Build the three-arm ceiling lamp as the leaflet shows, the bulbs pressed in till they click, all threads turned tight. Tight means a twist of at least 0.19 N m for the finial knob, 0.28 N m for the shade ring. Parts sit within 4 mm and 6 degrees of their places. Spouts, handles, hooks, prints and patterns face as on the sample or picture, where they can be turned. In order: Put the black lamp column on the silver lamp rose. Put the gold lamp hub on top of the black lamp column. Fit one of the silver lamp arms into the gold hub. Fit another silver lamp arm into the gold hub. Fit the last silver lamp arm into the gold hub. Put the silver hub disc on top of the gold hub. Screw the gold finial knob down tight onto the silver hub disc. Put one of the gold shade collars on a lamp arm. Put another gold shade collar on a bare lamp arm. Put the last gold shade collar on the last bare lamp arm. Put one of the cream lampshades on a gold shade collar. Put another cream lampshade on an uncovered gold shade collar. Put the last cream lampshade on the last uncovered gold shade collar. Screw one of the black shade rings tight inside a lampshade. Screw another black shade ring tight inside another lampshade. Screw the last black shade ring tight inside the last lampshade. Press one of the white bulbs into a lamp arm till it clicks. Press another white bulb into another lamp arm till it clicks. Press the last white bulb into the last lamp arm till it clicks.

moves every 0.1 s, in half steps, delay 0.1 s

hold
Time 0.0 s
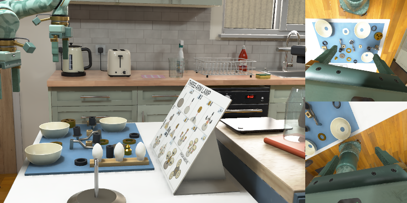C511 R396543514500600500494500400110e324480509 L416524592499600500506500600110e348474615

Le503500509
Le508500523
Le512500530
hold
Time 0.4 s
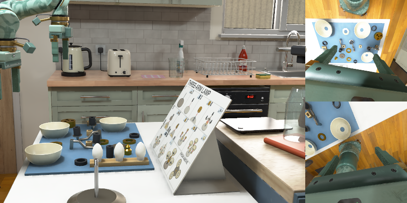C511 R396543514500600500494500400110e324480509 L416524592499600500506500600110e349474618

hold
hold
B501501501
B504506507
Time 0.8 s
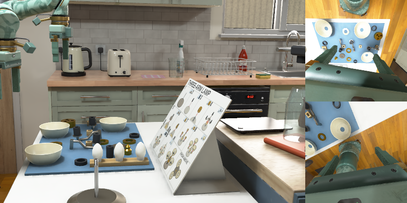C511 R396543514500600500494500400110e324480509 L416524592499600500505500600110e350474620

B510515517
B516525527
L504502510 B520532535
B523536539
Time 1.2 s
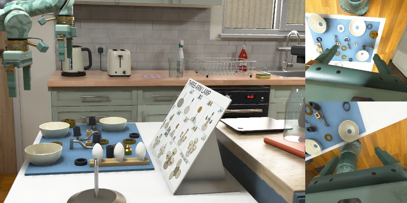C511 R404543526500600500500500400110e331480516 L420524606499600500499500600110e352474628

B523536540
B522535539
B519530533
B515523525
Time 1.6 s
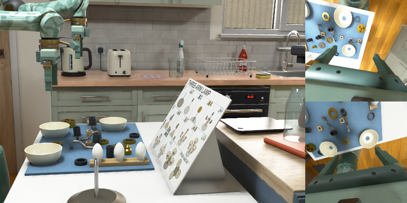C511 R420543554500600499512499401110e348480534 L425524635499600500487500599110e355474648

R497498497 B509514516
hold
hold
B500500500
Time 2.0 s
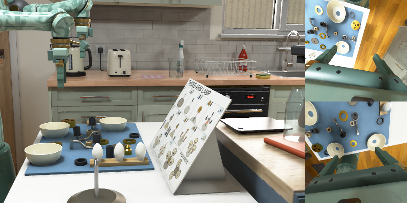C511 R424542564500600499516499401110e354480543 L426524645499600499483501599110e356474657

R499504499 L499504499
R503518506e500518500 L501520507e500518500
R503534506e501536501 L501536507e500536500
R500546500e501544499 L500548500e501544501
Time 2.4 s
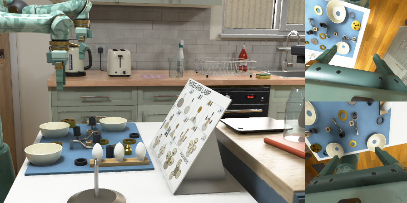C511 R424544563500600500516500401110e354482543 L426526644499600500483500599110e356475657

R499550496e503542497 L499548496e500542503
R499546496e501540499 L497544497e500542503
R500540500e500540500 L500540500e500540500
R500538503e500540500 L501540501e500540500
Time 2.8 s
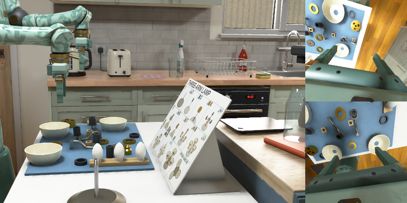C511 R424556563500600500516500401110e355491542 L426538644499600500483500599110e356485657

R499538501e500540500 L500538500e500540500
R499530499e499540501 L499530499e500540497
R499516499e498532504 L499516499e500532494
hold
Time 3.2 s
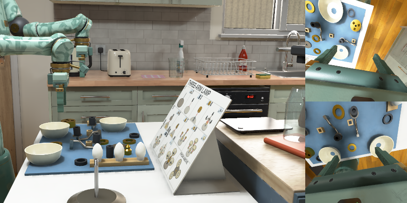C511 R424564563500600500516500401110e355500542 L426545644499600500483500599110e356493657

hold
hold
hold
hold
R500498500 L500498500
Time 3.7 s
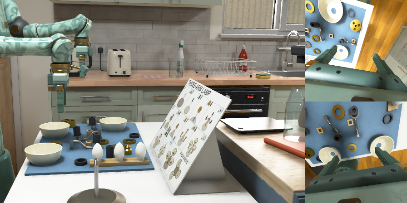C511 R424564563500600500516500401110e354502543 L426545644499600500483500599110e356495657

Re498512504 Le500512494
Re496524507 Le500524489
Re496532510 L497500500e500530486
Re497530511 Le502528487
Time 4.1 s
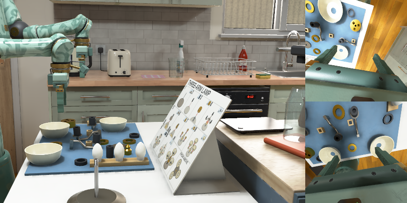C511 R424564563500600500516500401110e354504544 L426545644499600500484500599110e356498656

R499500499e497526511 Le503524489
R500502500e498516507 L500500500
hold
R500500500
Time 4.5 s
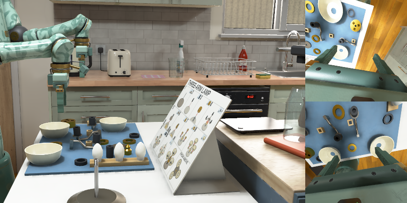C511 R424564563500600500516500401110e353510546 L426545644499600500483500599110e356503653

hold
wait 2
L500500500e505500534
Le512498568
L500500500e516490581
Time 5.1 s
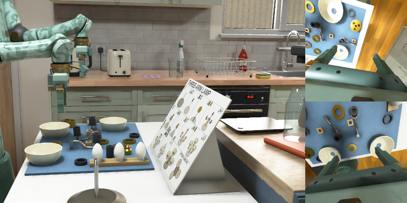C511 R424564563500600500516500401110e353510546 L426545644499600500484500599110e357503656

Le521482583
L497500500e525474581
Le528466578
L499500499e532458572
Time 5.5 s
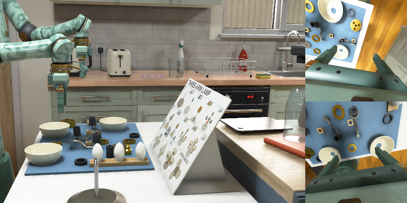C511 R424564563500600500516500401110e353510546 L426545644499600500483500599110e361499673

Le535452566
L499502501e535446560
L497500500499502501500e536444552
L497500500e536440543
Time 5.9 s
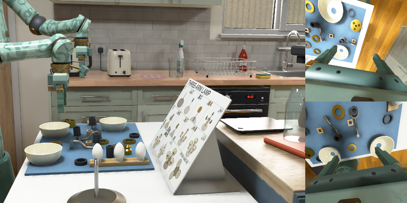C511 R424564563500600500516500401110e353510546 L426545644500600500483500599110e369489687

L497500500e537438536
Le538436528
Le536436521
L499498501e538432514
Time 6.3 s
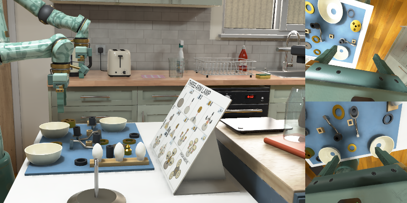C511 R424564563500600500516500401110e353510546 L426546644500600500484500599110e377476695

Le537432507
L499500501e525452501
Le510480499
hold
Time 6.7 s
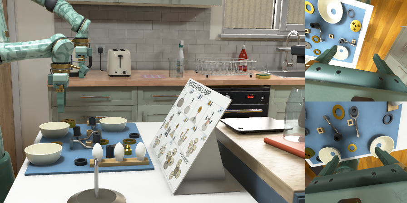C511 R424564563500600500516500401110e353510546 L426545644500600500484500599110e384463696

hold
hold
Re511500465
R500498500e523498431
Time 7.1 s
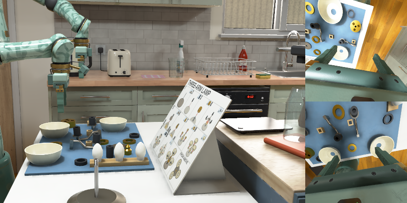C511 R424564564500600500516500401110e353510546 L426546644499600500484500599110e385462696

Re533492419
Re539484419
Re544478419
Re550472425
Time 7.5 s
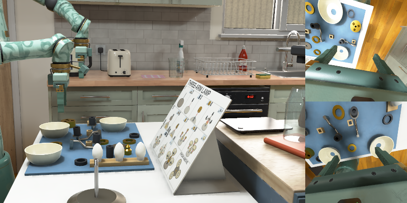C511 R424564563501600499516499401110e360508530 L426545644499600500484500599110e385462696

R497500500e553464431
Re555458439
Re558454448
Re559452455
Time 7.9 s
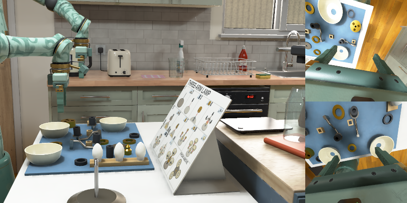C511 R424564564501600499516499401110e371501515 L426545644499600500484500599110e385462696

Re559450463
Re556448472
R499498499e554448479
Re553448486
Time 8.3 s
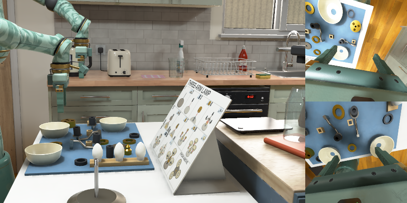C511 R424564564501600499516499401110e383490507 L426545644499600500484500599110e385462696

Re551448493
R501498499e551446498
Re548448504
Re535462505
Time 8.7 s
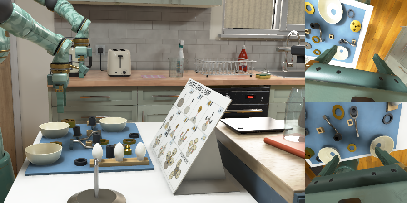C511 R424564563501600500516500401110e394479505 L426546644499600500484500599110e385462696

R499500499
hold
hold
hold
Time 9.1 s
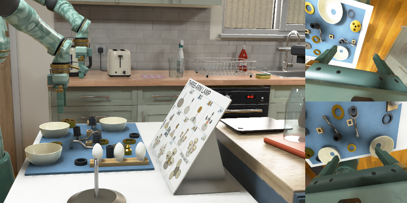C511 R424564563500600500516500401110e399474505 L426546644499600500484500599110e385462696

R499498501
L499498501
hold
Re504500499 Le501502501
hold
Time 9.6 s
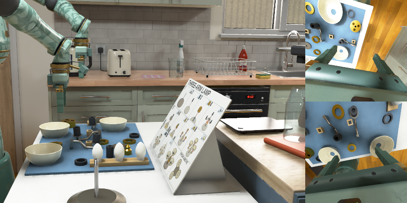C511 R424564563500600500516500401110e399474505 L426545644499600500484500599110e384462696

R500498500e503506497 Le501506504
Re503510494 Le503508506
Re503512494 L499498499e503508506
Re503510494 Le503508506
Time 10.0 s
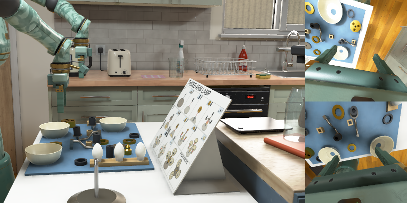C511 R424564563500600500516500401110e399475504 L426545644499600500484500599110e385464697

Re504512493 L500498500e503510506
Re504514493 Le504510507
Re504514493 Le504510507
Re506514492 Le504512507
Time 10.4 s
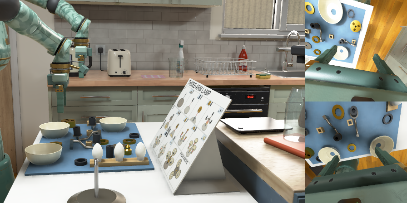C511 R424564563500600500516500401110e400477502 L426545644500600500484500599110e385466699

Re506516492 Le504514507
Re506518492 Le504514507
Re506518492 Le505514509
Re506520492 Le505516509
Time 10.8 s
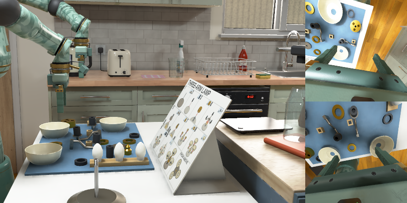C511 R424564563501600500516500401110e401481500 L426545644500600500484500599110e386468701

R500498500e507520490 L499498501e505516509
R500498500499500501500e509520492 Le505516509
R500498500e509520492 Le505516509
Re506522492 Le506516506
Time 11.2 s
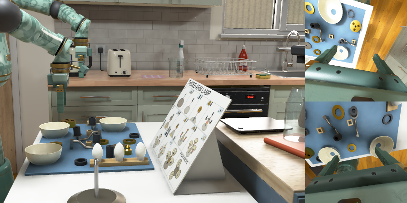C511 R424563563501600500516500401110e403485498 L426545644500600499484500599110e387472703

Re506520492 Le506516506
Re507518493 Le506516506
Re507518493 Le506514506
Re507518493 Le506514506
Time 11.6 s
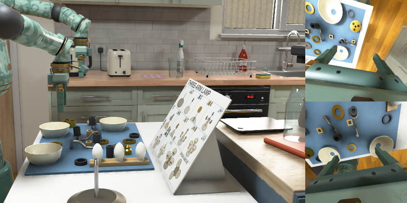C511 R424563563500600499516499401110e404490497 L426545644500600499484500599110e388475704

Re507518493 Le506514506
Re507520493 Le506514506
Re507520493 L499500501e506514506
Re509518495 Le506516506
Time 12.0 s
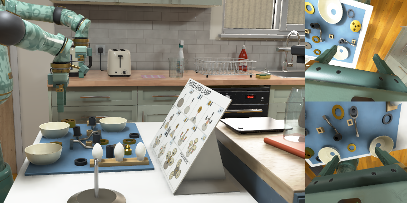C511 R424563563500600500516499401110e406494495 L426545644500600499484501599110e389479706

Re509518495 Le506514503
Re509518495 Le506514503
Re509518495 Le506514503
Re509518495 Le506514503
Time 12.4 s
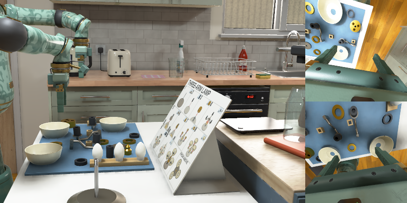C511 R424563563500600500516499401110e407498494 L426545644500600499484501599110e390482707

Re509518495 Le506514503
Re510518496 Le506514503
Re510518496 Le507514502
Re510518496 L499502501e507514502
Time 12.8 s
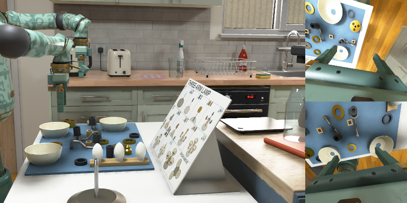C511 R424563563500600500516499401110e409502493 L426545644500600499484501599110e391485708

Re510520496 Le506516503
Re509520497 Le507516502
Re509514497 Le506512500
Re510514499 Le506512500
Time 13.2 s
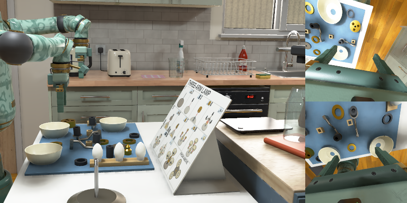C511 R424563563500600499516499401110e411506492 L426545644499600499484501599110e392488709

Re510516499 Le506514500
Re510516499 Le506512500
R500500500e510516499 Le506514500
Re509514497 Le506512500
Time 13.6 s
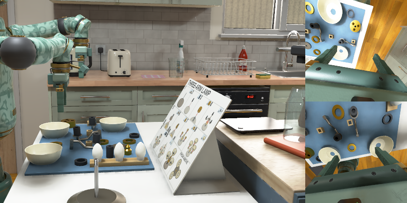C511 R424563563500600500516499401110e413510492 L426545644499600499484501599110e393491709

R500500500e507510499 L500500500e504510499
Re506510500 Le504508499
Re504510499 Le504508499
Re504508499 Le504508499
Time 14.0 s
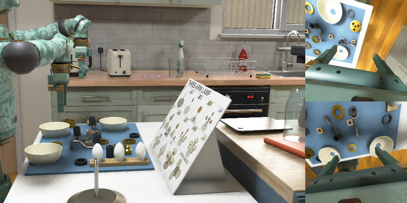C511 R424563563500600499516499401110e415512492 L426545644499600499484501599110e394493709

Re504506499 L500502500e504506499
Re504504502 L500502500e501506499
Le501502499
R497502500e501504499 Le501502499
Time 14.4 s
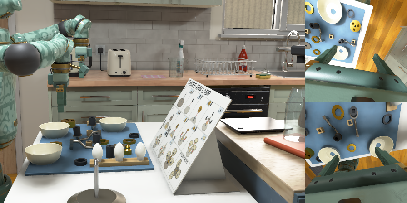C511 R424563563500600499516499401110e416513492 L426545644499600499484501599110e394495709

hold
hold
hold
hold
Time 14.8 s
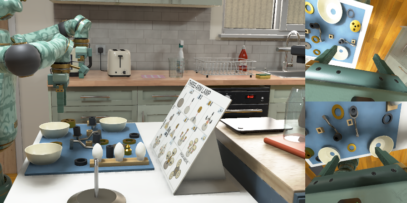C511 R424564563500600499516499401110e416514492 L426545644499600499484501599110e394495709

R503490497 L498500513
R511480495500500500460 L501500530
R533484485500498500460 L504500554
R556496474500496500460 L505500572501500501500
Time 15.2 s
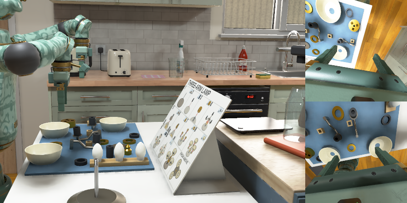C511 R425561563500600499516499401101e416513491 L426545647499600499484501599110e393495711

R574514465500496500471 L506500582
R586530460500496500500 L506500588
R589542457500494500500 L506500591
R587548458501494499500 L506498588e457522539
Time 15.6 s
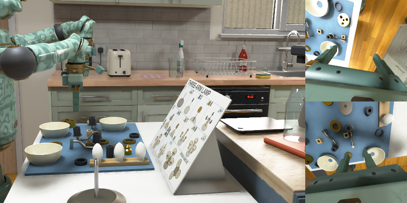C511 R440564555499600500519500402042e414516489 L428545665499600499484501599110e384499721

R583552460500494497500e500524500 L506498585e461524532
R580556460e505538509 L508498586
R569558468500496497500 L506498588
R552566476 L506500588
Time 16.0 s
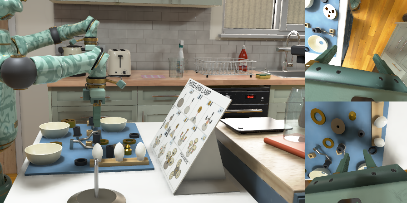C511 R459575546499600500523500403042e414524490 L430545684499600499484501599110e375503729

R531550487500498497500 L508498586
R511534495 L506500588
R501516499 L506500588
L506498588
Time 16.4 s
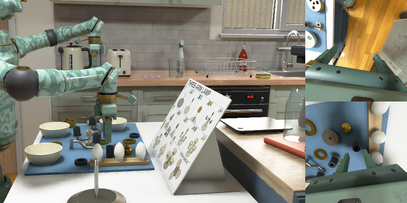C511 R466586542500600500525500403042e415530491 L432545704499600499484501599110e368507733

L505498584
R500500500 L505498578
L504500560
L505500537
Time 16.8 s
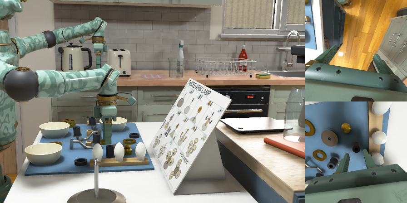C511 R466587542500600500525500403042e415531491 L433545723499600499484501599110e365509734

L502498517
hold
hold
hold
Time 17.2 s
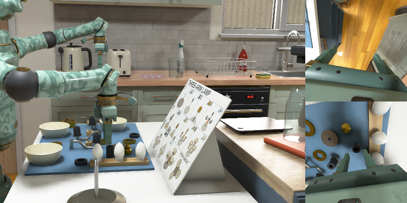C511 R467587542500600500525500403042e415531491 L434545728499600499484500599110e365509735

hold
R506506500
R510516499
R510526499
R507532499
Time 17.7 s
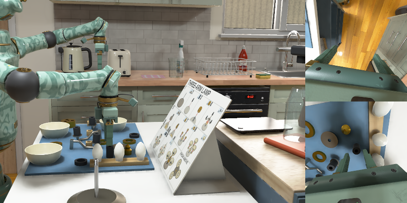C511 R468589542500600500525500403042e416532492 L434545728499600500484500599110e365509735

R503526500
R500516500
R499506499
R499502499
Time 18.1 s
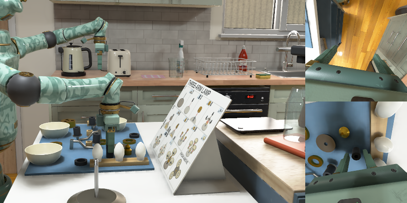C511 R469594542500600500525500403042e416534493 L434545728499600500484500599110e365509735

hold
R499500501500500500481
hold
hold
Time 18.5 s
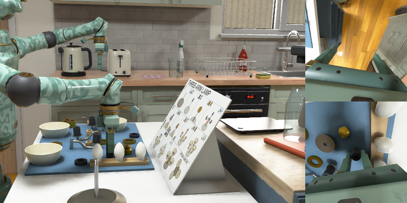C511 R469595542500600500525500403024e416535493 L434545728499600500484500599110e365509735

R499498499500500500497
R499496499
R500486500
R500470500500500500496
R500448492500498500509
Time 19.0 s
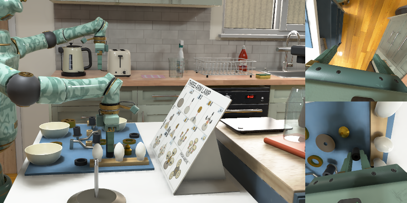C511 R469594542500600500525500403024e416534493 L434545728499600500484500599110e365509735

R500432480500494500500
R502426456500486500500
R503430431500478500500
R504440414500474500500
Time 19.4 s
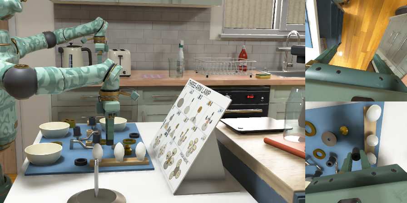C511 R469580537501600500530500405024e414528490 L434545728499600500484500599110e365509735

R505450404499472501500
R505456398499470501500
R505462398500470500500
R505466398500470500500
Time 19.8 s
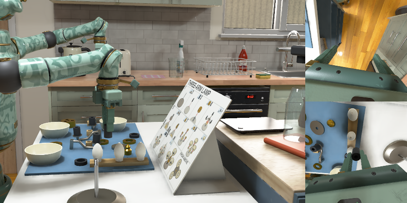C511 R470569517500600500550500413024e407523483 L434545728499600500484500599110e365509735

R505468395499468499500
R507468394499468499500
R507468394497468500500
R505470395497468500500
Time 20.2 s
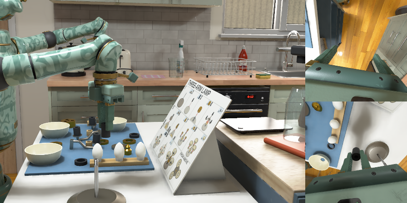C511 R471561494500600501569501428024e402522479 L434545728499600500484500599110e365509735

R505474398499470499500
R505482407499472499500
R506496425497478500500
R504510455497486500500
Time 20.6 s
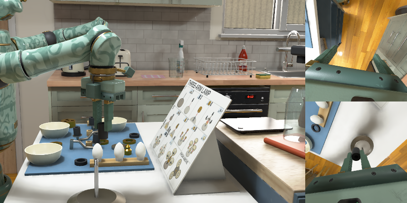C511 R472556472500600501584501446024e403520479 L434545728499600500484500599110e365509735

R502518479
R500514494499498499500
hold
hold
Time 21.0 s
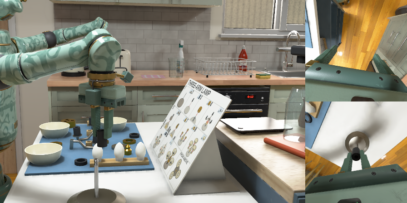C511 R473559465500600500587500451024e404521480 L434545728499600500484500599110e365509735

hold
hold
R495504491
R491512481
R486518474
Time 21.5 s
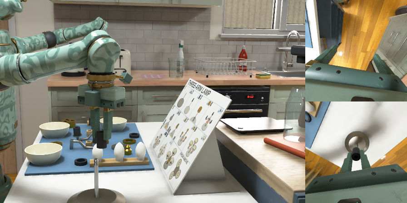C511 R472560464500600500588500452024e403521480 L434545728499600500484500599110e365509735

R485520476
R489518483
R495514491
R497512497
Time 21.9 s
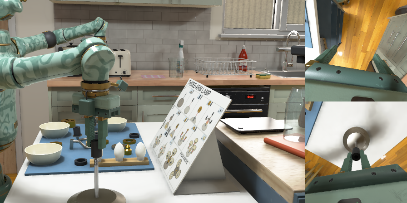C511 R470564460500600500588500452024e401523478 L434545728499600500484500599110e365509735

R500512500
R500516500
R499520501
R497520500
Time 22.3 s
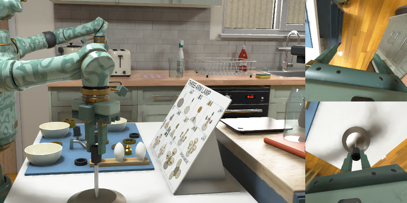C511 R470567460500600500588500452024e401524478 L434545728499600500484500599110e365509735

R499518499
hold
hold
hold
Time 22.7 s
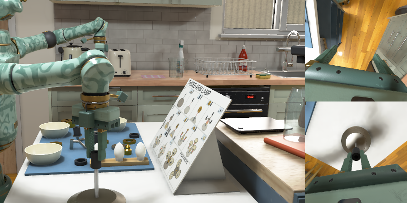C511 R470571460500600500588500452024e400525478 L434545728499600500484500599110e365509735

R499500501
hold
R500506500
R499516499
R497530500
R500542500
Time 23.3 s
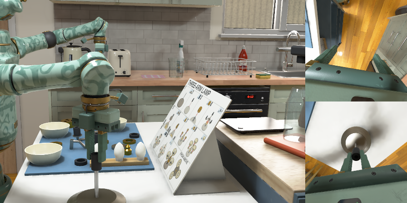C511 R470573460500600500587500452024e400526478 L434545728499600500484500599110e365509735

R500550500
R500554500
R499548499
R497542500
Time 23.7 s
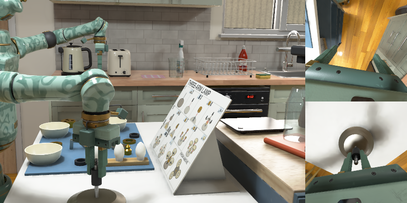C511 R470583460500600500588500452024e400529478 L434545728499600500484500599110e365509735

R497532500
R499520499
R500510500
hold
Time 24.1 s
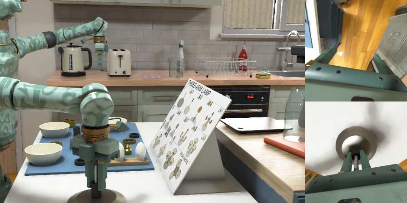C511 R470591460500600500588500452024e400532478 L434545728499600500484500599110e365509735

hold
R500506500500500500516
hold
R500504500
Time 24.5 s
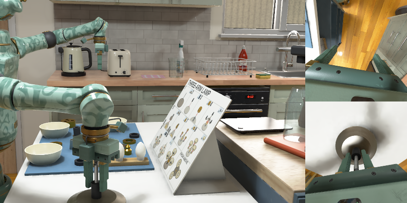C511 R470591460500600500588500452033e400532478 L433545728499600500484500599110e365509735

hold
R499494501
R500484500
R499470499
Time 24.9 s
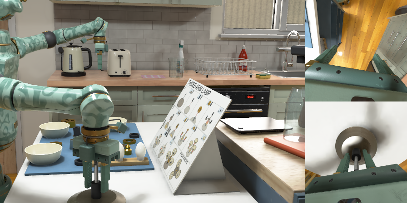C511 R470591460500600500588500452040e400532478 L434545728499600500484500599110e365509735

R499446499
R499428501
R498424507
R497434517501500501540
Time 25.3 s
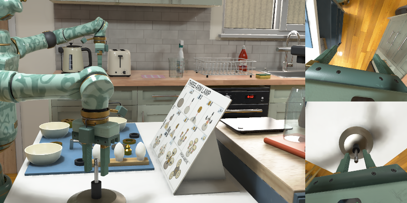C511 R470578460501600500587499452040e399529477 L434545728499600500484500599110e365509735

R489448544
R483466572
R477482591e476486484
R473496603
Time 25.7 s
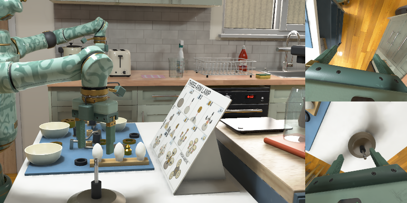C511 R467568472500600500587499452080e396525475 L434545728499600500484500599110e365509735

R472504607
R472508607501500501500
R471510605
R469510607
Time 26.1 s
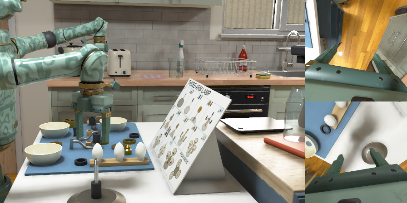C511 R462569494501600499587499451080e393524473 L434545728499600500484500599110e365509735

R468510608
R468510608
R468510608
R468508605
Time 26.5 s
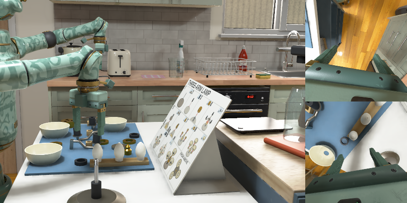C511 R455571518501600499587499451080e396525475 L434545728499600500484500599110e365509735

R468508605
R466508607
R466510604
R465508602
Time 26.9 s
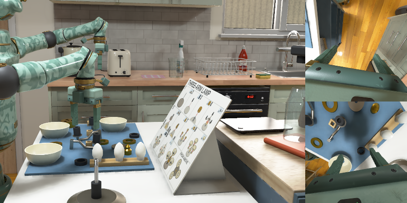C511 R448573541501600499587499451080e405527481 L434545728499600500484500599110e365509735

R464508604
R464508604
R464508601
R464508601
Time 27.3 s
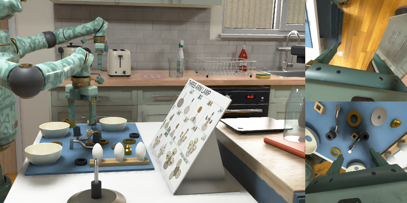C511 R441575564500600499587499451080e417529494 L434545728499600500484500599110e365509735

R462508600
R461506601
R461506601
R459508599
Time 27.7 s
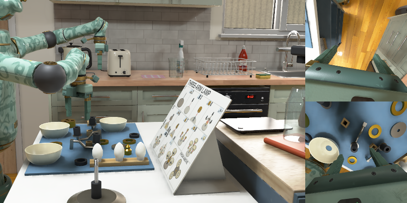C511 R432577586500600500587500451080e428528512 L434545728499600500484500599110e365509735

R459508599e524506601
R459508599e516510606
R458508598e509506605
R457508599e500506608
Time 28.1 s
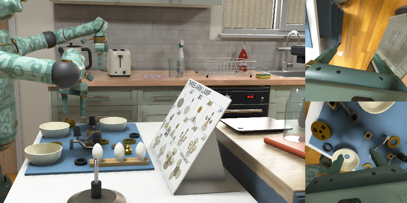C511 R424579608500600499587500451080e434529534 L434545728499600500484500599110e365509735

R457514599e492510604
R458520595e485514600
R463530585e478526587
R469540569
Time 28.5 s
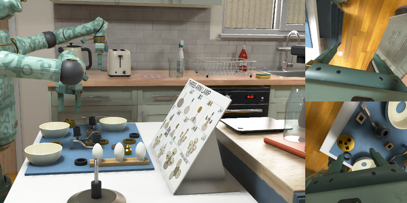C511 R414583630500600499587500451080e433530558 L434545728499600500484500599110e365509735

R481538541
R493530515
R500518503
hold
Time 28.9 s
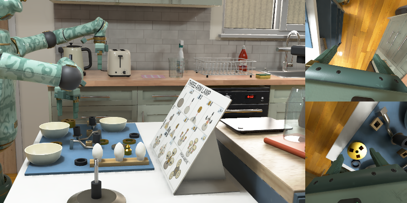C511 R411590638500600500587500451080e429536568 L434545728499600500484500599110e365509735

R501500499500500500500
hold
hold
R501508499
R503516497
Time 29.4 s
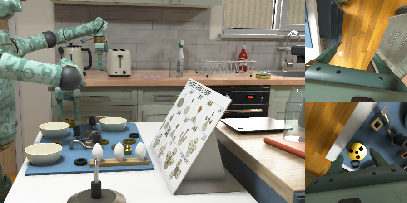C511 R411591637500600500588500452080e429537567 L434545728499600500484500599110e365509735

R500524497
R499528499
R499522499
R500514500
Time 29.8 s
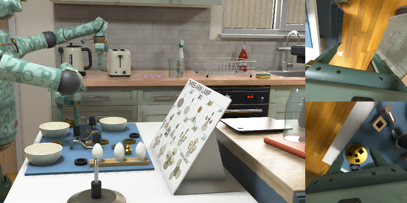C511 R411597637500600500587500452080e428540567 L434545728499600500484500599110e365509735

R500506500
R499502499
hold
R499500499500500500481
hold
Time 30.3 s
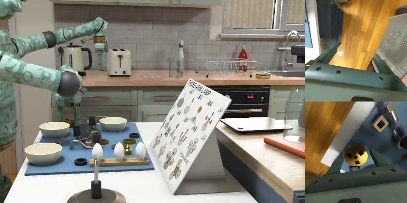C511 R412598637500600500587500452080e428542567 L434545728499600500484500599110e365509735

hold
R500498500
R500492500
R500480500
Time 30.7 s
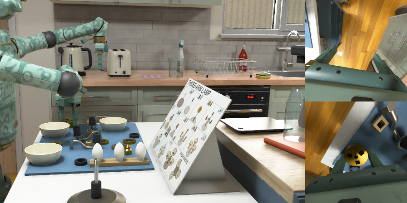C511 R412598637500600500587500451063e428542567 L434545728499600500484500599110e365509735

R503462489500498500497
R513446471500496500500e518468472
R524440447500494500500e522468448
R533448427500490500500
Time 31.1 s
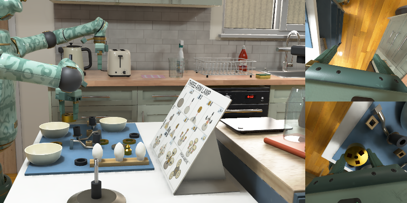C511 R414589633500600500588500453063e430537564 L434545728499600500484500599110e365509735

R539456413500488500500
R540466406499488501500
R541474403499488501500e505488401
R541478403500488500500e495496399
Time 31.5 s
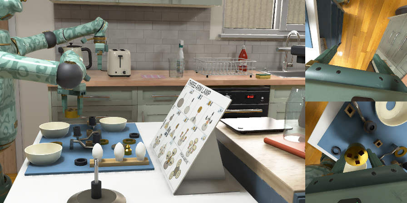C511 R422580614500600500592500461063e434531545 L434545728499600500484500599110e365509735

R539482402500488500500e488496401
R539484399497488500500e481496402
R539484399497488500500
R539484399500488500500
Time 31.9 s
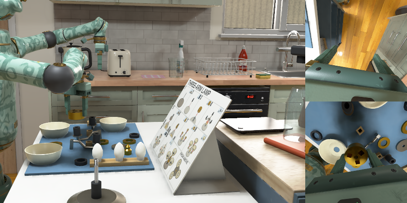C511 R430577595500600500595500469063e432530523 L434545728499600500484500599110e365509735

R538486400500486500500
R538484398499486501500
R536484399497488500500
R536484399499488499500e451502428
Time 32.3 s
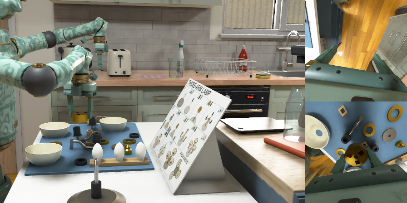C511 R439573570500600501598500480063e423529503 L434545728499600500484500599110e365509735

R534486399500488500500
R534484399500488500500
R534484399499488499500
R532484398499488499500
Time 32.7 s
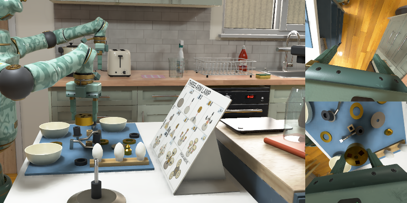C511 R447570548500600501599500489063e412529488 L434545728499600500484500599110e365509735

R531484399500488500500
R531484399500488500500
R531484399497488500500
R529484400499488499500
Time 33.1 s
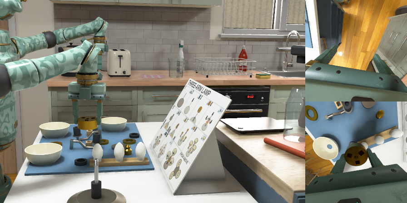C511 R454567525500600501600500498063e401527479 L434545728499600500484500599110e365509735

R526484400499486499500
R525484399499486499500
R528484399499488499500
R528484399500488500500
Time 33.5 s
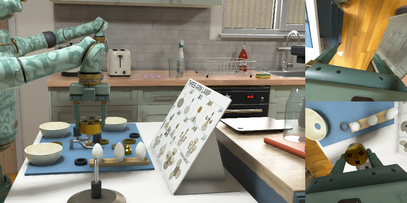C511 R459564503500600500600500509063e395525475 L434545728499600500484500599110e365509735

R525484399500488500500
R525484399499488499500
R522492404499488499500
R520502414499490499500
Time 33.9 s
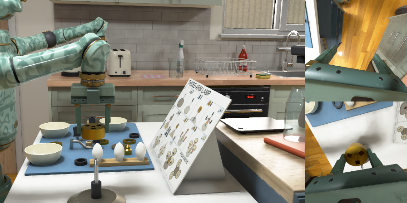C511 R465561480500600501598500518063e395524474 L434545728499600500484500599110e365509735

R516512441499494499500
R508520470497496500500
R502516490
R500508500
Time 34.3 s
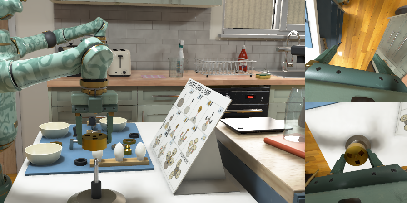C511 R467564469499600501597501523063e397525476 L434545728499600500484500599110e365509735

R501500501499500499500
hold
hold
R499498501
hold
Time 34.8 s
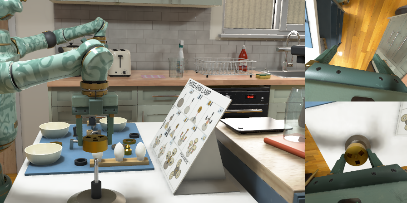C511 R468565469500600500597500523063e397526476 L434545728499600500484500599110e365509735

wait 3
R499496501
hold
hold
R497498500
hold
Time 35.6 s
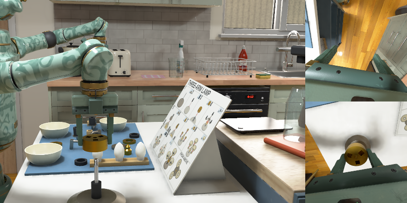C511 R468565470500600500597500523063e397526476 L434545728499600500484500599110e365509735

R499498499
R502500487
R505500476
R508502465
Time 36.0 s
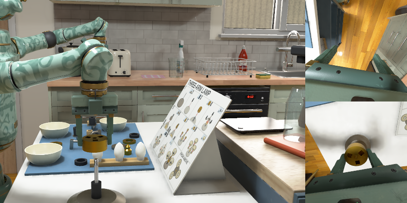C511 R468565468500600500597500523063e397526476 L434545728499600500484500599110e365509735

R508504459
R506506469
R502508482
R499510490
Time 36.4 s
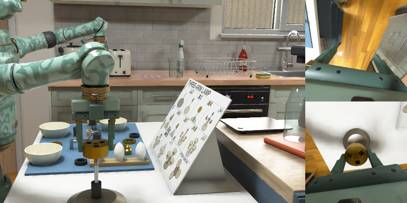C511 R469566461500600500597500523063e401526478 L434545728499600500484500599110e365509735

R500512497
R500516500
R500520500
R499520499
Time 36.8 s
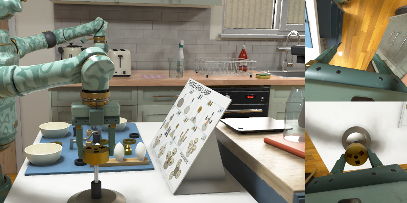C511 R470570460500600500597500523063e401527478 L434545728499600500484500599110e365509735

R497516500
R499508501
hold
hold
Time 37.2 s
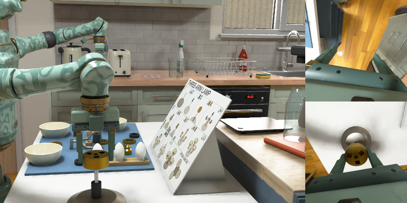C511 R470572460500600500597500523063e400528478 L433545728499600500484500599110e365509735

R499508501507500502500
R499508501511500500500
R500504500500500506500
R499496501487500510500
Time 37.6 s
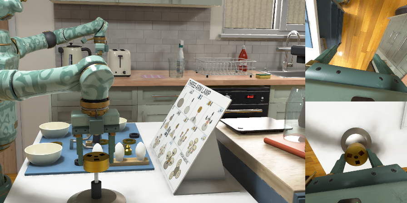C511 R470574460500600504597499523063e401529479 L434545727499600500484500599110e365509735

R497496500486500497500
R497498500493500484500
R496498498503500492500
R499496499507500504500
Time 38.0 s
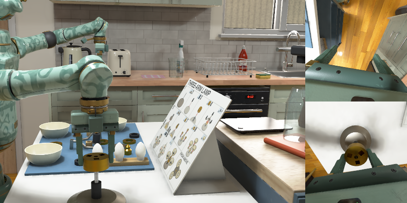C511 R470574460503600497597498522063e398529477 L434545727499600500484500599110e365509735

R500496500506500506500
hold
hold
hold
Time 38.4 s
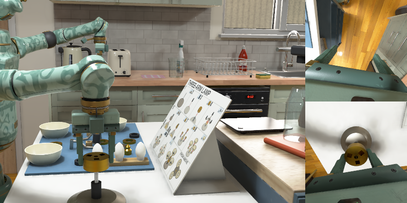C511 R470574460500600500597500523063e400529478 L434545728499600500484500599110e365509735

R499506501
R499516501
R497528500
R499536499
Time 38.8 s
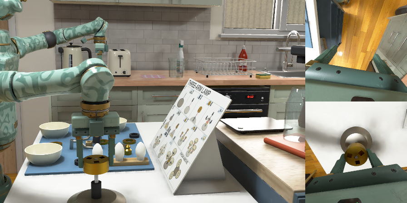C511 R470576460500600500597500522063e400530478 L434545728499600500484500599110e365509735

R499532499
R497524500
R499516501
R500510500
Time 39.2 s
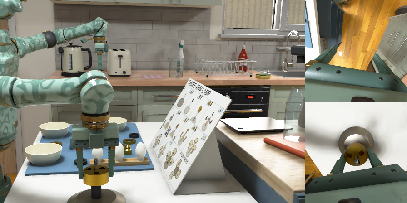C511 R470583460500600500597500522063e399532478 L434545728499600500484500599110e365509735

hold
hold
R497504500500500500515
hold
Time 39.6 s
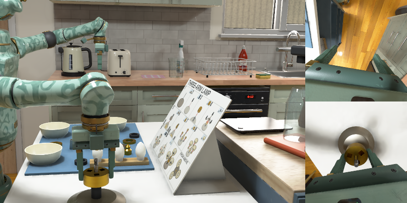C511 R470584460500600500597500523069e400533478 L434545728499600500484500599110e365509735

R500500500
hold
R500492503
R498480504500502500500
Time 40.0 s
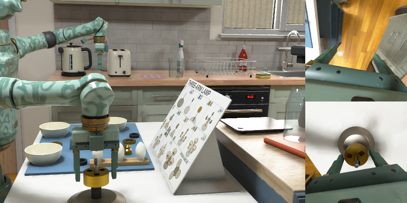C511 R470584460500600500597500523078e400533478 L434545728499600500484500599110e365509735

R497466517500508500460
R493456542500520500460
R491456563500528500467
R490464579500534500500
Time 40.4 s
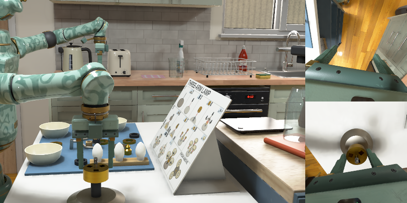C511 R469577466500600499599500512062e398531477 L434545727499600500484500599110e365509735

R487476585501536501500
R487488585503536500500
R487492585503538500500
R482496583501538501500
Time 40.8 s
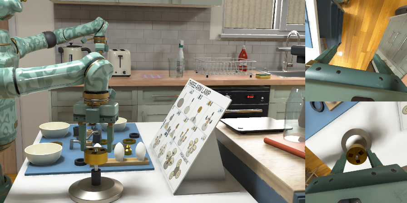C511 R466573483500600499599500485062e395529475 L434545727499600500484500599110e365509735

R482498583501536501500
R481500582500536500500
R481502582501538499500
R478506590506538500500
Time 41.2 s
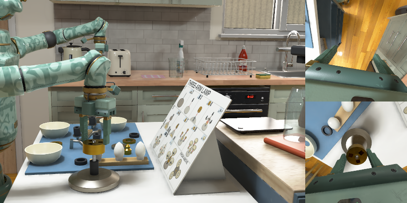C511 R463573500501600497591498458062e396528475 L434545727499600500484500599110e365509735

R477508591507536502500
R477506591507536502500
R475506587504538502500
R473506581503538500500
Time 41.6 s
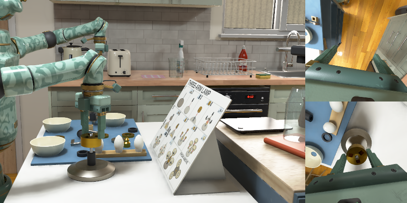C511 R458574518500600499575499434062e399529477 L434545728499600500484500599110e365509735

R471504583503536500500
R470506584504538502500
R468506586504538502500
R468504586504538502500
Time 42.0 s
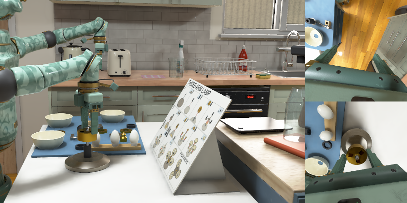C511 R453575532501600498556498417062e404529481 L434545727499600500484500599110e365509735

R467506584504536502500
R464508584504538502500
R464510578501536501500
R466520577503534503500
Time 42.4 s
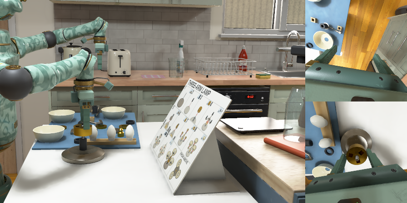C511 R446576551501600499528498404062e411529487 L434545727499600500484500599110e365509735

R473526562504528502500
R484528535504516502500
R493522515
R494516508
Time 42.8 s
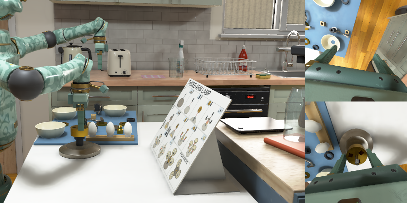C511 R441580561501600499512499401062e417530494 L434545727499600500484500599110e365509735

hold
hold
hold
hold
R496516507503500503522 L500508500500512500500
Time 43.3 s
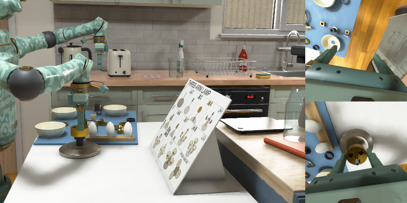C511 R441580561501600499512498401062e417530494 L433545727499600500484500599110e365509735

L500516500500524500500
R496516504 L500520500500532500500
R494506497 L499520499500536500500
R490504493 L497522497500536500500
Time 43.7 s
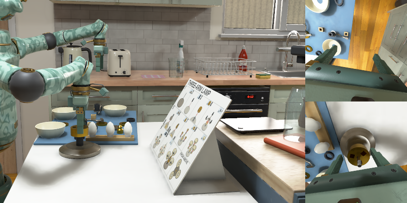C511 R441583562500600499512499401084e417532494 L434548728499600500499500600110e364511735

R493504493501500499475 L499522499500536500500
L499524499499538501500
L499522499500536500500
R499498501 L499524499499536499500
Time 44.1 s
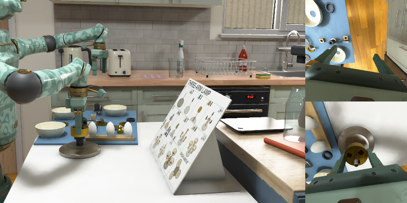C511 R439584561500600500512500401063e415532492 L433554727499600500531501595110e364514735

L499524499499536499500
R499498496500498500495 L499522499500536500500
R502498490500496500500 L497522497500538500500
R506498478500490500500 L497522497500538500500
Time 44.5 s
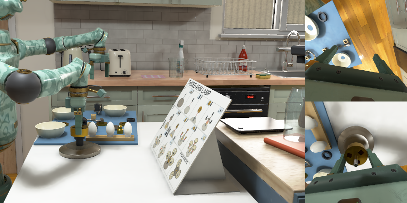C511 R439584560500600500513500401063e415532492 L433559727499600500556501583110e363518736

R511498462500484500500 L497522497500536500500
R515500449500480500500 L499522496500536500500
R517500440499474499500 L499522496500536500500
R520500434499472499500 L500522497500536500500
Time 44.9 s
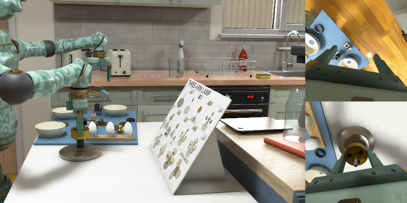C511 R441584553500600501526501403063e411532488 L433564726499600500577501563110e363521736

R520500431499470499500 L500522497500538500500
R520498431499470499500 L499522496500538500500
R520498431500470500500 L497522497500536500500
R520498431500470500500 L499524499500536500500
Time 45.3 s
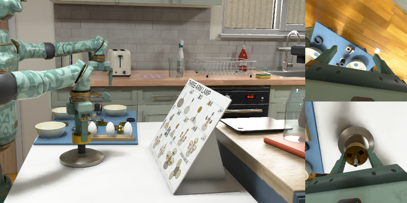C511 R445584539500600501547501412063e403531481 L433570726499600500592501539110e363524736

R520498431499470499500 L499528499500536500500
R521500433499470499500 L499536499500534500500
R520500431499470499500 L499544496499530499500
R520500431499470499500 L500550497500520500500
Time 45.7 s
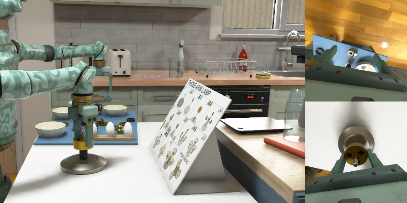C511 R450584525500600501566501425063e397530476 L433577726499600500599501513110e362527736

R519498430497470500500 L499554499500508500500
R519498433497472500500 L499556499500502500500
R520498431499472499500 L500558500
R520500431499470499500 L500558500
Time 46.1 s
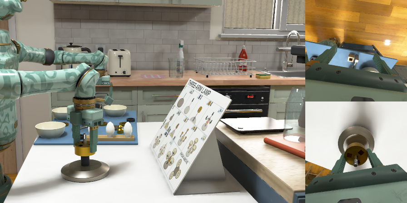C511 R453584511499600500582501442063e392528473 L433590726499600500600501506110e362532735

R520500431499470499500 L499554499
R519498430499470499500 L499544499
R519498430499470499500 L499532499
R519498430499470499500 L499516499
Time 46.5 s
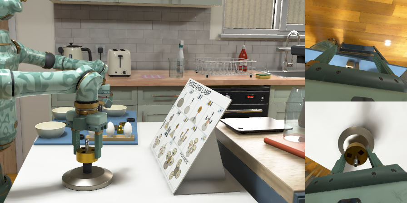C511 R458584497500600501593500462063e390528472 L433601726499600500600501506110e362537734

R519498433499470499500
R519500433499470499500 L500498500
R519500433500470500500
R519498433499470501500
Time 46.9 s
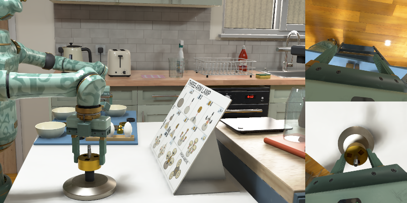C511 R462584483500600501599500485063e390528472 L433602726499600500600501506110e362538734

R519498433497470500500
R517498437499472499500
R516500441499474499500
R514500451499476499500
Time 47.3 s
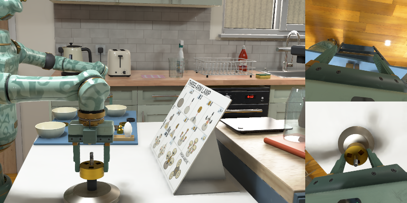C511 R466584469500600500600500507063e393529474 L433602726499600500600501506110e362538734

R512500461500482500500
R506498472500488500500
R503498483499492499500
R502498490
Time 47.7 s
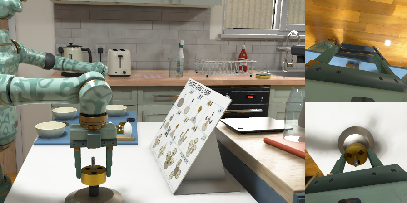C511 R468584462500600500598500520063e397531476 L433602726499600500600501506110e362537734

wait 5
L499498499
hold
hold
L500500497
L499500493
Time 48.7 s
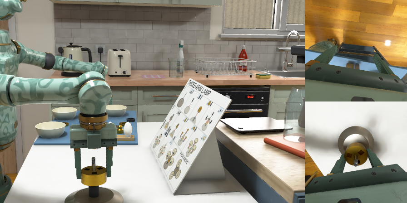C511 R468584461500600500598500521063e397531477 L433602726499600500600501506110e362537734

L500502489
L499502487500498500500
L499502484
L500500486
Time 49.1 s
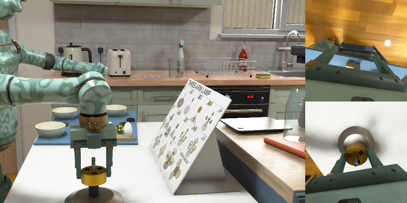C511 R468584461500600500598500521063e397531477 L433603723499600500600501507110e362538734

L502500487
L499498487
L499498482
L501498477
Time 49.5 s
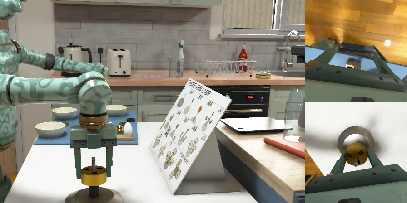C511 R468584461500600500598500521063e397531477 L433603721499600500600501507110e363538734

L502498473
L501498469499500499500
L501498460499498499500
L501498455
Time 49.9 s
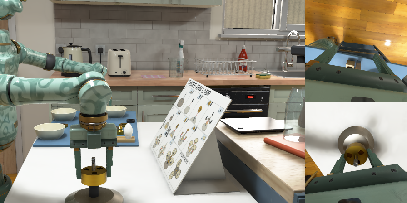C511 R468584461500600500598500521063e397531477 L433603716499600500600501508110e364538733

L503498453
L503498453
L503498453499498499500
L501498455
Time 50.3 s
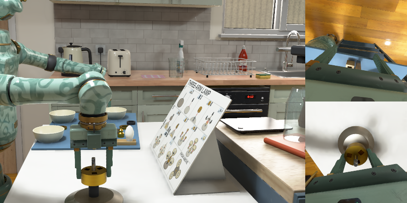C511 R468584461500600500598500521063e397531477 L433603707499600500600501509110e366539732

L501498452
L501498452499498501500
L501498452
L501498455499498499500
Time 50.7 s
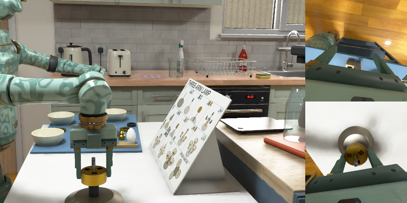C511 R468584461500600500598500521063e397531477 L433603698499600500599501510110e369541730

L501498455499498499500
L501498452
L501498452
L501498452499498499500
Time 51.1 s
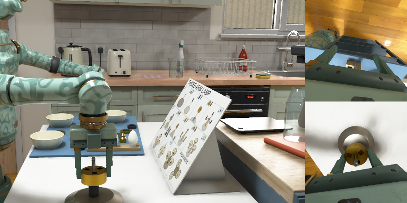C511 R468584461500600500598500521063e397531477 L434603689499600500599501511110e373542728

L501498455
L500498453
L501498455499498501500
L503498453
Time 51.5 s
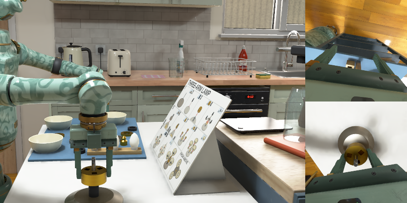C511 R468584461500600500598500521063e397531477 L434603680499600500599501513110e377543725

L502498456
L500498459499498499500
L499498465
L499498473
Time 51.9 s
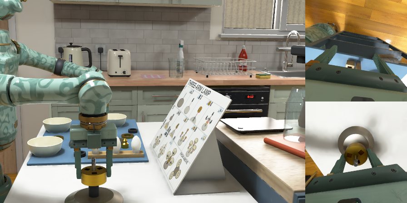C511 R468584461500600500598500521063e397531477 L434603671499600500599501514110e382544721

L500498480
L499498484
hold
hold
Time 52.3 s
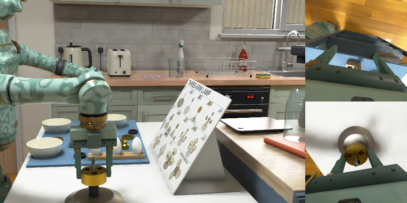C511 R468584461500600500598500521063e397531477 L434603668499600500599501514110e384544719

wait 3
L500498494
L499498490
L500500483
L501500477499500501500
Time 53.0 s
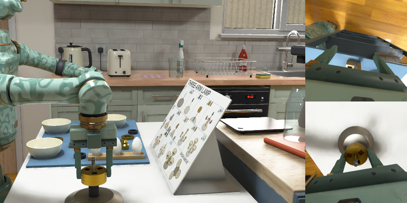C511 R468584461500600500598500521063e397531477 L434603667499600500599501514110e384544719

L501500472499498501500
L499498467
L499498465
L499498465
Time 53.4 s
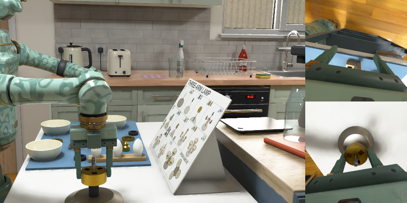C511 R468584461500600500598500521063e397531477 L434603663499600500599501515110e387544717

L501498466499498499500
L501498466
L499500470
L501500475
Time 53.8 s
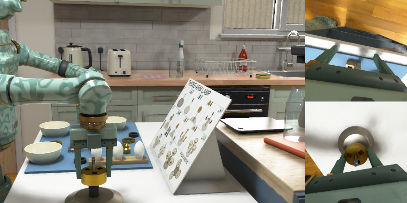C511 R468584461500600500598500521063e397531477 L435603656499600500599501516110e391545713

L500500483
L500498489
L497496503
L494490514
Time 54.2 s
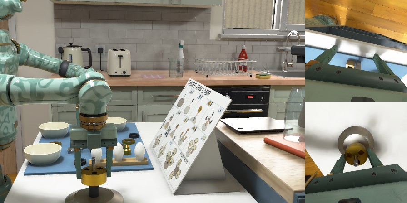C511 R468584461500600500598500521063e397531477 L435603653499600500599501516110e392545711

L494478525
L495462530
L496436528
L495416524
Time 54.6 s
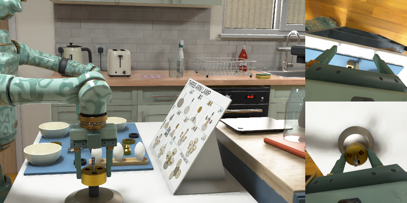C511 R468584461500600500598500521063e397531476 L434596659499600499599501516110e390542715

L494406525
L495402532
L497408547
L497418564
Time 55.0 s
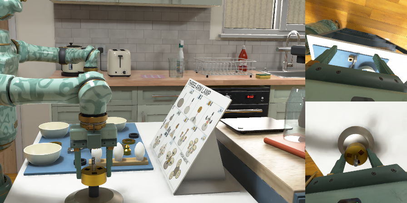C511 R468584461500600500598500521063e397531477 L433576666500600499599500516110e388529721

L498434579
L501448591
L502456595
L501458596
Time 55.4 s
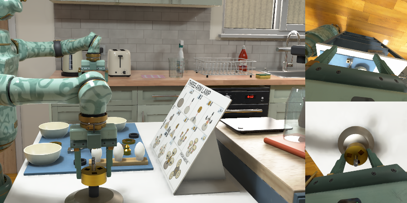C511 R468584461500600500598500521063e397531477 L433564681500600499599501516110e379520728

L501460596
L501460596
L501460596501498501500
L501460593
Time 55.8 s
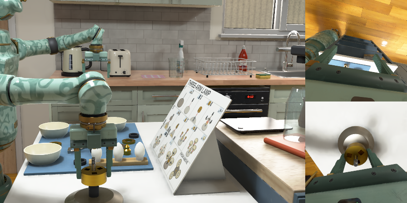C511 R468584461500600500598500521063e397531477 L433555703500600499599501516110e370517733

L499464589503500500500
L500468578
L501476557
L501486533
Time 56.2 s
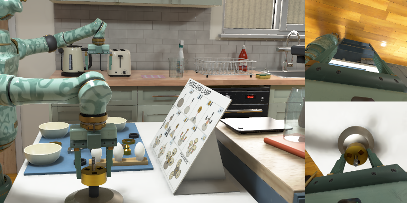C511 R468584461500600500598500521063e397531477 L433546724499600499599501516110e366514735

L500492514
hold
hold
hold
R499500499500500500516
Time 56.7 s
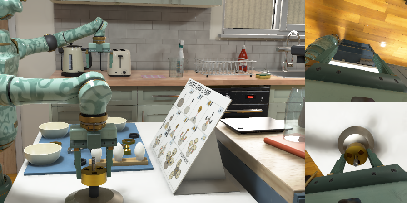C511 R468584461500600500598500521063e397531477 L433545727499600499599501516110e366513735

hold
hold
hold
R500492503
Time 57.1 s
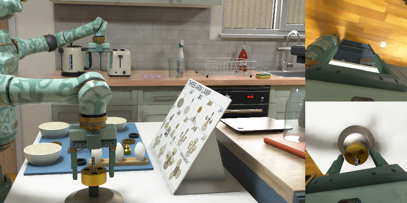C511 R468584461500600500598500521079e397531476 L433545726499600500599501516110e366513735

R498480504
R497468520503502500500
R492460544507502502500
R487462570510502502500
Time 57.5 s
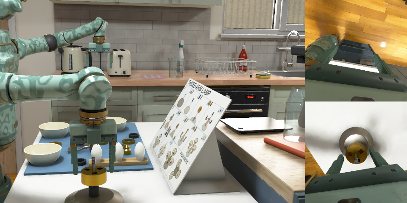C511 R468580463500600501598500520079e397529476 L433545727499600500599501516110e366513735

R484472593513502502500
R482484606516502502464
R480494610517504503500 L500500500
R479502611518504505500
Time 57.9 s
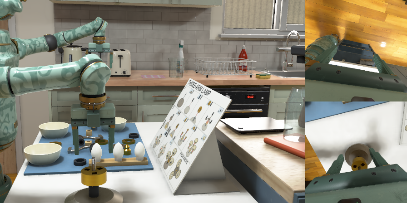C511 R465574479500600508598499519079e393527474 L433545727499600500599501516110e366513735

R480506613518502505500
R480508610517502503500
R480508610517502503500
R480510610517502503500
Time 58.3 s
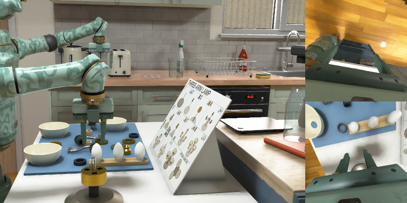C511 R461575506498598521599499516043e393528474 L433545727499600500599501516110e366513735

R482510611517504503500
R480512610517504503500
R482518608517502503500e521516516
R482526600517502503500
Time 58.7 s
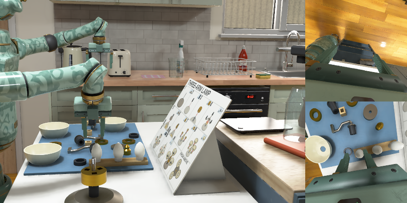C511 R457577530496595532599499514043e396532476 L433545727499600500599501516110e366513735

R485536586514502503500
R490540559510502502500
R494536531
R497524508503500500500
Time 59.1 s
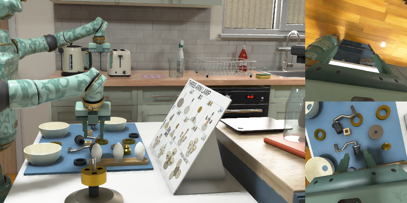C511 R454584548495591541599500512043e400537480 L433545727499600500599501516110e366513735

R499510501
hold
hold
hold
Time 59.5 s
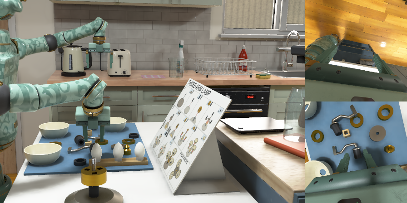C511 R454588549495590542599500512043e400539481 L433545727499600500599501516110e366513735

hold
R500508500
R500516500499500499500
R500524500
R500530500
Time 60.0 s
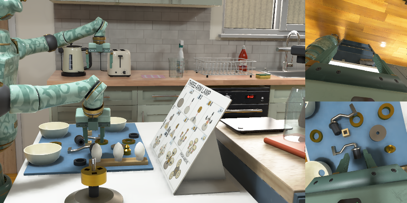C511 R454590549495591542599500512043e400539481 L433545727499600500599501516110e366513735

R500530500
R497528500
R499522499
R499514499
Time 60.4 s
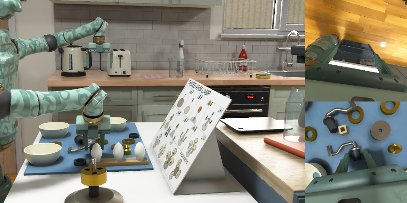C511 R454596549495591542599500512043e400542481 L433545727499600500599501516110e366513735

R500506500
hold
hold
R500498500500500500479
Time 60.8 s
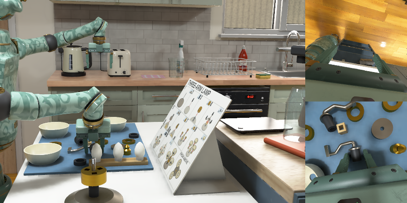C511 R454598549495591542599500512043e400543482 L433545727499600500599501516110e366513735

hold
hold
hold
R499496499500500500494
R497486500
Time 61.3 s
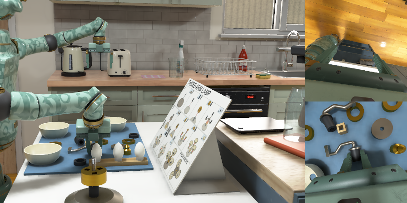C511 R454598549495591542599500512026e400543482 L433545727499600500599501516110e366513735

R499472499
R504450490494498497500
R510434479487496493500
R518434464479494487500
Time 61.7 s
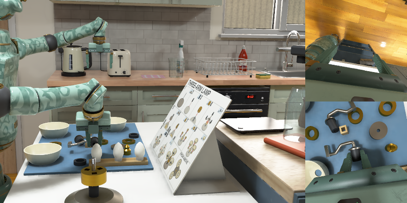C511 R455590547497592539599498513026e400540481 L433545727499600500599501516110e366513735

R524442450474494484500
R527452444469492482500
R527460444469492482500
R525464445469492482500
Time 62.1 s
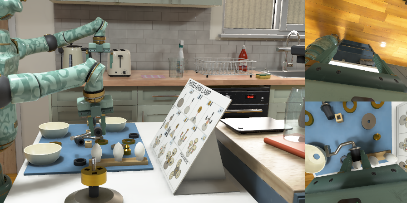C511 R460579538505597522598490519026e401534480 L433545727499600500599501516110e366513735

R527466444469492482500
R527468444468492484500
R525470445468492484500
R525470445468492484500
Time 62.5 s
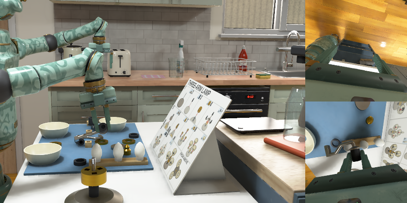C511 R466571524519598497594483529026e402530480 L433545727499600500599501516110e366513735

R527470444468492486500
R527472444468492486500
R527472447466492485500
R525472445465492486500
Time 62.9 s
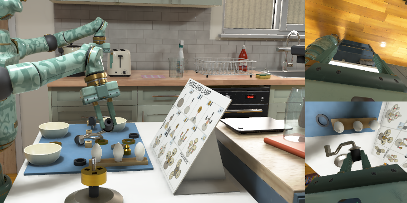C511 R472565512530592475590481539026e402528479 L433545727499600500599501516110e366513735

R524474447466494488500
R524474447466494488500
R525474445466494488500
R525476445466494488500
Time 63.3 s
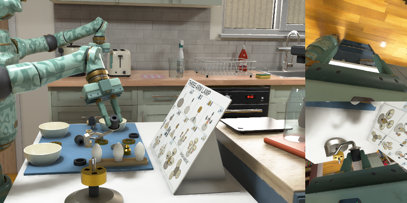C511 R478559500540579454586485548026e402528479 L433545727499600500599501516110e366513735

R524478447465494489500
R525480448465494489500
R525484448465494489500
R522494448465496489500
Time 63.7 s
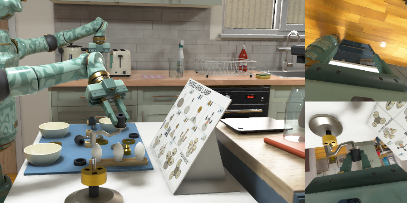C511 R484555488548561437583492555026e401529479 L433545727499600500599501516110e366513735

R521506450466496491500
R515528464476498492500
R509546478485498495500
R504544490
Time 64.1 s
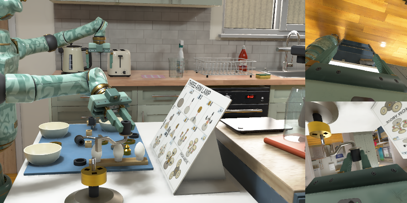C511 R488558479552544427582499558026e399532478 L433545727499600500599501516110e366513735

R500530497
R499516501
R499506501
hold
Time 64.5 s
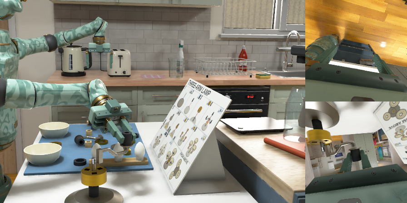C511 R488564478553542426581500558026e399534479 L433545727499600500599501516110e366513735

hold
hold
R497504500
R497510500
R499514501500498497500
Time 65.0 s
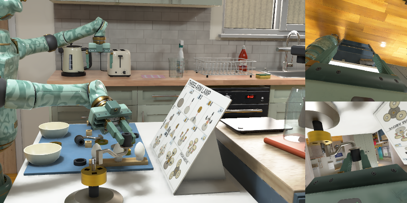C511 R488565478553542426581500558026e399534479 L433545727499600500599501516110e366513735

R500514500
R499512499
R497516500
R499522501
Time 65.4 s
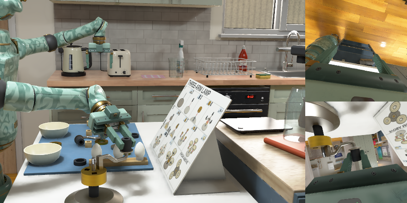C511 R488569478554542427581499559026e399535479 L433545727499600500599501516110e366513735

R500526500
R499522501
R497514500
R499506499
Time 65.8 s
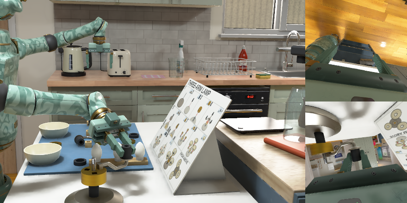C511 R488574478554542427581499559026e399537479 L433545727499600500599501516110e366513735

hold
R499504499
hold
R499504499503500500513
hold
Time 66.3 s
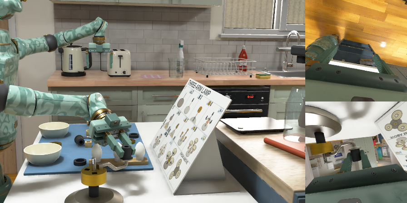C511 R488574478554541426581500559026e399537479 L433545727499600500599501516110e366513735

hold
hold
R497496503501500499500
R493492510
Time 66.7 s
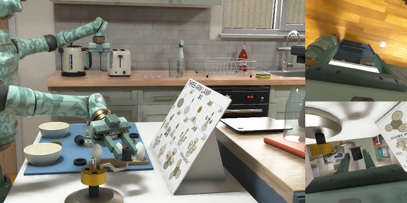C511 R488575478554542427581500559039e399537479 L433545727499600500599501516110e366513735

R485488517
R478484526
R475480532e501492499
R478472532501500501500
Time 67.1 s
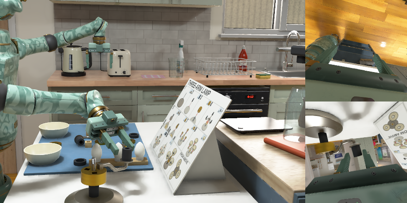C511 R485572482554542427581499559039e399537479 L433545727499600500599501516110e366513735

R481466532507500504500
R475472546518502510500
R466484563527504513500
R461496573531502515500
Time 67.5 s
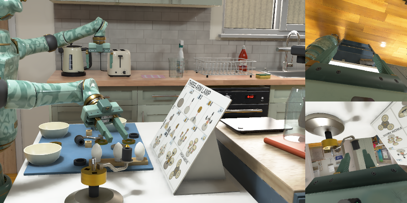C511 R480566490552549430581498559039e399535479 L433545727499600500599501516110e366513735

R459506575534502518504
R459512575532504519500
R458516578532504519500
R457518580532504519500
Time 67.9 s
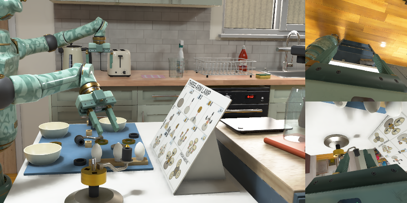C511 R472567507544570443582494557043e403534481 L433545727499600500599501516110e366513735

R457518580532504519500
R457516580533506521500
R456516581533506521500
R456516581533504521500
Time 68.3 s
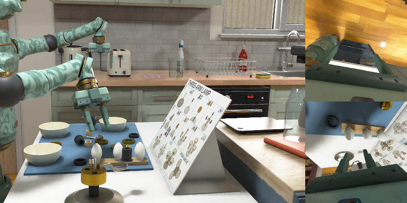C511 R463571524531587461585493553043e407533484 L433545727499600500599501516110e366513735

R456516581533504521500
R456514581532506519500
R456512581532506519500
R456514581532504522500
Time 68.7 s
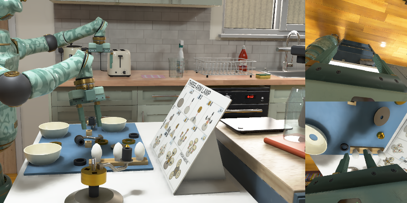C511 R453574542517597483587493548043e411533488 L433545727499600500599501516110e366513735

R456516581532504522500
R456518584532504522500
R456522581531504521500
R460534574529506519500
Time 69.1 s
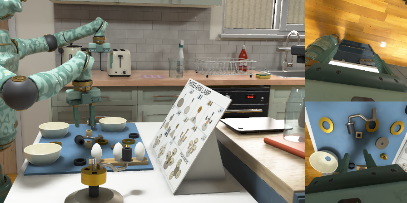C511 R444578559501600506590496544043e414538492 L433545727499600500599501516110e366513735

R466542563525504518500
R478540540517502512500
R491530517507502504500
R496516504
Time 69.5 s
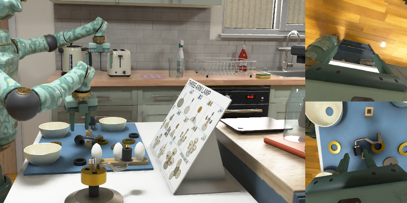C511 R437586573490597523591500541043e413546495 L433545727499600500599501516110e366513735

hold
hold
R500500500
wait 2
R500506500
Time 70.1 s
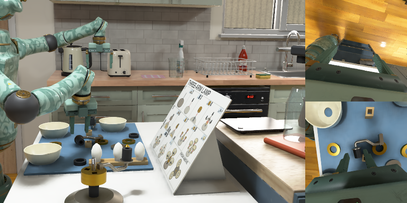C511 R436588573489597524591500541043e412548495 L433545727499600500599501516110e366513735

R500516500
R501524499e491522503
R501530499
R500532500
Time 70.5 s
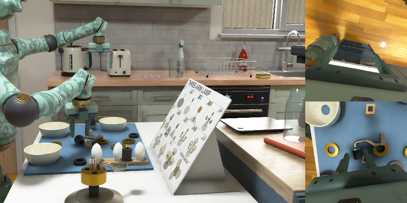C511 R437592573489597524591500541043e412550496 L433545727499600500599501516110e366513735

R499528501
R499520501
R500514500500502500478
hold
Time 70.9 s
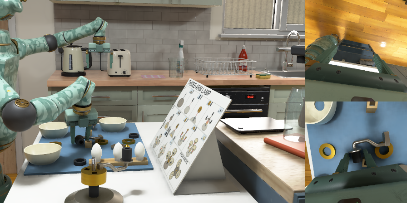C511 R437598573489597523591500541043e410554497 L433545727499600500599501516110e366513735

hold
R499500499
hold
R500500500500500500494e491524508
Re481546518
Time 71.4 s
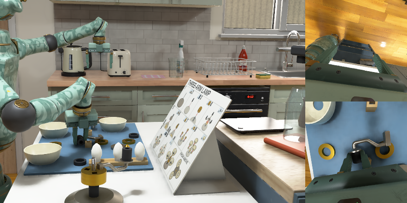C511 R437599573489597524592500540026e410554496 L433545727499600500599501516110e366513735

Re478552524
R497500500e478552526
Re478550529
Re479546533
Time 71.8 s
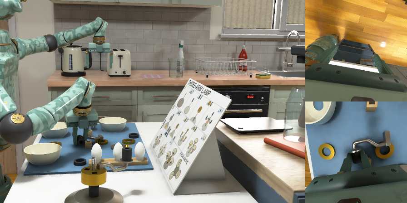C511 R437599573489596524592500540026e405565501 L433545727499600500599501516110e366513735

R499490501e491524522
R500474500e508496503
R503452497499502499500e524470488
R507434490499508499500e532452481
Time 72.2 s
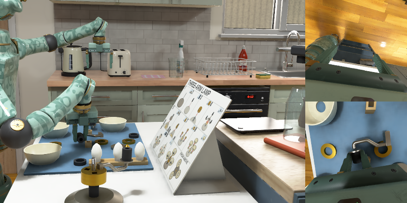C511 R437595573490597524592500540026e404570505 L433545727499600500599501516110e366513735

R522428476499526499500
R536434463499546499500
R544450453500556500500
R547462447501560499500
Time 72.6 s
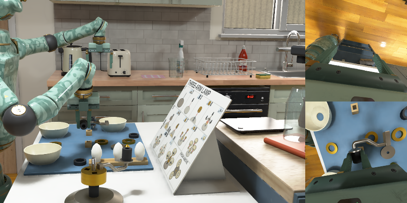C511 R443580567497597524599499515026e409558499 L433545727499600500599501516110e366513735

R545470446503560497500e484478466
R545472446504560499500e482484470
R542478446507560499500
R541480447509560497500
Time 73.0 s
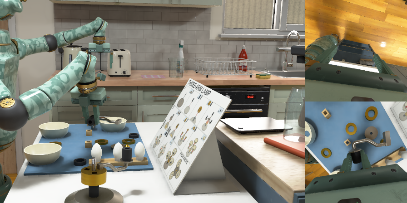C511 R453574555509596526595499469026e406552491 L433545727499600500599501516110e366514735

R538482447509560497500
R537482446511560497500
R535482444514560498500e472490474
R534482443516558499500e472492477
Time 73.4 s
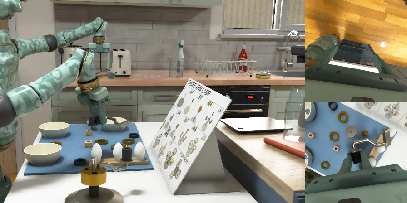C511 R462570543523594526571502430026e401548484 L433545727499600500599501516110e366513735

R532484444518558499500e472488477
R530482444520558500500e471486475
R528482443521556499500e469486477
R527482444524554499500e469486477
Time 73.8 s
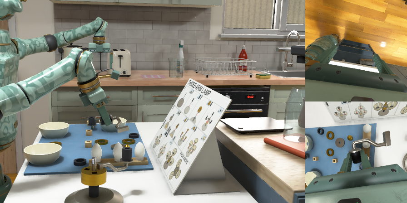C511 R469566530535590527534515407026e395545479 L433545727499600500599501516110e366513735

R524482441527556499500e467484477
R523482443527554499500
R523482440527554499500
R520482440530554499500
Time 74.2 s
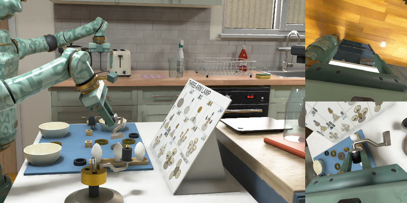C511 R474563518547584528494534406026e388542474 L433545727499600500599501516110e366513735

R518482441533552499500e468486484
R516480441535550499500e472494488
R516482438535550499500e472502491
R514482440537548501500e477512497
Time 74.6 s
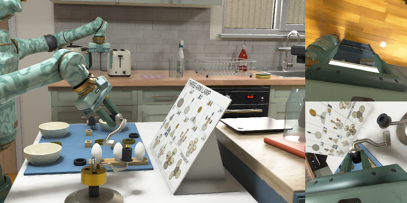C511 R478559504558577528460556428026e381539471 L433545727499600500599501516110e366513735

R511480439538546500500
R509482439541546500500
R507482438542544501500
R507482438542542501500
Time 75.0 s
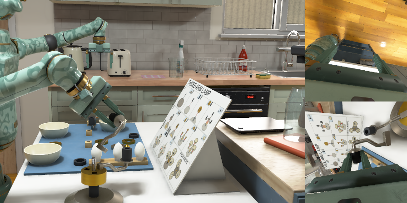C511 R481555491568568528441573466026e376542470 L433545727499600500599501516110e366513735

R506480439544542500500
R504480438545540498500
R500482436547538500500
R500480436548538501500
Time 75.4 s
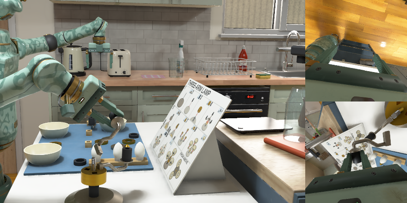C511 R482551477576558528437577512026e374546471 L433545727499600500599501516110e366513735

R497480436550536500500
R496482435550534500500
R496484435552532500500e501510504
R493484435554530498500e503508503
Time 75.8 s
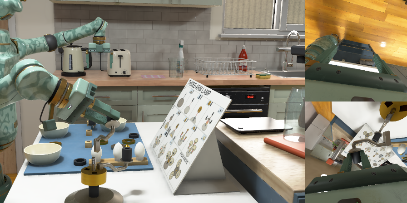C511 R481547462584548527446563556026e372548472 L433545727499600500599501516110e366513735

R490488435555528500500e501504501
R489490433554526501500
R488496432555524500500
R486506433555524500500
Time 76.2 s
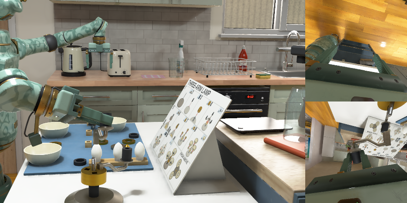C511 R479545448589536527461532586026e373549472 L433545727499600500599501516110e366514735

R486524444547520500500
R488544456537514498500
R495564474521508499500
R497578491
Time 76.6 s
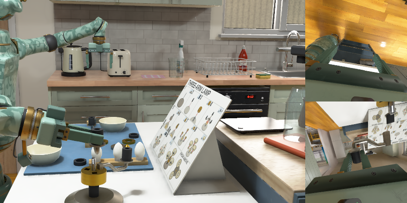C511 R476552436593526526473501596026e375550473 L433545727499600500599501516110e366513735

R499566501
R499544501500500500500
R500520500
hold
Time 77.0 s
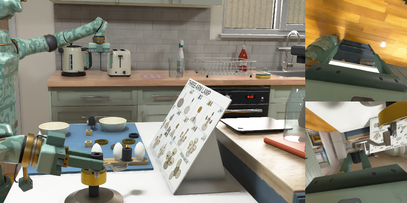C511 R476565436593526526473500596026e376555476 L433545727499600500599501516110e366513735

hold
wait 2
R499504501499500501500
R500510503497498503500
R501512504497498503500
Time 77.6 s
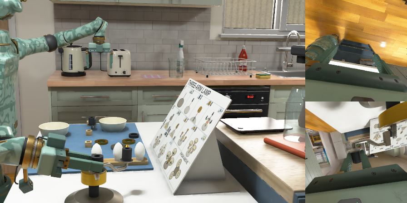C511 R476565436593526526473501596026e377555476 L433545727499600500599501516110e366513735

R501512501
R500514500499500501500
R499516501
R499522501
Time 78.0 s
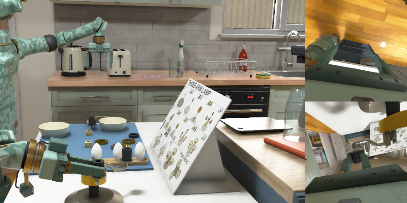C511 R477569437592528526472502596026e378555476 L433545727499600500599501516110e366513735

R500522500
R500518500
R499512501
R497506500
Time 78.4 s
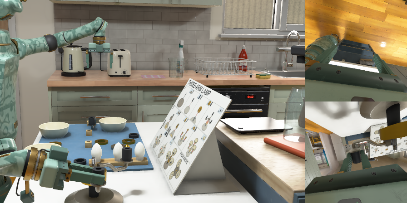C511 R477573437592528526472502596026e379557477 L433545727499600500599501516110e366513735

R499502499
hold
R500500500
R500500500497500500513
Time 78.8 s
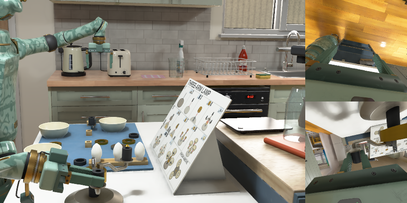C511 R477574437592528526472501596026e379557478 L433545727499600500599501516110e366513735

hold
hold
hold
R497498500
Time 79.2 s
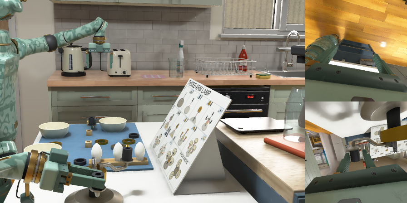C511 R477574437592529526472502596039e379557478 L433545727499600500599501516110e366513735

R486494497
R476492492
R465488489
R461484491
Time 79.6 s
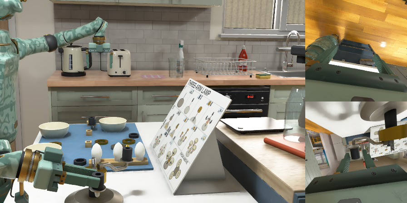C511 R473573436592529526472502596039e376557477 L433545727499600500599501516110e366513735

R470474498499500499500
R486464508494498500500
R503458533480492500500
R518458560465488501500
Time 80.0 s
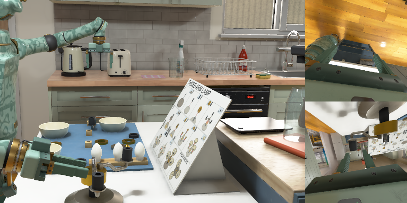C511 R468567437592530526471506596039e369558476 L433545727499600500599501516110e366513735

R523468583453484500500
R525482598446480502493
R524494604442476500500e491510505
R523500605442472500500e498506504
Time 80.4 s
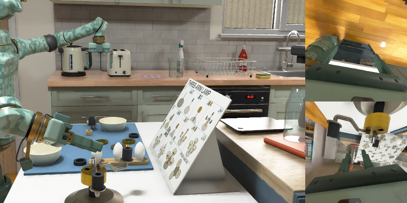C511 R474561455588540524459540582032e364559475 L433545727499600500599501516110e366513735

R520506608443470501500e504498499
R517510608443468501500
R514510608443466501500
R512508608445466503500
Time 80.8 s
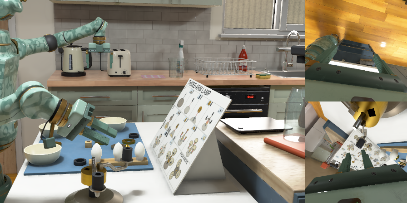C511 R478563479582552523444568547032e365559475 L433545727499600500599501516110e366513735

R509510608446464504500
R507510609446460504500e541452485
R506510608448458503500e550448488
R502508609449458504500e560452496
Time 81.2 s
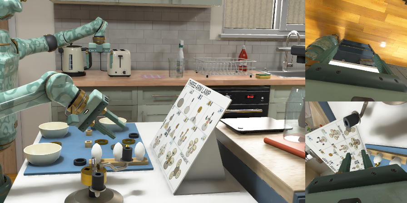C511 R481565503575563521436576499032e371550472 L433545727499600500599501516110e366513735

R497510605450456506500e568480513
R495508605450454506500e574510532
R493508606453452506500e578530547
R490508609456450506500e581534559
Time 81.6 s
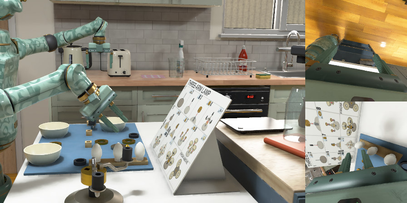C511 R480568526565574518442564449032e385546475 L433545727499600500599501516110e366513735

R487508609457448507500
R485506606457448507500
R480506607459446506500
R478508607463444508500
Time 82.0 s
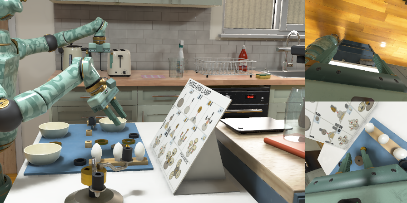C511 R478570550554583515467537413032e403552489 L433545727499600500599501516110e366513735

R475508604464444509500
R472508604464444509500
R469508604467444509500e553494588
R466508604470442512500e547494590
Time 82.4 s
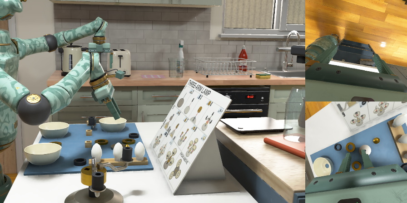C511 R472572574543590511506510401032e418551505 L433545727499600500599501516110e366513735

R464506601473442512500e540488589
R461506601474440511500e535486589
R458506601477440511500e526486591
R457508599478440512500e519488595
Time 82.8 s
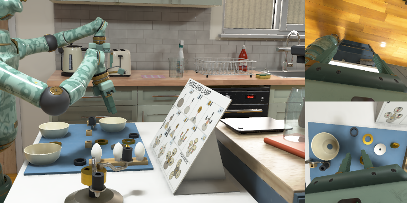C511 R465574596530595508550492414032e427549526 L433545727499600500599501516110e366513735

R454506599481440512500e512490596
R452506598483440514500e505492598
R450506598486440514500e495492599
R448506596488440514500e486494599
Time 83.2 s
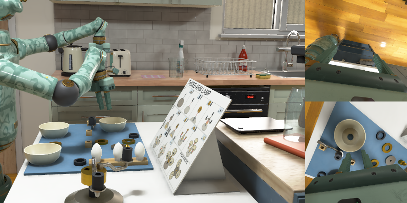C511 R455575619517599504584488447032e430546547 L433545727499600500599501516110e366514735

R445510593491442514500e481492593
R444518589493444515500e477490589
R451528579495450513500e470502578
R460538563497460511500e470506562
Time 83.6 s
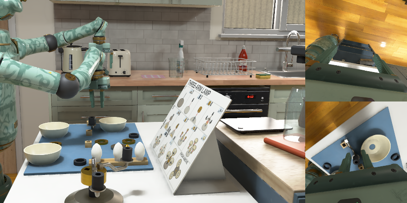C511 R443579639504600501599496489032e427544568 L433545727499600500599501516110e366513735

R476538536500476506500e481510532
R491530514501490501500
R499518501
hold
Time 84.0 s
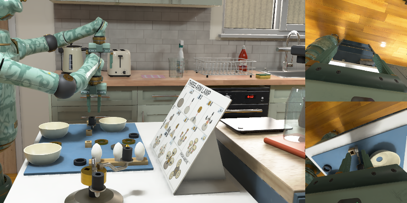C511 R439586646500600500600500505032e422546578 L433545727499600500599501516110e366513735

hold
hold
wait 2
R500506500504502499500
R501516499510506499500
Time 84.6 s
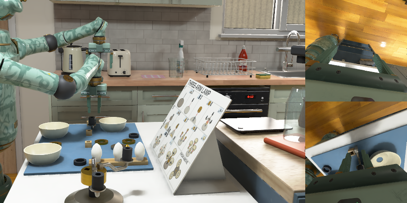C511 R439587646500600500600500505032e422546577 L433545727499600500599501516110e366513735

R501526499510506499500
R503530500507504499500
R501524501506502500500
R500516500
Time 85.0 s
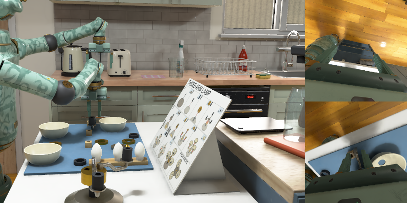C511 R440592646501600506600499501032e421552574 L433545727499600500599501516110e366513735

hold
R499502499
R499500499500500500476
hold
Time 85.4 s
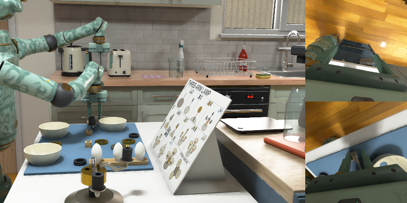C511 R440594646501600508600499501032e420553574 L433545727499600500599501516110e366513735

R500498500
hold
R500496500
R499486499500500500497
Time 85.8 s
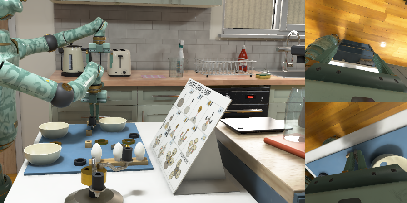C511 R440594646500600508600499501011e420553574 L433545727499600500599501516110e366513735

R499472499500500500504
R500456494499502499500
R503444483500506500500
R510444455499514501500
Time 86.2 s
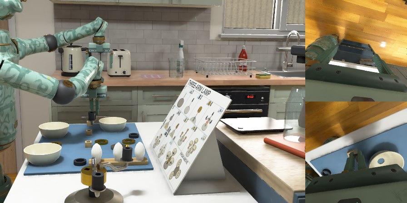C511 R440587645501600508600499500011e422550573 L433545727499600500599501516110e366513735

R517456425497520503500
R522470407498526504500e532484414
R522480399498530504500e526490406
R521486394497530503500e519488401
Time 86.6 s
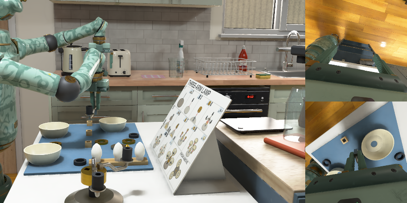C511 R444578629501600508598500483011e429545560 L433545727499600500599501516110e366513735

R521490394497530503500e511486401
R520492393497530503500e505484401
R520492393497532503500e498484402
R520492393497532503500e491484404
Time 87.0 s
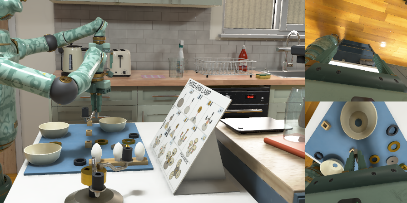C511 R448576606501600506592501461011e431543538 L433545727499600500599501516110e366513735

R520490393498530504500e485484406
R518490392498530504500e480484409
R518490392497532503500e472484413
R515492394497532503500
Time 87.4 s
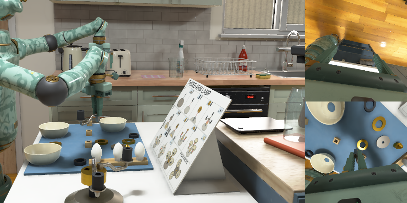C511 R452574583501600506580503441011e428540517 L433545727499600500599501516110e366514735

R517492393497532503500
R515492394499530501500
R514490393499530501500
R512490394497530503500e455488438
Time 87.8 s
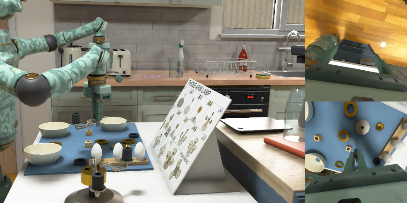C511 R456572559501600505564503423011e420536499 L433545727499600500599501516110e366513735

R514490396499530501500
R512492394497530500500
R511492393496530501500
R510490394499530501500
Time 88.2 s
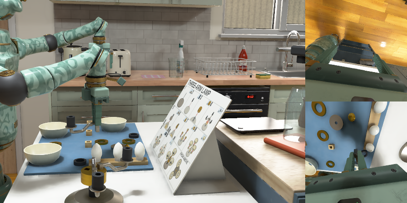C511 R459571536501600503544503410011e409532486 L433545727499600500599501516110e366513735

R510490394499532501500
R508490396497532500500
R508490396497530500500
R508490396499530501500
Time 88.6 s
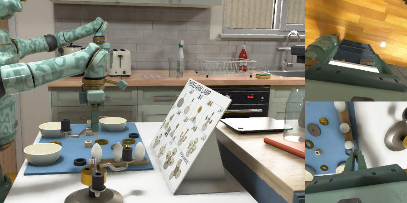C511 R461569512501600502522502402011e399528477 L433545727499600500599501516110e366513735

R508492396499530501500
R508492393497530500500
R505490395497530500500
R504490394497530500500
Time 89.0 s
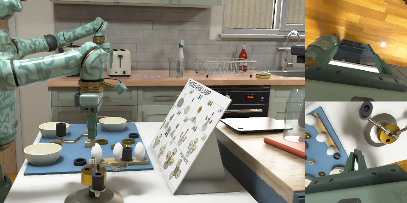C511 R462567489500600502499502400011e393525474 L433545727499600500599501516110e366513735

R504492394497530500500
R504502408497526500500
R503514425497522500500
R503522453497514500500
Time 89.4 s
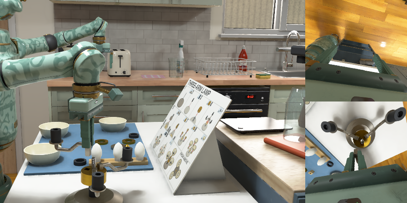C511 R463566469500600501480501402011e392524473 L433545727499600500599501516110e366513735

R502522482
R499514496
hold
hold
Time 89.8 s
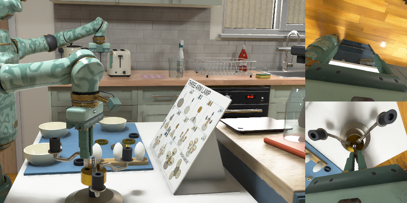C511 R463571463500600500474500404011e392525473 L433545727499600500599501516110e366513735

hold
hold
R503504500501504504500
R503508500501506507500
R501512501500504506500
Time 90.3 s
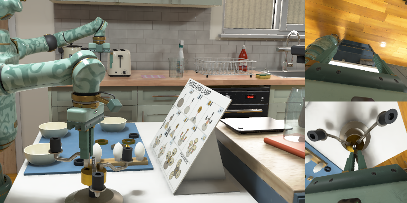C511 R464571463498600501472500404011e393526474 L433545727499600500599501516110e366513735

R500516500
R499522499
R500528500
R500524500
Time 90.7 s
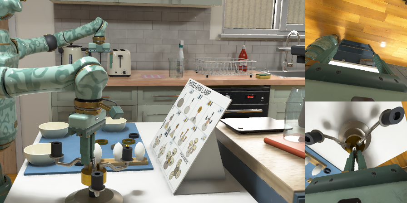C511 R464576463496600501471500404011e395527475 L433545727499600500599501516110e366513735

R500516500
R500508500
hold
hold
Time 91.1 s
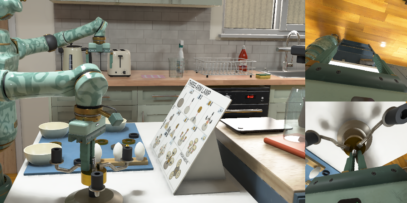C511 R463579463496600501471499404011e394528474 L433545727499600500599501516110e366513735

R501500499500500500515
hold
hold
hold
R499490501
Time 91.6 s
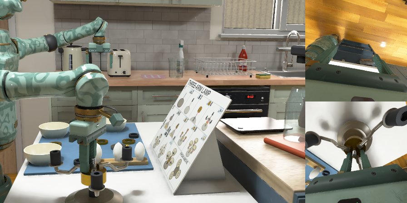C511 R464579463496600501471499404026e395528475 L433545727499600500599501516110e366513735

R499478501
R500464506500498500500
R501452513500494500500
R502454534500486500500
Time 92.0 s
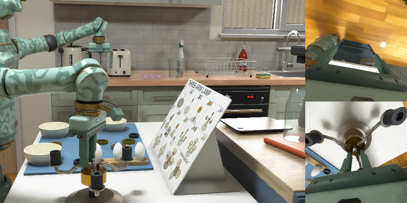C511 R464575463496600501472500404026e395527475 L433545727499600500599501516110e366513735

R504468562501476499500
R505484584503468500500
R506500594503464500500
R509510596501462499540
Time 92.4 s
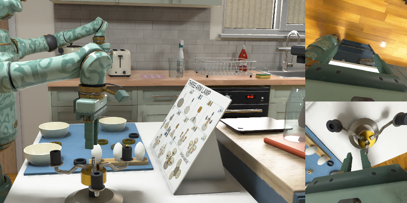C511 R465567475497600500488500401026e395526475 L433545727499600500599501516110e366513735

R509514596501462499540
R508514595501464499533
R508514595503464500500
R508514595503464500500
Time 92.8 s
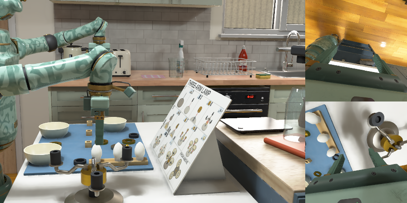C511 R467570497498600500517500401074e400528478 L433545727499600500599501516110e366513735

R509514596501464499500
R508514595501464499500
R508514595501464499500
R508516595501462499500
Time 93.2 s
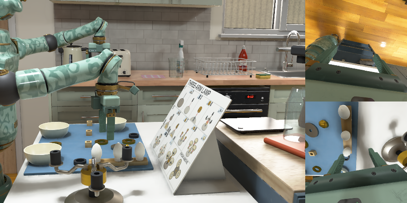C511 R469574518498600500543501410074e407532484 L433545727499600500599501516110e366513735

R509516594501462499500e540528550
R508516595501464499500e540530556
R508520595501464499500
R508528595500464497500
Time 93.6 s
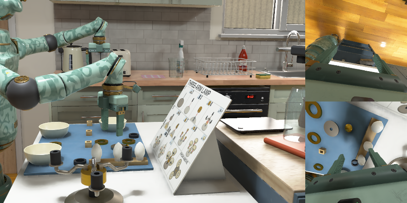C511 R471577539499600500567501426074e416538495 L433545727499600500599501516110e366513735

R506534594500464497500
R506544585500468500500
R505556569500472500500
R503556547501482499500
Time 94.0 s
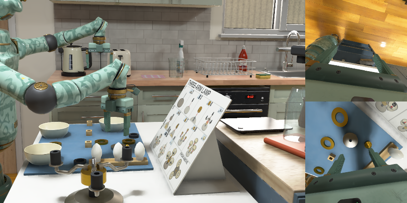C511 R473585559499600500584500446074e423544510 L433545727499600500599501516110e366513735

R501544521501492499500
R500524506
R499510499
hold
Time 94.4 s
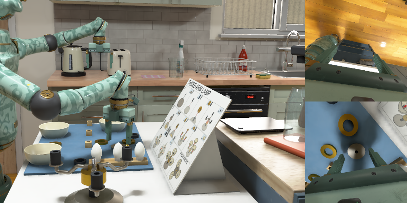C511 R474595566499600500589500454074e423550516 L433545727499600500599501516110e366513735

hold
hold
hold
R499510499
R500520497
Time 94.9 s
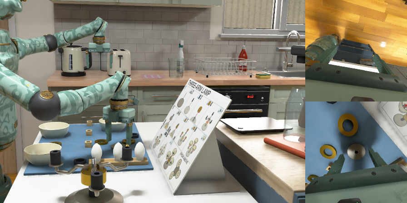C511 R474595566500600500589500454074e423551515 L433545727499600500599501516110e366513735

R500522497e493520504
R500518500
hold
R499502501
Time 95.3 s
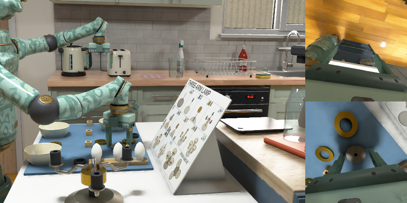C511 R474600565500600500589500454074e422554516 L433545727499600500599501516110e366514735

hold
R499500499500500500478
R499498499
hold
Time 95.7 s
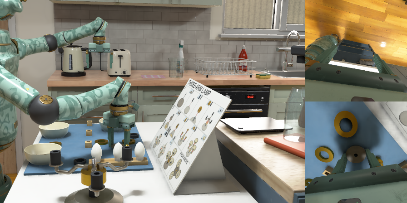C511 R474600565500600500589500454053e422554516 L433545727499600500599501516110e366513735

hold
R500492500
R500480500
R499462487
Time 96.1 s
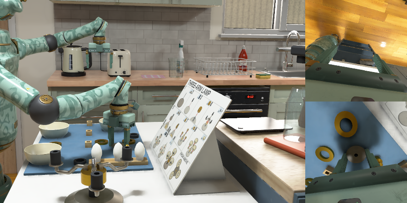C511 R474600565500600500589500454053e422554516 L433545727499600500599501516110e366513735

R499442465
R499436441
R498440419
R498448405500500500500
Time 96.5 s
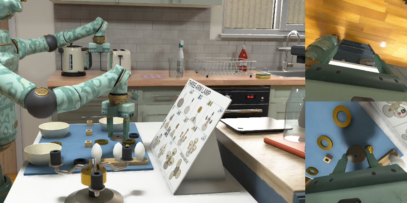C511 R474587556500600500589500454053e422547510 L433545727499600500599501516110e366513735

R498454402
R498460397
R498466397500502500500e466482450
R498470397
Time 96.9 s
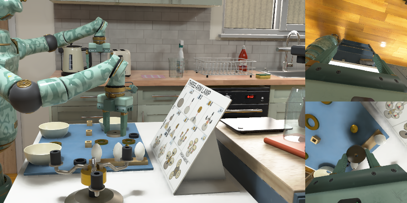C511 R474578534500600500589500454053e416540496 L433545727499600500599501516110e366513735

R498472394
R498472394
R498472394
R498472394
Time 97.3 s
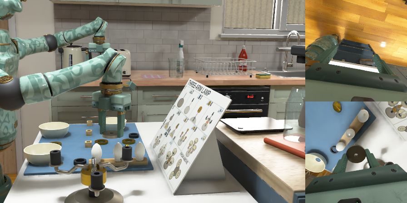C511 R473572511500600501588500453053e409536486 L433545727499600500599501516110e366513735

R498472394500502500500
R498472397
R498472397
R498480400497502500500
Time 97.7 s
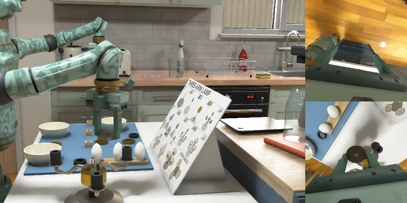C511 R473565487500600501588501453053e404531481 L433545727499600500599501516110e366513735

R498492414
R499504438e503506503
R499516467
R500518489
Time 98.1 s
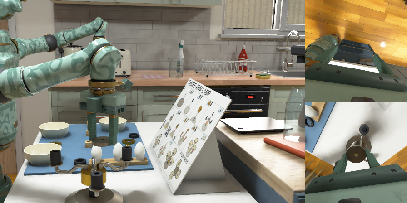C511 R472565471500600501588501452053e404530481 L433545727499600500599501516110e366513735

hold
hold
hold
hold
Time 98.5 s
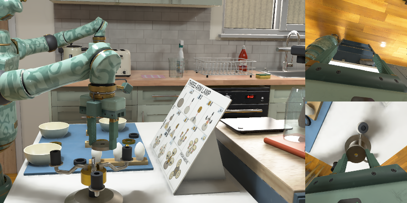C511 R472567470500600500588500452053e404531481 L433545727499600500599501516110e366514735

R500500500
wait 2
R495500491
R489502483
R484504471
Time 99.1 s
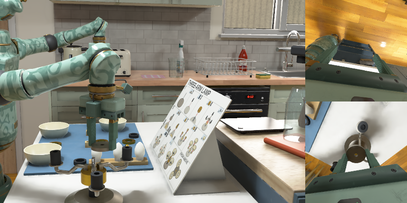C511 R472567469500600500588500452053e403531481 L433545727499600500599501516110e366514735

R481506466
R484506468
R488508478
R492510488
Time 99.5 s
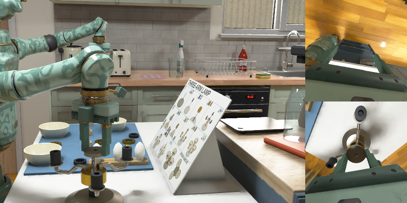C511 R469569462500600500588500452053e400531479 L433545727499600500599501516110e366514735

R496512496
R499514499
R500516500
R500518500
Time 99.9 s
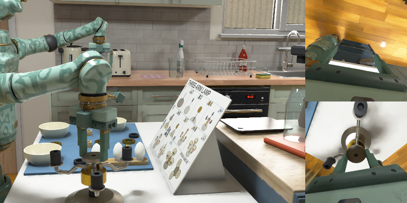C511 R468572461500600500588500452053e399532478 L433545727499600500599501516110e366514735

R499518499
R500516500
R499512501
R499514501500500500500
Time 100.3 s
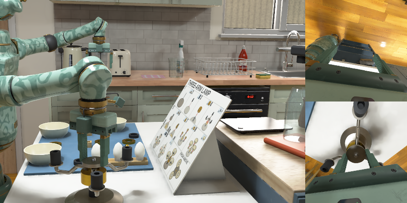C511 R468574461500600500588500452053e399533478 L433545727499600500599501516110e366513735

hold
hold
R500514500510500502500
R500512500516500502500
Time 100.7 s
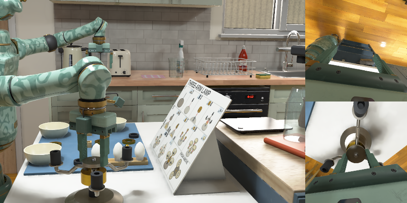C511 R468575461501600501588500452054e398534478 L433545727499600500599501516110e366514735

R500512500500500508500
R500504500481500512500
R499504499482500495500
R499504499493500479500
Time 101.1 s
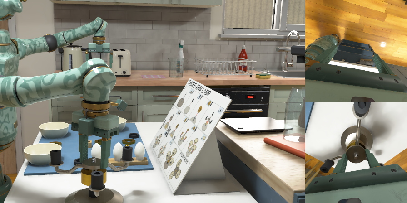C511 R468576462496600497588502452054e401534480 L433545727499600500599501516110e366514735

R499504499503500489500
R500504500508500506500
R500504500505500509500
hold
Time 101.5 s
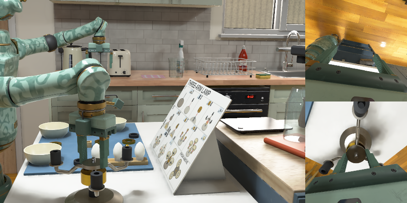C511 R468576461501600500587499452053e397534477 L433545727499600500599501516110e366514735

hold
hold
R500504500501498501517
hold
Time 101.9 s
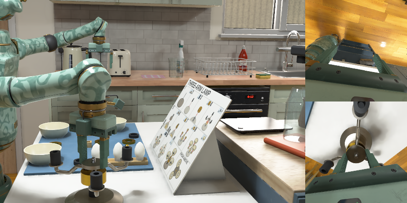C511 R468576461501600500587499452053e398534478 L433545727499600500599501516110e366514735

R500500500500500500500
hold
hold
R500488500
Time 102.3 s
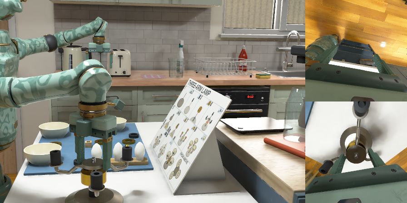C511 R468576461500600500588500452070e398534478 L433545727499600500599501516110e366514735

R501474504
R502460523
R506454544
R510464568
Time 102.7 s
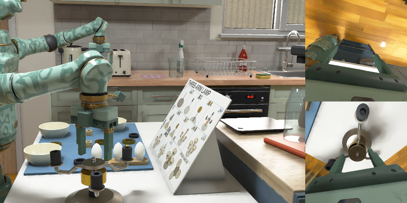C511 R468571463500600500588500452070e399532478 L433545727499600500599501516110e366514735

R513478589500498500474
R515492602
R514500605
R516506606
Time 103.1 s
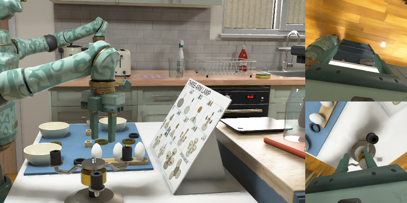C511 R472566484500600499588499453044e401531479 L433545727499600500599501516110e366514735

R517510602
R516512604
R515514602501498501500
R516516604e540516545
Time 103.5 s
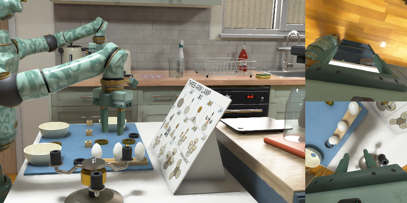C511 R476568507500600500588500453044e408533485 L433545727499600500599501516110e366514735

R516516604e538520549
R515520599
R515524599
R515530597501498499500
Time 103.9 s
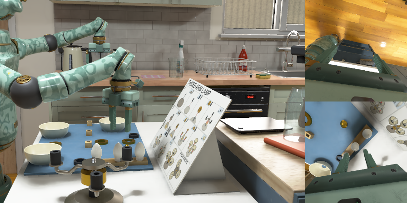C511 R479573530500600500588500453044e417537496 L433545727499600500599501516110e366513735

R513540592
R510550574
R507554554
R504544530
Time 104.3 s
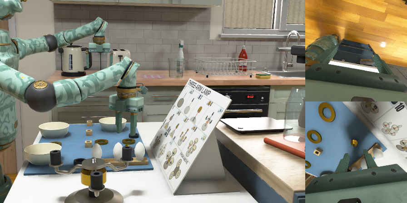C511 R482581546500600500589500454044e423542508 L433545727499600500599501516110e366513735

R500530511
R499514501
hold
hold
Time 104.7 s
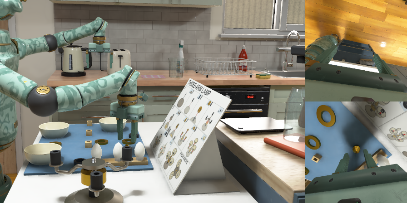C511 R483588551500600500589500454044e423546511 L433545727499600500599501516110e366513735

hold
R499500499
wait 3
R500506500e497510506
R500516497
R500526497
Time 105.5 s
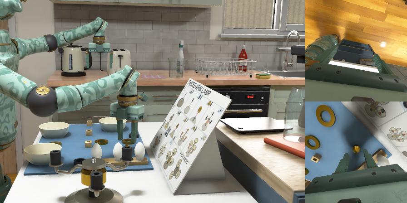C511 R483589551500600500589500454044e423547511 L433545727499600500599501516110e366513735

R500532500
R499534501
R497530500
R499522499
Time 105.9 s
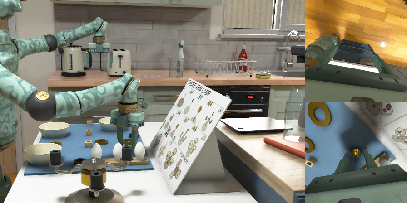C511 R483596550500600500589500454044e422551512 L433545727499600500599501516110e366513735

R500514500
R500506500
hold
hold
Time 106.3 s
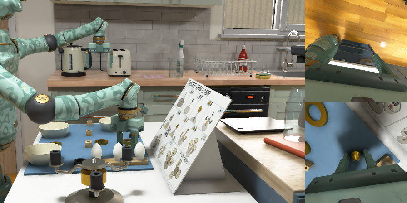C511 R483599550500600500589500454044e421553513 L433545727499600500599501516110e366513735

R499500499500500500478
hold
hold
R499498501
R499492501
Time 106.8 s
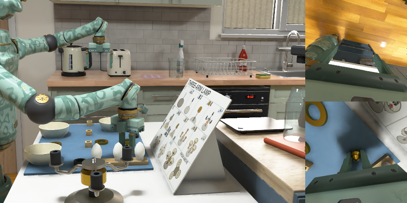C511 R483600550500600500589500454026e421553513 L433545727499600500599501516110e366513735

R500480500500500500495
R499462496
R497442491500498500500
R494432473500494500500
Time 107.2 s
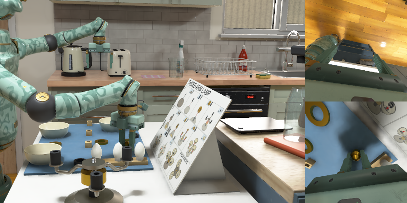C511 R483595550500600500589500454026e422551512 L433545727499600500599501516110e366513735

R490432449500492500500
R486440428500488500500
R485448412500486500500
R484460405500484503500
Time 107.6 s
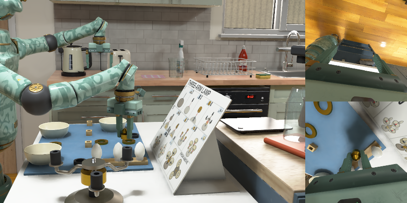C511 R481581540501600500592499460026e420543503 L433545727499600500599501516110e366513735

R483464403500484503500e469484450
R481468402500484500500
R483474401500484500500
R483474398500484500500
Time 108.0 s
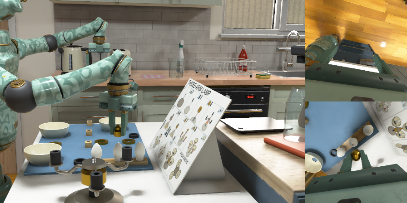C511 R477573519500600501596500471026e413539491 L433545727499600500599501516110e366514735

R481474399499482499500
R481474399497482500500
R483476401499484501500
R484476402500484500500
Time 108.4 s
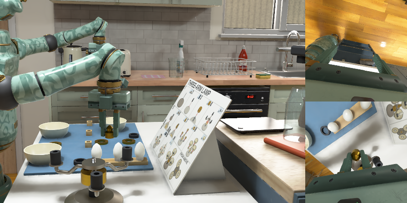C511 R473568496500600500599500485026e405535483 L433545727499600500599501516110e366514735

R483478401499484499500
R482484406499484499500e485498490
R485496420500486500500
R489510445499490501500
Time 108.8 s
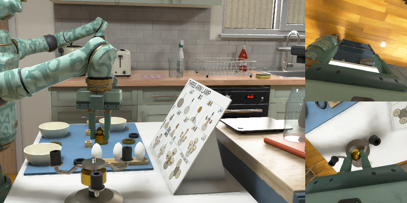C511 R469563475500600501600500497026e401532479 L433545727499600500599501516110e366514735

R495518472
R499516490
hold
hold
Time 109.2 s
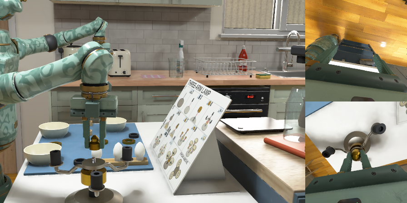C511 R468566467500600500600500502026e400534479 L433545727499600500599501516110e366513735

hold
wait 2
R500502492
R499504482
R499504476
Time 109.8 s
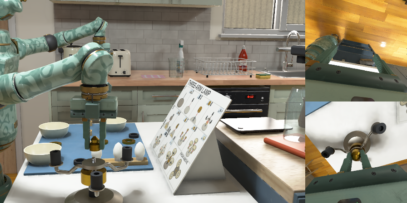C511 R468567467500600500600500501026e400534479 L433545727499600500599501516110e366513735

R499506476
R499510484
R499510493
R499510499
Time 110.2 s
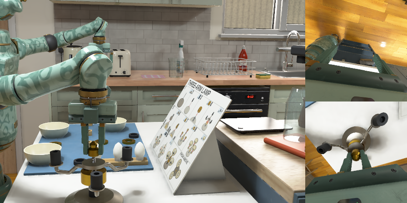C511 R468569461500600500600500501026e401534480 L433545727499600500599501516110e366513735

R500512500
R500512500
R500510500500504500500
R500506500499530499500
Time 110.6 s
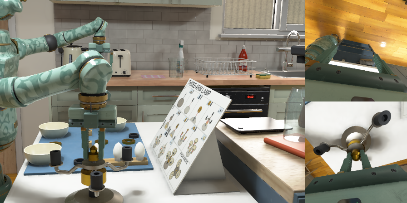C511 R468571461500600500600500501026e401536480 L433545727499600500599501516110e366513735

R500504500499562499500
R500504500499584499500
R500504500499598499500
R500504500499606499500
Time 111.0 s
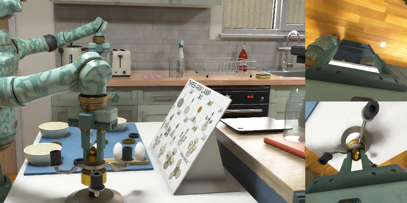C511 R468572461500600500593500462026e400535479 L433545727499600500599501516110e366513735

R501504499499606499500
R501504499500606500500
R501504499500606500500
R501504499497604500500
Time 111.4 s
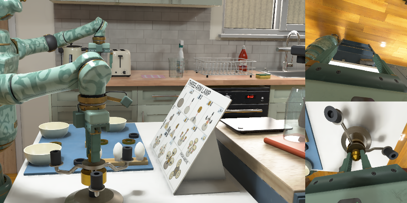C511 R468572461500600501537501407026e399533478 L433545727499600500599501516110e366513735

R500504497499606501500
R502504496499606501500
R502504496499606501500
R502504496499608501500
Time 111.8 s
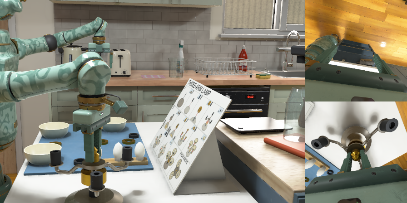C511 R468572462501600500460501408026e398531477 L433545727499600500599501516110e366513735

R502504496499608501500
R502504496499606501500
R502504496500604503500
R500504494500606503500
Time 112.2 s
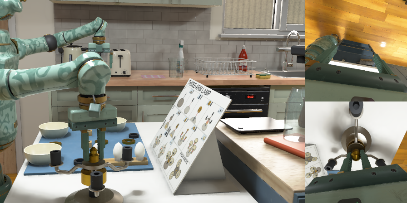C511 R468572462501600500406501465026e398529477 L433545727499600500599501516110e366513735

R499504496501604501500
R499504496501592501500
R499504496501576501500
R499504496501544501500
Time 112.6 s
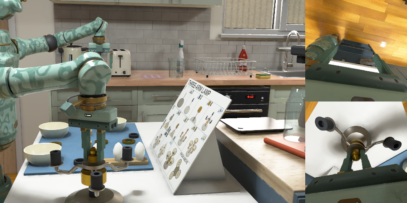C511 R468572462501600500408501539026e397528476 L433545727499600500599501516110e366513735

R499504496501518501500
hold
hold
R499504496501500501514
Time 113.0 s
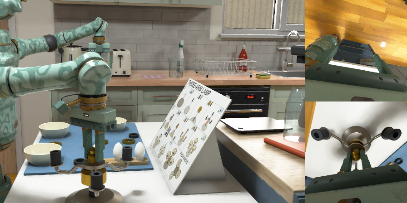C511 R468572462501600499417501556026e397528476 L433545727499600500599501516110e366513735

hold
hold
hold
R499496501500494500500
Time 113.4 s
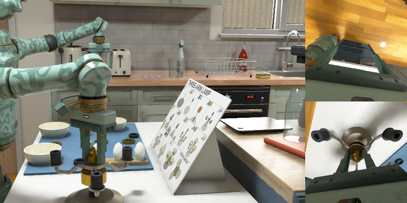C511 R468573461500600500418500557040e398528476 L434545726499600500599501516110e366513735

R497498500500468500500
R499500499500440500500
R499500499500416500500
R499498501500400500500
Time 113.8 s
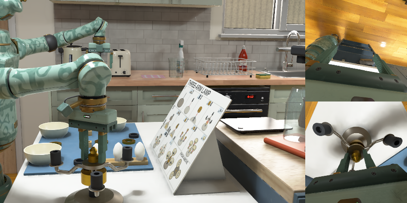C511 R468573461500600500407500536040e398528476 L433545727499600500599501516110e366513735

R499498501500396500500
R500498500500396500500
R500500500500396500500
R500500500500396500500
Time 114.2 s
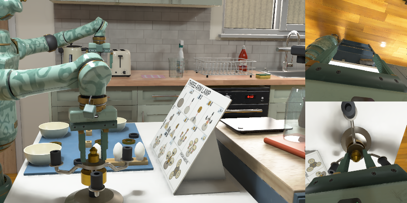C511 R468572461500600500408500460040e398529477 L433545727499600500599501516110e366513735

R500500500500394500500
R497500500500394500500
R497498500500394500500
R500498500500396500500
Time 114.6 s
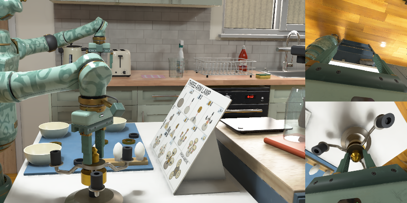C511 R468573461500600500465500406040e398531477 L433545727499600500599501516110e366513735

R500500500500396500500
R500500500500396500500
R500498500500396500500
R497498500500396500500e503514506
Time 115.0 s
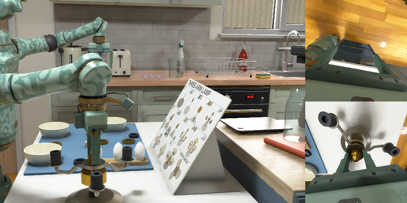C511 R468573461500600500543500410040e399533478 L433545727499600500599501516110e366513735

R497498500500396500500
R500500500500396500500
R500500500500394500500
R499500499499396499500
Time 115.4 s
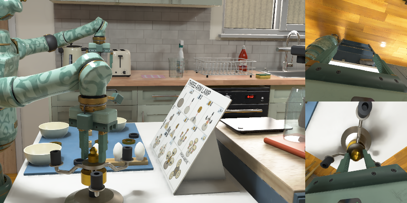C511 R468572461500600500595500468040e400535479 L433545727499600500599501516110e366513735

R500498500500396497500
R499498501500394500500
R499500501500394500500
R500500500500396500500
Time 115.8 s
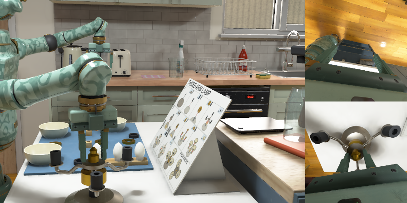C511 R468572461500600500589500545040e401537480 L433545727499600500599501516110e366513735

R500498500500396500500e508514512
R499498499500394500500e503508506
R499500499500396500500
R500498500500400500500
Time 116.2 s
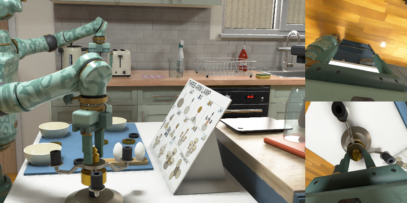C511 R468572461500600500529500596040e402539482 L433545727499600500599501516110e366513735

R499498501500408500500
R497500500500426500500
R499500499500458500500
R500498500501484499500
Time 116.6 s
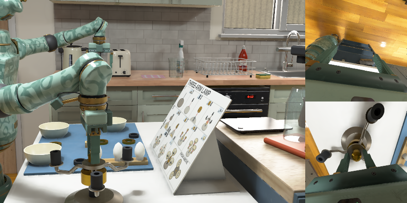C511 R468572461500600500463500593040e403541483 L433545727499600500599501516110e366513735

hold
R500500500500502500485
hold
hold
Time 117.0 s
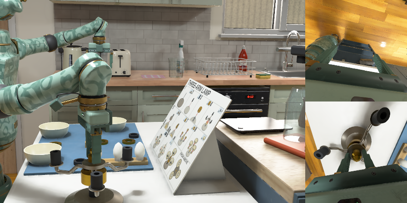C511 R468572461500600500456500590027e403541483 L433545727499600500599501516110e366513735

R499500499500500500500
R499500499500504500500
R499500499500532500500
R499500499500562500500
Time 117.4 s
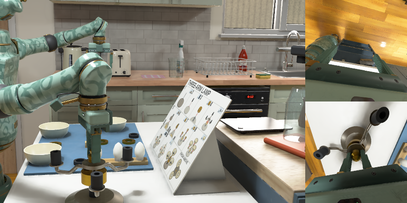C511 R468572461500600500458500591027e403541483 L433545727499600500599501516110e366514735

R499500499500586500500
R499500499499600501500
R499500499499606501500
R499500499500606500500
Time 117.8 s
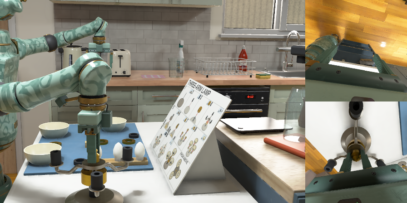C511 R468572461500600500517500599027e402539481 L433545727499600500599501516110e366514735

R499500499500606500500
R499500499500606500500
R499500499500608500500
R499500499500606500500
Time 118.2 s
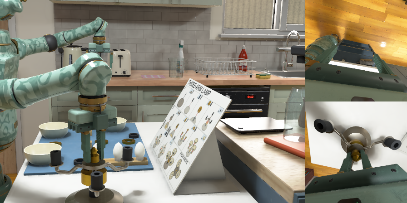C511 R468572461501600500583500556027e400536480 L433545727499600500599501516110e366514735

R499500499500606500500
R499500499501606501500
R499500499501606501500
R499500499500606500500
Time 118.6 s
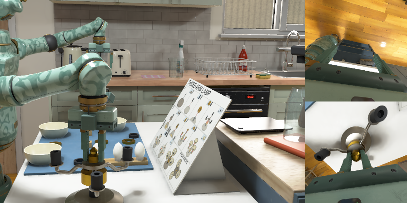C511 R468572461500600500598500478027e399534478 L433545727499600500599501516110e366514735

R499500499499606501500
R499500499501606501500
R499500499500606500500
R499500499500606500500
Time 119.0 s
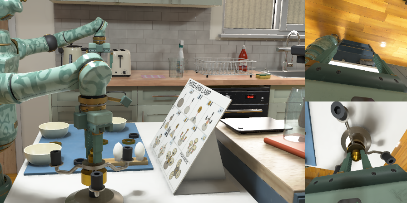C511 R468572461501600500551500414027e399532478 L433545727499600500599501516110e366514735

R499500499501608501500
R499500499501608501500
R499500499500606500500
R499500499500606500500
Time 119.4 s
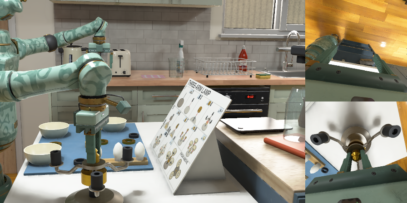C511 R468573461500600500473500404027e398530477 L433545727499600500599501516110e366514735

R499500499501606501500
R499500499500606500500
R499500499500606500500
R499500499500606500500
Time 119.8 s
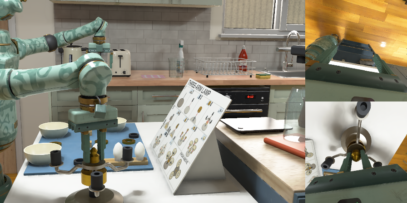C511 R468573461500600500411500454027e398529477 L433545727499600500599501516110e366514735

R499500499500606500500
R499500499500604500500
R499500499500592500500
R499500499500576500500
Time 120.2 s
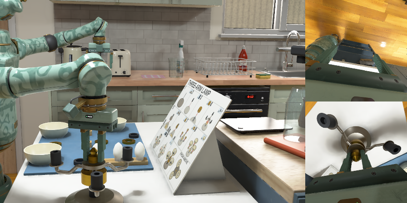C511 R468573461500600500405500532027e398527476 L433545727499600500599501516110e366514735

R499500499500544500500
R499500499500514500500
hold
hold
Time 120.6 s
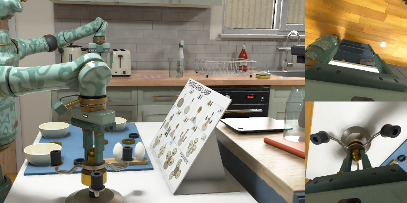C511 R468573461500600500423500564027e397527476 L433545727499600500599501516110e366514735

R499500499500500500513
hold
hold
hold
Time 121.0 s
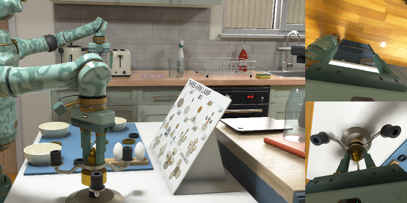C511 R468573461500600500423500564040e397527476 L433545727499600500599501516110e366514735

R499498501500482500500
R499498501500452500500
R500498500500426500500
R500498500500408500500
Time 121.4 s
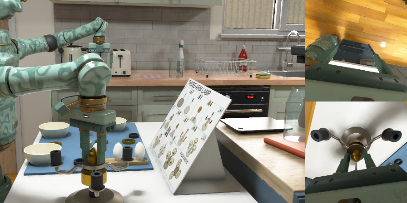C511 R468573461500600500417500555040e397527476 L433545727499600500599501516110e366514735

R500500500500398500500
R500500500500394500500
R499498499500396500500
R497500500500396500500
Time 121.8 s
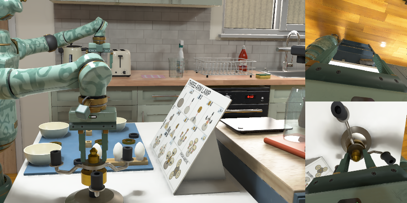C511 R468573461500600500402500478040e398528477 L433545727499600500599501516110e366514735

R499500501500394500500
R500498500500394500500
R500498500500394500500
R499500501500396500500
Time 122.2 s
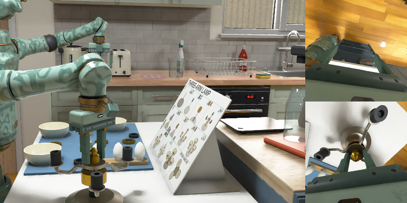C511 R468573461500600500448500414040e398530477 L433545727499600500599501516110e366514735

R497500500500396500500
R499498499500396500500
R500500500500396500500
R500500500500396500500
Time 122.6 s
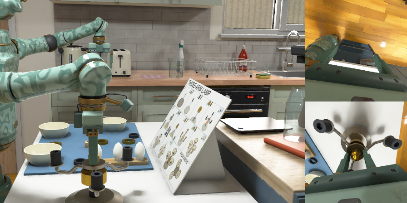C511 R468573461500600500525500403040e399531477 L433545727499600500599501516110e366514735

R500498500500394500500
R497498500500394500500
R497500500500396500500
R500500500500394500500
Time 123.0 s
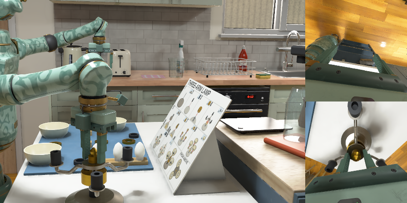C511 R468573461500600500587500450040e399533478 L433545727499600500599501516110e366514735

R500500500501394499500
R500500500501396499500
R500498500499396499500
R499498499499396499500
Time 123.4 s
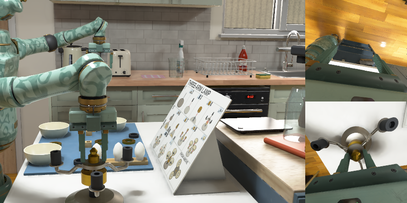C511 R468573461500600501596500528040e400535479 L433545727499600500599501516110e366514735

R497500500500394500500e505516509
R499500501500396500500
R500500500500396500500
R500498500500394500500
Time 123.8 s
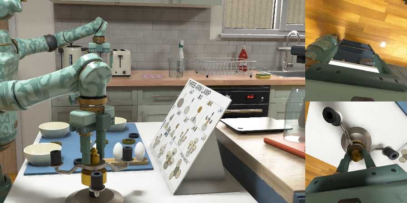C511 R468573461500600500547500588040e401538481 L433545727499600500599501516110e366513735

R500498500500402500500
R500498500500416500500
R499500501500442500500
R497500500500474500500
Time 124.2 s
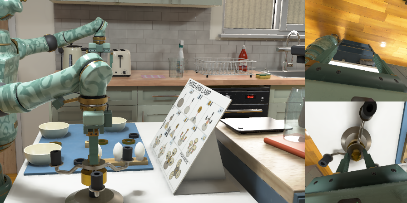C511 R468573461500600500476500597040e402540482 L433545727499600500599501516110e366513735

hold
hold
R500498500500500500485
hold
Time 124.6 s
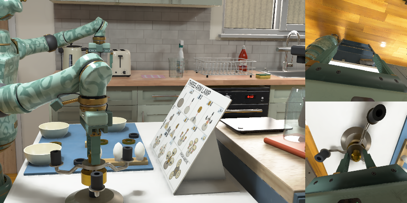C511 R468573461500600500465500594040e402540482 L433545727499600500599501516110e366513735

hold
hold
R499500499500518500500
R499500499500548500500
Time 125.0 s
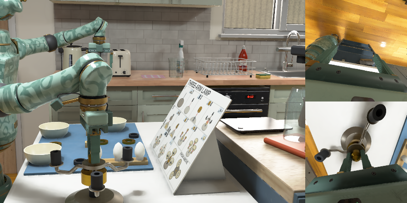C511 R468573461500600500464500593027e402540482 L433545727499600500599501516110e366513735

R499500499500574500500
R499500499500592500500
R499500499500602500500
R499500499500606500500
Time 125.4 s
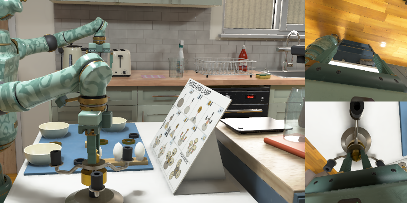C511 R468573461500600500515500599027e401538481 L433545727499600500599501516110e366513735

R499500499500606500500
R499500499500604500500
R499500499499604501500e499496499
R499500499499604501500
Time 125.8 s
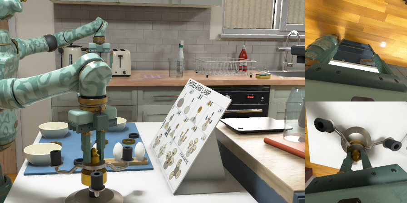C511 R468573461500600500582500558027e400536479 L433545727499600500599501516110e366513735

R499500499500604500497
R499500499500606500500
R499500499499606501500
R499500499501604501500
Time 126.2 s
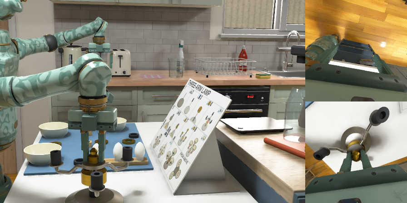C511 R468573461501600500600499491027e399534479 L433545727499600500599501516110e366513735

R499500499501604501500
R499500499500606503500
R499500499500604503500
R499500499500606500500
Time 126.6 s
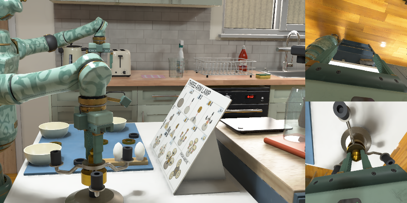C511 R468573461500600500556500417027e399532478 L433545727499600500599501516110e366513735

R499500499500606500500
R499500499501604501500
R499500499501604501500
R499500499500604500500
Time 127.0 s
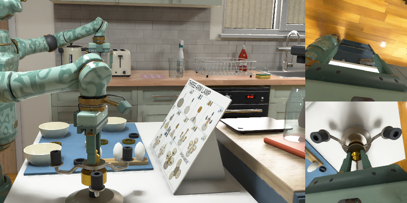C511 R468573461500600500478500402027e398531477 L433545727499600500599501516110e366513735

R499500499500606500500
R499500499501606501500
R499500499500604500500
R499500499500606500500
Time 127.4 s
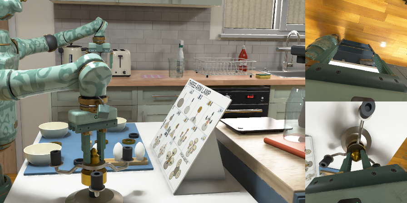C511 R468573461500600500415500447027e398529477 L433545727499600500599501516110e366513735

R499500499500606500500
R499500499500606500500
R499500499500598500500
R499500499500586500500
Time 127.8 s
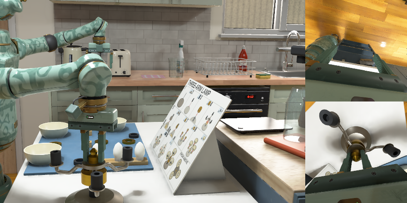C511 R468573461500600500403500524027e398528476 L433545727499600500599501516110e366513735

R499500499500560500500
R499500499500528500500
hold
hold
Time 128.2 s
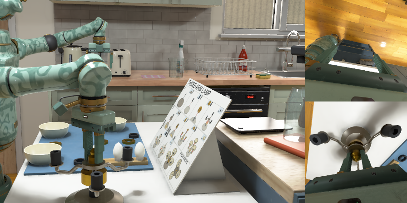C511 R468573461500600500424500565027e397527476 L433545727499600500599501516110e366513735

R499500499500498500513
hold
hold
hold
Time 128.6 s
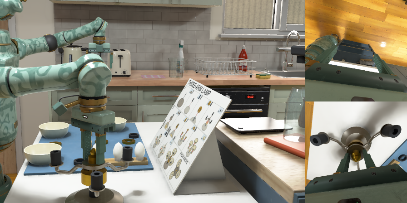C511 R468573461500600500424500565040e397527476 L433545727499600500599501516110e366513735

R500498503500494500500
R500498503500468500500
R500498500500438500500
R499500499500416500500
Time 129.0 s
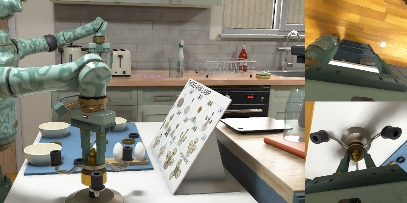C511 R468573461500600500417500556040e397527476 L433545727499600500599501516110e366513735

R497500500500402500500
R499498501500396500500
R500498500500396500500
R500500500500396500500
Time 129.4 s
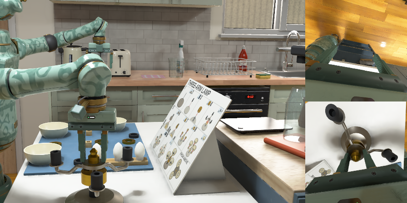C511 R468573461500600500401500488040e398528476 L433545727499600500599501516110e366513735

R500500500500394500500
R499500499500394500500
R499500499500396500500
R499500501500396500500
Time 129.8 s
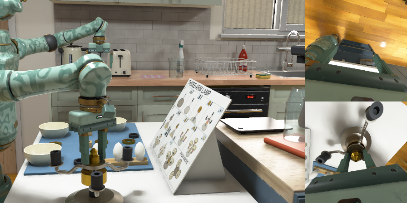C511 R468573461500600500431500427040e398530477 L433545727499600500599501516110e366513735

R499498501500396500500
R500498500500396500500
R499500499500394500500
R499500499500396500500
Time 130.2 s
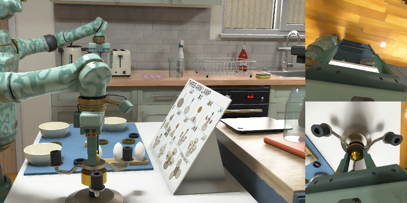C511 R468573461500600500504500400040e398531477 L433545727499600500599501516110e366513735

R500498500500394500500
R499498501500396500500
R497500500500396500500
R500500500499394499500
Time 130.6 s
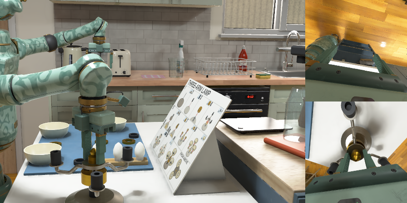C511 R468573461500600500581500441040e399533478 L433545727499600500599501516110e366513735

R500500500499396499500
R500498500500396500500
R500498500500394500500
R497500500500396500500
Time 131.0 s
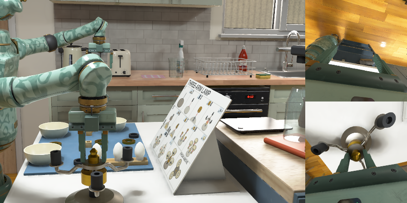C511 R468573461500600500598500518040e400535479 L433545727499600500599501516110e366513735

R497500500500396500500
R500498500500396500500
R500498500500396500500
R500500500500396500500e507516510
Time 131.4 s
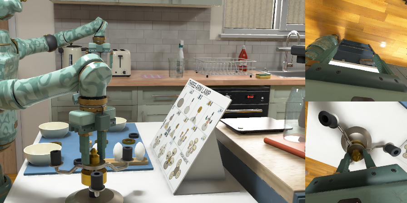C511 R468573461500600500556500583040e401537480 L433545727499600500599501516110e366513735

R500500500501398499500
R499500501501408499500
R497498500500426500500
R499498499500456500500
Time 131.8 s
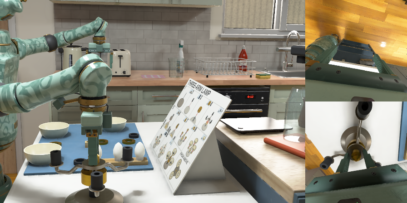C511 R468573461500600500484500599040e402540482 L433545727499600500599501516110e366514735

hold
hold
R499500501500502500485
hold
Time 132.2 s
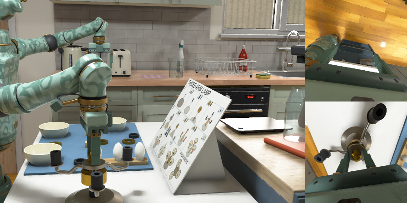C511 R468573461500600500465500594040e402540482 L433545727499600500599501516110e366514735

hold
hold
R499498499500504500500
R499498499500530500500
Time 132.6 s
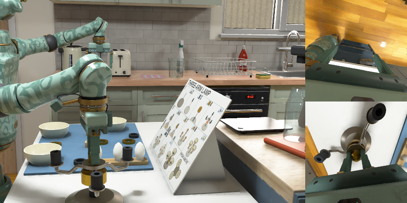C511 R468573461500600500466500594027e402540482 L433545727499600500599501516110e366514735

R499498499500558500500
R499498499499580501500
R499498499499596501500
R499500499500600500500
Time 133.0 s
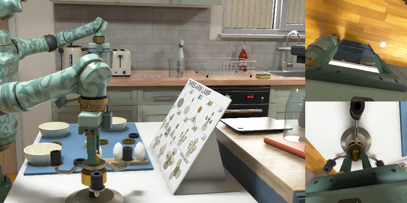C511 R468573461500600500514500599027e401539481 L433545727499600500599501516110e366514735

R499500499500602500500
R499500499499602501500
R499500499499602501500
R499500499499600501500
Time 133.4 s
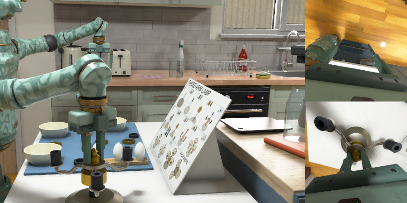C511 R468573461500600500579500561027e400536480 L433545727499600500599501516110e366514735

R499500499499602501500
R499500499499602501500
R499500499499602501500
R499500499499602501500
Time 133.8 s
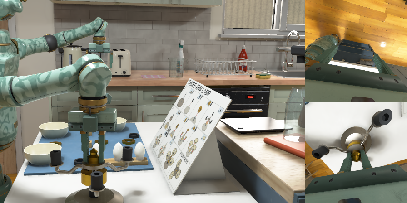C511 R468573461501600500600499498027e399534478 L433545727499600500599501516110e366514735

R499500499501600501500
R499500499501600501500
R499500499500602503500
R499500499500602503500
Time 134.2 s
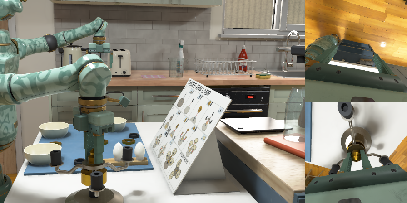C511 R468573461501600500563500422027e398532478 L433545727499600500599501516110e366514735

R499500499500602500500
R499500499500602500500
R499500499501602501500
R499500499501602501500
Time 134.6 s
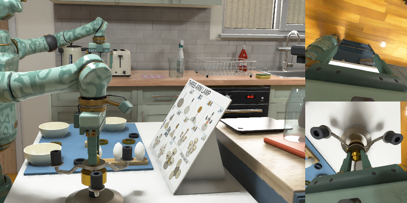C511 R468573461500600500490500400027e398531477 L433545727499600500599501516110e366514735

R499500499500600500500
R497500500500600500500
R497500500500600500500
R497500500500596500500
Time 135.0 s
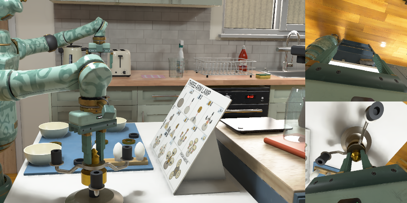C511 R468573461500600500424500436027e398529477 L433545727499600500599501516110e366514735

R499500499500586500500
R499500499500576500500
R499498499500570500500
R499498499500568500497
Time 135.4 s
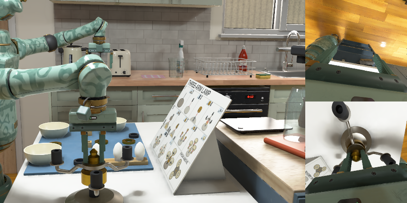C511 R468573461500600500400500491028e398528476 L433545727499600500599501516110e366514735

R499498501500566500500
R499498501500562500500
R500498500500554500500
R500498500500532500500
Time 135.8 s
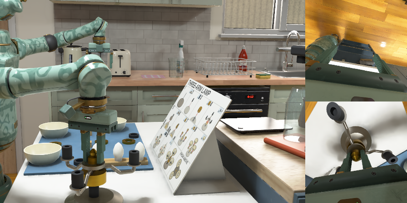C511 R468573461500600500407500538027e397528476 L433545727499600500599501516110e366514735

hold
hold
R497498500500502500490
R497498500500502500490
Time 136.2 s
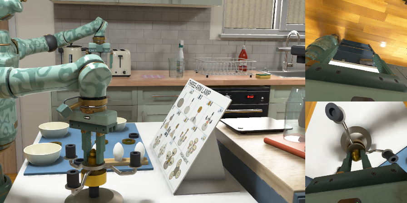C511 R468573461500600500411500545027e397527476 L433545727499600500599501516110e366514735

R497498500500502500490
hold
R499498501500504500500
R499498501500514500500
R499498501500524500500
R500498500500530500500
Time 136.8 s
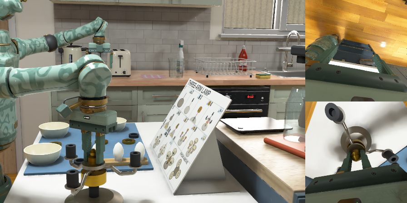C511 R468573461500600500411500546026e397527476 L433545727499600500599501516110e366514735

R499498499500528500500
R499498499500518500500
hold
hold
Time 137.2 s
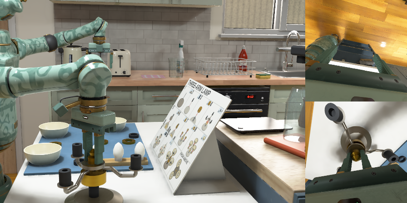C511 R468573461500600500422500563026e397527476 L433545727499600500599501516110e366514735

R500498500500502500514
hold
hold
R499500501
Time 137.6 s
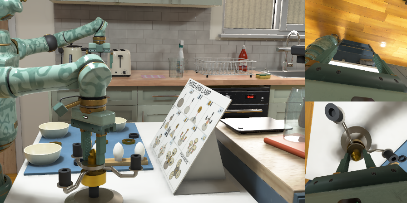C511 R468573461500600500423500563040e397527476 L433545727499600500599501516110e366514735

R497498500
R497488500
R499472501
R498454507500496500500
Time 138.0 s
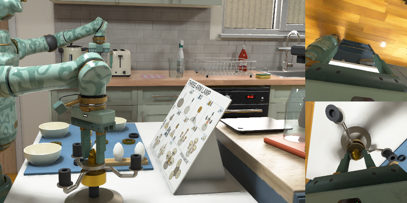C511 R468572461500600500423500564040e397527476 L433545727499600500599501516110e366514735

R498444518500488500500
R495452544500472500500
R490470570500456500528
R488488589501442501500
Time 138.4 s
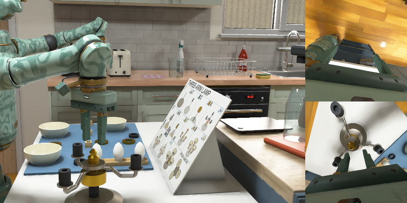C511 R467561468501600500414501551042e397524476 L433545727499600500599501516110e366514735

R488504600501436501500
R489516604501434501500
R486522604501434501500
R486524604501434501500
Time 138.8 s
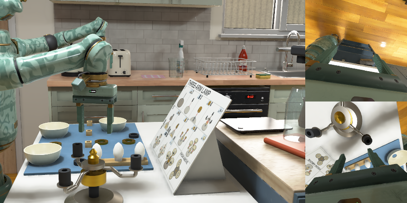C511 R465563490500600499400500506068e396525475 L433545727499600500599501516110e366514735

R488528606503434500500
R489528604503436500500e525528520
R488528603501434501500e530534526
R486526602501434501500e532534530
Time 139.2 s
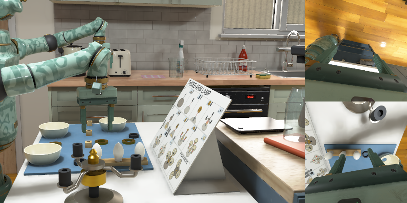C511 R463568513500600500410500457068e400529478 L433545727499600500599501516110e366513735

R488526603501436501500
R488526603500436500500
R486526602501436499500
R488526600503436500500
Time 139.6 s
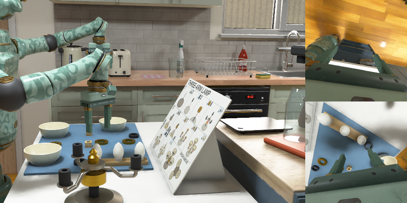C511 R460575535500600499442500419068e408536486 L433545727499600500599501516110e366513735

R488526600501436501500e540540562
R488526600500436500500e538542569
R488526600501436499500e534540570
R488530600501436499500e528542576
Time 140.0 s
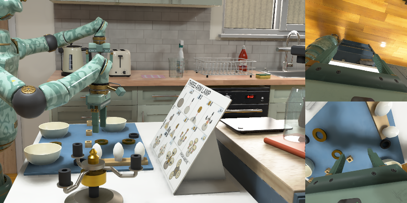C511 R458580558500600500487500401068e417545499 L433545727499600500599501516110e366513735

R489538596500440500500e519546578
R490546579500450500500e510540565
R491550561501462499500e500538550
R495542535501478499500
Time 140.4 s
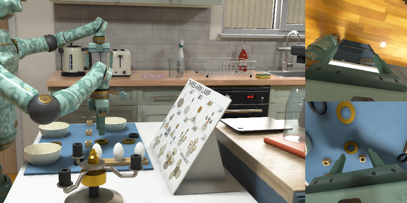C511 R456590577500600499529500404068e422554515 L433545727499600500599501516110e366513735

R498532513
R499516501
hold
R499498499500500500500
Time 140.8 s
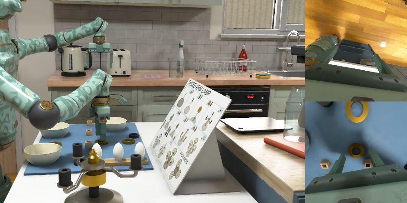C511 R455596580500600500536500407068e420559520 L433545727499600500599501516110e366513735

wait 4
R501498499
hold
hold
hold
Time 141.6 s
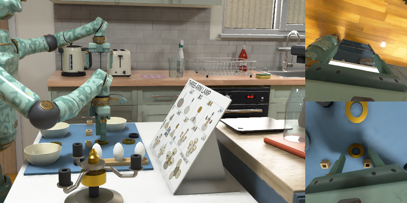C511 R456595580500600500536500407068e420559520 L433545727499600500599501516110e366513735

R501510499
R504520499
R503522500
R500518500
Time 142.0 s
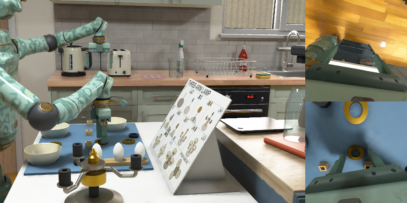C511 R457598580500600500536500407068e420560520 L433545727499600500599501516110e366513735

R500510500
hold
hold
R497498500501500499478
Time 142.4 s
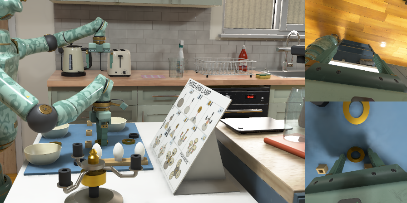C511 R457600580500600500536500407068e419562521 L433545727499600500599501516110e366513735

hold
R499498499500500500500
hold
R500498500
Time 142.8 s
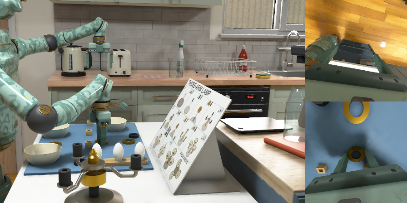C511 R456600580500600500536500407050e418562520 L433545727499600500599501516110e366513735

R500486500500500500495
R500470494
R506452475
R512438452e511460462
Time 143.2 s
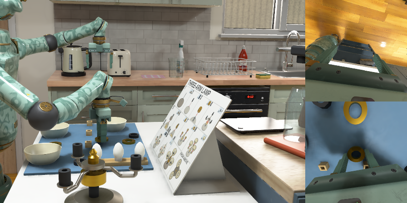C511 R457596579500600500536500407050e420560520 L433545727499600500599501516110e366513735

R516440430e501460449
R521446411e490460438
R521454400e482464434
R518462397e476470437
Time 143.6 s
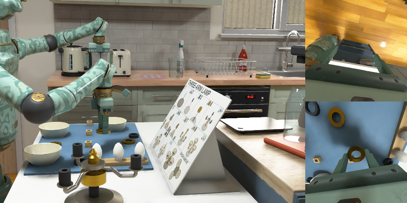C511 R461583562500600500536500407050e420551508 L433545727499600500599501516110e366513735

R518468394e472474438
R517472393
R513474391
R510474391
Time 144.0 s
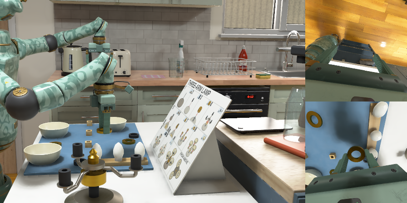C511 R464577539500600500536500407050e413545495 L433545727499600500599501516110e366514735

R508474393
R507474394
R504476394
R500476392
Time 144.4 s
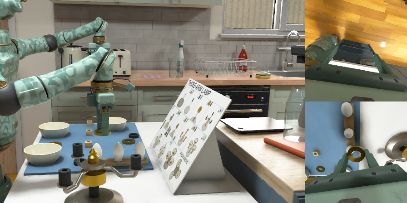C511 R466571515500600500536500407050e406539485 L433545727499600500599501516110e366514735

R497476392
R495474394499502499500
R493474394
R491474392
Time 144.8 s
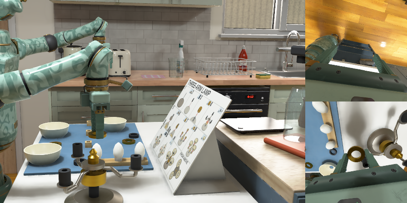C511 R465566491500600501535500406050e398534478 L433545727499600500599501516110e366514735

R488476392e485488490
R486478395
R483482395
R481484391
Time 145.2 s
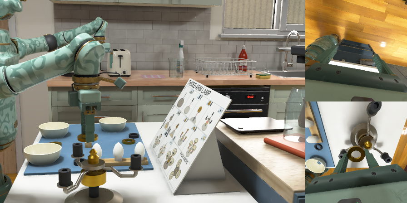C511 R463561471500600501535501406050e395531475 L433545727499600500599501516110e366513735

R480490392
R478500396
R479518415
R483534436
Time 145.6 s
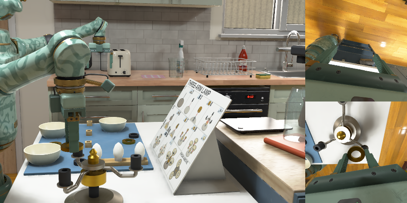C511 R457560444500600501535501406050e396528476 L433545727499600500599501516110e366513735

R491536462
R498530483
R500518497
hold
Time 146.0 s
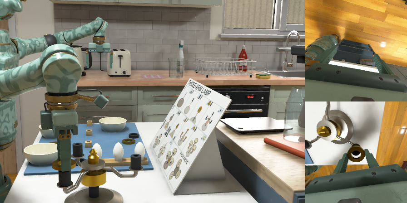C511 R456567437500600500535500406050e397530476 L433545727499600500599501516110e366513735

hold
hold
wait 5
R499504501
R499510501
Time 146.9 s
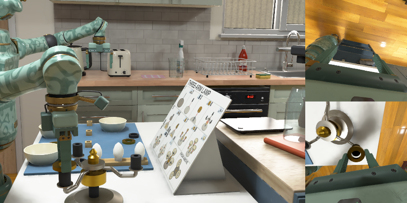C511 R456568437500600500535500406050e397530476 L433545727499600500599501516110e366513735

R499512499
R499512499
R500518500
R500526500
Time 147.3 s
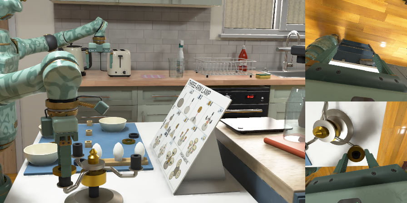C511 R456571437500600500535500406050e396531476 L433545727499600500599501516110e366513735

R499528501
R497524500
R499516499
R500510500
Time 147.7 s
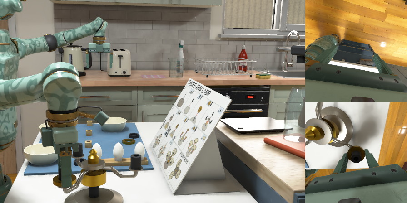C511 R455577437500600500535500406050e395533476 L433545727499600500599501516110e366513735

R500506500
hold
hold
hold
R499502501500500500514
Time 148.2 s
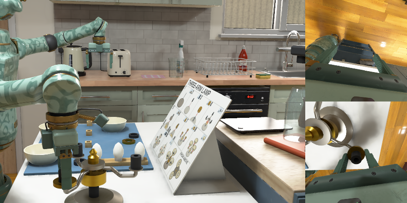C511 R456577437500600500535500406050e395534476 L433545727499600500599501516110e366513735

hold
hold
hold
R499492499
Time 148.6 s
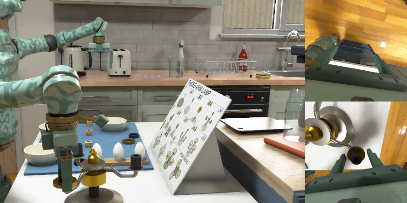C511 R456578438500600500535500406064e395534476 L433545727499600500599501516110e366513735

R499480499
R500460500
R500438500
R501430510
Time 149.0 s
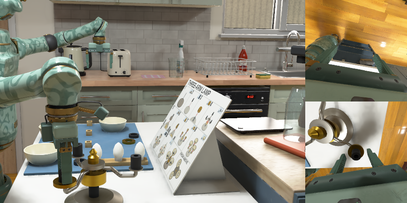C511 R456571437500600500535500406064e396532476 L433545727499600500599501516110e366513735

R504438527
R509454550
R512474577
R515490594501500501504
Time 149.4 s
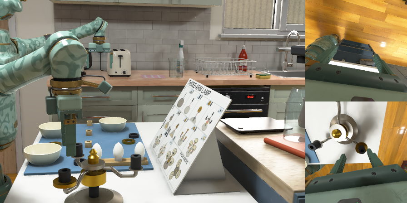C511 R457559445501600499535499406064e396529476 L433545727499600500599501516110e366513735

R516502604
R516512606
R516518606
R517522605
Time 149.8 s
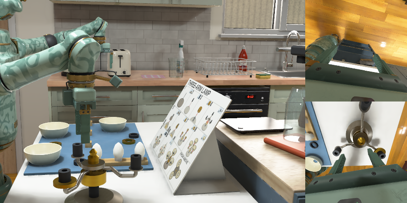C511 R461560468500600499535499406068e393529474 L433545727499600500599501516110e366513735

R517524605
R517524605
R517524605
R517522605
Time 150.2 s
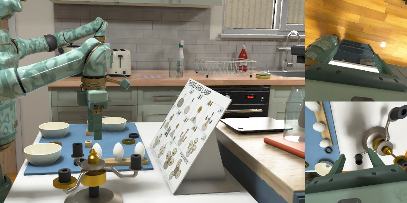C511 R465565490500600499535499406068e397532477 L433545727499600500599501516110e366513735

R517522602
R516522604
R516522604
R517522602e544526549
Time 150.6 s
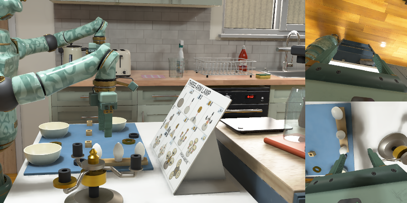C511 R469570513500600500535500406068e405536483 L433545727499600500599501516110e366513735

R516522601e545526553
R516522601e542522556
R516522601e542518562
R516520601e541518566
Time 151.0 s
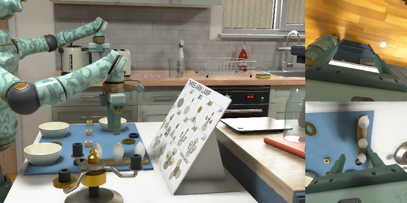C511 R473575536500600500535500406068e415541495 L433545727499600500599501516110e366513735

R516520601e539518570
R517522599e535516574
R517522599e532514580
R516526601e526516586
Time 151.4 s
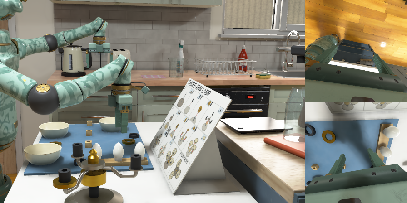C511 R478580558500600500535500406068e424545510 L433545727499600500599501516110e366513735

R516532598e521518588
R513538589e512520582
R512548577
R509546550
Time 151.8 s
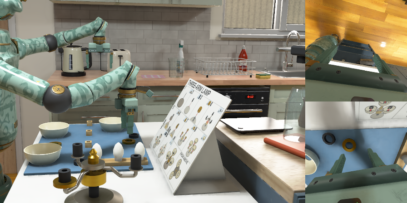C511 R481588579500600500535500406068e428548530 L433545727499600500599501516110e366513735

R504538524
R500524506
hold
R500500497
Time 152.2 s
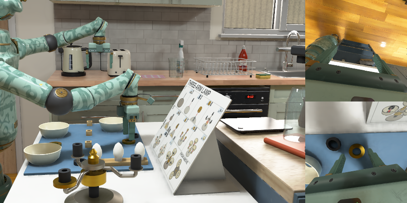C511 R482595584500600500535500406068e428552537 L433545727499600500599501516110e366513735

R500500500500498500500
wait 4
R499498499
hold
R499498499
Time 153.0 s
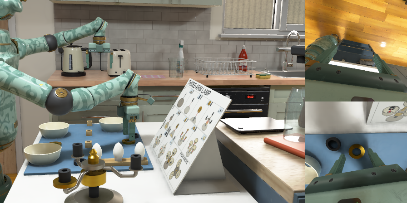C511 R482595584500600500536500407068e428552537 L433545727499600500599501516110e366513735

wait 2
R500510497
R499520496
R499522499
R499518499
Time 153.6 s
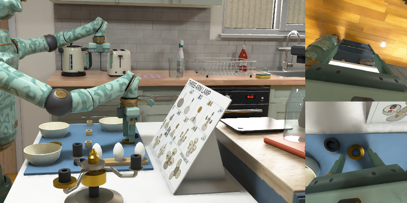C511 R482598583500600500536500407068e427553537 L433545727499600500599501516110e366513735

R500510500
hold
hold
R497498500500500500478
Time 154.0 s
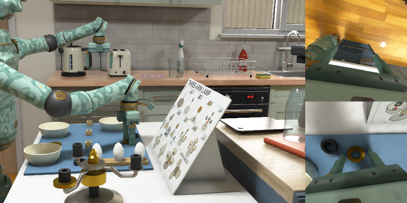C511 R482600583500600500536500407068e427554537 L433545727499600500599501516110e366513735

hold
hold
hold
R500496500
R500488500500500500495
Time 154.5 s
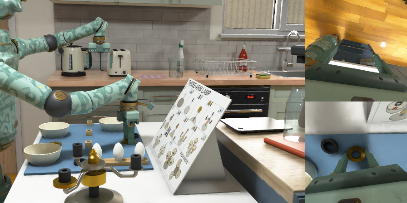C511 R482600583500600500536500407051e427554537 L433545727499600500599501516110e366513735

R500474497
R505452485
R509436469
R517430448
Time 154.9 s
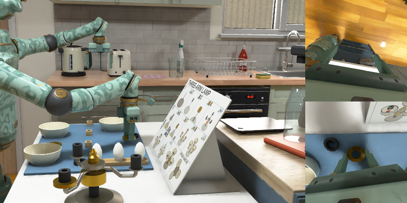C511 R483594582500600500536500407051e428551536 L433545727499600500599501516110e366513735

R523436431
R524446430
R521454435
R514468454
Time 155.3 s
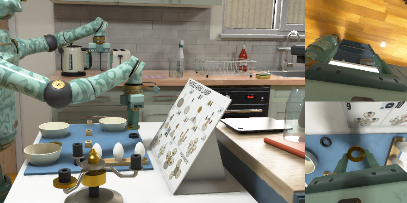C511 R487581568500600500536500407051e430543528 L433545727499600500599501516110e366513735

R509480472
R505490487
hold
hold
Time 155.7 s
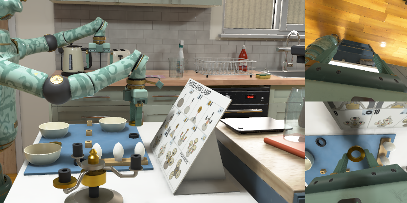C511 R490576562500600500536500407051e430540525 L433545727499600500599501516110e366513735

hold
B499495500
B497487500
R499500496 B496478500
B494470500
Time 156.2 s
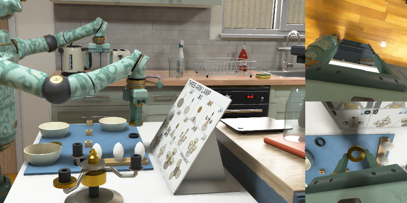C511 R490576560500600500536500407051e430540522 L433546725499600499599501516110e366513732

B492462500
B491456499
B491450499
B490446500
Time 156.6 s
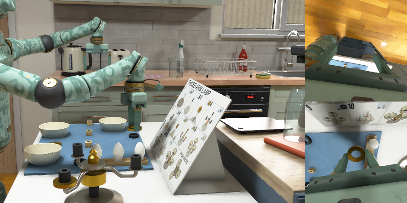C511 R489576543500600500536500407051e429540506 L433545708499600499599501516110e365513716

B489444500
B489444499
B489445499
B489448500
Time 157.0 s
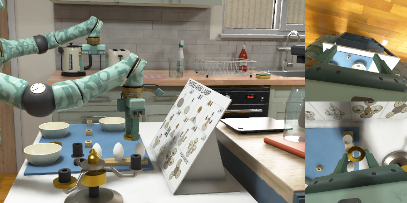C511 R488576518500600500535500407051e429540481 L432545683499600500599501516110e365513691

B490452500
B491456500
B493463500
B495471499
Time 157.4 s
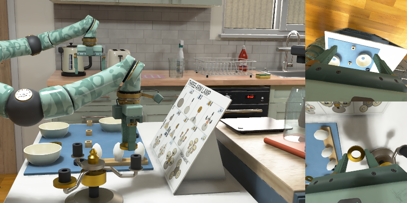C511 R487576498500600500535500406051e428540459 L432545663499600500599501516110e364513669

B496479499
B497488500
hold
hold
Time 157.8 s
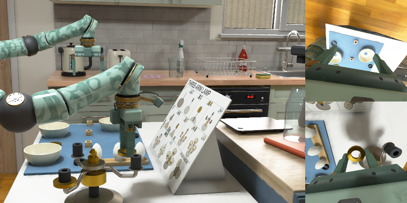C511 R487576485500600500535500406051e427540449 L432545651499600500599501516110e364513659

hold
hold
hold
hold
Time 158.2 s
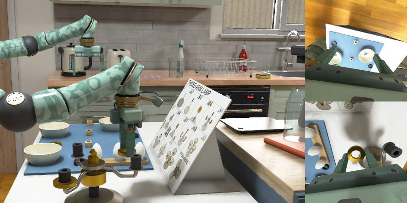C511 R487576485500600500535500406051e427540449 L431545651499600500599501516110e364513659

hold
R499488499
R502474493
R506458478
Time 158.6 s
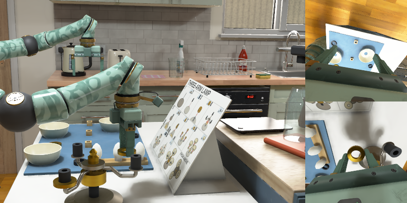C511 R487575485500600500535500406051e427539448 L431545651499600500599501516110e364513659

R514450456
R523454434
R527468419
R526486423
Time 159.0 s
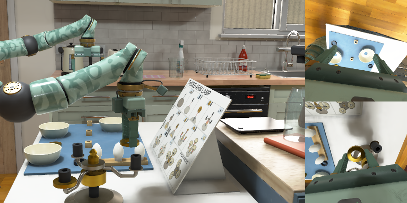C511 R490566476500600500535500406051e428532445 L431545651499600500599501516110e364513659

R520502437499502499500
R512516464
R505520485
R500512497
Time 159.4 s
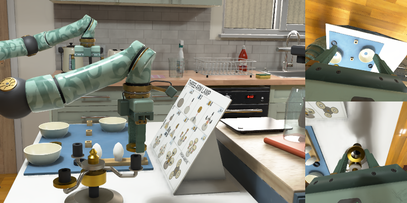C511 R495566463500600500535500406051e428531443 L431545650499600500599501516110e364513659

hold
hold
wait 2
R497504500
R494508500
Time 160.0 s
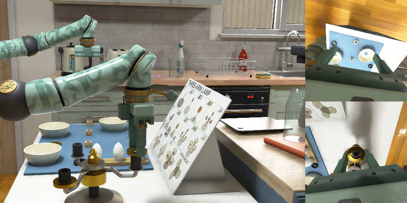C511 R495567462500600500535500406051e428532443 L431545651499600500599501516110e364513659

R496512498
R499514499
R500518500
R499524501
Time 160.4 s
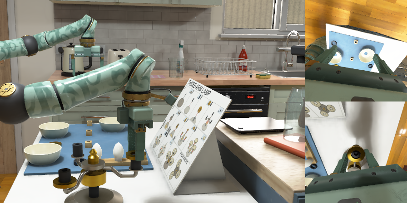C511 R494570462500600500535500406051e427534443 L431545650499600500599501516110e364513659

R497528500
R499524499
R499518499
R499512501
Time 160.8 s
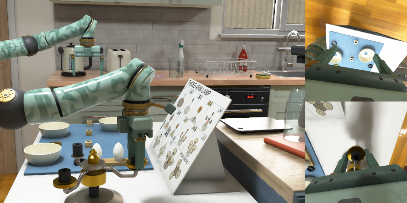C511 R494576462500600500535500406051e426537442 L431545650499600500599501516110e364513659

R500506500
hold
hold
R500504500500500500513
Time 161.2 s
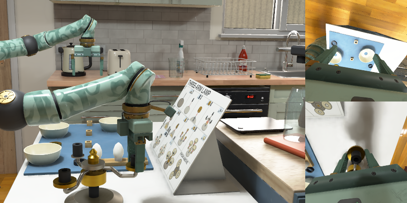C511 R494577462500600500535500406051e426537443 L431545651499600500599501516110e364513659

hold
hold
hold
R499494499
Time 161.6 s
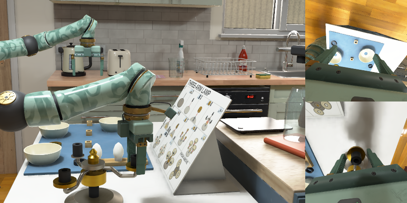C511 R494578462500600500535500406064e426538443 L431545651499600500599501516110e364513659

R499484499
R499472501
R491458508
R484448518
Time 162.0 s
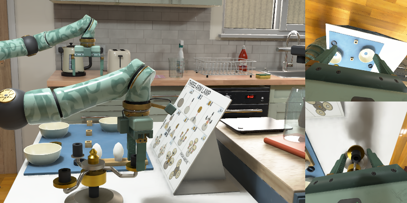C511 R494575462500600500535500406064e427536443 L431545650499600500599501516110e364513659

R469454540
R453468561
R442486575
R434498582501500501505
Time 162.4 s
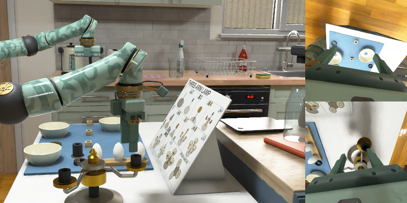C511 R488565471500600500535500406064e426533440 L431545651499600500599501516110e364513659

R433508583
R433514583
R434518585
R434518585
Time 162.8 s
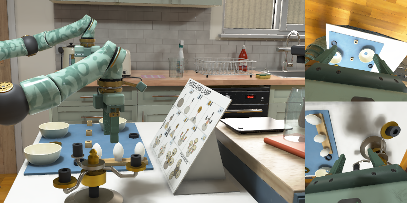C511 R474567489501600500535500406069e426533439 L431545651499600500599501516110e364513659

R436518583
R434520585e510512540
R434520585e510514546
R436520583e510510551
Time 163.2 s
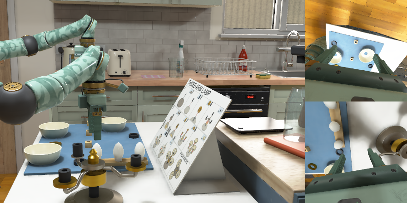C511 R460571507500600500535500406069e428534445 L431545650499600500599501516110e364513659

R437518582e509508555
R436518580e507510560
R434520582500498500500e505510567
R437520582e503510569
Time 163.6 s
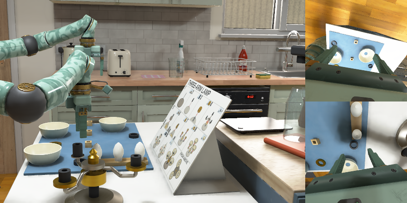C511 R446575526500600500535500406069e430536457 L431545651499600500599501516110e364513659

R437518582e498510571
R436518580501500501500e494510575
R436518583e488512578
R437520582e484514579
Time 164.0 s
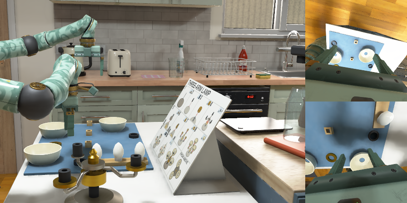C511 R433580544500600499535499406069e430538473 L431545651499600500599501516110e364513659

R439526578e480516577
R440532576e473522576
R446540568e467530567
R459544553
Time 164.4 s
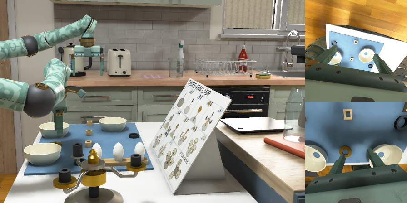C511 R419586562500600499535500406069e425542491 L431545651499600500599501516110e364513659

R475540529
R491530511
R499516501
hold
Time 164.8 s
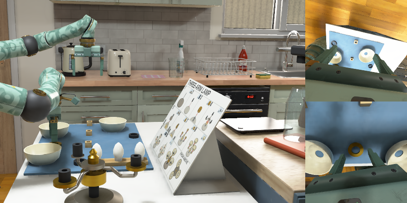C511 R413594570500600500535500406069e420547498 L431545651499600500599501516110e364513659

R501500499
hold
hold
hold
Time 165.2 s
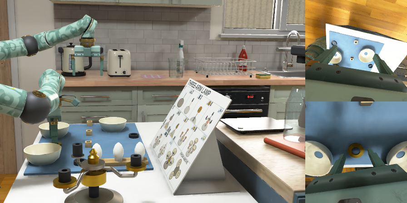C511 R413595570500600500535500406069e420548498 L431545651499600500599501516110e364513659

R501510499
R504522502
R503524500
R500520500
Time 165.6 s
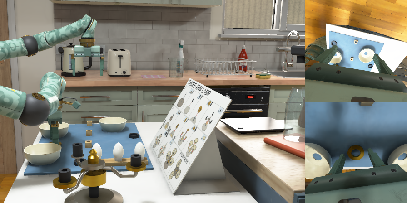C511 R414598570500600500535500407069e419550498 L431545651499600500599501516110e364513659

hold
R499502499
hold
R499500499500500500478
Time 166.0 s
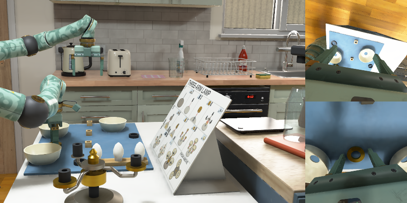C511 R414600570500600500535500406069e418551498 L431545651499600500599501516110e364513659

hold
hold
hold
R500492500
R500480500
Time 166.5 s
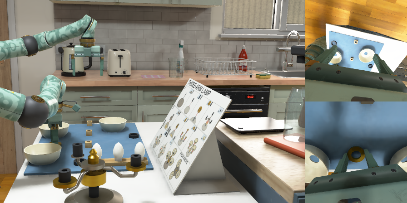C511 R414600570500600500535500406048e418551498 L431545651499600500599501516110e364513659

R506464486
R515448464e525472468
R527442441e532468447
R537446423e537466429
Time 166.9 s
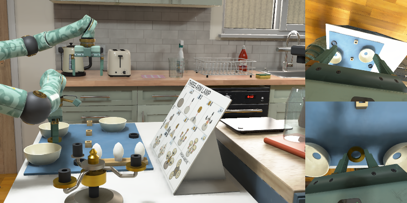C511 R416593566500600500536500407048e422547495 L431545651499600500599501516110e364513659

R540456412e535470417
R542462408e528472410
R543466406e518474408
R543466406e511478410
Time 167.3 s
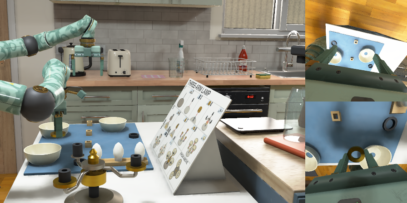C511 R423584551500600501536501407048e429541477 L431545651499600500599501516110e364514659

R543468406e505478410
R545468405e499478409
R543468403e494478412
R542468405e488478418
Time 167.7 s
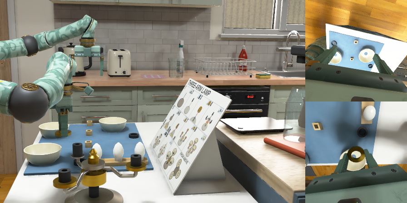C511 R434576527500600501536501407048e430536456 L431545651499600500599501516110e364513659

R543468406e482478420
R543468406e478480424
R545468405e475482427
R545470405e473482434
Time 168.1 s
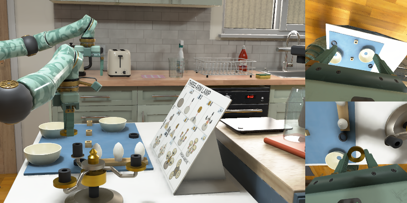C511 R442570509500600500536500407048e426532438 L431545651499600500599501516110e364513659

R542476410499502499500e473488443
R534488423
R525504445
R512516472
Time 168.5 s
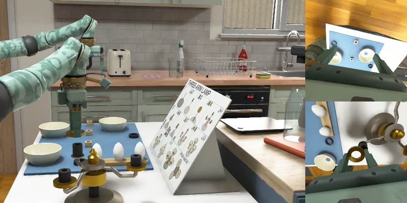C511 R452564487500600500535500406048e420530426 L431545650499600500599501516110e364513659

R503516489
R500508497
hold
hold
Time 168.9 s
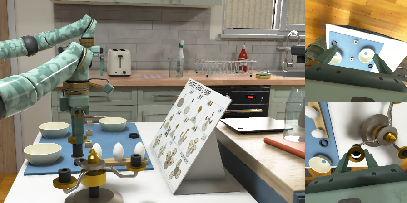C511 R454567484500600500535500406048e418532423 L431545651499600500599501516110e364513659

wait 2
R499504499
R499508499
R499510499
R499512499
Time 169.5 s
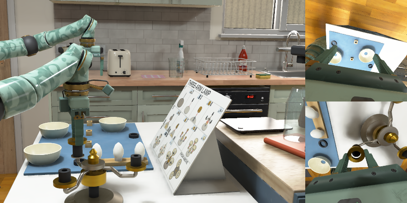C511 R454568483500600500535500406048e418532423 L431545651499600500599501516110e364513659

R499520499
R499526499
R499526501
R499526501
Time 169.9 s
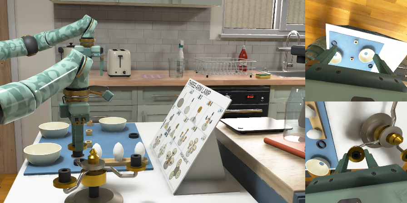C511 R454573483500600500535500406048e417535423 L431545651499600500599501516110e364513659

R499520499e496522504
R499512499
R500506500
R499502501
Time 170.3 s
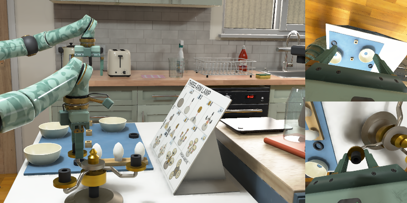C511 R454577483500600500535500406048e416539424 L431545651499600500599501516110e364513659

hold
hold
R499500499501500501516
hold
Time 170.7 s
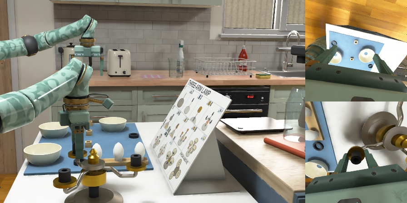C511 R454577483500600500535500406048e416539424 L431545651499600500599501516110e364513659

R500500500500500500500
hold
hold
R497488500
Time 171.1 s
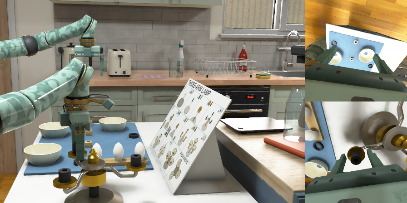C511 R454578483500600500535500406064e416539424 L431545651499600500599501516110e364513659

R497474500
R496456504
R487444512501500501500
R470452529506500503500
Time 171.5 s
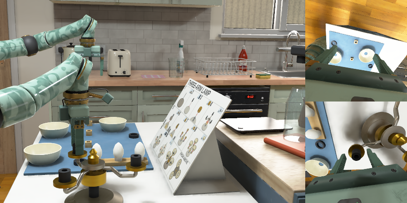C511 R453572484500600500535500406064e417535424 L431545650499600500599501516110e364513659

R452470546510500504500
R438494559514500506500
R429512568514500506468e507528519
R429526570514500506500
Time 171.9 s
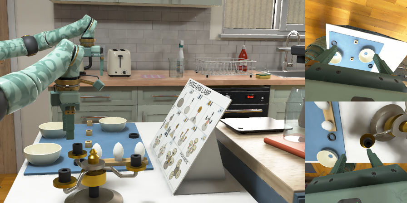C511 R444566493497600507535507406064e419531425 L431545651499600500599501516110e364513659

R429534570517498506500
R430540566515498505500
R436548561514500506500
R448556550511500506500e488564525
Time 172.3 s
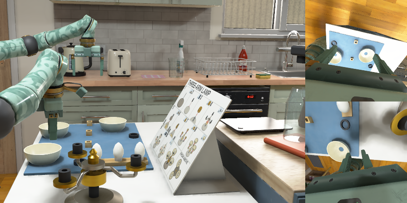C511 R428573509494598517535519408032e420540431 L431545651499600500599501516110e364513659

R465558533508500503500e481564518
R481548518e483548508
R493530504e487526501
R499514499
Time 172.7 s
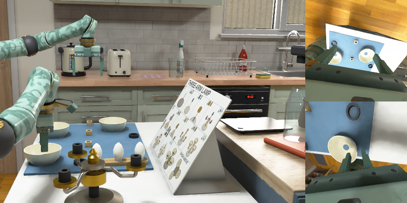C511 R420585517491597523534525409032e417553435 L431545651499600500599501516110e364514659

hold
hold
hold
hold
R500510503
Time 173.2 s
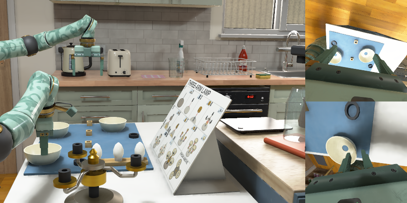C511 R420587517491597523534525409032e416554435 L431545651499600500599501516110e364513659

R498520507
R497528508
R497532508
R496526507
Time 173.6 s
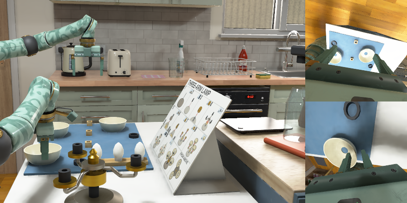C511 R420592518491597523534525409032e415557436 L431545651499600500599501516110e364513659

R498518504
R499510501
hold
hold
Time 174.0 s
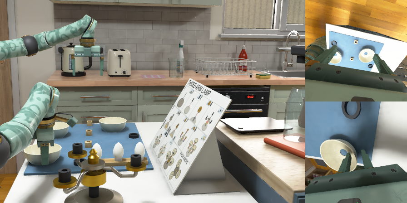C511 R420596519491597523534525409032e414560437 L431545651499600500599501516110e364513659

R500498500500500500468
hold
hold
hold
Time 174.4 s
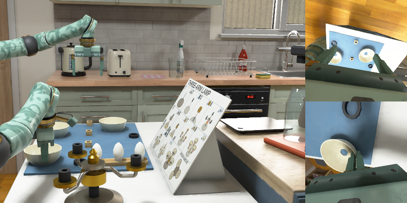C511 R420595519491597523534525409004e414560437 L431545651499600500599501516110e364513659

R499498499
R499488499
R499474499
R502452496
R505436487e520460492
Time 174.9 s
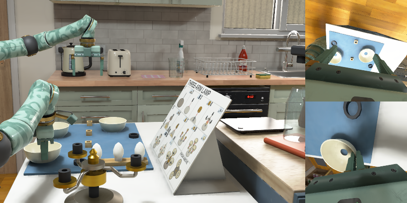C511 R420593519491597523534525409004e415558437 L431545651499600500599501516110e364513659

R514432468e511454473
R524434447e501448455
R530442430e487452440
R533448419e476456434
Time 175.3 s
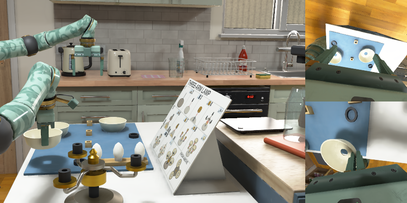C511 R423579512491597524534525409004e417548431 L431545651499600500599501516110e364513659

R537456412e469460433
R539462410e463464435
R540468409e459468440
R540470409e459470448
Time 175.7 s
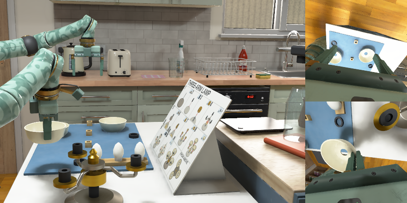C511 R431569493491597524534525410004e411539417 L431545651499600500599501516110e364514659

R539472410e461474457
R539472408500502500500e463476461
R539474408
R542472408
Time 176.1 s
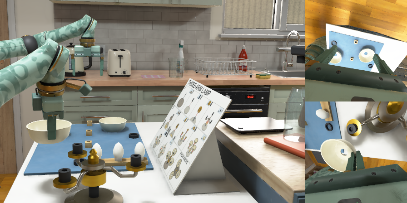C511 R439562473491597524534526409004e402533406 L431545651499600500599501516110e364513659

R539474410499500499500
R539476408
R540478406
R540482406
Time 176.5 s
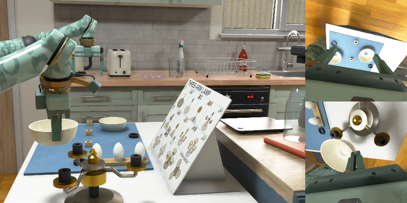C511 R448557453491597524534526409004e396528402 L431545651499600500599501516110e364514659

R539492408
R537502412
R533518427
R525532445
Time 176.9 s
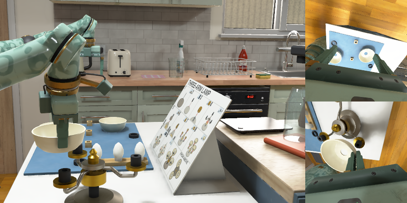C511 R456554433491597524534526410004e396526401 L431545650499600500599501516110e364514659

R513536471
R504528490
R500516497
hold
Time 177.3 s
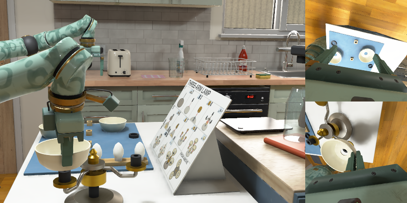C511 R460561425491597524534525409004e396528401 L431545650499600500599501516110e364514659

hold
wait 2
R500504503
R500510503
R500514503
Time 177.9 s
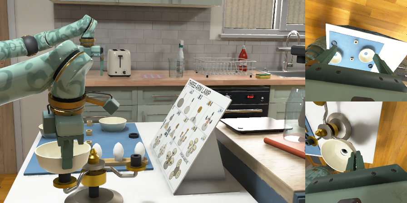C511 R460562425491597524534525409004e396529401 L431545650499600500599501516110e364514659

R499516501
R499522499
R499526499
R500522500
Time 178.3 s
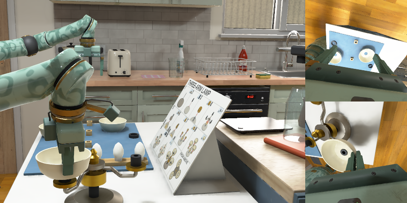C511 R460566425491597524534525409004e396531401 L431545651499600500599501516110e364514659

R500516500
hold
R497500500
hold
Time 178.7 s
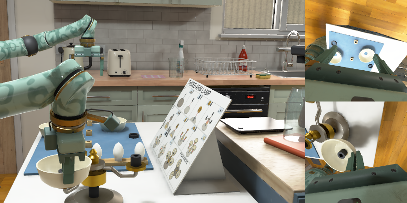C511 R460570425491597524534525409004e395532401 L431545650499600500599501516110e364514659

hold
R500500500500502500516
hold
R500498500500500500500
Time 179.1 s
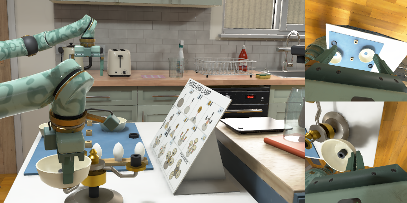C511 R460570425491597524533525409016e395532401 L431545650499600500599501516110e364514659

hold
R497498500
R499492499
R502482496
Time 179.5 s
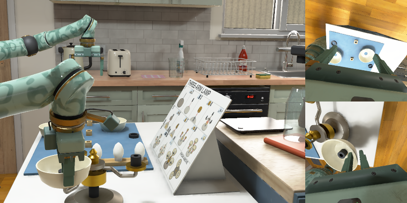C511 R460570425491597523533525409020e395532401 L431545650499600500599501516110e364514659

R502478496
R500480494
R499478496
R499472501
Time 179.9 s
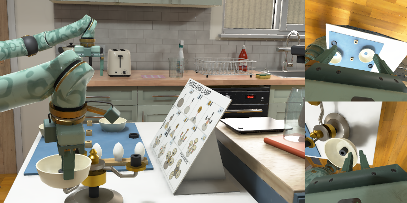C511 R461566424491597524533525409020e396530401 L431545651499600500599501516110e364514659

R496460510
R491450522
R483460546
R476478570
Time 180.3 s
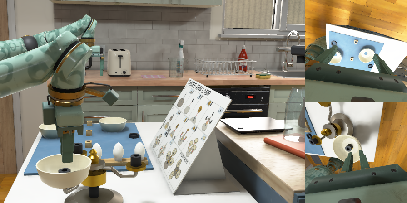C511 R459557428492597523533525409020e396527401 L431545650499600500599501516110e364514659

R471496586
R467510593
R467520593
R467524593
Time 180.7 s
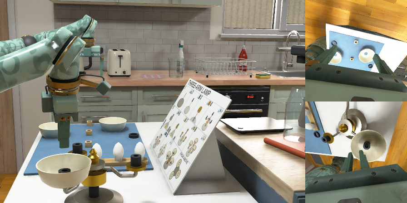C511 R453557446492597523533524409020e397526402 L431545651499600500599501516110e364514659

R468526594
R468530594
R468530591
R468528588
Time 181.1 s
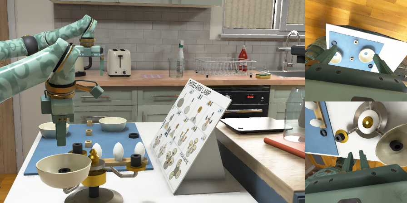C511 R447562464491597523533525409020e401530405 L431545651499600500599501516110e364513659

R470526584e530530535
R474522572
R480516552
R488510531
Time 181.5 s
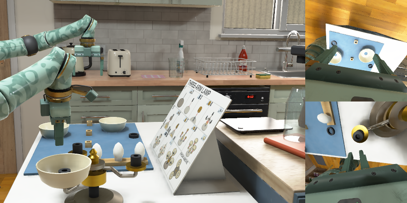C511 R440569484491597523533525409020e407535412 L431545651499600500599501516110e364513659

R495504513
hold
R499498501
hold
B500501501
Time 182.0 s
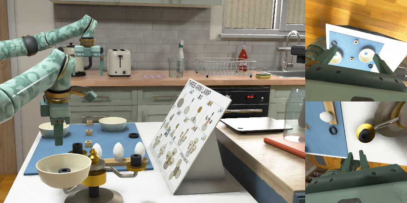C511 R440569487491597524533525409020e409537414 L431545650499600500599501516110e364513659

B501508510
B503521527
B504535544
B505544555
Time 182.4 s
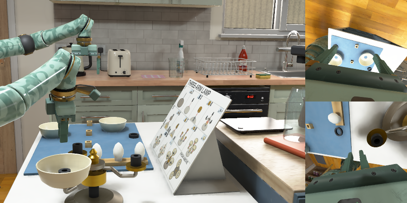C511 R441570498490597524538526411020e413537421 L424544661499600500598501521110e359513664

B505547559
B505545556
B504537546
B503524530
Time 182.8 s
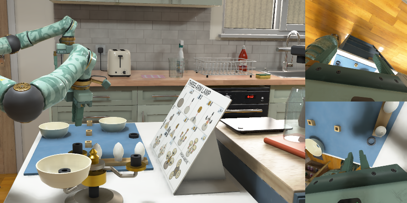C511 R442569540486597521553525419020e427537458 L397545698499600499593501538110e332513688

B501509512
hold
hold
hold
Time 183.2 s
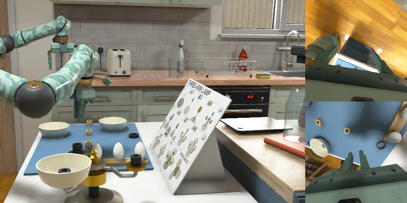C511 R441570547485597521556525421020e431537470 L391545703499600500591501541110e323513694

hold
hold
hold
R494500508500498500500
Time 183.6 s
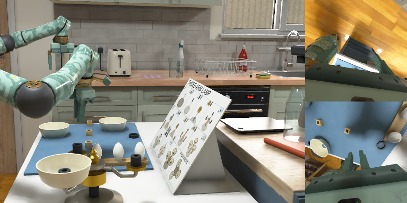C511 R441569548486597521556525421020e430537470 L390545704499600499591501541110e323513694

R487502521500496500500
R478508540500492500500
R467510559500490500500
R459512573500488500500
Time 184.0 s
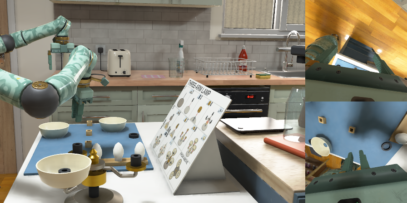C511 R438571555484597520559525423020e432538474 L390545704499600500591501541110e323513694

R454514582500486500512
R453516584501484499500e515524588
R453518584501484499500e509528591
R454524582500486500500e504526588
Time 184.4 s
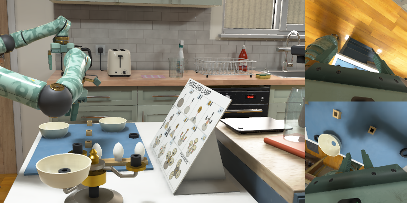C511 R428574573483597518567525430032e437541491 L390545704499600500591501541110e323513694

R454528580500486500500e495528585
R462538567503488500500
R472544549503492500500
R484538526
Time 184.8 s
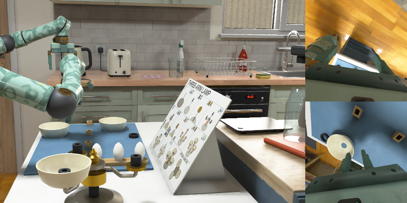C511 R420580588481597516573525437032e436548509 L390545704499600499591501541110e323513694

R493528510501498499500
R499514501
hold
hold
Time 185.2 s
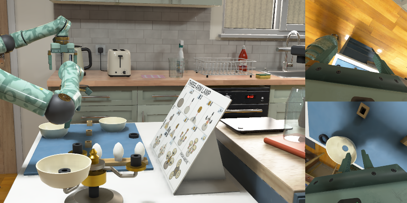C511 R418587591481597516575525439032e434552513 L390545704499600499591501541110e323513694

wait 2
R499510501
R496520504
R491528505
R491532505
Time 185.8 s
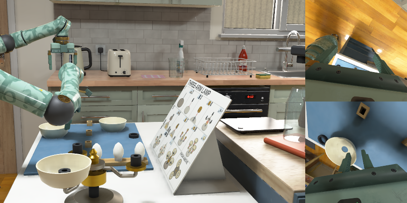C511 R417589592481597516575525438032e433554513 L390545704499600499591501541110e323513694

R493526504
R496518501
R499508501
hold
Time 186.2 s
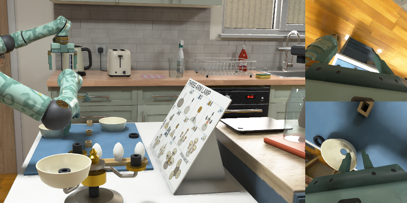C511 R416595593481597516575525439032e431558514 L390545704499600499591501541110e323513694

hold
R499498499500500500468
hold
hold
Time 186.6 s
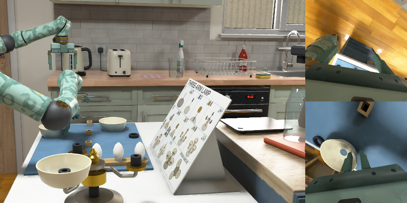C511 R416595593481597516575525438023e431558514 L390545704499600499591501541110e323513694

hold
hold
R500490497
R503474494500498500500e507488502
R515456478499488499500e516474488
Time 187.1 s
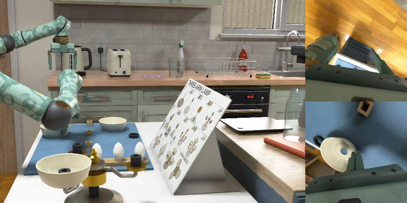C511 R416594593481597516575525439002e431557513 L390545704499600499591501541110e323513694

R529444458499480496500e522460471
R541450442500472494500e521460455
R548460429500466494500e516466444
R551470426499464493500e510472444
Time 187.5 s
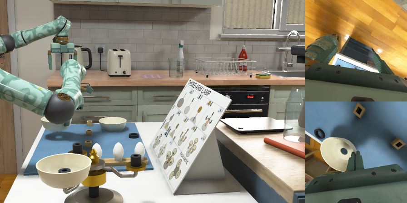C511 R422584585482597514583523450002e435550507 L390545704499600499591501541110e323513694

R551476426497464494500e506476445
R551478426499464496500e501480443
R553478425499464496500e498480446
R551478423497464494500e497480448
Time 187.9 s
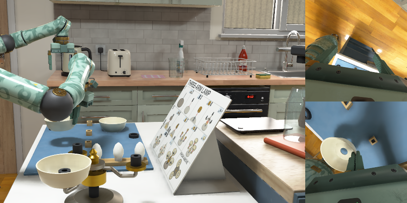C511 R433578569483598508595519474002e436545495 L390545704499600499591501541110e323513694

R550480425497464494500
R551480426497464497500
R553478425497464497500e494464450
R553478425497464497500e494456450
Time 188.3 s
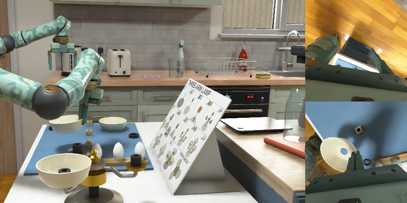C511 R443575554485599503599516497002e435541484 L390545704499600499591501541110e323513694

R551478426497464497500e493458455
R551480426497466497500e490464460
R553480425497466500500e490464463
R550480428497464500500e489466469
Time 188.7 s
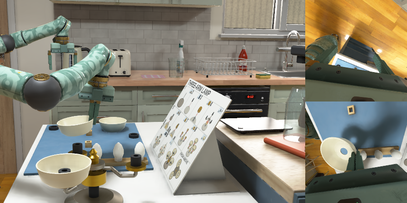C511 R456570536487599497595514527002e433532473 L391545704499600499591501541110e323513694

R550478428497464500500e489466471
R551478426497464500500e489466474
R550480428497464500500e492472480
R551478426497464500500e492480486
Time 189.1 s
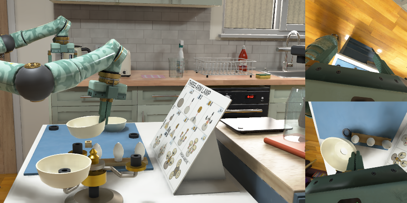C511 R467565519488599491584515551002e431525467 L390545704499600499591501541110e323513694

R551478426496464501500e493480490
R550478428496466501500e496478493
R550480428496466501500e500480497
R551478426496464501500e501486501
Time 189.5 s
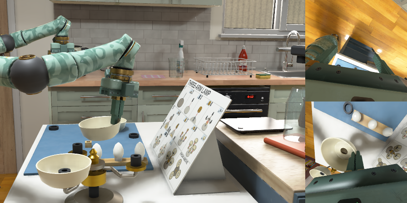C511 R478561503489598486568518572002e430520465 L390545704499600499591501541110e323513694

R551478426496464501500e504490507
R551484426494464503500e507494513
R550492430494464503500
R547506436494468503500
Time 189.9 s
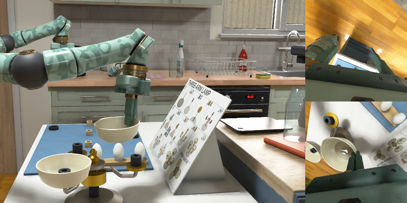C511 R490557486491598481546521586002e431517466 L390545704500600500591501541110e323513694

R540518446494474503500
R523526467496482501500
R509526489
R503516497
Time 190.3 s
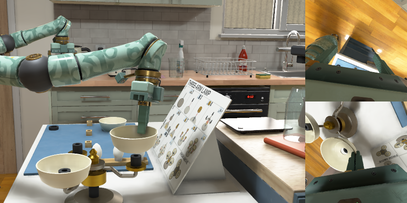C511 R497559475492597477528525593002e433521470 L391545704499600499591501541110e323513694

hold
hold
hold
hold
R500504500
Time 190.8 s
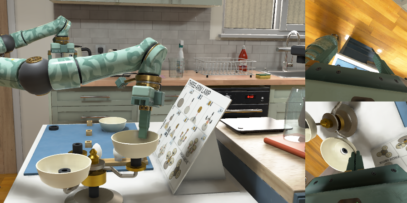C511 R498562474493597476527525593002e433522470 L390545704499600499591501541110e323513694

R503510500
R503512500
R500516500
R499522499
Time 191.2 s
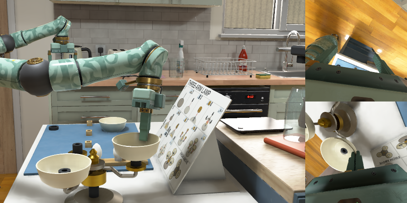C511 R499564474493597476527525593002e433523471 L391545704499600499591501541110e323513694

R499524499
R500520500
R500514500
R497506500
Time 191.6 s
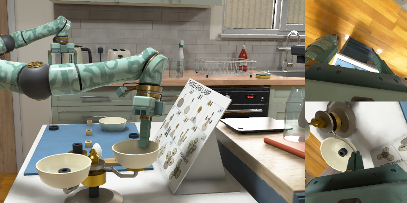C511 R499569474493597476527525593002e433525470 L391545704499600499591501541110e323513694

hold
hold
R500500500
hold
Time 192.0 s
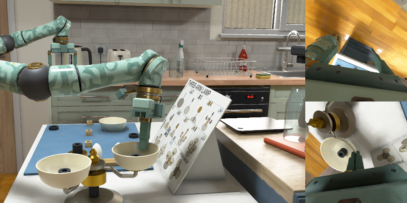C511 R499570474493597476527525593002e433525470 L390545704499600499591501541110e323513694

R500500500500500500519
hold
hold
hold
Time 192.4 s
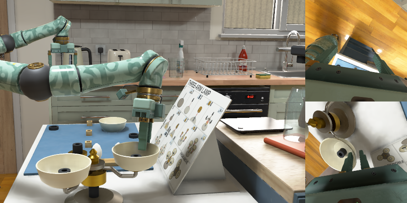C511 R499570475493597475527526593021e433526470 L391545704499600499591501541110e323513694

R499496499
R500486503
R501474507
R500460508501502499500
R495454515501506499500
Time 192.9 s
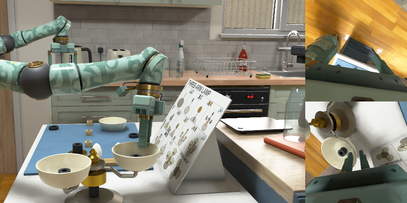C511 R499567475493597476527525593021e433524471 L391545704499600499591501541110e323513694

R488458539503520494500
R481470567503538492500
R477488589504552490500
R473504603507558490512
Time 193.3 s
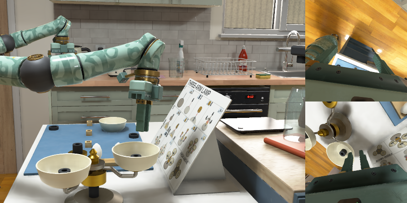C511 R497559484494597478542522588021e434520471 L390545704499600499591501541110e323513694

R471512608509562489500
R471516608509562489500
R469518610509562492500
R471518608509562495500
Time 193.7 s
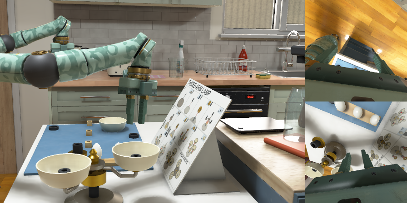C511 R491561507495599486578513561033e435518474 L390545704499600499591501541110e323513694

R471518608510562496500
R471518608510562496500
R472516607509562497500
R472516607509562497500
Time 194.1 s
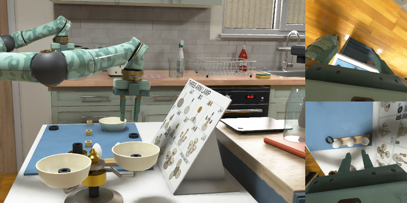C511 R485565531494600495598506519033e438518481 L391545704499600499591501541110e323513694

R472516607508562500500
R472516607510562502500
R471516608510562502500
R471516605508560503500
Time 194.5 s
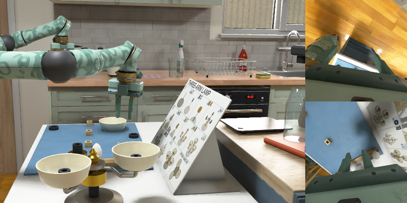C511 R479569555495600504596506472033e441517493 L390545704499600500591501541110e323513694

R471516605508562506500
R472516607508562506500
R472516607510562507500
R471516605510562507500e494498569
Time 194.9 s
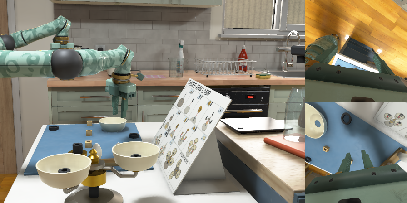C511 R473572578495599512573512432033e442518508 L391545704499600500591501541110e323513694

R471522605511560509500e491502572
R475526601510558510500
R478538587508550509500
R481546570507540507500
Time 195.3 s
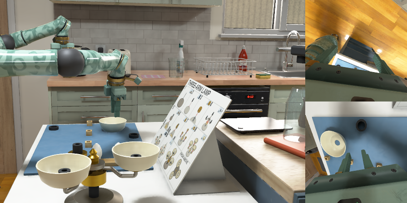C511 R467577601495598521534521408033e440519524 L390545704499600500591501541110e323513694

R489542541504524504500
R495532515
R500518503503502500500
hold
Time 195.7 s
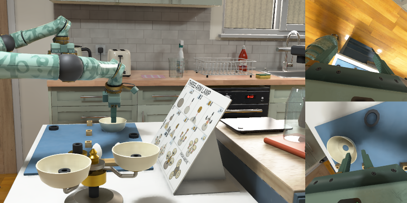C511 R464586612496597524515525404033e437524533 L390545704499600499591501541110e323513694

hold
hold
hold
R499508501
R498518504
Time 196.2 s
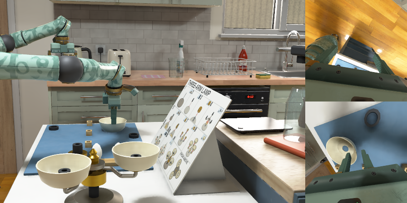C511 R464587612496597525514526404033e437524532 L390545704499600499591501541110e323513694

R498528507
R498532507
R498526507
R498516504
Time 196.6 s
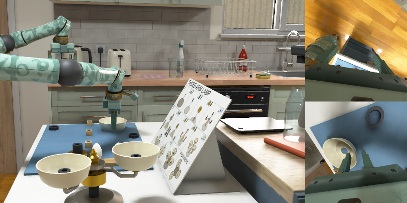C511 R464593613496597525515526404033e436528534 L390545704499600499591501541110e323513694

R499508501
hold
hold
R499498499499500499468
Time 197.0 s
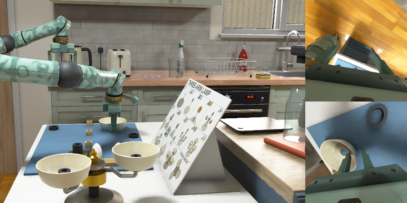C511 R464595614496597525515526404033e435529536 L390545704499600499591501541110e323513694

hold
R499498501
hold
hold
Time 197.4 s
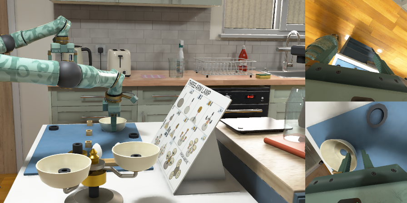C511 R464595614496597525515525404033e435529536 L390545704499600499591501541110e323513694

hold
hold
hold
R499498499
R500486497
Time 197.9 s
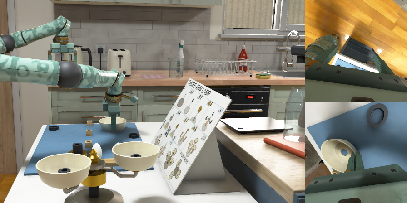C511 R464595614496597525515525404002e435529536 L390545704499600499591501541110e323513694

R502472493500498500500
R499456473499488499500
R498446449497478497500
R500450431497470497500e523464431
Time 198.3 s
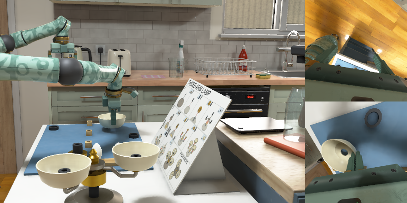C511 R464588610496597524521524405002e437526533 L390545704499600499591501541110e323513694

R501462419496466496500
R502470415494464497500
R502476415496464498500
R501480417496464498500
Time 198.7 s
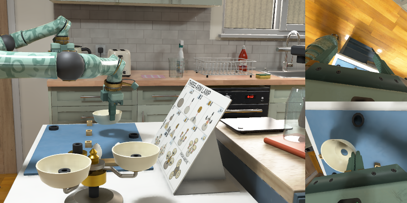C511 R464581595494598520542521411002e441520517 L391545704499600499591501541110e323513694

R501480417494464497500
R501480417494464500500
R501480414494464500500
R499480415497464500500
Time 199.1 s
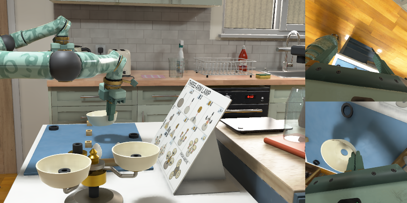C511 R465577577491598515564517425002e442518502 L390545704499600499591501541110e323513694

R501480417497464500500
R501480417496464501500
R501480417496464501500
R502480415496462501500
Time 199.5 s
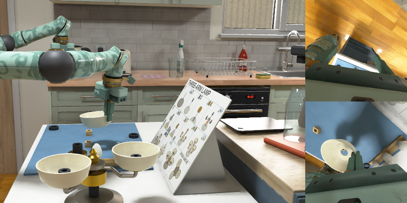C511 R465572556488599509584515448002e440517488 L390545704499600499591501541110e323513694

R501480417497464503500
R499480415498464504500
R499480415497464503500
R501480417497464503500
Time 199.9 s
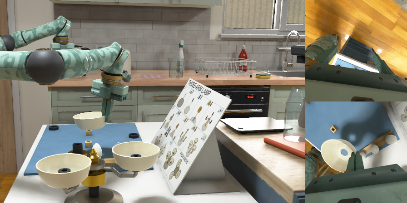C511 R465568538485599504595516472002e436516476 L391545704499600499591501541110e323513694

R502480415498464504500
R502480415498462504500
R501480417498462504500
R499480418500464506500
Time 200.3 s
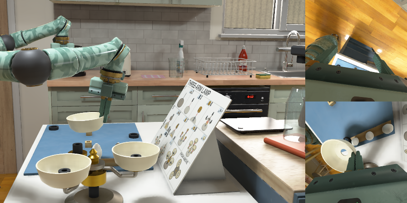C511 R465564522483598499598517496002e431516466 L391545704499600499591501541110e323513694

R501480417500466506500
R501480417500466506500
R501482417498464507500
R502492421498466507500
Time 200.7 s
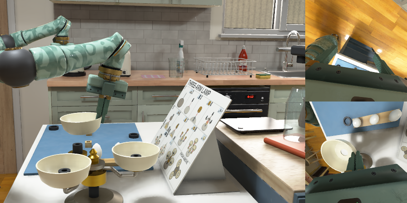C511 R465559502480598493594521525002e425515458 L391545704499600499591501541110e323513694

R500504431500470506500
R500514456501482504500
R499518479500492503500
R500512494
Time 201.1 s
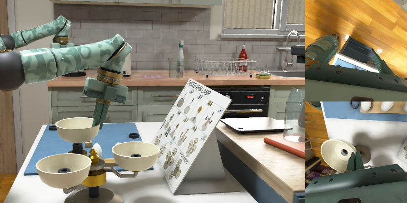C511 R466561490477597490587525542002e421516453 L390545704499600499591501541110e323513694

R500504500
hold
hold
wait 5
R497506500
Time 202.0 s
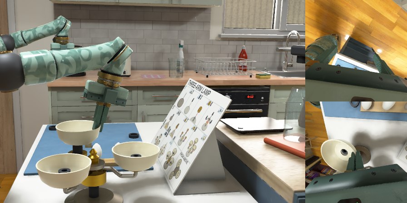C511 R466562489477597489587525543002e420517453 L390545704499600499591501541110e323513694

R496512498
R496514498
R496514498
R497522500
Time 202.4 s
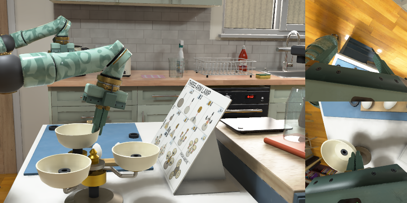C511 R465565489477597489587525542002e420518452 L390545704499600499591501541110e323513694

R500528500
R500524500
R500514500
R497506500
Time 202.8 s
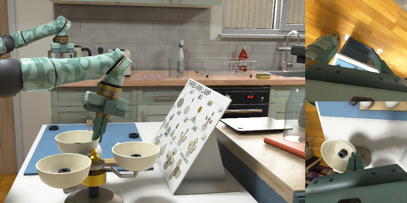C511 R465570489477597489587525543002e420520452 L391545704499600499591501541110e323513694

hold
hold
hold
R500500500500500500519
hold
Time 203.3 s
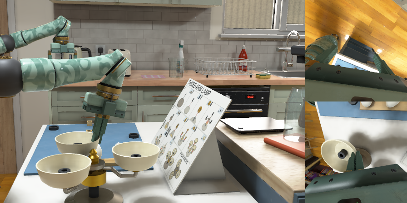C511 R465570489477597489587525542002e420520452 L390545704499600499591501541110e323513694

hold
hold
R500494500
R503484500
R504470502
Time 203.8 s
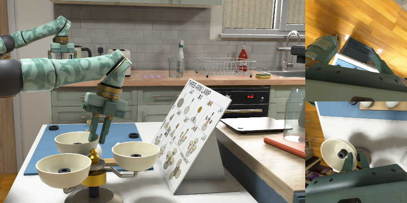C511 R465570489477597489587525542021e420520452 L390545704499600499591501541110e323513694

R501458504501498499500
R495458513503490497500
R485468528506480497500
R476480539509472497500
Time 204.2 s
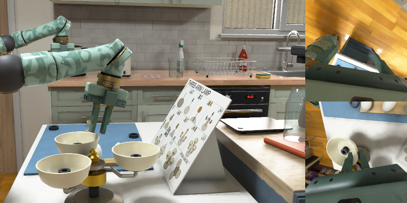C511 R465562491478597489586524546021e420517453 L390545704499600499591501541110e323513694

R475494543510470496500
R475504543511468495500
R473508545511468495500
R473512545509468495536
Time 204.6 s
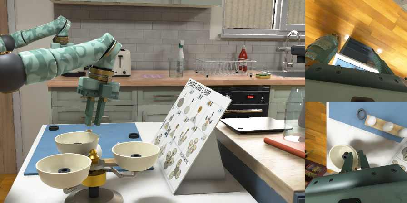C511 R461560500484598492574517565021e420518452 L390545704499600499591501541110e323513694

R473514547509466495500
R473516547509466495500
R473518545509468495500
R473520545507468493500
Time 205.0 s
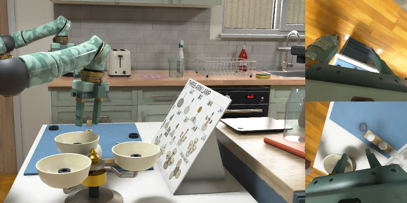C511 R455564510490599495555510583057e421520453 L390545704499600499591501541110e323513694

R473522545507468493500
R475528543507468493500
R475538543506468492500
R479552536504472493500e507520510
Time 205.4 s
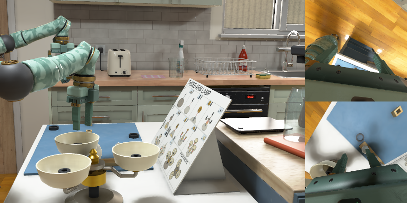C511 R449569520496600498533503594057e423523455 L390545704499600499591501541110e323513694

R487566521504484496500
R493578510501492499500
R497582503
R500566500
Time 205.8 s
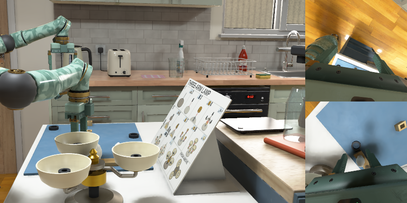C511 R446581526500600500520500598057e424529457 L390545704499600499591501541110e323513694

R499544499
R499524499
hold
hold
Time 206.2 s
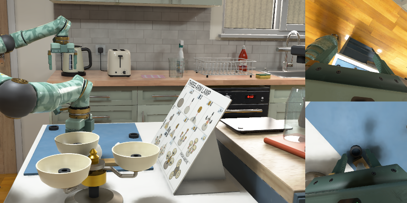C511 R446594526500600500519500598057e423534458 L390545704499600499591501541110e323513694

hold
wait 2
R499504499500504500500
R500512500500508500500
R500518500500508500500
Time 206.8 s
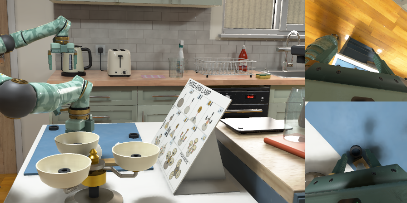C511 R446595526500600500521500598057e423534458 L390545704499600499591501541110e323513694

R500520500
R499516499
R499510499
R500504500
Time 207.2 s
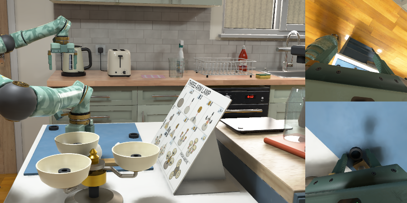C511 R446599526500600500524500597057e423536458 L390545704499600499591501541110e323513694

hold
hold
R499500499500500500479
hold
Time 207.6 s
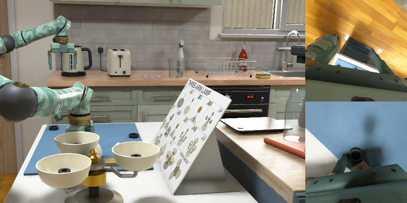C511 R446600526500600500524500597057e423536458 L390545704499600499591501541110e323513694

hold
hold
R500496500
R500486500500500500494
R499470501
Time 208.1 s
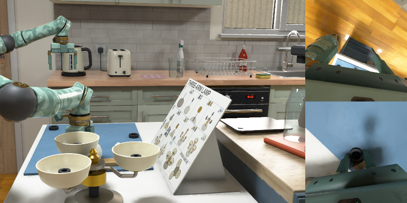C511 R446600526500600500524500597040e423536458 L390545704499600499591501541110e323513694

R499446501
R499426499
R499416499500500500500
R502412496
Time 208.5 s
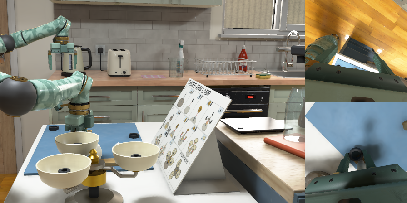C511 R446589526500600500524500597040e423532457 L390545704499600499591501541110e323513694

R513418482500496500500
R528428465500490500500
R544438444500484500500
R554448429499478501500
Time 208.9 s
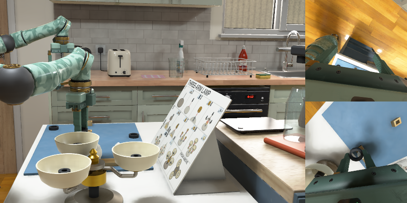C511 R449571522501600500520500598040e422524455 L390545704499600499591501541110e323513694

R560458418500476500500
R563468415500476500500
R566472415499476499500
R566476415499474499500
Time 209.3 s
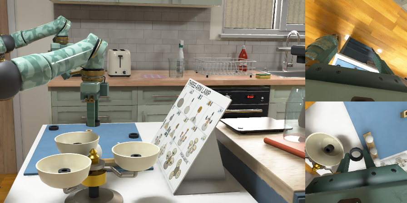C511 R462561505499600501503499600040e418521450 L390545704499600499591501541110e323513694

R564480414499474499500
R567482411499476499500
R567486411499476499500
R567492414499474499500
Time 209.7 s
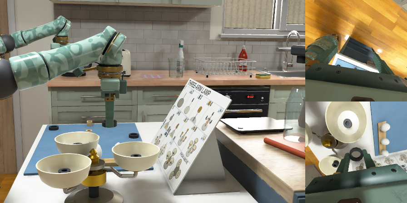C511 R477556486499600501484499599040e417521449 L390545704499600499591501541110e323513694

R566502418499476496500
R561516422497478497500e523504527
R545536440497482497500
R529550461497488497500
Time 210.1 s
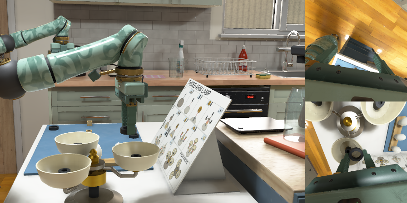C511 R490557468499600501466499594040e422522455 L390545704499600499591501541110e323513694

R513548482
R504536496
R500518500
R500506500500500500500
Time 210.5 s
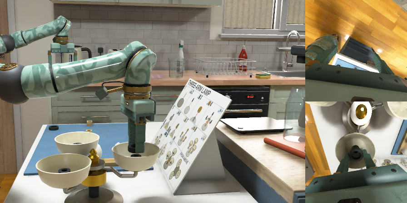C511 R494566462500600500461500592040e423525456 L391545704499600499591501541110e323513694

hold
hold
hold
R497504500
R497510500
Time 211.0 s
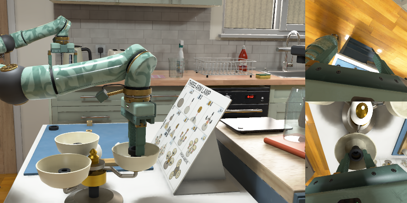C511 R494567462500600500461500592040e423525456 L390545704499600499591501541110e323513694

R497514497
R499514499
R499514499
R499516499
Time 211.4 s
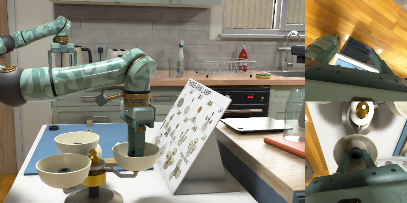C511 R494570462500600500461500592040e423526456 L391545704499600499591501541110e323513694

R500514500
R500512500500504500500
R499508501500530500500
R499506501503562500500
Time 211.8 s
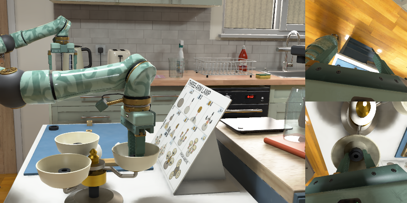C511 R494573462500600499462501592040e423527456 L390545704499600499591501541110e323513694

R499506501503586500500
R499506501501600499500
R499506501501604499500
R497506500501604499500
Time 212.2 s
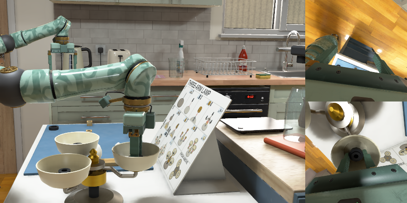C511 R494573462500600500520500598040e423526456 L390545704499600499591501541110e323513694

R497506500500606500500
R499506499500606500500
R499506499500606500500
R499506499500608500500e496490496
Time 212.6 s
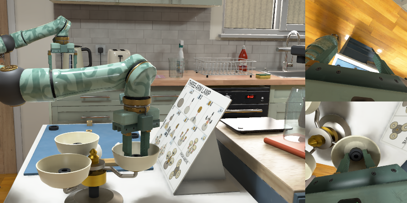C511 R494573462500600500584500555040e423526455 L390545704499600499591501541110e323513694

R499506499500606500500
R497506500500606500500
R497506500500606500500
R497506500500606500500
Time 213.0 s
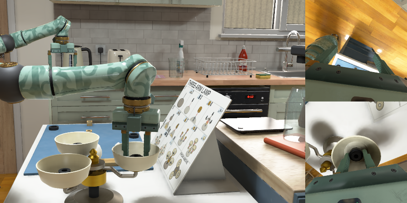C511 R494573462500600500598500478040e422524455 L390545704499600499591501541110e323513694

R499506499499606501500
R499506499499606501500
R499506499500604500500
R499506499499604501500
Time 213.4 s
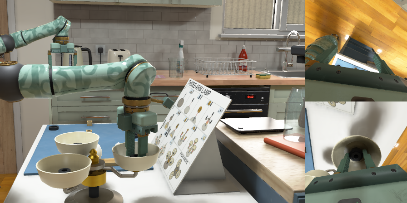C511 R494573462500600500552500415040e422523455 L390545704499600499591501541110e323513694

R499504499499606501500
R497504500500608500500
R497504500500606500500e499490496
R499504499500606503500
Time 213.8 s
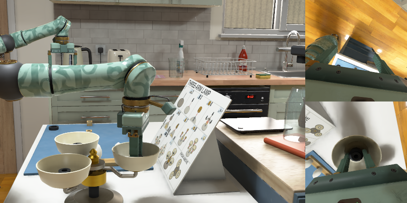C511 R494573462501600500486500401040e422522454 L390545704499600499591501541110e323513694

R499504499501606501500
R499504499500606500500
R497504500501608501500
R497504500501606501500
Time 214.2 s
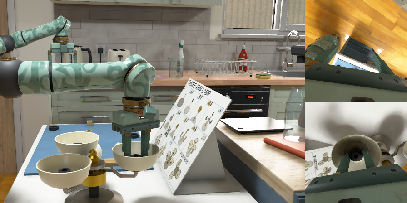C511 R494573462501600500414500449040e422521454 L390545704499600499591501541110e323513694

R497504500501604501500
R499504499501604501500
R499504499501594501500
R499504499501576501500e497488500
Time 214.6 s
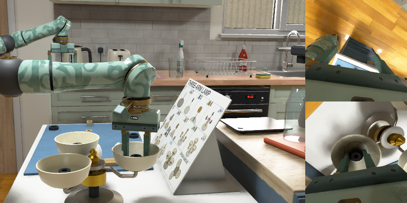C511 R494573462500600499403500526040e422520455 L390545704499600499591501541110e323513694

R499504499503544500500
hold
hold
R499504499501502501511
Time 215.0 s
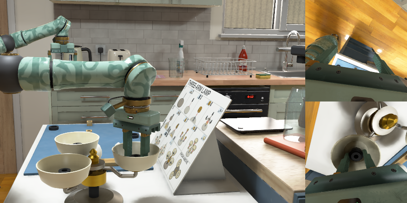C511 R494573462500600499418500558040e422518455 L390545704499600499591501541110e323514694

hold
hold
R497500500501500499500
R499498501501494499500
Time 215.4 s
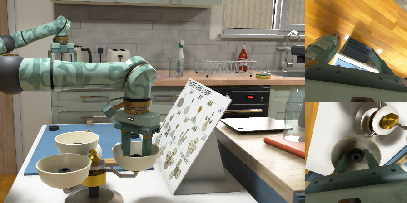C511 R494574462499600500419500558051e422519455 L391545704499600499591501541110e323514694

R500498500500468500500
R500500500500440500500
R497500500500416500500
R497498500500402500500
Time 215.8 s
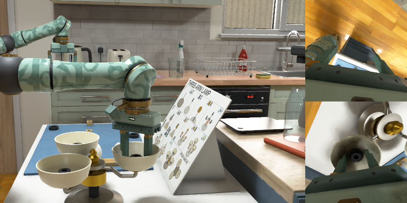C511 R494574462500600500407500537051e422519454 L391545704499600499591501541110e323513694

R500498500500396500500
R500498500500394500500
R500500500500394500500
R499500499500396500500e500498500
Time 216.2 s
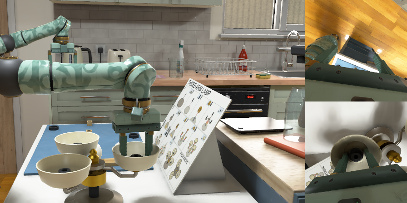C511 R494574462500600500404500472051e422520454 L390545704499600499591501541110e323513694

R499500499500396500500
R500498500501396501500
R500500500501396501500
R500498500501396499500
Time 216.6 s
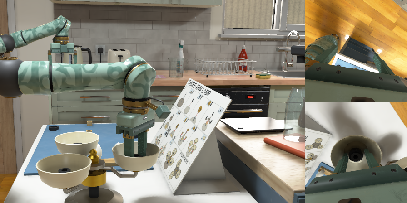C511 R494574462500600500463500407051e422521455 L390545704499600499591501541110e323513694

R497498500500396500500
R497498500500396500500
R500500500500396500500
R500500500500396500500
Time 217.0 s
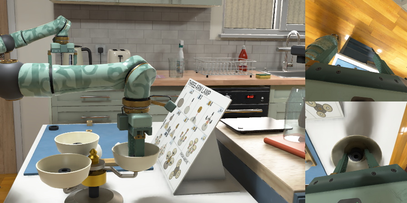C511 R494574462500600500541500409051e422522455 L390545704499600499591501541110e323513694

R500500500500396500500
R500498500501396499500e499498499
R499498499501396499500
R497498500500394500500
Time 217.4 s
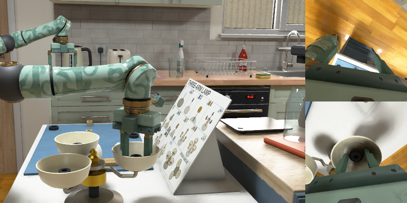C511 R494574462500600500590501456051e422523455 L390545704499600499591501541110e323513694

R499500501500394500500
R500500500500396500500
R500498500501396499500
R499498499501394499500
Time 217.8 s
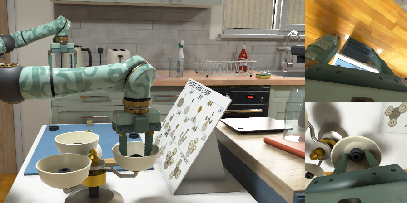C511 R494574462499600500590501543051e423524455 L390545704499600499591501541110e323513694

R499498499499394499500
R500500500499394499500
R500500500500394500500
R499498499501398501500e499500501
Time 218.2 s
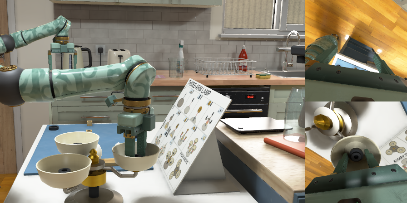C511 R494574462500600500531500595051e422526455 L390545704499600499591501541110e323513694

R499498499500410500500
R499498499501426499500
R499500501501456499500
hold
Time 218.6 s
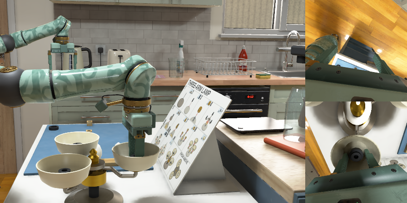C511 R494573462500600500465500594051e422526455 L390545704499600499591501541110e323513694

hold
R499498499500502500489
hold
R500498500500500500500
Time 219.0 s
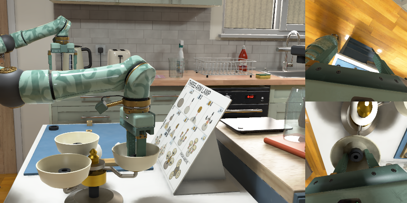C511 R494574462500600500459500591041e422527455 L390545704499600499591501541110e323513694

hold
R500498500500504500500
R500498500500530500500
R500500500500560500500
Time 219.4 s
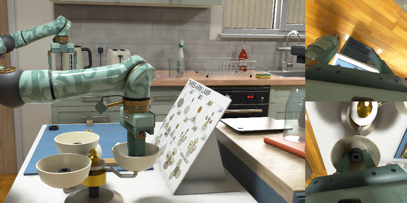C511 R494574462500600500459500591040e422527455 L390545704499600499591501541110e323513694

R500500500500584500500
R499500499500598500500
R499500499500602500500
R499500499499602501500
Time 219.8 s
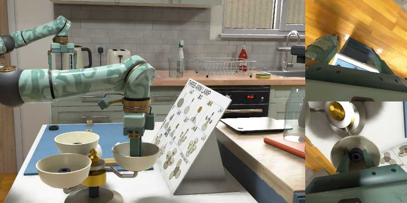C511 R494574462500600500517500598040e422526455 L390545704499600499591501541110e323513694

R500500500500604500500
R500498500500604500500e499488499
R499500499500602500500
R499498499500602500500
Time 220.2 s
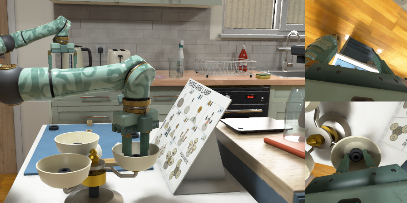C511 R494574462500600500582500558040e422524455 L390545704499600499591501541110e323513694

R499498499500602503500
R499498499500602500500
R499498499500602500500
R499500499500602500500
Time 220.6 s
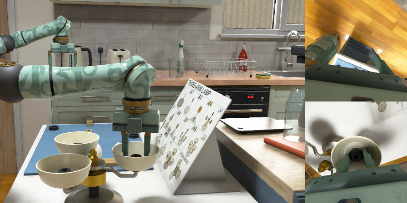C511 R494574462500600500599500483040e422523454 L391545704499600499591501541110e323513694

R499498499500602500500
R499498499500602503500
R499498499500602500500
R497498500500604500500
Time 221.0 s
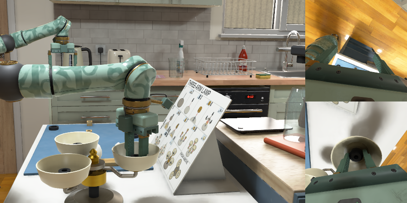C511 R494574462500600500559500419040e422523455 L391545704499600499591501541110e323513694

R497498500501604501500e500488500
R497498500500602500500
R497498500500602500500
R497498500501602501500
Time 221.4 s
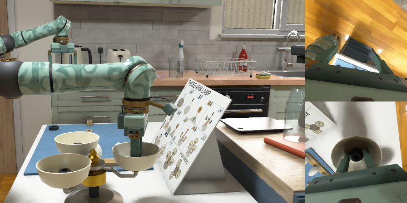C511 R494574462500600500484500401040e422521454 L391545704499600499591501541110e323513694

R497498500501604501500
R497498500500604500500
R497498500500602500500
R497498500500602500500
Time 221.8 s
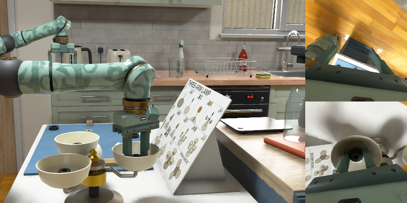C511 R494574462500600500419500442040e422520454 L391545704499600499591501541110e323513694

R497498500500604500500
R497498500501600501500
R499498501501588501500
R499498501500572500500
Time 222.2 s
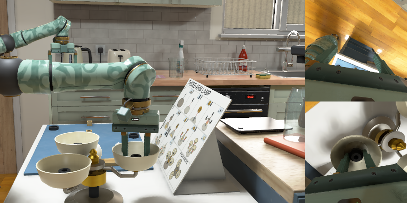C511 R494574462500600500401500515040e422520454 L391545704499600499591501541110e323513694

R499498501500542500500
hold
R500498500500502500500
hold
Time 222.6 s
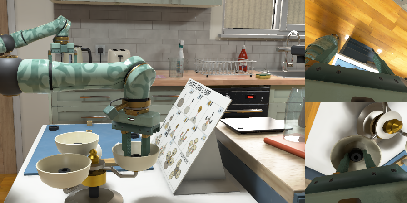C511 R494574462500600500412500548040e422520454 L391545704499600499591501541110e323513694

hold
R500498500500500500510
hold
hold
hold
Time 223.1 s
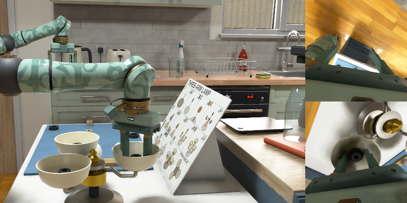C511 R494574462500600500412500548050e422520454 L390545704499600499591501541110e323513694

R497500500500494500500e501492499
R497500500500468500500
R499498499500440500500
R499498499500416500500
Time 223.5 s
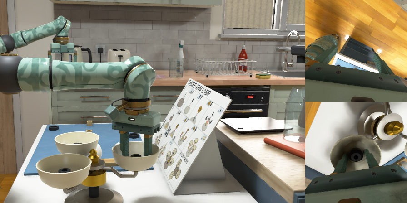C511 R494574462500600500408500538050e422519454 L390545704499600499591501541110e323514694

R499500499500402500500
R500500500500396500500
R500500500500394500500
R499498499500396500500
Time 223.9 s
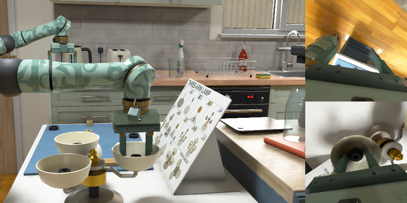C511 R494574462500600500405500469050e422520454 L390545704499600499591501541110e323514694

R497498500500396500500
R499498501500396500500
R500500500500394500500
R500500500500396500500
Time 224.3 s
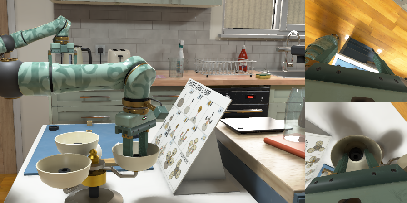C511 R494574462500600500456500410050e422521454 L390545704499600499591501541110e323514694

R499500499500394500500e500498500
R499500499500394500500
R499498499501396499500
R500498500500394500500
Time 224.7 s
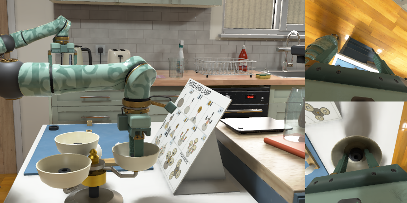C511 R494574462500600500533500406050e422522455 L390545704499600499591501541110e323513694

R500500500500396500500
R499500501500396500500
R497500500500396500500
R499498499501396499500
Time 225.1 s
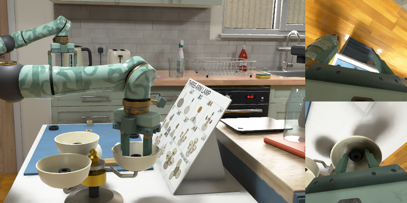C511 R494574462500600500591500458050e422523455 L391545704499600499591501541110e323513694

R500498500501396499500
R500498500500394500500
R500500500499396499500e500498500
R500500500500396500500
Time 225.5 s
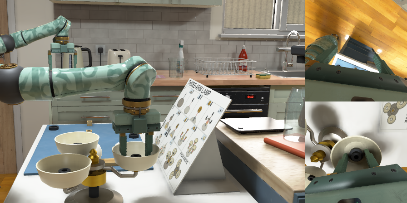C511 R494574462500600500593500536050e422525455 L390545704499600499591501541110e323513694

R499498499500394500500
R497500500501396499500
R499500499501394499500
R499498499500394500500
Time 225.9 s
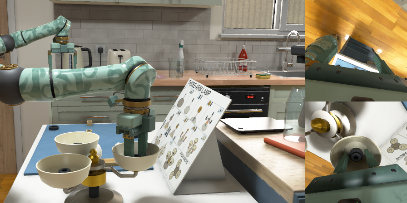C511 R494574462500600500539500592050e422525455 L391545704499600499591501541110e323513694

R500498500500398500500
R500500500500410500500
R500500500501426499500
R499498501501456499500
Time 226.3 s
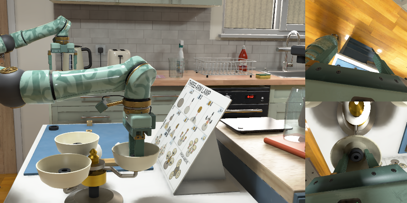C511 R494574462500600500465500594050e423527456 L391545704499600499591501541110e323513694

hold
R499498499
R499500499500500500489
hold
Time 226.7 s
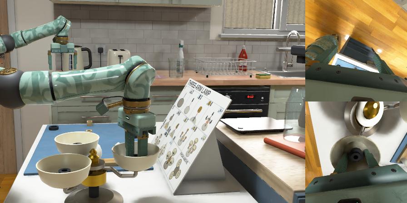C511 R494574462500600500448500585050e422527455 L390545704499600499591501541110e323513694

hold
hold
R500500500500506500500
R500500500500532500500
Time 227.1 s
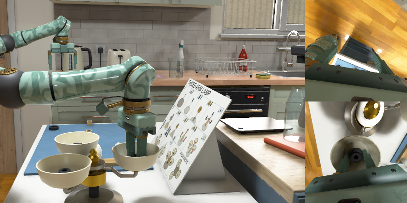C511 R494574462500600500448500585040e422527455 L390545704499600499591501541110e323513694

R500500500500562500500
R500500500499584501500e499488499
R500500500499598501500
R499500499500606500500
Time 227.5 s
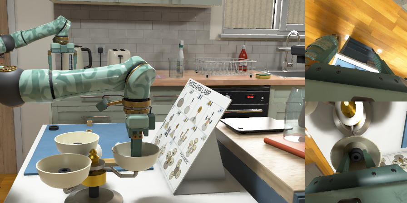C511 R494574462500600500496500600040e422526455 L390545704499600499591501541110e323513694

R499500499500606500500
R499500499499604501500
R500500500499604501500
R499500499500604500500
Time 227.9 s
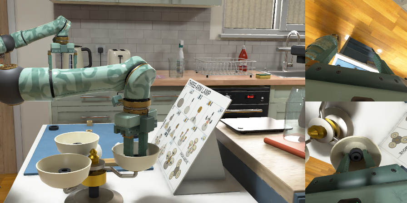C511 R494574462500600500569500572040e422525455 L390545704499600499591501541110e323513694

R499498499499604501500
R499500499499606501500
R499498499499606501500
R499498499499606501500
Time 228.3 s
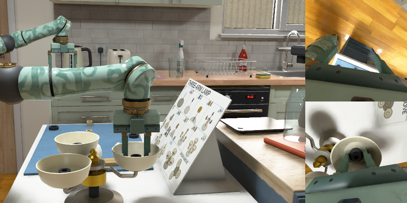C511 R494574462500600500600500501040e422524455 L390545704499600499591501541110e323513694

R499498499500604500500
R499498499500604500500e501486499
R499498499499604501500
R499498499499606501500
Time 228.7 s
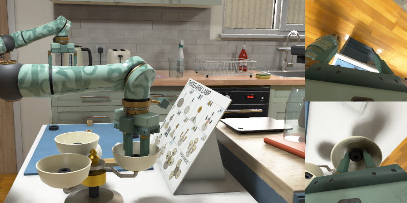C511 R494574462500600500571500429040e422523454 L391545704499600499591501541110e323513694

R499498499500604500500
R497498500500606500500
R497498500500606500500
R497498500500604500500
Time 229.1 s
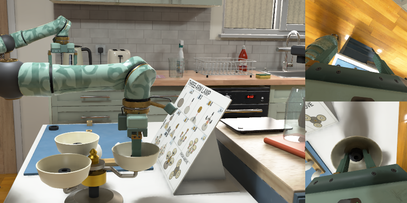C511 R494574462500600500498500400040e422522454 L391545704499600499591501541110e323513694

R497498500501604501500
R497498500501606501500
R497498500500606500500
R497498500500606500500
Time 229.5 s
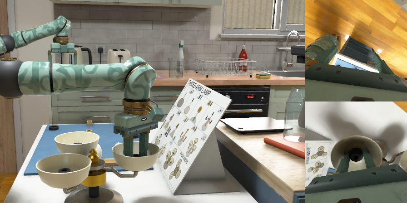C511 R494574462500600500427500432040e422521454 L391545704499600499591501541110e323513694

R497498500500604500500
R497498500500604500500
R499498499500606500500e500488500
R499498501501594501500
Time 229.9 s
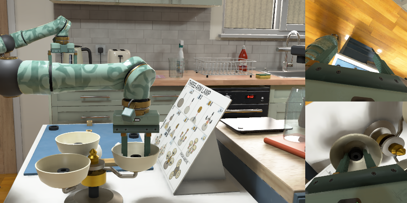C511 R494574462500600500400500503042e422520454 L391545704499600499591501541110e323513694

R500498503501576501500
R500500503500546500500
hold
R497500500500506500500
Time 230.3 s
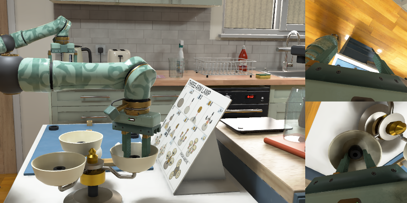C511 R494574462500600500411500546041e422519454 L391545704499600499591501541110e323513694

hold
hold
R499498501500502500510
hold
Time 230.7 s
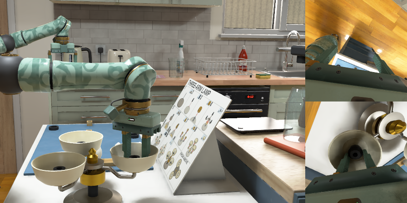C511 R494574462500600500412500547040e422519454 L391545704499600499591501541110e323513694

R497500500
R496500496
R493500493
R493500490
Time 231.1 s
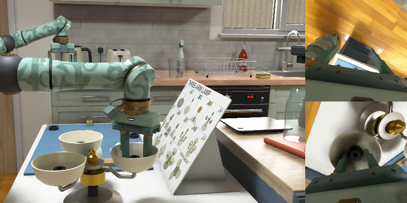C511 R494574462500600500412500548050e422519454 L391545704499600499591501541110e323513694

R495500491500494500500
R497498494500472500500
R499498499500446500500
R500500500500424500500
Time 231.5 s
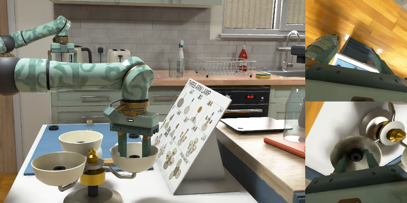C511 R493574460500600500406500535051e421519453 L390545704499600499591501541110e323513694

R500500500500412500500
R499498499500408500500
R497498500500406500500
R499498501500406500500
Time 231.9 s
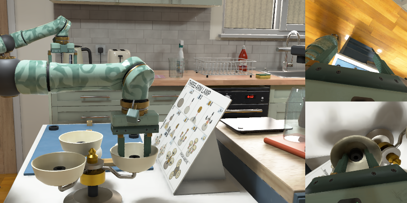C511 R493574460500600500403500478051e421520453 L391545704499600499591501541110e323513694

R500500500500408500500
R500500500500418500500
R499498499500434500500
R499498499500464500500
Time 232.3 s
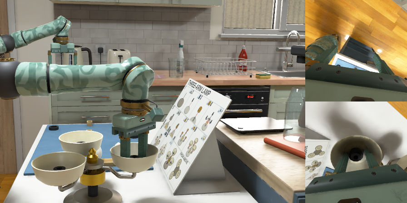C511 R493574460500600500443500418051e421521453 L391545704499600499591501541110e323513694

R500500500500488500500
hold
R500498500500500500489
R499498499
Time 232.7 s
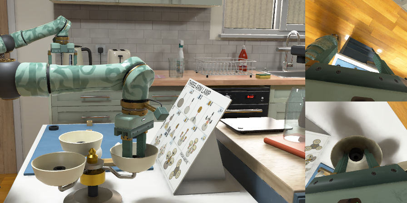C511 R493574460500600500453500412051e421522453 L391545704499600499591501541110e323513694

hold
hold
R497498500500504500500
R497498500500518500500
R497498500500536500500
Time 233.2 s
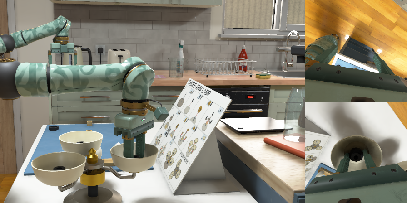C511 R493574460500600500451500413041e421522453 L391545704499600499591501541110e323513694

R499498499500544500500e503490500
R500498500500544500500
R500498500500528500500
R499498501500512500500
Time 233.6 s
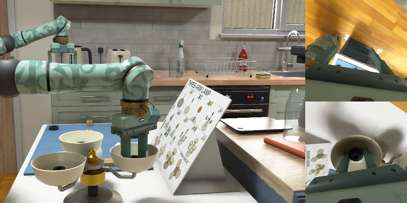C511 R493574460500600500429500430042e421520453 L391545704499600499591501541110e323513694

hold
R499498501500504500494
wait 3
R499498501500504500500
R499498501500516500500
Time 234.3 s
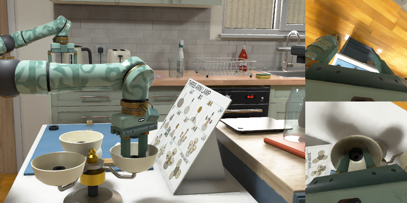C511 R493574460500600500427500431040e421520453 L391545704499600499591501541110e323513694

R499498501500526500500
R499498501500524500500
hold
hold
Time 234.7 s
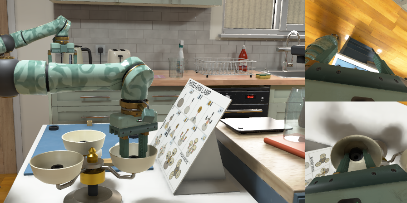C511 R493574460500600500420500440040e421520453 L390545704499600500591501541110e323513694

R501498504500504500509
hold
hold
R501498507500498500500
R498498510500492500500
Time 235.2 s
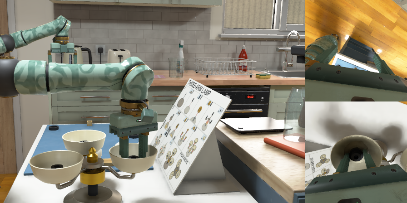C511 R493574459500600500420500441041e421520453 L390545704499600500591501541110e323513694

R498498510500486500500
R497498508500486500500
hold
R496498501501494501500
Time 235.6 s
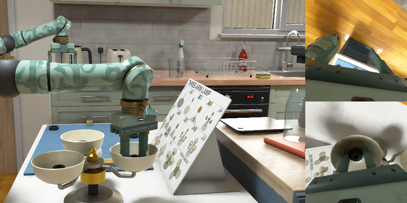C511 R493574461500600500424500436041e421520453 L390545704499600499591501541110e323513694

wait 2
R496498498500496500504
hold
R496498498500498500500
R496498498500504500500
R496498498500510500500
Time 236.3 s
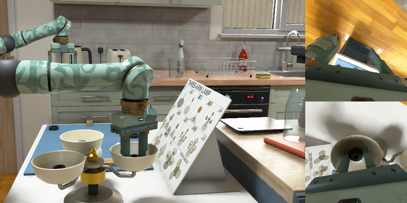C511 R493574462500600500424500435040e421520453 L391545704499600499591501541110e323513694

R496498498500512500500
hold
hold
R499498501500506500510
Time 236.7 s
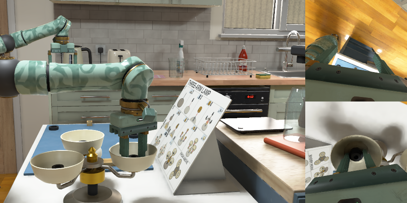C511 R493574461500600500422500437040e421520453 L391545704499600500591501541110e323513694

hold
hold
R499486499
R499470499
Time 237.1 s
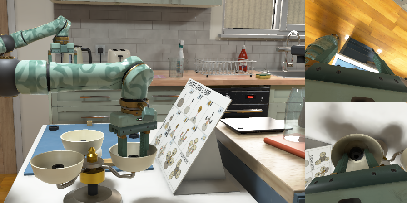C511 R493574462500600500421500438050e421520453 L390545704499600499591501541110e323513694

R500446500
R498430504
R498436521
R496452542
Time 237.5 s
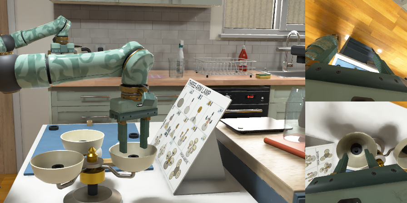C511 R493563462500600500421500439050e421517453 L390545704499600499591501541110e323513694

R494482569
R492512590
R491532600
R491542600
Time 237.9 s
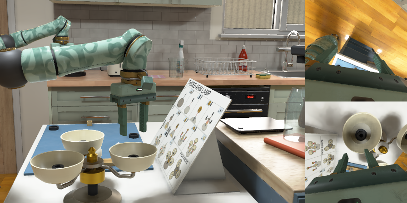C511 R492559476500600500421500439050e423516456 L390545704499600499591501541110e323513694

R491546597
R491548597
R492546590
R492540582
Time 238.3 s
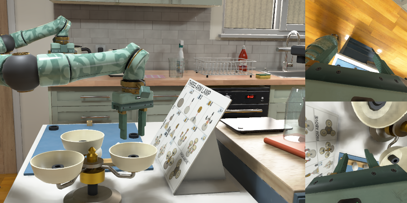C511 R490569498500600499421500439050e428519462 L390545704499600499591501541110e323513694

R494530561
R496516534
R497508514
hold
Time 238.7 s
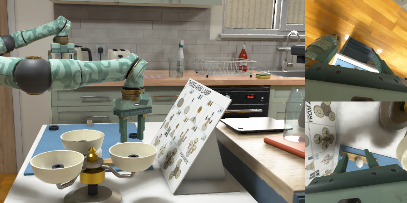C511 R489576512500600500421500439050e432521468 L391545704499600499591501541110e323513694

hold
R500498500
hold
B503506500
B507515500
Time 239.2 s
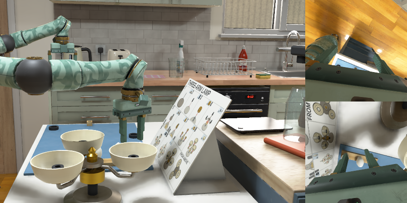C511 R489576512500600500421500439050e432521468 L390545704499600499591501541110e323513694

B512525500
B516534501
B519540501
B521542501
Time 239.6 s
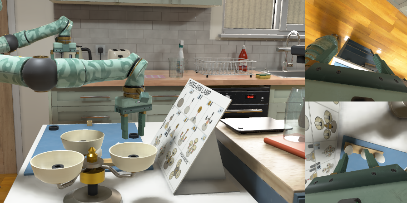C511 R489576526500600500421500439050e432521479 L390545717499600500591501541110e323513705

B521542500
B518539500
B515532500
B511524501
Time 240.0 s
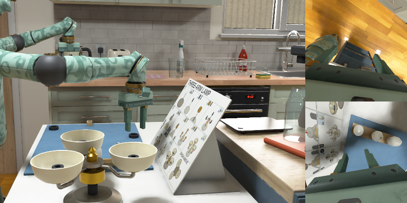C511 R490576546500600500421500439050e433521499 L391545738499600499591501541110e324513725

B507513500
hold
hold
hold
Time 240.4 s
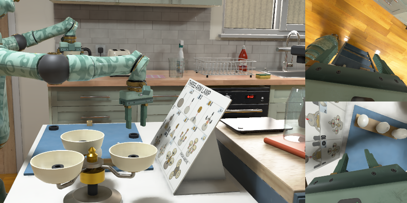C511 R490576552500600500421500439050e433521507 L391545743499600499591501541110e324513733

hold
hold
hold
hold
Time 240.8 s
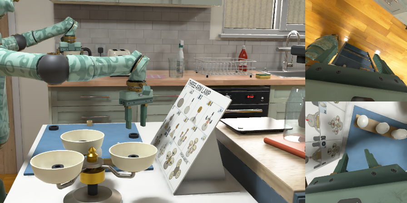C511 R490576551500600500421500439050e433521507 L391545743499600499591501541110e324513733

hold
hold
R498488504500498500500
R498478510500494500500
R495478530500484500500
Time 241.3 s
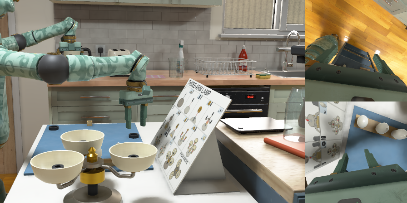C511 R490575552500600500421500438050e433521507 L391545743499600499591501541110e324513733

R495484549500474500500
R496494562500468500500
R494506566500466500500
R491516566500464500500
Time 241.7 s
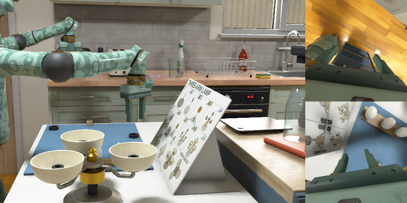C511 R489572561500600500433500425050e436520513 L391545743499600499591501541110e324513733

R493518565500464500506
R493520565500466500500
R493522565501466499500
R494524566501464499500
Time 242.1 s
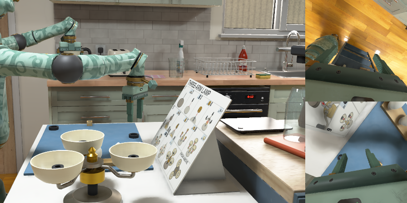C511 R488575574500600499453499412056e440523523 L391545743499600500591501541110e324513733

R494524566500466500500
R493530565500466500500
R493536565501466499500
R494542558501468499500
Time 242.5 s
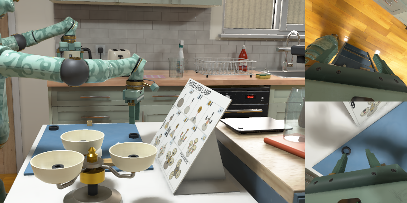C511 R487582591500600499481499402056e442527534 L391545743499600500591501541110e324513733

R495548549500474500500
R495542530500484500500
R498530513
R500516500
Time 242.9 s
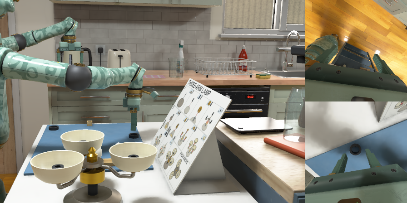C511 R486592601499600499501499400056e442533545 L391545743499600499591501541110e324513733

hold
hold
hold
hold
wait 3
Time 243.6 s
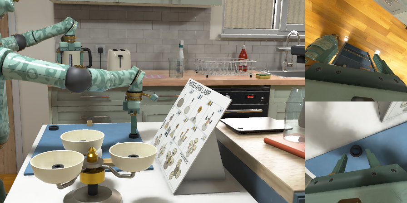C511 R486594602500600500501500400056e442534545 L391545743499600499591501541110e324513733

R500498497
hold
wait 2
R500504500500490500500
R500508500500480500500
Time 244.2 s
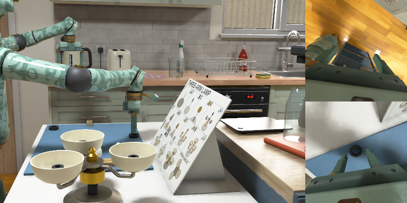C511 R486594601500600500501500400056e442534545 L391545743499600499591501541110e324513733

R499516499500480500500
R499522499501484499500
R499518501501490499500
R500512500
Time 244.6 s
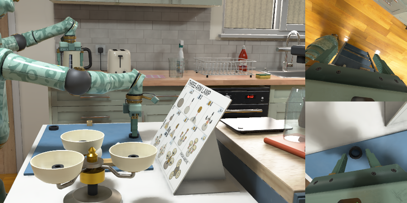C511 R486598601500600500515500401056e441536545 L391545743499600499591501541110e324513733

R499508499
hold
R500498500
R500498500500500500479
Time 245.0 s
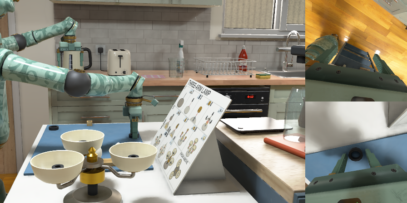C511 R486600601500600500516500401056e441537545 L391545743499600499591501541110e324513733

hold
hold
hold
R499496501
R499486501500500500494
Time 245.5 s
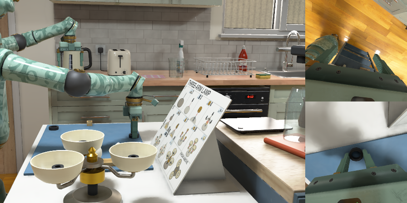C511 R486600601500600500516500401040e441537545 L391545743499600499591501541110e324513733

R499476499
R500472497
R499474499
R499482499
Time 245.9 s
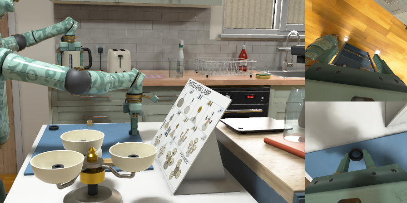C511 R486596601500600500516500401040e441535545 L391545743499600499591501541110e324513733

hold
hold
R500500500
B500500499
B498500490
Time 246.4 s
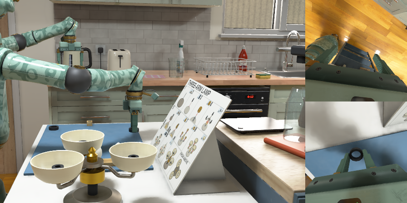C511 R486593601500600500516500401040e442534544 L391545743499600499591501541110e324513733

B493500473
B489500456
B487500445
B486501441
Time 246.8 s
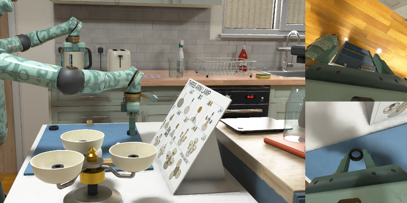C511 R484593588500600500509500400040e435534534 L400545736499600499594501534110e332513731

B486501443
B489500453
B493500469
B497500487
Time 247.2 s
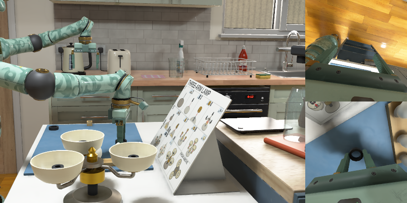C511 R477593561500600500494500400040e419534514 L416545720499600500598501520110e350513725

hold
hold
hold
hold
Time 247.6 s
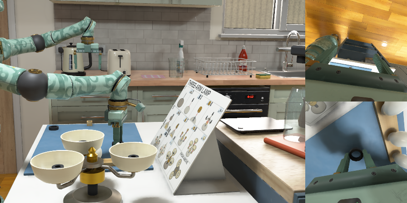C511 R474593555500600500490500401040e416534512 L420545716499600500599501516110e352513724

R500486500
R499468501
R499444499
R497426494500498500500
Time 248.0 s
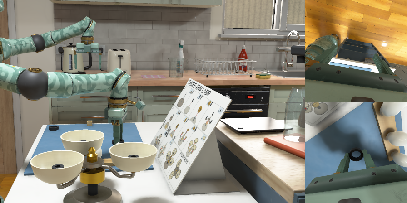C511 R474590555500600500490500401040e416533511 L420545716499600500599501516110e352513724

R493422479500490500500
R490428460500480500500
R487440440500472503500
R485454426500468503500
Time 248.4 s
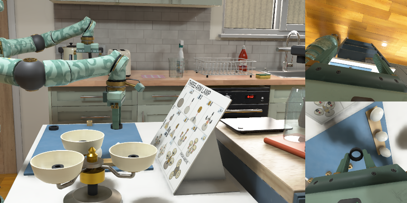C511 R473574550501600500498500400040e416525506 L420545716499600500599501516110e352513724

R482464420500464500500
R481472419500462500500
R482478420499464501500
R484482422499464501500
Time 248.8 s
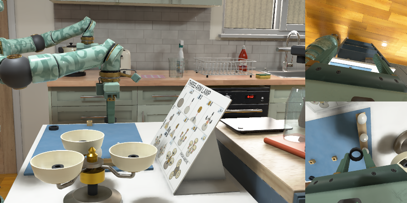C511 R470566533501600500525500403040e410522493 L420545716499600500599501516110e352513724

R484482422500464500500
R482484420500464500500
R482484420500464500500
R482484420500462500500
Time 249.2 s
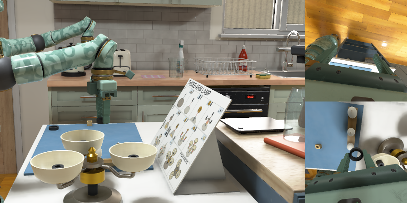C511 R466562516500600500550500414040e403522483 L420545716499600500599501516110e352513724

R482484420499462501500
R482486423499464501500
R482486423500464500500
R482484420500464500500
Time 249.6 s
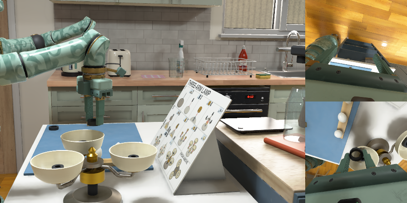C511 R462559498500600500573500431040e396522475 L420545716499600500599501516110e352513724

R484484419500464500500
R482486420499464499500
R484486422499464499500
R482484420500464500500
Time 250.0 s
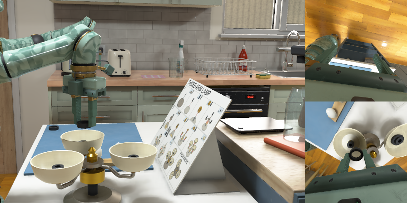C511 R458556481500600500589500454040e390522470 L420545716499600500599501516110e352513724

R482488423500464500500
R482492420499462499500
R484494419497462500500
R482500420497464500500
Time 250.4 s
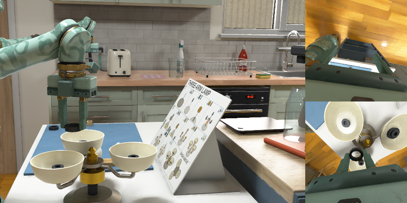C511 R454553463500600501598500481040e386521467 L420545716499600500599501516110e352513724

R483512425500464500500
R485526429500466500500
R490544449499476499500
R495556472499486499500
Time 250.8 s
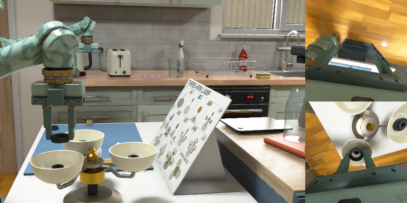C511 R451556447499600501600500508040e385522467 L420545716499600500599501516110e352513724

R497550489
R497534497
R499516501
hold
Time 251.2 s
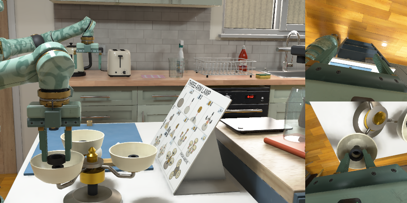C511 R450566443500600500599500514040e383526466 L420545716499600500599501516110e352513724

R500500500
hold
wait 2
R501502501
R503508503
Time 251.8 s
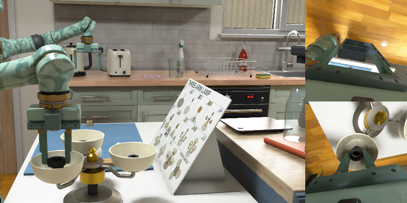C511 R450567443500600500599500514040e383526466 L420545716499600500599501516110e352513724

R503512503
R499514501
R497514500
R499514499
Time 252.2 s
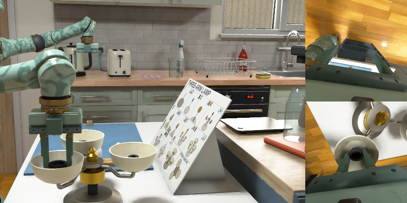C511 R450570443500600500599500514040e383527466 L420545716499600500599501516110e352513724

R500514500
R500512500499504499500
R500506500499532499500
R499502501499562501500
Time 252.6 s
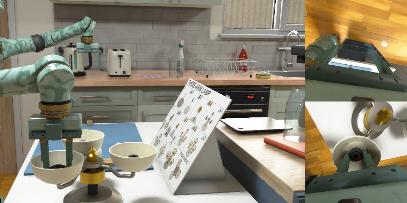C511 R450573443501600500599499513040e382528466 L420545716499600500599501516110e352513724

R500502500500586503500
R500502500500600503500
R500502500499606501500
R499502501499608501500
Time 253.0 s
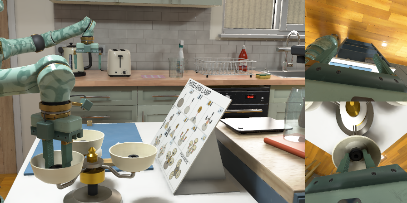C511 R450573443500600500584500446040e382528466 L420545716499600500599501516110e352513724

R499502501499610501500
R500502500500606500500
R500502500500608500500
R500502500499608501500
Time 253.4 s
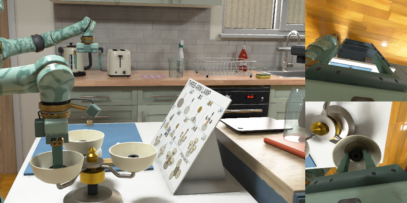C511 R450573443501600500519500402040e382527465 L420545716499600500599501516110e352513724

R500502500499608501500
R500502500499606501500
R500502500499608501500
R500504500500608500500
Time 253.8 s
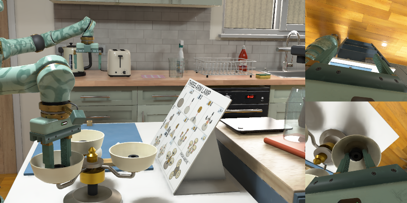C511 R450573443500600500450500413040e382526465 L420545716499600500599501516110e352513724

R500504500500608500500
R500502500499608501500
R500502500499608501500
R500502500499606501500
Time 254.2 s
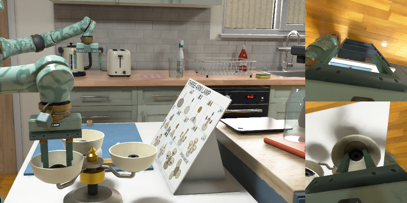C511 R450573443501600500401501487040e382525465 L420545716499600500599501516110e352513724

R500502500499608501500
R500502500499606501500
R500502500499596501500
R500502500499576501500
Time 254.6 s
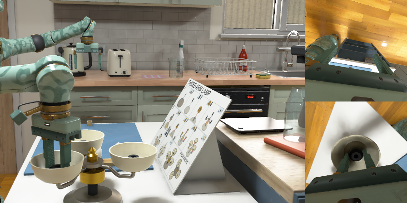C511 R450573443500600500421500562040e381525465 L420545716499600500599501516110e352513724

R500502500499544501500
R500502500499516501500
hold
hold
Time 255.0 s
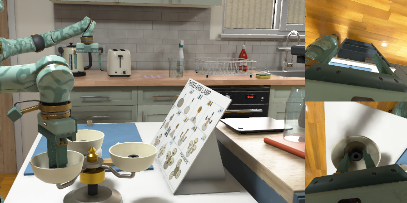C511 R450573443500600500441500581040e381524465 L420545716499600500599501516110e352513724

R500502500499500501511
hold
hold
hold
R499498501500484500500
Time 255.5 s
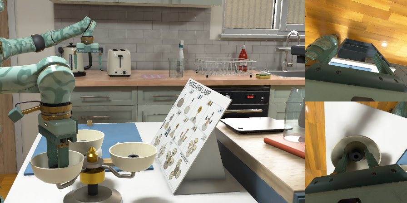C511 R450574443500600500441500581051e382524465 L420545716499600500599501516110e352513724

R499498501500454500500
R500500500500426500500
R500500500500406500500
R500498500500400500500
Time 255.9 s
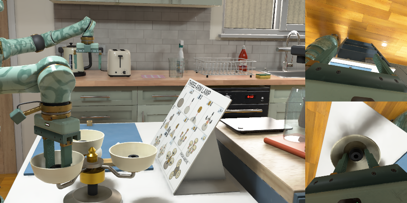C511 R450573443500600500418500558051e382525465 L420545716499600500599501516110e352513724

R497498500500394500500e499498499
R497500500501394499500
R500498500501396499500
R500498500500396500500
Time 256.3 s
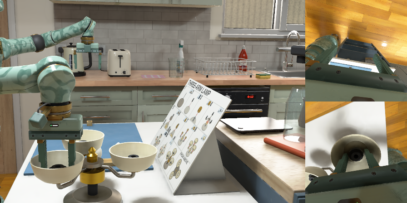C511 R450573443500600500401500484051e381525465 L420545716499600500599501516110e352513724

R500500500500396500500
R499500499500394500500
R497500500500394500500
R499498501500396500500
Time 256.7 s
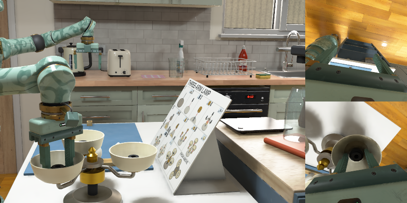C511 R450573443500600500443500417051e382526465 L420545716499600500599501516110e352513724

R500498500500396500500
R500500500500394500500
R500500500500396500500
R499498499499396499500
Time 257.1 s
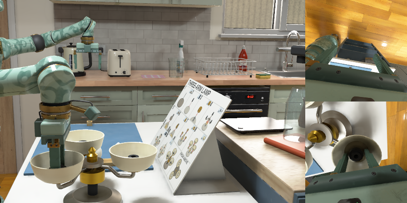C511 R451573443500600500520500402051e382528466 L420545716499600500599501516110e352513724

R497498500499394499500e496498496
R497498500500396500500
R500498500500396500500
R500500500500394500500
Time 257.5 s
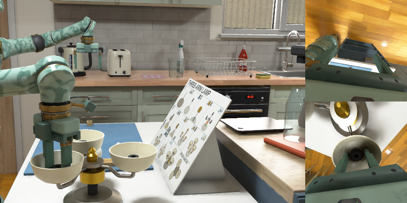C511 R450573443500600500584500445051e382528466 L420545716499600500599501516110e352513724

R500500500500394500500
R500500500500396500500
R500498500500396500500
R497498500500396500500
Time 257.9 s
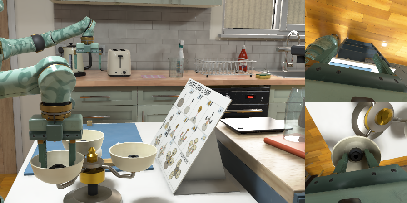C511 R451573443500600500597500523051e383529466 L420545716499600500599501516110e352513724

R497500500501394499500
R500498500501394499500
R500498500500396500500
R500500500499402499500
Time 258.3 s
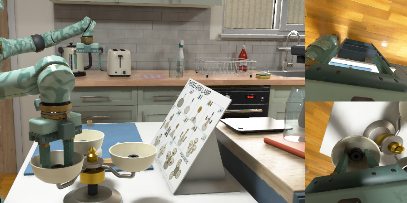C511 R450573443500600500552500586051e383531467 L420545716499600500599501516110e352513724

R499500499499416499500
R497498500500440500500
R499498501500472500500
hold
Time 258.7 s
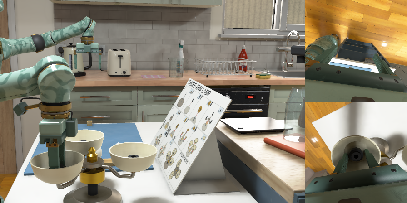C511 R450573443500600500492500600051e383532467 L420545716499600500599501516110e352513724

hold
R500500500500502500489
hold
hold
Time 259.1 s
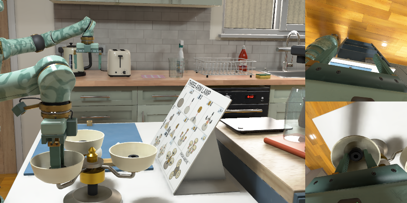C511 R450573443500600500489500599040e383532467 L420545716499600500599501516110e352513724

hold
R500500500500516500500
R500500500500546500500
R500500500500572500500
R500500500500592500500
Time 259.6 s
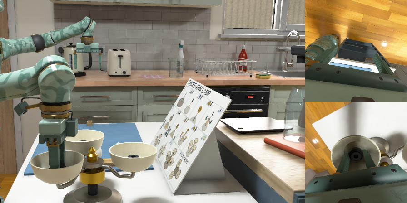C511 R450573443500600500505500600040e383532467 L420545716499600500599501516110e352513724

R500500500500600500500
R500500500500604500500
R500500500500604500500
R500500500500604500500
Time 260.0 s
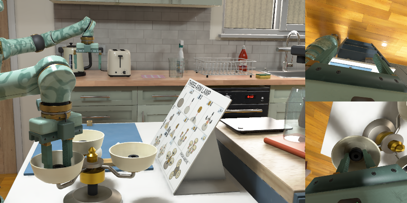C511 R450573443500600500571500571040e383531467 L420545716499600500599501516110e352513724

R500500500500602500500e496488496
R500500500500602500500
R500500500499604499500
R500500500499604501500
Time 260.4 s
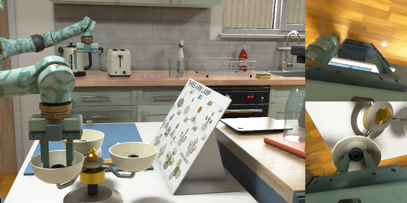C511 R450573443500600501600500500040e383529466 L420545716499600500599501516110e352514724

R500498500500602500500
R500500500500602500500
R500500500500602500500
R500500500500602500500
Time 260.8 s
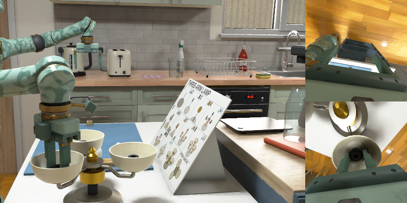C511 R450573443500600500570500429040e382528466 L420545716499600500599501516110e352513724

R500500500500604500500
R500500500499604501500
R499500501499602501500
R499500501500602500500
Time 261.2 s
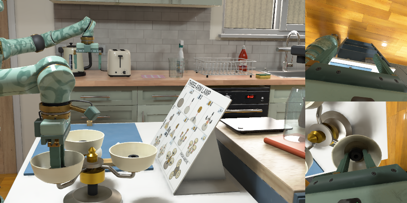C511 R450573443500600500499500400040e382527466 L420545716499600500599501516110e352513724

R500500500500602500500
R500500500499602501500
R500500500499604501500
R499500499500604500500
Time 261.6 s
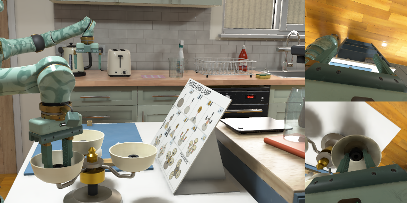C511 R450573443500600500429500429040e382526465 L420545716499600500599501516110e352513724

R499500499499604499500
R500500500499602501500
R500500500500604500500
R500500500500604500500
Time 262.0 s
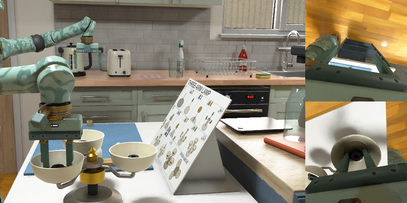C511 R450573443500600500400500491040e382525465 L420545716499600500599501516110e352513724

R500498500500594500500
R500498500499582501500
R500498500499558501500
R500500500500526500500
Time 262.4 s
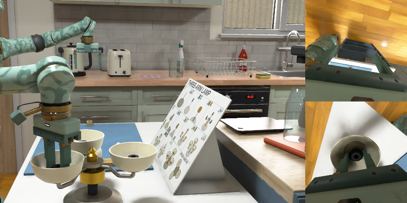C511 R450573443500600500425500566040e382525465 L420545716499600500599501516110e352513724

hold
hold
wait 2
R499498501500500500510
hold
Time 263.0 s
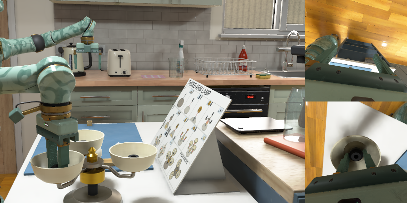C511 R451573443500600500433500574040e382525465 L420545716499600500599501516110e352513724

hold
R499500499
R499500499500484500500
R499500499500454500500
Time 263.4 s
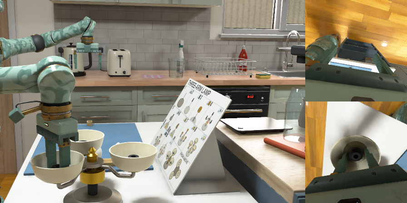C511 R450573443500600500432500573050e382525465 L420545716499600500599501516110e352513724

R500498500500428500500e499496501
R499498501500410500500
R497498500500402500500
R499500499500398500500
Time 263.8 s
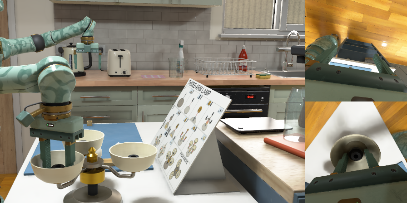C511 R450573443500600500406500533050e382524465 L420545716499600500599501516110e352513724

R500500500501396499500
R500500500501398499500
R500498500500400500500
R499498501500396500500
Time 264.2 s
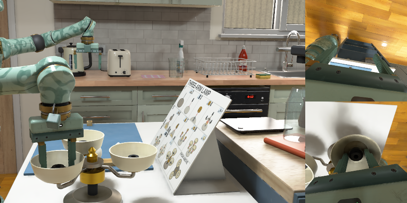C511 R450573443500600500414500449050e382526465 L420545716499600500599501516110e352513724

R497500500500396500500
R499500499500398500500
R500498500500400500500
R500500500500398500500
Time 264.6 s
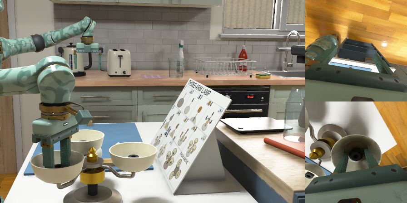C511 R450573443500600500475500403050e382527466 L420545716499600500599501516110e352513724

R499500501500398500500
R499498501499398499500
R499500499499396499500e497498497
R499500499500398500500
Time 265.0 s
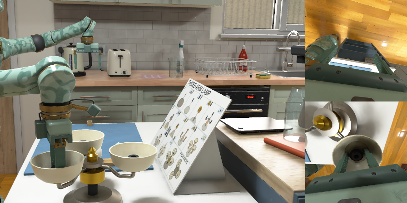C511 R450573443500600500550500414050e382528466 L420545716499600500599501516110e352513724

R500498500500398500500
R500498500500398500500
R500498500500396500500
R499500501500396500500
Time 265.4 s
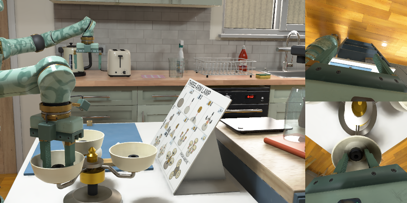C511 R450573443500600500597500475050e382528466 L420545716499600500599501516110e352513724

R499500501500398500500
R499500499500398500500
R499500499500398500500
R500498500500398500500
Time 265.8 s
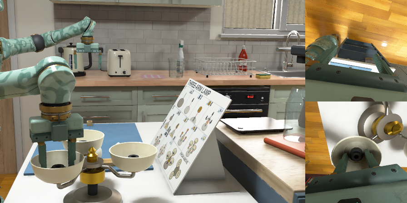C511 R450574443500600500586500550050e383530466 L420545716499600500599501516110e352513724

R500498500500406500500
R499500501500418500500
R499500501501442499500
R499498499501474499500
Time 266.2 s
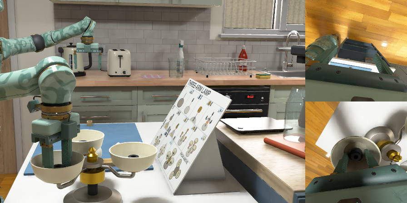C511 R450574443500600500537500593050e383531467 L420545716499600500599501516110e352513724

hold
hold
R500500500500502500489
hold
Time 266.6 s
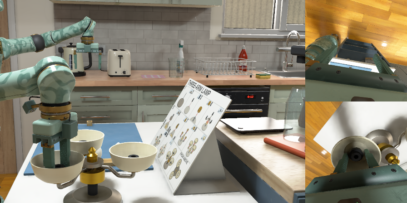C511 R450573443500600500531500595050e383531467 L420545716499600500599501516110e352513724

hold
hold
R499498501500516500500
R499498501499544501500
R500498500499572501500
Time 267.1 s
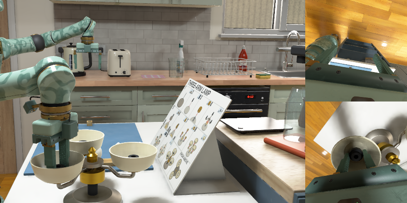C511 R450573443500600500536500593040e383531467 L420545716499600500599501516110e352513724

R500500500500590500500
R499500499500600500500
R499500499500602500500
R500500500500602500500
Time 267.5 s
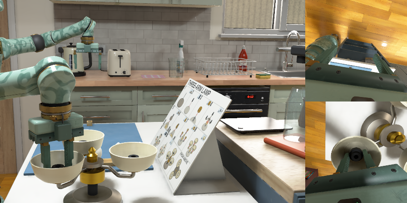C511 R450574443500600500584500554040e383530466 L420545716499600500599501516110e352513724

R500498500499604501500
R499498501499602501500
R497500500500602500500
R499500499500602500500
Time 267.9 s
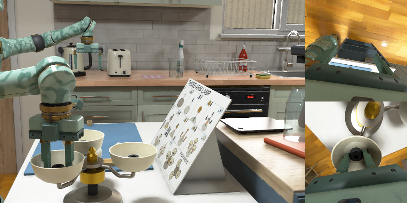C511 R451574443500600500598500478040e382529466 L420545716499600500599501516110e352513724

R499498499500604500500
R500498500500602500500
R500498500500602500500e500488497
R497498500500602500500
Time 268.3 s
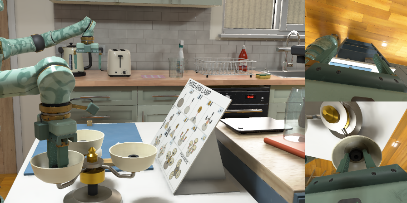C511 R451574443500600500554500416040e382528466 L420545716499600500599501516110e352513724

R497498500500602500500
R500498500500602500500
R500498500501602501500
R500498500500604500500
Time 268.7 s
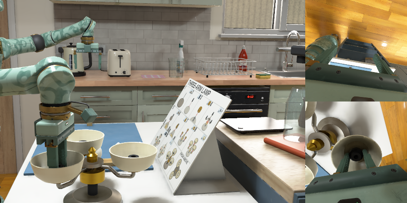C511 R450574443500600500480500402040e382526465 L420545716499600500599501516110e352513724

R500498500500604500500
R497498500500604500500
R499498501500602500500
R500498500500602500500
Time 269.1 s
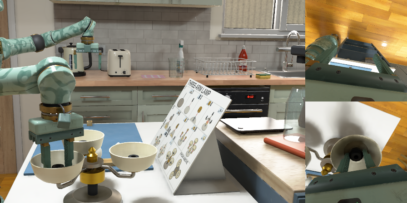C511 R450574443500600500416500445040e382526465 L420545716499600500599501516110e352513724

R500498500500604500500
R500500500500604500500
R500500500500604500500
R500498500500594500500
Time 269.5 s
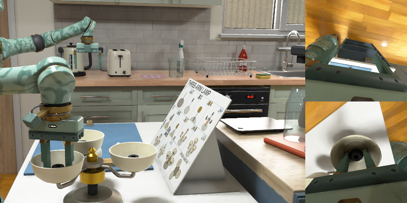C511 R450574443500600500401500511040e382525465 L420545716499600500599501516110e352513724

R500498500500582500500
R499498501500558500500
R499498501500526500500
hold
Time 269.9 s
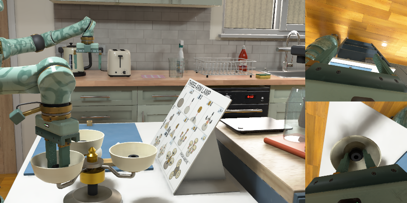C511 R450574443500600500431500572040e382525465 L420545716499600500599501516110e352513724

hold
hold
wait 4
R499498501500500500510
hold
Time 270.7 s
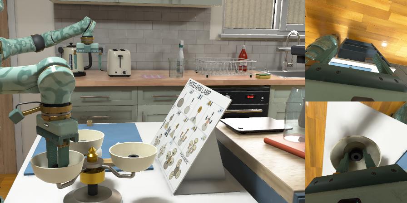C511 R450574443500600500433500574040e382525465 L420545716499600500599501516110e352513724

hold
hold
R500500500500484500500
R499500501500456500500
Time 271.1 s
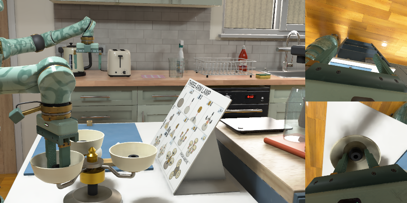C511 R450574443500600500432500573050e382525465 L420545716499600500599501516110e352513724

R499498501500428500500
R499498499500410500500
R500500500501402499500
R500500500501398499500
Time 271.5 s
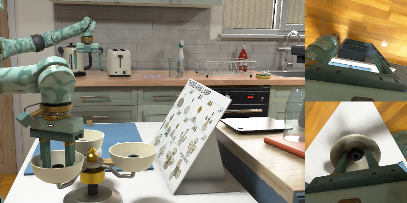C511 R450574443500600500403500525050e382525465 L420545716499600500599501516110e352513724

R499498501500398500500e499496499
R499498501500396500500
R499498499500398500500
R499500499500398500500
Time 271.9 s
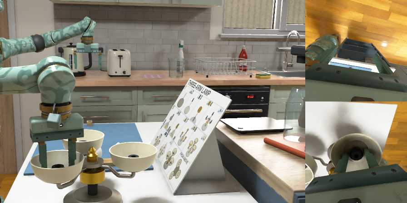C511 R450574444500600500414500449050e381525465 L420545716499600500599501516110e352514724

R500500500500406500500
R499498501500418500500
R499498501500444500500
R499498499500474500500
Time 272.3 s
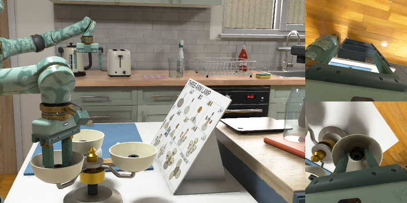C511 R450574444500600500463500407050e382526465 L420545716499600500599501516110e352513724

R499500499
hold
R500500500500500500490
hold
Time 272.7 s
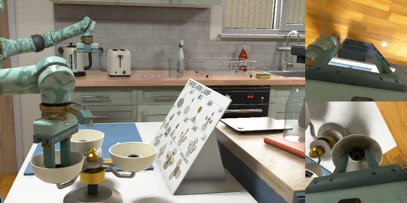C511 R450574444500600500469500405049e382526465 L420545716499600500599501516110e352513724

hold
hold
R500498503500516500497
R500498503500542500509
R499498501500564500490
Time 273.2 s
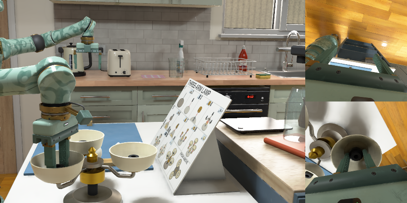C511 R450574443500600500465500406040e382526465 L420545716499600500599501516110e352513724

R499500501500582500500
R501500501500594500500
R501500501500582500500
R501500501500546500500
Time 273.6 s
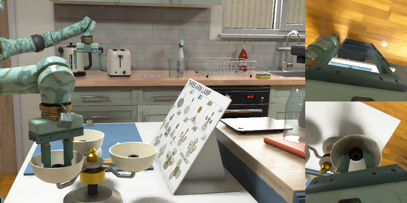C511 R450574443500600500419500441039e382526465 L420545716499600500599501516110e352513724

hold
hold
R500500500500500500500
hold
hold
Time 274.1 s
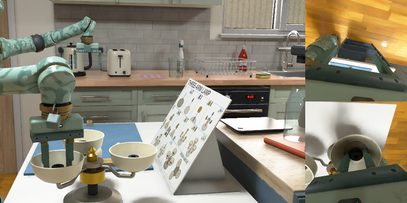C511 R450574443500600500409500459039e382526465 L420545716499600500599501516110e352513724

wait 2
R500498500500520500500
R500498500500540500500
R499500501500552500500
R499500501500556500500
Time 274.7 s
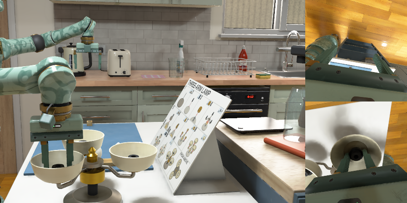C511 R450574443499600500402500478039e382526465 L420545716499600500599501516110e352513724

R500498500499558501500
R501498499499562501500
R503500497499564499500
R503500497499566499500
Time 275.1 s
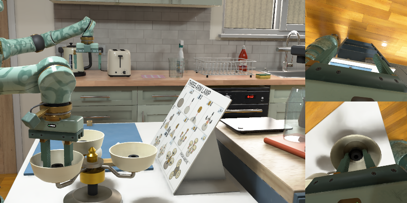C511 R450574444499600501402499519039e382525465 L420545716499600500599501516110e352513724

R503500494497564500500
R502500493497552500500
R497500494499530501500
R496498493499512501500
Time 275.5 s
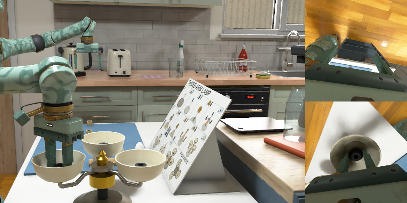C511 R451574445500600501417499555039e382525465 L420545716499600500599501516110e352513724

hold
R496498493499504501506
hold
R496500493499506501500
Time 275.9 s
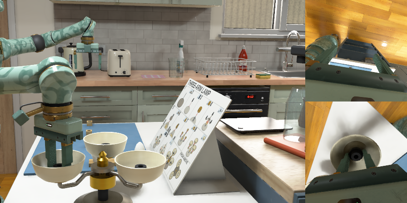C511 R451574444500600501418499557040e382525465 L420545716499600500599501516110e352513724

R496500493499516501500
R496498493499528501500
R497498491497526500500
hold
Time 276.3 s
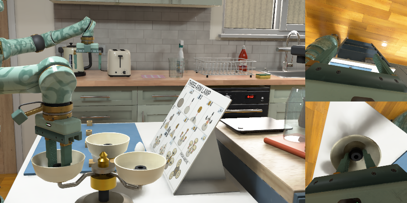C511 R451574444500600501424499565040e382525465 L420545716499600500599501516110e352513724

hold
hold
R496498496499502501510
hold
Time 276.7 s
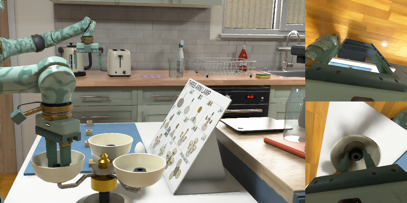C511 R451574444500600501426500567043e382525465 L420545716499600500599501516110e352513724

hold
hold
R500500500500496500500
R500500500500470500500
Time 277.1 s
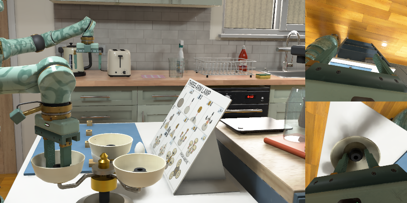C511 R450574443499600500426499567050e382525465 L420545716499600500599501516110e352513724

R500500500500440500500
R500498500500418500500
R499498501501404499500
R499500501501400499500
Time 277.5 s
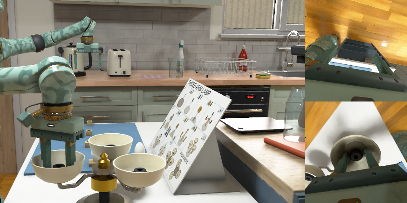C511 R451574444499600500403499524050e382525465 L420545716499600500599501516110e352513724

R499500499500398500500
R500500500500398500500
R499498501500400500500
R499498501500398500500
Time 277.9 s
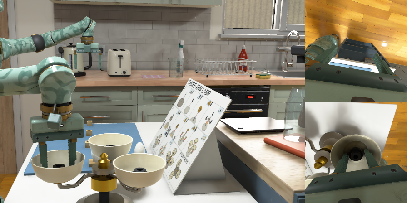C511 R451574444500600500414500449050e382526465 L420545716499600500599501516110e352513724

R500500500500400500500
R500500500501412501500
R499500501501428501500
R499498501500458500500
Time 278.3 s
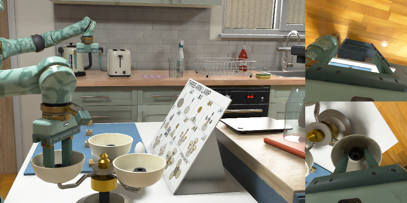C511 R451574444499600500467500406050e383527466 L420545716499600500599501516110e352513724

hold
R499500499500498500500
R500500500500500500490
hold
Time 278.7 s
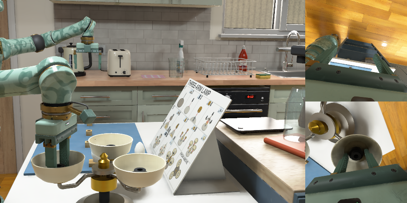C511 R451574444499600500479500402050e383528466 L420545716499600500599501516110e352513724

hold
hold
R499498501500506500500
R499498501500528500500
R500498500500554500500
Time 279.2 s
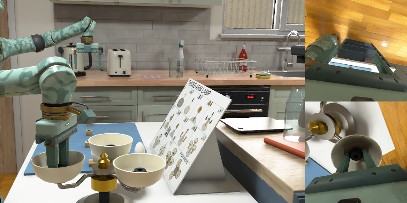C511 R451574444499600500478500403041e383528466 L420545716499600500599501516110e352513724

R500500497499578499500
R500500497499594499500e496488496
R497500497500600500500
R499498499500598500500
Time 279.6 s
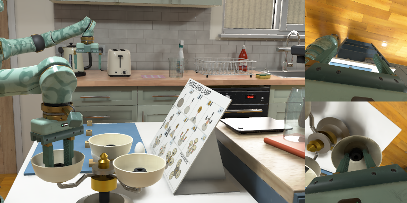C511 R451574444499600500432500427041e382526466 L420545716499600500599501516110e352514724

R499498496497590500500
R499500496497582500500
R497500500499572501500
R500498500500566500500
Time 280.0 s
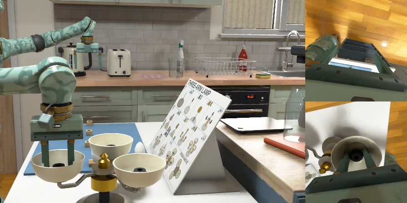C511 R451574444500600500401500485042e382525465 L420545716499600500599501516110e352514724

R500498500500566500500
R501500501500564500500
R503500503499560501500
R504500504499550499500
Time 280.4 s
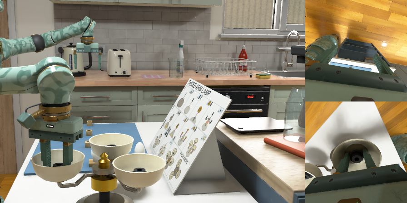C511 R450574443499600500405499532041e382525465 L420545716499600500599501516110e352514724

R506500503499530499496
R503500500500512500505
hold
R503500500
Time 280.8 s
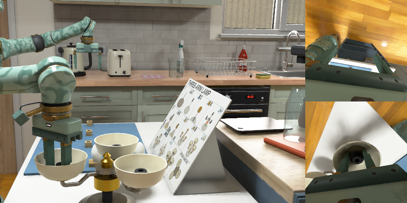C511 R450574444499600500415499553039e382525465 L420545716499600500599501516110e352514724

R503500500500510500500
R503500500500522500500
R503500500499524499500
hold
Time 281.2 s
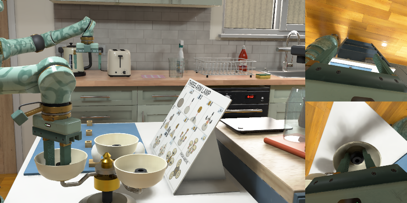C511 R450574444499600500417499556039e382525465 L420545716499600500599501516110e352514724

R506500500500508497500
hold
hold
R507500502500504500512
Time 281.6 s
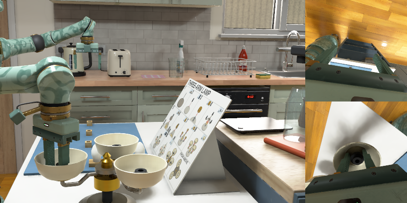C511 R450574444499600500422499562039e381525465 L420545716499600500599501516110e352514724

hold
R506500500
R499498499500500497500
R500498503
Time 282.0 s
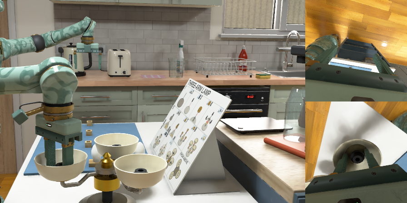C511 R451574444499600500423499564051e382525465 L420545716499600500599501516110e352514724

R504500507
R507500513
R507498513
R503498509500484500500
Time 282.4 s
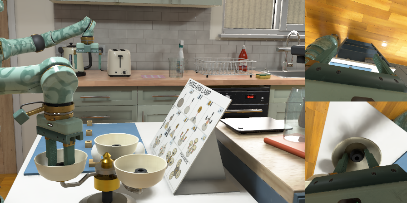C511 R452574445500600500423500563051e382525465 L420545716499600500599501516110e352514724

R500500503500458500500
R500500500500438500500
R500498500500432500500
R499498501500448500500
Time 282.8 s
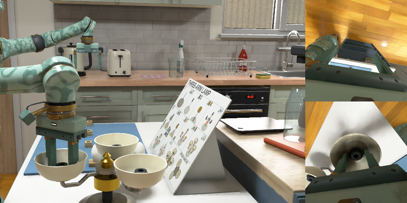C511 R452574446500600500408500539051e383525466 L420545716499600500599501516110e352514724

R499500501500474500500
hold
hold
R500498500500500500489
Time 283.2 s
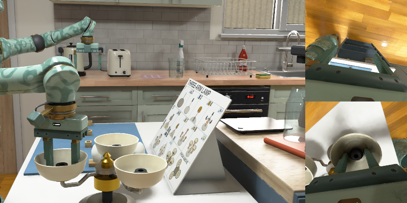C511 R452574447500600500401500516051e383526466 L420545716499600500599501516110e352514724

hold
hold
hold
R500498500501508499500
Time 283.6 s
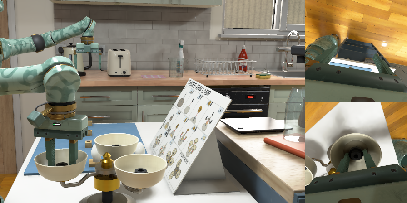C511 R452574446499600500401499516041e383526466 L420545716499600500599501516110e352514724

R500500500501522499500
R500500500500534500500
R500500500500536500500
R501500501500528500500
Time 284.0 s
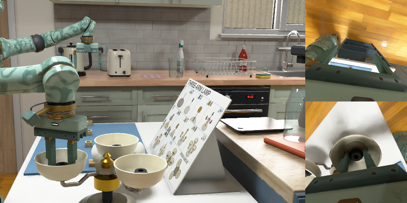C511 R452574447499600500405499532041e383526466 L420545716499600500599501516110e352514724

hold
hold
hold
R503500500499504499494
hold
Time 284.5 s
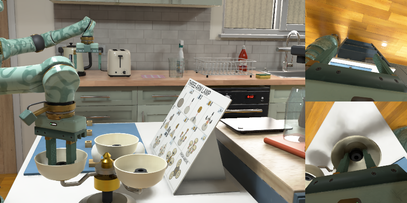C511 R452574447499600500408499540041e383525466 L420545716499600500599501516110e352514724

hold
hold
R504500502501510499500
R506500500500524500500
R504500499499526499500
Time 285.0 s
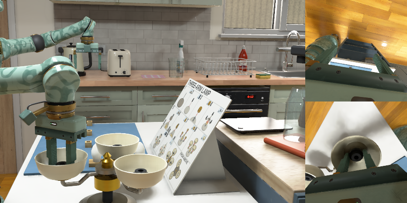C511 R452574447499600500410499543040e383525466 L420545716499600500599501516110e352514724

R500500494499516499500
hold
hold
hold
R496498493500504500510
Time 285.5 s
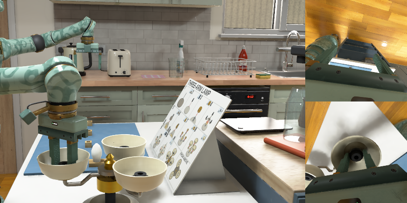C511 R453574447500600500414499550040e383525466 L420545716499600500599501516110e352514724

hold
R496498496
hold
R500494500
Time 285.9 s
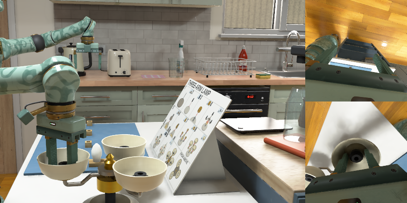C511 R452574446500600501414499552050e383525466 L420545716499600500599501516110e352514724

R500482500
R500462500
R499440501
R499438501
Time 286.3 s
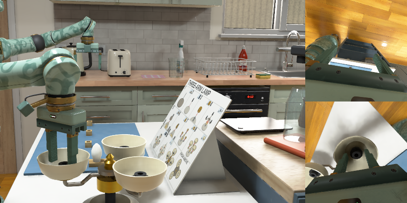C511 R452568447500600500415499552050e383524466 L420545716499600500599501516110e352514724

R499452499
R499474499
hold
hold
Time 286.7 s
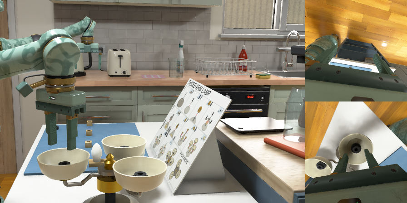C511 R452559447500600500415500552050e385521467 L420545716499600500599501516110e352514724

hold
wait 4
B501500500
B505498500
B511496500
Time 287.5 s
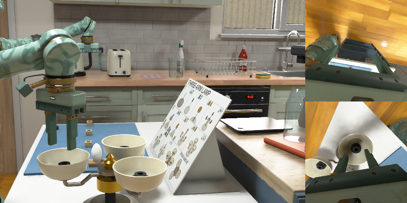C511 R452559447500600500415499552050e385521467 L420545716499600500599501516110e352514724

B516495500
B519494500
B520493501
B521493501
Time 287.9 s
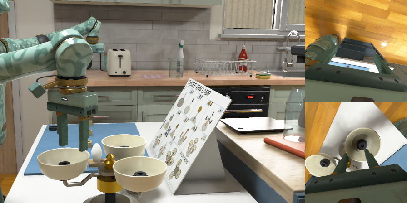C511 R459559445499600500415499552050e392521466 L427545715499600500599501516110e359514723

B519494500
B516495500
B511496500
B505498500
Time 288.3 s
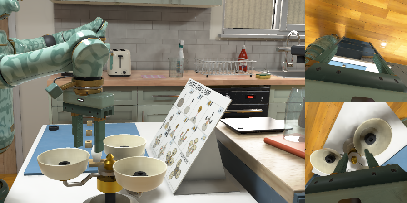C511 R469559444499600500414499552050e400521464 L436545714499600500599501516110e367514722

hold
hold
hold
hold
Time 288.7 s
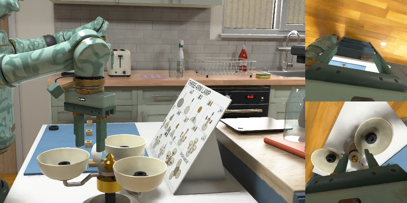C511 R469559444500600500415499552050e402521464 L436545714499600500599501516110e369513722

hold
hold
R498486504500498500500
R498476513500494500500
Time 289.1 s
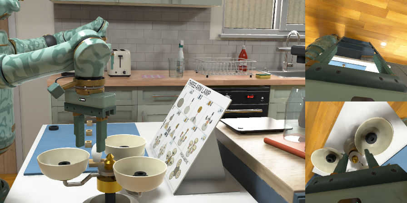C511 R469559444499600500414499552050e402521464 L436545713499600500599501516110e369514722

R496472540500482500500
R491476569500468500500
R488488592500456500500
R485504603501450501506
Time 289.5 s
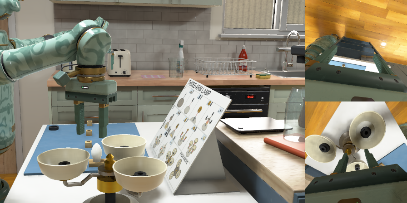C511 R468553455500600500407500536050e400520463 L436545713499600500599501516110e369514722

R483514607503450500500
R482516608503448500500
R479518608501446501500
R478518607501448501500
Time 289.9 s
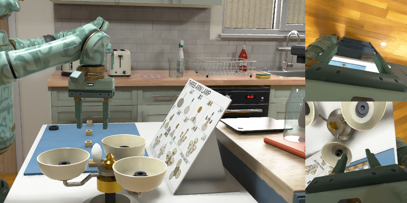C511 R465556478500600500400500498056e397521461 L436545713499600500599501516110e369514722

R475520610503446500500
R473518608503446500500
R472518607501446501500
R469518607501446501500
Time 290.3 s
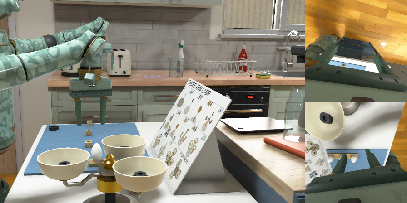C511 R459560502500600500409500458056e400523463 L436545713499600500599501516110e369514722

R468518605503448500500
R466520604503448500500
R464520604501446501500e544528541
R462518602500446500500
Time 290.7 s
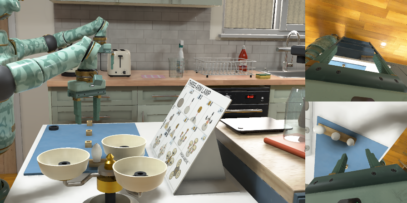C511 R453565525500600500433500426056e407526469 L436545713499600500599501516110e369514722

R461518601500448500500
R458518598501448501500
R455518598503448500500e545528562
R455518598503448500500e544532569
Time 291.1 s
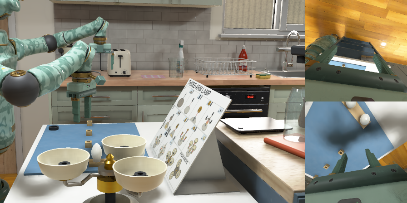C511 R444569547500600500468500405056e418532480 L436545714499600500599501516110e369513722

R454518596501448501500e542528576
R451518596500448500500e539526584
R448518596501448499500e533528590
R448516594501448499500e526528591
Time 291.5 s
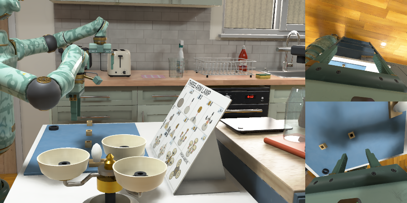C511 R434573569500600500508500400056e428538497 L436545714499600500599501516110e369514722

R447516592501448501500
R444518592501448501500e517514597
R443518591501450499500
R443518591501448499500
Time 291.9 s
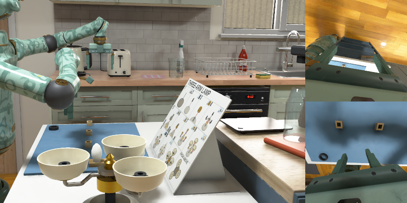C511 R422577589500600500546500411056e433542518 L436545714499600500599501516110e369514722

R438516589501448501500
R437518588501448501500
R438522586503450500500
R440528582503452500500
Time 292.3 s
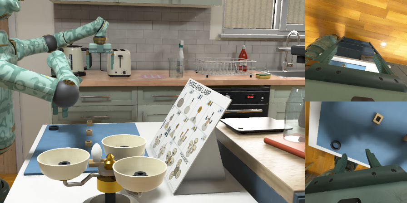C511 R409582609500600500577500436056e432546541 L436545714499600500599501516110e369514722

R446540571501458499500
R455548557501466499500e462536553
R472542532503480500500
R491532511
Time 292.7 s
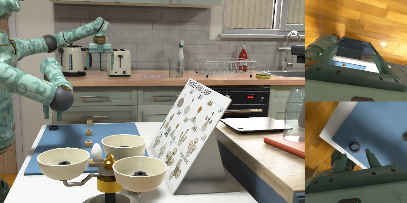C511 R398590624500600500592500462056e424553558 L436545714499600500599501516110e369514722

R500518500
R501506499500500500500
hold
hold
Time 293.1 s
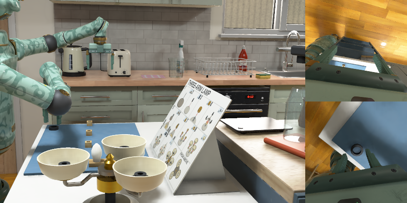C511 R398594624500600500593500463056e421557558 L436545714499600500599501516110e369514722

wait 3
R501506499500506500500
R503512500500510500500
R504520502500508500500
R503524500500506500500
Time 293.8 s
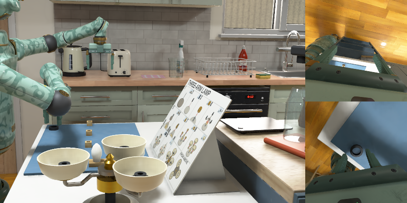C511 R398595624500600500591500459056e421558558 L436545714499600500599501516110e369514722

R500520500500504500500
R500512500
hold
hold
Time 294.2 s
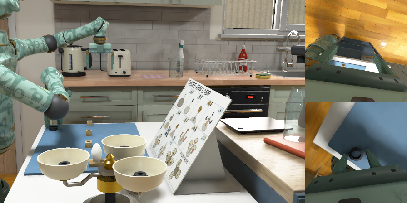C511 R399600625500600500590500456056e419561557 L436545714499600500599501516110e369514722

R500500500500500500479
hold
hold
hold
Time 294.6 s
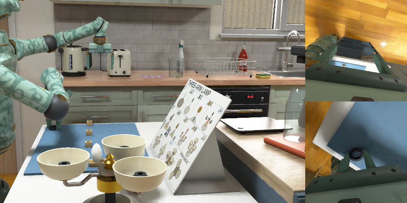C511 R399600625500600500590500456040e419561557 L436545714499600500599501516110e369514722

R499498499500500500494
R499486499e503494503
R503472494500498500500e511484500
R513456476500488500500e526470484
R527448453500478500500e538462461
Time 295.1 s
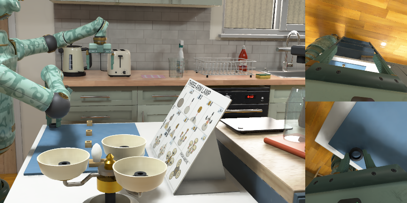C511 R399596623500600500591500458040e420559557 L436545714499600500599501516110e369514722

R538454436499470501500e537468443
R544464425499466501500
R546472423500464500500e532472420
R547478422499462499500e525476419
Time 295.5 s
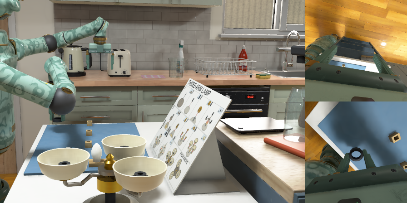C511 R408586609500600501598500480040e428553545 L436545714499600500599501516110e369513722

R547480419497462500500
R546480420499462501500e509480414
R546482420500462500500
R547482422500464500500e496480415
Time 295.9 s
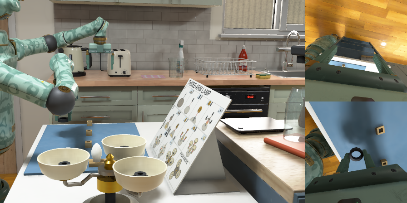C511 R418582592500600501600500509040e432549526 L436545714499600500599501516110e369514722

R547482422497464500500e494478415
R547482422499464499500e488484420
R546482423500464500500e484482422
R546480420500462500500e478480424
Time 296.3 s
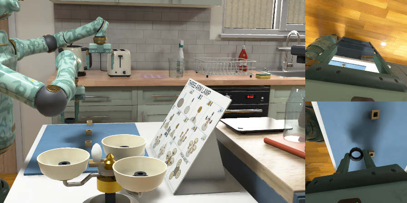C511 R428578575500600501593500536040e430545508 L436545714499600500599501516110e369514722

R547480422499462499500e476476429
R546482423499464499500
R546482423500464500500e470482440
R546482423500462500500e470482446
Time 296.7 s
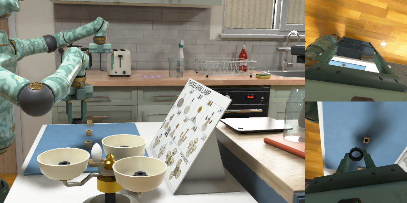C511 R439574558500600500580500560040e424541492 L436545714499600500599501516110e369514722

R546482423500462500500e471486453
R546482423499464499500e473484457
R546480423499464499500e473484463
R546480423500462500500e474484467
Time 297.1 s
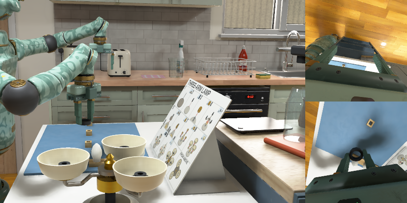C511 R449570541500600500560500580040e417538481 L436545714499600500599501516110e369514722

R546482423500462500500e477484470
R546482423499464499500e481482474
R547480422499464499500e484484480
R546480423500464497500e488490487
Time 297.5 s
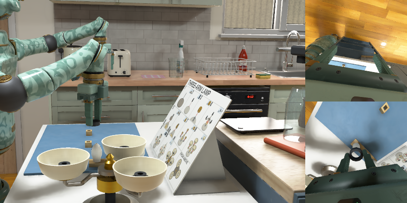C511 R458566526499600500538500592040e412534474 L436545713499600500599501516110e369514722

R546482423500462497500e493486490
R546482423499462499500e497488494
R546482423499464499500e501486499
R546482426499464499500e504482502
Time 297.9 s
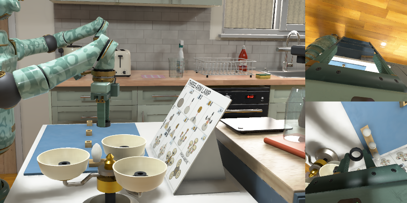C511 R469562506500600501507499600040e410531472 L436545714499600500599501516110e369514722

R544482425499462499500e513486507
R547486425499462499500e518488513
R548492426500464497500e519492517
R546500426500464497500e523500525
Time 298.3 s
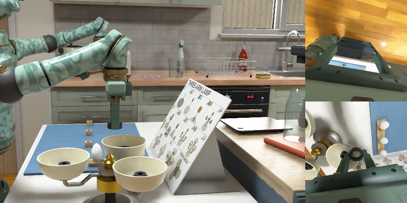C511 R479559489499600501479499598040e412528473 L436545714499600500599501516110e369514722

R532522444499472499500
R522538462497482500500
R513538482497490500500
R504530496499496499500
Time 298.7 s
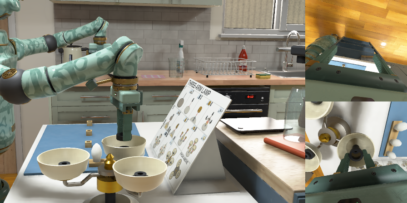C511 R486564478499600501462499592040e417530478 L436545713499600500599501516110e369513722

R500518503
hold
hold
hold
hold
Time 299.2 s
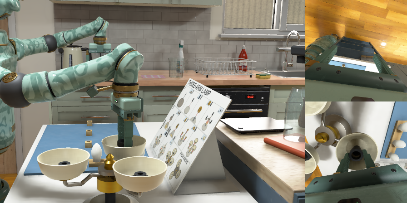C511 R486567478500600500461500592040e417532479 L436545714499600500599501516110e369513722

R497504500
R496508501
R496512501
R497512500
R500512500
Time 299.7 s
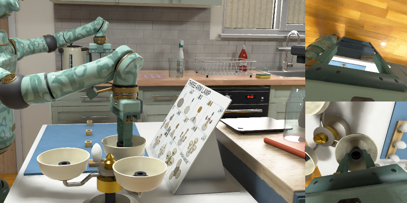C511 R486569478500600500461500592040e416533478 L436545713499600500599501516110e369513722

R500514500
R499514501
R499512501500506500500
R499506499500530500500
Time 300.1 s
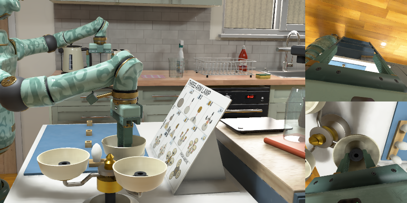C511 R486572478500600500461500592040e416535478 L436545713499600500599501516110e369513722

R499504501500560500500
R500502500501584499500
R500502500503598500500
R499502499503604500500
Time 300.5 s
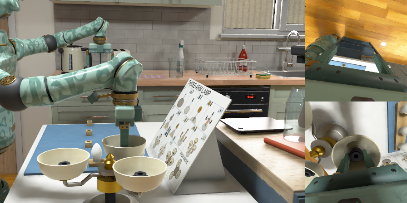C511 R486573478500600499500501600040e415534477 L436545714499600500599501516110e369513722

R499502499501604499500
R499502499501604499500
R499502499503604500500
R499502499503606500500
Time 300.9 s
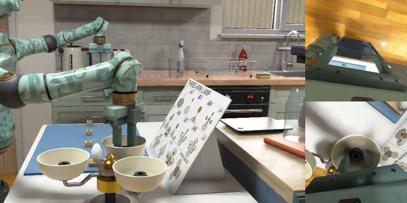C511 R486573478500600499571501571040e415532476 L436545714499600500599501516110e369513722

R499502499503606500500
R499502499501604499500
R499502499501604499500
R499502499503606500500
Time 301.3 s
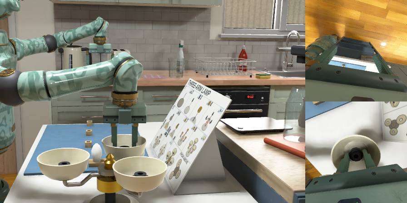C511 R486573478500600499600500500040e414530475 L436545714499600500599501516110e369513722

R499502499503604500500
R499502499501604501500
R497502500501604501500
R497502500501604499500
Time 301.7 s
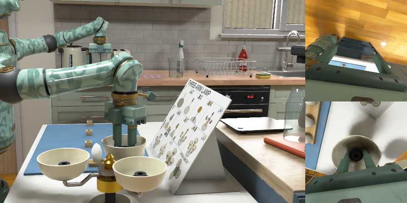C511 R486573478500600499570500429040e414528475 L436545714499600500599501516110e369513722

R499502499501604499500
R499502499503604500500
R499502499501604501500
R499502499501604501500
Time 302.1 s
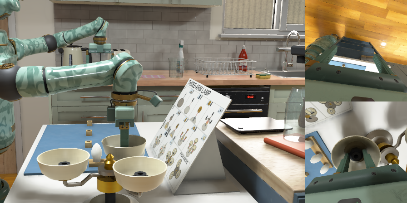C511 R486573478500600500499500400040e414527474 L436545714499600500599501516110e369513722

R499502499501602499500
R499502499501604499500
R499502499500606500500
R499502499501604501500
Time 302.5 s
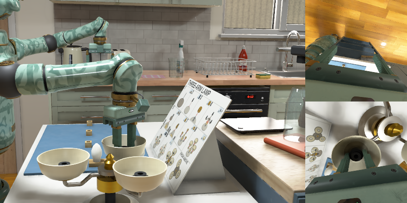C511 R486573478500600499428500430040e414525474 L436545714499600500599501516110e369513722

R499502499503602500500
R497500500501604499500
R497502500500602500500e500488497
R499502499501590501500
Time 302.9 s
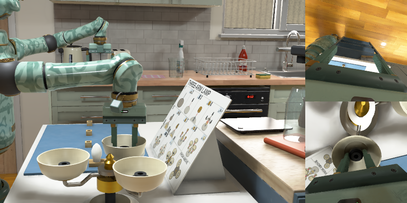C511 R486573478500600499400500503040e413523474 L436545714499600500599501516110e369513722

R499500499503572500500
R499500499501542499500
hold
R500502500501502501500
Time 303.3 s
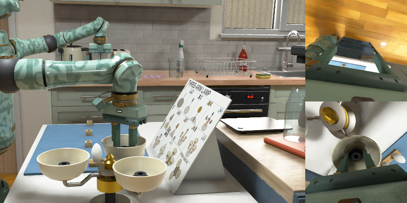C511 R486573478500600500415501553040e413521473 L436545714499600500599501516110e369514722

hold
hold
R499500499501500499511
hold
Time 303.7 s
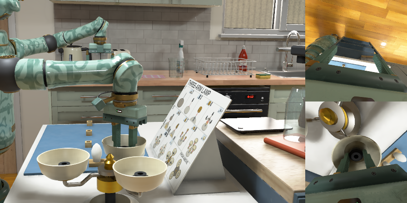C511 R486573478500600499416500554040e414521474 L436545714499600500599501516110e369514722

hold
R499500501
R499500501500494500500
R500498500500468500500
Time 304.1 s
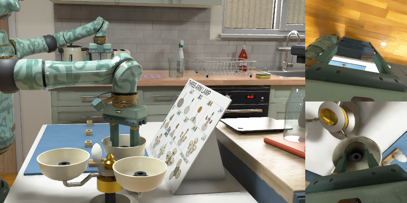C511 R486574478500600500416500554051e413522473 L436545713499600500599501516110e369514722

R500498500500438500500
R499500501500416500500
R499498501500402500500
R499498499500396500500
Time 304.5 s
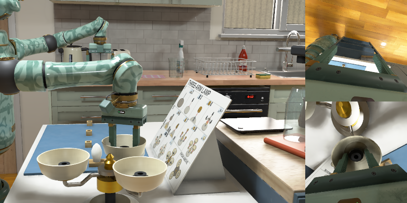C511 R486574478500600500401500515051e413523473 L436545713499600500599501516110e369514722

R499500499500396500500
R499500501500394500500
R499500501500394500500
R500500500500396500500
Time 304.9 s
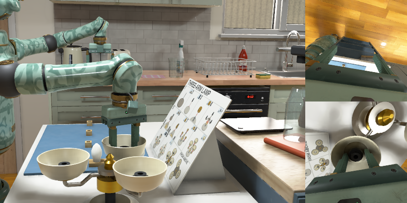C511 R486574478500600500415500448051e413525474 L436545713499600500599501516110e369514722

R500498500500396500500e501502501
R499498499500396500500
R499498499500394500500
R499500501500394500500
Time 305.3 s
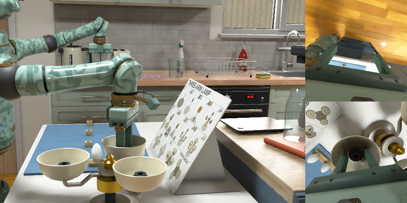C511 R486573478500600500487500401051e414526474 L436545713499600500599501516110e369514722

R499500501500396500500
R500500500500394500500
R500498500500396500500
R499498499500396500500
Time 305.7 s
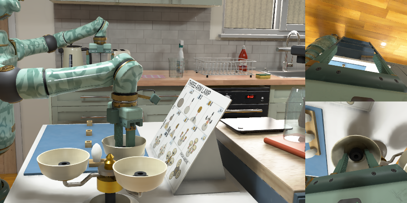C511 R486574478500600500554500416051e414528475 L436545713499600500599501516110e369514722

R499500499500394500500
R500500500500394500500
R499500501501394499500
R499498501501394499500
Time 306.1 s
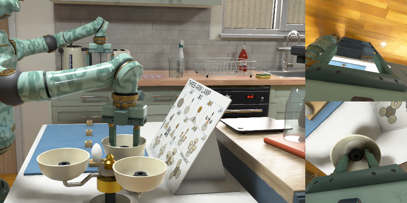C511 R486574478499600500598501480051e415530476 L436545713499600500599501516110e369514722

R499498499499396499500
R499500499499396499500
R499500499500396500500
R500498500500396500500
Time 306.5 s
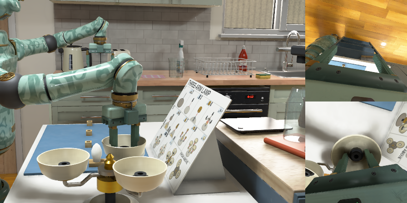C511 R486574478500600500576500565051e415533476 L436545714499600500599501516110e369514722

R499500501500394500500
R499500501500396500500
R500498500501398499500
R499498499501408499500e500502500
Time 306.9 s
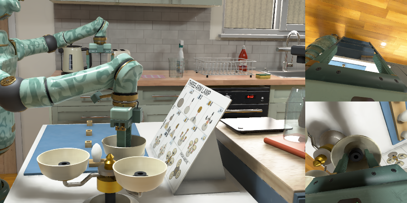C511 R486574478500600500507500600051e415535477 L436545714499600500599501516110e369514722

R500500500500426500500
R499498501500458500500
R499500501500486500500
hold
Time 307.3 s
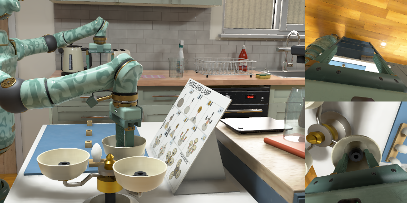C511 R486573478500600500454500589051e415536478 L436545714499600500599501516110e369514722

R499500499500500500489
hold
hold
hold
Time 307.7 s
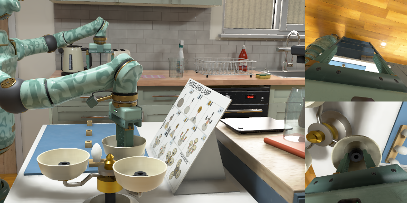C511 R486574478500600500453500588040e415536478 L436545714499600500599501516110e369514722

R500498500500506500500
R500498500500532500500
R500498500500560500500
R499498501500582500500
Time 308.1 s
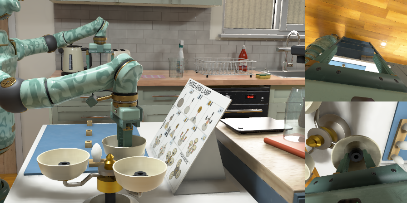C511 R486574478500600500469500595040e415536478 L436545713499600500599501516110e369514722

R497498500500598500500
R497498500500604500500
R499498499500602500500
R500498500500604500500
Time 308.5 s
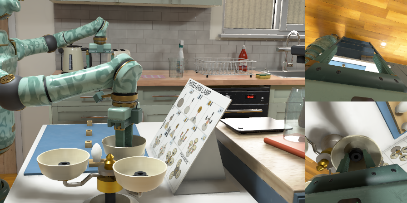C511 R486574478500600500531500595040e414534476 L436545713499600500599501516110e369514722

R500498500500604503500
R497498500501604501500
R497498500500604500500
R497500500499604501500
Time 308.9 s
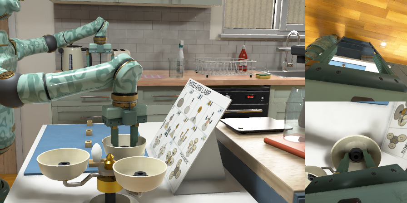C511 R486574478501600500593499536040e414532476 L436545713499600500599501516110e369514722

R499500499499604501500
R499498499501604501500
R499498499501604501500
R497500500500604500500
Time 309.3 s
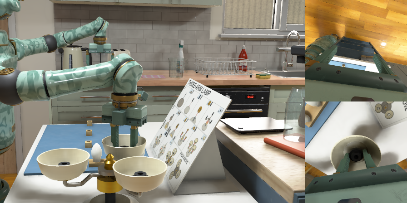C511 R486574478500600500591500459040e414530475 L436545714499600500599501516110e369514722

R497500500500604500500
R499498499501604501500
R500498500501604501500
R499500501501604501500
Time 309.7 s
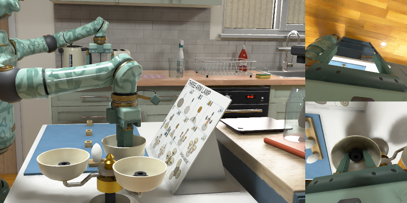C511 R486574478500600500535500406040e414528474 L436545714499600500599501516110e369514722

R497500500501604501500
R497500500500602500500
R499500501500604500500
R500498500503604500500
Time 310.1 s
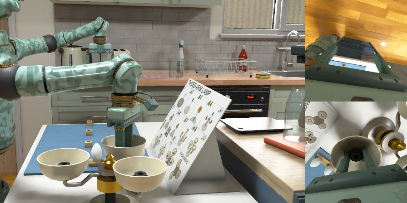C511 R486574478500600499457499409040e414526474 L436545714499600500599501516110e369514722

R500498500503604500500
R500498500500604500500
R499500501500604500500
R497498500501602499500
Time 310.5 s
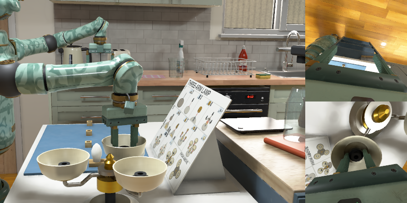C511 R486574478500600499406500467040e414524474 L436545713499600500599501516110e369514722

R499498499501600499500e496484496
R500498500500590500500
R500498500500574500500
R499498501500542500500
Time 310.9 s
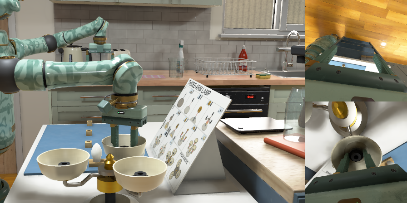C511 R486574478500600500407500537040e413522474 L436545714499600500599501516110e369514722

R497498500500514500500
hold
hold
hold
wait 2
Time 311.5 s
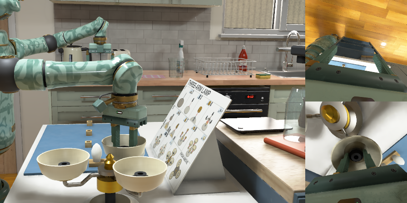C511 R486574478500600500412500548040e413521473 L436545713499600500599501516110e369514722

hold
hold
R499496499500500500510
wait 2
R499500501
R499500501500482500500
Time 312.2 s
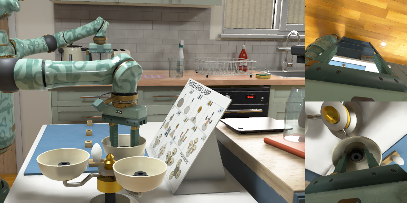C511 R486574478500600500412500548050e413521473 L436545713499600500599501516110e369514722

R500500500500454500500
R499498499500428500500
R499498501500408500500
R499500501500398500500
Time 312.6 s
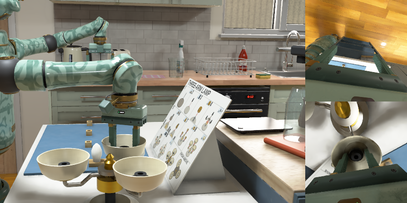C511 R486574478500600500402500518050e413522473 L436545713499600500599501516110e369514722

R500500500500394500500
R499498499500394500500
R499500499500394500500
R499500499500394500500
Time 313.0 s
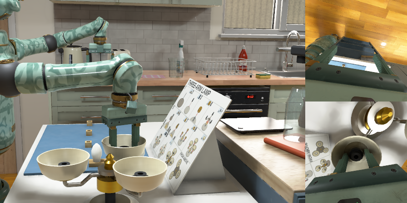C511 R486574478500600500418500443050e413524474 L436545714499600500599501516110e369514722

R499500501500394500500
R499498501500396500500
R500498500500394500500
R500498500500394500500
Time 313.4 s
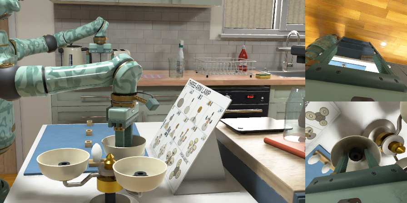C511 R485574478500600500484500401050e413526474 L436545713499600500599501516110e369514722

R499500501500396500500
R499500501500396500500
R499500499500396500500
R499498499500394500500
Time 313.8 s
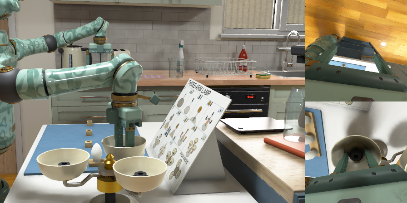C511 R486574479500600500559500420050e414529475 L436545713499600500599501516110e369514722

R499498499500394500500e500502500
R500498500500396500500
R500498500500396500500
R499500501500396500500
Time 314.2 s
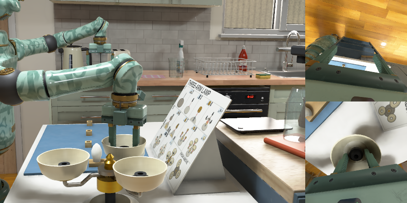C511 R486574478500600500597500477050e414530475 L436545713499600500599501516110e369514722

R499500501501396499500
R499500499501394499500
R499498499500394500500
R499500499499396499500
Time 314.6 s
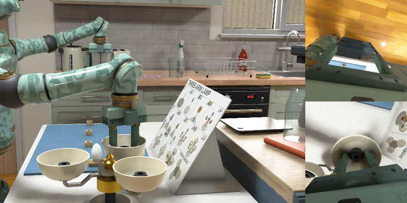C511 R486574478500600501578500562050e414532476 L436545713499600500599501516110e369514722

R500500500501398499500
R499498501500396500500
R500498500500396500500
R500500500500402500500
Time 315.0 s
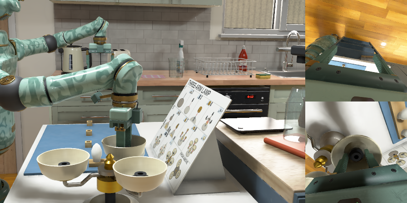C511 R486574478500600500510500600050e415535477 L436545713499600500599501516110e369514722

R500500500500416500500
R499498501501442499500
R497498500500474500500
hold
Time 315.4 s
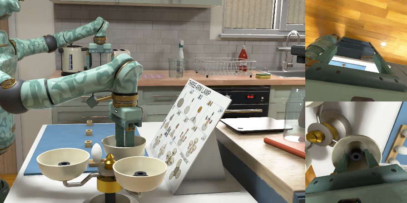C511 R486574478500600500450500587050e415536478 L436545714499600500599501516110e369514722

hold
R500500500501500499489
hold
hold
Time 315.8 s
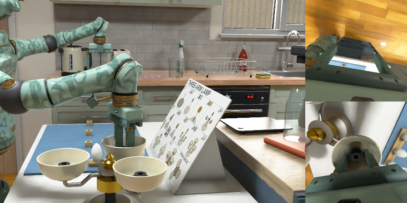C511 R486574478500600500447500585050e415537478 L436545714499600500599501516110e369514722

hold
R499498499500518500500
R499498499500548500500
R499498499499576501500
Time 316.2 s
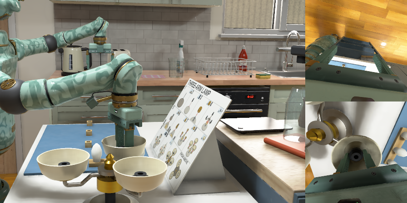C511 R486574478500600500452500588040e415536478 L436545714499600500599501516110e369514722

R497498500499596501500
R497498500500604500500
R499498499500606500500
R499500499499606501500
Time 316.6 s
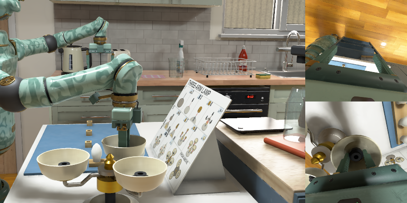C511 R486574478500600500518500598040e415534477 L436545713499600500599501516110e369514722

R499500499499608501500
R499498499500606500500
R499498499500606500500
R499498499500606503500
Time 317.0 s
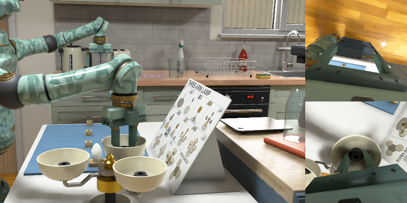C511 R486574478501600500583499555040e414532476 L436545714499600500599501516110e369514722

R499500499500606503500
R497500500499606501500
R497500500500606500500
R497498500500608500500
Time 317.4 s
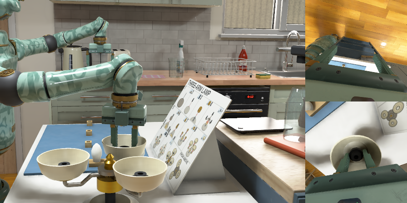C511 R486574478500600500598500478040e414530475 L436545714499600500599501516110e369514722

R499498499501608501500
R499498499501606501500
R499500499501608501500
R497500500501606501500
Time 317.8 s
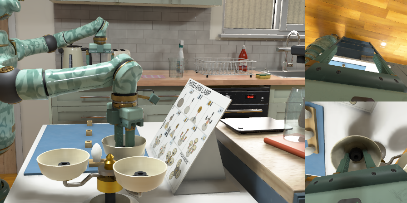C511 R486574478501600500551500414040e414528474 L436545714499600500599501516110e369514722

R497500500501606501500
R497500500501606501500
R497500500501606501500
R499500499500604500500
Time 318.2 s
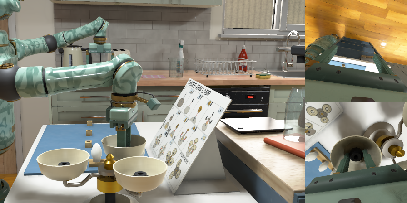C511 R486574478500600500472500404040e413527474 L436545714499600500599501516110e369514722

R500500500500598500500
R499498499503590500500e501486499
R499498499503578500500
R499498499500570500500
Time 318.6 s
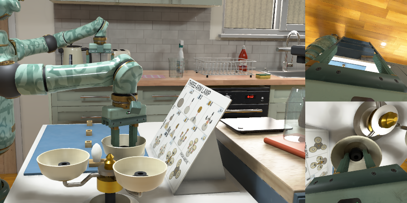C511 R486574478500600500415500448040e413524474 L436545714499600500599501516110e369514722

R497500500500570500500
R497498500500568500500
R496498496499562501500
R494500494499546501493
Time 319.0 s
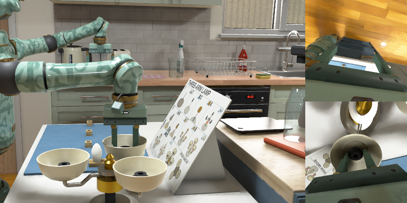C511 R486574479501600501400501497042e414523474 L436545714499600500599501516110e369514722

R493500493499524501500
R493500493499512501500
R493500493499518501500
R492500494500528503500
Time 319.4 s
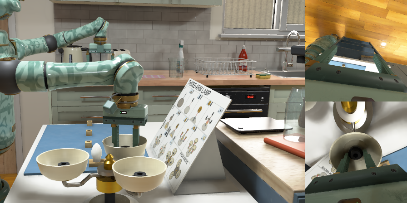C511 R487574479501600500401501516041e414523474 L436545714499600500599501516110e369514722

R493498496500522503500
R494498500
hold
hold
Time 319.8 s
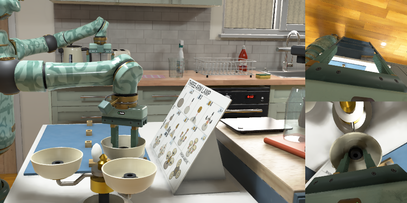C511 R486574478500600500404500528041e413522473 L437545713499600500599501516110e369514722

R496498501500502500510
hold
hold
hold
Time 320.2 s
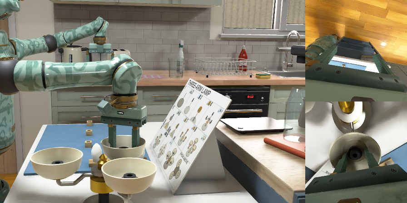C511 R485574478500600500404500529051e413522473 L436545713499600500599501516110e369514722

hold
R499498496
R497498491
R497498491
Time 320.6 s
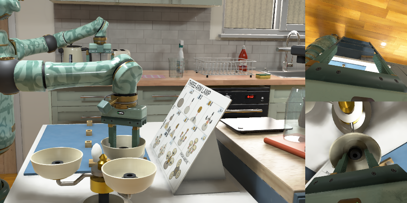C511 R485574478500600500404500529051e413522473 L436545714499600500599501516110e369514722

R499500493500484500500
R499500496500458500500
R499498499500438500500
R499498501500432500500
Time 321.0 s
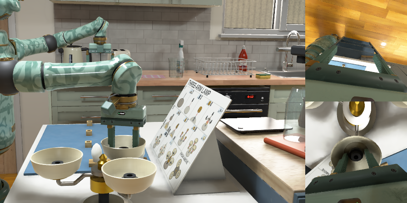C511 R485574476500600500400500509051e413523473 L436545714499600500599501516110e369514722

R499498501500446500500
R500498500500474500500
R499500499
hold
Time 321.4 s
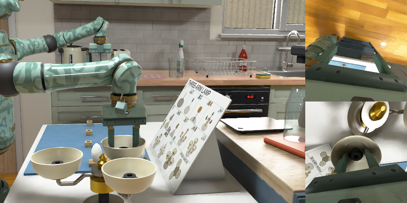C511 R485574477500600500403500477051e413524473 L436545714499600500599501516110e369514722

R497500500500502500489
hold
R499498499
hold
R499498499500508500500
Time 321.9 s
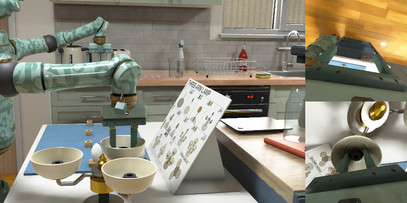C511 R485574477500600500403500478041e413524473 L436545714499600500599501516110e369514722

R499498499500522500500
R497498500500532500500
R496500498500536500500
R497500497500530500500
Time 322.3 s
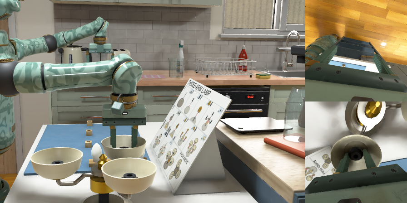C511 R485574477500600500401500490041e413523473 L436545714499600500599501516110e369514722

R497500494499516501500
hold
hold
R494500494499504501495
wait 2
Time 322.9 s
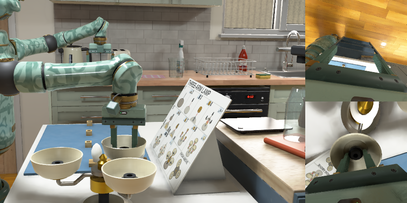C511 R486574477501600500400501502040e413523473 L436545714499600500599501516110e369514722

hold
R494500494499512501500
R493500493499524501500
R493500493500528503500
hold
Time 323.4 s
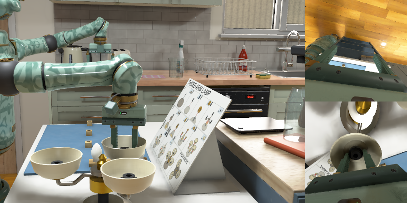C511 R486574477501600500400501510040e413523473 L437545714499600500599501516110e369514722

hold
hold
R496498501500504500510
hold
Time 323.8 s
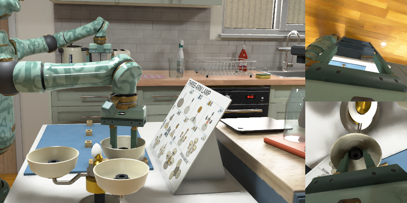C511 R485574476500600500401500514043e413523473 L436545713499600500599501516110e369514722

hold
hold
R500500500
R499500496
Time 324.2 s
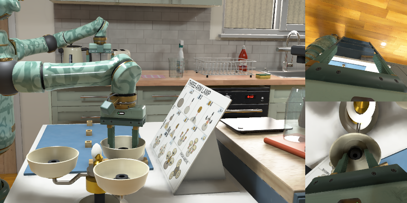C511 R485574476500600500401500515050e413523473 L436545713499600500599501516110e369514722

R499498490500496500500
R497498491500470500500
R499500499500438500500
R500500500500412500500
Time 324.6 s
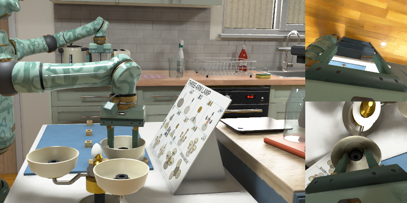C511 R485574475500600500400500499050e413523473 L436545713499600500599501516110e369514722

R500498500500400500500
R499498499500394500500
R499498499500394500500e500500500
R499498501500394500500
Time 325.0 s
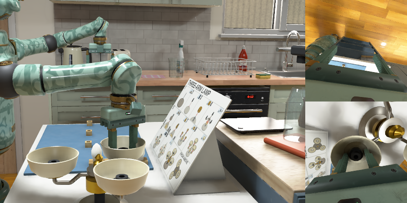C511 R485574475500600500429500430050e413525473 L436545713499600500599501516110e369514722

R499498501500394500500
R500500500500392500500
R499498499500392500500
R499498499500394500500
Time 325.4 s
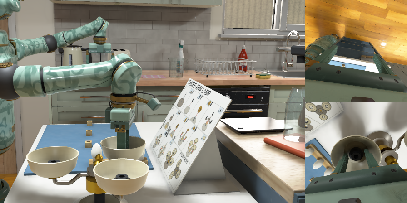C511 R485574475500600500502500400050e413526473 L436545713499600500599501516110e369514722

R500498500500394500500
R499500501500406500500
R499500501500424500500
R499500499500456500500
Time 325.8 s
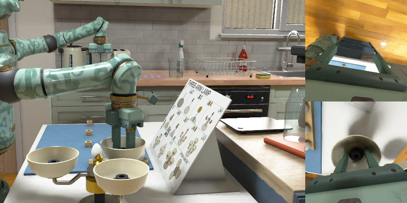C511 R485574475500600500569500427050e413528474 L436545714499600500599501516110e369514722

R499498499
hold
R500498500500500500490
hold
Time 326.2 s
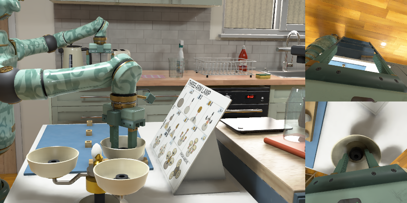C511 R485574475500600500578500437050e413528474 L436545714499600500599501516110e369514722

hold
hold
R499500501500504500500
R499500501499520499500
R497498500500536500500
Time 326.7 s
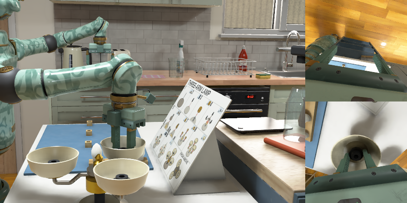C511 R485574475499600500577500437041e414528474 L436545713499600500599501516110e369514722

R499498499500544500500
R497500500500544500500
R496500498500530500500
R496500498501514501500
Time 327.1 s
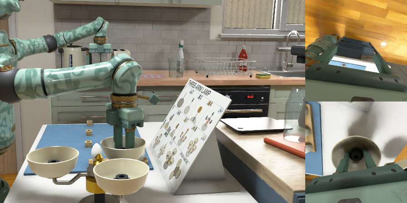C511 R486574475500600500557500418042e413528474 L436545714499600500599501516110e369514722

hold
R497500500500502500494
R497500500500502500500
hold
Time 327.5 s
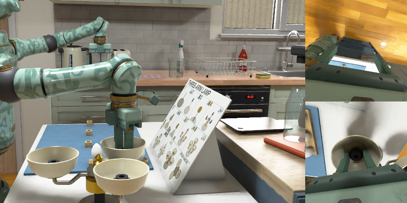C511 R485574475501600500553500415041e413528474 L436545714499600500599501516110e369514722

hold
R497500500500504500500
R497500500500516500500
R497498500501528501500
R494498500500524503500
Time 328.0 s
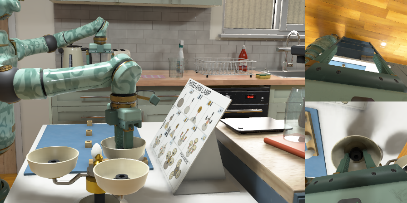C511 R486574475501600500549499413041e413528474 L436545713499600500599501516110e369514722

hold
R496500501
hold
R496500501501508501510
hold
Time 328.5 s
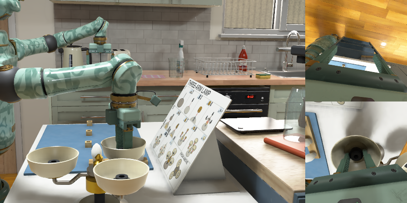C511 R486574475500600500544499410040e413528474 L436545713499600500599501516110e369514722

hold
R499498501500502500500
R500496500
R499486499
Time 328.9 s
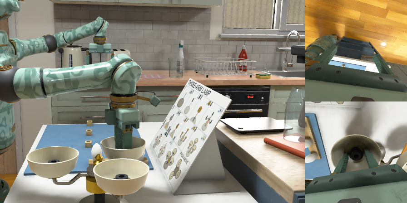C511 R485574475500600500542500409050e413528474 L436545713499600500599501516110e369514722

R497474500
R499454501
R500440503
R502444517
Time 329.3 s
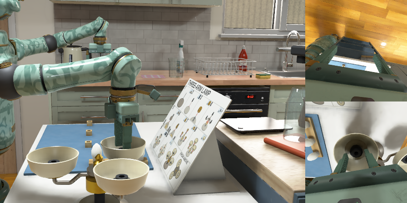C511 R485568475500600500541500409050e414525474 L436545713499600500599501516110e369514722

R505460537
R511480564500498500500
R513498587
R515512597500498500500
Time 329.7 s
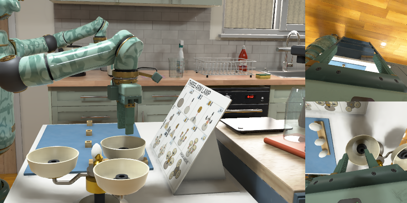C511 R487559483500600500542500409050e416521477 L436545713499600500599501516110e369514722

R513518598
R513524598501498501500
R515528597
R515534597500498500500
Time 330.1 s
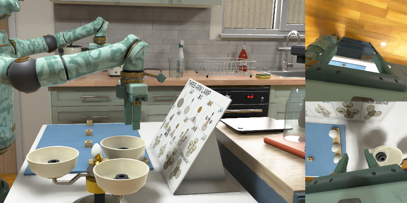C511 R490563505500600500543500410050e422523484 L436545713499600500599501516110e369514722

R515538594
R512544577501498499500
R508550561501498499500
R505542534
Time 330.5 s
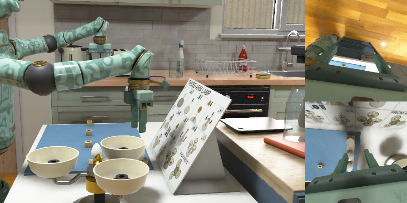C511 R494572525500600500544500410050e429527495 L436545714499600500599501516110e369514722

R501528513
R499514501
hold
hold
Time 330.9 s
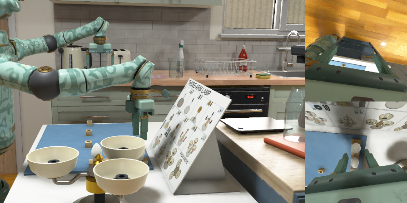C511 R494579529500600500545500411050e430531498 L436545713499600500599501516110e369514722

hold
hold
R501508499
R503522500
R501532501
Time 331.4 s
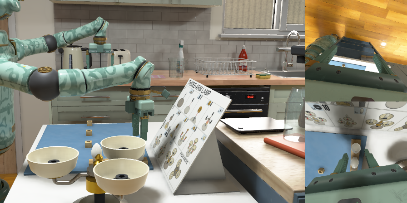C511 R494579529500600500545500411050e429531498 L436545714499600500599501516110e369514722

R499538501
R499540499
R499538499
R499530501
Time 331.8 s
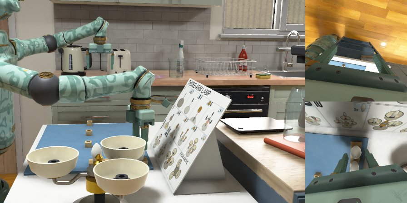C511 R495587529500600500545500411050e429535499 L436545714499600500599501516110e369514722

R499520501
hold
R499500499
R499498499500500500479
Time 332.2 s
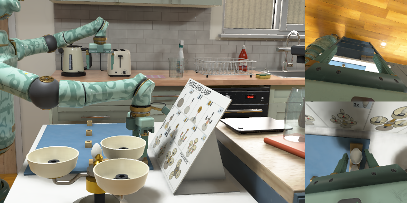C511 R495593530500600500545500411050e429538499 L436545714499600500599501516110e369514722

hold
hold
hold
R500498500
R500486500500500500495
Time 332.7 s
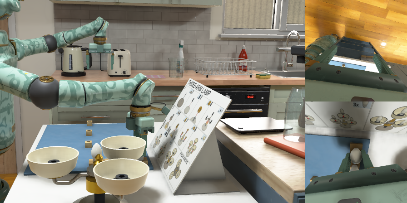C511 R495593529500600500545500411033e429538499 L436545714499600500599501516110e369514722

R499470499
R497448491
R496428479
R493418457
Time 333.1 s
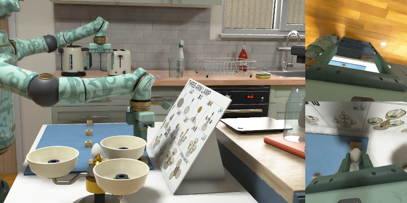C511 R495586529500600500545500411032e429535498 L436545714499600500599501516110e369514722

R490418438
R489426425
R489432416500498500500
R488438412
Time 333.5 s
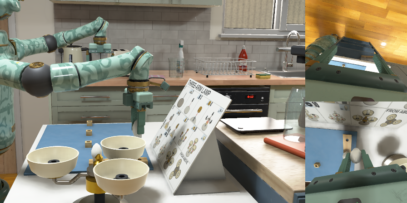C511 R493569516500600500545500411032e426526490 L436545713499600500599501516110e369514722

R488442409
R487448405
R487454405
R487466405
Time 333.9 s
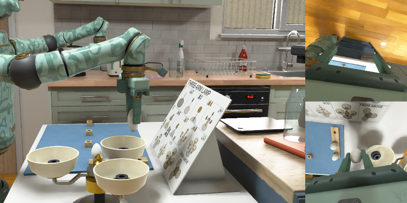C511 R490556496500600501546500411032e421520482 L436545714499600500599501516110e369514722

R488484415
R490512435
R492534460
R496538482
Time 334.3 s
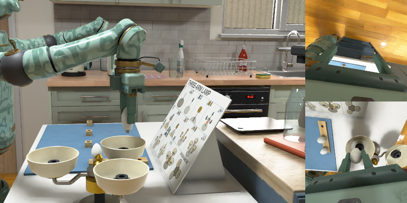C511 R488553478500600501546500411032e418518478 L436545713499600500599501516110e369514722

R499530496
R500516500
hold
hold
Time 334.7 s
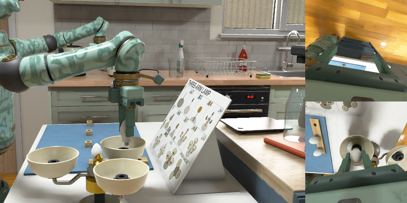C511 R487560476500600500546500411032e417522477 L436545714499600500599501516110e369514722

hold
R497500500
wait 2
R500498500
hold
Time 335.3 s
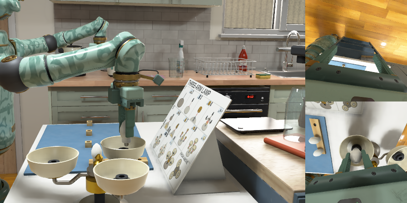C511 R487560476500600500546500411032e417522477 L436545713499600500599501516110e369514722

hold
R494502497
R490506496
R490508496
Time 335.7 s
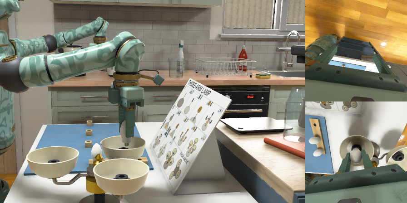C511 R487560476500600500546500411032e416522476 L436545714499600500599501516110e369514722

R493508496
R494512497
R497514500
R500512500
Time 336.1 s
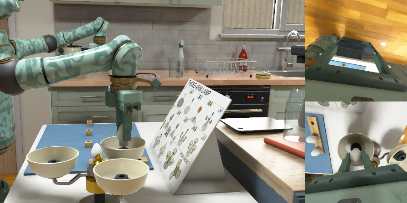C511 R485563475500600500546500411032e415523475 L436545714499600500599501516110e369514722

R500510500
R499508499
R499504499
hold
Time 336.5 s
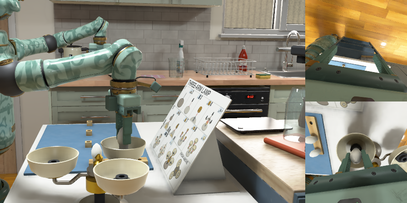C511 R485565475500600500546500411032e414524475 L436545714499600500599501516110e369514722

hold
R496504501500494500500
R490504504500490500500
R491504503500492500500
hold
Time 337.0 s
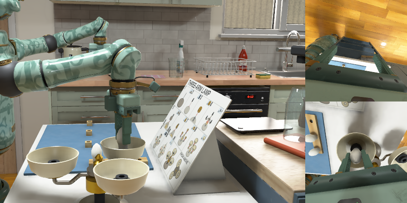C511 R485565475501600500549499413032e413524474 L436545714499600500599501516110e369514722

R497502500
hold
R497504500
R497508500
R497516500
R499520499
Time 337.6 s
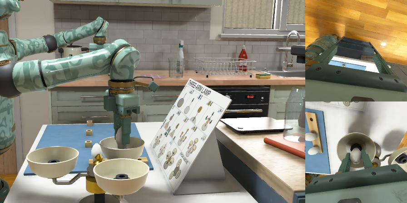C511 R484565476501600500550499414032e413525473 L436545714499600500599501516110e369514722

R499524499
R499524499
R497524497
hold
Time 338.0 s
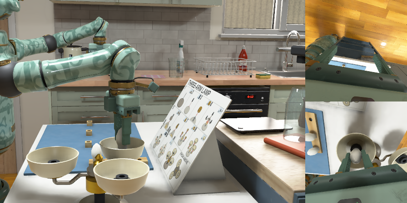C511 R485565476501600498550498414032e413525474 L436545714499600499599501516110e369514722

hold
R497516497
R497506497
R497498497
R497492497
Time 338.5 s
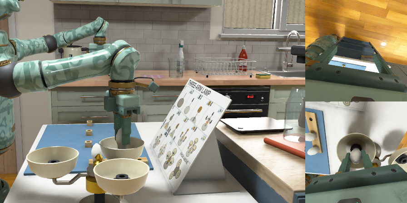C511 R485565476501600499551499414032e413525473 L436545714499600500599501516110e369514722

hold
R497492500
R497494500
hold
R497494500497500503514
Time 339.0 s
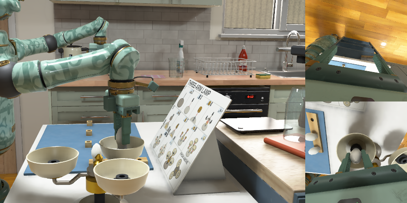C511 R485565475501600501550500414032e413525473 L436545713499600500599501516110e369514722

hold
hold
hold
R499500499
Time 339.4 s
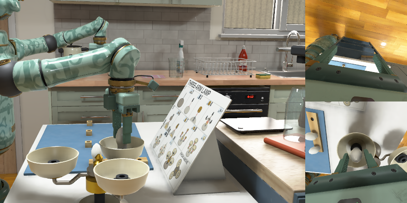C511 R484564476500600500550500414046e413524473 L436545714499600500599501516110e369514722

R500488500
R499474501
R497456503
R494442508
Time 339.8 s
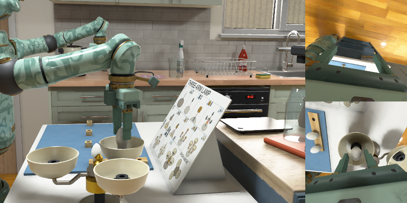C511 R484560476500600500550500414046e414523474 L436545714499600500599501516110e369514722

R485450525
R476468545
R466492566501498501500
R458514581501498501504
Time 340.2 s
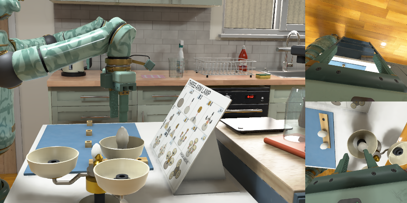C511 R481551483501600499551499414046e413518473 L436545714499600500599501516110e369514722

R455530587501498501500
R454538585501498501500
R454544585501498501500
R456548584501496501500
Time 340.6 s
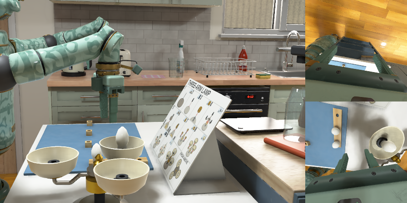C511 R471558502500600499552499415050e409520470 L436545714499600500599501516110e369514722

R458552581
R460556577
R464560564
R473560550501498501500
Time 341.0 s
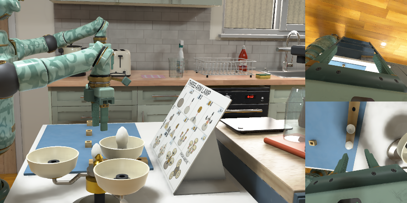C511 R463569519500600499553499415050e410524470 L436545714499600500599501516110e369514722

R484548529
R494532511
R499514501501500499500
hold
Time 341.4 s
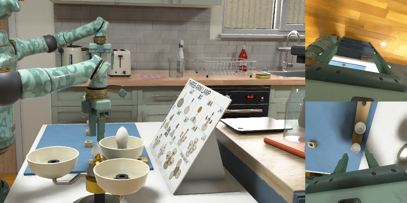C511 R460579524499600500554500416050e411529472 L436545713499600500599501516110e369514722

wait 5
R500500500
hold
hold
hold
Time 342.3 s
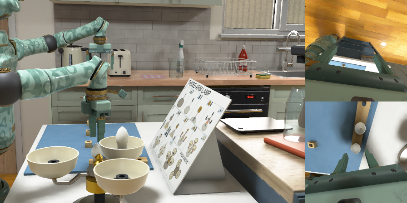C511 R460579524500600500554500416050e411529472 L436545714499600500599501516110e369514722

R499510499
R499524499
R500534500
R499538501
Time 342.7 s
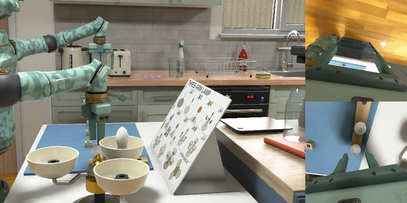C511 R460582524500600500554500416050e410531472 L436545714499600500599501516110e369514722

R497540500
R499538499
R500528500
R499520501
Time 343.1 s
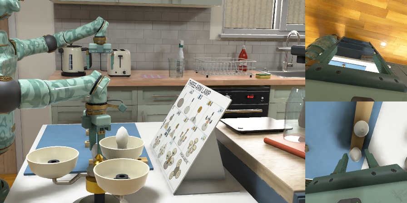C511 R460591524500600500554500416050e410534472 L436545713499600500599501516110e369514722

hold
hold
hold
R500500500500500500478
hold
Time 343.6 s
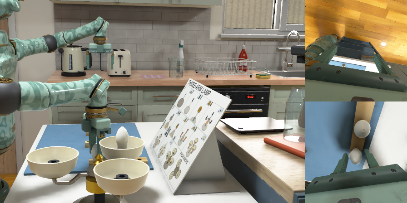C511 R460593524500600500554500416050e410535472 L436545714499600500599501516110e369514722

hold
hold
R499494499
R499482499500500500495
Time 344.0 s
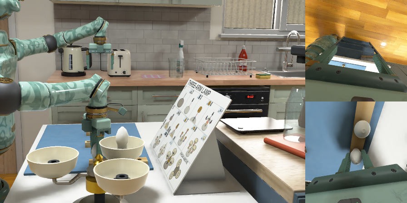C511 R460593524500600500554500416033e410536472 L436545714499600500599501516110e369514722

R500464500
R500442500
R500424500
R499416499
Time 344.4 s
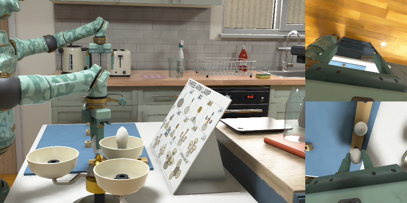C511 R461583524500600500554500416032e410532472 L436545713499600500599501516110e369514722

R497414500
R499410501
R500414500
R500420500
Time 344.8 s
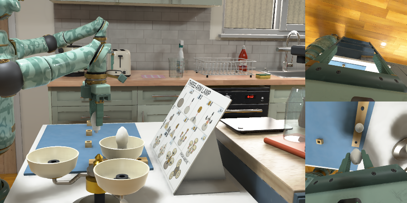C511 R460566524500600500554500416032e412524472 L436545713499600500599501516110e369514722

R500436500
R500458500
R500476500
hold
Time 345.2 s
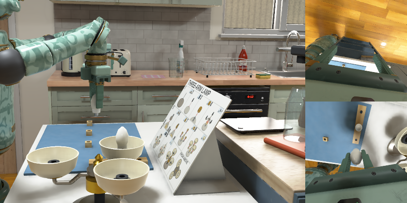C511 R460552524500600500554500416032e413516473 L436545714499600500599501516110e369514722

hold
hold
R497498500
hold
B499496500
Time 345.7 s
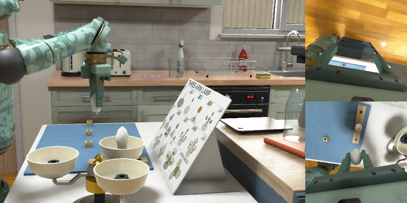C511 R460551524500600500554500416032e413516473 L436545713499600500599501516110e369514722

B497488500
B495478500
B493470500
B491464500
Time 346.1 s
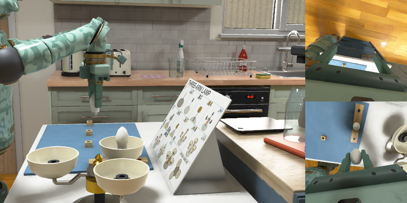C511 R460551519500600500554500416032e413516468 L436545709499600499599501516110e368514716

B490459500
B489454500
B488451500
B488449500
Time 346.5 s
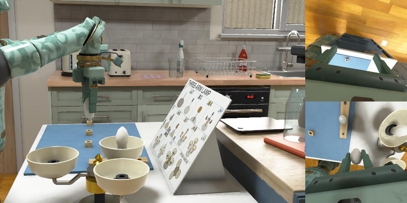C511 R458551501500600500554500416032e411516449 L434545690499600499599501516110e367514698

B488449500
B488450500
B489454500
B490459500
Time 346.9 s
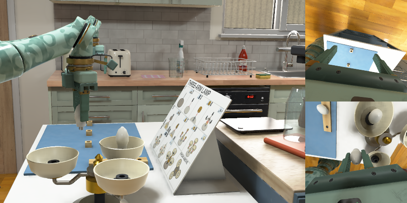C511 R457551477500600500554500416032e409516426 L433545667499600500599501516110e365514675

B491465500
B493471500
B495479500
B497487500
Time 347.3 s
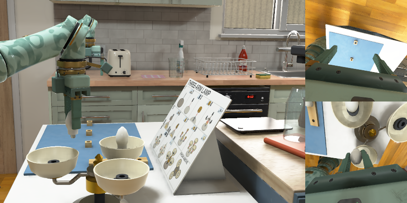C511 R455551461500600500554500416032e408516410 L431545650499600500599501516110e364514659

hold
hold
hold
hold
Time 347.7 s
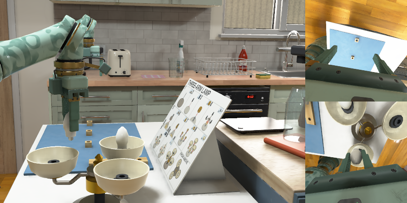C511 R455551458500600500554500416032e408516407 L431545647499600500599501516110e364514655

hold
R497488497
R492480494
R479490484
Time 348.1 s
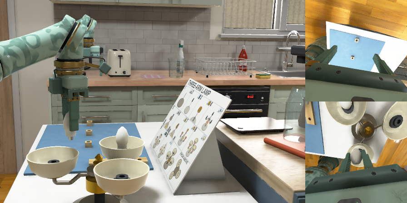C511 R455551458500600500554500416032e408515407 L431545647499600500599501516110e364514655

R468508472500498500500
R467534468
R472550474
R485546487
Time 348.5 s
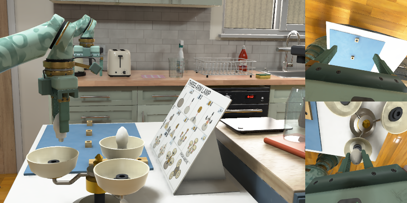C511 R450553453500600500555500416032e402517401 L431545647499600500599501516110e364514655

R494532497
R497516500
hold
R500498500
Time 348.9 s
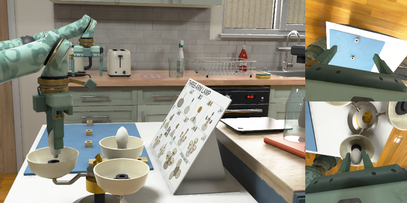C511 R448560451500600500555500416032e399520399 L431545647499600500599501516110e364514655

hold
hold
hold
R494502497
R493508496
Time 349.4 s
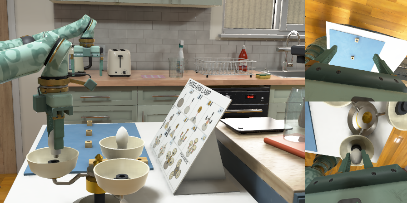C511 R448560451500600500555500416032e399520399 L431545647499600500599501516110e364514655

R496510496
R497512497
R496512498
R497512500
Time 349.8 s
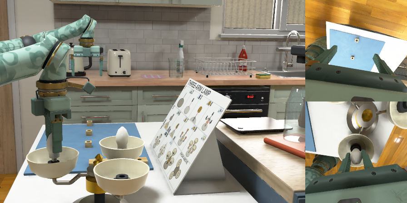C511 R447563450500600500555500416032e398521399 L431545647499600500599501516110e364514655

R499512499
R500512500
R500508500
hold
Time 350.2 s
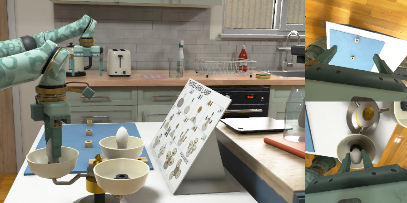C511 R446565450500600500555500416032e397522398 L431545647499600500599501516110e364514655

hold
R500510500
R500516500
R501522499
R501526499
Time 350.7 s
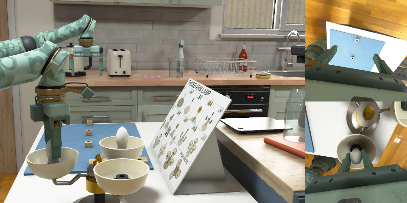C511 R446566450500600500555500416032e397522398 L431545647499600500599501516110e364514655

hold
hold
hold
R503518497
R503508497
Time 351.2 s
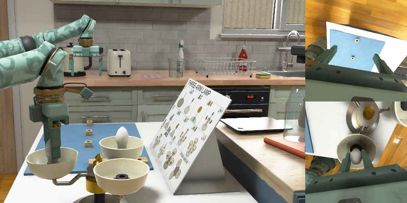C511 R446566450502600499555498416032e397522398 L431545647499600500599501516110e364514655

R504500499
R503494500
hold
R500496500
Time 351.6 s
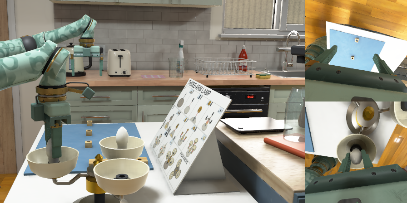C511 R447565450500600499555500416032e398522398 L431545647499600500599501516110e364514655

hold
hold
R500498500501500499514
hold
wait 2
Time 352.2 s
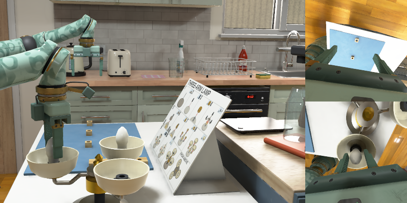C511 R447565450500600500555500416046e397522398 L431545647499600500599501516110e364514655

R497492500
R497482500
R500466503
R503450509
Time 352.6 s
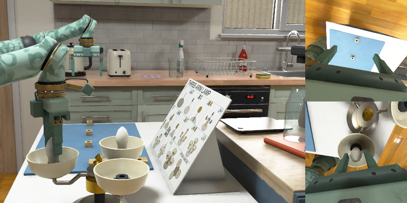C511 R446562450500600500555500416046e397521398 L431545647499600500599501516110e364514655

R511448526
R520462550
R527480571
R532496586
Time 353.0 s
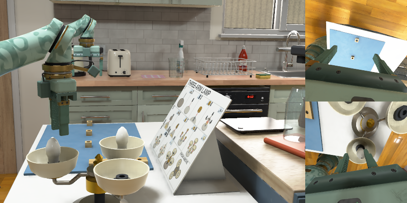C511 R450553458500600500555500416046e403517403 L431545647499600500599501516110e364514655

R535508591500500500504
R536518593
R536524593
R535526594e549520580
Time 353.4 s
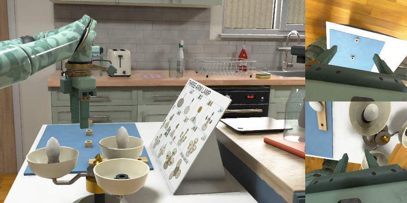C511 R457554476500600499555500416050e417516418 L431545647499600500599501516110e364514655

R536528596
R536530593
R535530591
R536530593
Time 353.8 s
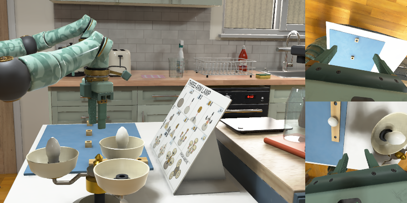C511 R466561499499600499555500416050e427519436 L431545647499600500599501516110e364513655

R535534591501502499500
R533540590
R531546581
R527552566
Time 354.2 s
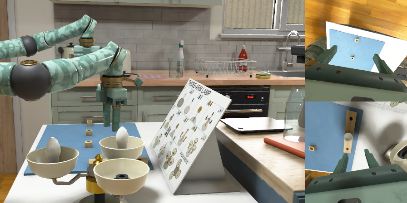C511 R474569519499600499554500416050e432523458 L431545647499600500599501516110e364513655

R517550544
R509540521
R504524504
hold
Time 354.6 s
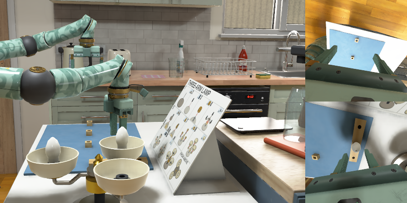C511 R477578527499600500554500416050e431528471 L431545647499600500599501516110e364514655

hold
hold
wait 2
R500510500
R501522501
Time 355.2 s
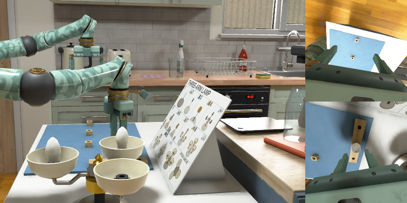C511 R477579527500600500554500416050e431529471 L431545647499600500599501516110e364514655

R503532500
R500538500
R499540499
R499536499500500497500
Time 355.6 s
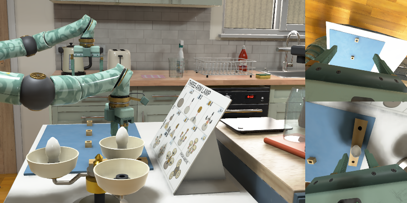C511 R478586527499600500554500416050e431533472 L431545647499600500599501516110e364514655

R499530499
R499518499
R499508499
R500502500
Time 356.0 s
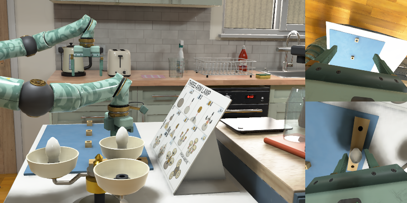C511 R478593527500600500554500416050e430536472 L431545647499600500599501516110e364514655

hold
R499498501500500500478
hold
R499498499
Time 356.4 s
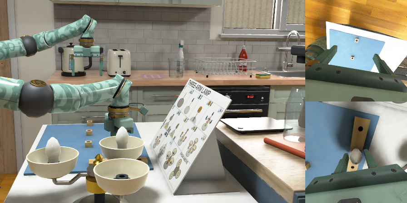C511 R478593527500600500554500416047e430537472 L431545647499600500599501516110e364514655

hold
R499496499500500500495
R500486500
R500470500
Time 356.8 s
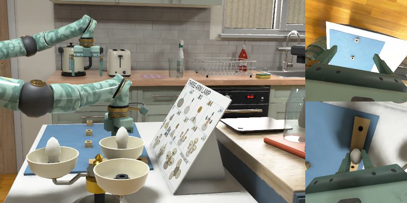C511 R477593527500600500554500416032e430536472 L431545647499600500599501516110e364514655

R499448499
R499426499
R500414500
R499410501
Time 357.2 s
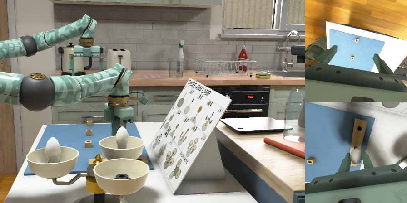C511 R478582527501600500554500416032e431531471 L431545647499600500599501516110e364514655

R497412500
R499412499
R500416492
R501424477
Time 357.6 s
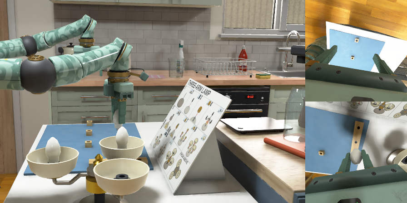C511 R478563527501600500554500416032e432520471 L431545647499600500599501516110e364514655

R506438448
R512450422
R514464404
R512476397
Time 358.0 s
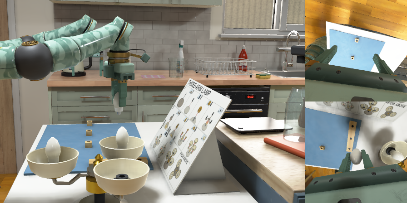C511 R479548516501600500554500416032e432511464 L431545647499600500599501516110e364514655

R514484393e493502426
R514488393e492506433
R514492393
R514494393
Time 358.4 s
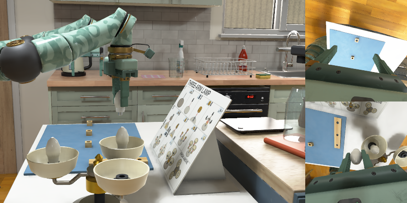C511 R482544493501600500554500416032e430511447 L431545647499600500599501516110e364514655

R513496391499498501500
R514496390
R515498391500500500500
R515500394
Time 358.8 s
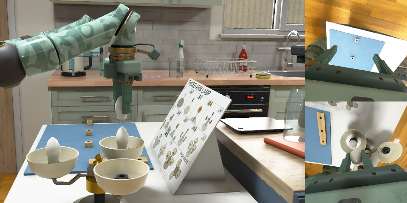C511 R485544469500600500555500416032e426512434 L431545647499600500599501516110e364514655

R514504393
R512510394
R514522401e492522480
R512536411e493532484
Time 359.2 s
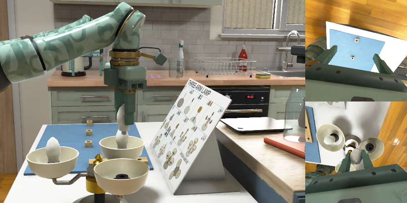C511 R488545446500600501555501416032e423513426 L431545647499600500599501516110e364514655

R509552439
R505558468
R500548486
R500534497
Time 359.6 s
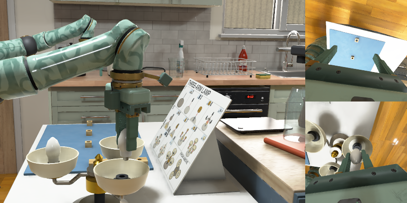C511 R490555431500600500555500416032e421521423 L431545647499600500599501516110e364514655

R499516501
hold
hold
hold
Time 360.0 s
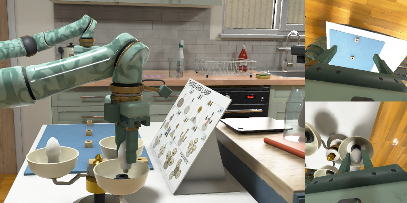C511 R490560431500600500555500416032e421523422 L431545647499600500599501516110e364514655

hold
R496502498
R492506497
R489510497
R492510497
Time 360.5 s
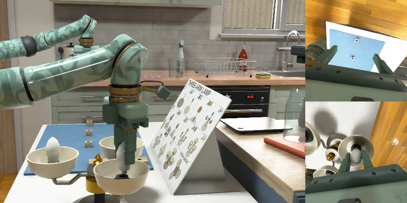C511 R489561431500600500555500416032e420524421 L431545647499600500599501516110e364514655

R496512498
R497514500
R497514500
R499512499
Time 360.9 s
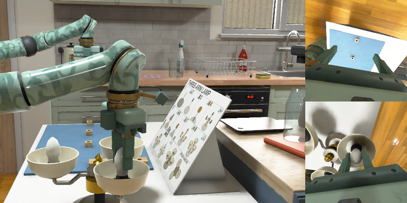C511 R488564430500600500555500416032e419526420 L431545647499600500599501516110e364514655

R500506500
hold
hold
R500510500
R499518499
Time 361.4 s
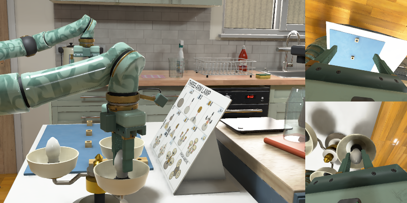C511 R488565430500600500555500416032e419526420 L431545647499600500599501516110e364514655

R499522499
R500528500
hold
hold
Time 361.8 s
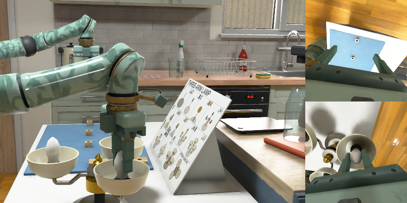C511 R488565430500600500555500416032e419527420 L431545647499600500599501516110e364514655

hold
R500518500
R500510500
R499502501
R499494501
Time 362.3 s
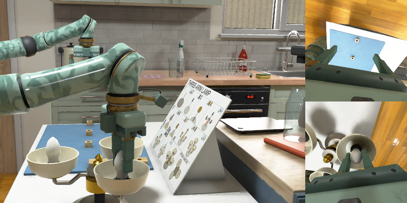C511 R488565430500600500555500416032e419527420 L431545647499600500599501516110e364514655

R499492501
hold
hold
R499492501500500500514
hold
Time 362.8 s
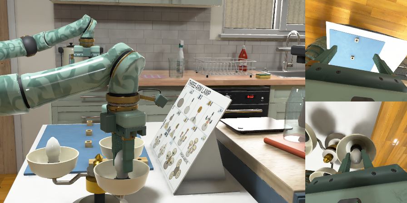C511 R488565430500600500555500416032e418526419 L431545647499600500599501516110e364514655

hold
R499502499
R499496499
R499484499
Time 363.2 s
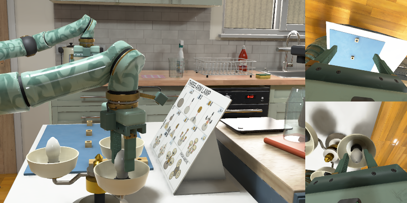C511 R489564431500600500555500416046e419526420 L431545647499600500599501516110e364514655

R499464499
R500442500
R499420501
R499406501
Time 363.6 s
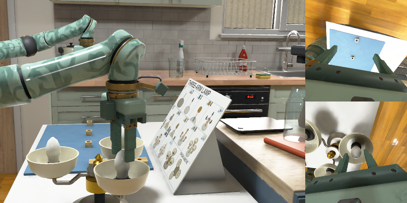C511 R489557430500600500555500416046e419522420 L431545647499600500599501516110e364514655

R493406501
R484418504e493438501
R466432508e475440477
R439448511e455452449 Le500498500
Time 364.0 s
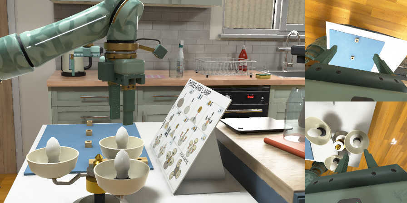C511 R487537431500600500555500416046e420509422 L431545647499600500599501516110e364514655

R423466515e445462439 Le500500500
R422478516e448470448
R437486515e460478464
R457490510e474486478
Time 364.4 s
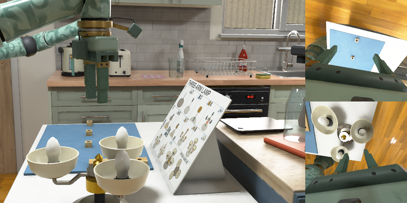C511 R472528434501600499555499416046e409500411 L431545647499600500599501516110e364514655

R476494506e488492490
hold
hold
hold
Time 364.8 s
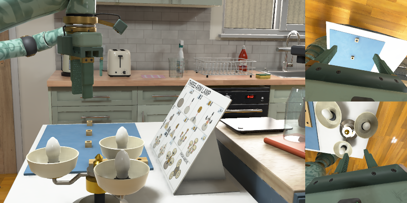C511 R466527436501600500555499416046e405498408 L431545647499600500599501516110e364514655

hold
R497500500
hold
hold
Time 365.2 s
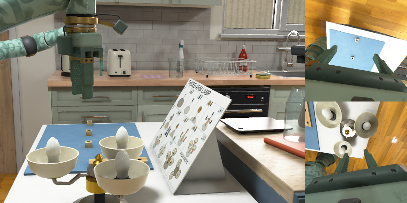C511 R466527436500600500555500416046e405498408 L431545647499600500599501516110e364514655

hold
hold
hold
hold
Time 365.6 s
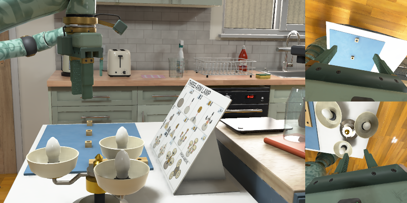C511 R466527436500600500555500416046e405498408 L431545647499600500599501516110e364514655

hold
hold
hold
hold
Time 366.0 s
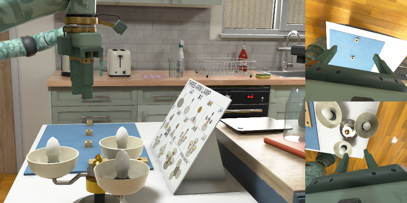C511 R466527436500600500555500416046e405498408 L431545647499600500599501516110e364514655

done
